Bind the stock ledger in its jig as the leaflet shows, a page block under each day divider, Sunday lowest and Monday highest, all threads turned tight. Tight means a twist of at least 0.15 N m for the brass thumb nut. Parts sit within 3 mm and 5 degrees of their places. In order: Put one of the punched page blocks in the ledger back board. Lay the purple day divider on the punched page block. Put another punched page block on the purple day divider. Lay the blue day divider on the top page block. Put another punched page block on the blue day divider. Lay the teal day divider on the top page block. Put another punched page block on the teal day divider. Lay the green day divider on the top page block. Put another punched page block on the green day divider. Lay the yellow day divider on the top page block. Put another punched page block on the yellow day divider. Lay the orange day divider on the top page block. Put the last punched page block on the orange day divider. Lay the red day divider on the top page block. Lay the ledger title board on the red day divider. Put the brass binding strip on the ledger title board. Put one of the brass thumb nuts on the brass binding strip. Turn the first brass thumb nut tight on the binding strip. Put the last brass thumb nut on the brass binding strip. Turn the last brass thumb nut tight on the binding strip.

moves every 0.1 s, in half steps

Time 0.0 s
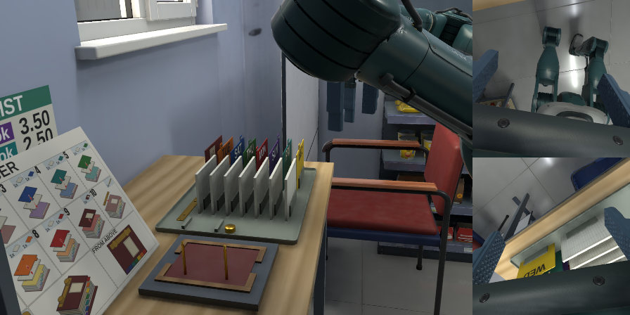C519 R568560486501600500438500422110e629519526 L544544418500600500562500578110e521503347

hold
R500496500 L500496500
R500484500e500484500 L500484500e500484500
R500468500e500468500 L500468500e500468500
R500456500e500456500 L500456500e500456500
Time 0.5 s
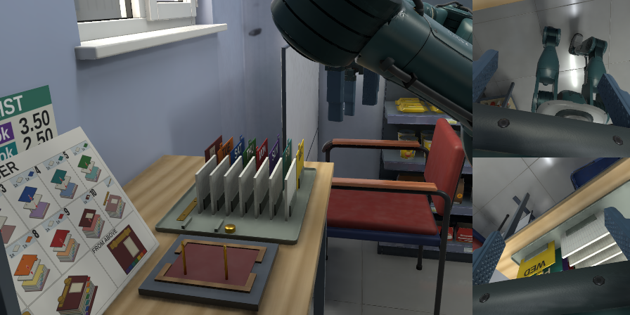C519 R568555486501600500438500422110e629516526 L544540418500600500562500578110e521499347

R500448500e498452499 L500448500e502454501
R500448500e498452499 L500448500e502454501
R500454500e500456500 L500454500e500456500
R500456500e500458500 L500458500e500456500
R500456500e500456500 L500458500e500458500
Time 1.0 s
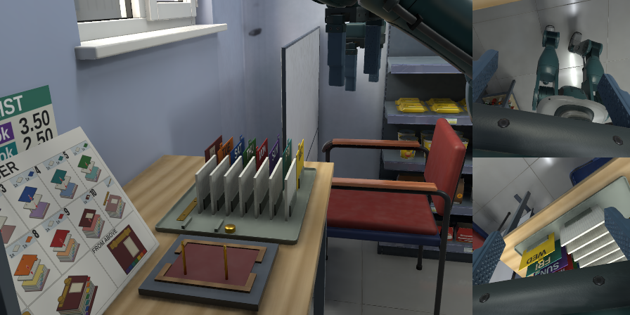C519 R568542486501600500438500422110e629504526 L544527418500600500562500578110e522487347

R500460500e500458500 L500460500e500460500
R500462500e500460500 L500460500e500460500
R500462500e500462500 L500462500e500460500
R500466500e499462502 L500466500e498462499
R500478500e501470503 L500478500e498468499
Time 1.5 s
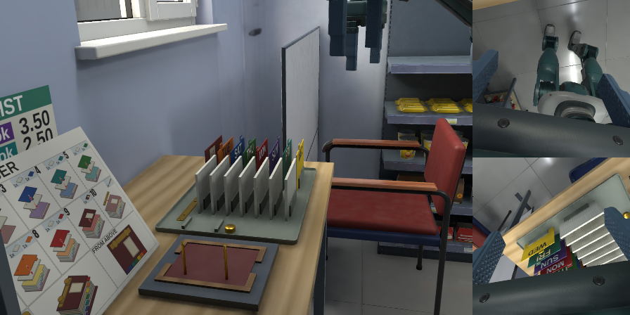C519 R568532486501600500438500422110e629493526 L544517418500600500562500578110e521477347

L500492500
hold
hold
hold
hold
B500500501
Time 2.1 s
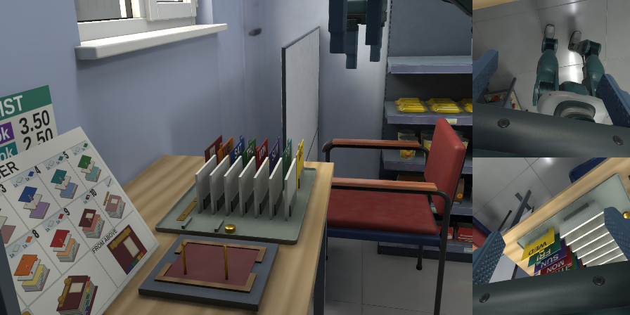C519 R568532486501600500438500422110e629492526 L544517418500600500562500578110e521475347

B501500507
B503500516
B506500527
B508500537
B510500545
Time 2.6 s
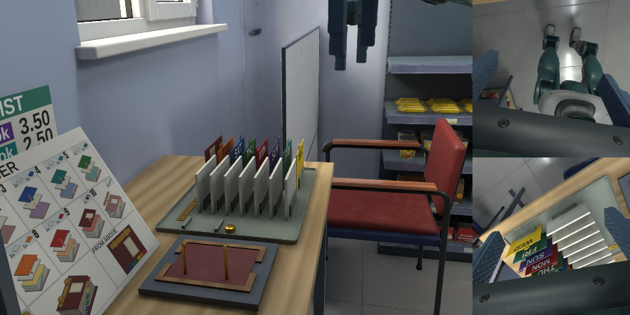C519 R559532481501600500445500417110e619492527 L541517412500600500555500584110e524475341

B511501553
B512501561
B514501568
B515501572
B516501577
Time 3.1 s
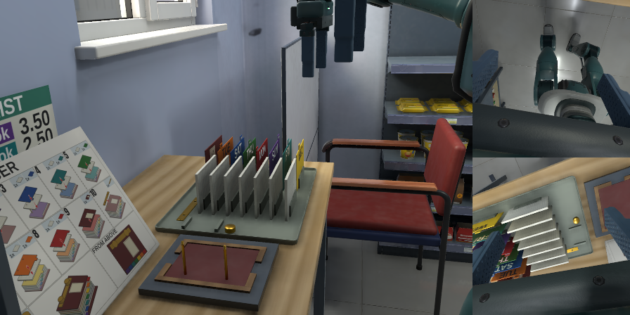C519 R536532466501600500466500406110e586492524 L536517394500600500534500594110e536475321

B516501581
B517501583
B517502583
B517502583
B517501581
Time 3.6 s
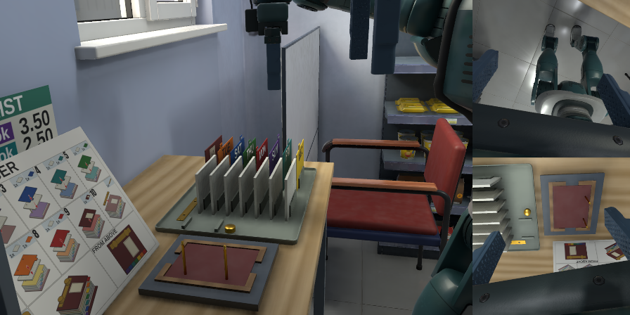C519 R515532438501600500496501400110e545492509 L536517370500600500504500600110e557475301

B516501579
B515501575
B514501570
B513501563
B512501556
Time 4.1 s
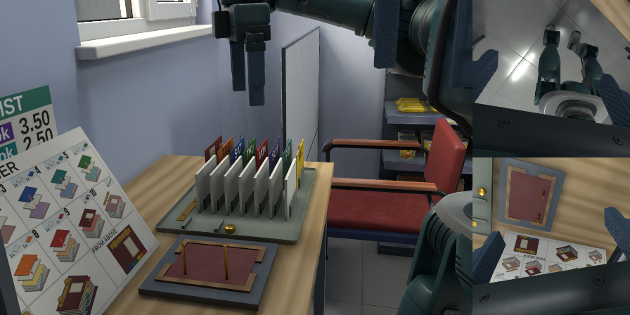C519 R503532411500600501522501402110e513492486 L541517350500600500478500598110e580475289

B510500548
B508500540
B506500531
B504500521
B502500511
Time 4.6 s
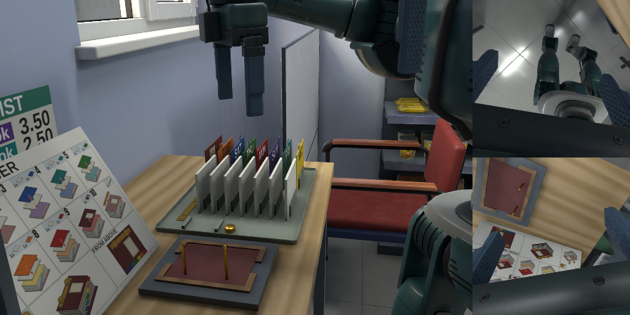C519 R501532398500600501533501406110e500492472 L546517342500600500467500594110e593475285

hold
hold
hold
hold
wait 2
R503500499498500499500
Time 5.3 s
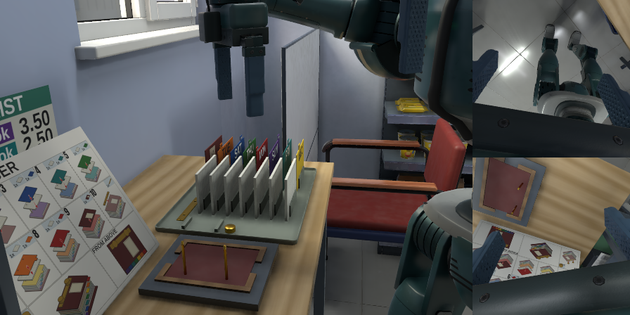C519 R501532398500600500533500406110e499492471 L546517342500600500467500594110e594475285

R505502496498502496500
R509504494496502495500e496516500
R512504493494504494500e494522501
R514504492492504490500e495526504
R518506490491506487500e495528504
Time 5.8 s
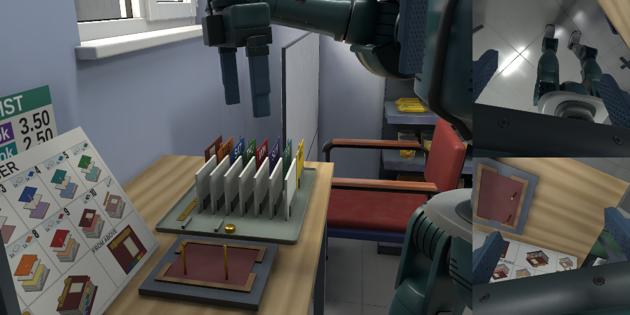C519 R504533396507600495530493405110e498496472 L546517342500600500466500594110e594475285

R521506490488508485500e495532504
R524504489486510484500e495540508
R525504490486510481500e495546504
R525502490487512480500e496554507
R524500492486514477500e498556511
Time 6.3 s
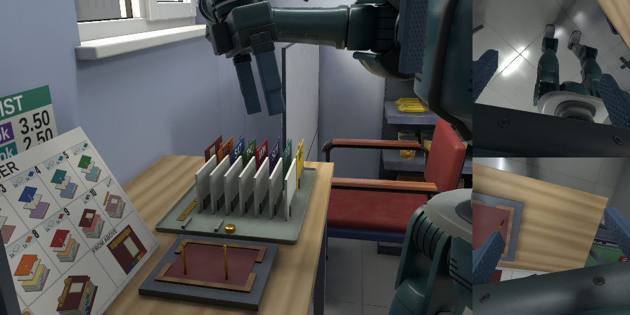C519 R510534393521596482518478404110e497507473 L546517342500600500467500594110e594475285

R525500495486516474500e501558513 Le501500498
R524498496484518473500e504562512
R521496497483520470500e508566514
R519494500484522469500e511568519
R516492505485526467500e517568522
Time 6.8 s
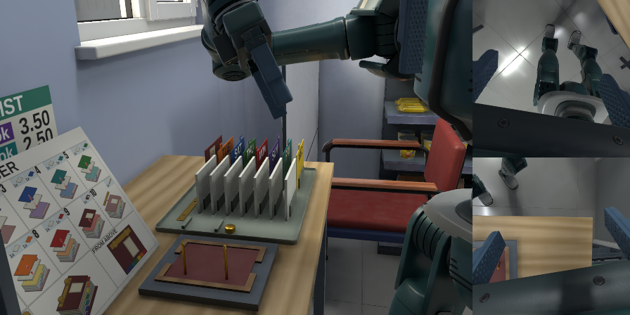C519 R516533393540584463493463407110e499523477 L546517342500600500467500594110e594475285

R511490512485528467500e522570526
R506490516485528464500e528572527
R502492520487530461500e533576526
R498492525490532460500e538570529
R494494532491534461500e542566534
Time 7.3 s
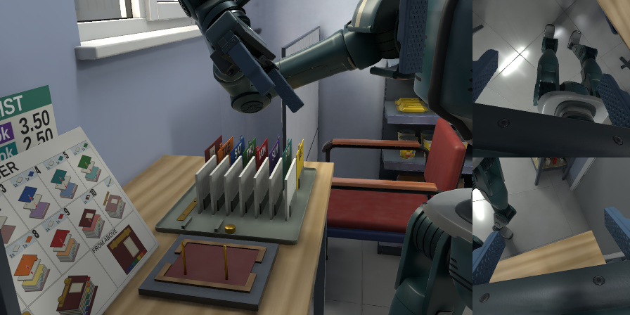C519 R516530398551562441454462420110e506542484 L546517342500600500467500594110e594475285

R491496537491534461500e549562538
R489500543493536460500e555560537
R487500546495536459500e559556538
R487504551498536458500e562548540
R486506555500536460500e567542543
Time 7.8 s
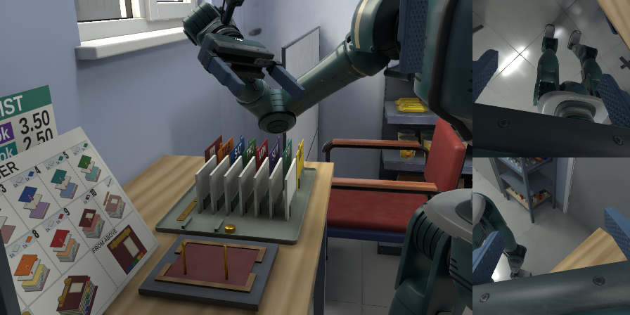C519 R513530410547541422420482443110e521557495 L546516342500600500467500594110e594475285

R488508556501536461500e570536542
R488508559504538460500e572528543
R492510561504536460500e574520545
R493512562505536463500e575514543
R495512563507534467500
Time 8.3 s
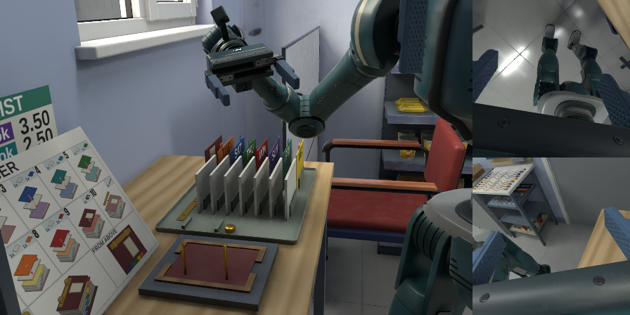C519 R510533427530530409405515474110e541564507 L546517342500600500467500594110e594475285

R498512563508532469500
R498514563507530474500e572496536
R498520563507528481500e571494534
R500526567508524488500e572492529
R501530569509522496500e571494522
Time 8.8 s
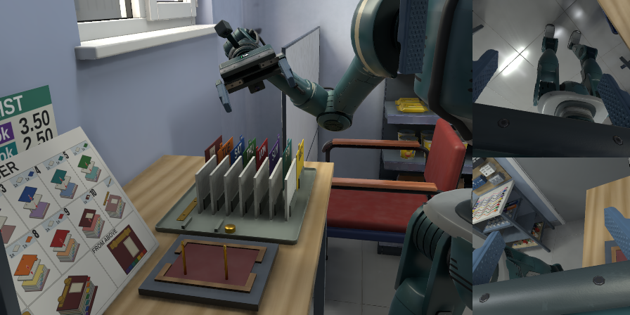C519 R510538444511532406406534501110e560563516 L546517342500600500467500594110e594475285

R502536575510518504500e572492517
R504540579511516509500e574490514
R508544584513514513500e575488510
R514544585516512515500e573486509
R522542585518510516500e571484505
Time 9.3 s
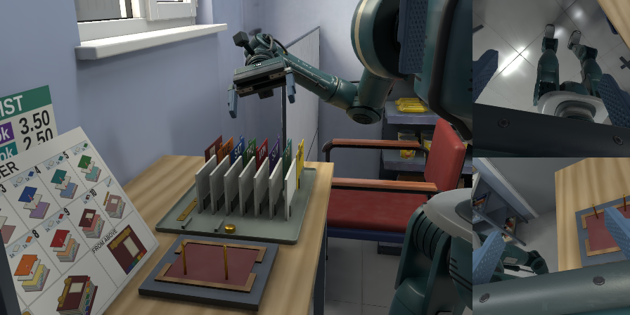C519 R513548466494543410404523518110e580561519 L546517342500600500466500594110e594475285

R526538583519508515500e566480504
R530534583520506513500e563474505
R533530578521504511500e559472504
R535522572521502508500e553472503
R536518566519502507500e548472500
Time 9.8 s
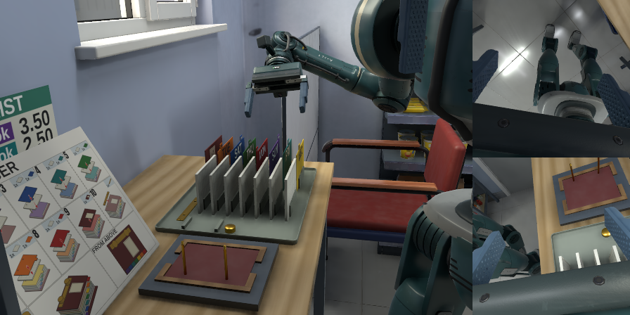C519 R521556486484557420404510526110e596554520 L546516342500600500467500594110e594475285

R535512560517502506500e543472499
R534508555518500505500e538472500
R531506548517500504500e532472502
R526504541513500501500e529476499
R525500532511500502500e522480500
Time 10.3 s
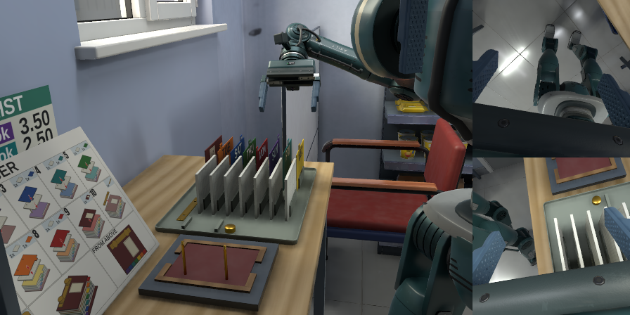C519 R529557499481567428404502527110e606547520 L546516342500600500467500594110e594475285

R519500526511500502500e517484499
R514500519509500501500e513488499
R509500513e507490500
R506500506
hold
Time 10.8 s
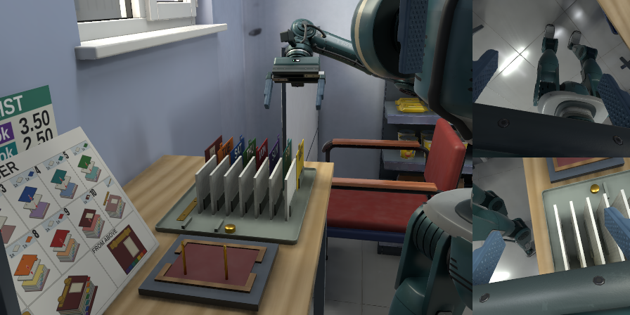C519 R532557503481571432404500527110e609545520 L546517342500600500467500594110e594475285

hold
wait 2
L500500504503500499500
L497502512506498499500
L495506523510496499500
L493508533514494497500
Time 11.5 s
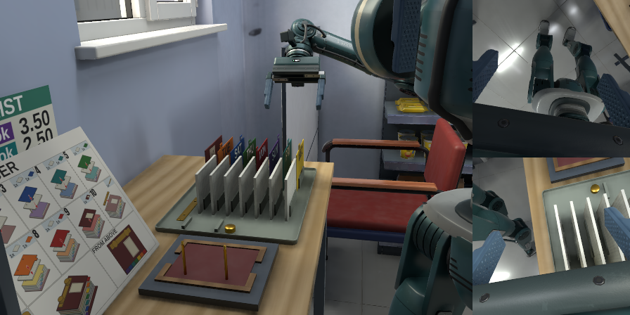C519 R532557503481571432404500527110e610545520 L545517345500600505465495593110e593475285

L494508543519490496500e488500504
L490506553525488495500e487498506
L489506562528486494500e484498506
L488504571531482492500e478502505
L486502579536478488500e475504505
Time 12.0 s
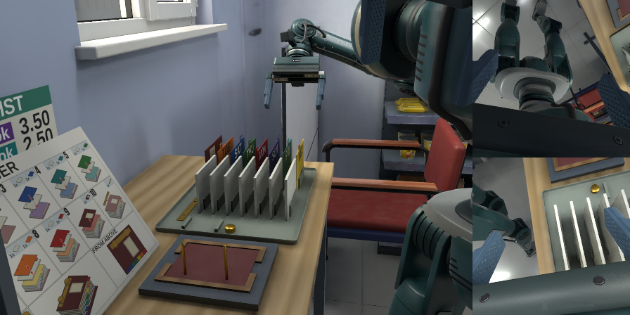C519 R532557503481571432404500527110e609545520 L542519361504596529452476584110e588475287

L481498585540476485500e474504507
L478492590544472483500e471508508
L476486594546466477500e469510508
L470480595548462474500e465512511
L462476597548458469500e464510512
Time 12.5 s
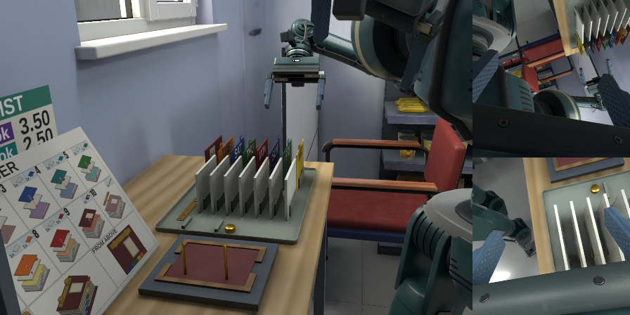C519 R532557503481571432404500527110e609545520 L535516385506575566425460553110e580476289

L453470593550452466500e463514514
L442466587551448461500e461518513
L432466577552446455500e460520515
L419470567551444450500e458520518
L408478555549440446500
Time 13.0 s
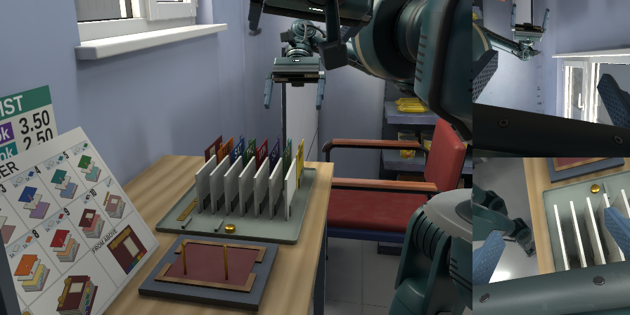C519 R532557503481571432404500527110e609545520 L518508406490539592401485495110e569480294

L399488543548436443500
L393502527548434440500
L388518512546432439500
L387536499543430437500
L391554485538428437500
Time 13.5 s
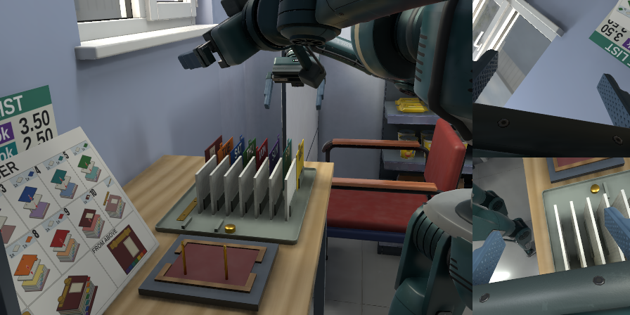C519 R532557503481571432404500527110e609545520 L490513410449518584430547447110e558488300

L400574472535428437500
L412590460534426439500
L422602451532424439500
L437608446526424441500e464542534
L453608444522422443500
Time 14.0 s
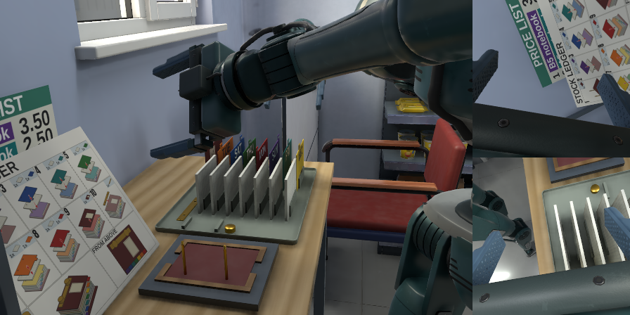C519 R532557503481571432404500527110e609545520 L470537399418537544507582444110e548497308

L466604445521420445500
L478594453518422445500
L491580466518424445500e467530555
L505560484517432447500e471530557
L516544501518442450500
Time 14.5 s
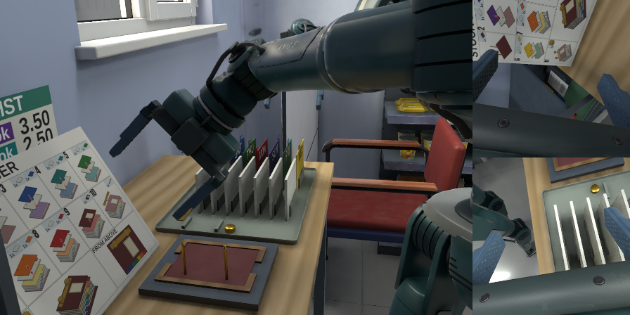C519 R532557503481571432404500527110e610544520 L467558390431572501571569486110e539505321

L525530516517450451500
L531518529518458452500
L539512539518466452500
L544506542517472454500
L548502545516476456500
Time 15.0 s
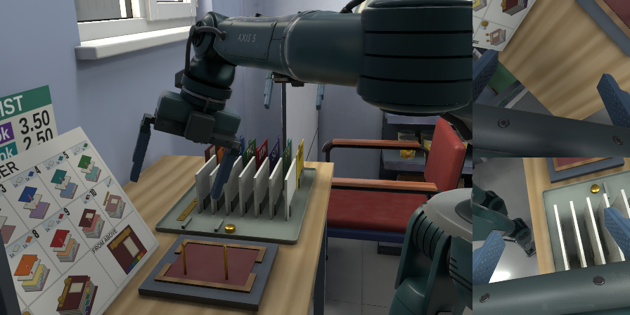C519 R532557503481571432404500527110e610545520 L477562399468595496592532523110e535509336

L548498545516480460500
L544494542514486464500
L540492537512488467500
Re500502500 L536492533511492471500e497500527
L531492529508494477500
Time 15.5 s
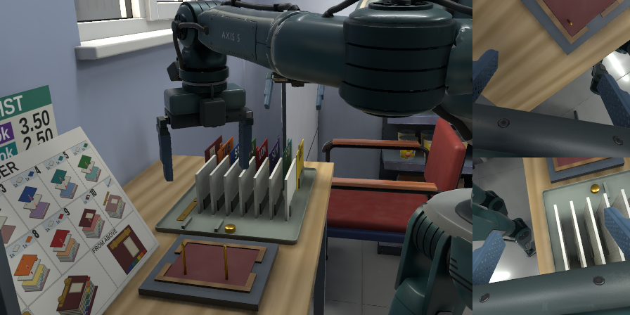C519 R532557503481571432404500527110e610545520 L488560409498600506593500536110e534511345

L524492522506496483500
L516494515505498489500
L510496506503498492500
hold
hold
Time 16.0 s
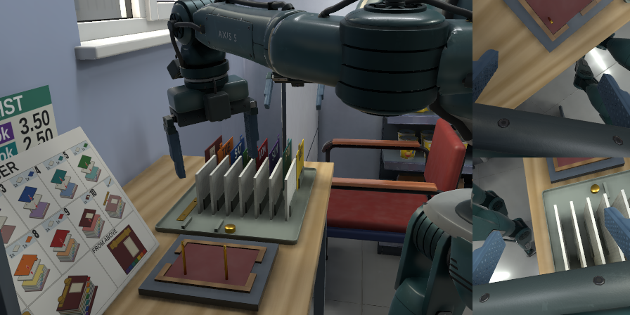C519 R532557503481571432404500527110e609545520 L491559412506599508592491538110e533511347

hold
R500520500500500500460
R500542500500500500460
R500562500500500500460
R500574500500500500460
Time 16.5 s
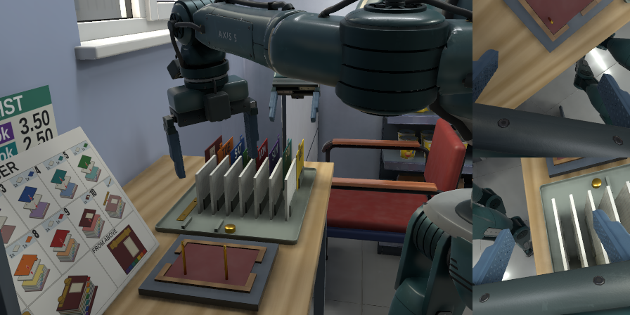C519 R532567503481570432404500527082e610547518 L491559412506599508592492538110e533511347

R500578500502500501460
R499570502502500501460
R499556502500500500460
R500540500501500498468
R502522501
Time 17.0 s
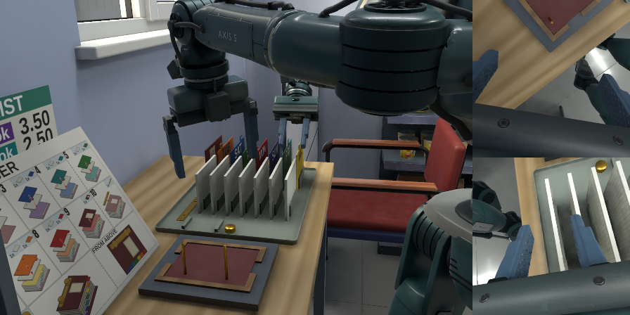C519 R532582503481571432404500527037e611552514 L491559412506600508592492538110e533511347

hold
hold
R500500500
R500504500
R501524503
R500544504
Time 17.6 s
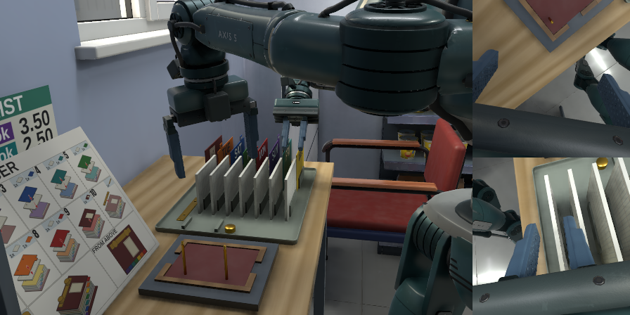C519 R532584503481571432404500527028e612553513 L491559412506599508592492538110e533511347

R500558504
R501560503
R500548500
R500534500500500500472
R500520500
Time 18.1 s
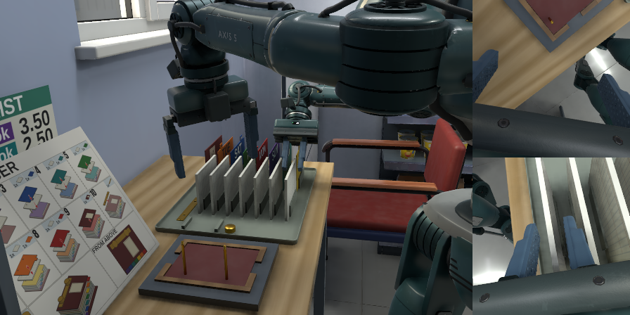C519 R532597504481571432404500527026e611556511 L491559412506600508592492538110e533511347

R500510500
hold
hold
hold
hold
hold
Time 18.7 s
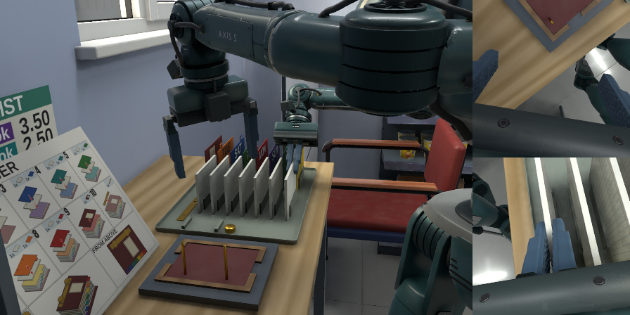C519 R532598504481571432404500527005e611557511 L491559412506599508592492538110e533511347

Re504486509
Re508466521
Re508450531
Re506448532
Re504448531
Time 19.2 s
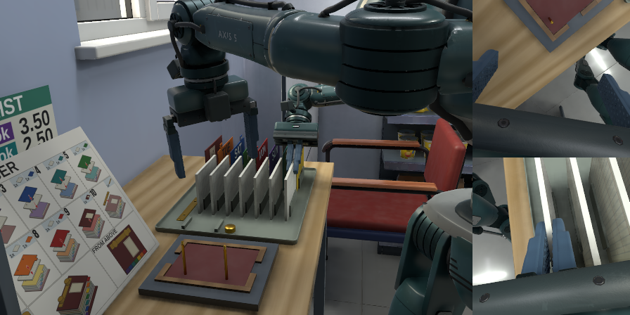C519 R532598504481571432404500527005e612548516 L491559412506600508592492538110e533511347

R500488500
R500474500e504500498
R500454500e505524482
R500440500e502534478
R496436491490506496500e496534481
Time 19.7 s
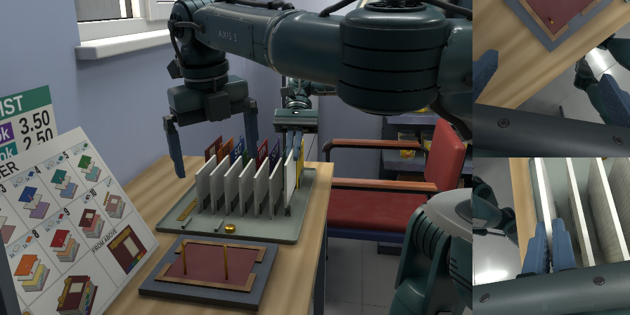C519 R532588504481571432404501527005e613548516 L491559412506600508592492538110e533511347

R489444476480516490500e495528485
R481452462472526484500e491534480
R476460452467532481500e493542474
R472468444464534479500e496536473
R468476439464532479500
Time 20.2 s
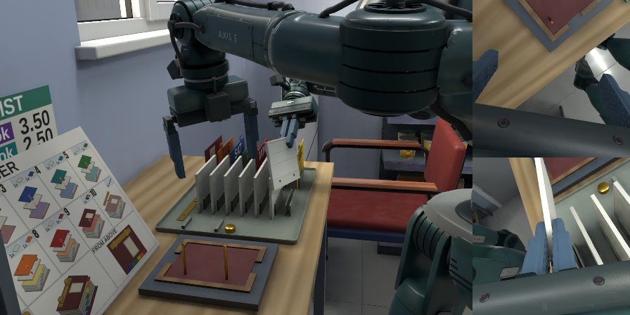C519 R526577492472554421416526547005e611557510 L491559412506600508592492538110e533511347

R464482434462534481500
R462488429464534482500
R460492425464534479500
R459498424464534479500
R456504424465534480500
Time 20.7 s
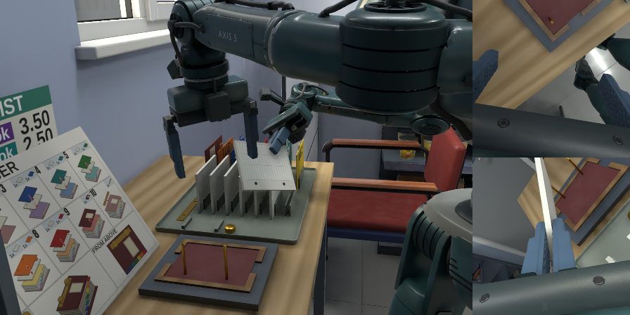C519 R516575472455534418440557556005e613564501 L491559412506600508592492538110e533511347

R456508424465534480500
R456512427465534480500
R456516427464534479500
R457520430464534479500e507524445
R458524435465534480500e507522440
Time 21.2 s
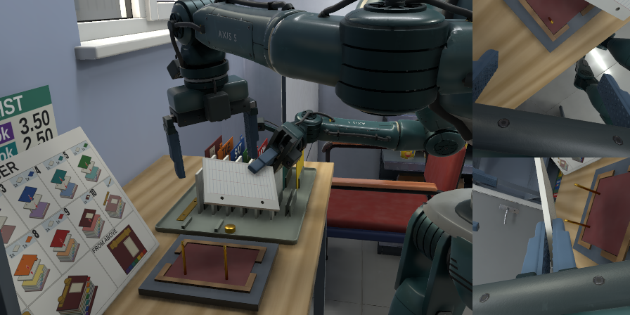C519 R504579453435518426470583547005e614572487 L491559412506600508592492538110e533511347

R461526442465534480500e505522432
R462528448465534480500e504522427
R467530455464534479500e505512444
R470530462465534480500e506504468
R476526471471528482500e503500488
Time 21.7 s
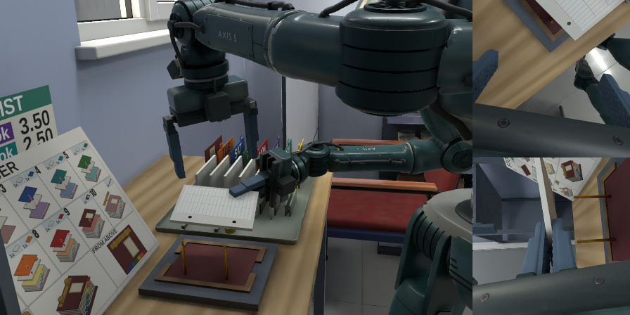C519 R495586441417511445497597523005e615576472 L491559412506600508592492538110e533511347

R483522478476522485500e500500496
R491514487485514490500e501500498
hold
hold
hold
R498510496502500501500
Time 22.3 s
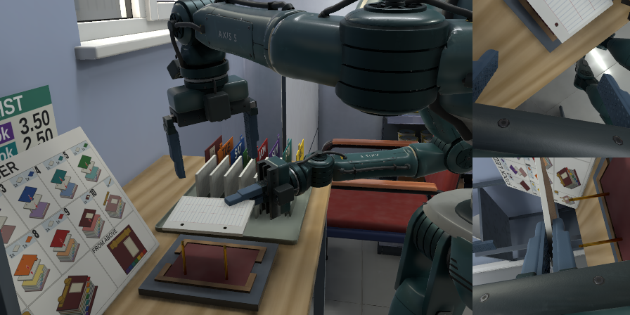C519 R493588439414511451505599514005e615576472 L491559412506599508592492538110e533511347

R497520493503502502500
R497526493
R499524497
R498518499
R500510500
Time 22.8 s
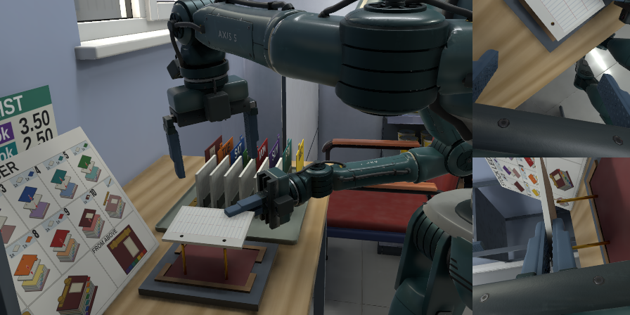C519 R493594438413511452504599516005e614577469 L491559412506600508592492538110e533511347

R500508500e498500506
R500512500e499498513
R500516500e497500512
R500520500e497502505
R501520498
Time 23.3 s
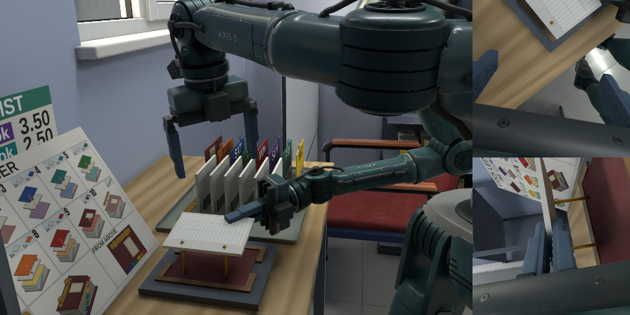C519 R493598438413511452504599516005e614577471 L491559412506600508592492538110e533511347

R501520498
R500520500
R500518500500500500540e496502500
R500514500500500500540
R500506500500500500540
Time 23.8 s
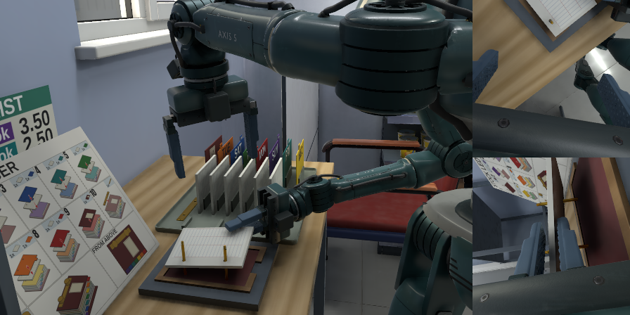C519 R493602438413511452504599516020e613578469 L491559412506600508592492538110e533511347

R500502500500500500540
R500500500500500500537
hold
hold
hold
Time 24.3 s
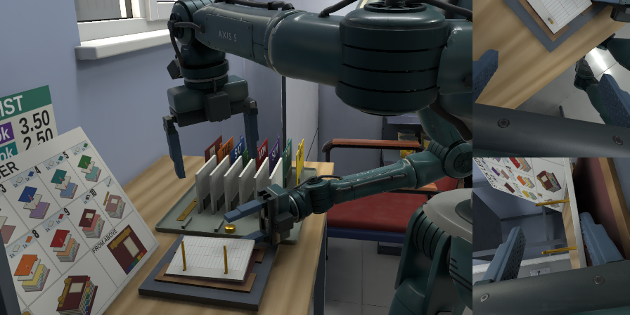C519 R493602438413511452504599516065e613578469 L491559412506600508592492538110e533511347

hold
hold
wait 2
Re498498522
Re494494551
Re490492565
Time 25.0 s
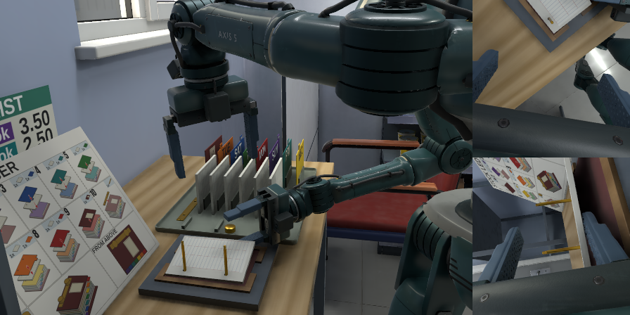C519 R493602438413511452504599516066e612577474 L491559412506599508592492538110e533511347

Re487490561
Re487490551
R500500500501500498500e488492542
Re487494535
R500500500e489494529
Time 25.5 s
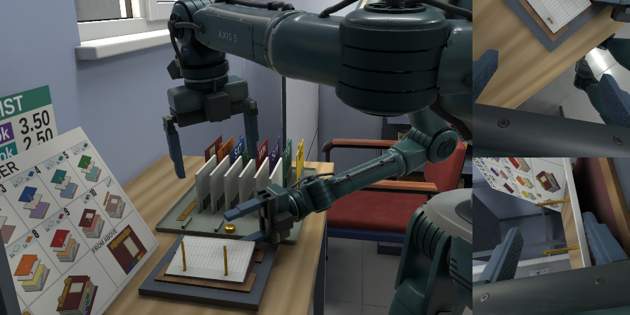C519 R493602438413512452504599516066e609575487 L491559412506599508592492538110e533511347

Re489494524
Re490494522
R503500502500504500500
R511500509500512500500
R519496515500522500500 L500500500
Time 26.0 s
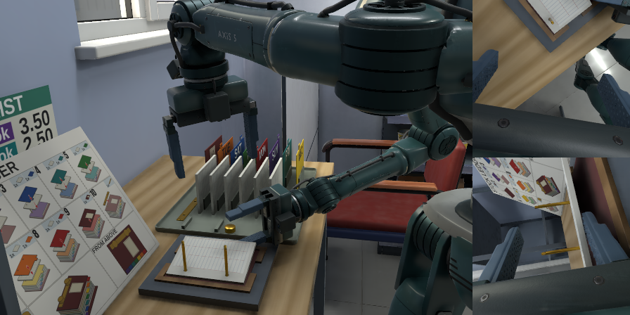C519 R494602439410512457505599516066e609574488 L491559412506600508592492538110e533511347

R524494518499528502500
R527494522499528502500
R531494522500520500500e549480439
R533492523504508500500e536474485
R531484522513492501500
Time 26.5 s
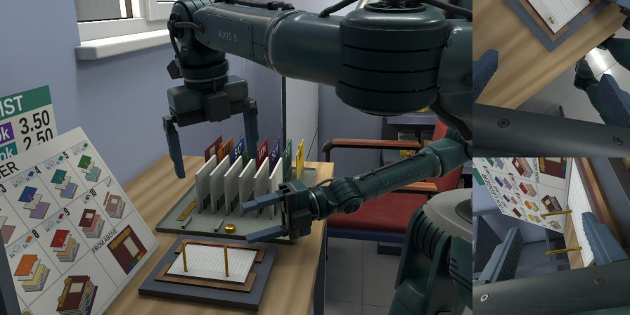C519 R502600445405512472507598517066e623570472 L491559412506599508592492538110e533511348

R530474524524478503462
R528464527530468505500
R525460532535462505500
R521456537537460505500
R519456541535464505500
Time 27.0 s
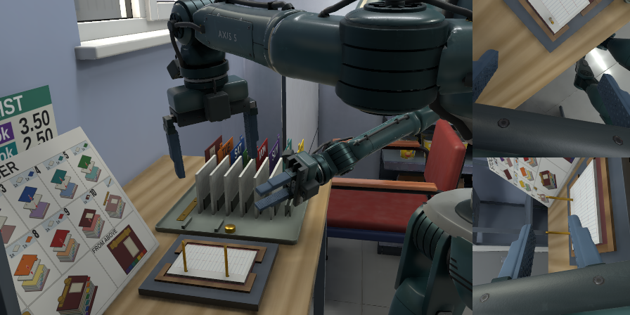C519 R509590453417520449494589545033e620555503 L491559412506600508592492538110e533511347

R514460537529470507500
R510466533523474505500e497454534
R509470534523474505500e523488491
R515474550528472504500e529500476
R518474568536466504500e516500486
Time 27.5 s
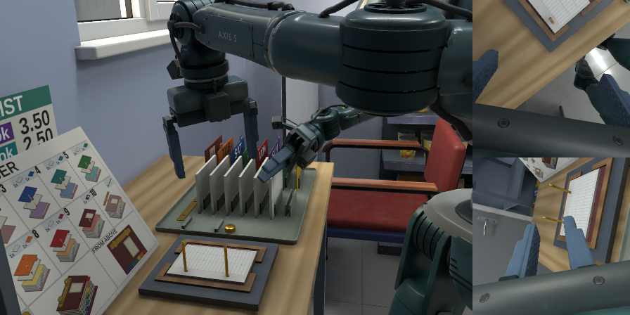C519 R512582464431532435476575562028e620544512 L491559412506599508592492538110e533511347

R517478582537462505500e502506494
R515484588537462505500e487518499
R515488592536462506500e476528504
R516492598536462506500e464534508
R515498602536460506500e454536513
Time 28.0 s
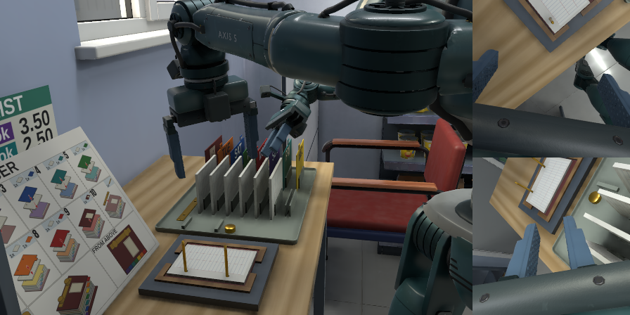C519 R517578489453553429449550571028e617548512 L491559412506599508592492538110e533511348

R514502601537460505500e444536517
R513506603537460505500e439528521
R513508603537460505500e446502532
R512510600536460506500
R511512597538460508500
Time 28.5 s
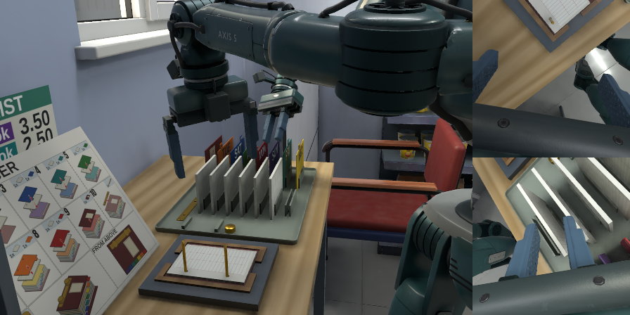C519 R521580516475574438424524560028e604551519 L491559412506600508592492538110e533511347

R511514595539460506500
R508514588539460506500
R507514578537460505500
R507512571537460505500e480480516
R506510558532466506500e481498507
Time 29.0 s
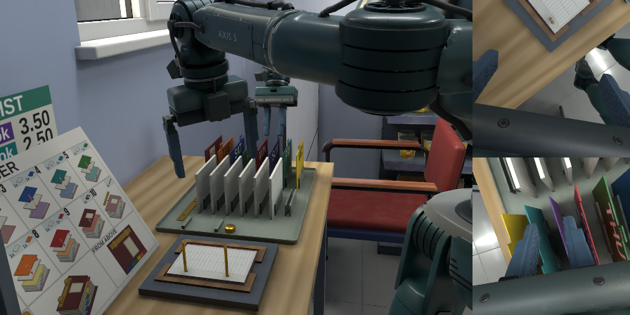C519 R523583537489591460406504535028e597543527 L491559412506600508592492538110e533511347

R503508544526474504500e489502502
R502506523515486502500
R500502507
hold
hold
R503522499
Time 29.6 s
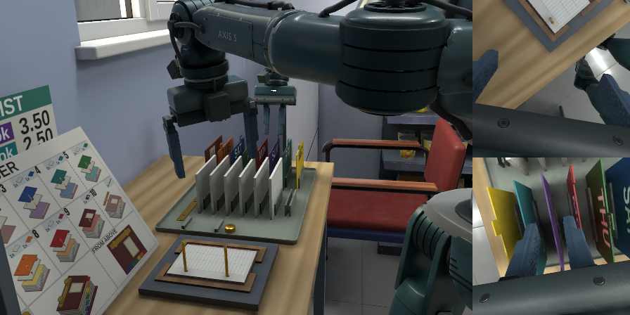C519 R524584542491594467404500526028e595543527 L491559412506600508592492538110e533511348

R504544500
R503558502
R500558500
R498548499
R500534500500500500472
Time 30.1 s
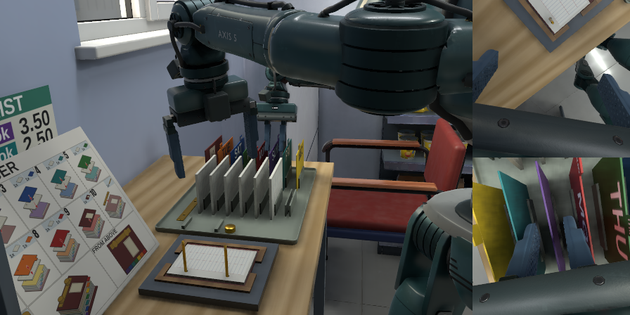C519 R524597542491594467404500526028e596546525 L491559412506600508592492538110e533511348

R500518500
R500508500
hold
hold
R500500500
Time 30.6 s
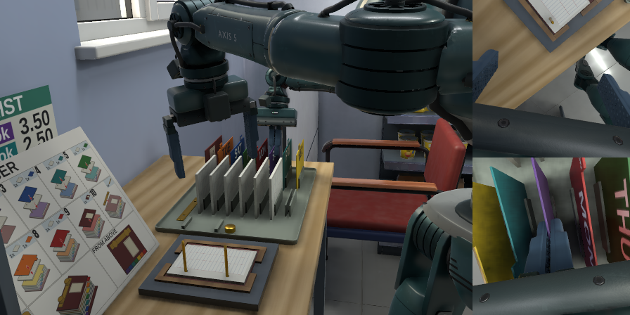C519 R524600542491594467404500526001e595547525 L491559412506599508592492538110e533511348

hold
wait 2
R500486500
R500470500
R500446500
R500428500
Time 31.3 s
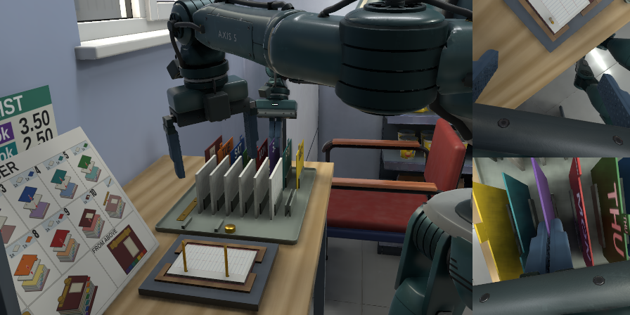C519 R524592542491594467404500526001e596545526 L491559412506599508592492538110e533511348

R500412500
R500406500
R500402500
R499404494498502499500
R491422470490512494500
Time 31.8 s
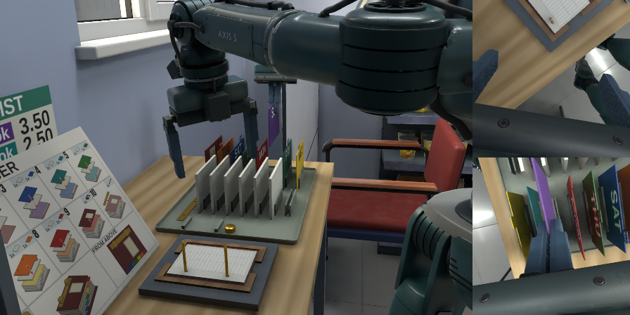C519 R524567541491594467404500528001e595538529 L491559412506599508592492538110e533511348

R480446442481522488500
R471468415472532484500
R465484399469538482500
R462498393467540481500
R458510390467540481500
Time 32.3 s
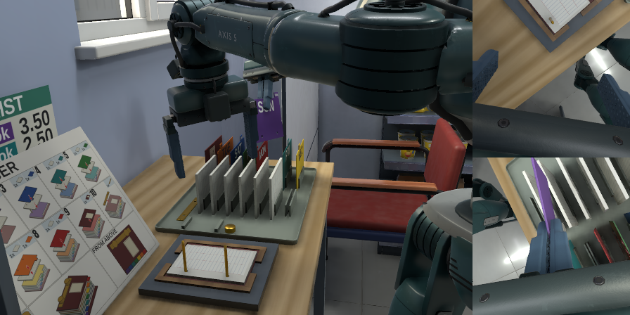C519 R516562517491584447419524553001e590540530 L491559412506600508592492538110e533511348

R458518390464540482500
R460524392464542482500
R461528394466542483500
R460532396467542481500
R459534398467540481500
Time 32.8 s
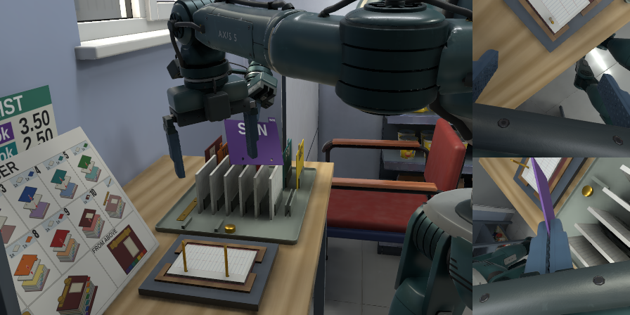C519 R505569489481568429448554566001e589547527 L491559412506600508592492538110e533511348

R457536399466540483500
R456538401466542483500
R458540402466542483500
R458542402469542482500
R459542405469542482500
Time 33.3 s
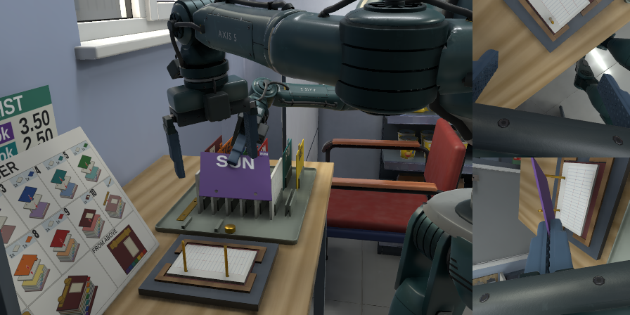C519 R494579463463551422483579559001e588556521 L491559412506600508592492538110e533511348

R459542405466542483500
R459542408467542484500
R463538420474536486500
R471530434479528489500
R483518463487516494500
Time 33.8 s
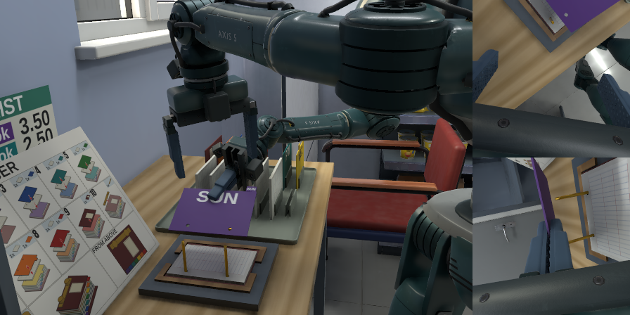C519 R485588442445538425510592539001e585567512 L491559412506600508592492538110e533511348

R494508487
hold
hold
R498504489503500499500
R495508478503502499500
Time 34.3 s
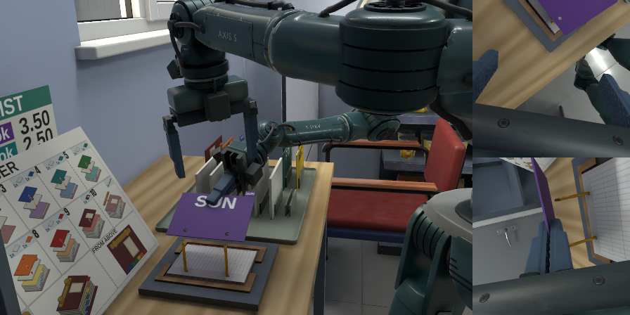C519 R485589440445538426511591539001e584569511 L491559412506600508592492538110e533511348

R495510475
R495510482
R498510492
R499508497
R500510500
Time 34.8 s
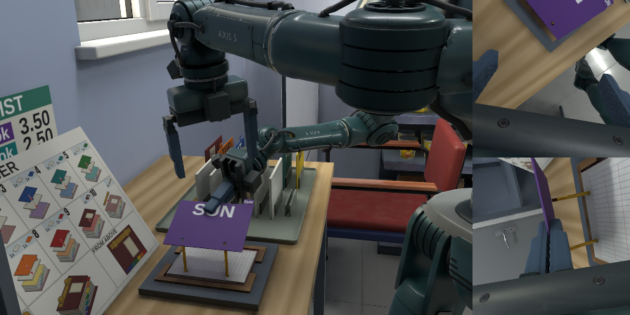C519 R484591437444538427511591539001e583571508 L491559412506600508592492538110e533511348

R500512500
R500516500
R500518500
R500518500
R500518500500500500540
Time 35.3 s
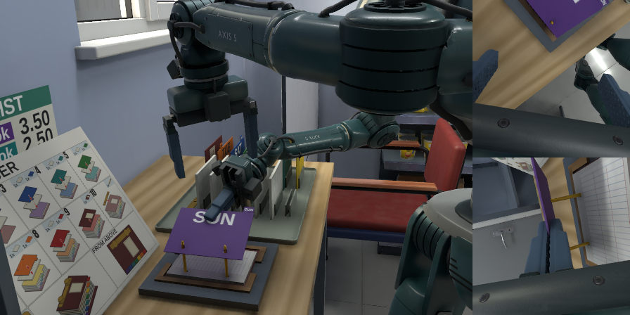C519 R484596437444538426511591539002e583572507 L491559412506600508592492538110e533511348

R500512500500500500540
R500506500500500500540
R500502500500500500540
R500500500500500500540
R500500500500500500533
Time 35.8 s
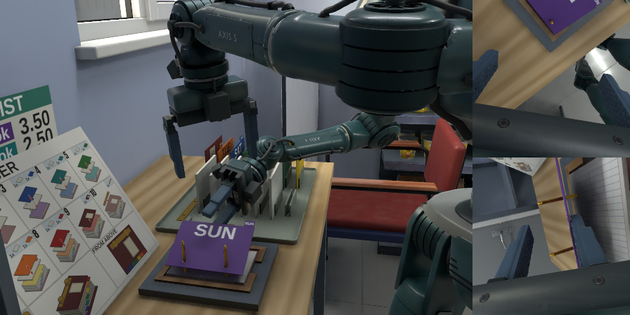C519 R484597437444538426511591539047e584572507 L491559412506599508592492538110e533511348

hold
hold
hold
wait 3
R507496507
R513494513
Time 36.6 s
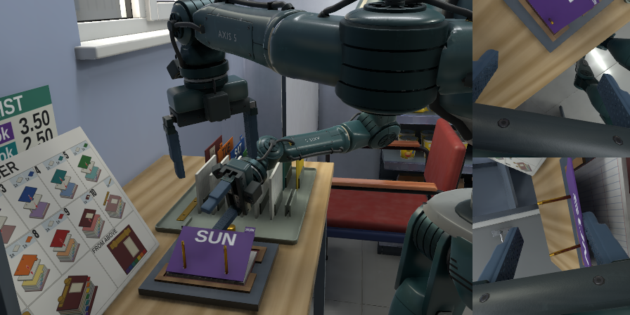C519 R484597438444538426511591539066e584572507 L491559412506599508592492538110e533511348

R519492519
R520490520
R524488522
R525486523502498501500
R527478524509488508500
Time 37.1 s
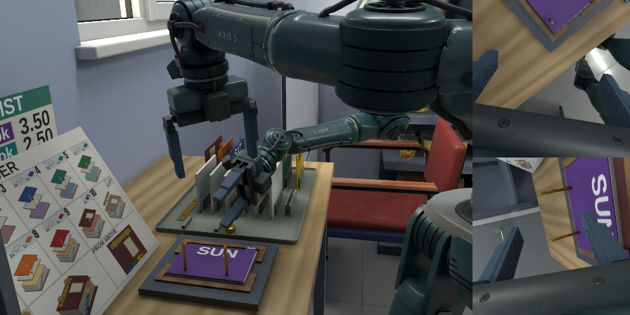C519 R490594443444539426511591540066e591568510 L491559412506599508592492538110e533511348

R529470525518478516462
R531464534523470524500
R535464541528464527500
R539468554529460528500
R540474564529460528500
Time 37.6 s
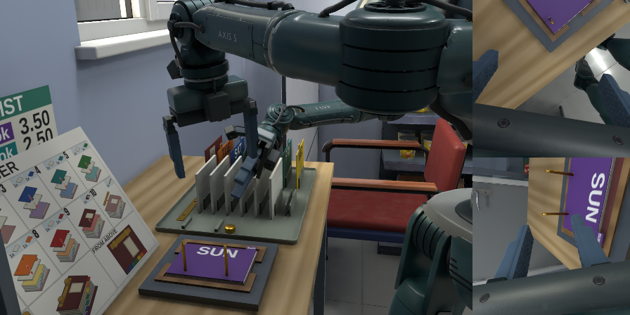C519 R499585453457545422479580557039e594558518 L491559412506599508592492538110e533511347

R541482574528460530500
R542486579528462530500
R542492583529462528500e523484501
R542494586529462528500e518504490
R543498589529460528500e515508488
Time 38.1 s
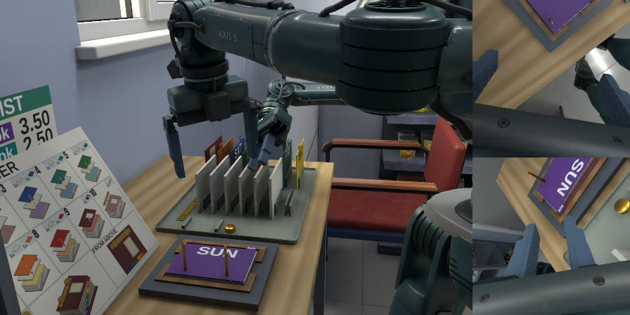C519 R510581474471556422440553560028e601553519 L491559412506599508592492538110e533511347

R541502588529460528500e510514485
R538504586529462528500e505506492
R534508584529462528500
R532508577531460529500
R528508568529462528500
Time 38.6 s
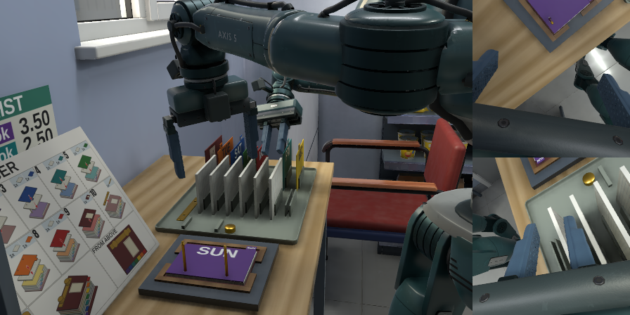C519 R520582496481570431411518542028e603553518 L491559412506599508592492538110e533511347

R522508554525468523500
R516506541520476517500
R508504524512486510500
hold
hold
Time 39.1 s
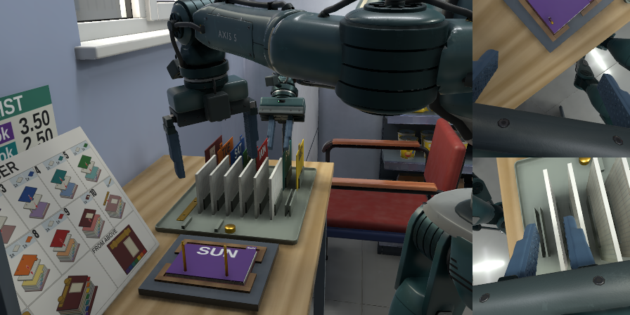C519 R524583505483577438404500527028e604551519 L491559412506599508592492538110e533511347

R501500498500500500500
R500504500
R498524499
R497544498
R498556499
R500556500
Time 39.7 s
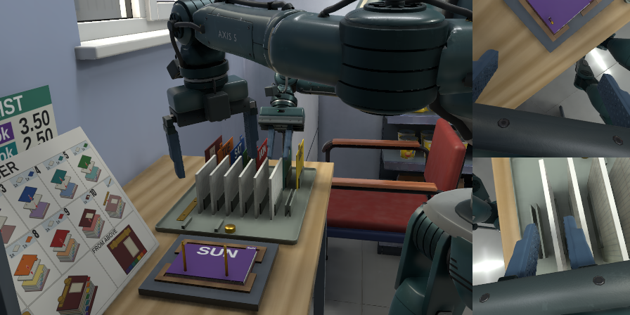C519 R523591505483577438404500526028e604553518 L491559412506600508592492538110e533511348

R500548500
R500534500500500500472
R500520500
hold
R500502500
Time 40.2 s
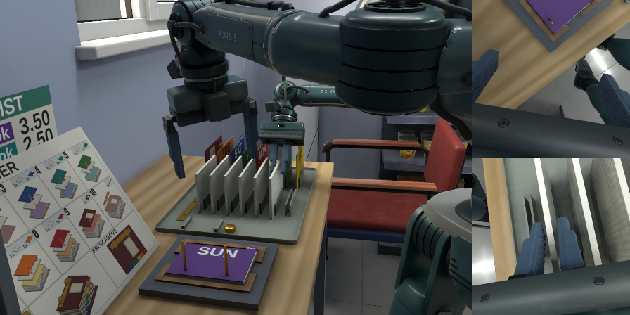C519 R523599505483576438404500526011e604555516 L491559412506600508592492538110e533511348

hold
hold
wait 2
R500488500
R500470500
R500446500
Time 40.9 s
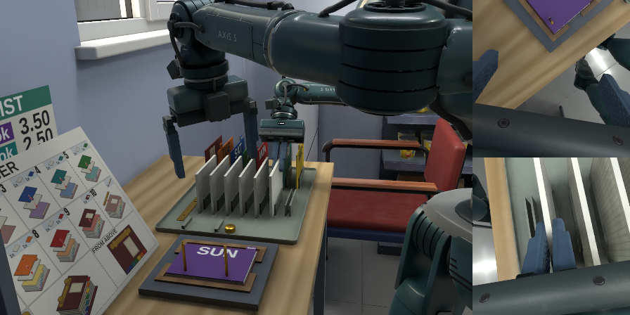C519 R523596505483577438404500526005e604554517 L491559412506599508592492538110e533511348

R500426500
R500412500
R500406500
R501410498
R498416496498500499500
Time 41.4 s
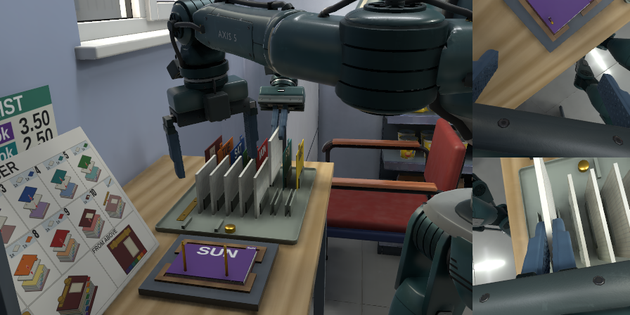C519 R523574505483577438404500527005e604548521 L491559412506599508592492538110e533511348

R488432490489508495500
R476448482479518489500
R463464472469528482500
R453476463465532480500
R448488455464534479500
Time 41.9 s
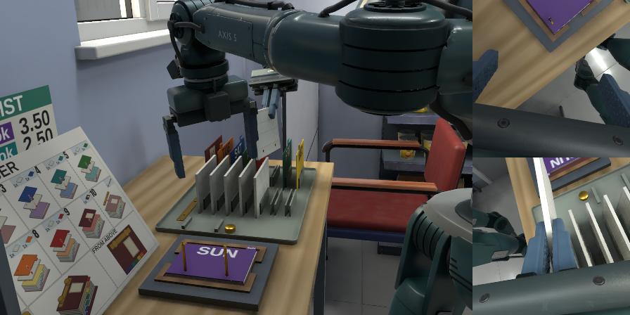C519 R516561499479566428411518541005e598547524 L491559412506600508592492538110e533511348

R446498451464534479500e474540486
R443508445462534481500e475548479
R441514441464534482500e485542479
R447522435464534479500
R451526431464534479500
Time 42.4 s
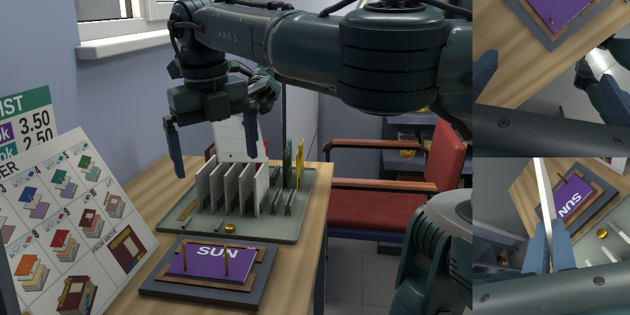C519 R501564484466545417432549555005e592556520 L491559412506600508592492538110e533511348

R461532428464534479500
R467536425465534480500
R476540423465534480500e527530461
R481540422464534479500e533528459
R490542423464536479500
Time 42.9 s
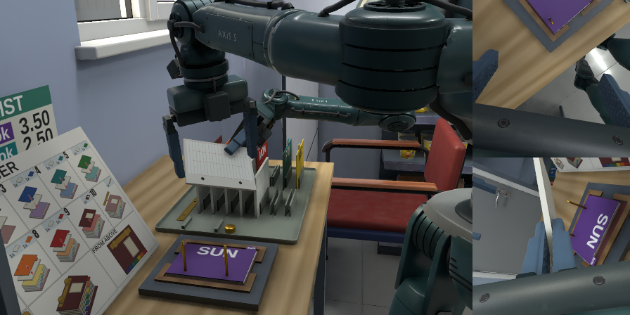C519 R493573464447526419461577550005e597565511 L491559412506600508592492538110e533511348

R493542425465534480500
R497542430465534480500
R500542433464534479500
R502536442464534479500
R503532450465532480500
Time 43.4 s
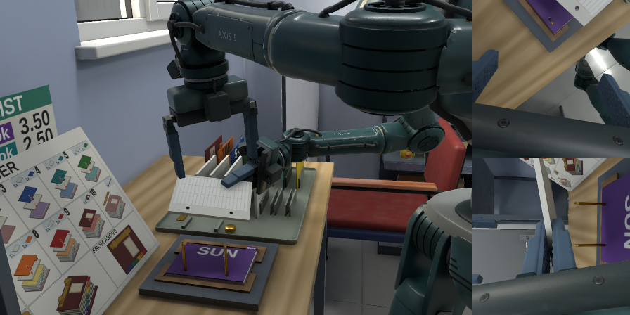C519 R492584446427513433491595529005e606573494 L491559412506600508592492538110e533511348

R504528460470528483500
R505522470477522488500
R502512485488512492500
hold
R500500500
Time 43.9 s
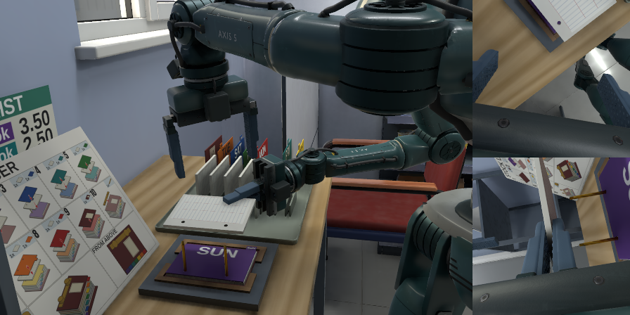C519 R492588440418511444504599513005e611575484 L491559412506600508592492538110e533511348

hold
R501502498
R497510493
R496520488
R496528488
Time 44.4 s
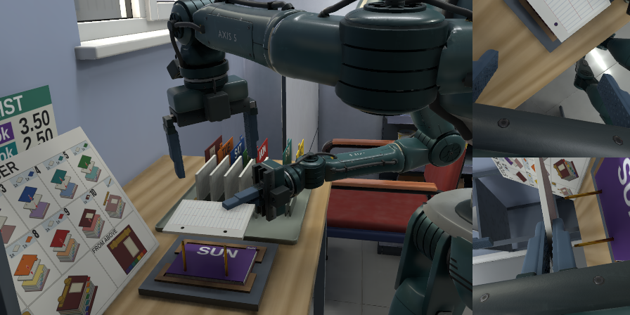C519 R492591438418511444504599513005e610576483 L491559412506600508592492538110e533511348

R498528492
R499518494
R499510497
R500510500
R500512500
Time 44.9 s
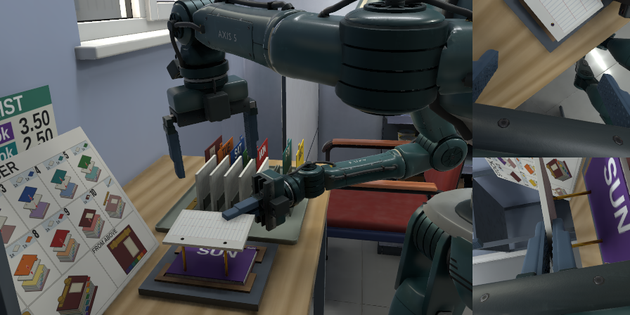C519 R492595437418511444504599513005e610577479 L491559412506600508592492538110e533511348

R500518500
R500528500
R500532500
R501530498503500499540
R501518498502500501540
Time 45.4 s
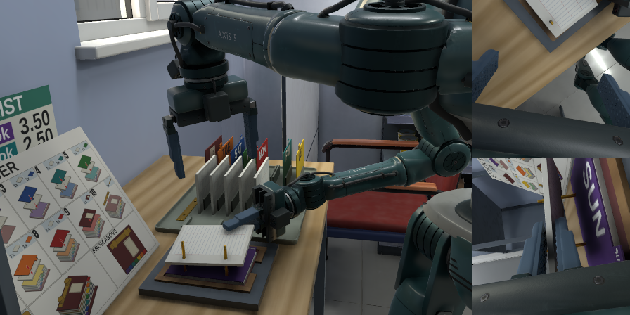C519 R492602437418510444504599513016e610579474 L491559412506600508592492538110e533511348

R500508500500500500540
R499502502501500498537
hold
R500500500500500500500
hold
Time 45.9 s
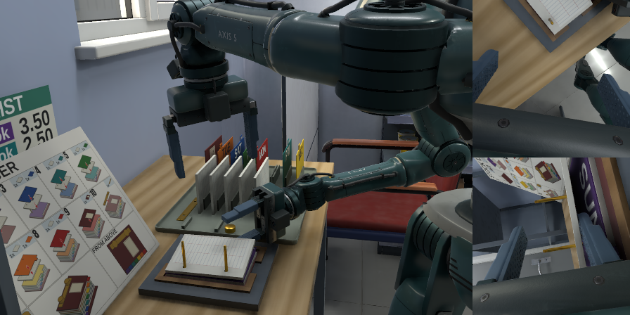C519 R492602437418511444504599513058e609579474 L491559412506600508592492538110e533511348

hold
hold
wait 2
Re499496521
Re495494537
R502500504500504500500e501492532
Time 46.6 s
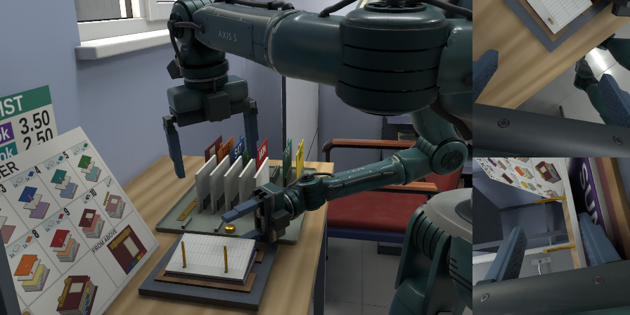C519 R492602437418511444504599513058e609578478 L491559412506599508592492538110e533511348

R510498511500510500500e516490505
R515496517500516500500e530488483
R521494523500520500500e540486464
R523494527500520500500
R526494526500514500500
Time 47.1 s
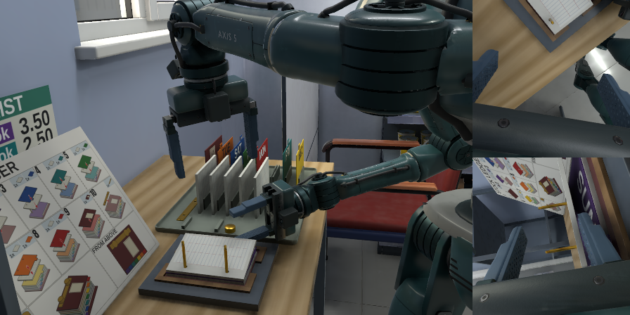C519 R496601442411511456506599513058e616575473 L491559412506599508592492538110e533511348

R527488529504504500500
R526476533516488505500
R524464541526474507471
R519456548533466507500
R516450553537462509500
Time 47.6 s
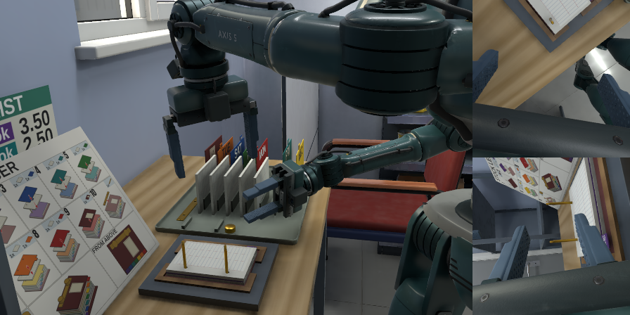C519 R502594452417516447499595530046e620567488 L491559412506599508592492538110e533511348

R513446561538460510500
R509446568538460510500
R504450576540460509500
R500456585538460510500e463474555
R497466593538460510500e458504528
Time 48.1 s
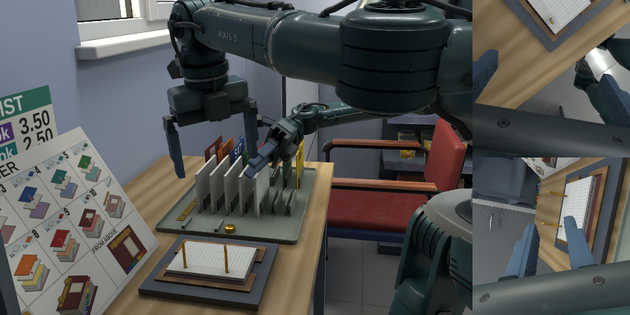C519 R505581471438532428475578557029e613554511 L491559412506599508592492538110e533511347

R496478599540462509500e449504532
R494488603540462509500e438500538
R493494607538460510500e434488543
R491498611538460510500e433472550
R490504612541460510500
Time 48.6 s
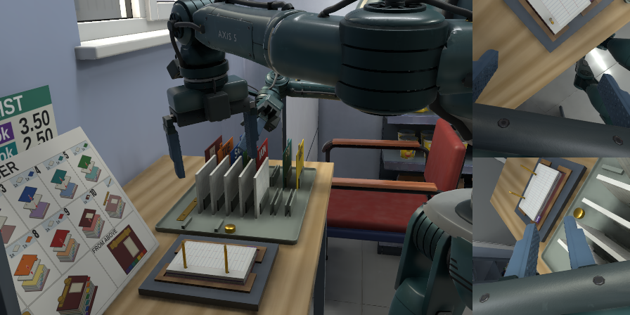C519 R503577498461554425446553566029e597552522 L491559412506599508592492538110e533511347

R488510611541462510500
R489514610541462510500
R489516607540462509500
R489518602541460507500
R490520598542460508500
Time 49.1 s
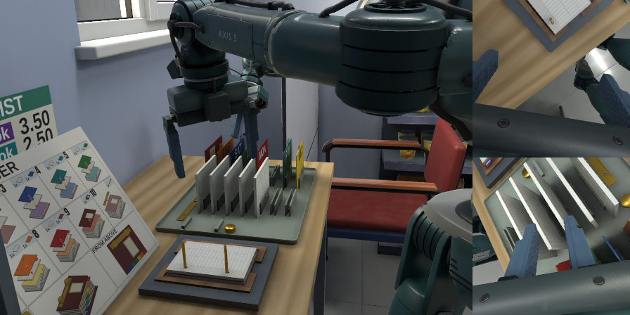C519 R500580526481576439421524556029e580540531 L491559412506600508592492538110e533511347

R491522592541460510500
R492522583541462510500
R493520571540464509500e471484505
R494514558533470507500e478496500
R496510540523480505500
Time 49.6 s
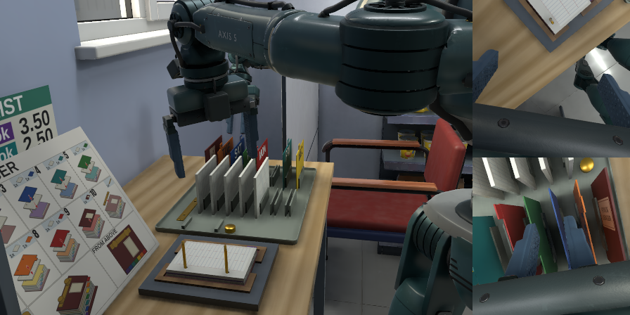C519 R498584546490592463405502530029e571534534 L491559412506600508592492538110e533511347

R499506521511490502500
hold
hold
hold
R502524501500502500500
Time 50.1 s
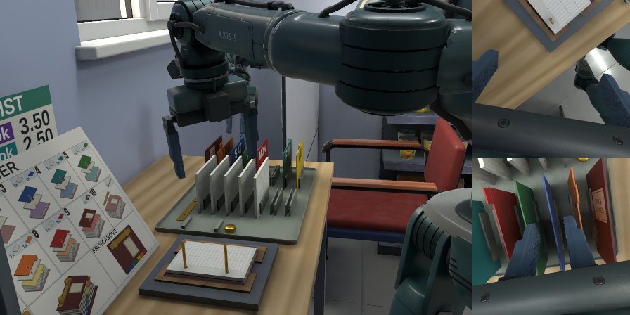C519 R498585549491594467403500526029e570533534 L491559412506599508592492538110e533511348

R502548501
R502560501500502500500
R501558503
R502546501
R500532500502500501471
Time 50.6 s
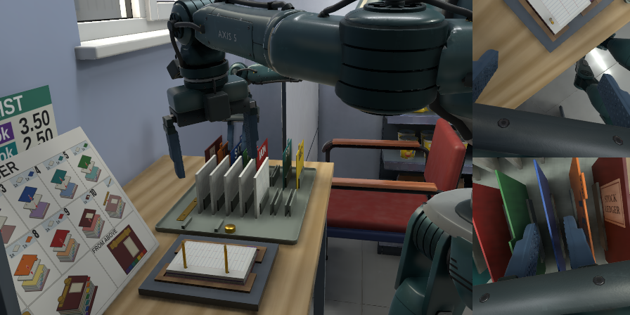C519 R498598549491594467404500527029e569536533 L491559412506600508592492538110e533511348

R500520500
hold
R500504500
hold
R500500500
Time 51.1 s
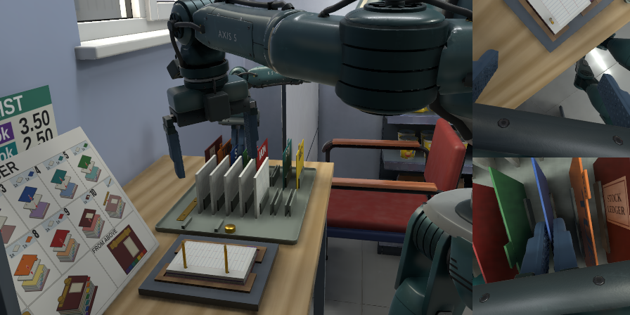C519 R498601549491594467404500527003e569537533 L491559412506600508592492538110e533511348

hold
hold
hold
R500486500
R500470500
R500446500
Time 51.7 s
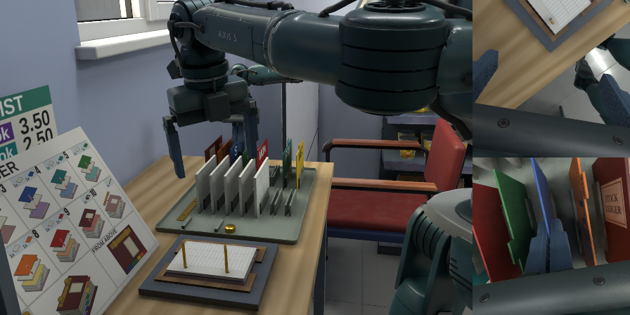C519 R498597549490594467404500527001e570536533 L491559412506599508592492538110e533511348

R500428500
R500412500
R500406500498500499500
R498402499
R500406493498502499500
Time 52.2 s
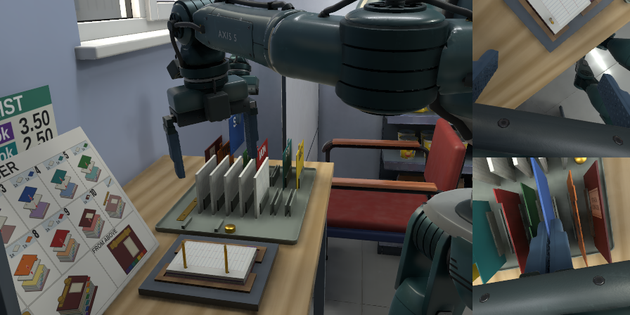C519 R498575549491594467404500527001e570532534 L491559412506599508592492538110e533511348

R498422466490510494500
R497444434481522488500
R494466406472532484500
R494484390467538481500
R493498381465540480500
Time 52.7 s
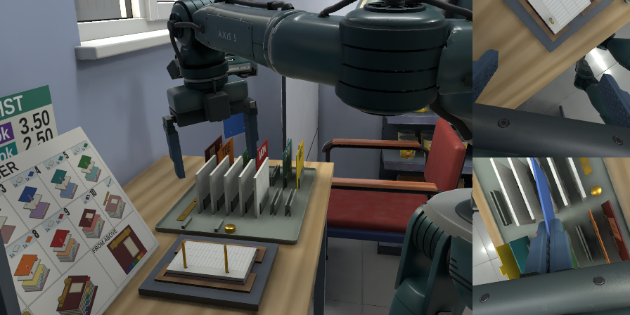C519 R497561531491588453412516546001e570533534 L491559412506599508592492538110e533511348

R490506382464540482500
R490514382464540482500e524528492
R490520385462540481500
R490526385464540479500
R487530387464540482500
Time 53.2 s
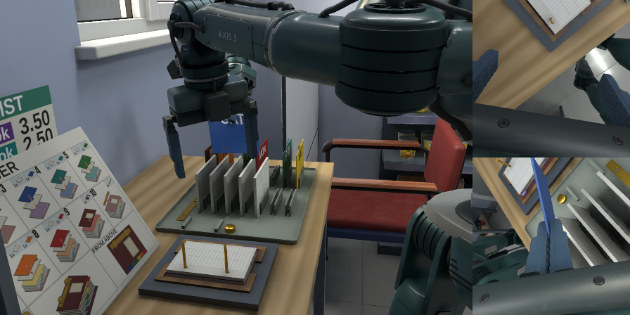C519 R495565501485572433438546564001e576541531 L491559412506600508592492538110e533511348

R484536390464542482500
R483538392464542482500
R484540395464540482500
R481542396464540482500
R483544397465542480500
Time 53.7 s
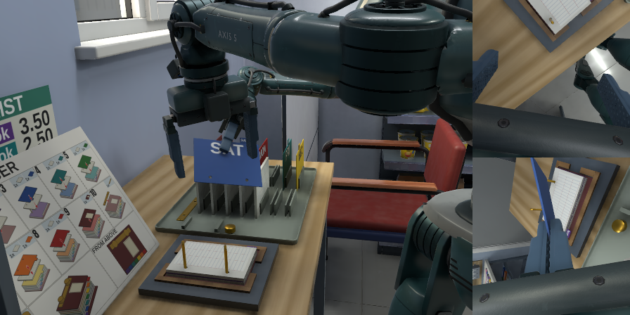C519 R491575473469554421472574561001e582551526 L491559412506600508592492538110e533511348

R482544398465542480500
R482546398465542480500
R481546403466540483500
R484542414471534486500
R487534430479528489500
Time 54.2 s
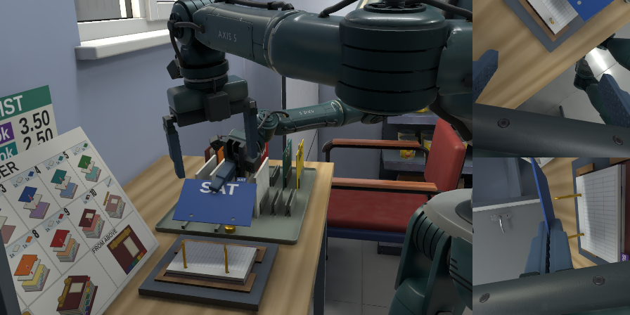C519 R486586447449537423504591541001e583561518 L491559412506600508592492538110e533511348

R494520458488516492500
R499508483495506497500
hold
hold
R499502494
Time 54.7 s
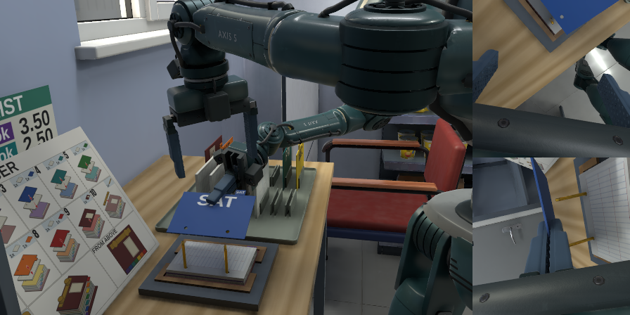C519 R485589442445535424510593535001e583564516 L491559412506600508592492538110e533511348

R496504488502500501500
R495506485
R496506483502500501500
R496508483
R498510485
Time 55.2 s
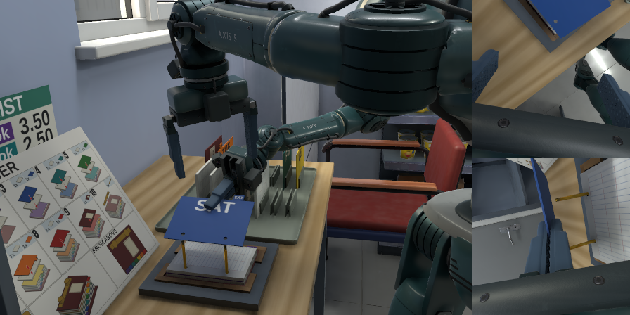C519 R484590438444535425510593536001e580565515 L491559412506600508592492538110e533511348

R498510492
R499508497
R500508500
R500512500
R500516500
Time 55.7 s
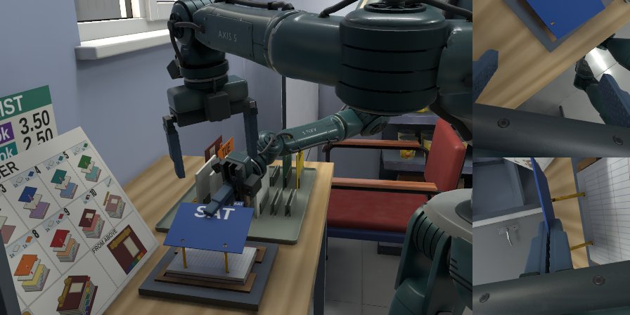C519 R484593437444535425510593536001e580567514 L491559412506600508592492538110e533511348

R500518500
R500518500
R500518500500500500540
R500512500500500500540
R500506500500500500540
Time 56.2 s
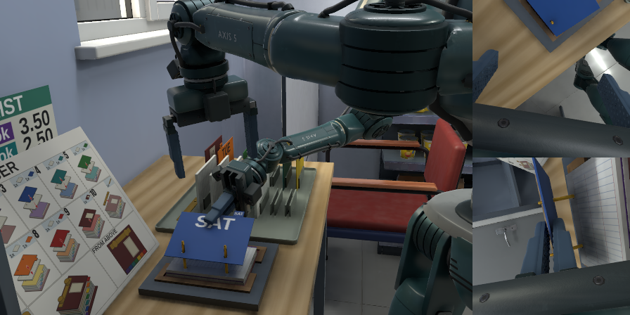C519 R484597437444535425510593536011e581568512 L491559412506599508592492538110e533511348

R500502500500500500540
R500500500500500500540
R500500500500500500537
hold
hold
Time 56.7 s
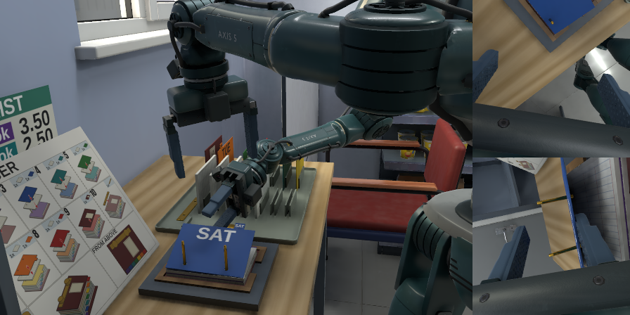C519 R484598437444535425510593536056e581568512 L491559412506600508592492538110e533511348

hold
hold
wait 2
R507496507
R513492513
R520490517
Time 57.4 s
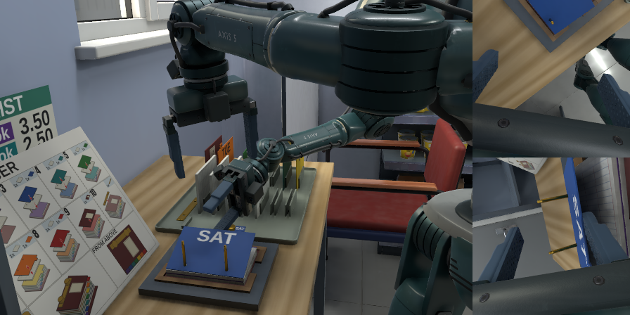C519 R485597438444535425510593536066e582567513 L491559412506599508592492538110e533511348

R522490521
R525490523
R526486526502498501500
R526476526509490508500
R525468528518480516462
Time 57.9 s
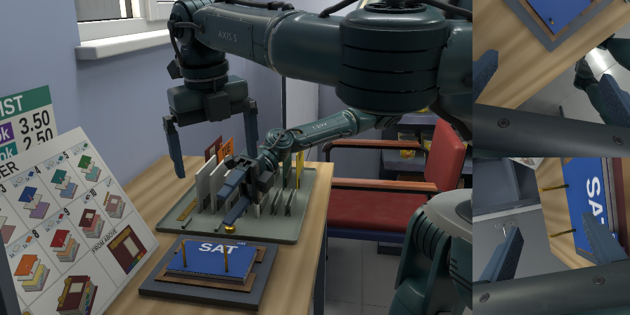C519 R492593445446536424506592539066e590562516 L491559412506599508592492538110e533511348

R525464535525470523500
R526462541528464527500
R527466550529462528500
R528472560531462529500
R529480570530462531500
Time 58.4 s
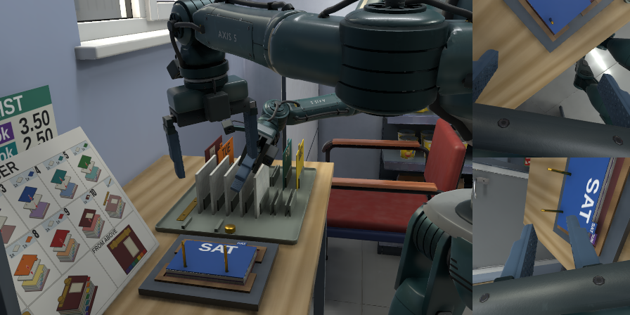C519 R499584457460545420471576557029e592554522 L491559412506599508592492538110e533511348

R528486575528462530500
R528492579529462528500
R527496584531462529500e506492502
R526500585531462529500e506506494
R524502584531462529500e502502497
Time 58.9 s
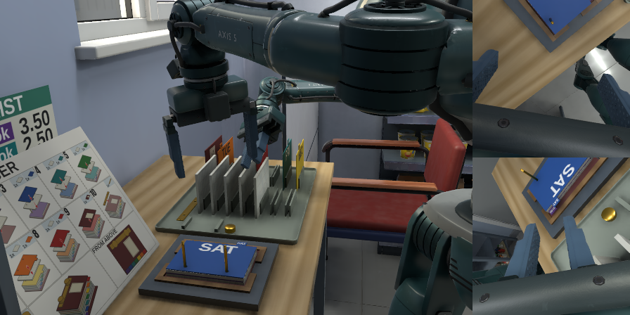C519 R506581478474558422433547557028e596551523 L491559412506599508592492538110e533511348

R522506581531462529500e499498502
R522508578531462529500e498508496
R520510572532462528500e498508496
R517508566530464527500
R512508552527468524500
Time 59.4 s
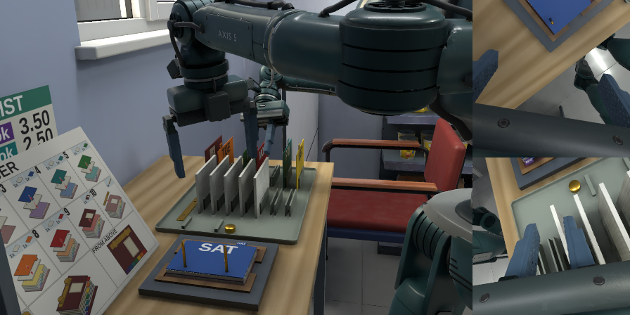C519 R512583498482572433408512538028e596551523 L491559412506599508592492538110e533511348

R509508539520476520500
R505504522512486510500
hold
hold
hold
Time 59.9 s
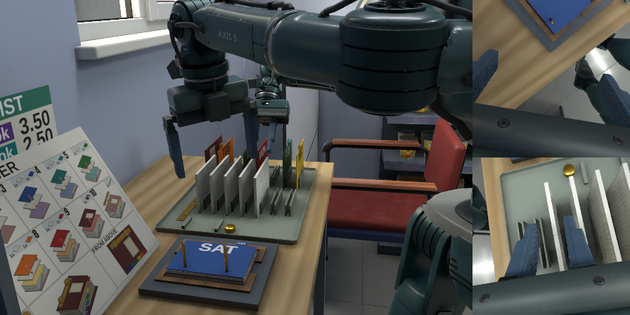C519 R513583503483577438404500527028e596550523 L491559412506599508592492538110e533511348

R500524500
R501546498
R501556498
R502556501
R500546500
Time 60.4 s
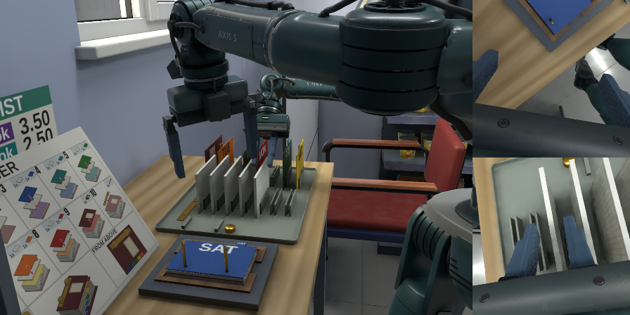C519 R513594503483577438404500527028e596552521 L491559412506600508592492538110e533511348

R500534500500500500472
R500520500
hold
R500502500
hold
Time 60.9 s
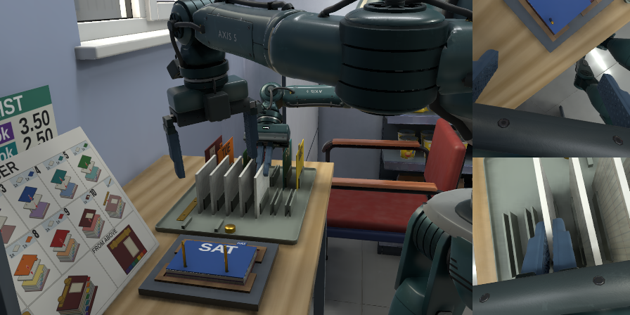C519 R513599503483576438404500527006e596554521 L491559412506600508592492538110e533511348

hold
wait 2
R500488500
R500470500
R500450500
R499438497498500499500
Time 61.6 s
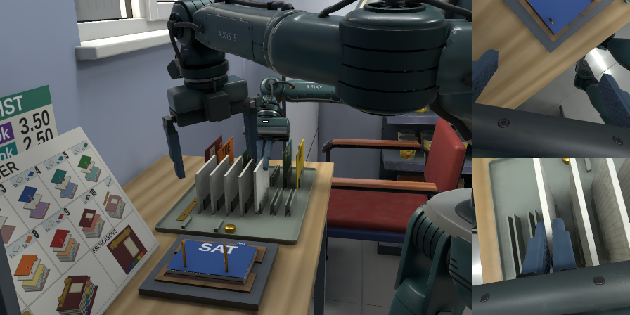C519 R513593503483577438404500527005e596552522 L491559412506599508592492538110e533511348

R498438489490508494500
R493446477479518489500
R489458465470526483500
R486468455464532482500
R482476446462534481500
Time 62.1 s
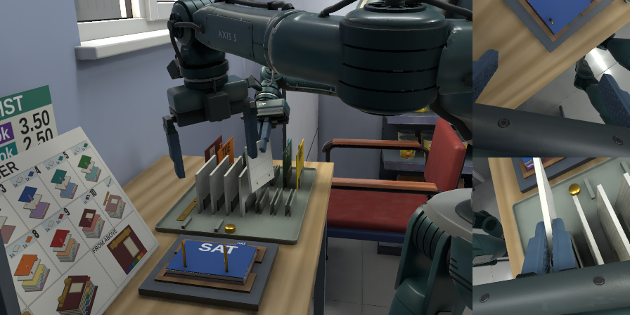C519 R511580496479566428411518542005e596553521 L491559412506599508592492538110e533511348

R481484440464534479500
R479490437464534479500
R478496434464532479500
R476500433464532479500
R475504432465534480500
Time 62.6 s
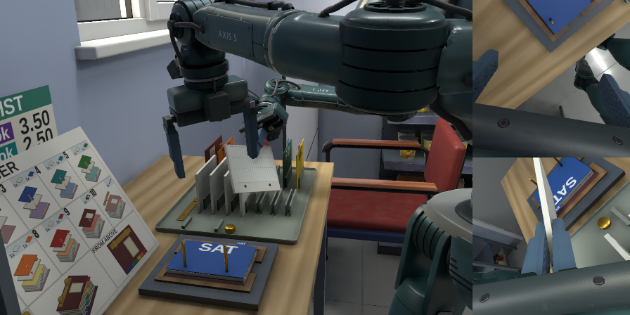C519 R506578479466545418433549555005e598560515 L491559412506600508592492538110e533511348

R474508429464534482500
R476512430462534481500
R475514432464534479500
R474518433464534479500
R472518437465534480500
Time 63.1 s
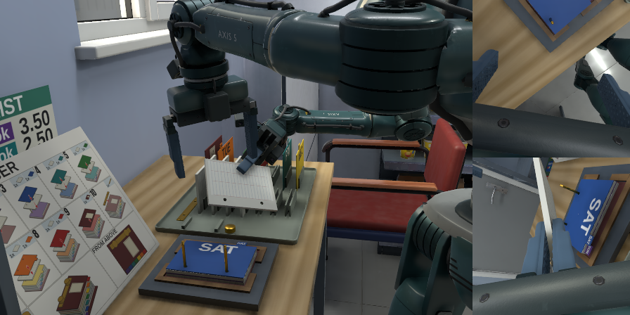C519 R499581461446526420462577550005e603569503 L491559412506600508592492538110e533511348

R472520440465534480500
R473522445464532479500
R476522452464532479500
R476524459464534479500
R478522464465534480500
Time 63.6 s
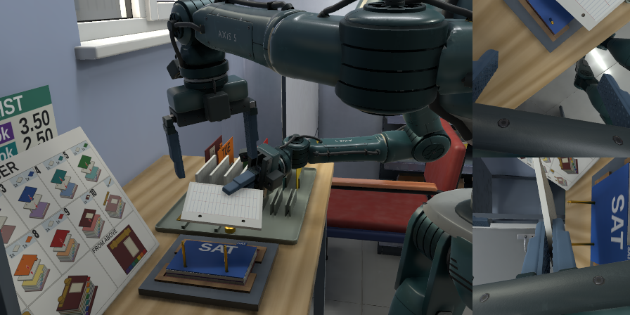C519 R492587447427513433491595529005e606576487 L491559412506600508592492538110e533511348

R481522474471528482500
R484518485478520486500
R490512494488512492500
hold
hold
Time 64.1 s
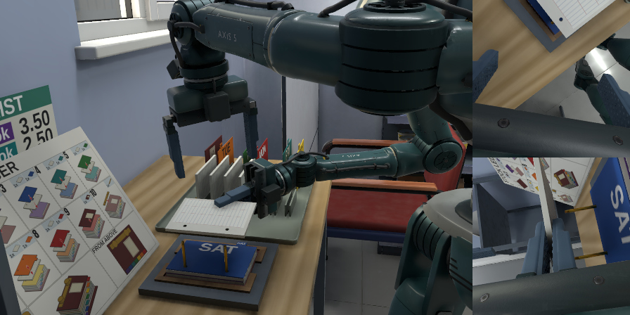C519 R488591443418511444504599513005e608579479 L491559412506600508592492538110e533511348

hold
R500500500
R499500497
R496506491
R495512482
R493514481
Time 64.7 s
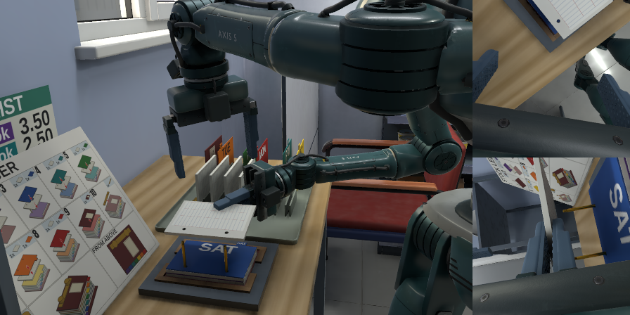C519 R488592441418511444504599513005e607579478 L491559412506600508592492538110e533511348

R496512483
R498512492
R499510497
R500508500
R500510500
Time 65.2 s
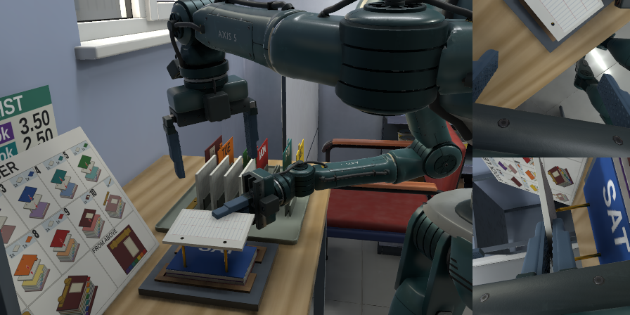C519 R487595439418511444504599513005e606580476 L491559412506600508592492538110e533511348

R500520500
R500528500
R500530500
R501526498500500500536
R501518498
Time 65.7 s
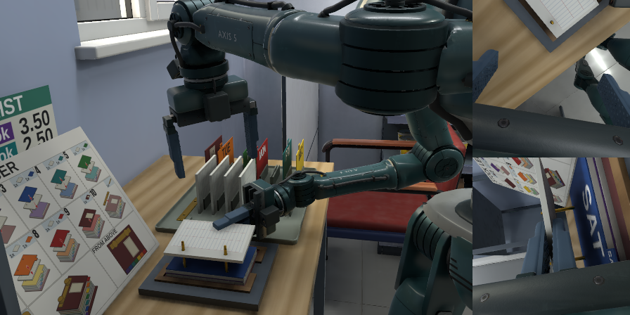C519 R487601439418511444504599513010e605581472 L491559412506600508592492538110e533511348

R500508500
hold
hold
hold
hold
hold
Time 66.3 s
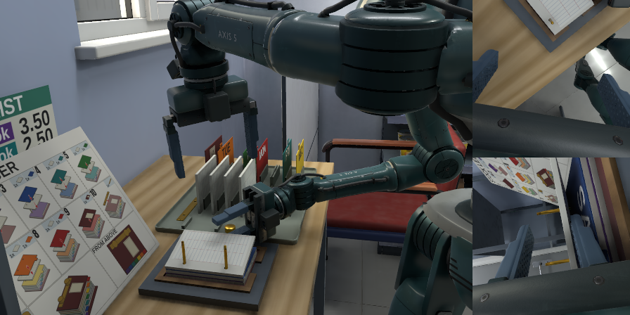C519 R487603439418511444504599513042e605581472 L491559412506600508592492538110e533511348

hold
Re498498518
Re497494534
R502500504500502500500e500492533
R510498511500508500500e514490516
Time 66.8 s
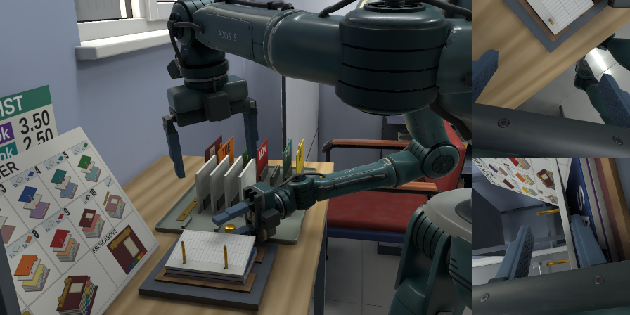C519 R487603439417511445504599513042e605580477 L491559412506600508592492538110e533511348

R515496517500512500500e527488498
R522496521500516500500e535486482
R524494525500516500500e539484473
R528494527500512500500e538484474
R528492530503504502500e530482493
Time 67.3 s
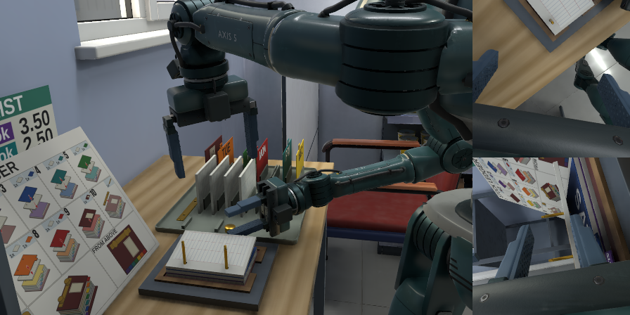C519 R494601445411511455506599513041e614577473 L491559412506599508592492538110e533511348

R531490534514490504500e522480528
R534486540526476507487
R534484548534466510500
R535482553537462509500
R533480559538460510500
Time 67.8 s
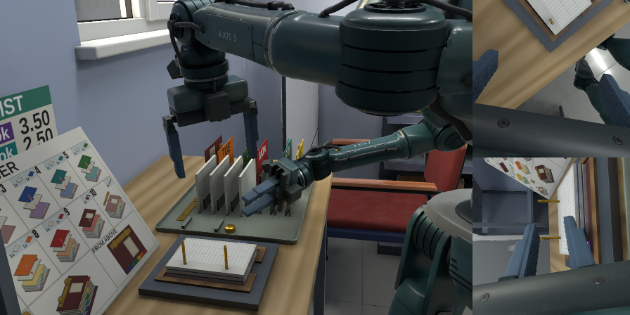C519 R503597457424519438492592538028e617569488 L491559412506599508592492538110e533511348

R535480565538462510500
R534478569538462510500
R535478572540462509500
R534476576540460509500
R535476579538460510500e484472540
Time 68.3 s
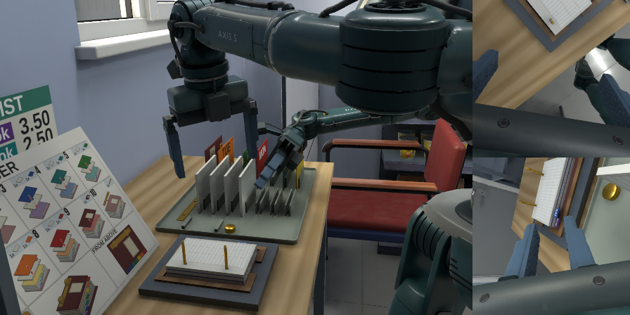C519 R512591477447539425466572561028e614557508 L491559412506599508592492538110e533511347

R533476583538462510500e481498514
R533480583538462510500e477512507
R530482583538462510500e471508515
R531482586538462510500e470500521
R529484585540462509500e475482532
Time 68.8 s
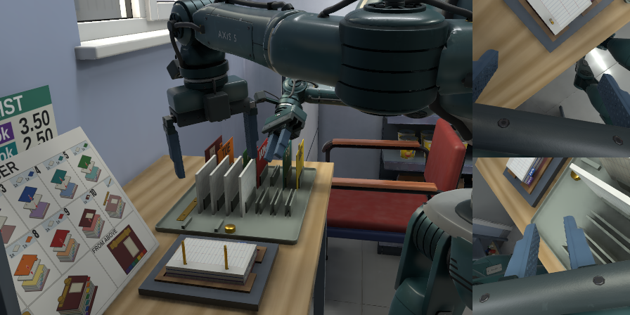C519 R520585499468561428438544565028e609557512 L491559412506599508592492538110e533511347

R528488582540462509500
R528492579540462509500
R526494578540460509500
R524496577540460509500
R521500571538462510500
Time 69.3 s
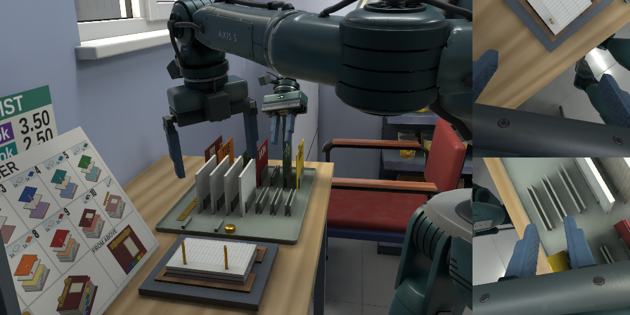C519 R527583520485582445415517549028e604547521 L491559412506599508592492538110e533511347

R518504564540462511500e496486510
R517506556538464510500e494502501
R513508546532470506500e498502499
R510508533523478505500
R504504517512488503500
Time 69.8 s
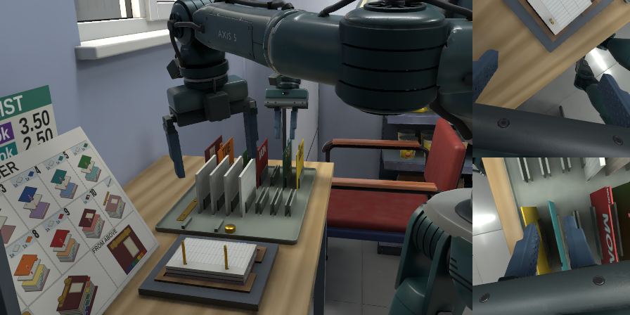C519 R531585532491594466404500527028e604545522 L491559412506600508592492538110e533511348

R501500506
hold
hold
R501522498500502500500
R501544498
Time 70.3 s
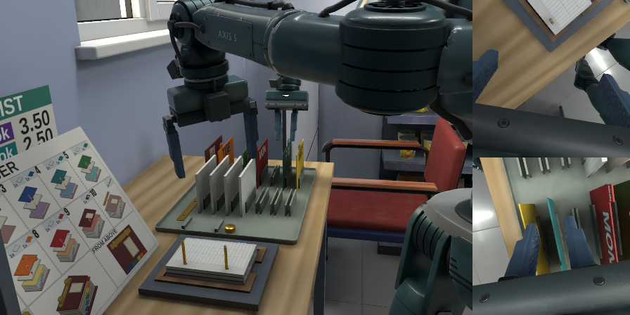C519 R531588532491594467404500527028e604545522 L491559412506599508592492538110e533511348

R500556500
R499554502
R500546500
R500534500500502500472
R500518500
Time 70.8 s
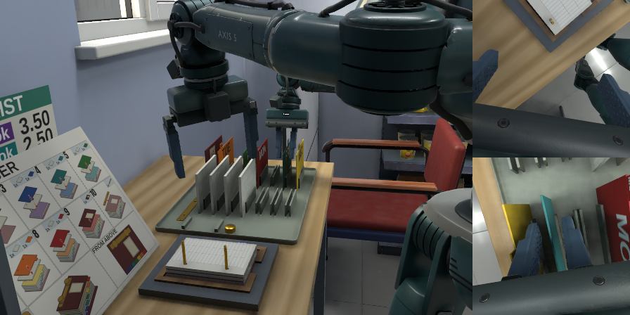C519 R531599532491594467404500527020e605548520 L491559412506600508592492538110e533511348

R500508500
hold
R500502500
hold
hold
R500488500
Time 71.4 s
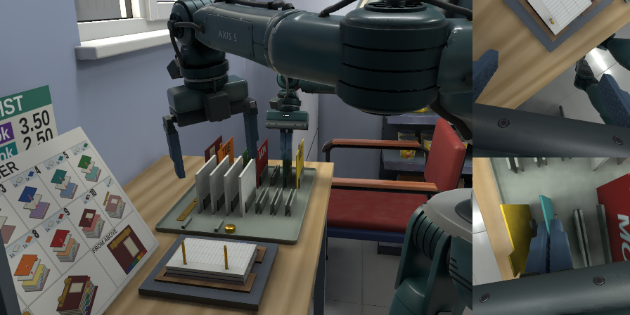C519 R531600532491594467404500527001e605549520 L491559412506600508592492538110e533511347

R500472500
R500450500
R498438496498502499500
R481440481492510495500
R462450459480522490500
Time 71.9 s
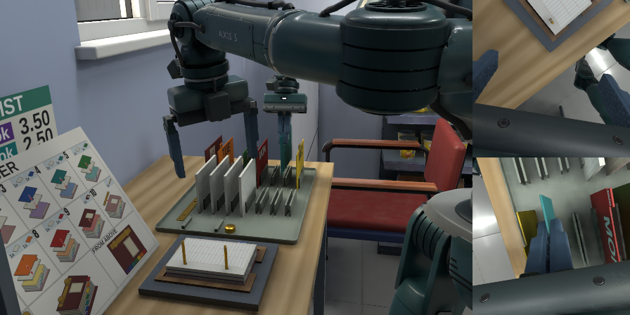C519 R528586529491593464405503532001e604545522 L491559412506600508592492538110e533511348

R444460438472532484500
R434470425469538482500
R432480414469540482500
R434486406467540481500
R444492398467540481500
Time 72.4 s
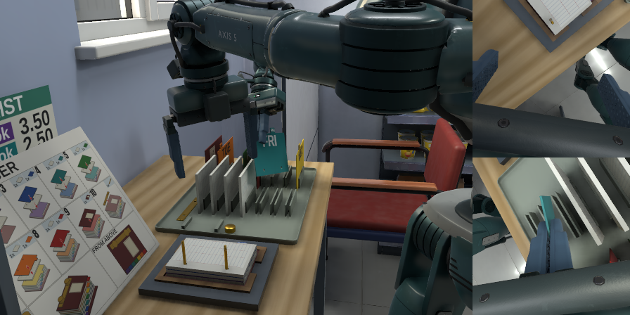C519 R512580508489581443424531558001e591548525 L491559412506600508592492538110e533511348

R452496393466540483500
R455502393466540483500
R452506393466542483500
R450512397467542481500
R447514397467542481500
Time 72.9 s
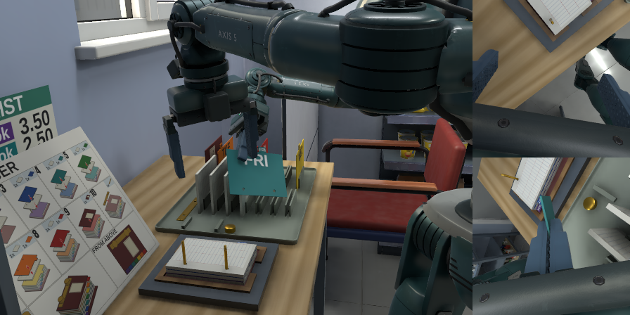C519 R499582480477564427456560567001e586556521 L491559412506600508592492538110e533511348

R446516399466540483500e484548466
R446516402467540484500e485552460
R446516406467542484500
R447516412469542482500
R452516419467542481500
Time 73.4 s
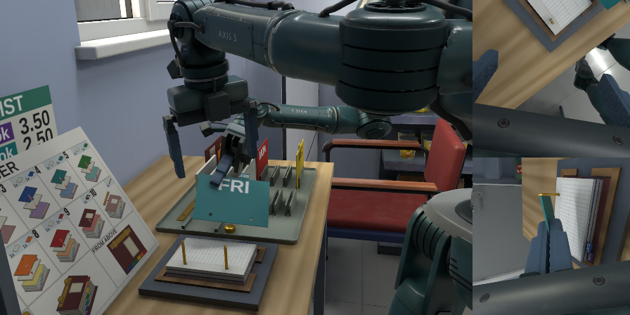C519 R485586455459547422491583555001e581568512 L491559412506600508592492538110e533511348

R455514429467540484500
R463512443471534486500
R471508456479528489500
R485504476487516494500
R494500491496506500500
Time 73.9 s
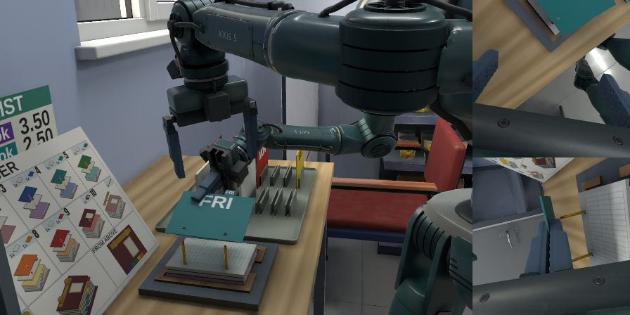C519 R478588443445537425511592538001e580577501 L491559412506600508592492538110e533511348

hold
hold
R498508492498496499500
R497514482496492500500
R496516481
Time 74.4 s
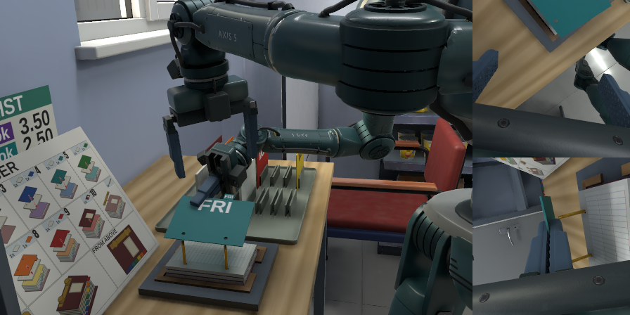C519 R477590441447536423509593537001e579577500 L491559412506600508592492538110e533511348

R496514488
R499510494
R499508497
R500508500
R500512500
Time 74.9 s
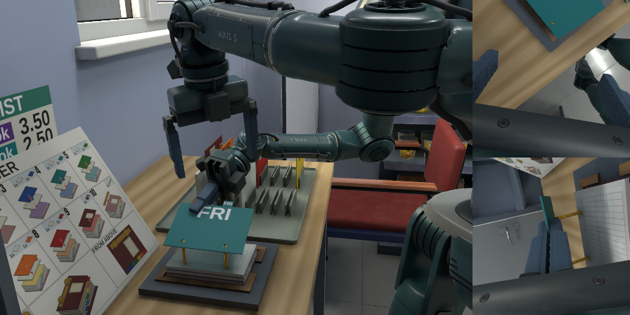C519 R477593440448536423509593537001e579578499 L491559412506599508592492538110e533511348

R500516500
R500518500
R500518500
R500518500500500500540
R500512500500500500540
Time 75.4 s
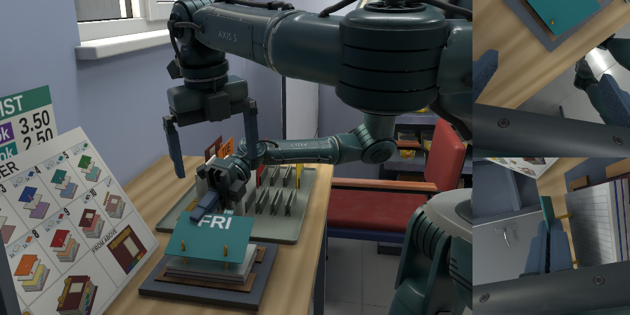C519 R477597440447536423509593537006e579579497 L491559412506600508592492538110e533511348

R500506500501500498540
R500502500501500498540
R500500500500500500540
R500500500500500500537
hold
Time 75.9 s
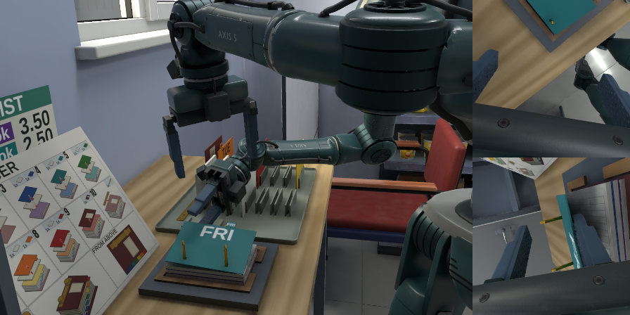C519 R477598440448536423510592537051e579579497 L491559412506600508592492538110e533511348

hold
hold
hold
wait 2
R506496506
R511494512
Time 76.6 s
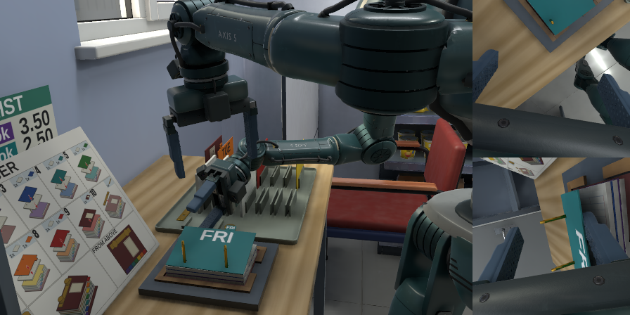C519 R477597440448536423510592537066e579579498 L491559412506599508592492538110e533511348

R518492516
R520492520
R522490521
R522488521499498502500
R524480522507490507500
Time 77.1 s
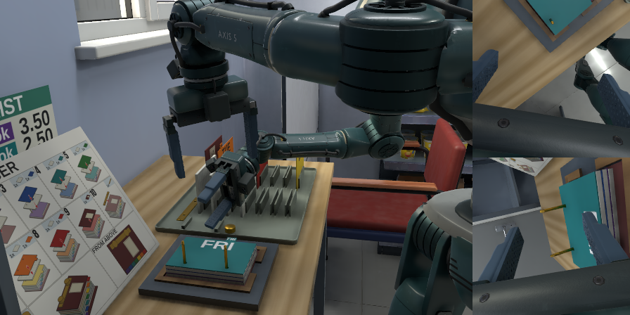C519 R483595445448536423509592537066e585576501 L491559412506599508592492538110e533511348

R524470522517480514462
R526466526524470518500
R526468533527466522500e489470540
R525470542528464523500e490470538
R525474549530464524500
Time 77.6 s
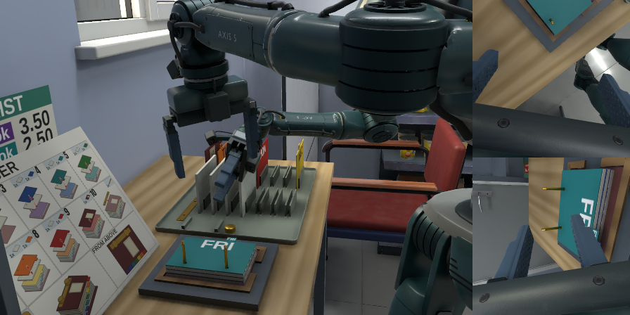C519 R489587454461545420483582554038e584569511 L491559412506599508592492538110e533511348

R526480559530462524500
R526484567530462524500
R526488571530464524500
R525490575528464523500
R524494577528464523500
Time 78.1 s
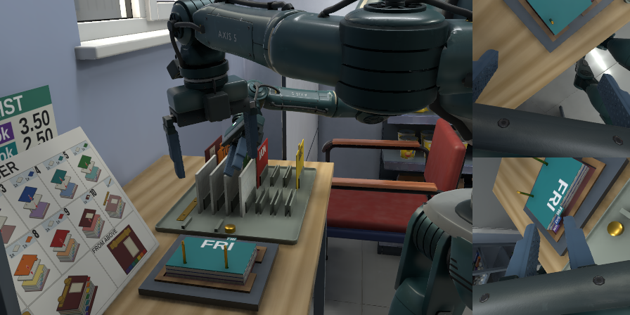C519 R496583471476560423447558562028e583560520 L491559412506599508592492538110e533511347

R522496578530464524500
R522502578531464522500
R520502577531464522500
R519504574530464524500
R517506570530464524500
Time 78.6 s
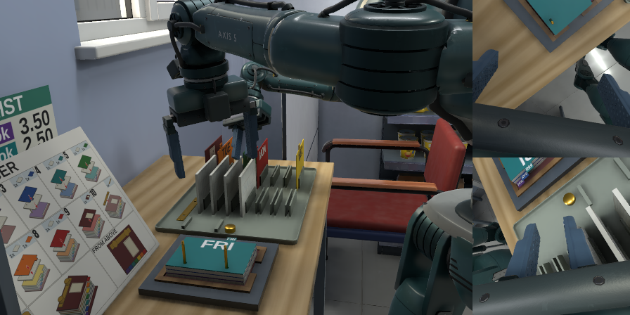C519 R502582492485575435419528551028e584553524 L491559412506599508592492538110e533511347

R514506564530464524500
R511506557529466521500
R510506547526470519500
R508504536521476516500
R504502519511486509500
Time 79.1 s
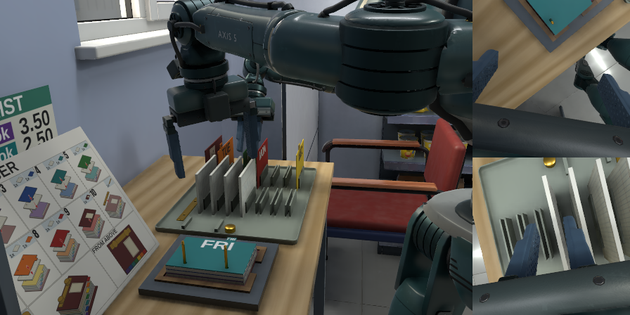C519 R505584505487586451404502529028e586549526 L491559412506599508592492538110e533511348

hold
hold
hold
R498524499
R498546499
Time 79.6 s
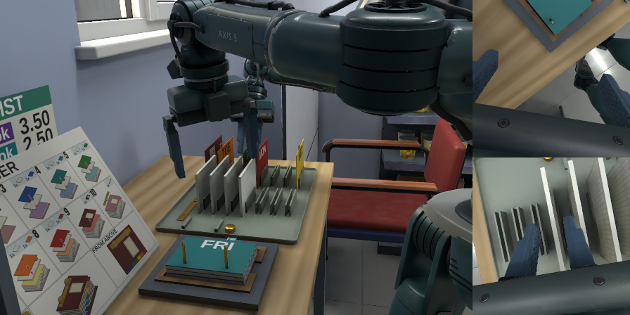C519 R505587506487586452404500527028e586549526 L491559412506600508592492538110e533511348

R500558500
R500558500
R500548500
R500534500502500501472
R500518500
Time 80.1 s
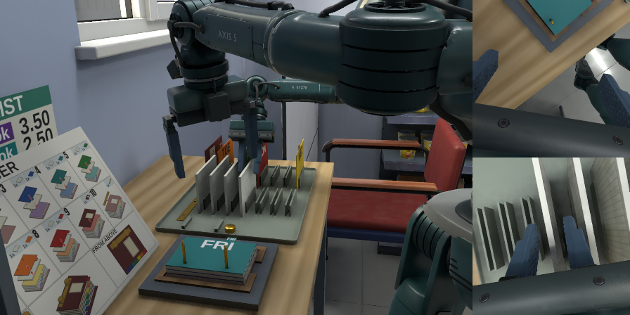C519 R505599506486587452404500526023e587552524 L491559412506600508592492538110e533511348

R500508500
R499502502
hold
hold
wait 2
R500488500
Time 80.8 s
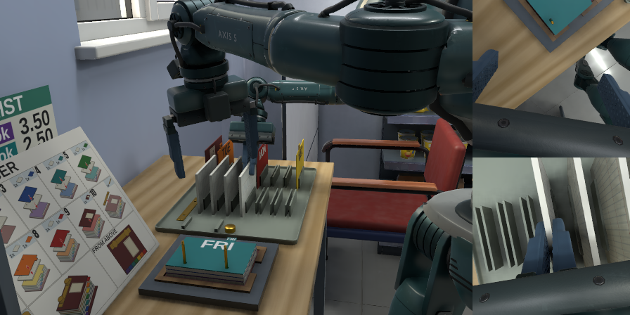C519 R505599506486587452404500527005e587553524 L491559412506599508592492538110e533511348

R500472500
R500450500
R499436497498502499500
R499438487490510494500
R498450473479520489500
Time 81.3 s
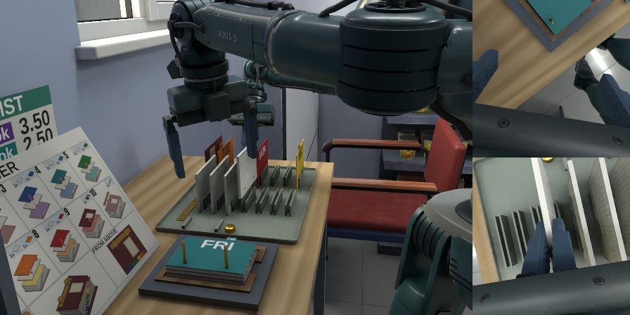C519 R505586505486585449405504531005e586550526 L491559412506599508592492538110e533511348

R497462460470526483500
R495470452465530480500
R493480444464532479500
R493486436462534481500
R494494432462534481500
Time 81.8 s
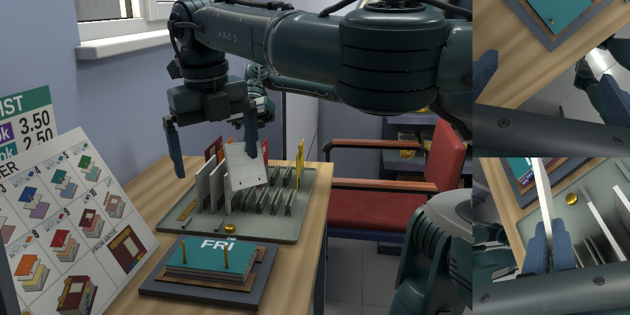C519 R503580490482568429420533551005e586554523 L491559412506600508592492538110e533511348

R490498430464534479500
R488504426462534478500
R488508426464532479500
R488510426462532481500
R486514425462534481500
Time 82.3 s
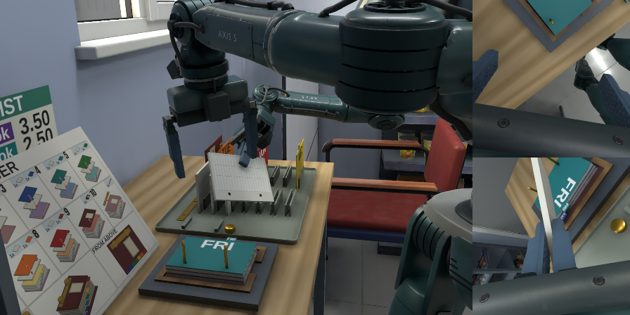C519 R500582471469546417447564555005e591564515 L491559412506600508592492538110e533511348

R485516427464534479500
R486518429465534480500
R484520433465534480500
R484522435464532479500
R483522442464532479500
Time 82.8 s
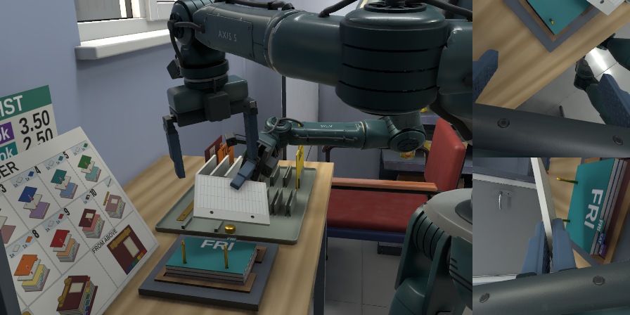C519 R496587453451526417477588542005e597573500 L491559412506600508592492538110e533511348

R481522448465534480500e524532425
R480520457465534480500
R479518465465532480500
R477518476469528482500
R479516484477522488500
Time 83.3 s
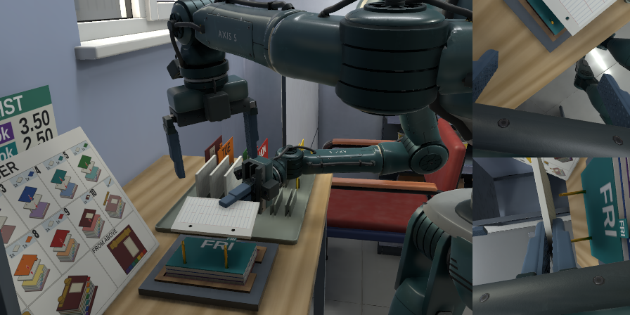C519 R490592443432513428502599516005e602580482 L491559412506600508592492538110e533511348

R488512492488512492500
hold
hold
hold
R500498500499500502500
hold
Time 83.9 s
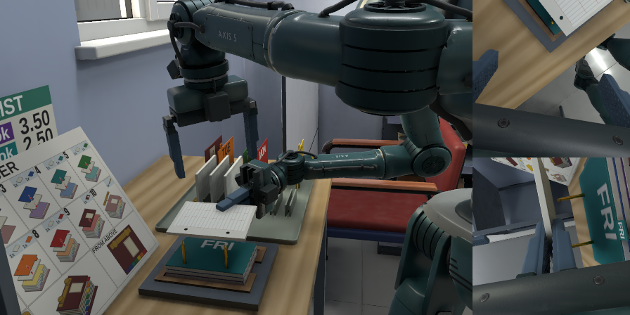C519 R489593442429512430504599513005e603581479 L491559412506599508592492538110e533511348

R498500489
R495502478502502501500
R493504477
R495506482
R498506492
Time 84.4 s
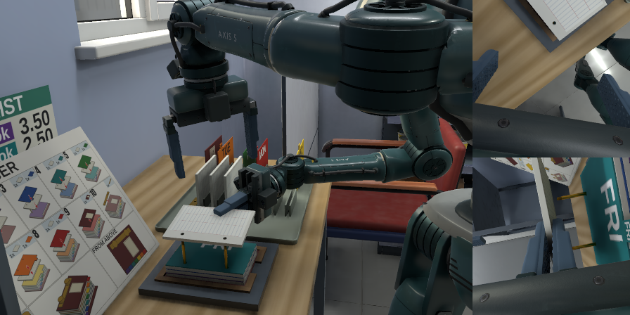C519 R488594438429512431503599513005e602582477 L491559412506599508592492538110e533511348

R499506497
R500508500
R500512500
R500520500
R500526500
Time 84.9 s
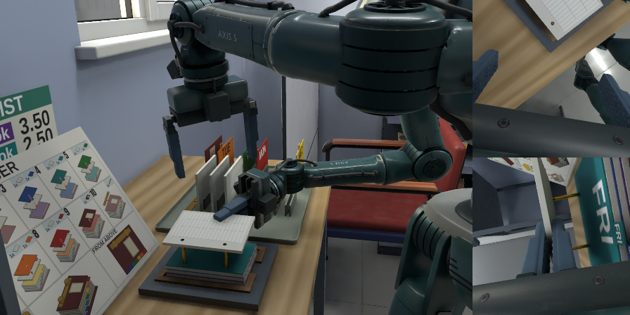C519 R488597438429512431503599513005e601582476 L491559412506600508592492538110e533511348

R501530498
R501526498500500500521
R500518500
hold
hold
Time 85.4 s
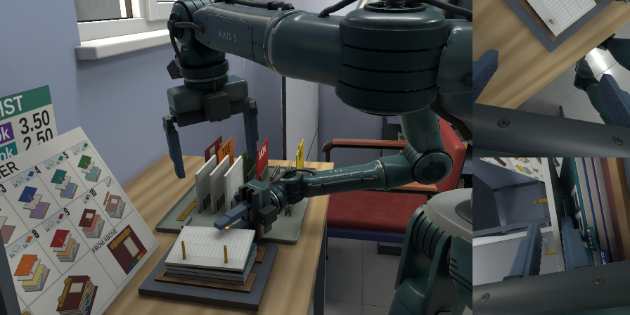C519 R488602438429512431503599513026e601583474 L491559412506599508592492538110e533511348

R500500500
hold
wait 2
R507498507
R516496515
R524494522
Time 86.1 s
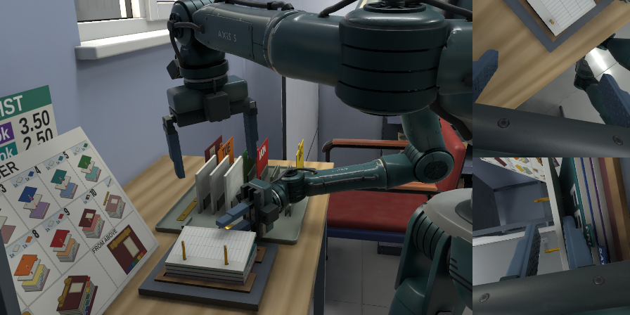C519 R490602439429512431503599513027e602582475 L491559412506599508592492538110e533511348

R524494525
R528494527
R528492530502498501500
R527488539511488505500
R526484548522478510500e501484550
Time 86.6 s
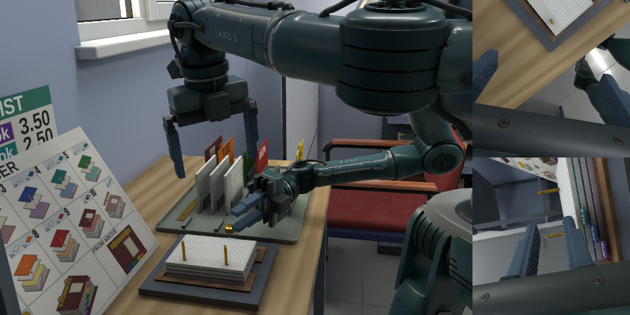C519 R497600447431513429502599517026e608578479 L491559412506599508592492538110e533511348

R523480560532470513500
R522478569535466515500
R519476578537464516500
R516476586539464518500
R515474592539464518500
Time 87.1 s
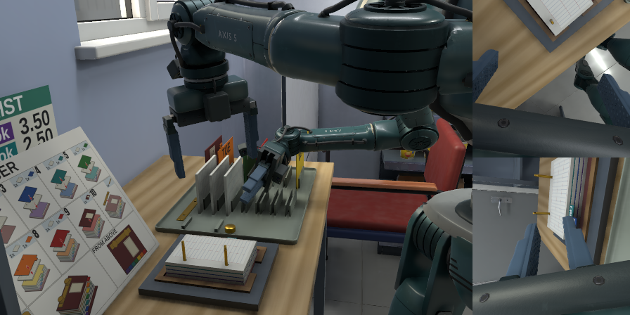C519 R502594466451530418479587544026e603571500 L491559412506599508592492538110e533511347

R514474597539464518500
R511474602540464516500
R509474605540462516500
R507478609539462518500
R506480610539464518500
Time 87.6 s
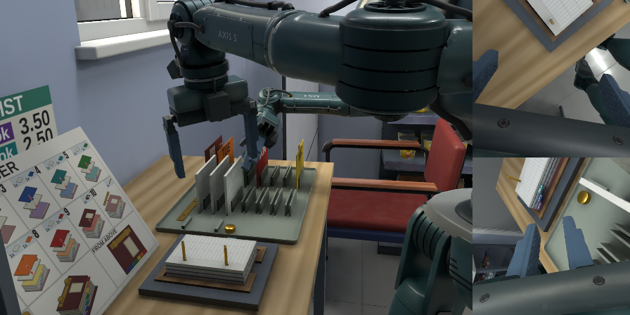C519 R505587493473553420449563559026e593558519 L491559412506599508592492538110e533511347

R506482610540464516500
R506484610540464516500
R505490608540464516500
R504494605540464516500
R502498601540464516500
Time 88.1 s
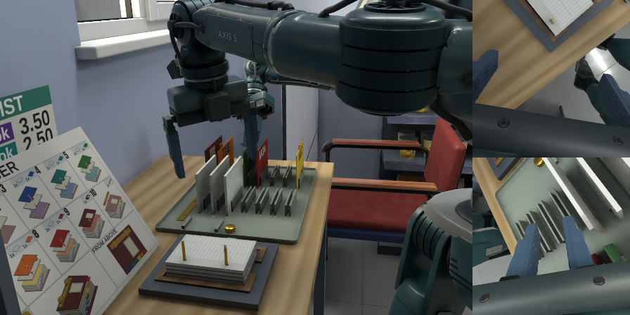C519 R507583522487576436422533554026e583545529 L491559412506599508592492538110e533511347

R501502595540464516500
R502508587541464517500
R503510578540464516500
R501510565534470514500
R500508548526476512500
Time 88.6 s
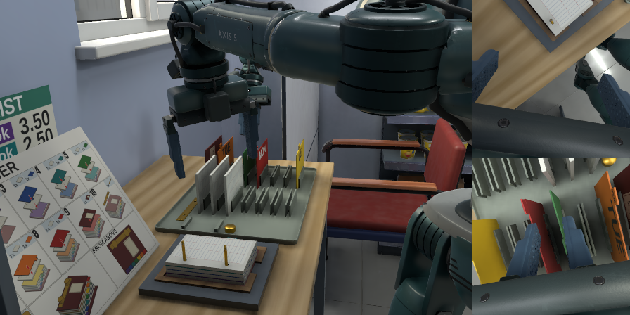C519 R507584543492592461405505532026e579538532 L491559412506599508592492538110e533511347

R500506526515486507500
R499502509506496502500
hold
R500500500
R500504500
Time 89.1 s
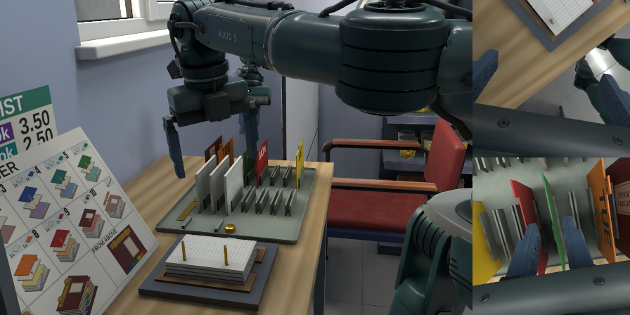C519 R507585546491594467404500527026e579537532 L491559412506599508592492538110e533511348

R500522500
R500544500
R502556501
R500556500
R500546500502500501500
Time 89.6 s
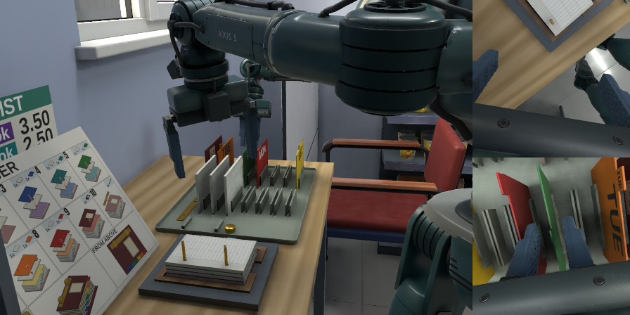C519 R507595547491594467404501527026e579540532 L491559412506600508592492538110e533511348

R500532500502500501474
R500518500
R500510500
hold
hold
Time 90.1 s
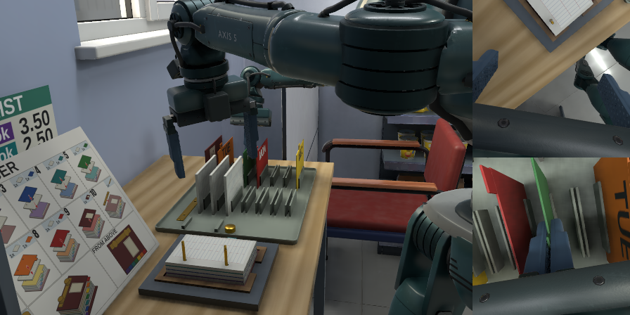C519 R507600546491594467404500527002e578541531 L491559412506600508592492538110e533511348

hold
hold
hold
R500486500
R500470500
R500446500
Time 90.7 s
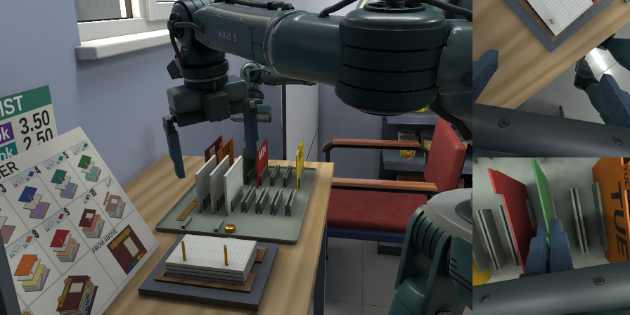C519 R507596547491594467404500527001e579540531 L491559412506599508592492538110e533511348

R500428500
R500412500
R500404500
R500402500
R499404494497500498500
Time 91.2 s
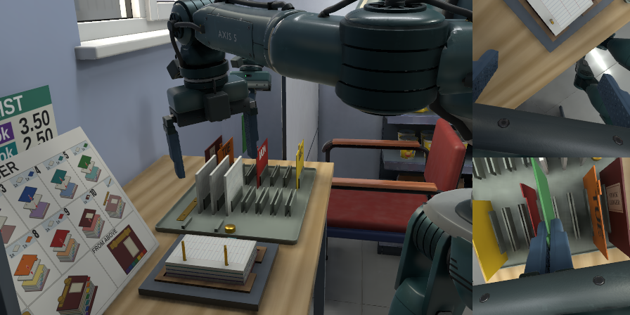C519 R507572547491594467404500527001e579535533 L491559412506599508592492538110e533511348

R494424468488510492500
R490446437479522489500
R486468410472532484500
R483484397467536481500
R479500387464538479500
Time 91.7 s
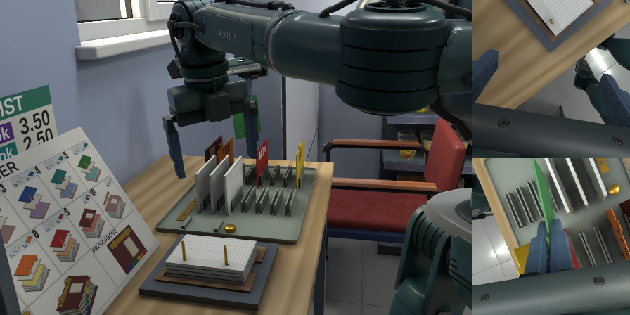C519 R504561527492586450414520547001e577535533 L491559412506600508592492538110e533511348

R479512384462540481500
R479520384462540481500
R479526387461540480500
R477530391462540481500
R476536392462540481500
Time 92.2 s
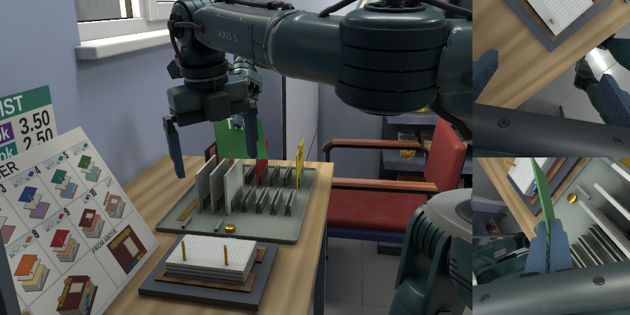C519 R498568497484568429441551562001e580543530 L491559412506600508592492538110e533511348

R476538392462540481500e519534481
R475540394464540479500
R476540397464540479500
R475542398462540481500
R476544400464540482500
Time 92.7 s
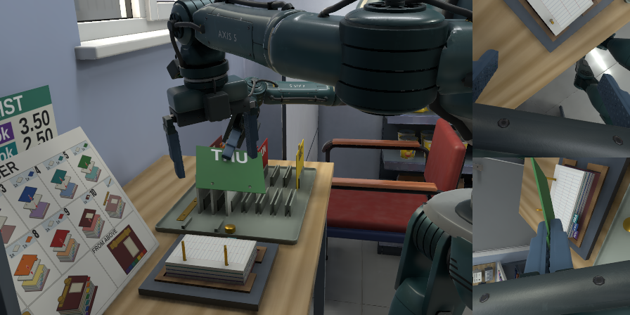C519 R492578470468547418475579555001e584553524 L491559412506600508592492538110e533511348

R476544400465542480500
R475544401465542480500
R478544405464540482500
R480540416469534485500
R484532433477526488500
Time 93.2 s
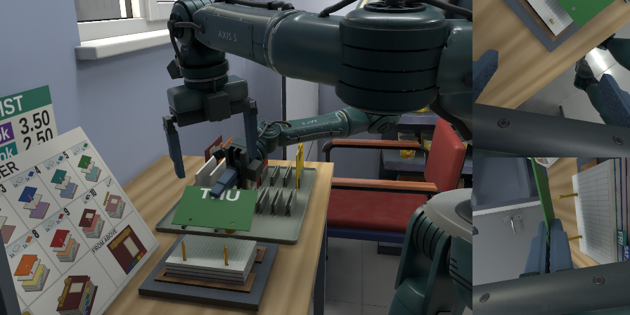C519 R486588446447530421505594532001e586566514 L491559412506600508592492538110e533511348

R490520460488516492500
hold
hold
hold
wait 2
R499502502
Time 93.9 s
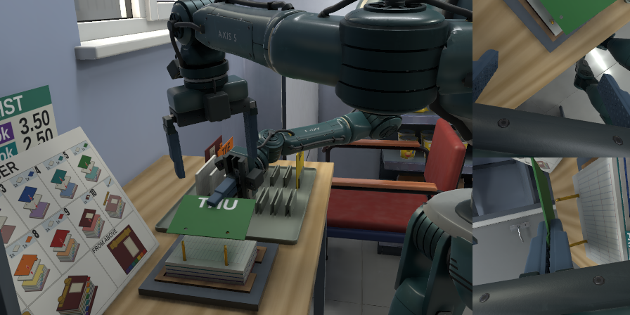C519 R485590442444529422508595529001e586568511 L491559412506599508592492538110e533511348

hold
hold
hold
R499504487
R496506476502500501500
R495508475
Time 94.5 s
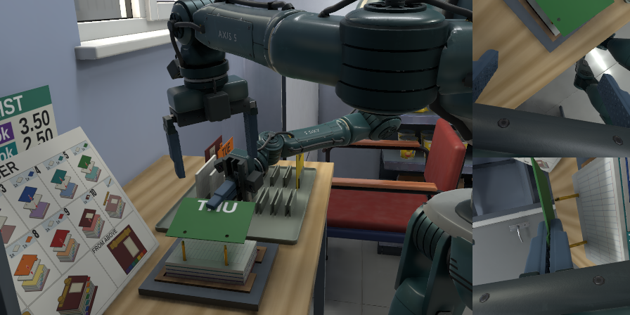C519 R485591440444529423508595530001e585569511 L491559412506600508592492538110e533511348

R496508481
R496508491
R499506497
R500510500
R501514498
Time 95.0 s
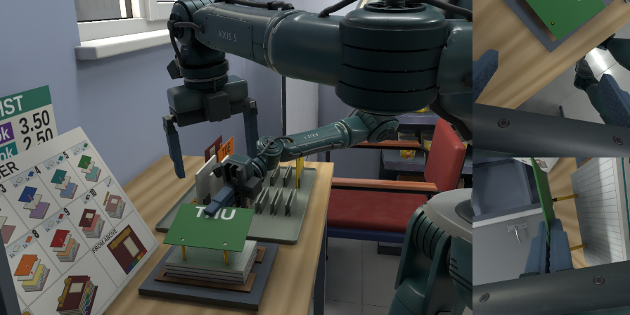C519 R484593438444529423508595530001e583570510 L491559412506600508592492538110e533511348

R500518500
R500522500
R500524500
R500522500500500500540
R500516500500500500540
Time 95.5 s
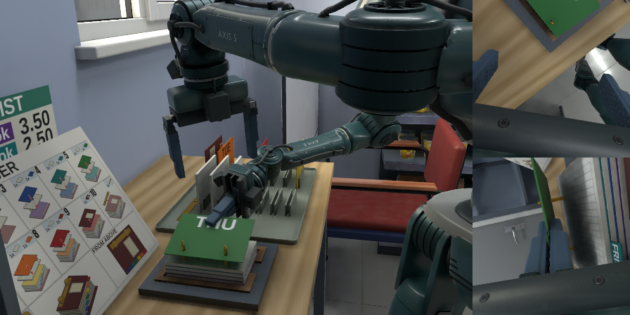C519 R484599438444529423508595530003e584572507 L491559412506600508592492538110e533511348

R500506500500500500540
R500502500502500501532
hold
R500500500501500498500
hold
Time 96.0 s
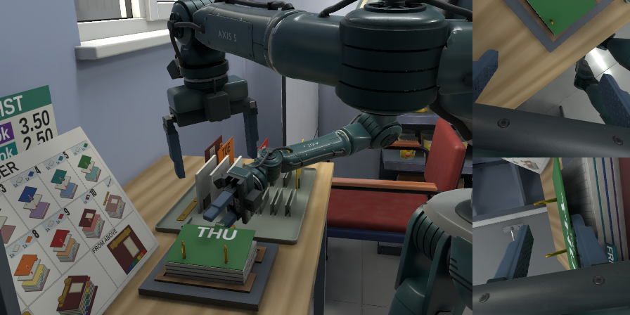C519 R484600437443529423508595530044e584572507 L491559412506599508592492538110e533511348

R500500500500500500500
hold
hold
R516498508
R533496516
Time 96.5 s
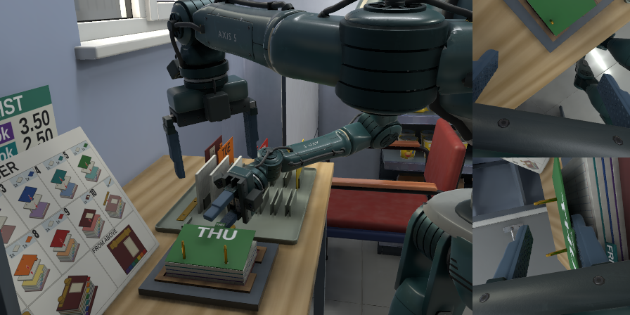C519 R485599438443529423508595530044e585572507 L491559412506599508592492538110e533511348

R545494522
R548492526
R554492527
R554490530502498501500e563478495
R550488534507490507500e547476501
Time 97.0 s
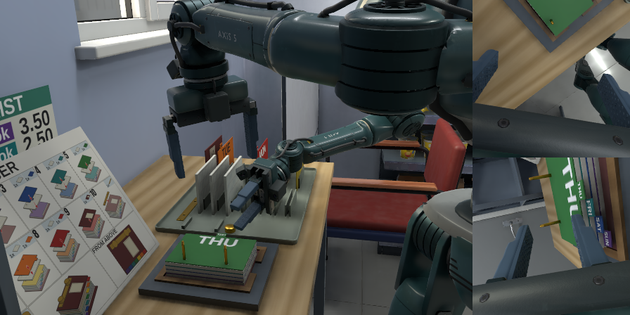C519 R498597445444530423508595531044e600566508 L491559412506599508592492538110e533511348

R541488540517480514484e525472516
R532486547526470519500
R523484550531466522500
R514482556533464523500
R507482559531464522500
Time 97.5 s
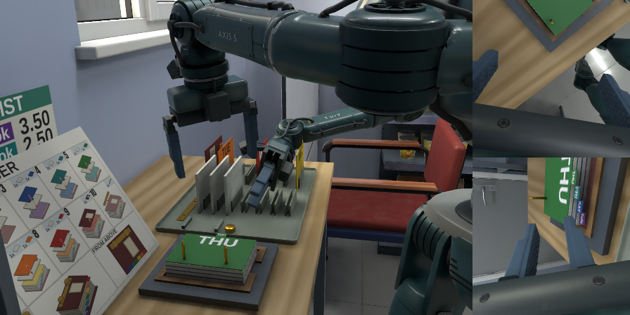C519 R506593458458540418482584551028e602558515 L491559412506599508592492538110e533511348

R501482562531464522500
R497482564533464523500
R493480567532464525500
R489482566532464525500
R486482567533464523500
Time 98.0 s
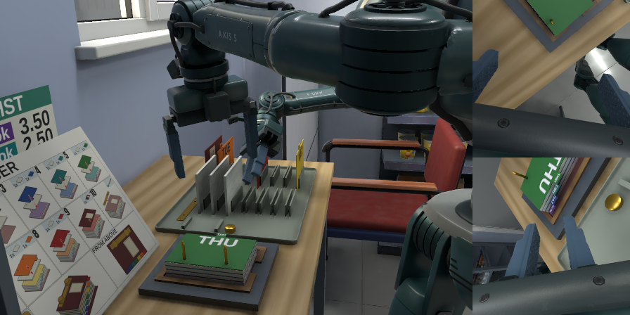C519 R505588475475556421447560560028e594550524 L491559412506599508592492538110e533511348

R483484567533464523500
R480486565533464523500
R478488564533464523500
R477490561533464523500
R478494557533464523500e465496506
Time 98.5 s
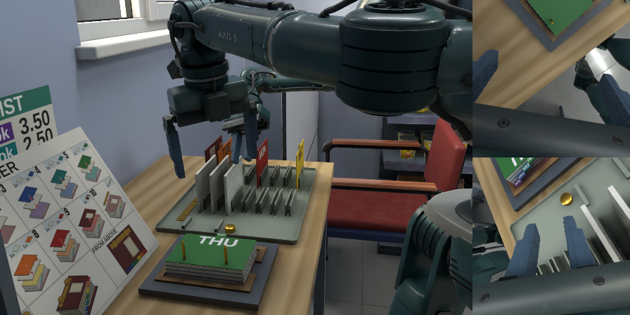C519 R500585492485573434418529550028e583543530 L491559412506600508592492538110e533511348

R479496551533464523500e470500502
R480498546531466522500
R484500537528470520500
R487502527522478514500
R492500516513488509500
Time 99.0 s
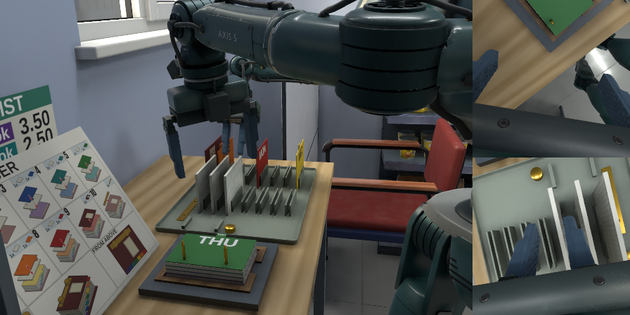C519 R495584503487586450404502528028e577541531 L491559412506600508592492538110e533511348

hold
hold
hold
hold
R502522504
R502546508
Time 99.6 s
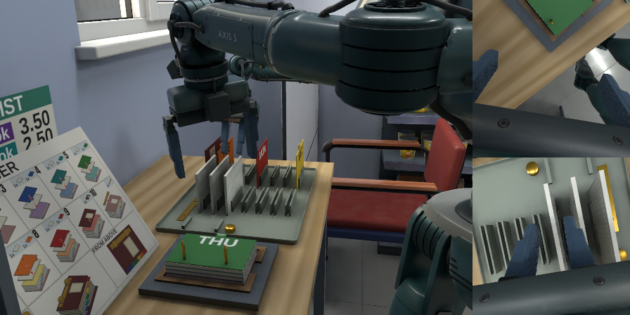C519 R495586504487587452404500527028e577541531 L491559412506599508592492538110e533511348

R502558508
R501556506500498500500
R502546501
R500532500500500500472
R500520500
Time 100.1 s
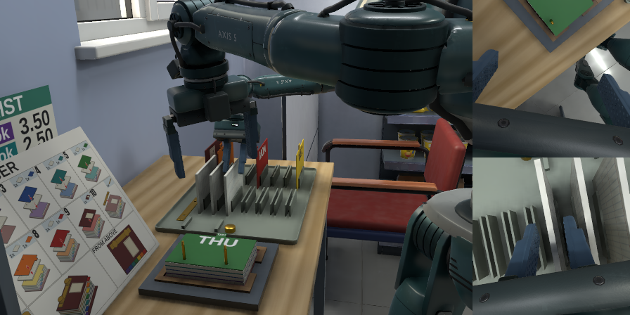C519 R496598505487587452403500526028e577544530 L491559412506600508592492538110e533511347

hold
R500504500
hold
R500500500
hold
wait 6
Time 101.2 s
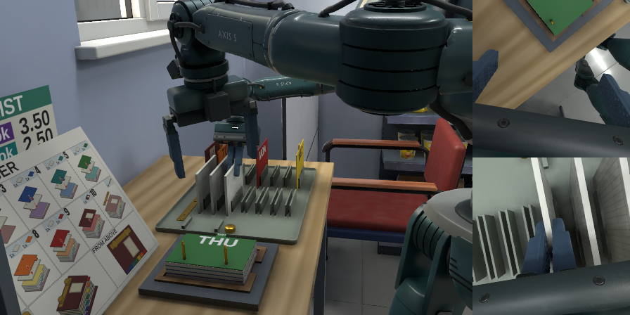C519 R495600505487587452404500526005e577544530 L491559412506599508592492538110e533511348

R501486498
R501470498
R500450500
R499438497498502499500
R499438487489510495500
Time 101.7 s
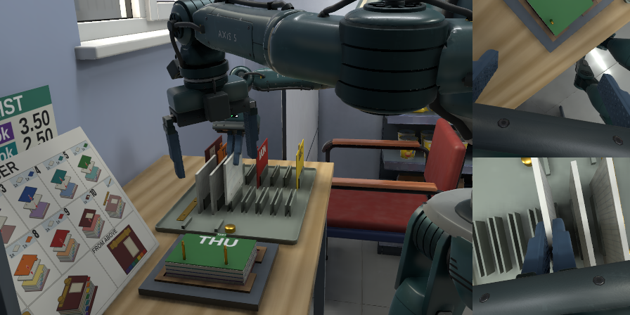C519 R495590505487587452404500527005e578542531 L491559412506599508592492538110e533511348

R499450476479518489500
R497464465470526483500
R495472456465530480500
R493482448464534479500
R492488442464534479500
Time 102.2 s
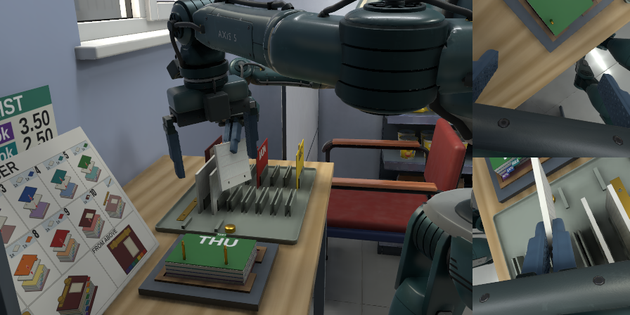C519 R494581495485574434414523546005e577545529 L491559412506600508592492538110e533511348

R492496438464534479500
R491500435462532481500
R489506431462532481500
R487510430464534479500
R487514430464534479500e518532479
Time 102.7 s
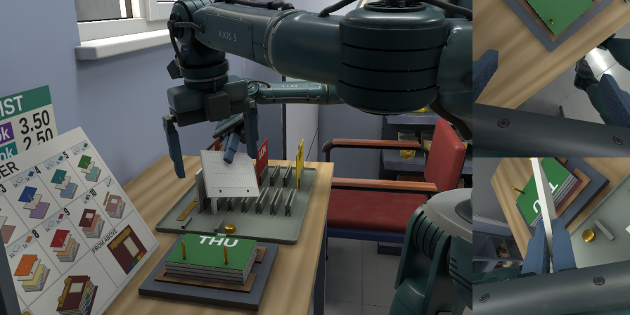C519 R492582478475553419438555556005e581553525 L491559412506600508592492538110e533511348

R487516430464534479500e521534475
R489518431464534479500
R488520433465534480500
R489522436465534480500
R487522439465534480500
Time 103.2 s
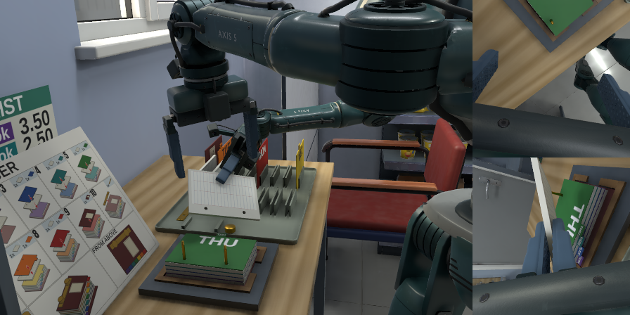C519 R488587460457532416468582548005e586563516 L491559412506600508592492538110e533511348

R488522445464534479500
R488520448462534481500
R491518454465532480500
R491516461465532480500
R492514471470528483500
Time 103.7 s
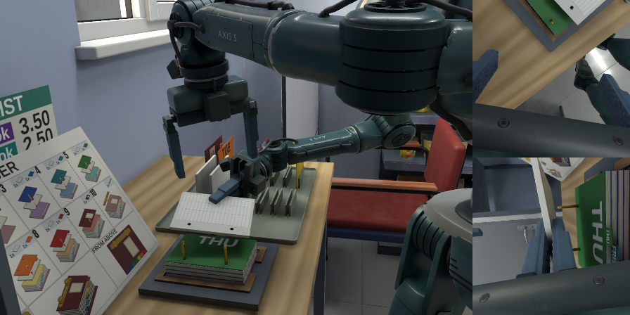C519 R485592447436515425496597523005e593573503 L491559412506600508592492538110e533511348

R493510477477522488500
R496504488488512492500
R499502497495504497500
hold
hold
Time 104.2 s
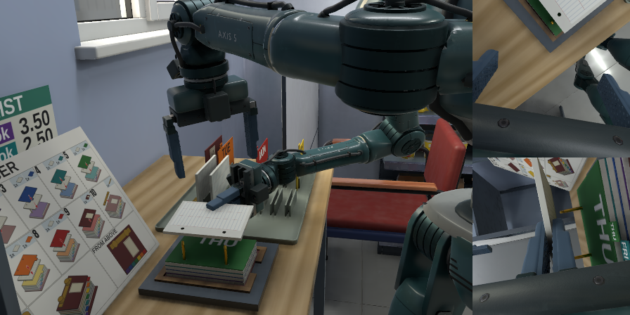C519 R484593444429511430504599512005e595575499 L491559412506600508592492538110e533511348

R503500492
R502502485502500501500
R504502483
R504502483
R501502484
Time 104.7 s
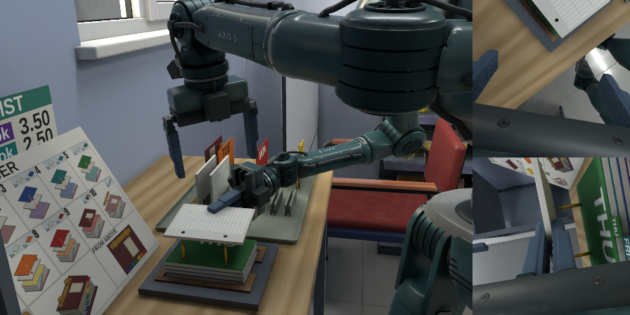C519 R485594441429512430504599513005e595575498 L491559412506599508592492538110e533511348

R498504485
R498506489
R498506496
R500508500
R502512501
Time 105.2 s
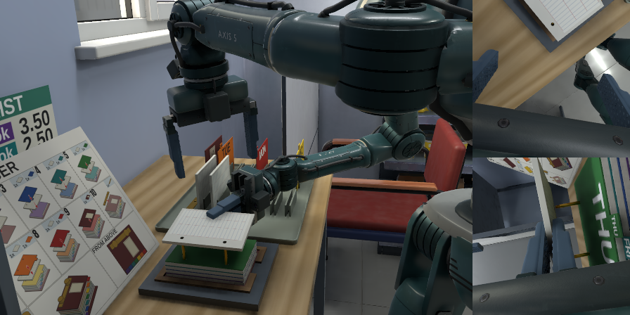C519 R485595438429512430503599513005e595576497 L491559412506600508592492538110e533511348

R500518500
R500524500
R500528500
R500526500501500498510
R498516499503500499508
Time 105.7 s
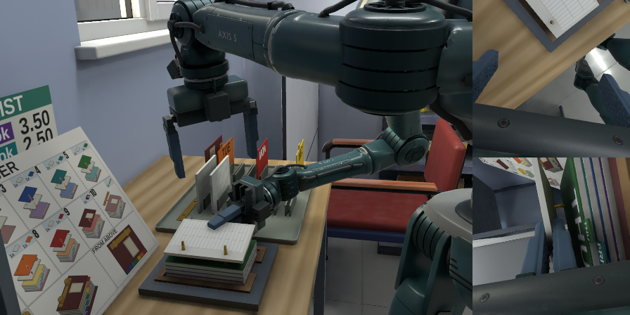C519 R485601439429512430504599513011e595579492 L491559412506600508592492538110e533511348

R500508500
R500502500500500500500
hold
hold
R509498508
R518496516
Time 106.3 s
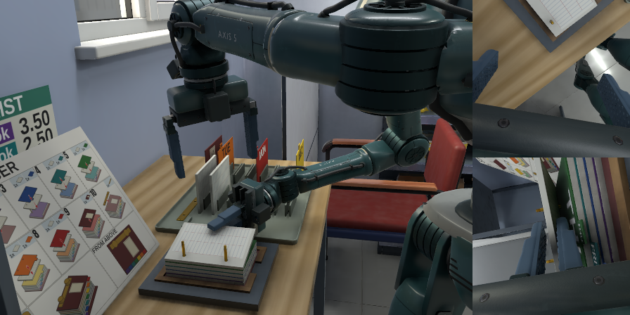C519 R485602439429512430504599514014e596579492 L491559412506599508592492538110e533511348

R524494522
R526494526
R529492528
R533492530502498501500
R536488537511490505500
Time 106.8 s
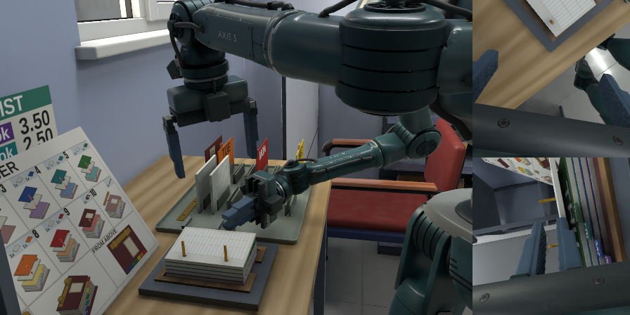C519 R493600446430513430504599514013e603575494 L491559412506599508592492538110e533511348

R539486546521480511515e515470536
R543482556529470514500e509462549
R546480562535466515500
R549478572539462518500
R551476580539462518500
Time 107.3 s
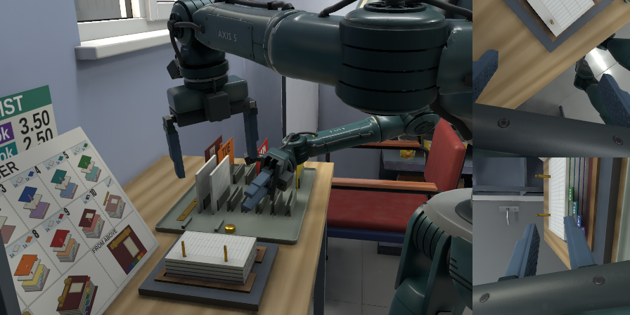C519 R504595461447526419485591539028e606563507 L491559412506599508592492538110e533511348

R551476587539462518500
R550474589539462518500e506456535
R551476592539464518500e505484510
R552476597539464518500e502504497
R551480599537464516500e493514493
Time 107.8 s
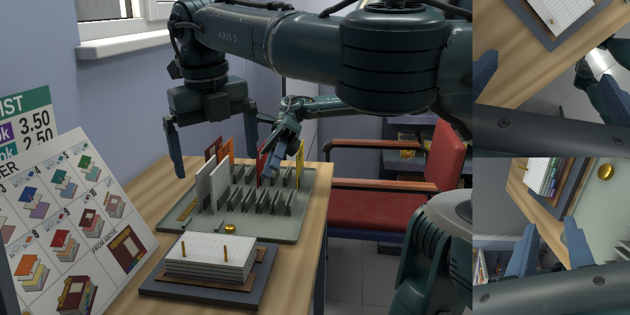C519 R518589485469548418455568558028e608555514 L491559412506599508592492538110e533512347

R550482601538462515500e491502504
R550484601540462516500e493480519
R548484599540462516500
R545488597539464518500
R541492595539464518500
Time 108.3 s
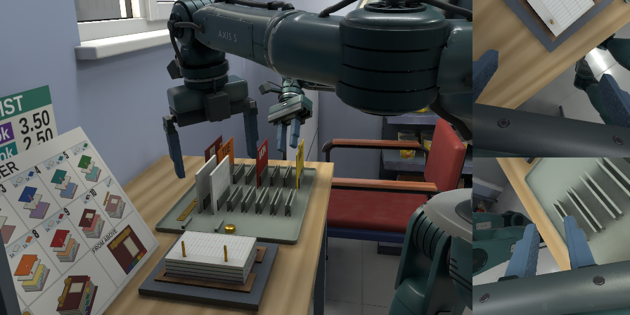C519 R531584511485572432427539556028e607550518 L491559412506599508592492538110e533511348

R539496591539462518500
R536500585540462516500
R533504575540464516500
R528506568540466516500
R521506556534470514500e512500493
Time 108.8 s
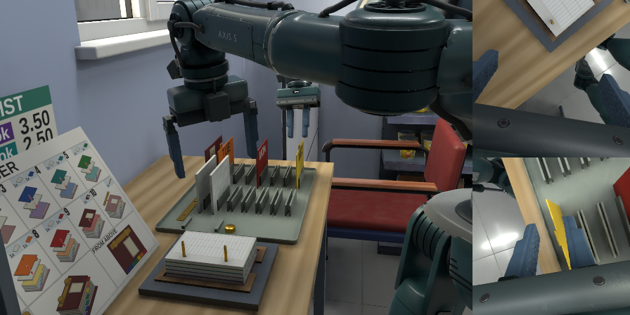C519 R540584533492590457407509537028e610542521 L491559412506599508592492538110e533511348

R515506543526476512500e505516489
R507504523515486507500e501516491
hold
R500500500
hold
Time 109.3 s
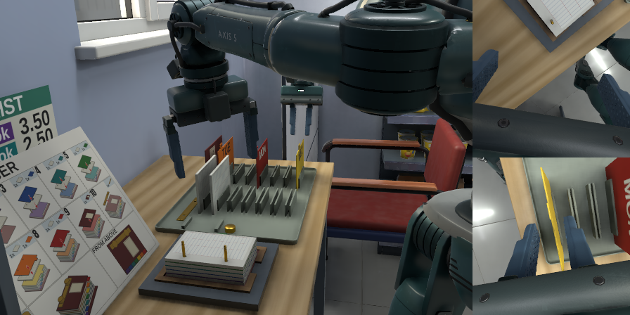C519 R542584538491594467403500526028e611545519 L491559412506599508592492538110e533511348

R501504498
R500522493
R498542489500502500500
R498556489
R499556494
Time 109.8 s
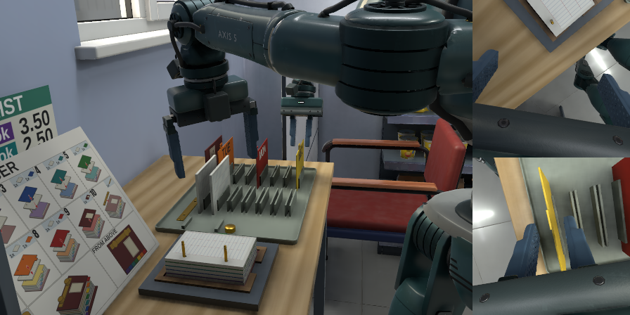C519 R542594536491594467404500527028e611547517 L491559412506600508592492538110e533511348

R499546497
R500534500500500500472
R500520500
R500508500
R500502500
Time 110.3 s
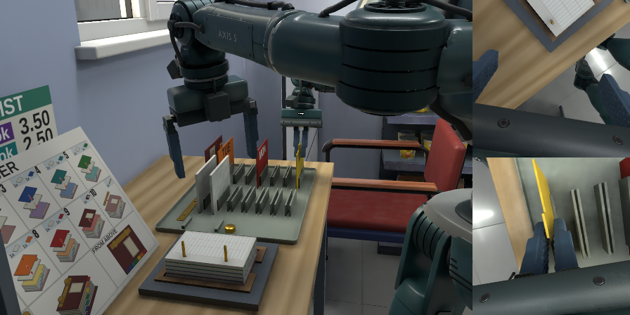C519 R541600536491594467404500527003e611549516 L491559412506600508592492538110e533511348

hold
hold
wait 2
R500486500
R500470500
R500452500
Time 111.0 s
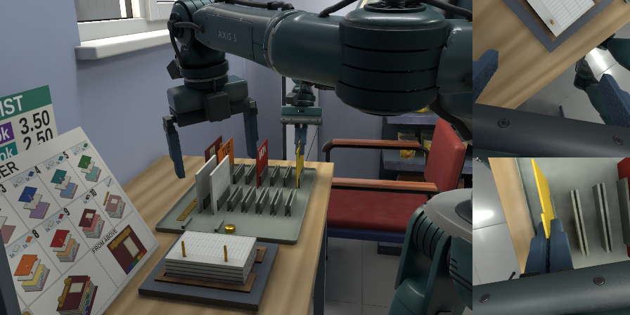C519 R541597536491594467404500527001e611548516 L491559412506600508592492538110e533511348

R499440497498502499500
R490440482490510494500e490492512
R481452462480518490500
R470466443472526484500
R464474430467532481500
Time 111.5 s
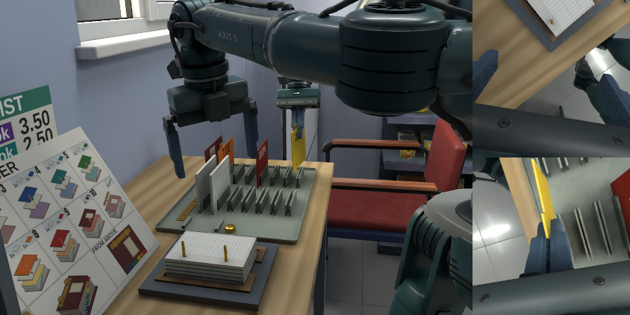C519 R538584529492590457408510538001e608547519 L491559412506600508592492538110e533511348

R456484420465534480500
R452490412467534481500
R446494406467536481500
R445498403465536480500
R445502401465536480500
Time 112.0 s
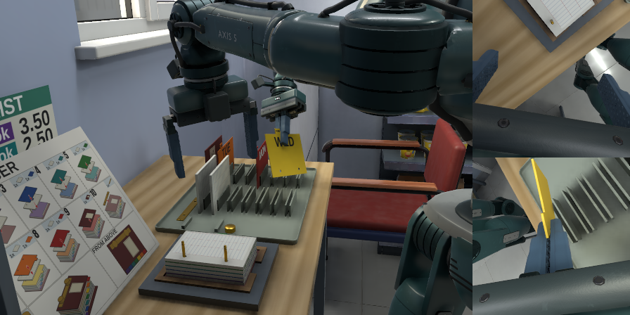C519 R525581506490575434428540557001e601553519 L491559412506600508592492538110e533511348

R442506401464534482500
R442510401466534483500
R440510400467536481500
R439512402467536481500
R438514404464536482500e483550456
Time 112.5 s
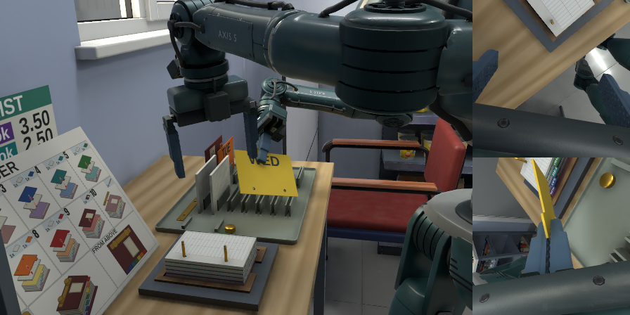C519 R510584480478555419456568558001e595563513 L491559412506600508592492538110e533511348

R440516405464536482500e483552449
R440518407467536481500e487550446
R443518411467536481500e490548441
R444518417467536481500e491546435
R449518424467536481500
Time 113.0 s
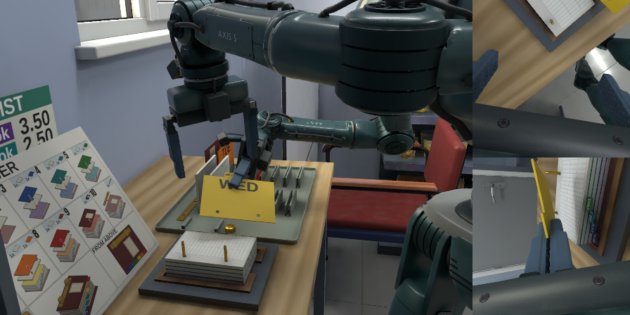C519 R494588456460534415487590542001e591576499 L491559412506600508592492538110e533511348

R453518432469536482500
R462516445472532484500
R469514459479524489500
R483510478488514492500
hold
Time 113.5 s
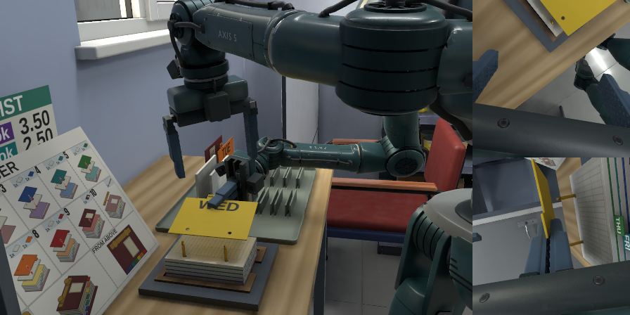C519 R485591443444522420506597522001e591583486 L491559412506600508592492538110e533511348

R500500500
hold
R498500499
R495504490502500501500
R490506482
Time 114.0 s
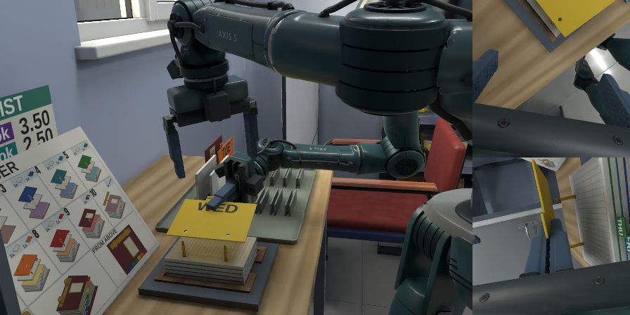C519 R485592441443523421506597523001e591583485 L491559412506600508592492538110e533511348

R490508479502502501500
R495508482
R498508492
R499508497
R500510500
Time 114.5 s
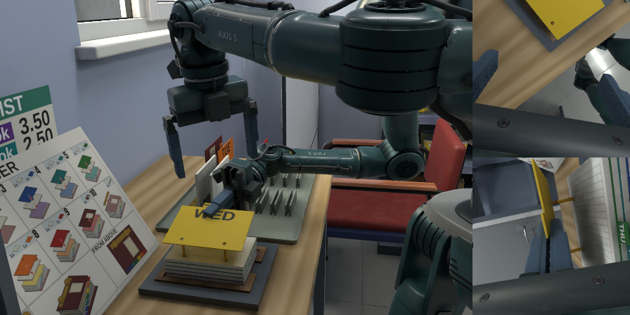C519 R484594438442523422506597524001e590584483 L491559412506600508592492538110e533511348

R500512500
R500518500
R501524498
R500528500
R500528500503500499513
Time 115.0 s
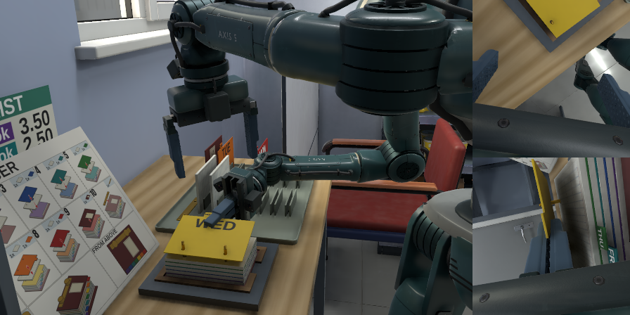C519 R484600438443523421506597523001e590584482 L491559412506600508592492538110e533511348

R500516500
R500508500
hold
hold
hold
R510498511
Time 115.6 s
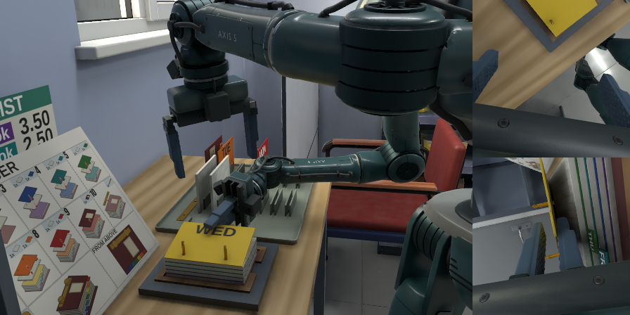C519 R484601438443523421506597524014e590584481 L491559412506599508592492538110e533511348

R522500521
R531500529
R534500531
R535500534e533488504
R537500538500498500500e530488505
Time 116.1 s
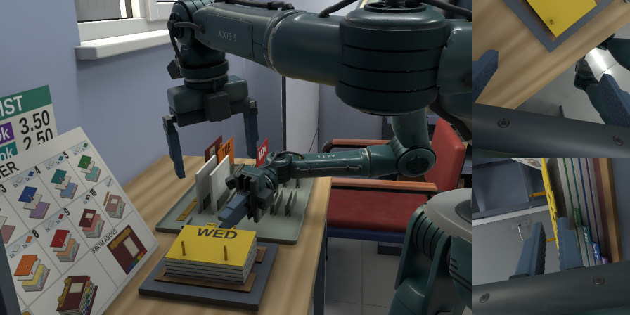C519 R491601445443523422506597524014e597582484 L491559412506599508592492538110e533511348

R534498540508490505500
R528494542520480510514
R520492546526472514500
R515490550531466518500
R511486554533464519500
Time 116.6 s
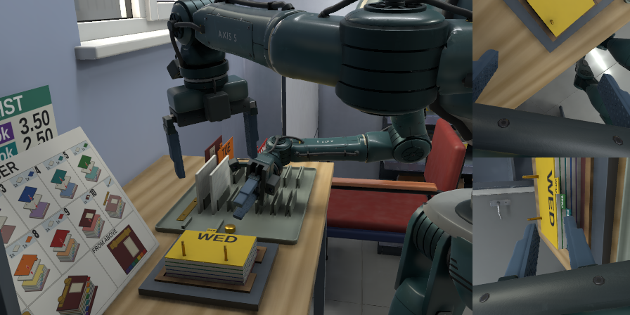C519 R498599457455533417491591541028e597577495 L491559412506599508592492538110e533511348

R505484555533466519500
R499484557533466519500
R497482557533466519500
R493480560533466519500
R490478560533466519500
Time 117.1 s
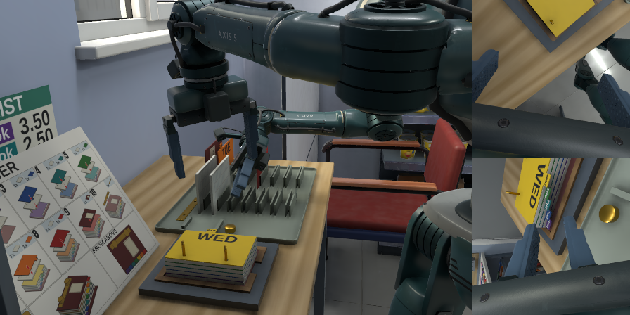C519 R498595472474552418460571558028e587568511 L491559412506599508592492538110e533511347

R487478561534466517500
R486480560534464517500
R483480560533464519500
R481480559533466519500
R481482556535466520500
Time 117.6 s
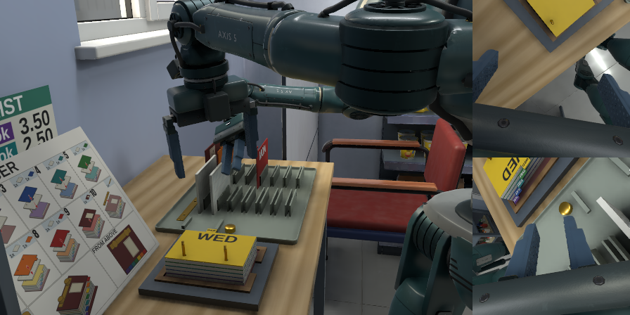C519 R494589488488572431431544558028e575557522 L491559412506600508592492538110e533511347

R482484555535466520500
R482484550533466519500
R480486549534466517500
R481490545534466517500
R484492540533466519500
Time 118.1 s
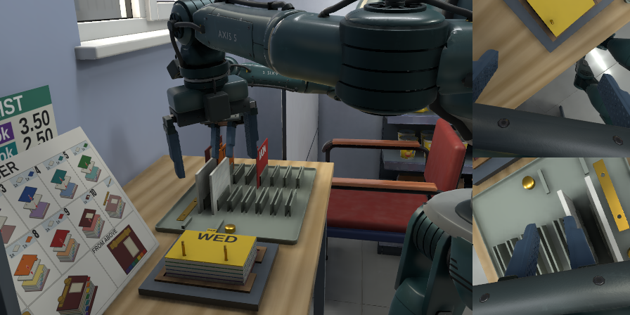C519 R489586502493588454410514541028e567547528 L491559412506600508592492538110e533511348

R487494532528472516500
R489494524523478512500
R493498515512488508500
R497500505505496503500
hold
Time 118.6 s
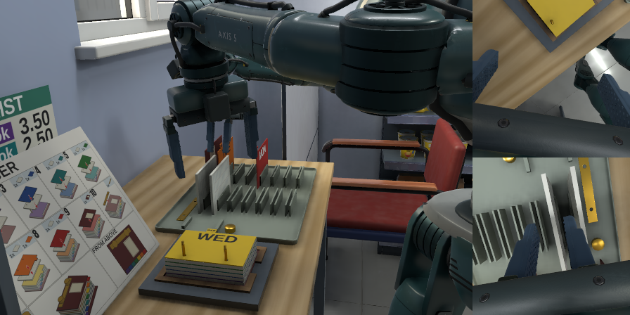C519 R487584507491594467404500527028e566543530 L491559412506599508592492538110e533511348

hold
R501522506
R504544509
R502558508
R500556504
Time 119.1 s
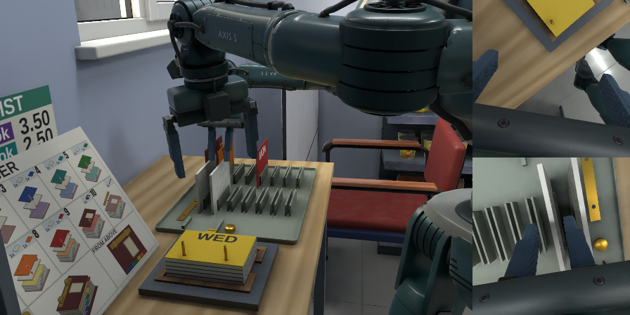C519 R487592508491594467404500527028e567545529 L491559412506600508592492538110e533511348

R501546503
R502534501500500500472
R500520500
R500510500
hold
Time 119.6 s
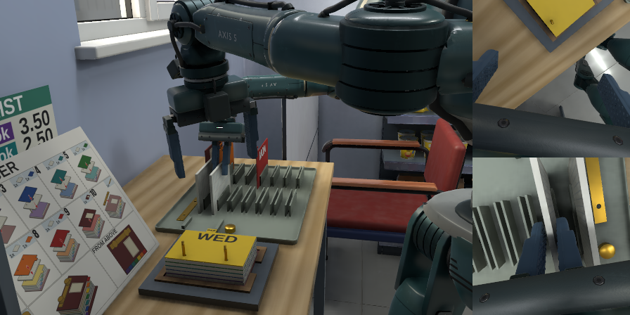C519 R487600509491594467404500527009e567547528 L491559412506600508592492538110e533511348

hold
hold
hold
hold
R500486500
R500470500
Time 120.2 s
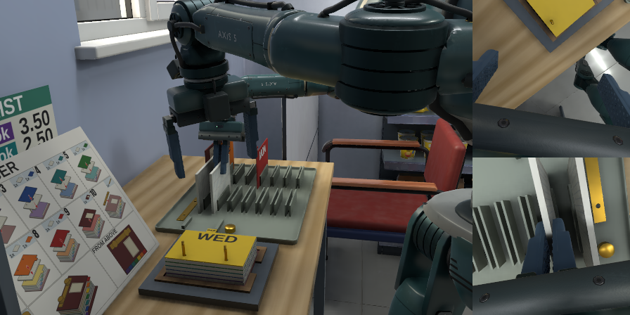C519 R487598509491594467404500527005e567546529 L491559412506599508592492538110e533511348

R500450500e498494503
R499438497498500499500
R501438487490508494500
R502448475479518489500
R502462463470528483500
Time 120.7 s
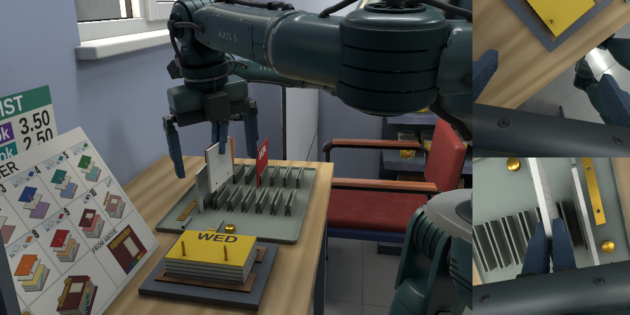C519 R487584505492591459407508535005e566545529 L491559412506599508592492538110e533511348

R501472453465532480500
R502480444464532479500
R503486440464532479500
R501494435464534479500
R500498429462534481500
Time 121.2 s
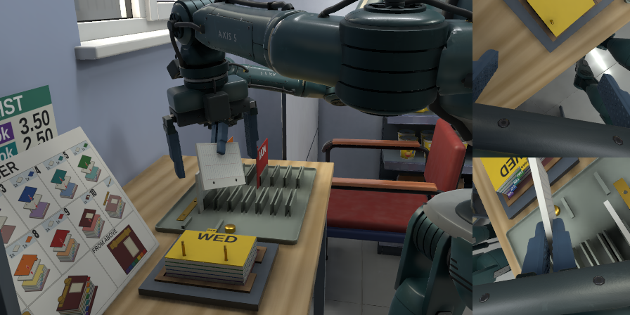C519 R488580490492575434425539553005e566550527 L491559412506600508592492538110e533511348

R500504426462534481500
R500506426462534481500
R500510426464534479500
R500514426464532479500
R498516425462532481500
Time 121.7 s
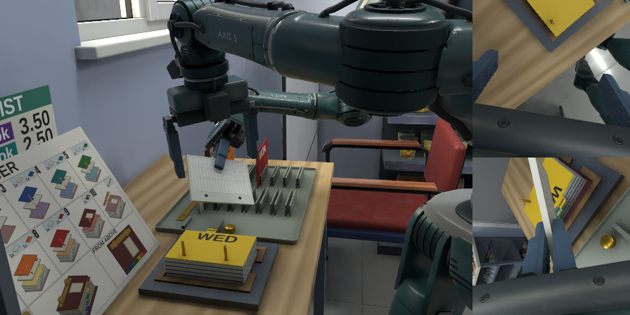C519 R488583470481552417452569554005e572562519 L491559412506600508592492538110e533511348

R497518427462534481500
R496520431464534479500
R497522434464532479500e538548441
R497522438464532479500e539546435
R496524443465534480500
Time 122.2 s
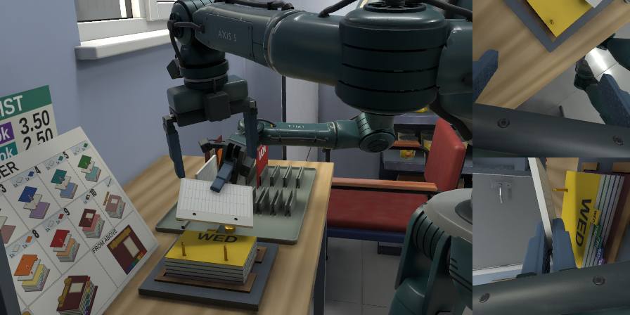C519 R486588452462528412482591537005e581574505 L491559412506600508592492538110e533511348

R496522450465534480500
R496520457465532480500
R497518467469528482500
R496514476477522488500
R499508487488512492500
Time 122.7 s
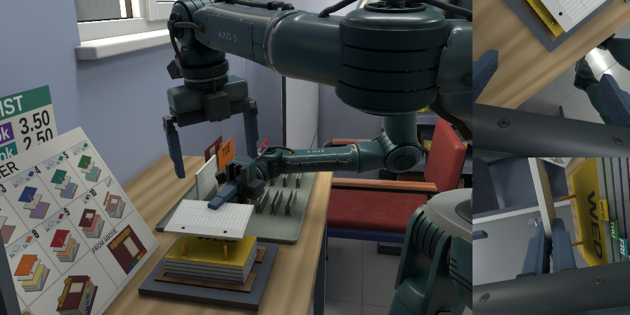C519 R485593443443513419503599513005e591581489 L491559412506599508592492538110e533511348

R500502496495504497500
hold
hold
R500500493502500501500
R501500487
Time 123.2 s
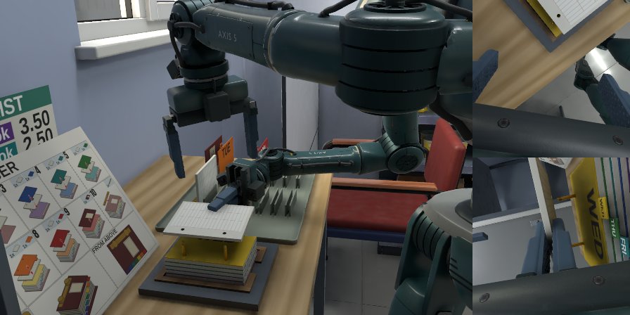C519 R486593442443513419504599513005e592581488 L491559412506600508592492538110e533511348

R504500483
R504502483
R501504484502500501500
R497506486
R498506492
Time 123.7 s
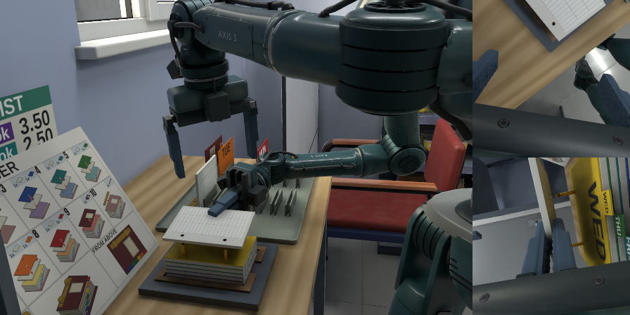C519 R486594438442513419503599514005e592582487 L491559412506600508592492538110e533511348

R499506497
R500508500
R500510500
R500514500
R500518500
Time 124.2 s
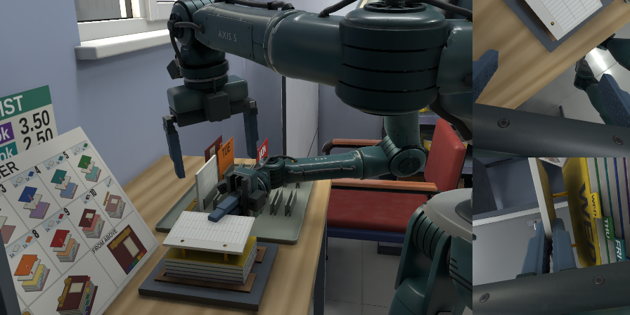C519 R486597438443513419503599514005e592582486 L491559412506600508592492538110e533511348

R500518500
R500516500500500500510
R501512498500500500508
hold
hold
R499500502
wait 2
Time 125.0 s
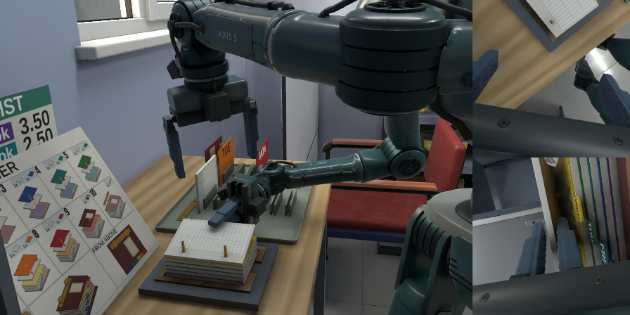C519 R486600438442513419503599514014e591583484 L491559412506599508592492538110e533511348

R500500500
hold
R502500501
R507498507
R516496515
R524494522
R527494524
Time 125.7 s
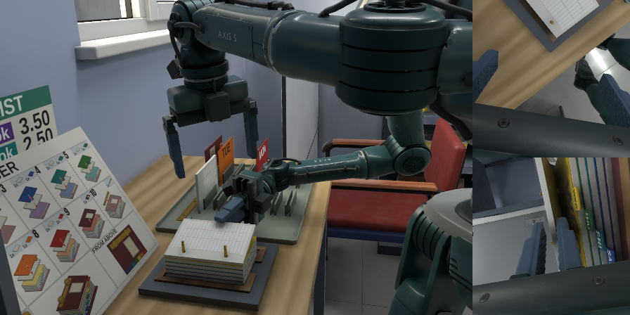C519 R489599441442513419503599514014e594582486 L491559412506599508592492538110e533511348

R529494528
R530492531502498501500e526488507
R528490542510490504500
R524488556520480510515
R517484570530472517500
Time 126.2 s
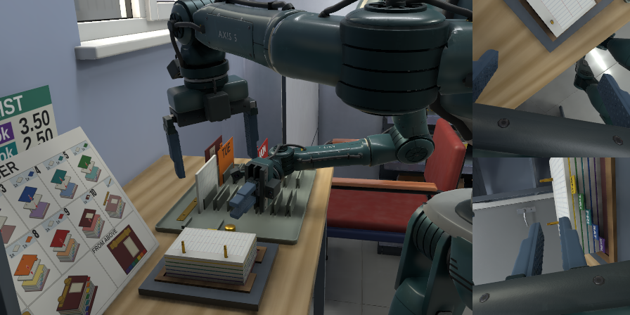C519 R496597453450519416497597524023e599577492 L491559412506599508592492538110e533511348

R513482580533468519500
R508480588535468520500
R506480594536466521500
R502480601536466521500
R499478606536466521500
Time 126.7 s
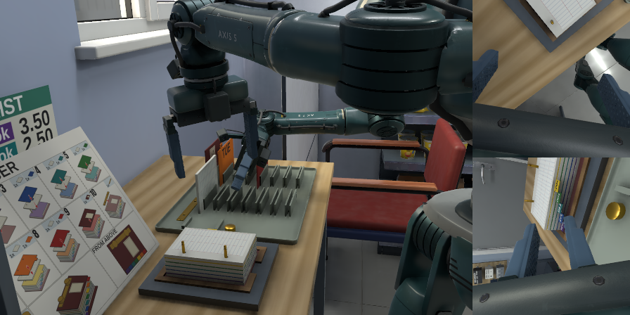C519 R498591478470539413468582548028e589567511 L491559412506599508592492538110e533511347

R495478608535466520500
R492480609535466520500
R492482609536468521500
R491482611538468519500
R488484611538466519500
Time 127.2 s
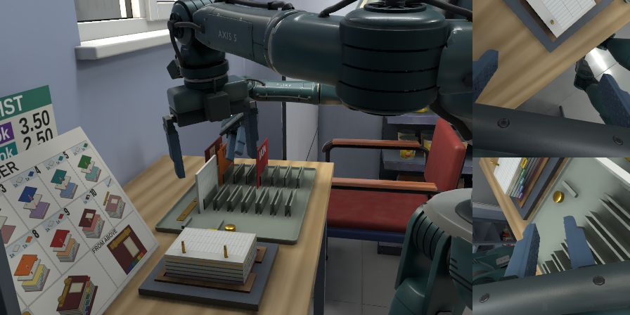C519 R496586507486562423439556556028e576553525 L491559412506599508592492538110e533511347

R487486613538466519500
R487490610536466521500
R487492610536466521500
R485496605538468519500
R486500600539468520500
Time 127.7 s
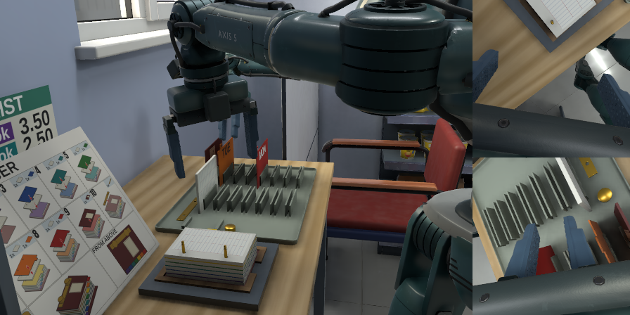C519 R493583535494582444415525546028e564539531 L491559412506599508592492538110e533511347

R488506590539468520500
R489508581538468519500
R489508566531472518500
R491508551525478513500
R496506528516488508500
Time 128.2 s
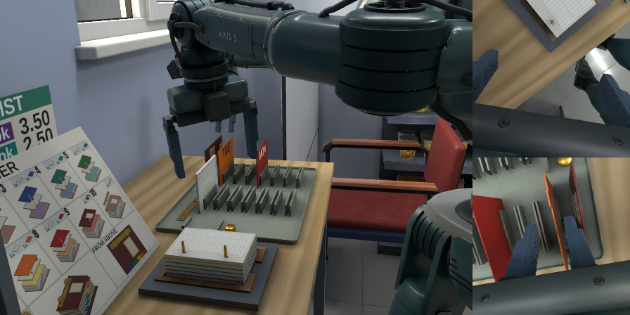C519 R490584552491594466404501527028e559532533 L491559412506599508592492538110e533511347

hold
hold
hold
R498524496
R496546491
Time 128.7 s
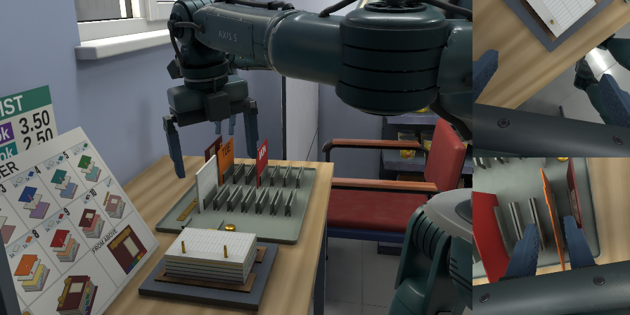C519 R490588552491594467404500527028e560532533 L491559412506600508592492538110e533511348

R498560492
R499558497
R498546499
R500532500500500500472
R500520500
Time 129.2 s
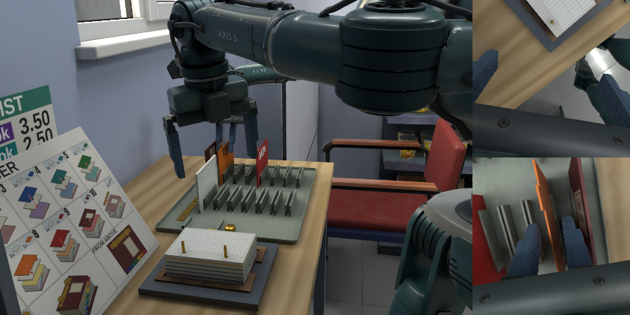C519 R489600551491594467404500526021e558536532 L491559412506600508592492538110e533511348

R500510500
hold
hold
hold
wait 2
R500486500
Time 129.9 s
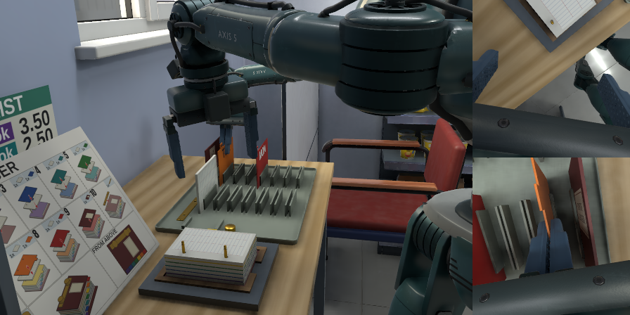C519 R489600551491594467404500527001e558536531 L491559412506599508592492538110e533511348

R500470500
R500450500
R503438499498502499500
R517436492492508495500
R530440479480516490500
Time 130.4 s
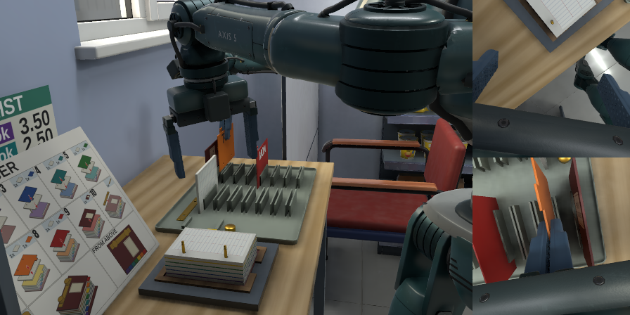C519 R491588550492593465404502529001e561533533 L491559412506599508592492538110e533511348

R526450460474524486500
R511458438469530482500
R495470419465530480500
R484478407465530480500
R478486396467530481500
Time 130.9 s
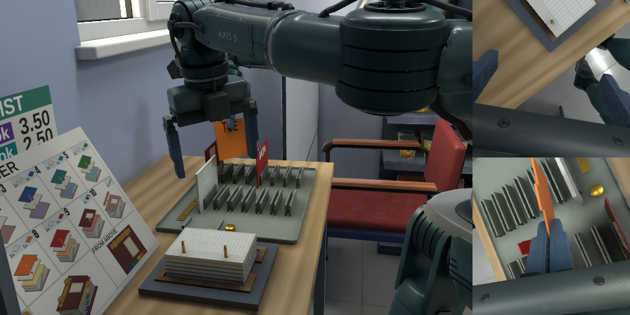C519 R492578533493582443417527548001e563536532 L491559412506599508592492538110e533511348

R476492390467530481500
R478500386466532483500e511546483
R480506386466532483500
R485512386466532483500
R488514385464530482500
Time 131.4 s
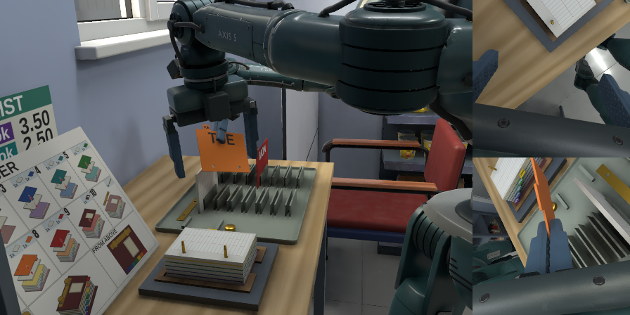C519 R487578504487564424439555557001e567547528 L491559412506600508592492538110e533511348

R491518388464530482500
R494520387467532481500
R496522388467532481500
R497524394466532483500
R496528398466532483500
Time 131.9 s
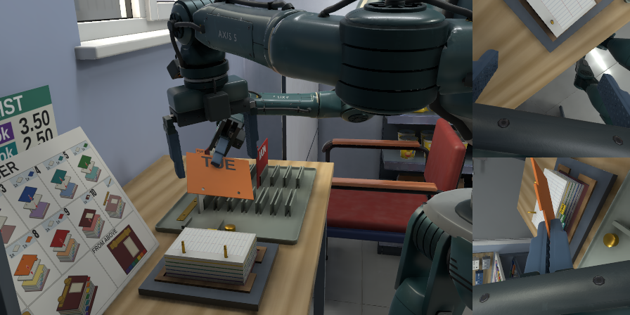C519 R486583475473543414466580550001e575561519 L491559412506600508592492538110e533511348

R499528402467532481500
R498528406467532481500
R500528415469532482500
R499526423467532484500
R500524433469530482500e540542433
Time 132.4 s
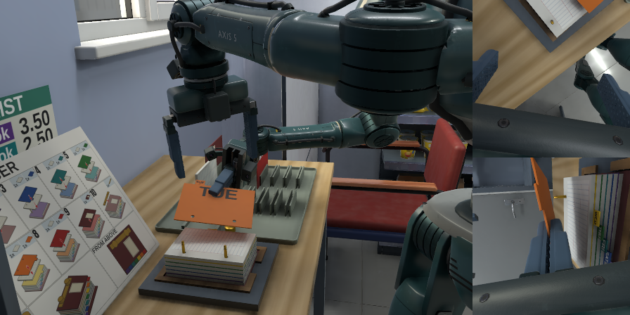C519 R486590451454523414492595530001e585573505 L491559412506600508592492538110e533511348

R500520448472526484500e533534441
R500516462479520489500e526522455
R501510479487512494500e514510474
R500504493e505502489
hold
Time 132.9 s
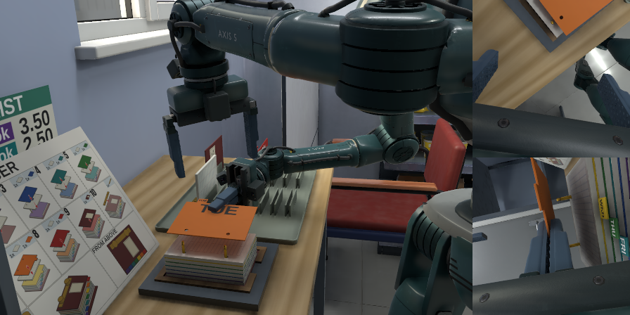C519 R486593443443514419504599514001e591578495 L491559412506599508592492538110e533511348

hold
R496502488503500499500
R492502479
R493504477503498499500
R495506482
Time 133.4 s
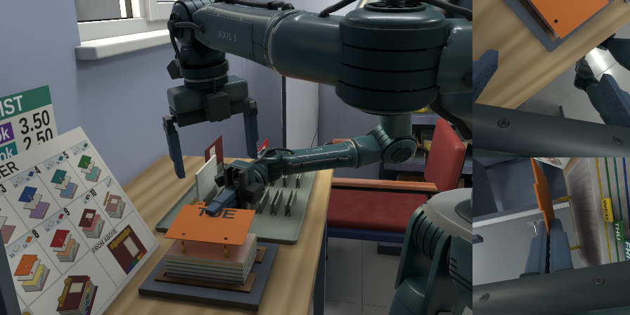C519 R484594439443515419504599515001e589579495 L491559412506599508592492538110e533511347

R496508491
R499508497
R500508500
R500512500
R500518500
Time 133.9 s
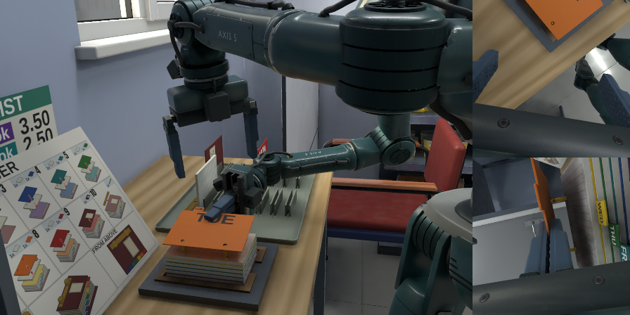C519 R484596438443515419504599516001e589579494 L491559412506600508592492538110e533511347

R501522498500500500510
R501516498500500500508
hold
R499500502
hold
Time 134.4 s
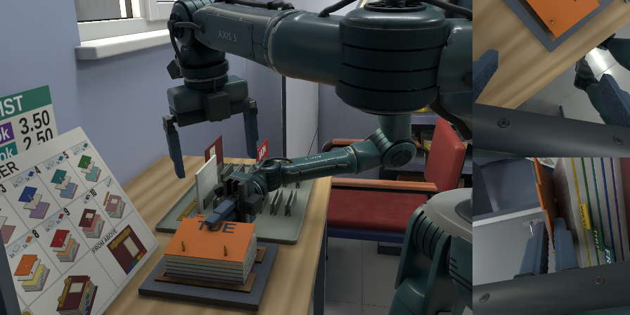C519 R484599438443515419504599516009e589580493 L491559412506600508592492538110e533511347

hold
R500500500
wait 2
R504500509
R507500519
R511500528
R511500531
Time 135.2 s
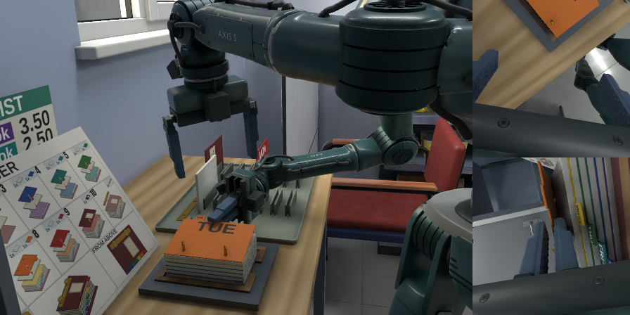C519 R486599442443515419504599516008e590579494 L491559412506599508592492538110e533511347

R513500532
R513500535502500501500
R513500539510492506500
R510496544520482513520
R505494548528472516500
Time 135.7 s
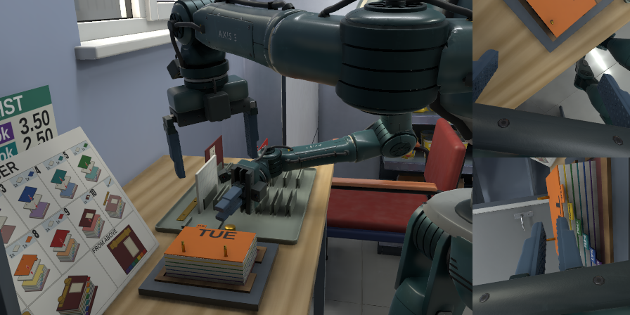C519 R489599453449520416497597525018e591576499 L491559412506599508592492538110e533511347

R503492552534468517500
R499488554535466520500e457472553
R498486556535466520500e457470549
R496484559536466521500
R493484562536466521500
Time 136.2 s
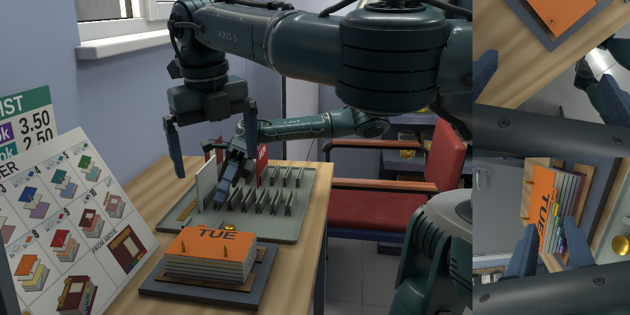C519 R488595468470541414468581549028e580568513 L491559412506599508592492538110e533511347

R491484563535466520500
R488482563535466520500
R488482563536466518500
R487482565538466519500
R485482564536466521500
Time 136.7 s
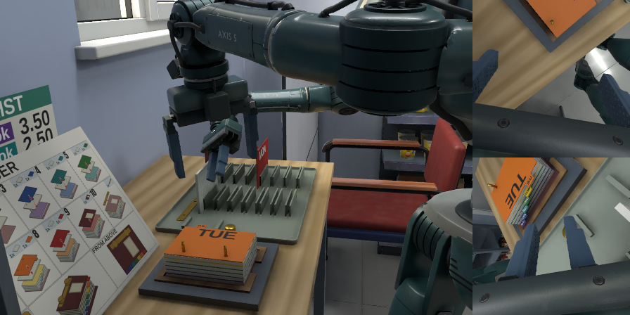C519 R485591485487564424439555557028e568555523 L491559412506600508592492538110e533511347

R485482564535466520500
R485484561535468520500
R484486559536468521500
R486488555535466520500
R484488554535466520500
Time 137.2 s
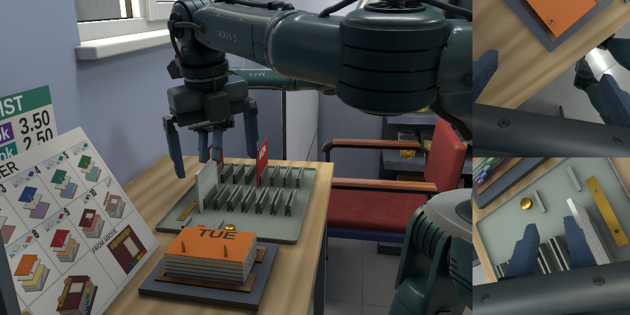C519 R481587500493583445415524546028e560544529 L491559412506599508592492538110e533511348

R486490548536466521500
R486492541535468520500
R487492535530472517500
R490494527523480512500
R496498514515488507500
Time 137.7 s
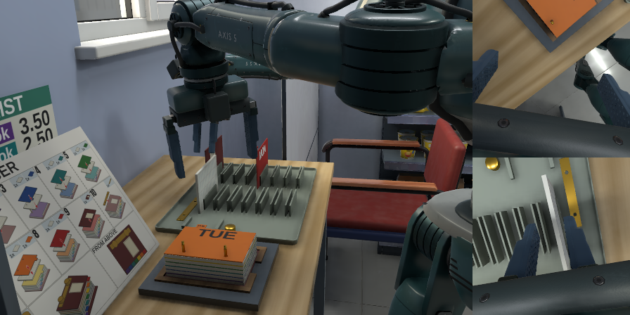C519 R478585510491594466404501527028e558537531 L491559412506599508592492538110e533511348

R500500504
hold
hold
R501522503
R501544506500502500500
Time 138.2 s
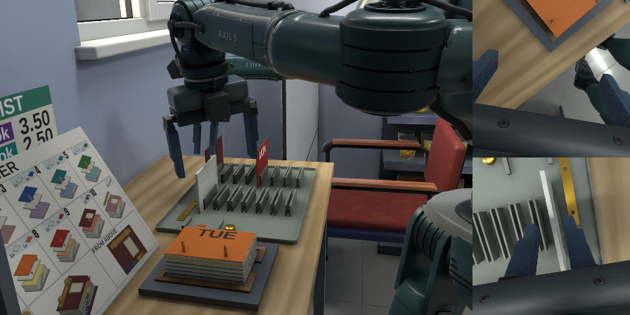C519 R478588510491594467404500526028e558537531 L491559412506599508592492538110e533511348

R501556506
R500554504
R499544502
R500532500500500500472
R500520500
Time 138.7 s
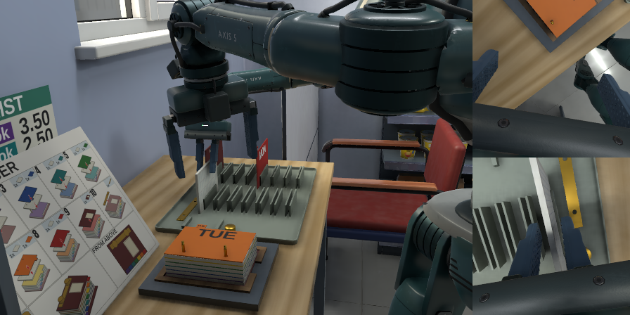C519 R478599511491594467404500527019e558539530 L491559412506600508592492538110e533511348

R500510500
hold
hold
R500486500
R500470500
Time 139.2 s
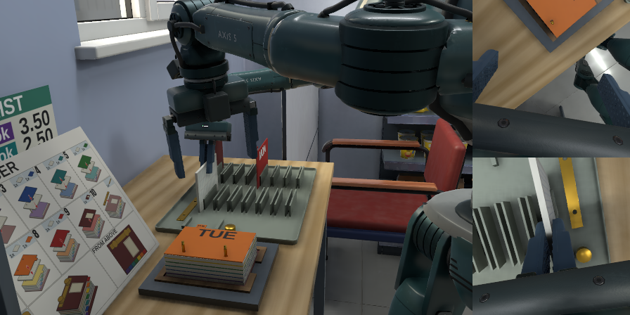C519 R478598511491594467404500527005e558540530 L491559412506600508592492538110e533511348

R500450500
R501438498498502499500
R503438488490508494500
R506448473479518489500
R506458461470526483500
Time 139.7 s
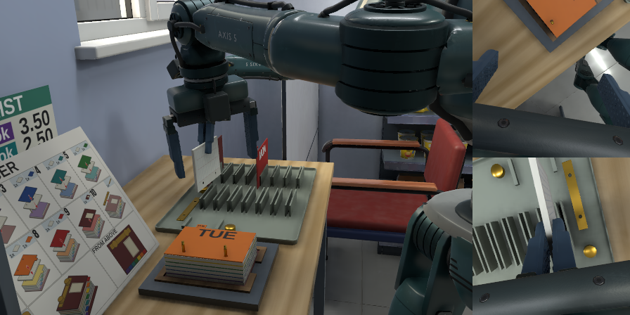C519 R479584507493591459407508535005e558537531 L491559412506599508592492538110e533511348

R508468453465530480500
R508474443464532479500
R509482437462534478500
R510490433461534480500
R510494428462534481500
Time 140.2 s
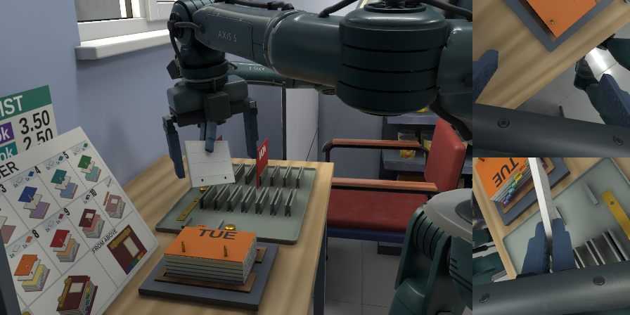C519 R481579491492574433425540553005e560543529 L491559412506599508592492538110e533511348

R510500425464532479500
R511504424464532479500
R509508423462532481500
R509510423462534481500
R508514424462534478500
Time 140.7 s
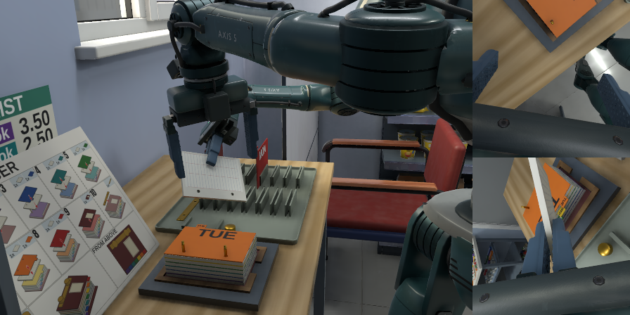C519 R484581471480551416452570553005e568556523 L491559412506600508592492538110e533511348

R507520426462532478500
R507522429464532479500e545556452
R506524431464534479500
R506526435464534479500
R504530441462532481500
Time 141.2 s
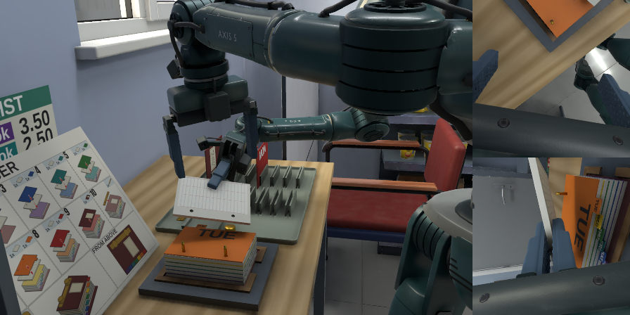C519 R485587453461527412482592536005e579569511 L491559412506600508592492538110e533511348

R502530449462532481500
R502528456465532480500
R502524463471528482500
R501518472477522488500
R501510487485512493500
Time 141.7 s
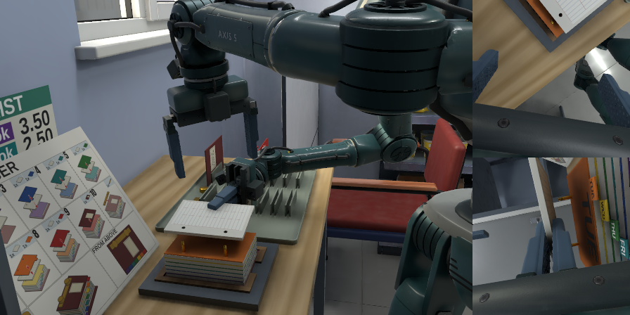C519 R485593443443511418503599511005e590578496 L491559412506599508592492538110e533511348

R500504496495504497500
hold
R500500500
R501500498
R502502489502500501500
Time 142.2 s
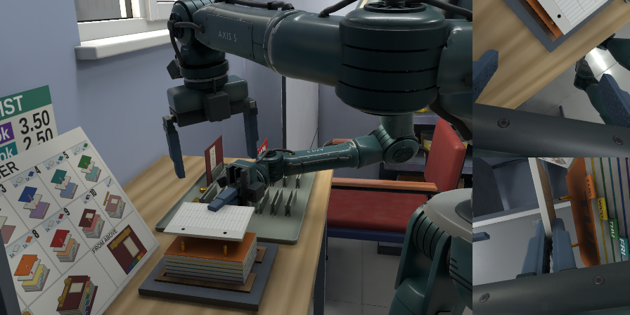C519 R485593443443511419503599511005e591578495 L491559412506599508592492538110e533511348

R502502478
R501504477503500499500
R496504483
R498504492
R499506497
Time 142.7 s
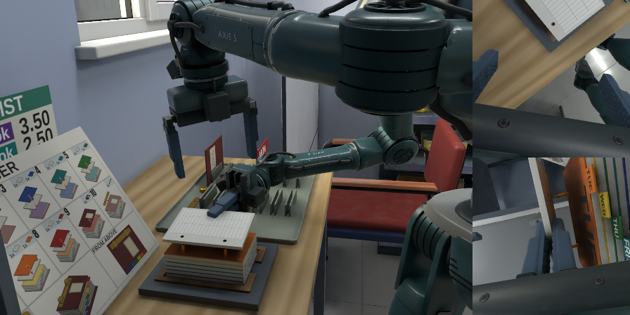C519 R485595438443512419504599513005e590579494 L491559412506600508592492538110e533511348

R500508500
R500510500
R500514500
R500514500
R501508503
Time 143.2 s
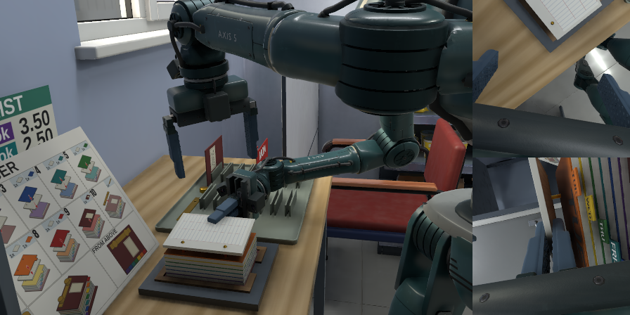C519 R485598438443512419503599512005e590580493 L491559412506600508592492538110e533511348

R501504506
R498502503
R496500500
R498500496
R500500493
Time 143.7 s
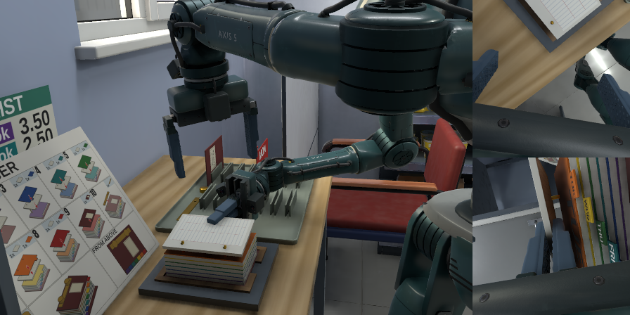C519 R485598438443512419504599513005e590580493 L491559412506600508592492538110e533511348

R505500496
R508500498
R503498502
R499498502500498500510
R499498502500498500508
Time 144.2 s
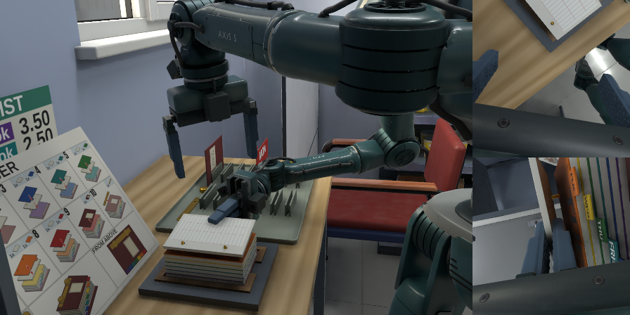C519 R485598438442512419503599513011e591580493 L491559412506599508592492538110e533511348

R499500502
R500502500
hold
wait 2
R504500509
R507500519
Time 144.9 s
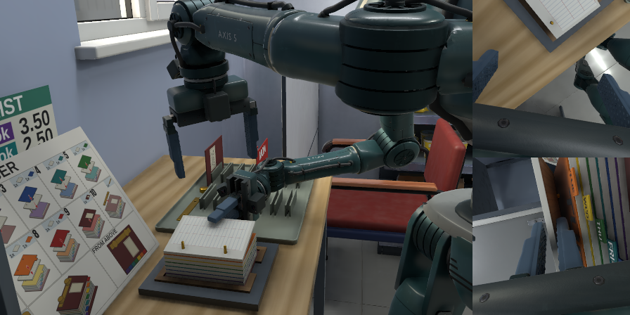C519 R486598439443512419504599513014e591580493 L491559412506599508592492538110e533511348

R510500525
R511500528
R513500532
R512500536502498501500
R517496544510490506500
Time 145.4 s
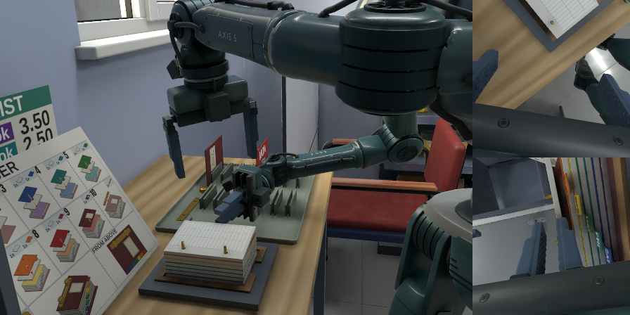C519 R489598447443513419503599513013e593578495 L491559412506599508592492538110e533511348

R521492553519482512515
R523488564530474517500
R526486571535468520500e483466556
R526484578535466520500
R529482585535466520500
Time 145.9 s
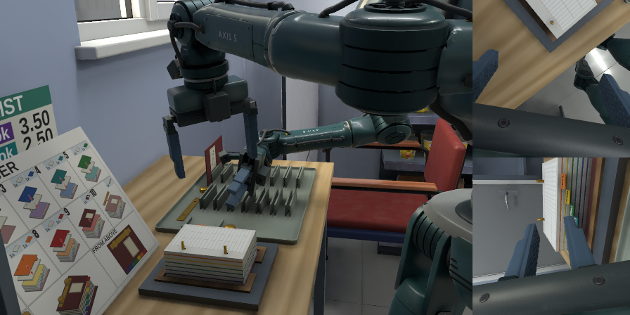C519 R495595464460527412483592536028e591569509 L491559412506599508592492538110e533511347

R529478592536466521500
R529478597536466521500
R529478599536466521500
R530478602536468521500
R529480604538468519500
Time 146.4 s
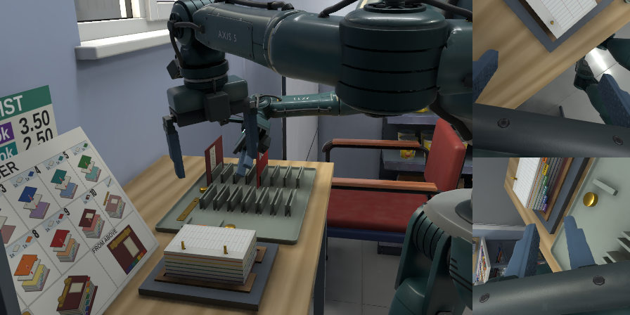C519 R503589490479550416453570554028e588556522 L491559412506599508592492538110e533511347

R528480605538466519500
R528482605538466519500
R527484603536466521500
R526488600536466521500
R523490598538466519500
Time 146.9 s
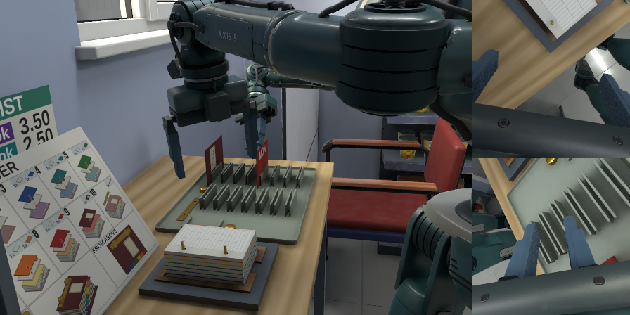C519 R510584517491573432426540553028e585545529 L491559412506599508592492538110e533511347

R522496595538466519500
R520500588538468519500
R518504580536468521500
R514506571536468521500
R512508560533472516500e511502498
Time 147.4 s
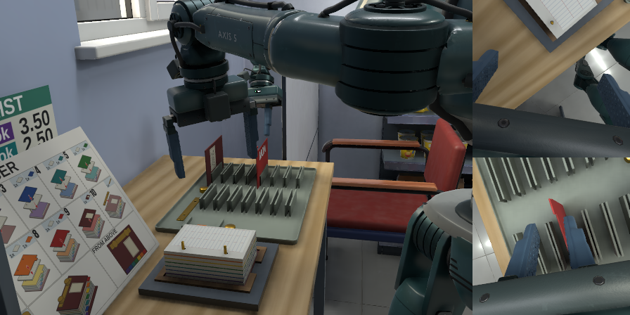C519 R515584539492590457407509536028e587539531 L491559412506599508592492538110e533511348

R507506545526478512500e507514493
R504504524515488507500e502514494
hold
hold
R500500500
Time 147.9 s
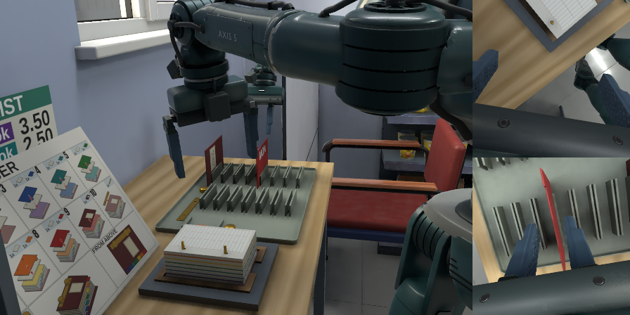C519 R516585545491594467404500527028e587541530 L491559412506600508592492538110e533511348

R500504500
R498522496
R498544492
R498556492
R499556497
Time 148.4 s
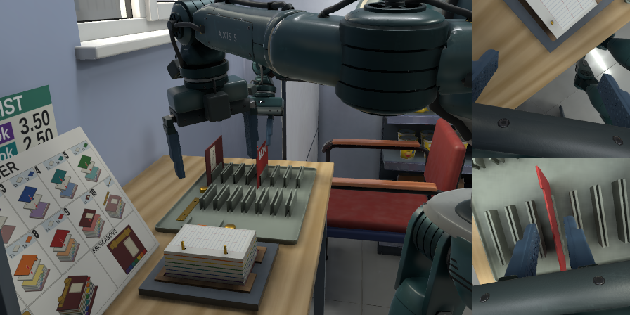C519 R515594544491594467404500527028e588543529 L491559412506600508592492538110e533511348

R500546500
R500534500500498500472
R500520500
R500508500
R500502500
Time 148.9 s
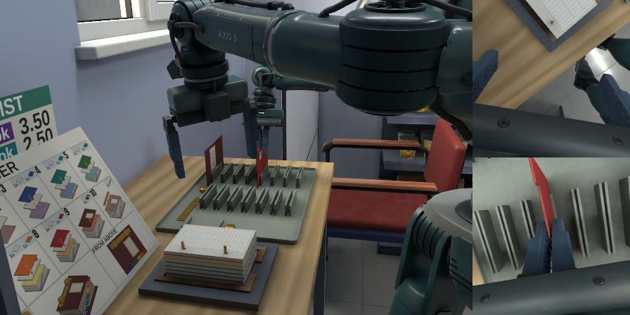C519 R515600544491594467403500526002e587545528 L491559412506600508592492538110e533511348

hold
hold
R500486500
R500470500
R500452500
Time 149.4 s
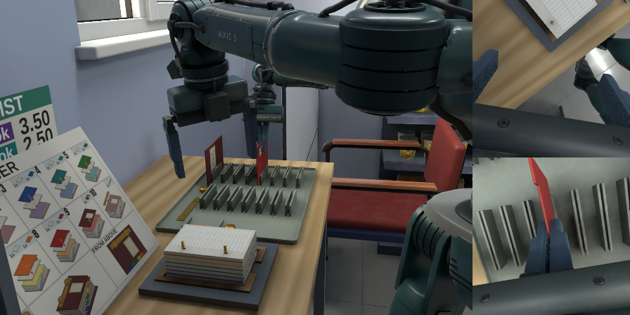C519 R515596544491594467404500526001e587544528 L491559412506600508592492538110e533511348

R499438497497502501500
R496440481489510495500
R491452461481520488500
R485466441473528483500
R482474427467532481500
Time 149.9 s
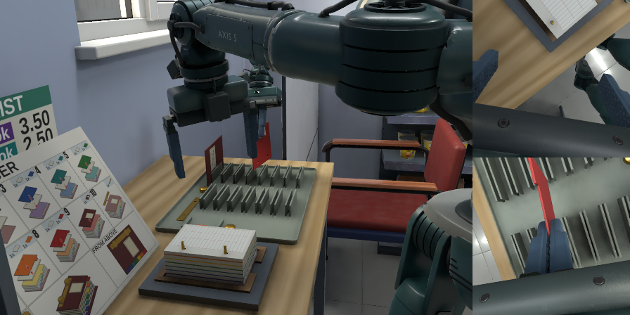C519 R513583534493589455409514540001e586542530 L491559412506600508592492538110e533511348

R480482416462534481500
R478488408462534481500
R475494398465534480500
R471498394465534480500
R470502391464534479500
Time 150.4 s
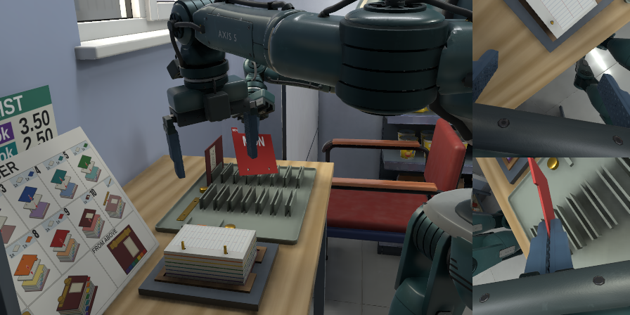C519 R507581509490572431430544556001e584549527 L491559412506600508592492538110e533511348

R470504391462534481500
R468506390464534482500
R468508387464534482500
R468510390465534480500
R467512391464536479500e510552454
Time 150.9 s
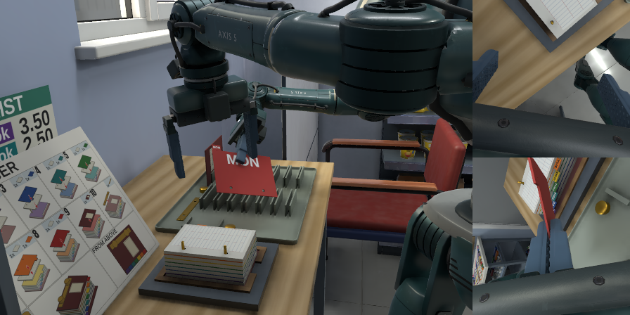C519 R499583479478550416459573555001e585559520 L491559412506600508592492538110e533511348

R468514394465536480500
R467516396464536482500
R467520403464536482500
R467522410465536480500
R471524420465534480500
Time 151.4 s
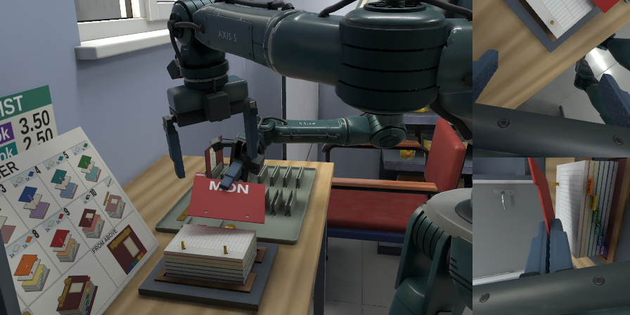C519 R490588454458528414489593536001e588572506 L491559412506600508592492538110e533511348

R471524430467534481500
R475524446472530484500
R481520459479524489500
R489514476488514492500
hold
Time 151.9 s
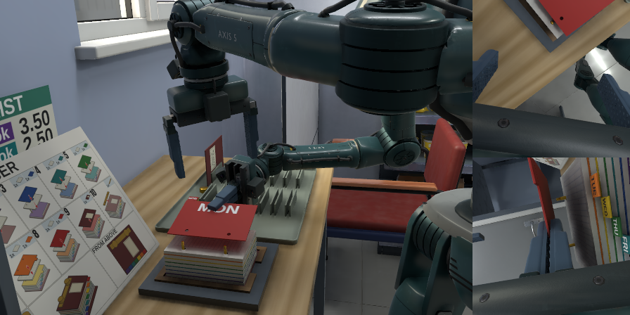C519 R485593442443518420505598518001e591579493 L491559412506600508592492538110e533511348

hold
hold
hold
R496502491
R491504480502500501500
R491506477
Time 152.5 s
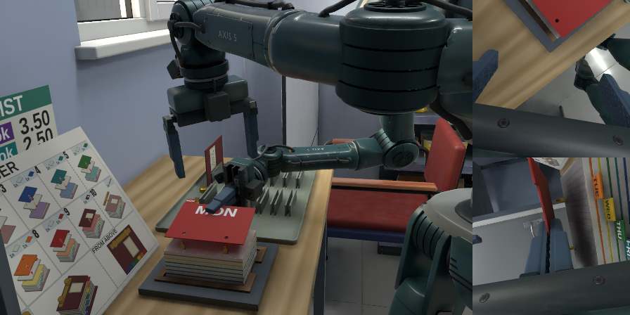C519 R484593440443518420505598519001e590580492 L491559412506600508592492538110e533511348

R495508482
R498508492
R499506497
R500508500
R500512500
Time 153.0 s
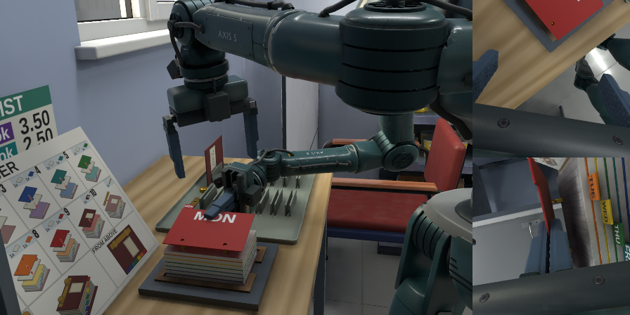C519 R484595438443518420505598519001e589581491 L491559412506600508592492538110e533511348

R500514500
R500514500
R501510503
R501504506
R498500503
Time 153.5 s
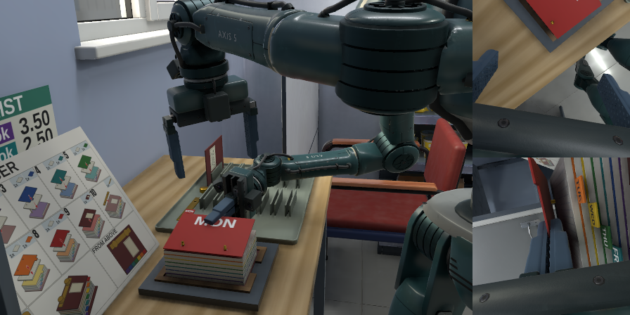C519 R484598438443518420505598518001e589581490 L491559412506599508592492538110e533511347

R494500501e496504495
R498500496
R500500493
R505500496
R507500500
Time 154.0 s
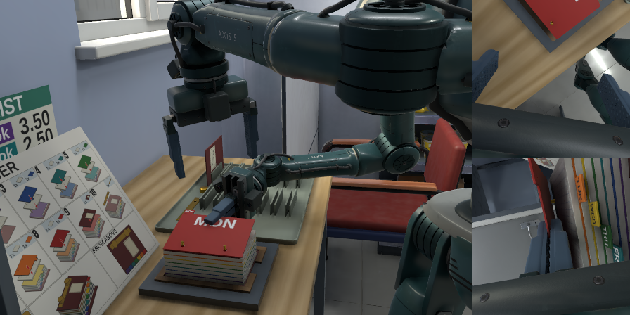C519 R484598438443518420505598519001e589582489 L491559412506600508592492538110e533511348

hold
R499498502500500500510
R499500502500498500508
hold
hold
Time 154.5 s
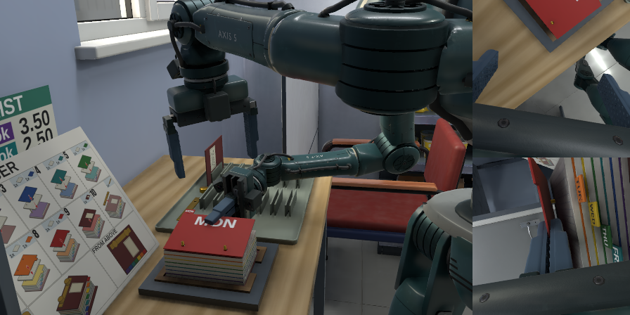C519 R484598438443518420505598519002e589582489 L491559412506600508592492538110e533511348

hold
hold
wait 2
R502500508
R507500519
R511500528
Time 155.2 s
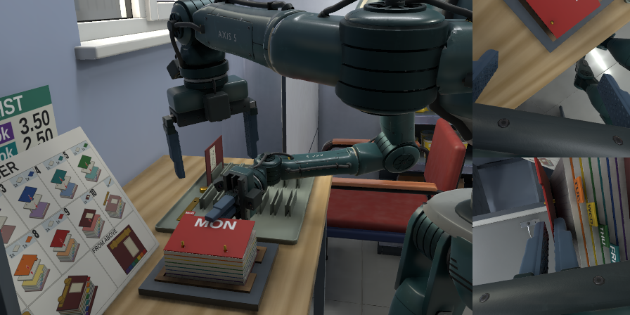C519 R485598440443518420505598519008e590581490 L491559412506599508592492538110e533511348

R511500531
R513500532
R512502536502500501500
R510498547510492506500
R508496558521480511520
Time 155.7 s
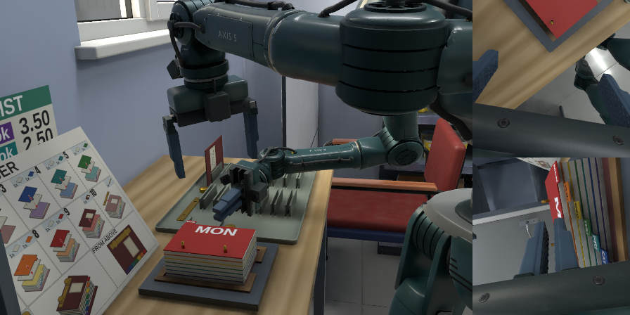C519 R488598450444519419503598522008e592579494 L491559412506599508592492538110e533511348

R508494569528472516500
R503494580531468518500
R502490589535466520500
R498486596535466520500e452462560
R497486602536466518500e450458556
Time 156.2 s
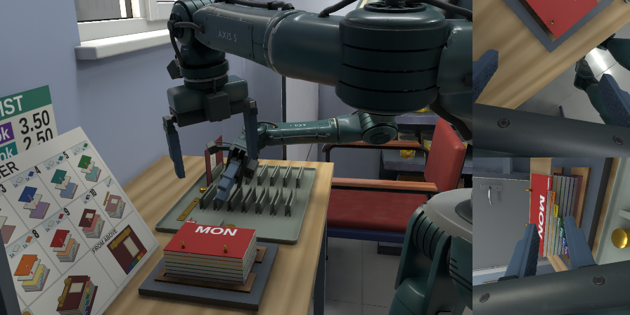C519 R489595471464536414478586546028e583570510 L491559412506599508592492538110e533511347

R494486606535466520500
R495486608535466520500
R494486610535466520500
R491486611536466518500
R488484611536466518500
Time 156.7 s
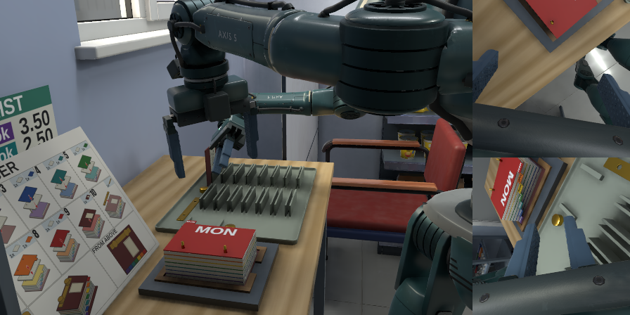C519 R487592500482558420448563557028e569556523 L491559412506600508592492538110e533511347

R487484613538466519500
R488486611536466521500
R489486610535466520500
R489486607536466518500
R488488601538468519500
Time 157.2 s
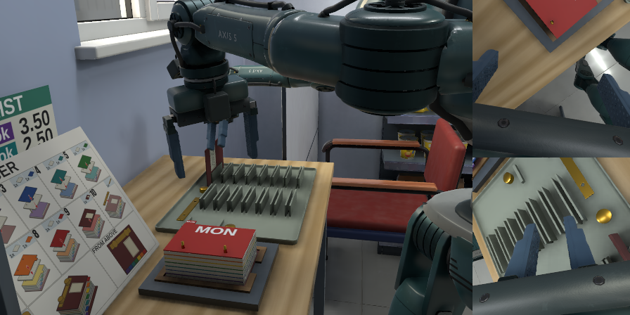C519 R484587529492578438421533552028e555540530 L491559412506600508592492538110e533511347

R488490597538468519500
R490490586538466519500
R489490576536466518500
R490494560530472517500
R492496547525478513500
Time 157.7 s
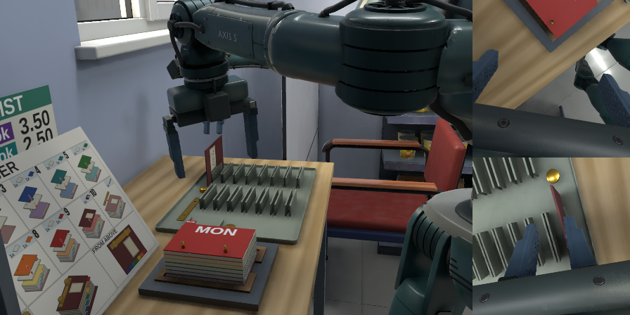C519 R481584550492592462405505532028e549529531 L491559412506599508592492538110e533511347

R496498526515488507500
hold
hold
R500502500500500500500
hold
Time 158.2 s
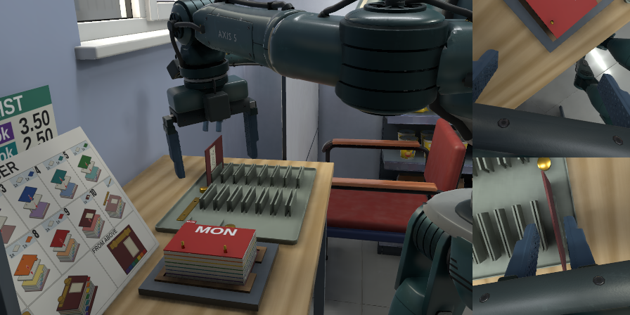C519 R481584553491594467404500527028e549528531 L491559412506600508592492538110e533511348

hold
R501522503
R501544503
R501558503
R499558502
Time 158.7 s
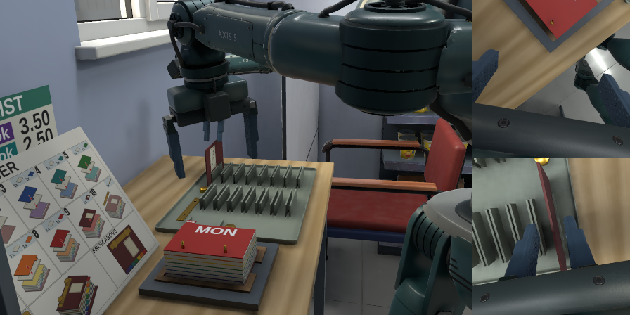C519 R481593554491594467404500527028e547530530 L491559412506600508592492538110e533511348

R499548502
R499534502500500500472
R501518503
R502508501
R500502500
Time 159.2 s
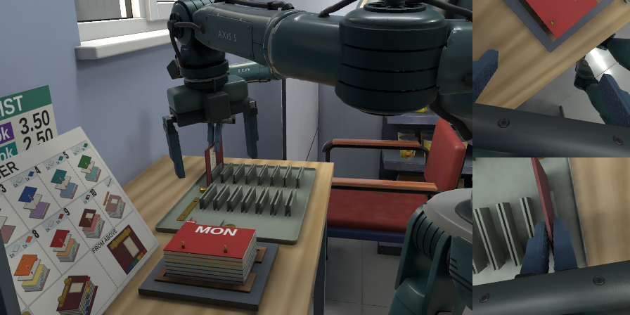C519 R481599554491594467404500527003e545534528 L491559412506600508592492538110e533511348

hold
hold
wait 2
R500488500
R500472500
R500450500e514478511
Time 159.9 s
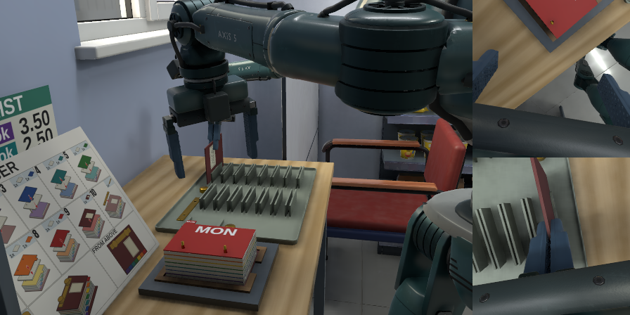C519 R481597554491594467404500527002e546532529 L491559412506599508592492538110e533511348

R500436496e517476514
R502438478490508494500
R506448454479520489500
R505460432472528484500
R508468417467532481500
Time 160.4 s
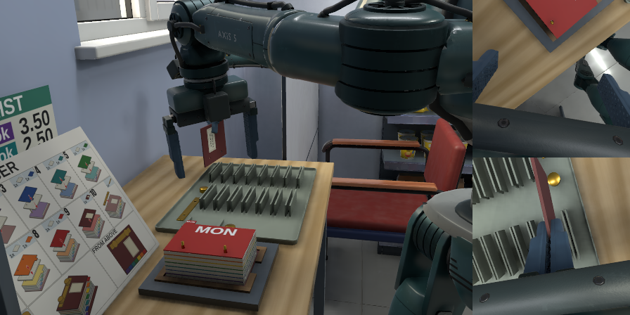C519 R481583546493590457408510538002e550529531 L491559412506599508592492538110e533511348

R507476403464534479500
R508482394462534481500
R508488387464534482500
R508492384465534480500
R506498383464534479500
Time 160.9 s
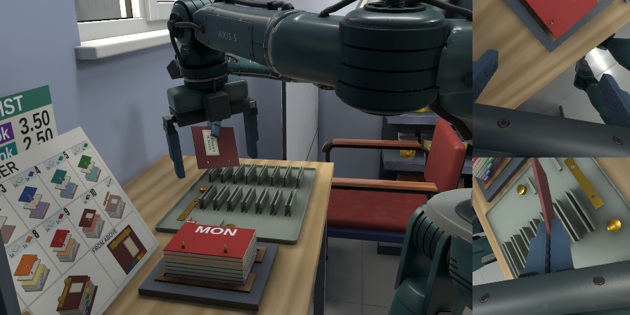C519 R484578518490575434428540556002e560542530 L491559412506599508592492538110e533511348

R506502383462534481500
R506506383462534481500
R504508382462534481500
R502512385462534481500
R502516385462534481500e545566452
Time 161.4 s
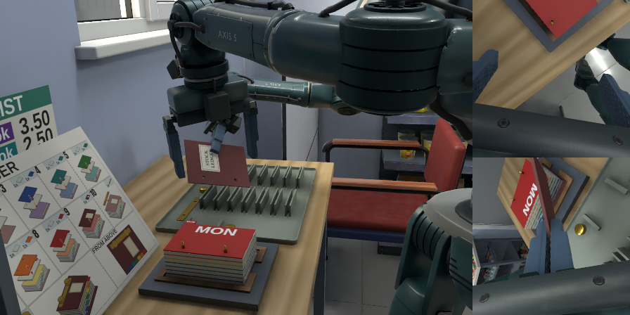C519 R485580488479553418456569557002e571557522 L491559412506600508592492538110e533511348

R503518388465534480500
R502520390465536480500
R501526391464536482500
R500530396464534482500
R499532405464534482500
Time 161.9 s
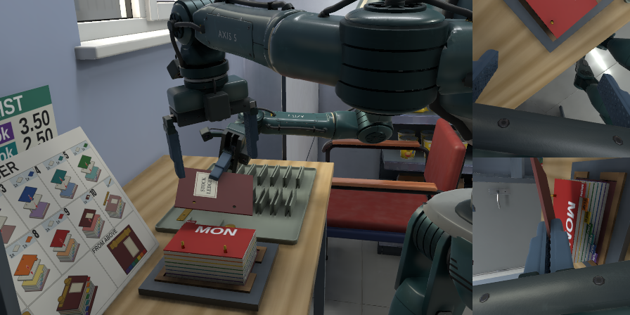C519 R486585460459532414486590540002e583571508 L491559412506600508592492538110e533511348

R498532413465534480500
R499530428470530483500e538536429
R499524445477522488500e529528440
R499514471487512494500
R499506490
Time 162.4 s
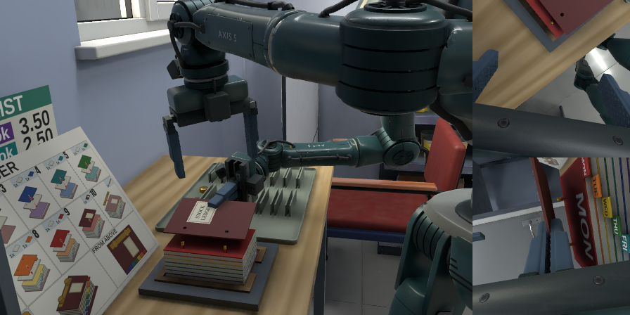C519 R486592443443518420505598519002e591580493 L491559412506599508592492538110e533511348

hold
hold
R500500493501500498500
R500502486
R500502481503500499500
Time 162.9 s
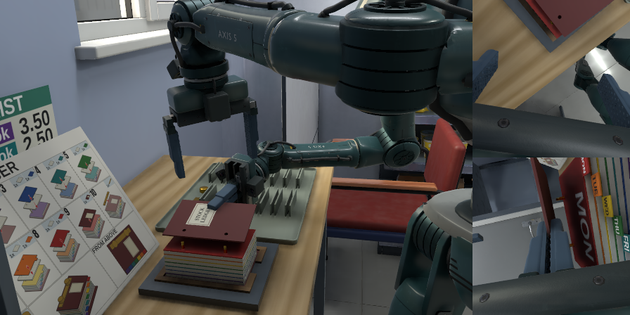C519 R485592442444519420506598519002e591580493 L491559412506600508592492538110e533511348

R499502483
R497504482
R496508483
R498508489
R500506496
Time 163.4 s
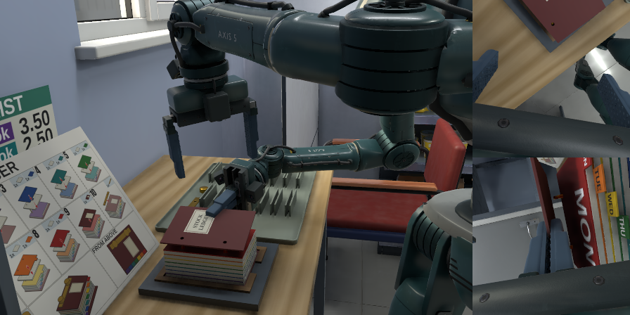C519 R485594438444520420506598520002e590581491 L491559412506600508592492538110e533511348

R500508500
R499512502
R500514500
R502514501
R501512503
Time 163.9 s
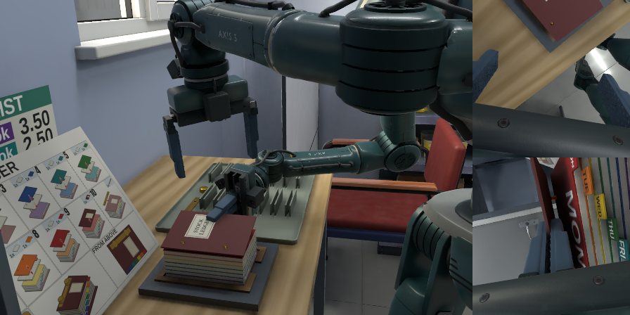C519 R485596438443520420506598520002e590581490 L491559412506600508592492538110e533511348

R500504504
R496500502
R494498498
R498500496
R502498494
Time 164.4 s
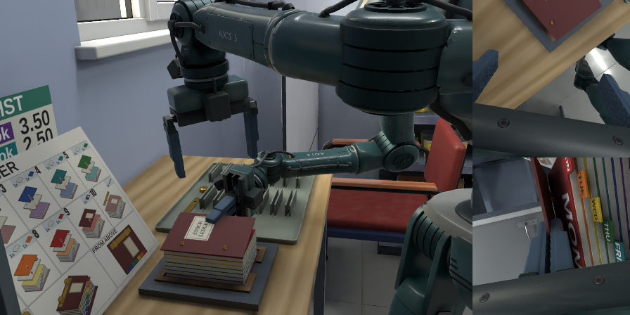C519 R485597438444520420506598521002e590581490 L491559412506600508592492538110e533511348

R504500493
R507500497500500500500
R504498498
R498498499500500500510
R498500499500498500508
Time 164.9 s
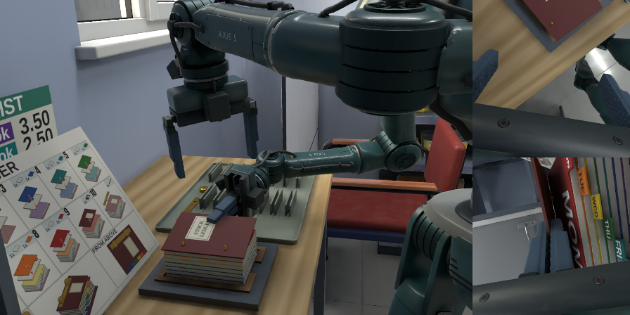C519 R485597438443521421506598521003e591581490 L491559412506600508592492538110e533511348

hold
hold
hold
hold
R502500511
R506500520 L501500498
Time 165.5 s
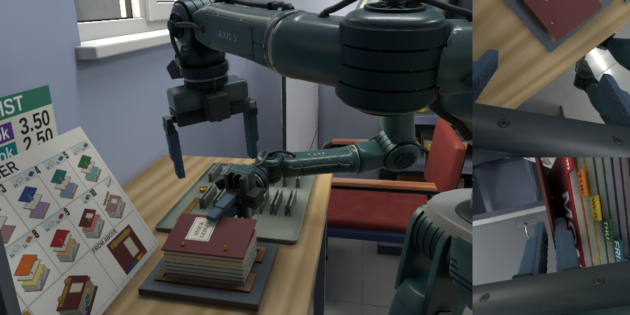C519 R485597439443520420506598521010e590581491 L491559412506599508592492538110e533511348

R511500528 L504502486502502501500
R512500529 L508506472503502502500
R513500532 L513510454508504503500
R512502534501502498500 L516512441511504502500
R506504542503510488500 L519514434511504502500
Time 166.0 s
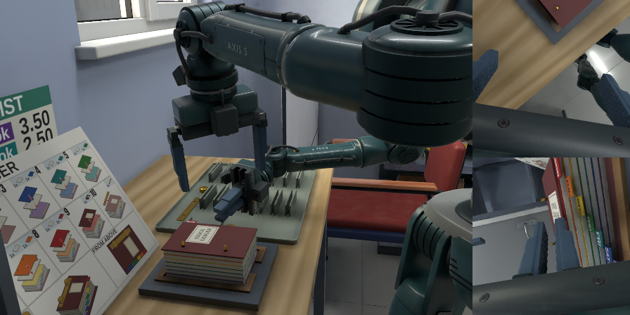C519 R488597447443522421507597521010e594579493 L494561401504599514593491535110e535515335

R498506548508518477518 L519512434510504504500e524516418
R491510556512524467500e507472540 L519514434510506504500e529514421
R484512559512530463500e499472547 L519514434510506504500
R480512561511532460500e488472549 L520514435511506502500
R478510564511532460500 L518512438509504501500
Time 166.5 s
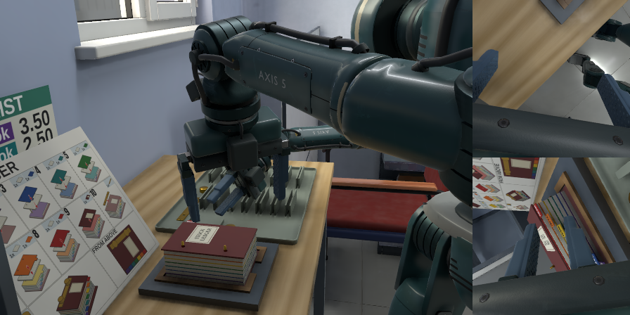C519 R485600463437548439543587525028e594572504 L499565384502597523595492529110e543520314

R474510567511532460500 L514508452506504502500
R473512568511532460500 L509506468504502500500
R472514570512532458500 L502504485
R470514569512532458500 L500502496500500500500
R470512569512532458500
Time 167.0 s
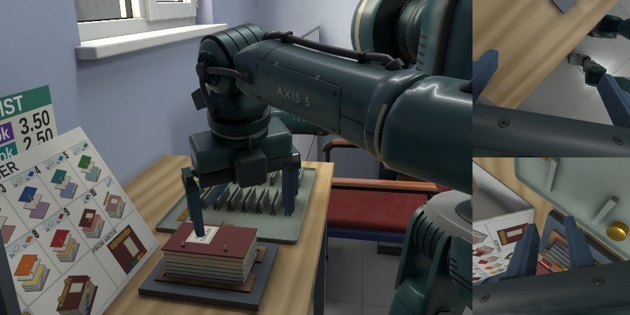C519 R477603481446576464577562516028e582568513 L501566378501597525596492528110e548522307

R472512565514532459500
R474510564514532459500
R475510562514534459500
R478508557511532460500
R481508552511532460500
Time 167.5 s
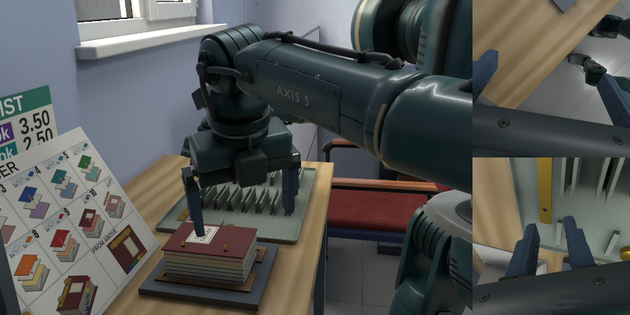C519 R471606497471595486596528495028e562562518 L501566378501597525596492528110e548522307

R483508549514532459500
R486506544513530461500
R490504534512526467500
R494502525509520475500
R499502513505512484500
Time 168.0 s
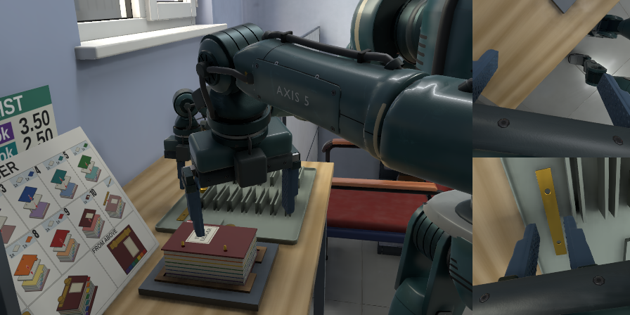C519 R468607506499600500597501474028e544556516 L500566378501597525596492528110e548522307

hold
hold
hold
R494514484
R488530474
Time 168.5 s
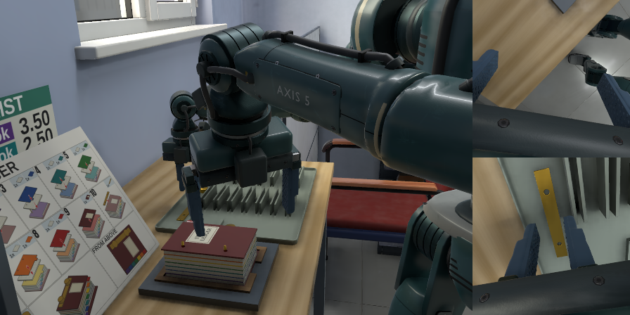C519 R468609504500600500596500473028e542556515 L501566378501597525596492528110e548522307

R489542476
R495544490
R499538494
R500528500
R500518500
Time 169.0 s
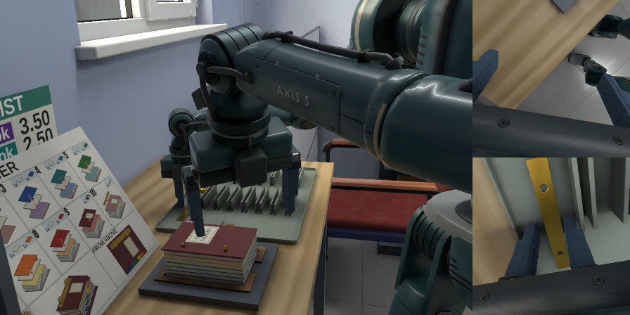C519 R466619502500600500596500473028e541560511 L501566378501597525596492528110e548522307

R500514500
R500510500
R500508500500500500472
hold
hold
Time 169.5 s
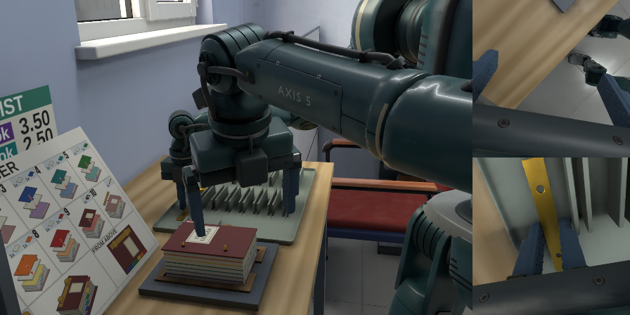C519 R466619502500600500596500473018e540560510 L501566378501597525596492528110e548522307

hold
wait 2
R499500502
R501488503
R502466501 L500500500
R502448497500496500500
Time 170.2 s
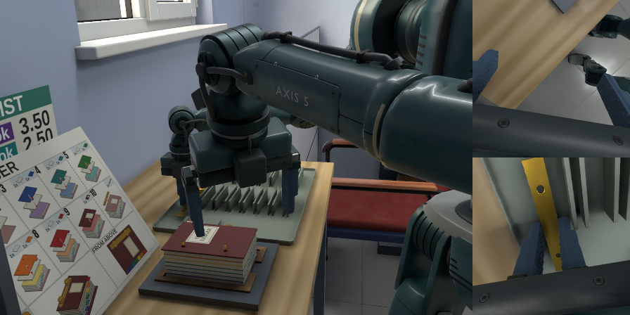C519 R467615502500600500596500474017e541559512 L501566378501597525596492528110e548522307

R504444483500484500500
R507450467500472500500e498492506
R512458448500460500500
R516462434500452500500
R518466424498448499500
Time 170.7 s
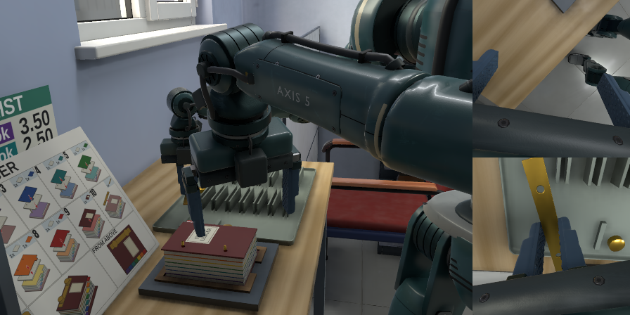C519 R469603490500600500600500506017e540557513 L501566378501597525596492528110e548522307

R519470415498448499500
R520474406498448499500e480496490
R523476401500448500500e474492488
R524480399500448500500e470496481
R523484396498448499500e465494477
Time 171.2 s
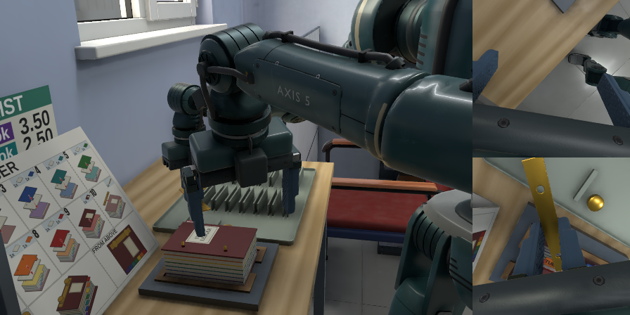C519 R475597464500600500586500552017e535555510 L501566378501597525596492528110e548522307

R523488396498448499500e462496471
R524492399497448501500e458494469
R524496404498450499500e463502462
R521498411500450500500e462500459
R518498419500448500500e463494462
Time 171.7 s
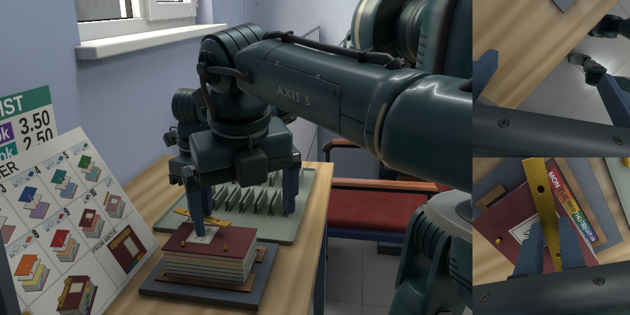C519 R481595439500600500553500585017e524555501 L501566378501597525596492528110e548522307

R516500427497450501500e469498463
R513502442497458501500
R511502457500466500500
R505500477500482500500
R501500491
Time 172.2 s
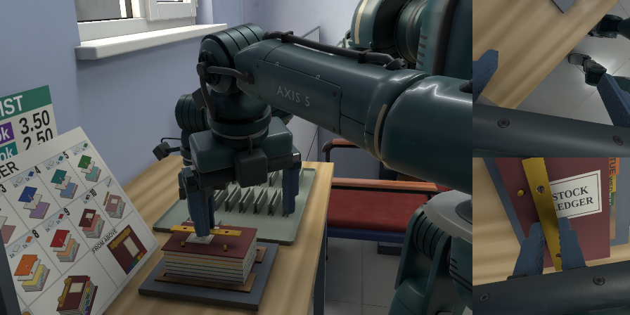C519 R484595428500600499526501597017e518555493 L501566378501597525596492528110e548522307

hold
R500500500500500500500
R499500497
R497502482
R497504467
R496506469
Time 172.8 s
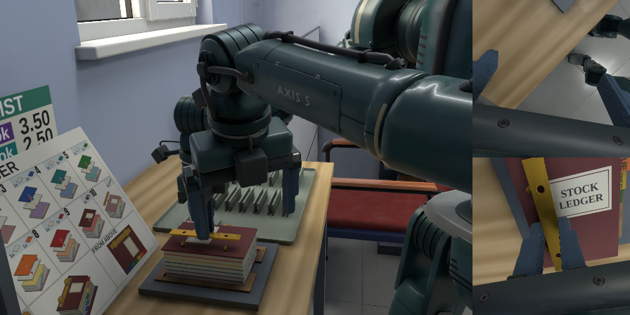C519 R484596424500600499526501597017e517556490 L501566378501597525596492528110e548522307

R496506483
R497506493
R498506499
R500508500
R502510501
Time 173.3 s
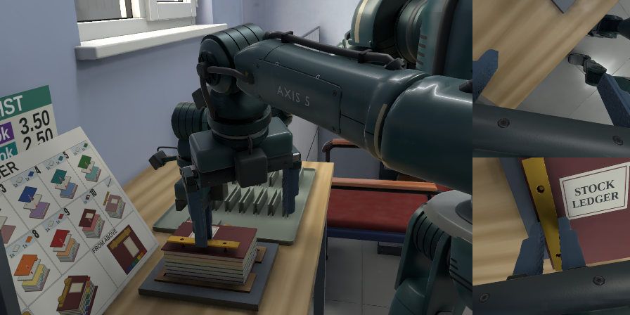C519 R483598422500600499526501597017e517557488 L501566378501597525596492528110e548522307

R500512500
R500512500
R501508503
R501502506
R498500503
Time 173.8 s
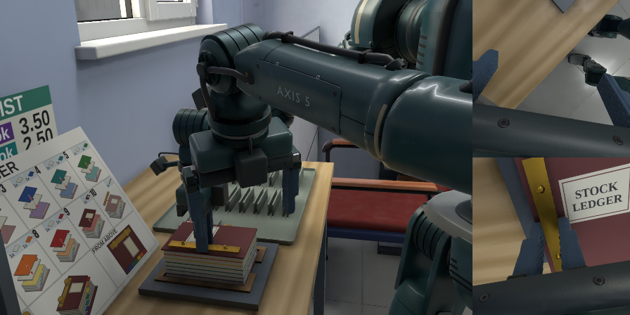C519 R483600422500600499526501597017e518558488 L501566378501597525596492528110e548522307

R493500500
R496500495
R500498493
R506498494
R508500498
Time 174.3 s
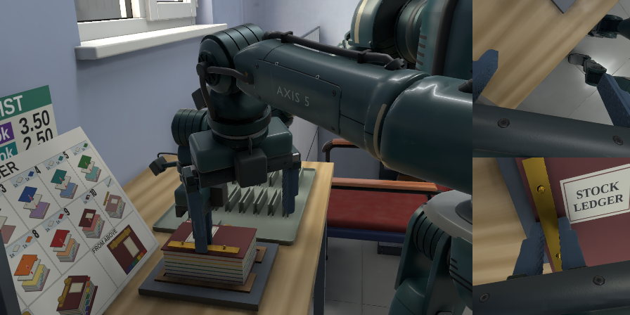C519 R483600422500600500526500597017e517558488 L501566378501597525596492528110e548522307

R504502500
R499504502498500499510
R499504502501500498509
hold
R500500500500500500500
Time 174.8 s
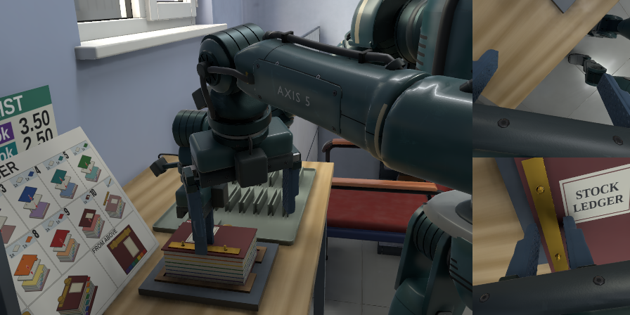C519 R483601422500600500526500597027e517558488 L501566378501597525596492528110e548522307

hold
hold
hold
hold
R500488500500500500504
R500476500
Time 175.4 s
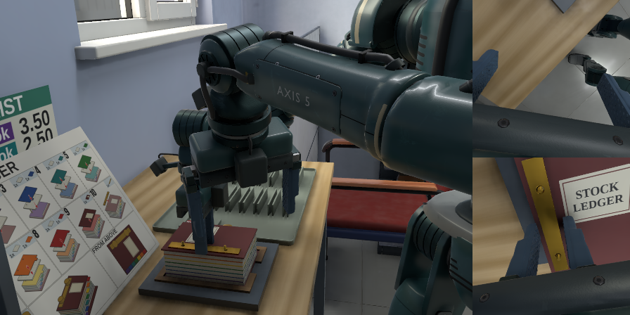C519 R483600422500600499526501597030e517558488 L501566378501597525596492528110e548522307

R500462500e486480503
R502458501500496500506e482468510
R502462511500472500500
R504472519500442500500
R506480532500418500500
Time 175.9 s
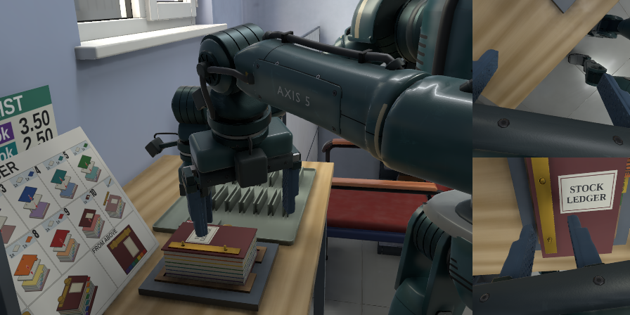C519 R483591424500600499506501600036e514551491 L501566378501597525596492528110e548522307

R507488540500404500500
R512496548502400501500
R512502552502396501500
R513508558500396500500
R513512561500396500500
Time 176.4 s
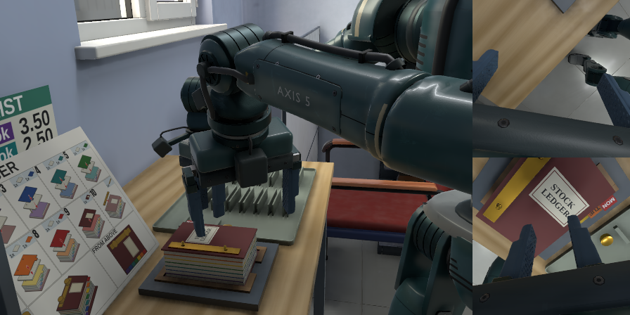C519 R486590437500600499425500566036e518542505 L501566378501597525596492528110e548522307

R514518564500398500500
R513522565500398500500
R513526565502396501500
R514528564502396501500
R513530561500396500500
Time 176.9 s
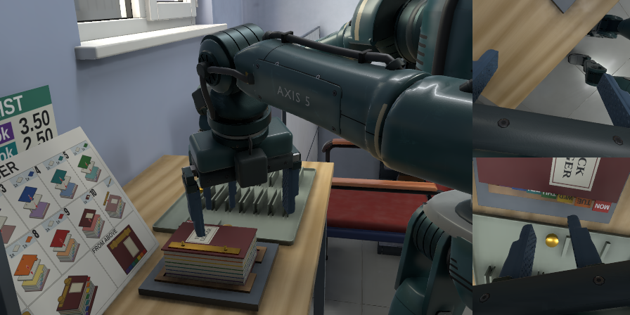C519 R490596453500600500402500479036e528534518 L501566378501597525596492528110e548522307

R512534560500398500500
R511536554500396500500
R508534550502398501500
R510532544502398501500
R509530539502400501500
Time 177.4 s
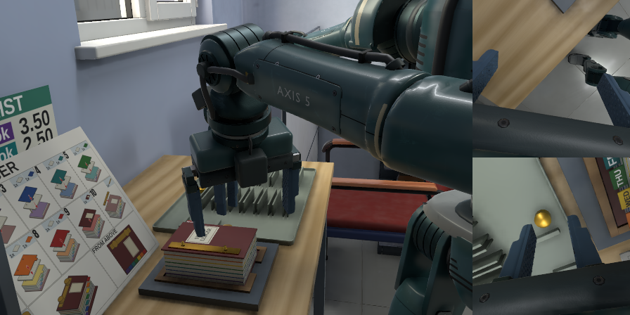C519 R492605467500600500459500409036e535527525 L501566378501597525596492528110e548522307

R507526530500412500500
R502518523500432500500
R501510513500462500500
R501504506502486501500
hold
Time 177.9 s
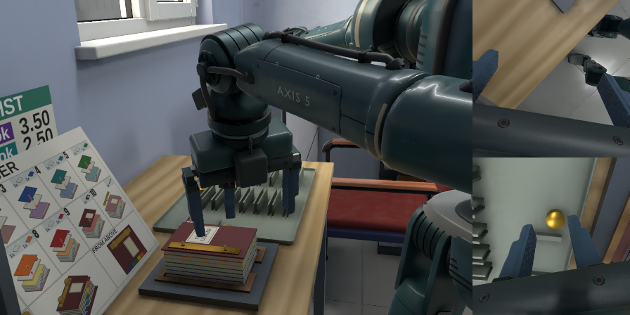C519 R493609472500600500508500400036e537525527 L501566378501597525596492528110e548522307

hold
R493518496
R487536491
R488544492
R493540496
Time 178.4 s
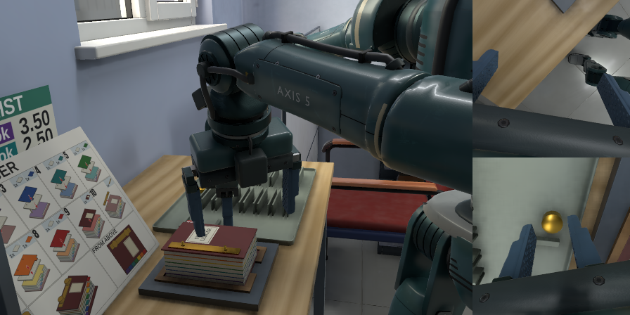C519 R492615471500600500508500400036e535529525 L501566378501597525596492528110e548522307

R498530499500500500500
R500518500500500500464
R500508500
R500504500
hold
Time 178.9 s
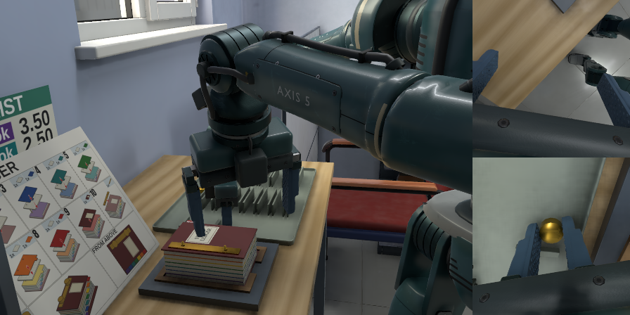C519 R491619471500600500508500400025e534532524 L501566378501597525596492528110e548522307

hold
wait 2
R500492500
R500480500
R498464499
R500452496500498500500
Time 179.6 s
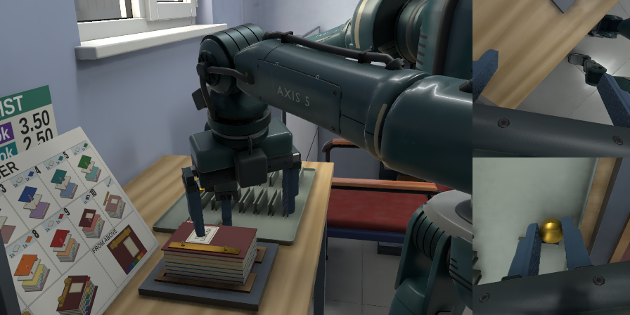C519 R491614471500600500508500400024e535530524 L501566378501597525596492528110e548522307

R500442478500488500500
R499434457501474498500
R500434433499464497500
R499438419500458500500
R501448406500454500500
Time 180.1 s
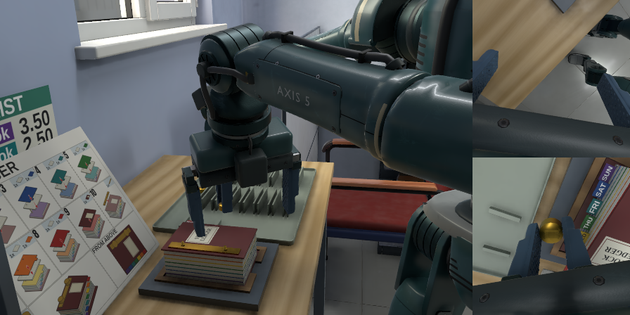C519 R491598456500600500536500407024e530530521 L501566378501597525596492528110e548522307

R499460397500454500500e440536438
R496476391500454500500e436538426
R496488391500456500500e437536417
R497498394500456500500
R497502401500456500500
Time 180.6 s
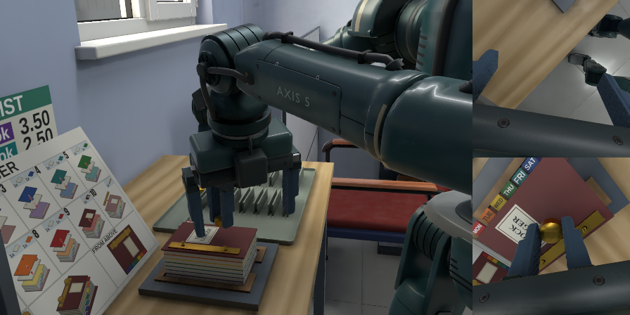C519 R491593428500600500570500429024e515540502 L501566378501597525596492528110e548522307

R499506416500462500500
R499506435499472502500
R499504464499484502500
R500502488
hold
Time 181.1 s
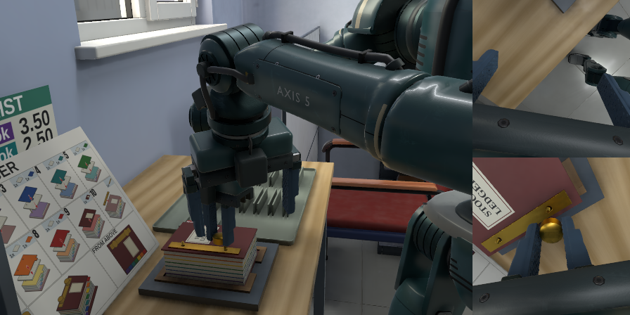C519 R490594417500600500582501443024e509543490 L501566378501597525596492528110e548522307

R500500500
R500500500
R505504508
R509510515
R509514515
R506514509
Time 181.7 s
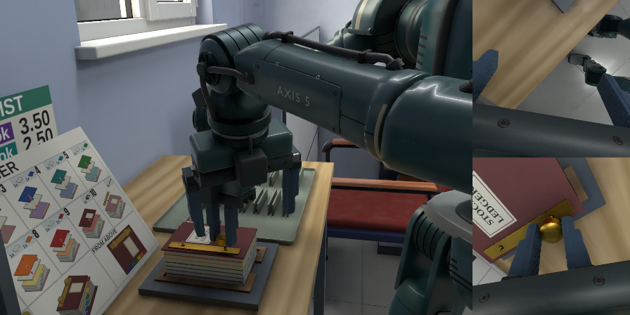C519 R492596419500600500582500442024e510543492 L501566378501597525596492528110e548522307

R504512505
R502508501
R500508500
R500508500
R500508500
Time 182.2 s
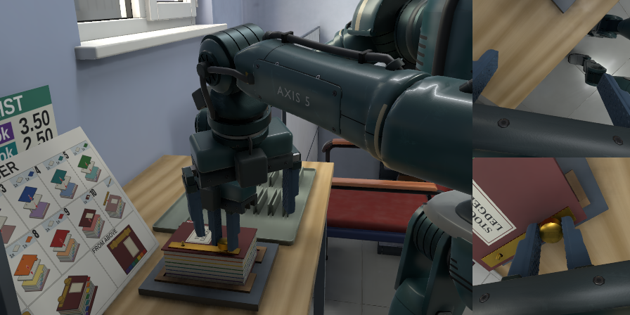C519 R492599419500600500582500442024e511544492 L501566378501597525596492528110e548522307

R500506500500508500500
R500504500500546500500
R500504500500588500500
R500504500498610499500
R500504500498616499500
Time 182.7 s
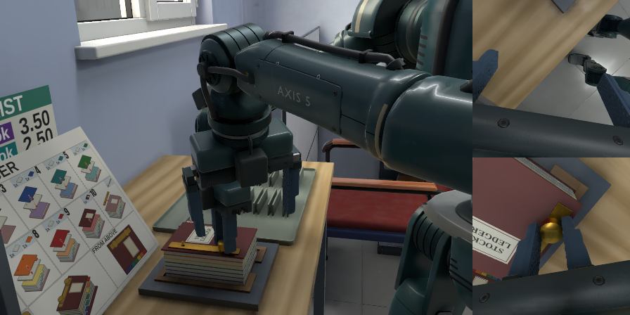C519 R492599419500600500542500409024e512547492 L501566378501597525596492528110e548522307

R500504500498616499500e514528492
R500504500498616499500
R500504500498616499500
R498504499500616500500
R498504499500616500500
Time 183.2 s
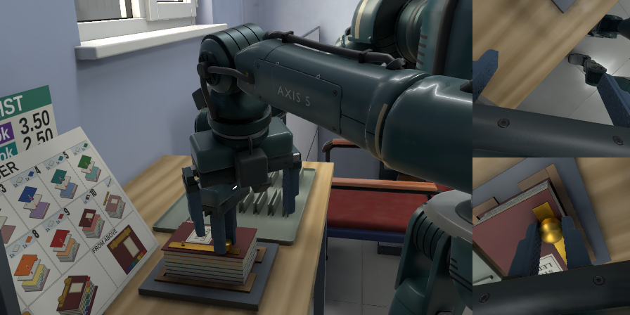C519 R492599419500600500443500418024e515553490 L501566378501597525596492528110e548522307

R498504499498616499500e518530490
R498504499498618499500
R498504499500618500500e510516495
R498504499500616500500
R500504500500616500500e502502501
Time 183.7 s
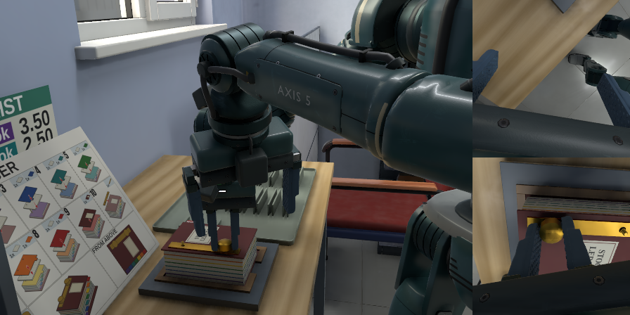C519 R492599419500600500400500508024e518558488 L501566378501597525596492528110e548522307

R500504500500618500500e499500502
R500504500500616500500e498498503
R500504500500616500500e503504499
R500504500500618500500e503502499
R500504500500618500500e501498503
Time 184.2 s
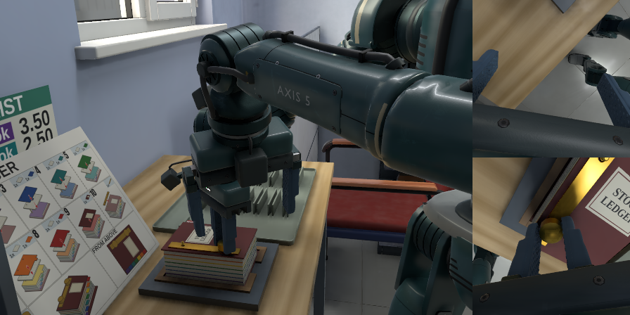C519 R492599419500600500457500590024e518558488 L501566378501597525596492528110e548522307

R500504500500616500500e502500501
R500504500498616499500e502502501
R500504500499616502500e503504502
R500504500500616500500e501500503
R500504500498616499500
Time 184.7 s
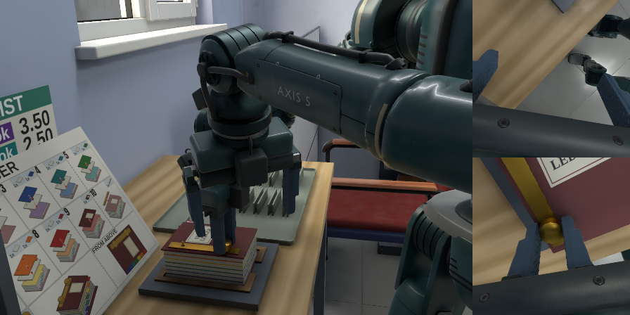C519 R492599419500600500556500583024e518558488 L501566378501597525596492528110e548522307

R500504500498618499500e502502501
R500504500500610500510
R500504500500570500507
R500502500500528500500
hold
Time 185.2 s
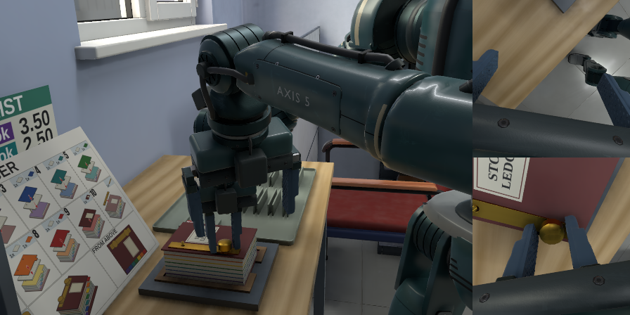C519 R492600419500600500597500524031e519560488 L501566378501597525596492528110e548522307

R500500500500492500500
R500500500500454500500
R500500500500414500500
R500498500500392500500
R500498500500388500500
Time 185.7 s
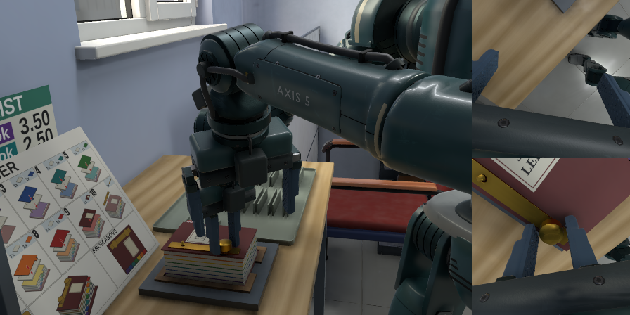C519 R492600419500600500573500569031e517556489 L501566378501597525596492528110e548522307

R500498500500386500500
R500500500500388500500
R500500500500388500500
R500500500500388500500
R500498500500388500500
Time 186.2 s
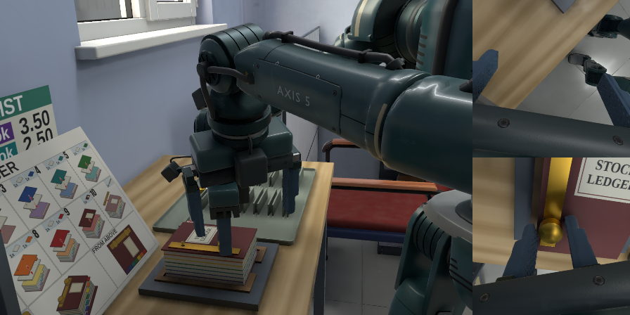C519 R492600419500600500479500598031e514550491 L501566378501597525596492528110e548522307

R501498498500388500500
R500500500500386500500
R500502500500386500500
R499500502500386500500
R500500500500388500500
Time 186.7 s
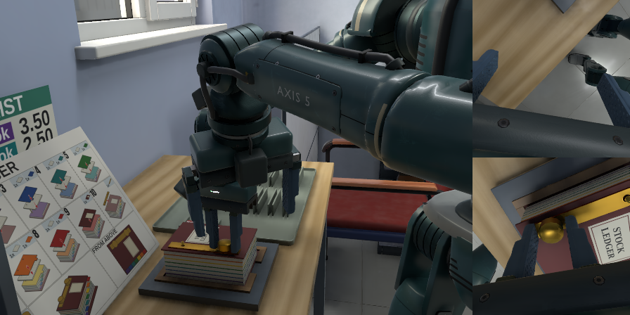C519 R492600419500600500405500532031e511544492 L501566378501597525596492528110e548522307

R500500500500388500500
R500500500500388500500
R500500500500386500500
R500500500500388500500
R500500500500388500500
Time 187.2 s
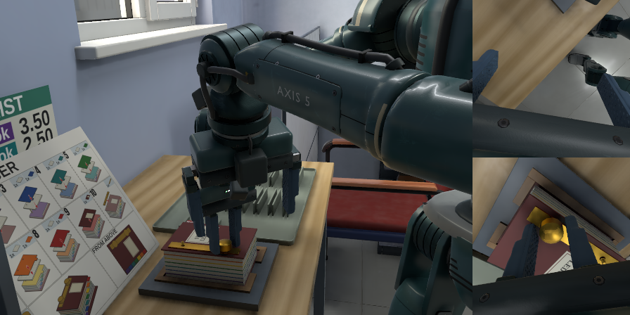C519 R492600419500600500423500436031e509540493 L501566378501597525596492528110e548522307

R500500500500386500500
R500500500500386500500
R498498499500388500500
R500500500502386501500
R500500500502388501500
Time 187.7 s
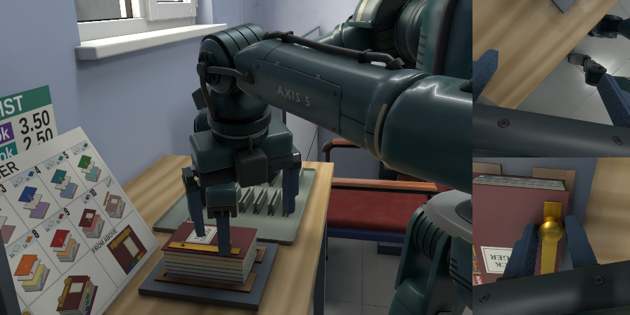C519 R492599419500600500515500401031e508536493 L501566378501597525596492528110e548522307

R500500500500386500500
R500500500500394500500
R500500500500432500500
hold
hold
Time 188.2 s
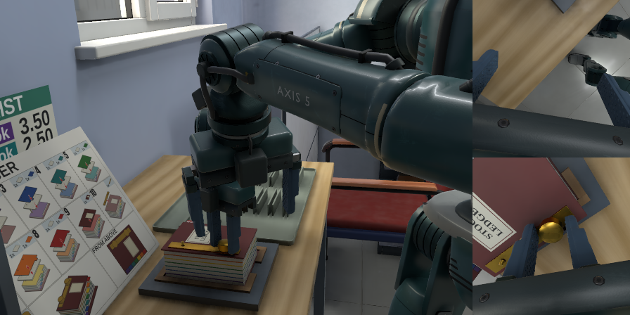C519 R492599419500600500576500435031e507534493 L501566378501597525596492528110e548522307

hold
R500500500500500500469
hold
hold
hold
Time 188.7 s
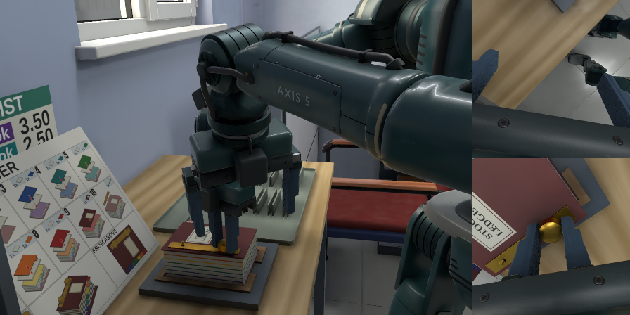C519 R492599419500600500576500435024e507534493 L501566378501597525596492528110e548522307

R500500500500526500500
R500500500500570500500
R500500500500602500500e503508499
R500500500500614500500
R500500500500614500500
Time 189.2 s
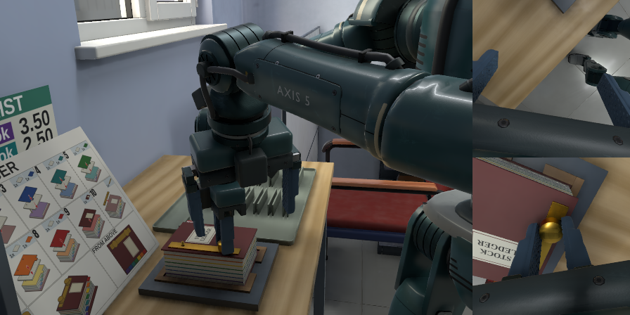C519 R492599419500600500523500403024e507535492 L501566378501597525596492528110e548522307

R500500500498614499500
R500500500498614499500
R500500500500616500500
R500500500500616500500
R500500500500616500500
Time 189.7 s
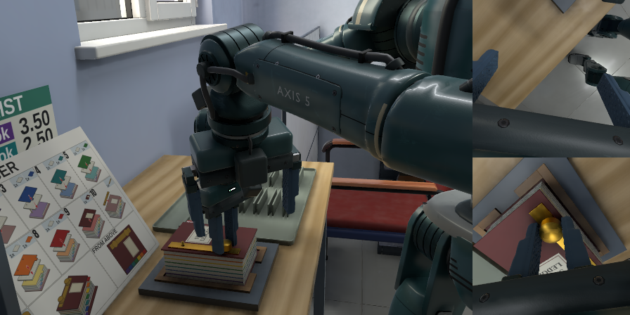C519 R492600419500600500427500432024e509540492 L501566378501597525596492528110e548522307

R500500500500614500500
R500500500499614502500
R500500500499616502500
R500500500500616500500
R500500500500614500500
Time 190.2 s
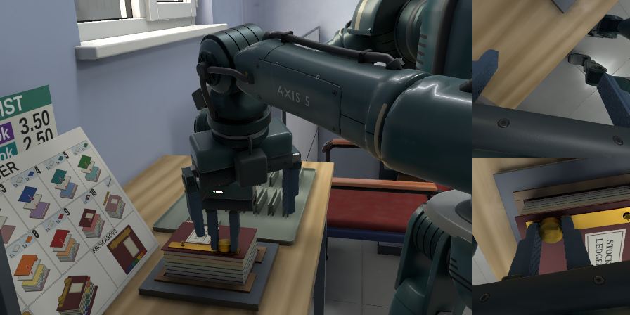C519 R492600419500600500404500529024e511544492 L501566378501597525596492528110e548522307

R500500500500614500500
R500500500499616502500
R500500500499616502500
R500500500500616500500
R500500500498616499500e508516495
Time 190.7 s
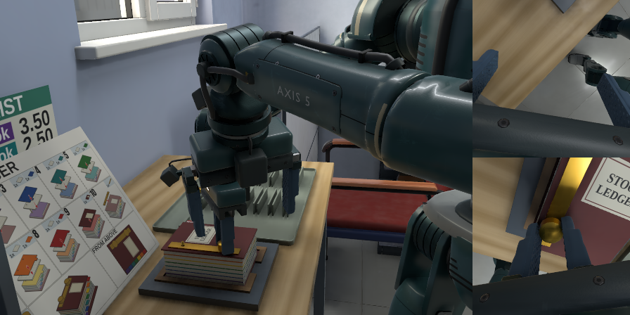C519 R492600419500600500477500597024e514550491 L501566378501597525596492528110e548522307

R500500500498614499500
R500500500500614500500
R500500500500616500500
R500500500500616500500
R500500500500614500500
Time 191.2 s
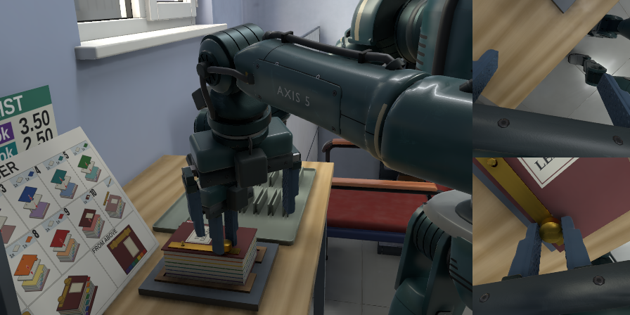C519 R492600419500600500572500569024e516555490 L501566378501597525596492528110e548522307

R500500500500614500500
R500500500500590500510
R500500500499546502507
hold
hold
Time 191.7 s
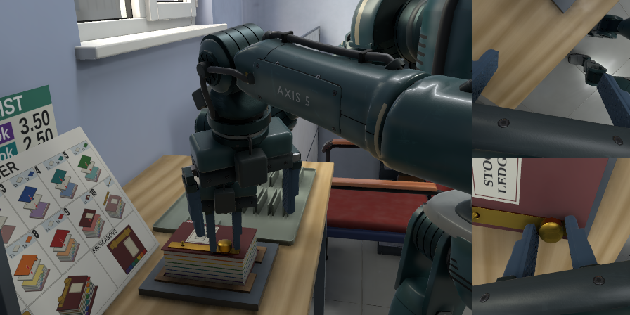C519 R492600419499600500599501514031e519559488 L501566378501597525596492528110e548522307

R500500500500474500500
R500500500501430498500
R500500500501398498500
R500500500500386500500
R500500500500384500500
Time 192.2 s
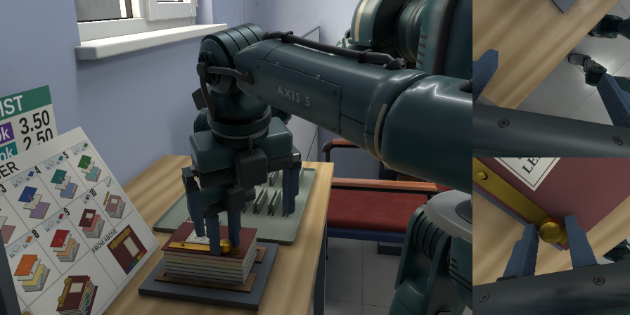C519 R492600419500600500571500570031e516555490 L501566378501597525596492528110e548522307

R500500500500386500500
R500500500500386500500
R500500500500386500500
R500500500500384500500
R500500500500384500500
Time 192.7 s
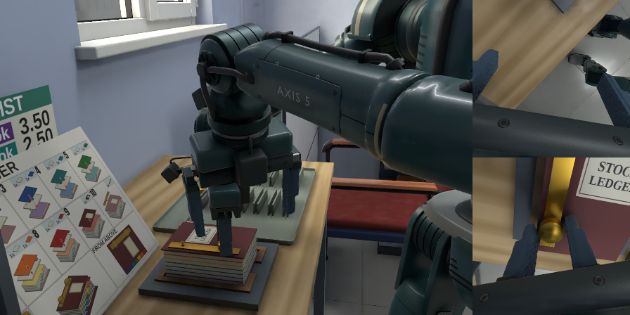C519 R492600419500600500475500597031e513549491 L501566378501597525596492528110e548522307

R500500500500386500500
R500500500500386500500
R500500500500386500500
R500500500500386500500
R500498500500386500500
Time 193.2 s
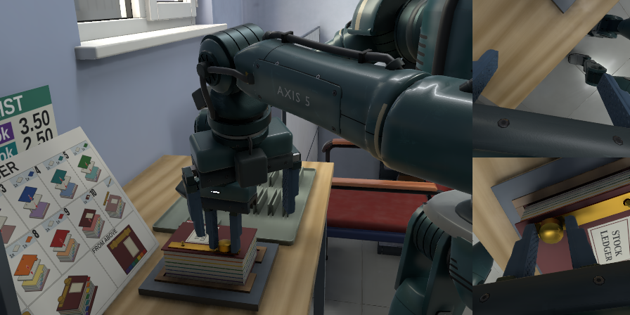C519 R492600419500600500404500528031e511544492 L501566378501597525596492528110e548522307

R500500500500384500500
R500500500500384500500
R500500500500384500500
R500500500500386500500
R499500502502384501500
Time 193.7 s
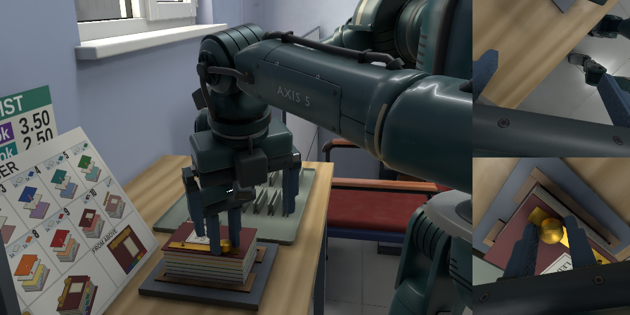C519 R492600419500600500428500431031e509539493 L501566378501597525596492528110e548522307

R500500500500384500500
R500498500500386500500
R500500500500386500500
R500500500500384500500
R500500500502386501500
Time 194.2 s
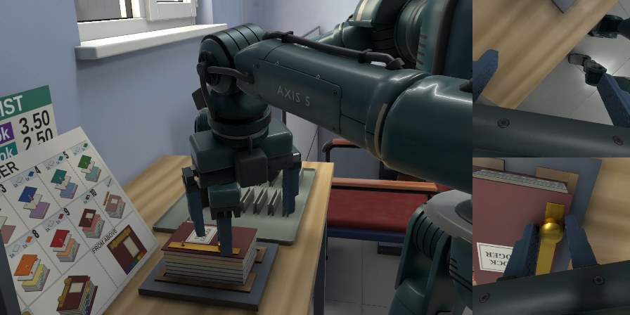C519 R492600419500600500524500403031e507535493 L501566378501597525596492528110e548522307

R500500500502386501500
R501500498500410500500
R498500499500454500500
hold
R500500500
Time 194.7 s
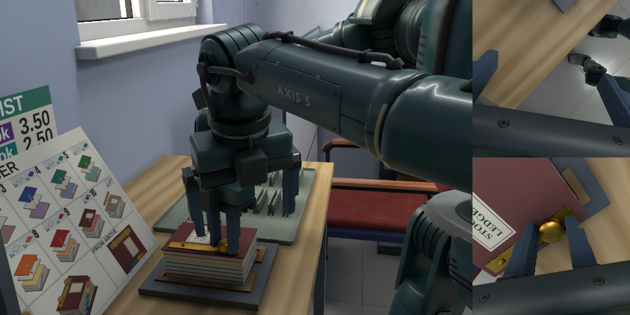C519 R492600419500600500576500435031e507533492 L501566378501597525596492528110e548522307

R500500500500500500500
hold
R500500500
R502500501500500500469
hold
hold
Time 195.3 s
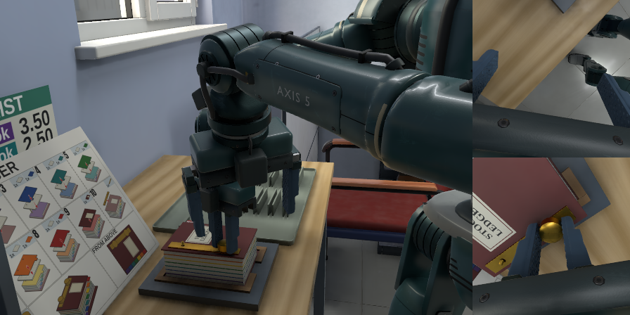C519 R492600419500600500576500435024e507533493 L501566378501597525596492528110e548522307

hold
R500500500500526500500
R500500500500570500500
R500500500500602500500
R500500500498612499500
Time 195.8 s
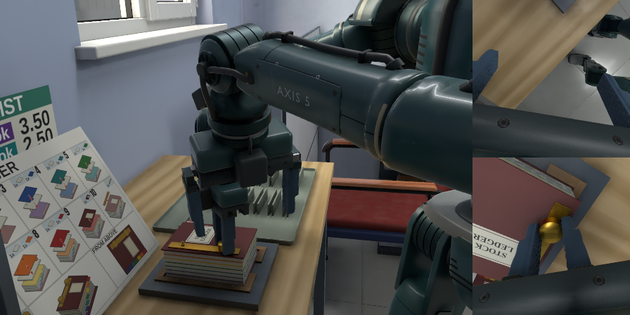C519 R492600419500600500533500406024e507535492 L501566378501597525596492528110e548522307

R500500500498614499500
R500500500498616499500
R500500500498616499500e504510500
R500500500498614499500
R500500500500616500500
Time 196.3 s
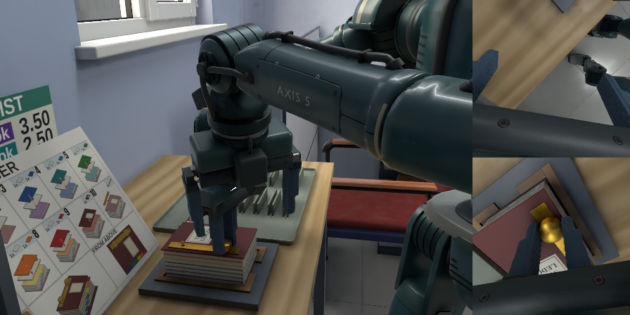C519 R492600419500600500435500424024e508538493 L501566378501597525596492528110e548522307

R500500500500616500500
R500500500499616502500
R500500500499614502500
R500500500500614500500
R500500500500616500500
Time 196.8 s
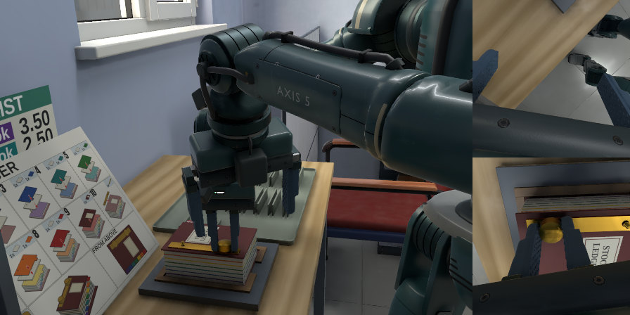C519 R492600419500600500402500518024e510543492 L501566378501597525596492528110e548522307

R500500500499616502500
R500500500499614502500
R500500500500614500500
R500500500500616500500
R500500500500616500500
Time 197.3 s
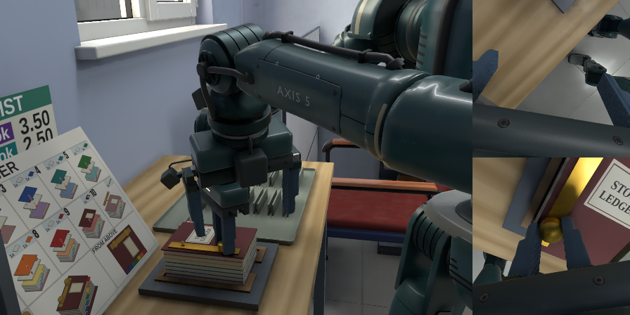C519 R492600419500600500467500594024e513548492 L501566378501597525596492528110e548522307

R500500500500616500500
R500500500500614500500
R500500500500614500500
R500500500498616499500
R500500500500614500500
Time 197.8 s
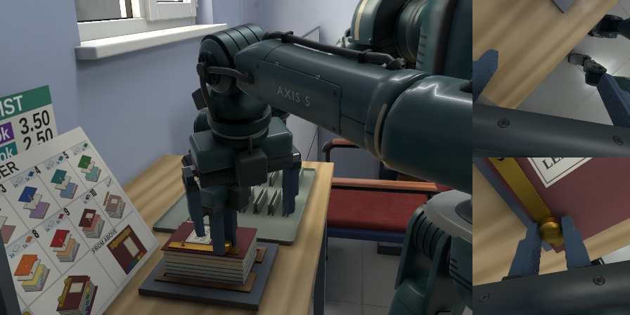C519 R492600419500600500565500576024e516554490 L501566378501597525596492528110e548522307

R500500500500614500500
R500500500499616502500
R500500500499590502510
R500500500500546500507
hold
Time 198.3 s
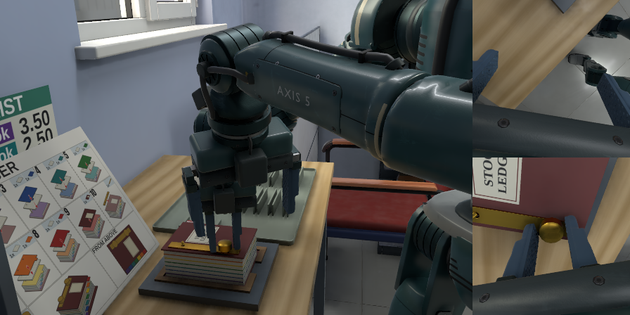C519 R492600419500600500599500514031e519560488 L501566378501597525596492528110e548522307

hold
R500500500499474502500
R500500500500430500500
R500500500500398500500
R500500500500386500500
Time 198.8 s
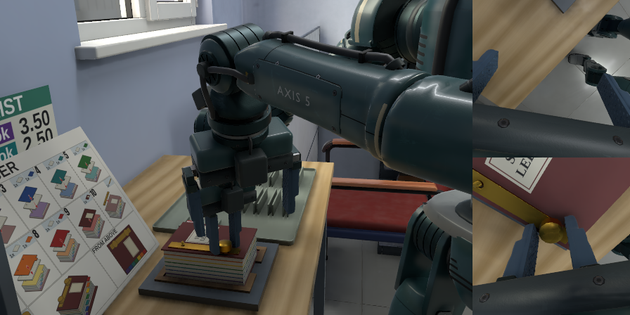C519 R492600419500600500578500562031e517557489 L501566378501597525596492528110e548522307

R500500500500386500500
R500500500500386500500
R500500500500384500500
R500500500500386500500
R500500500500386500500
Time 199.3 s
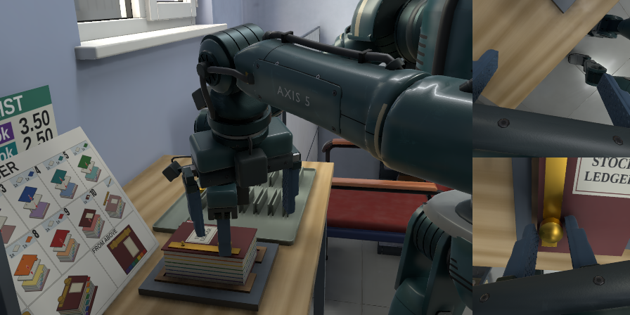C519 R492600419500600500486500599031e514550491 L501566378501597525596492528110e548522307

R500500500500386500500
R500500500500384500500
R500500500500386500500
R500500500500384500500
R500500500500384500500
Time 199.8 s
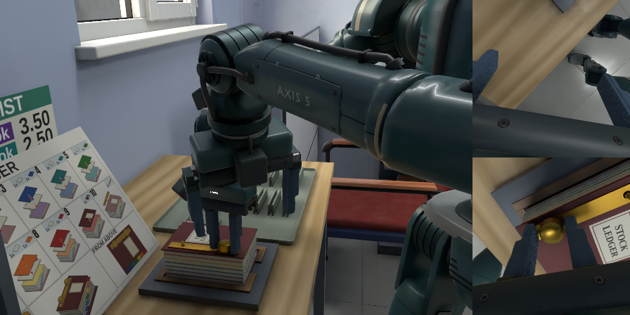C519 R492600419500600500407500537031e511545492 L501566378501597525596492528110e548522307

R500498500500386500500
R500500500500386500500
R500500500500384500500
R500500500500384500500
R500500500500386500500
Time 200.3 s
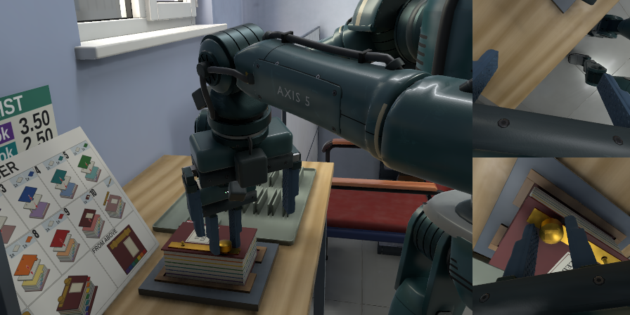C519 R492600419500600500421500438031e509540492 L501566378501597525596492528110e548522307

R499500502500386500500
R500500500500384500500
R500498500500384500500
R500500500500384500500
R500500500500386500500
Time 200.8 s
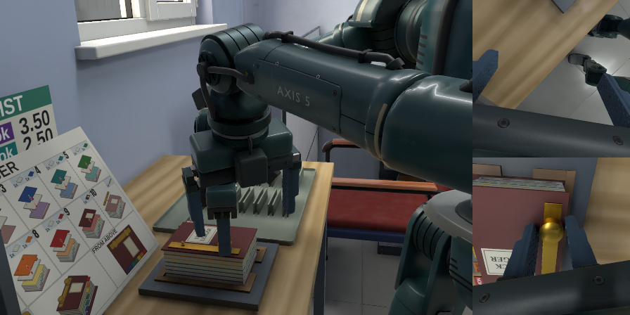C519 R492600419500600500514500401031e508536493 L501566378501597525596492528110e548522307

R500500500502386501500
R500500500502384501500
R501500498500410500500
R500500500500454500500
hold
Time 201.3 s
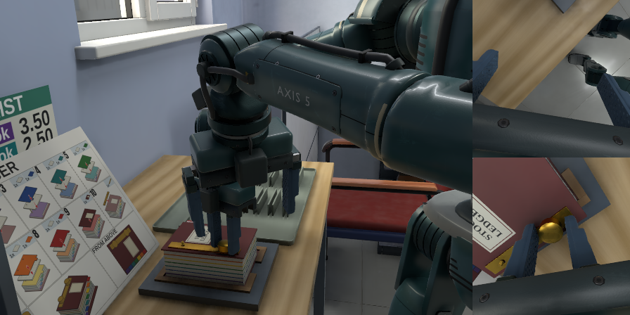C519 R492600419500600500576500435031e507533492 L501566378501597525596492528110e548522307

hold
hold
R500500500500502500469
hold
hold
hold
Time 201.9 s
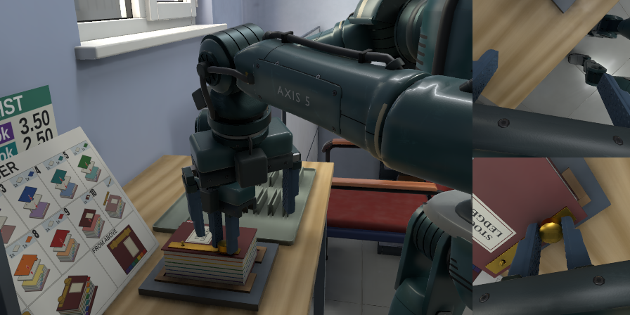C519 R492600419500600500576500435024e507533492 L501566378501597525596492528110e548522307

R498500499500524500500
R498500499500568500500e500502500
R500500500498602499500
R500500500498614499500
R500500500500616500500
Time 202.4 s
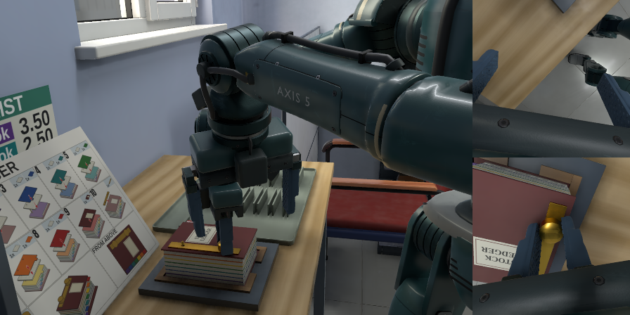C519 R492600419500600500513500401024e507535493 L501566378501597525596492528110e548522307

R498500499500616500500
R498500499498616499500
R500500500497614501500
R500500500500614500500
R500500500500616500500
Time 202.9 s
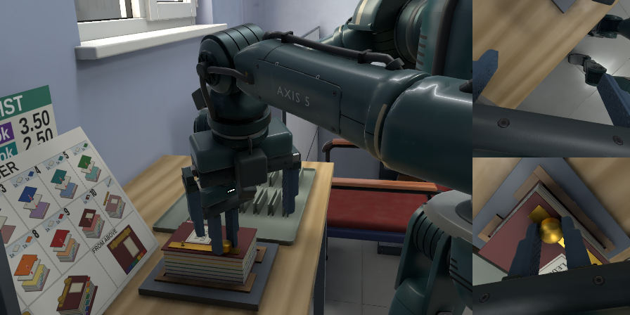C519 R492600419500600500420501439024e509539492 L501566378501597525596492528110e548522307

R500500500499616502500
R500500500500614500500
R500500500500614500500
R500500500500616500500
R500500500500614500500
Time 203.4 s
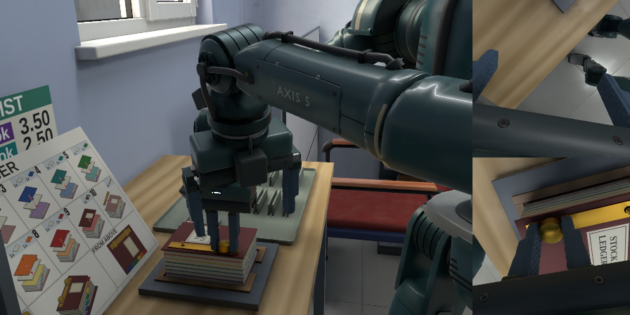C519 R492600419500600500408500538024e511544492 L501566378501597525596492528110e548522307

R500500500500616500500
R500500500500616500500
R500500500500614500500
R500500500500616500500
R500500500499616502500
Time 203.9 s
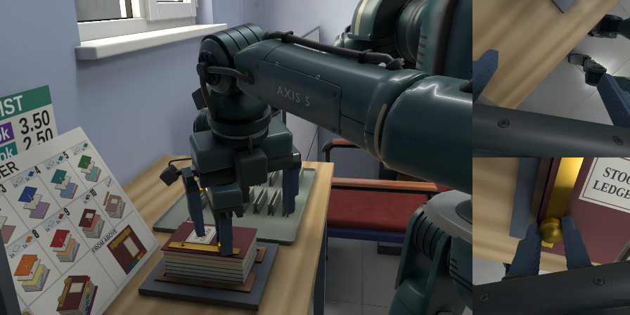C519 R492600419500600500487500599024e513549491 L501566378501597525596492528110e548522307

R500500500499614502500
R501500498500614500500
R501500498498616499500
R501500498498616499500
R501500498500614500500
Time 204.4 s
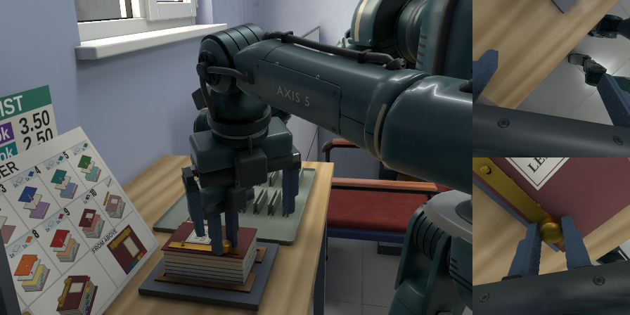C519 R492600419500600500579500561024e517555490 L501566378501597525596492528110e548522307

R501500498500614500500
R501500498497590501510
R501500498499548502507
R500500500500514500500
hold
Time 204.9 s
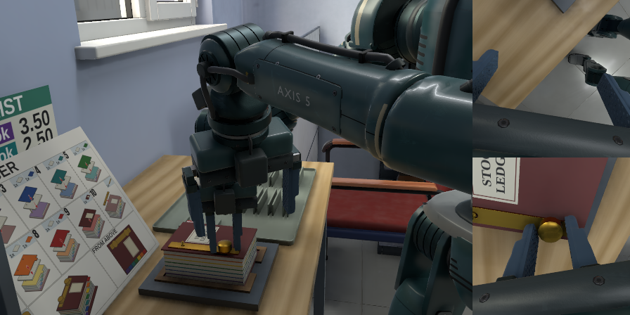C519 R492600419500600500599500514031e519560488 L501566378501597525596492528110e548522307

R499500502500474500500
R500500500500432500500
R500500500500400500500
R499500502500388500500
R500500500500388500500
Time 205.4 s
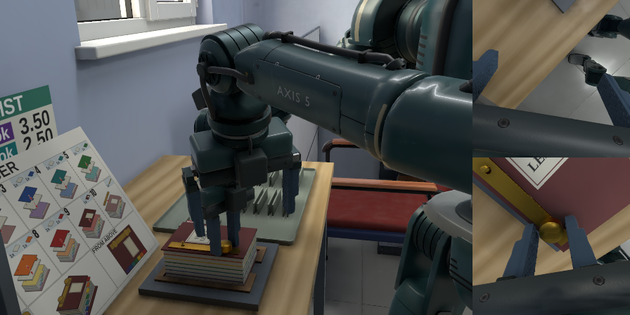C519 R492600419500600500565500576031e517555490 L501566378501597525596492528110e548522307

R500500500500388500500
R500500500500388500500
R500500500500388500500
R500500500502388501500
R500500500500388500500
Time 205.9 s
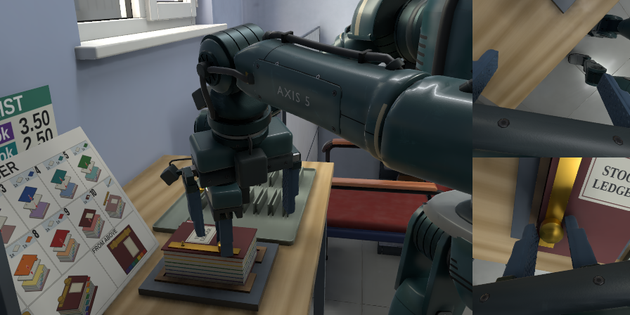C519 R492600419500600500469500595031e513549491 L501566378501597525596492528110e548522307

R500500500500388500500
R500500500500388500500
R500500500500390500500
R500500500500390500500
R500500500500388500500
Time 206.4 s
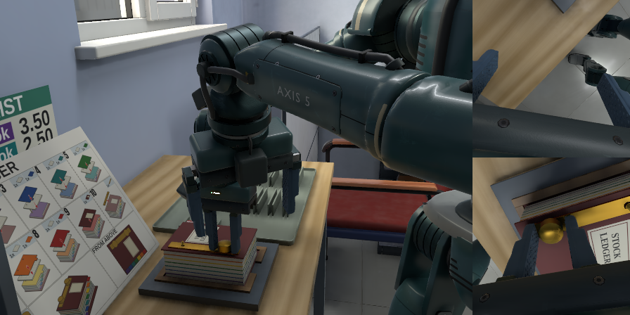C519 R492600419500600500403500525031e511544492 L501566378501597525596492528110e548522307

R500500500500388500500
R500498500500388500500
R500498500500388500500
R500500500500388500500
R500500500500388500500
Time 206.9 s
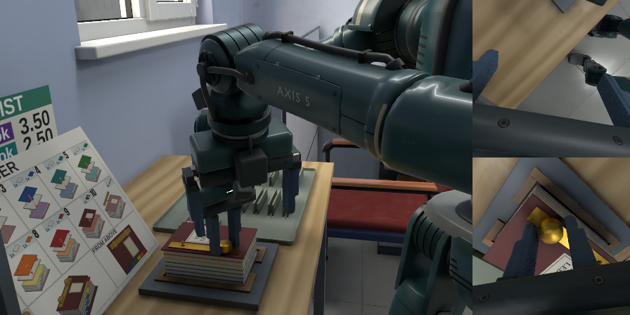C519 R492600419500600500428500431031e509540492 L501566378501597525596492528110e548522307

R500500500500388500500
R500500500500388500500
R500500500500388500500
R500500500500388500500
R500500500502388501500e492480497
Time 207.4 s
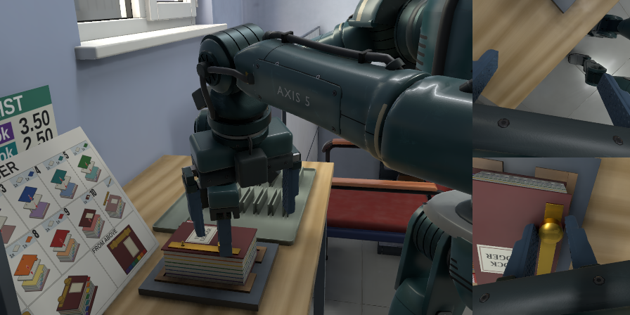C519 R492600419500600500521500402031e507536493 L501566378501597525596492528110e548522307

R500500500502388501500
R500500500500412500500
R500500500500456500500
R500500500500488500500
hold
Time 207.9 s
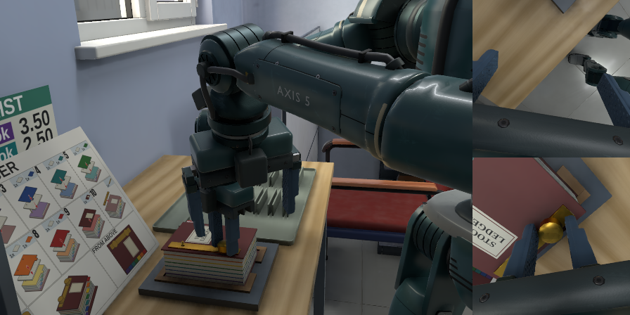C519 R492600419500600500566500425031e506533492 L501566378501597525596492528110e548522307

R500500500
R500500500500500500469
hold
hold
R500500500
R500500500500518500500
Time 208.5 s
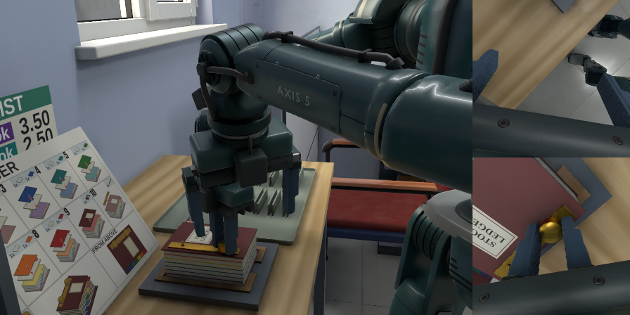C519 R492600419500600500566500425024e506533492 L501566378501597525596492528110e548522307

R500500500500548500500
R500500500500580500500
R500500500498604499500
R500500500498618499500
R500500500500624500500
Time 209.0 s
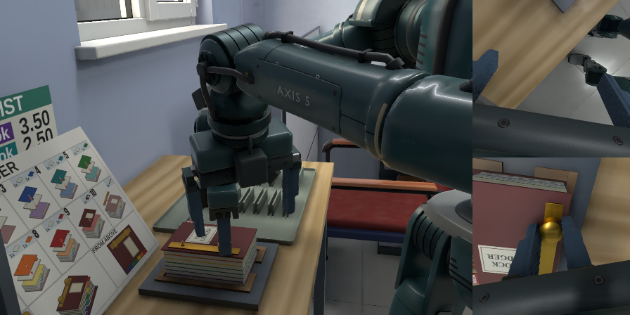C519 R492600419500600500498500400024e508536492 L501566378501597525596492528110e548522307

R500500500500624500500
R500500500498624499500
R500500500498624499500
R500500500500624500500
R500500500500622500500
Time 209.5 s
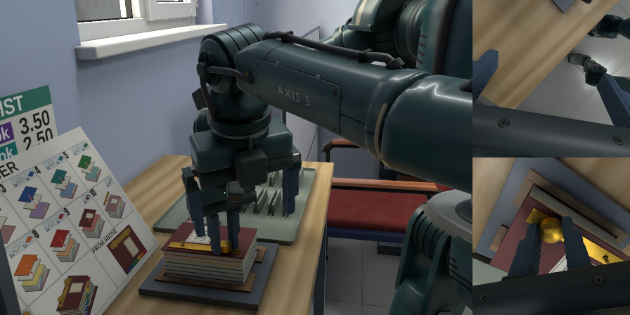C519 R492600419500600500409500459024e509541492 L501566378501597525596492528110e548522307

R500500500500622500500
R500500500500624500500
R500500500500624500500
R500500500500624500500
R500500500500624500500
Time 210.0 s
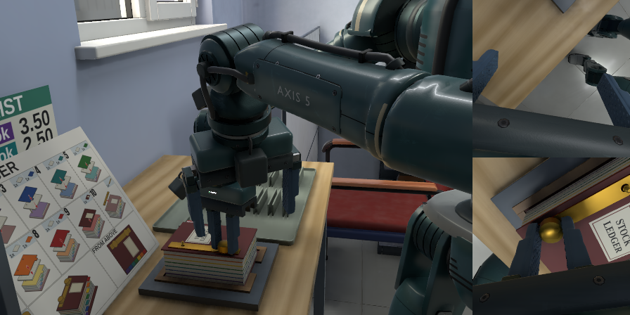C519 R492600419500600500423500564024e512546492 L501566378501597525596492528110e548522307

R500500500500624500500e507514497
R500500500500624500500
R500500500500624500500
R500500500500624500500
R500500500500624500500
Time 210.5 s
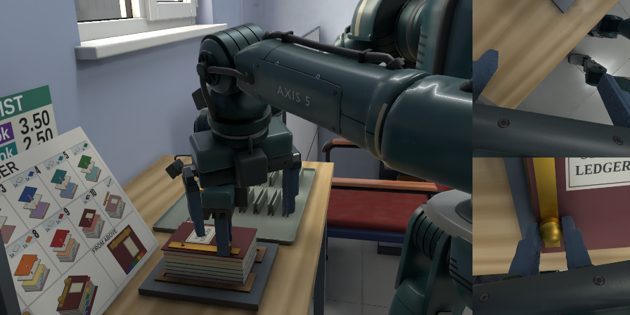C519 R492600419500600500523500597024e514551491 L501566378501597525596492528110e548522307

R500500500500624500500
R500500500500626500500
R500500500500626500500
R501500498500598500500
R500502500500550500500
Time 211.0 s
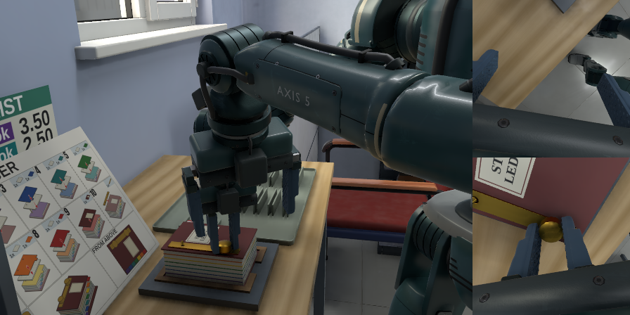C519 R492600419500600500596500528025e518557489 L501566378501597525596492528110e548522307

R500502500500516500500
hold
hold
R500502500500500500512
hold
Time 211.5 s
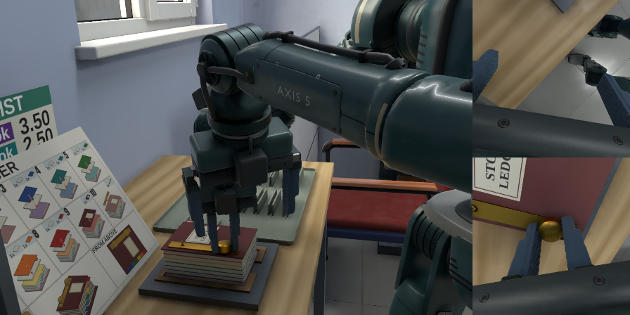C519 R492600419500600500598500522028e518558488 L501566378501597525596492528110e548522307

R500500500
hold
R500492500500502500504
R500482500
R500468500500500500500
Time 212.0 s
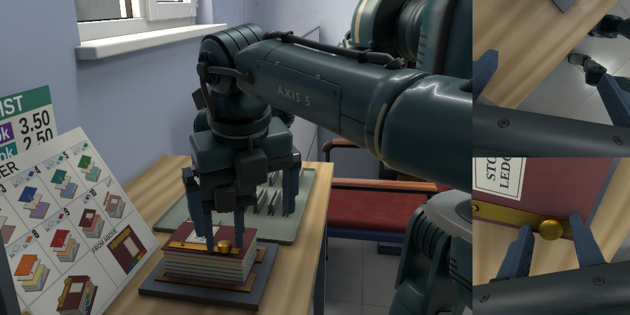C519 R492599419500600500598500521040e518557488 L501566378501597525596492528110e548522307

R500458500
R497456512500484500500
R494464532500456500500e487454539
R491476556500430500500e496442562
R488488575500410500500
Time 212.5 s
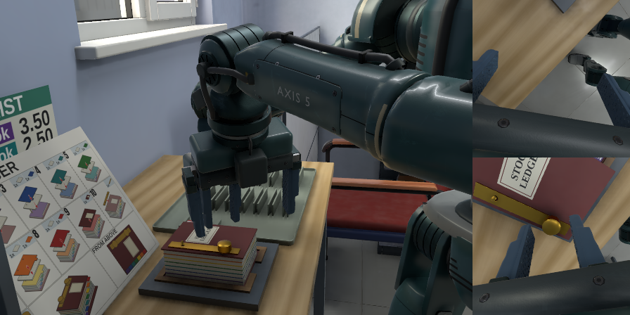C519 R491589426500600500588500548040e515549495 L501566378501597525596492528110e548522307

R483498589500400500500
R483504598500398500500
R481510604500398500500
R481514609500396500500
R481518609502396501500
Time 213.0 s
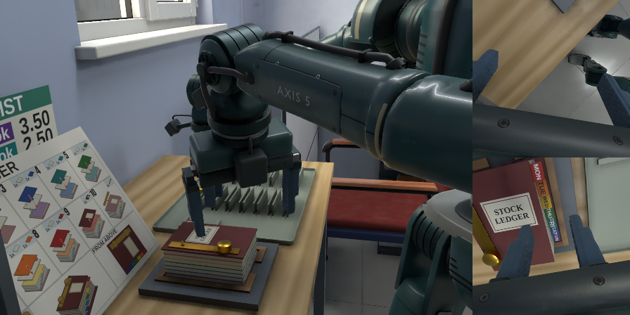C519 R486591451500600500516500599040e525535516 L501566378501597525596492528110e548522307

R481520609502396501500
R481522609500396500500
R481522609500396500500
R481524609502396501500
R480526606502396501500
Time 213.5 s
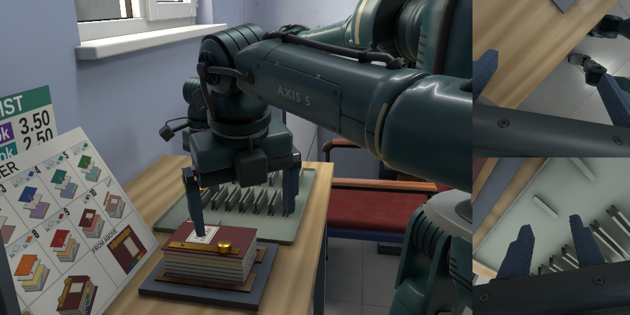C519 R481596480500600500430500571040e537523527 L501566378501597525596492528110e548522307

R480526606502398501500
R481526604500398500500
R482526602500400500500
R481526600502400501500
R483526598502400501500
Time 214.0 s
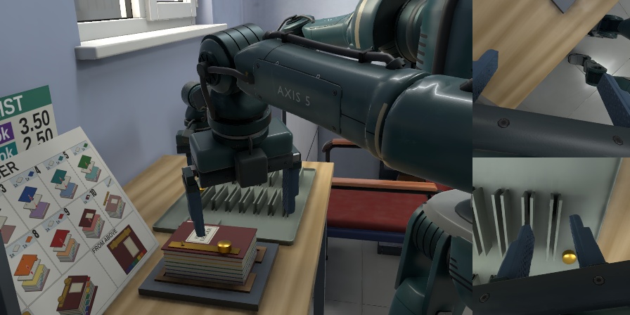C519 R476603507500600500401500488040e541518530 L501566378501597525596492528110e548522307

R484524592502398501500
R485522583502402501500
R488518568502418501500
R490512548502440501500
R497506524500468500500
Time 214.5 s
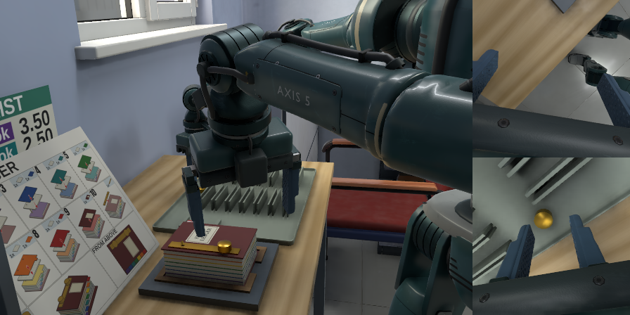C519 R472609527500600500437500422040e540521529 L501566378501597525596492528110e548522307

R499502509
hold
hold
R502518504
R506536506
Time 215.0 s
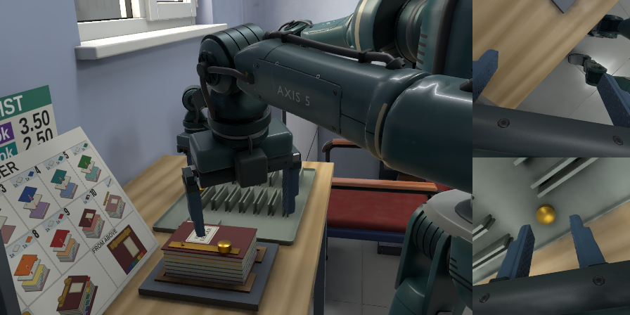C519 R472610528500600500441500420040e540522529 L501566378501597525596492528110e548522307

R506546506
R502540504
R502528501
R502518501502500501460
R500510500
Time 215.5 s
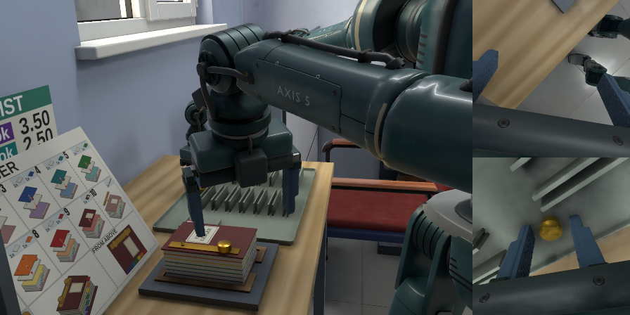C519 R473619529500600500440500420036e538526527 L501566378501597525596492528110e548522307

hold
R500502500
hold
hold
R500492500
R500480500
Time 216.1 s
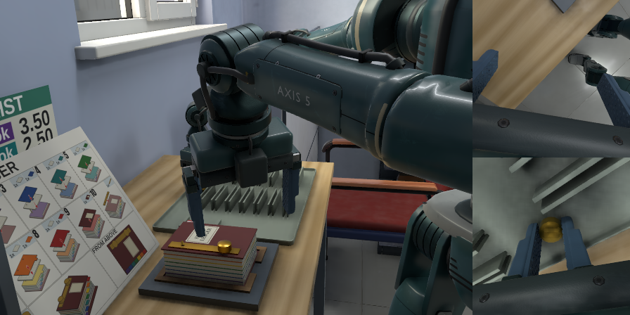C519 R473619529500600500440500420024e538526527 L501566378501597525596492528110e548522307

R500462500
R500452496500498500500
R499450471498490499500
R498454444498478499500
R495458419500468500500
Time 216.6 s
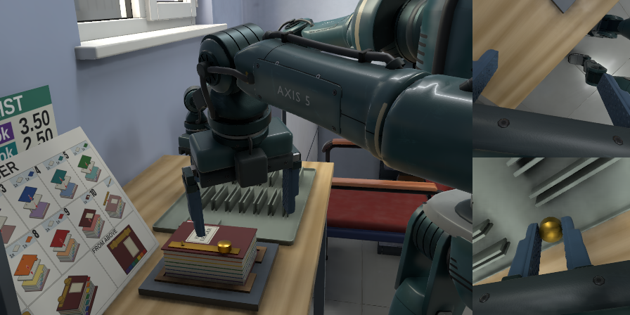C519 R473608523500600500447500415024e541520529 L501566378501597525596492528110e548522307

R497464401500464500500
R498468392501462498500
R496472391501460498500
R496478391498460499500
R496480391498462499500
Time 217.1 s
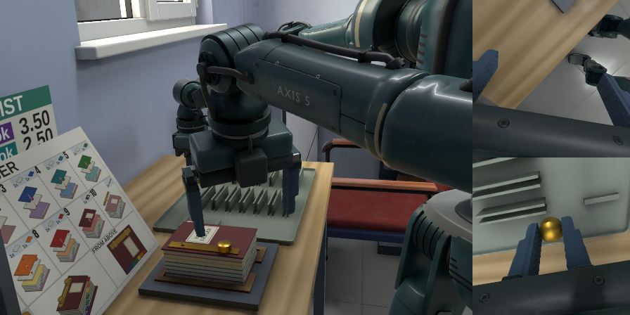C519 R472600496500600500479500402024e537523527 L501566378501597525596492528110e548522307

R497482389500462500500
R496484388500460500500
R496486388500460500500
R497488389500460500500
R498490387500462500500
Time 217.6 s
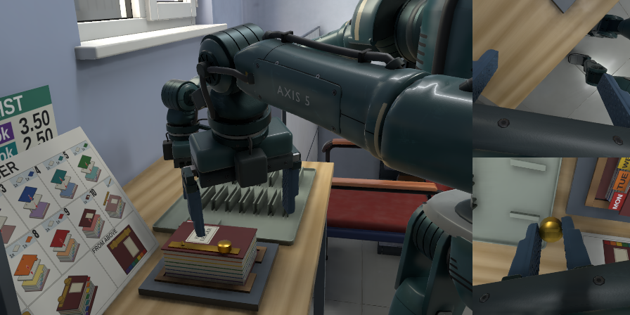C519 R471596467500600500515500401024e527534517 L501566378501597525596492528110e548522307

R497490389500462500500
R496490388500462500500e447522435
R496492388498460499500e448520429
R496494391500460500500
R497498396500462500500
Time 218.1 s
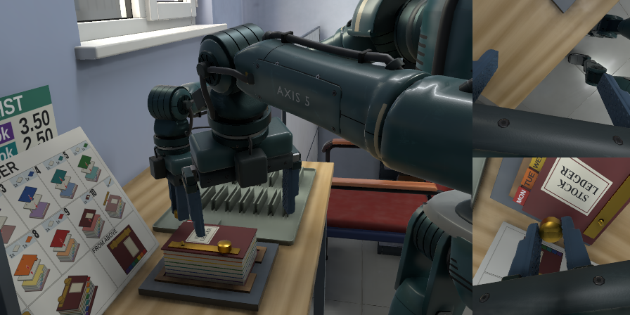C519 R471593437500600500549500413024e513541499 L501566378501597525596492528110e548522307

R498502411499468502500
R499506428499476502500
R500504460500486500500
R500500486
hold
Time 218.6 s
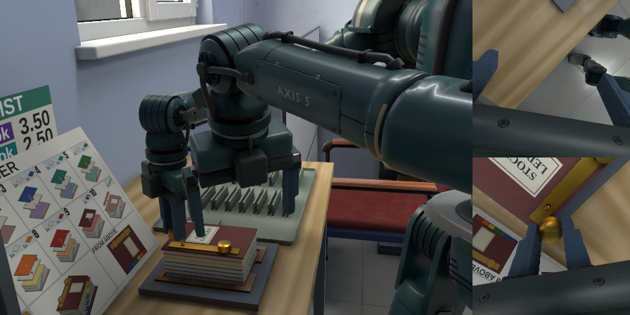C519 R470594422500600500564500423024e508543487 L501566378501597525596492528110e548522307

hold
R507506507
R513512513
R513516513
R508516510
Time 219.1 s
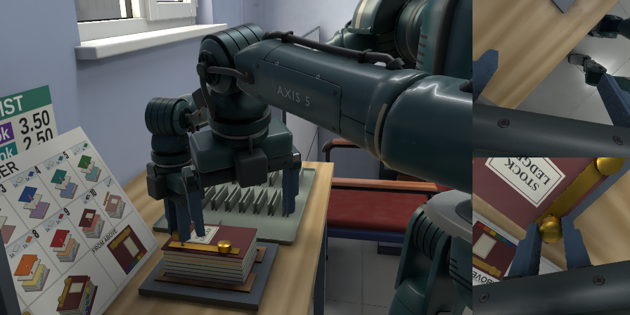C519 R472596424500600500564500423024e509543490 L501566378501597525596492528110e548522307

R505512503
R502508501
R500508500
R500508500
R500508500
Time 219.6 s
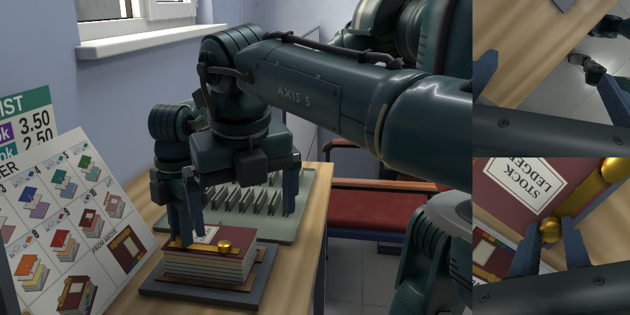C519 R473599425500600500564500423024e510544490 L501566378501597525596492528110e548522307

R500506500500508500500
R500504500500546500500
R500502500500588500500
R500502500500610500500
R500502500498616499500e510524495
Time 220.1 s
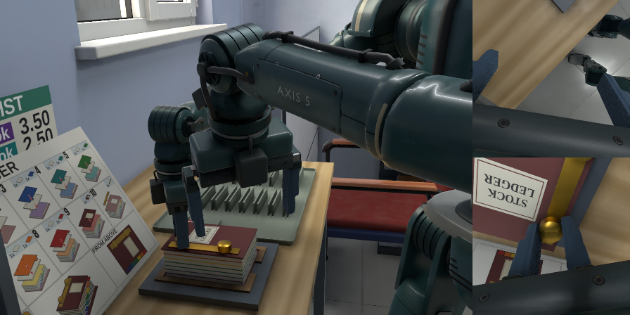C519 R473599425500600500517500401024e511546490 L501566378501597525596492528110e548522307

R502502501498616499500
R502502501500616500500
R500502500500616500500
R500502500498614499500e513526491
R500502500497614501500
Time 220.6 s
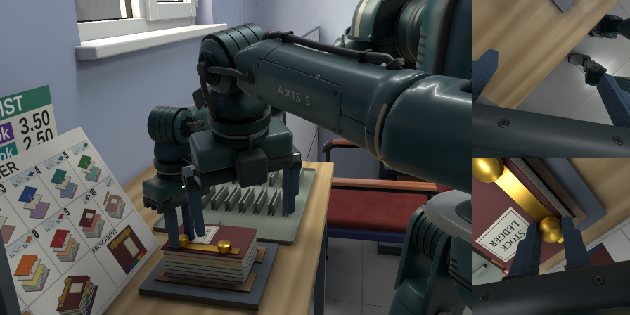C519 R473599425500600500423500436024e513552488 L501566378501597525596492528110e548522307

R500502500500616500500
R501502498500616500500
R501502498499616502500
R501502498500614500500e510516492
R501502498500614500500e505508496
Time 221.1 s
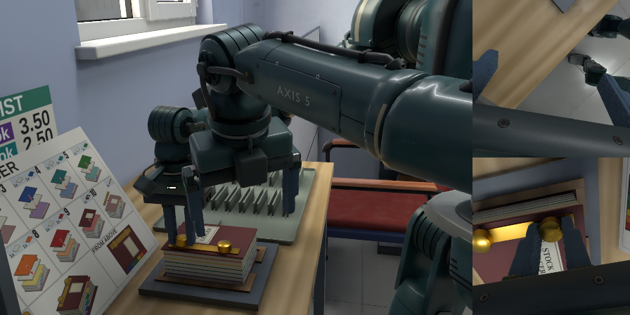C519 R473599425500600500406500534024e516557485 L501566378501597525596492528110e548522307

R500502500500616500500e502502501
R500502500500616500500
R500502500500614500500e502502501
R501502498499614502500e500494504
R501502498500614500500e501498503
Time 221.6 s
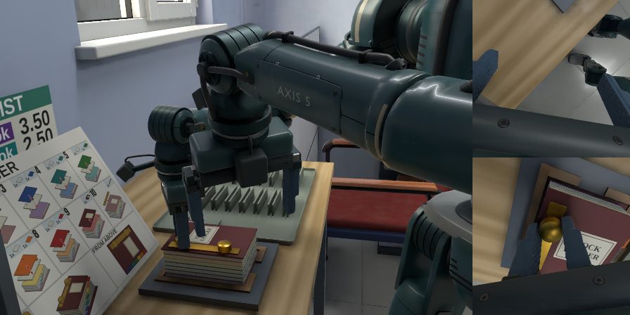C519 R473599425500600500482500598024e516558485 L501566378501597525596492528110e548522307

R500502500498616499500e501502498
R500502500498616499500e503504499
R500502500500616500500e501498503
R500502500500616500500
R500502500497614501500e502502501
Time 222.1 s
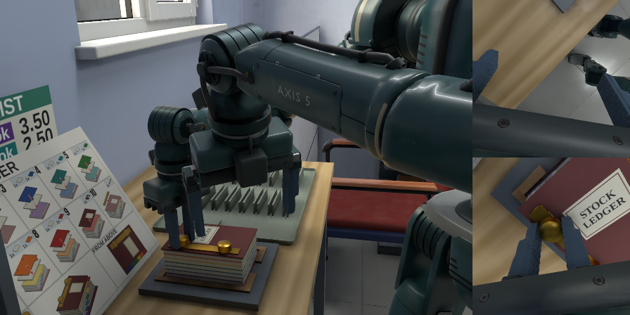C519 R473599425500600500576500565024e516558484 L501566378501597525596492528110e548522307

R500502500499614502500
R500504500500608500510
R500504500500570500507
hold
R500498500499504502500
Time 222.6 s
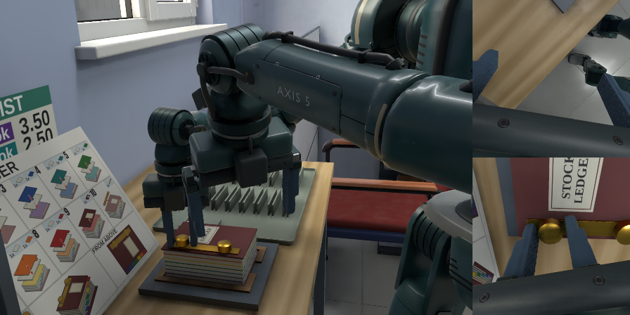C519 R473600425500600501600500498031e518561483 L501566378501597525596492528110e548522307

R500498500499494502500
R500498500500454500500
R498498499500412500500
R499500502500392500500
R499500502500390500500
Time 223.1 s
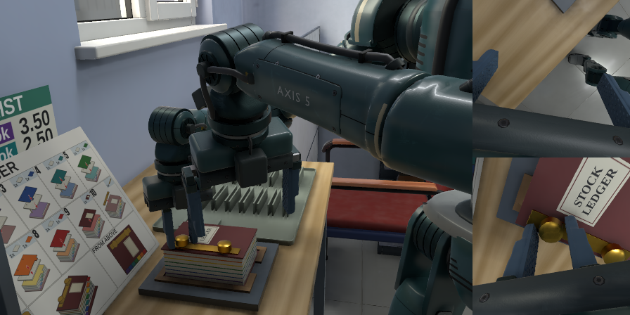C519 R473600425500600500588500548031e516557485 L501566378501597525596492528110e548522307

R500498500500388500500
R500498500500386500500
R500500500500386500500
R500500500502388501500
R500498500502390501500
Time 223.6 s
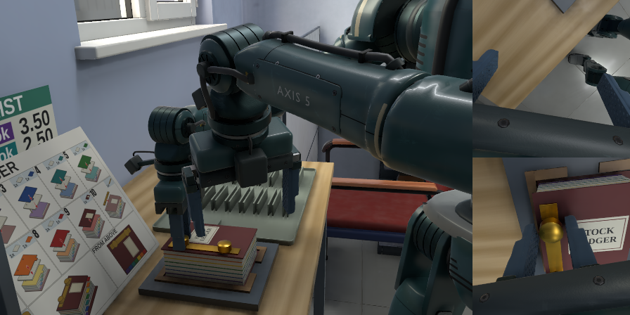C519 R473600425500600500505500600031e513551488 L501566378501597525596492528110e548522307

R500498500500388500500
R500500500500386500500
R500500500500386500500
R500500500500388500500
R500500500500388500500
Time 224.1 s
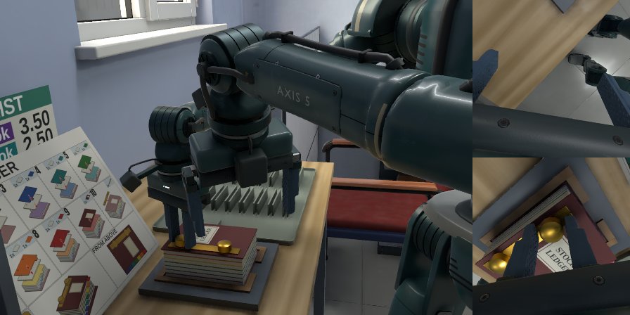C519 R473599425500600500417500556031e511545490 L501566378501597525596492528110e548522307

R500500500500388500500
R500500500500388500500
R500500500500388500500
R500500500500388500500
R500500500502388501500
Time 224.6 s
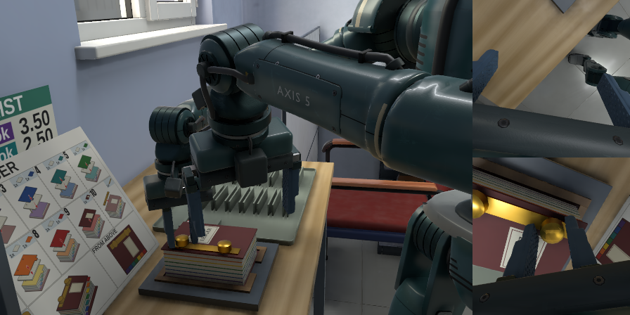C519 R473600425500600500409500459031e509541491 L501566378501597525596492528110e548522307

R499500502502386501500
R500500500500386500500
R500500500501388498500
R500500500500388500500
R498498499500388500500
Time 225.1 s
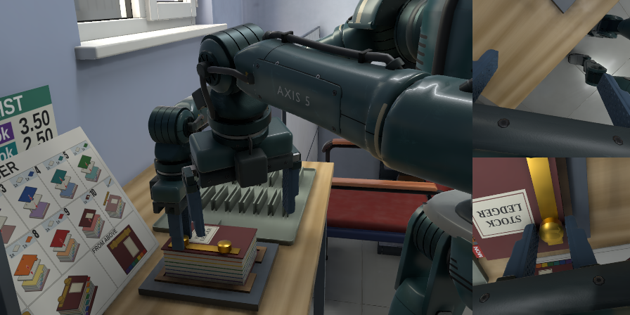C519 R473600425500600500487500401031e508538491 L501566378501597525596492528110e548522307

R500500500500386500500
R500500500502396501500
R502500501502432501500
R500500500
hold
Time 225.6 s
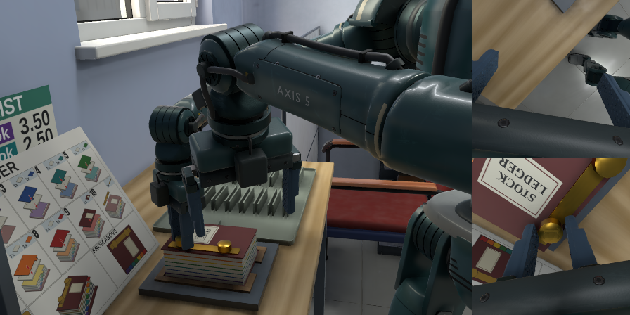C519 R473599425500600500555500417031e507535492 L501566378501597525596492528110e548522307

hold
R500500500500500500469
hold
hold
hold
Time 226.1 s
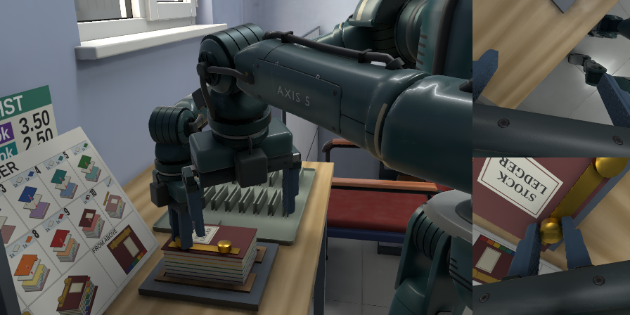C519 R473600425500600500555500417024e507536491 L501566378501597525596492528110e548522307

R500500500500508500500
R500500500498546499500
R500500500498588499500
R500500500500612500500
R500500500500614500500
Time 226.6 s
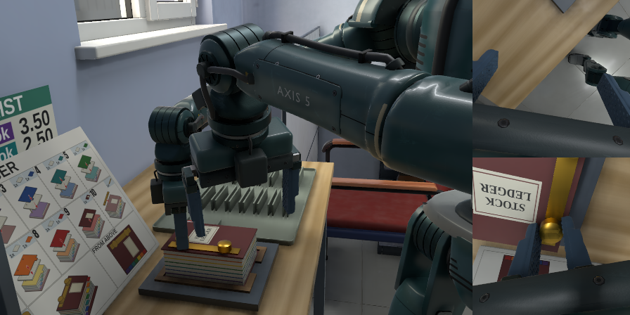C519 R473600425500600500505500400024e507537491 L501566378501597525596492528110e548522307

R500500500498616499500
R500500500498616499500
R500500500500616500500
R500500500499616502500
R500500500499614502500
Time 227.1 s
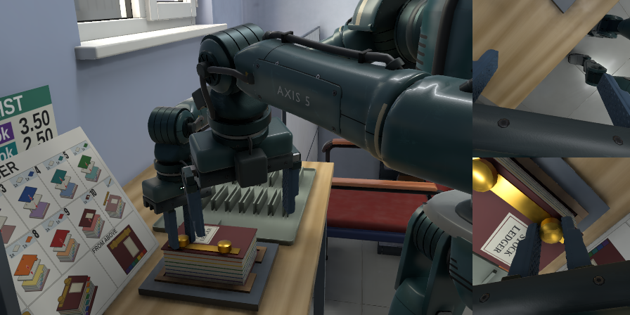C519 R473600425500600500416500445024e508540491 L501566378501597525596492528110e548522307

R500500500500614500500
R500500500498614499500
R500500500499616502500
R500500500500616500500
R500500500500614500500
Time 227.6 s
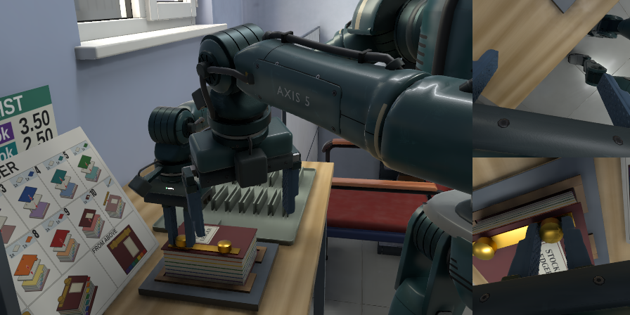C519 R473600425500600500411500545024e510544490 L501566378501597525596492528110e548522307

R500500500500614500500e510524495
R500500500500614500500
R500500500500616500500
R500500500499616502500
R500500500499614502500
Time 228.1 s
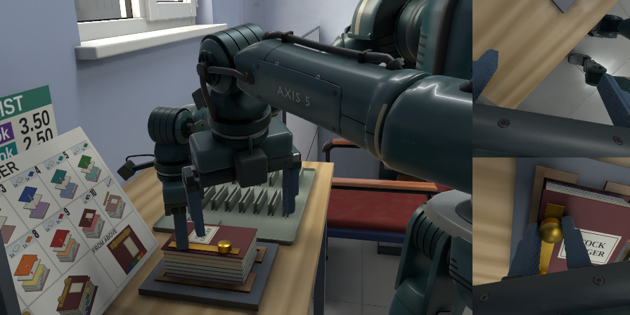C519 R473600425500600500494500600024e512550489 L501566378501597525596492528110e548522307

R500500500498616499500
R500500500498616499500
R500500500500614500500
R500500500500614500500
R501500498499616502500
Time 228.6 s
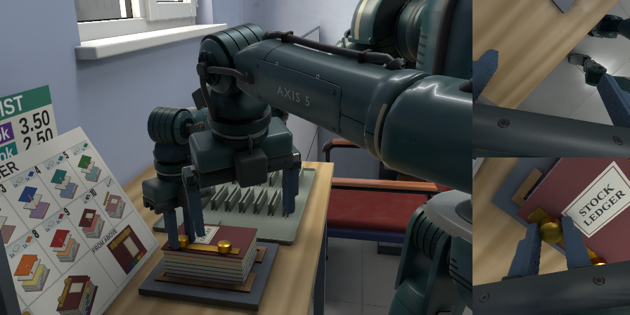C519 R473600425500600500583500556024e515555486 L501566378501597525596492528110e548522307

R501500498499616502500
R501500498497606501510e516528482
R500500500498568499507
R500500500500526500500
hold
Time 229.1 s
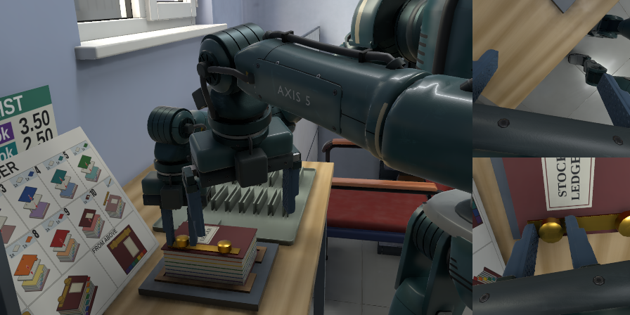C519 R473600425500600500599500486031e518560483 L501566378501597525596492528110e548522307

R500500500500492500500
R500500500500452500500
R500500500500412500500
R500500500500390500500
R499500502500384500500
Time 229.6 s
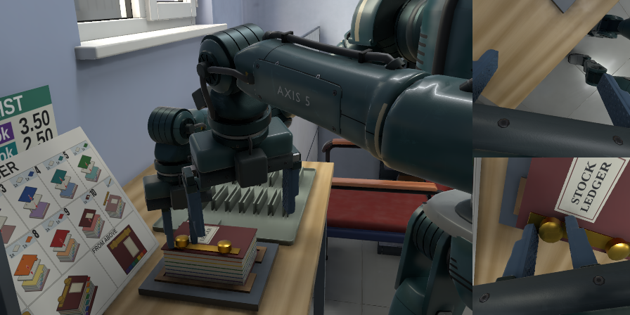C519 R473600425500600500592500538031e516557485 L501566378501597525596492528110e548522307

R500500500500384500500
R500500500500386500500
R500498500500386500500
R500500500500384500500
R500500500500384500500
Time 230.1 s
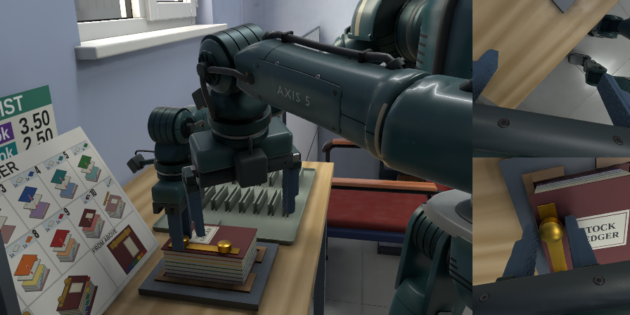C519 R473600425500600500513500599031e513550488 L501566378501597525596492528110e548522307

R500500500500386500500
R500500500500386500500
R500500500500386500500
R500498500500386500500
R500500500500384500500
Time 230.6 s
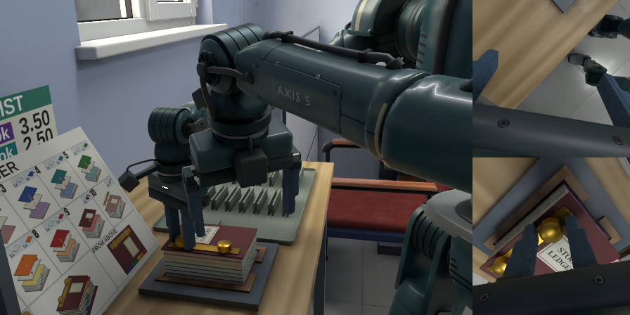C519 R473600425500600500421500562031e510545490 L501566378501597525596492528110e548522307

R498500499499384502500
R500500500500386500500
R500498500500386500500
R500500500500384500500
R500500500500384500500
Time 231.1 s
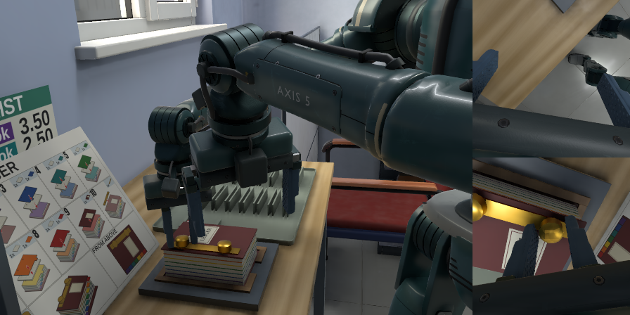C519 R473600425500600500407500463031e509541491 L501566378501597525596492528110e548522307

R500500500502384501500
R500500500502386501500
R500500500500386500500
R500500500500386500500
R500500500501384498500
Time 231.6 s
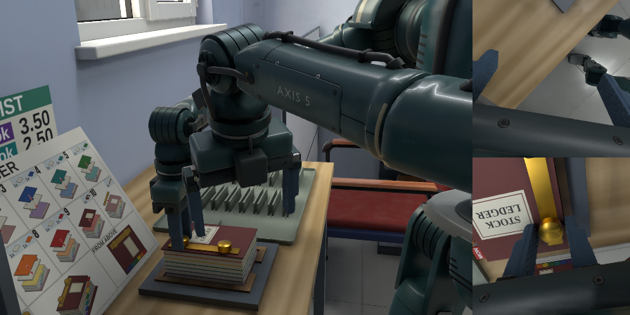C519 R473600425500600500486500401031e508537491 L501566378501597525596492528110e548522307

R500500500500384500500
R500500500500392500500
R499500502502432501500
hold
R500500500500496500500
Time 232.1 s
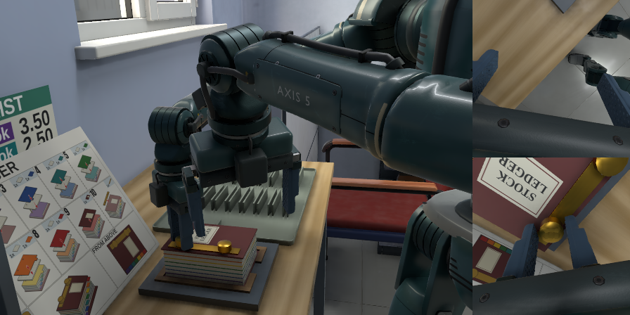C519 R473600425500600500555500416031e507535491 L501566378501597525596492528110e548522307

hold
hold
R500500500500500500469
hold
hold
R502500501
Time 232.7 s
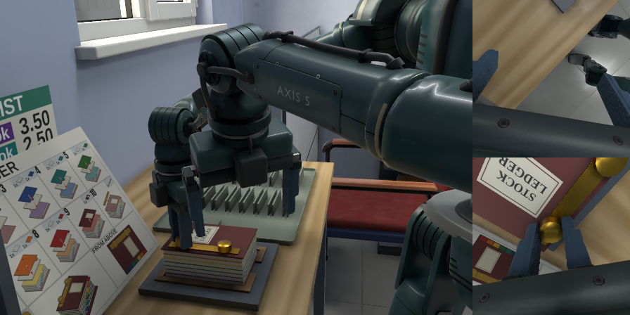C519 R473600425500600500555500417024e507535491 L501566378501597525596492528110e548522307

R502500501500508500500
R502500501500546500500
R502500501500588500500
R500500500498612499500
R500500500498616499500
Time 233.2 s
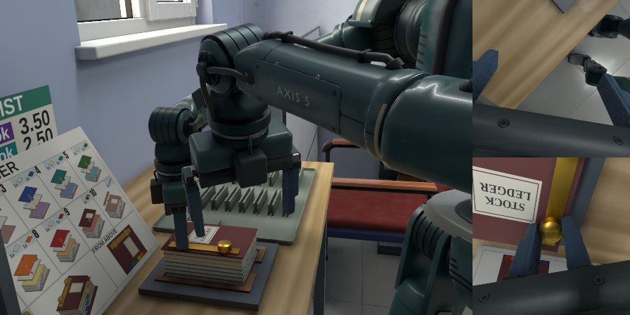C519 R473600425500600500506500400024e507537491 L501566378501597525596492528110e548522307

R501500498498616499500
R501500498498614499500
R501500498498616499500
R501500498500614500500
R501500498500614500500
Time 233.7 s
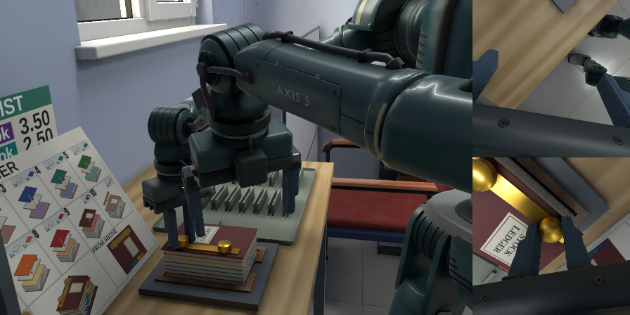C519 R473600425500600500416500445024e508540491 L501566378501597525596492528110e548522307

R501500498497614501500e508522498
R501500498499616502500
R501500498500616500500
R500500500500616500500
R500500500499614502500
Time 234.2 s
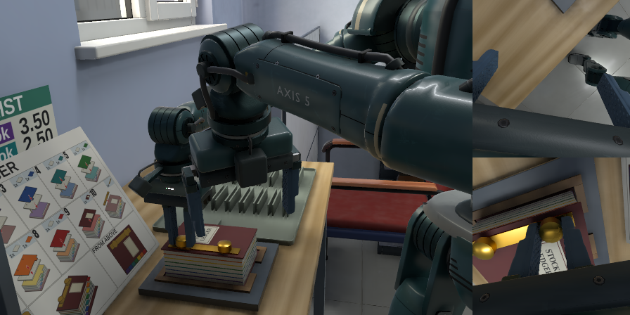C519 R473600425500600500410500545024e510545490 L501566378501597525596492528110e548522307

R500500500499616502500
R500500500498616499500
R500500500498614499500
R500500500500614500500
R500500500500614500500
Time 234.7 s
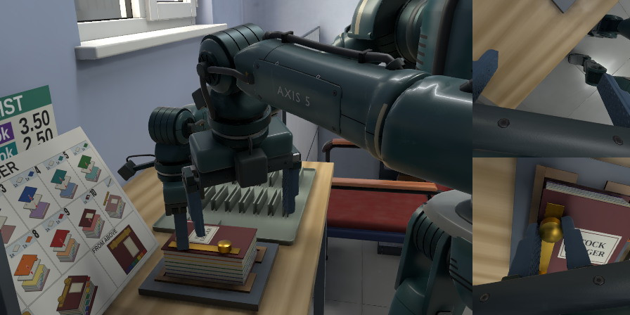C519 R473600425500600500493500600024e512549489 L501566378501597525596492528110e548522307

R500500500500616500500
R500500500500614500500
R500500500500616500500
R500500500500616500500
R500500500499614502500e516530486
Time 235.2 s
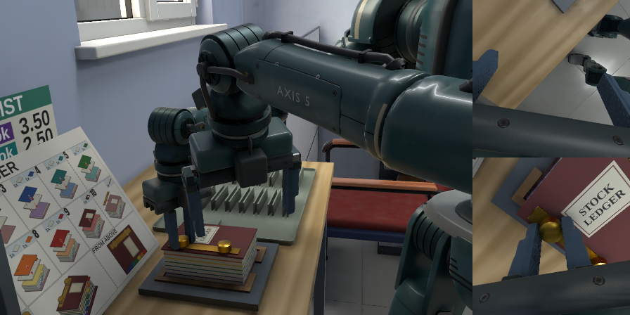C519 R473600425500600500583500556024e515555486 L501566378501597525596492528110e548522307

R500500500499614502500
R500500500498608499510
R500500500498570499507
hold
R501500498500504500500
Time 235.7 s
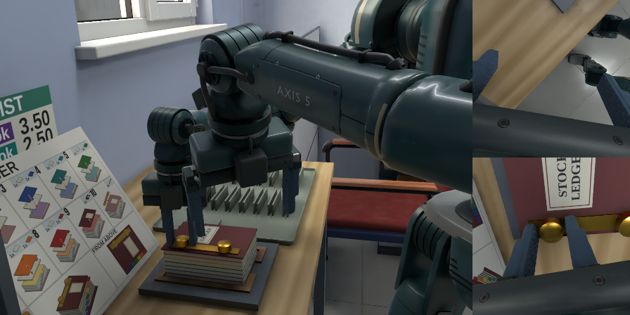C519 R473600425500600500599500487031e517560483 L501566378501597525596492528110e548522307

R501500498500492500500
R500500500500454500500
R500500500500412500500
R499500502502390501500
R500500500500386500500
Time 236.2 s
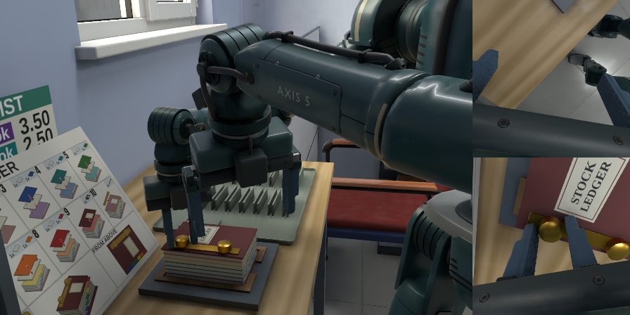C519 R473600425500600501592500538031e515556485 L501566378501597525596492528110e548522307

R500500500500384500500
R500500500500384500500
R500500500500386500500
R500500500500386500500
R500500500500386500500
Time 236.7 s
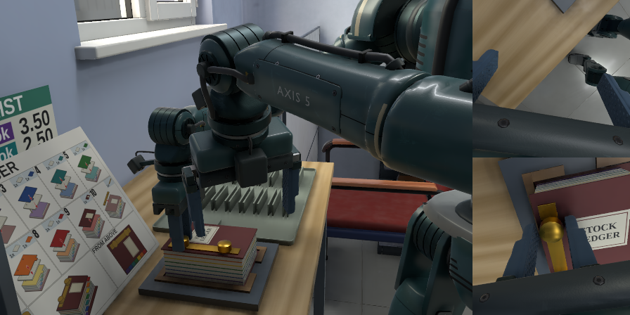C519 R473600425500600500513499599031e512550488 L501566378501597525596492528110e548522307

R500498500500384500500
R500498500500384500500
R500500500500386500500
R500500500500386500500
R500500500500386500500
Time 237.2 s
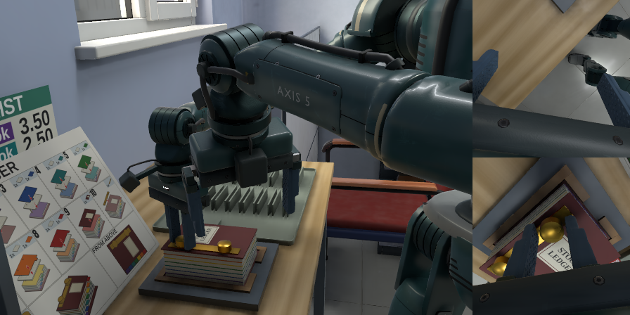C519 R473600425500600500421500561031e510545490 L501566378501597525596492528110e548522307

R500500500500384500500
R500500500500384500500
R500500500500384500500
R500500500500386500500
R500500500500386500500
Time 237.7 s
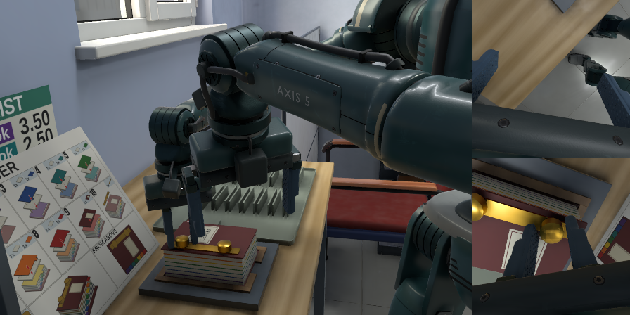C519 R473600425500600500407500462031e509541491 L501566378501597525596492528110e548522307

R499500502500386500500
R500500500500386500500
R500500500502384501500
R500500500502384501500
R500500500500384500500
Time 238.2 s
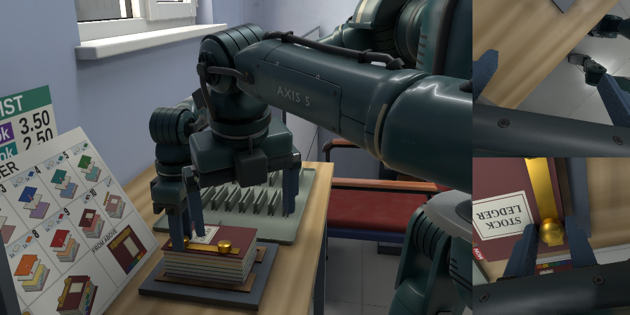C519 R473600425500600500486500401031e507537491 L501566378501597525596492528110e548522307

R500498500500386500500
R500500500502394501500
R500500500502430501500
hold
hold
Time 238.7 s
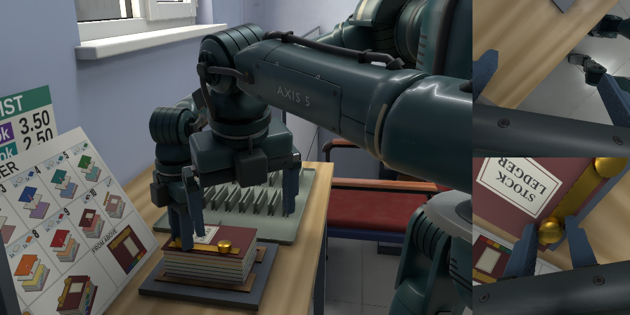C519 R473600425499600500555500417031e507535492 L501566378501597525596492528110e548522307

hold
R500500500501500498469
hold
R500500500
hold
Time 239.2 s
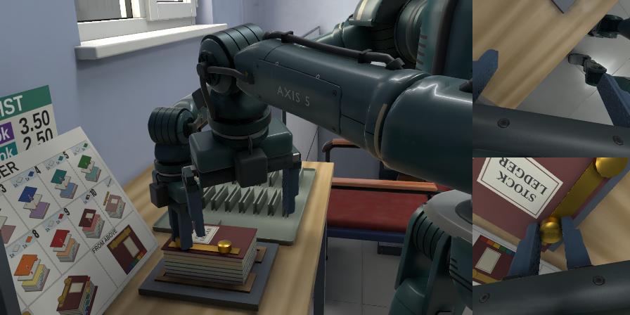C519 R473600425500600500555500417024e507535491 L501566378501597525596492528110e548522307

R500500500500526500500
R500500500498570499500
R500500500498602499500
R500500500500612500500
R500500500499616502500
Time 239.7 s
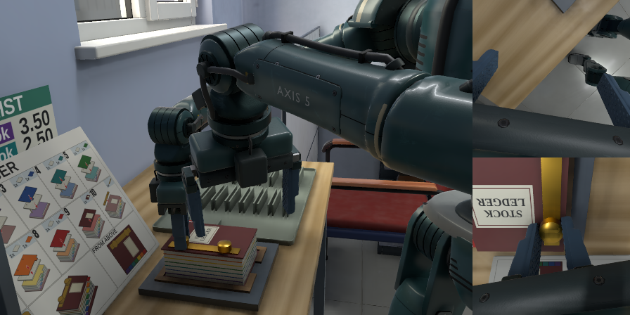C519 R473600425500600500485501401024e507537491 L501566378501597525596492528110e548522307

R500500500499616502500
R500500500498616499500
R500500500498614499500
R500500500500616500500
R500500500500616500500
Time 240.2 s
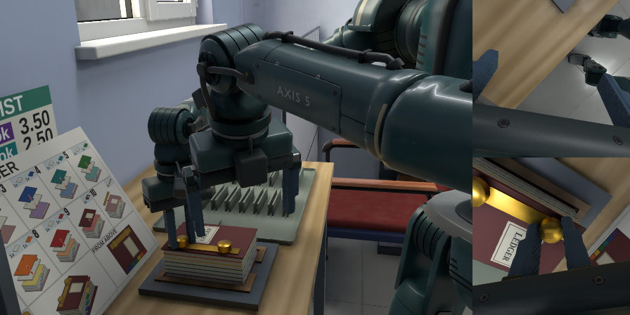C519 R473600425500600500407501464024e508540491 L501566378501597525596492528110e548522307

R500500500499616502500
R500500500499614502500
R500500500500614500500e509522496
R500500500500614500500
R500500500500614500500
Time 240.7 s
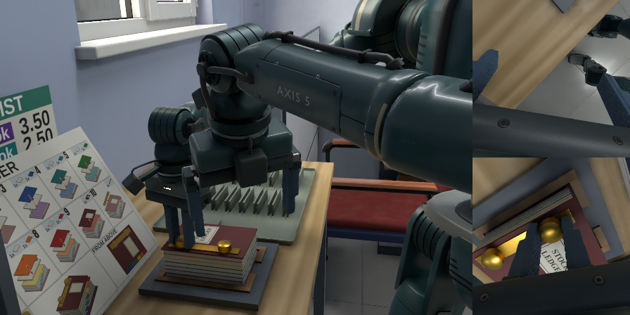C519 R473600425500600500422500562024e510545490 L501566378501597525596492528110e548522307

R500500500500614500500
R500500500500616500500
R500500500500616500500
R500500500500614500500
R500500500499614502500
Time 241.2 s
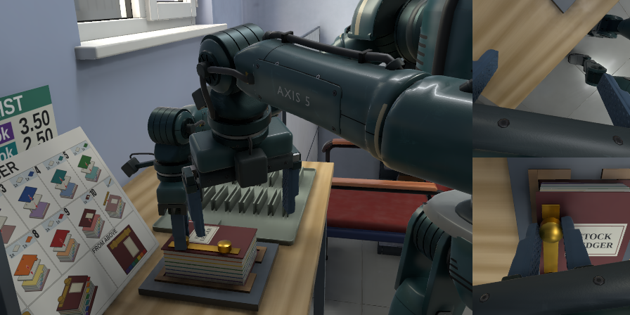C519 R473600425500600500514500599024e512550488 L501566378501597525596492528110e548522307

R500500500499616502500
R500500500498616499500
R500500500498614499500
R500500500499614502500
R500500500499616502500
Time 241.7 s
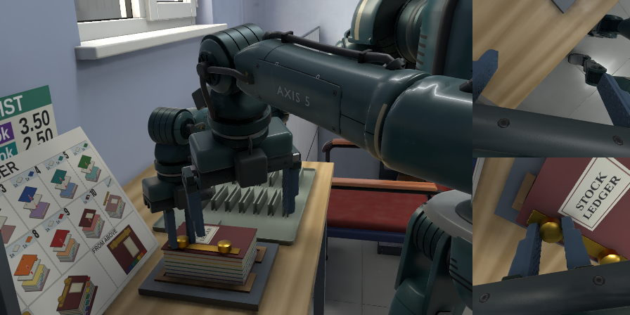C519 R473600425500600500593500537024e515555486 L501566378501597525596492528110e548522307

R500500500500614500500e516530482
R500500500500590500510
R500500500500546500507
hold
hold
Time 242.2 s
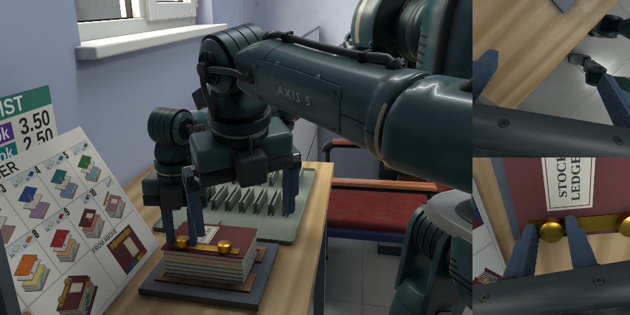C519 R473600425500600501599500486031e517560483 L501566378501597525596492528110e548522307

R501502498500474500500
R501500498500430500500
R500500500500398500500
R499500502500386500500
R500500500500386500500
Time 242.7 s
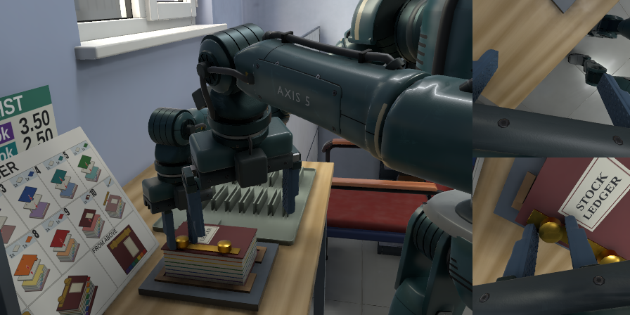C519 R473600425500600500582500557031e515555486 L501566378501597525596492528110e548522307

R500498500500386500500
R500498500500384500500
R500500500500384500500
R500500500500386500500
R500500500500386500500
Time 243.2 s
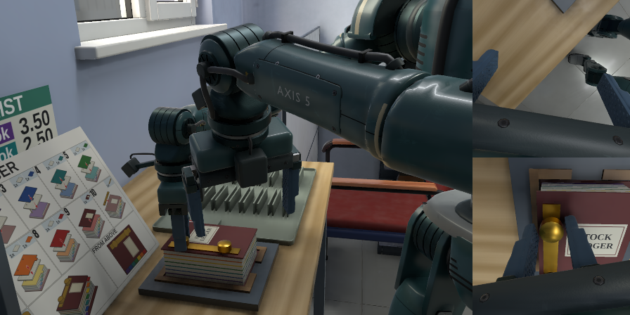C519 R473600425500600500492500600031e512549489 L501566378501597525596492528110e548522307

R500500500500386500500
R500500500500386500500
R499500502500386500500
R500500500500384500500
R500500500500384500500
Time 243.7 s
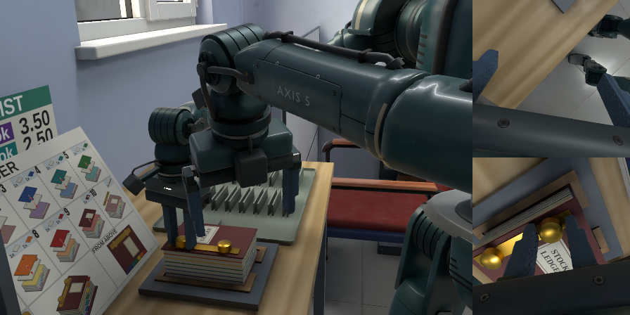C519 R473600425500600500410500543031e510544490 L501566378501597525596492528110e548522307

R500500500500386500500
R500500500500386500500
R500500500502386501500
R500500500500384500500
R500500500500386500500
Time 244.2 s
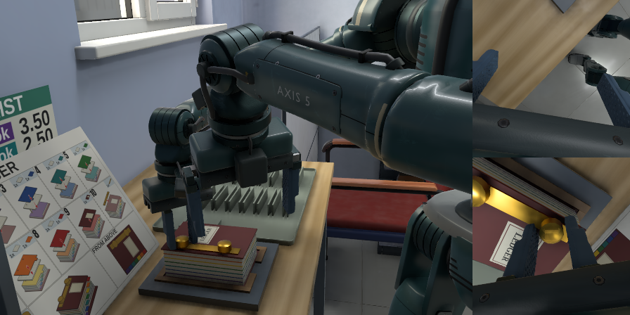C519 R473600425500600500417500444031e509540491 L501566378501597525596492528110e548522307

R500500500500384500500
R500500500500384500500
R500500500500384500500
R500500500502386501500
R500498500502386501500
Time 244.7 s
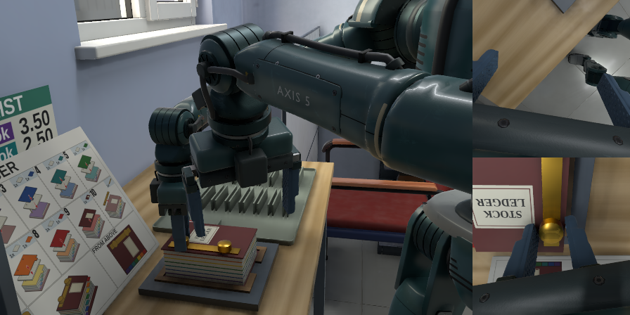C519 R473600425500600500507500400031e507537491 L501566378501597525596492528110e548522307

R500500500500384500500
R500500500500410500500
R499500502500456500500
R500500500500488500500
hold
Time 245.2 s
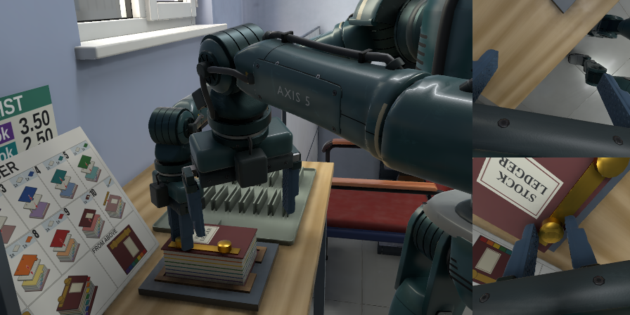C519 R473600425500600500555500417031e507535492 L501566378501597525596492528110e548522307

hold
R500500500500500500469
hold
hold
hold
R500500500500526500500
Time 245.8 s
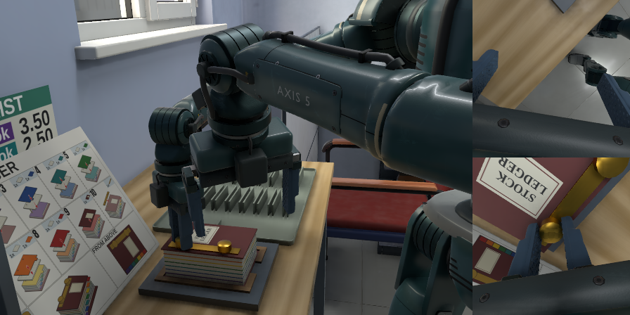C519 R473600425500600500554500416024e507535492 L501566378501597525596492528110e548522307

R500500500500572500500
R500500500500606500500
R500500500498618499500
R500500500498622499500
R500500500500624500500
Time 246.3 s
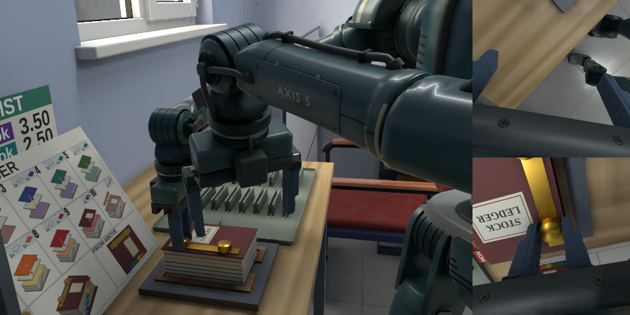C519 R473600425500600500460500408024e508538491 L501566378501597525596492528110e548522307

R500500500500624500500
R500500500498624499500
R500500500498624499500
R500500500500622500500
R500500500500624500500
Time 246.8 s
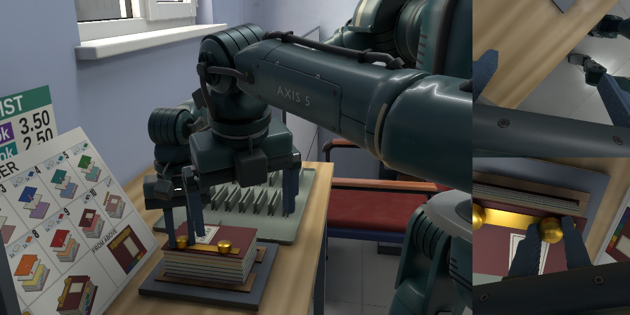C519 R473600425500600500400500496024e509541491 L501566378501597525596492528110e548522307

R500500500499624502500
R500500500500624500500
R500500500500622500500e509524494
R500500500500624500500
R500500500500624500500
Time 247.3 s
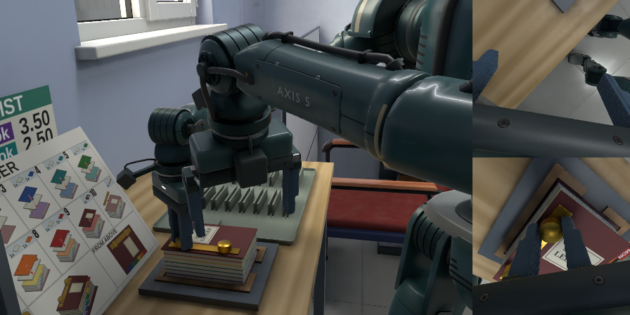C519 R473600425500600500453500588024e511547490 L501566378501597525596492528110e548522307

R500500500500624500500
R500500500499624502500
R501500498499624502500
R501500498498624499500
R501500498498626499500
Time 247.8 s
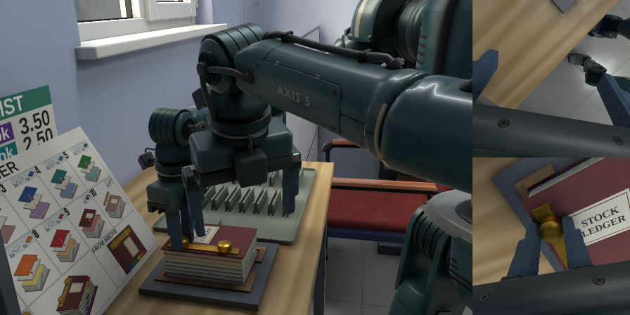C519 R473600425500600500559500581024e513552488 L501566378501597525596492528110e548522307

R498500499500626500500
R497500501500624500500
R500500500500626500500
R500500500499600502500
R501500498500550500500
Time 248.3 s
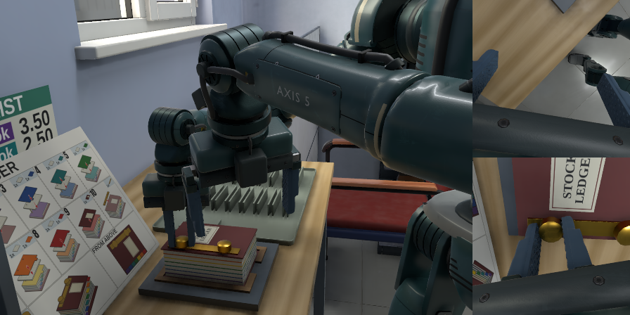C519 R473600425500600500600500496024e516558485 L501566378501597525596492528110e548522307

R500500500500514500500
hold
hold
R500500500500502500512
hold
hold
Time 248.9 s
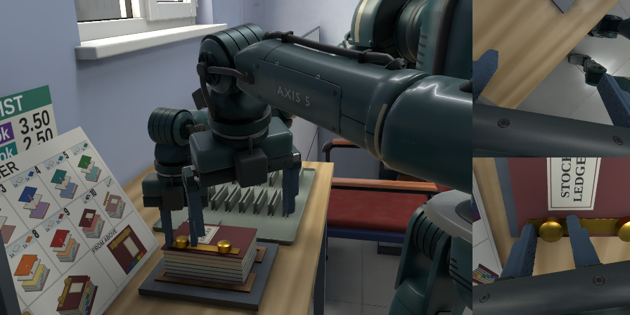C519 R473600425500600500600500494036e516558484 L501566378501597525596492528110e548522307

hold
R500494500500500500504
R502484501
R500470500
R500456500
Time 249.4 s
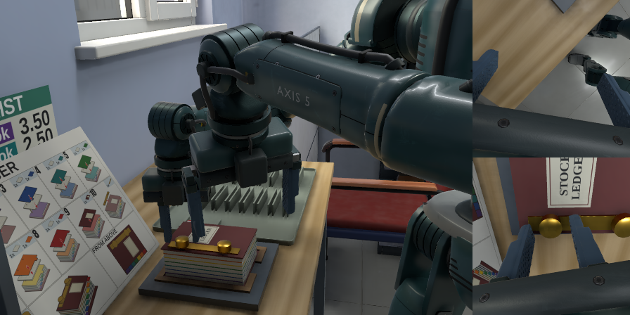C519 R473597425500600500600500494040e516557485 L501566378501597525596492528110e548522307

R502446508500500500540
R507440523500500500540
R511440543500500500540e493456548
R516442560500500500540e497432576
R521454575498500499540e512432586
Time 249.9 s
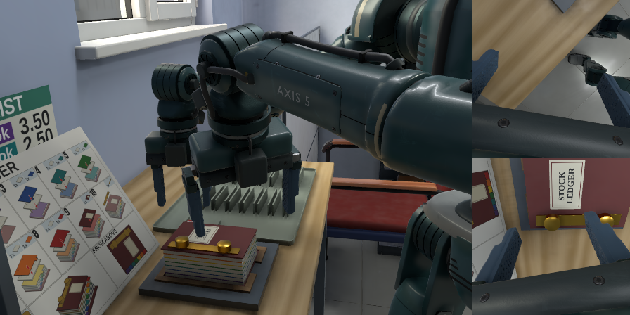C519 R475582433499600500600501494075e514548494 L501566378501597525596492528110e548522307

R524466584499500497535e531450586
R523478579
R518490564
R511496543
R504498519
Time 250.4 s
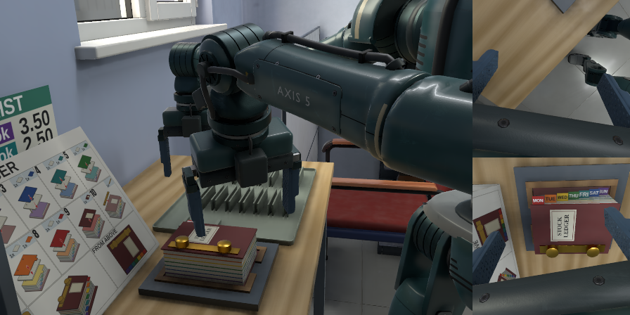C519 R480576451500600500600500494110e522538511 L501566378501597525596492528110e548522307

R501500506
hold
hold
hold
hold
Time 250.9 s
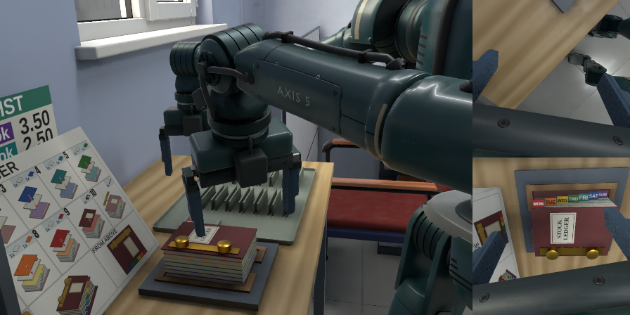C519 R480576451500600500600500494110e522538511 L501566378501597525596492528110e548522307

hold
hold
hold
hold
hold
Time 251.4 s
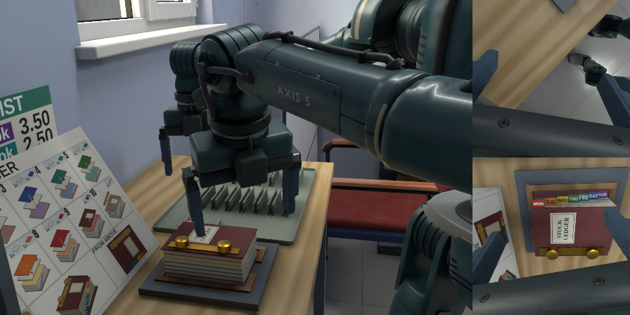C519 R480576451500600500600500494110e522538511 L501566378501597525596492528110e548522307

done
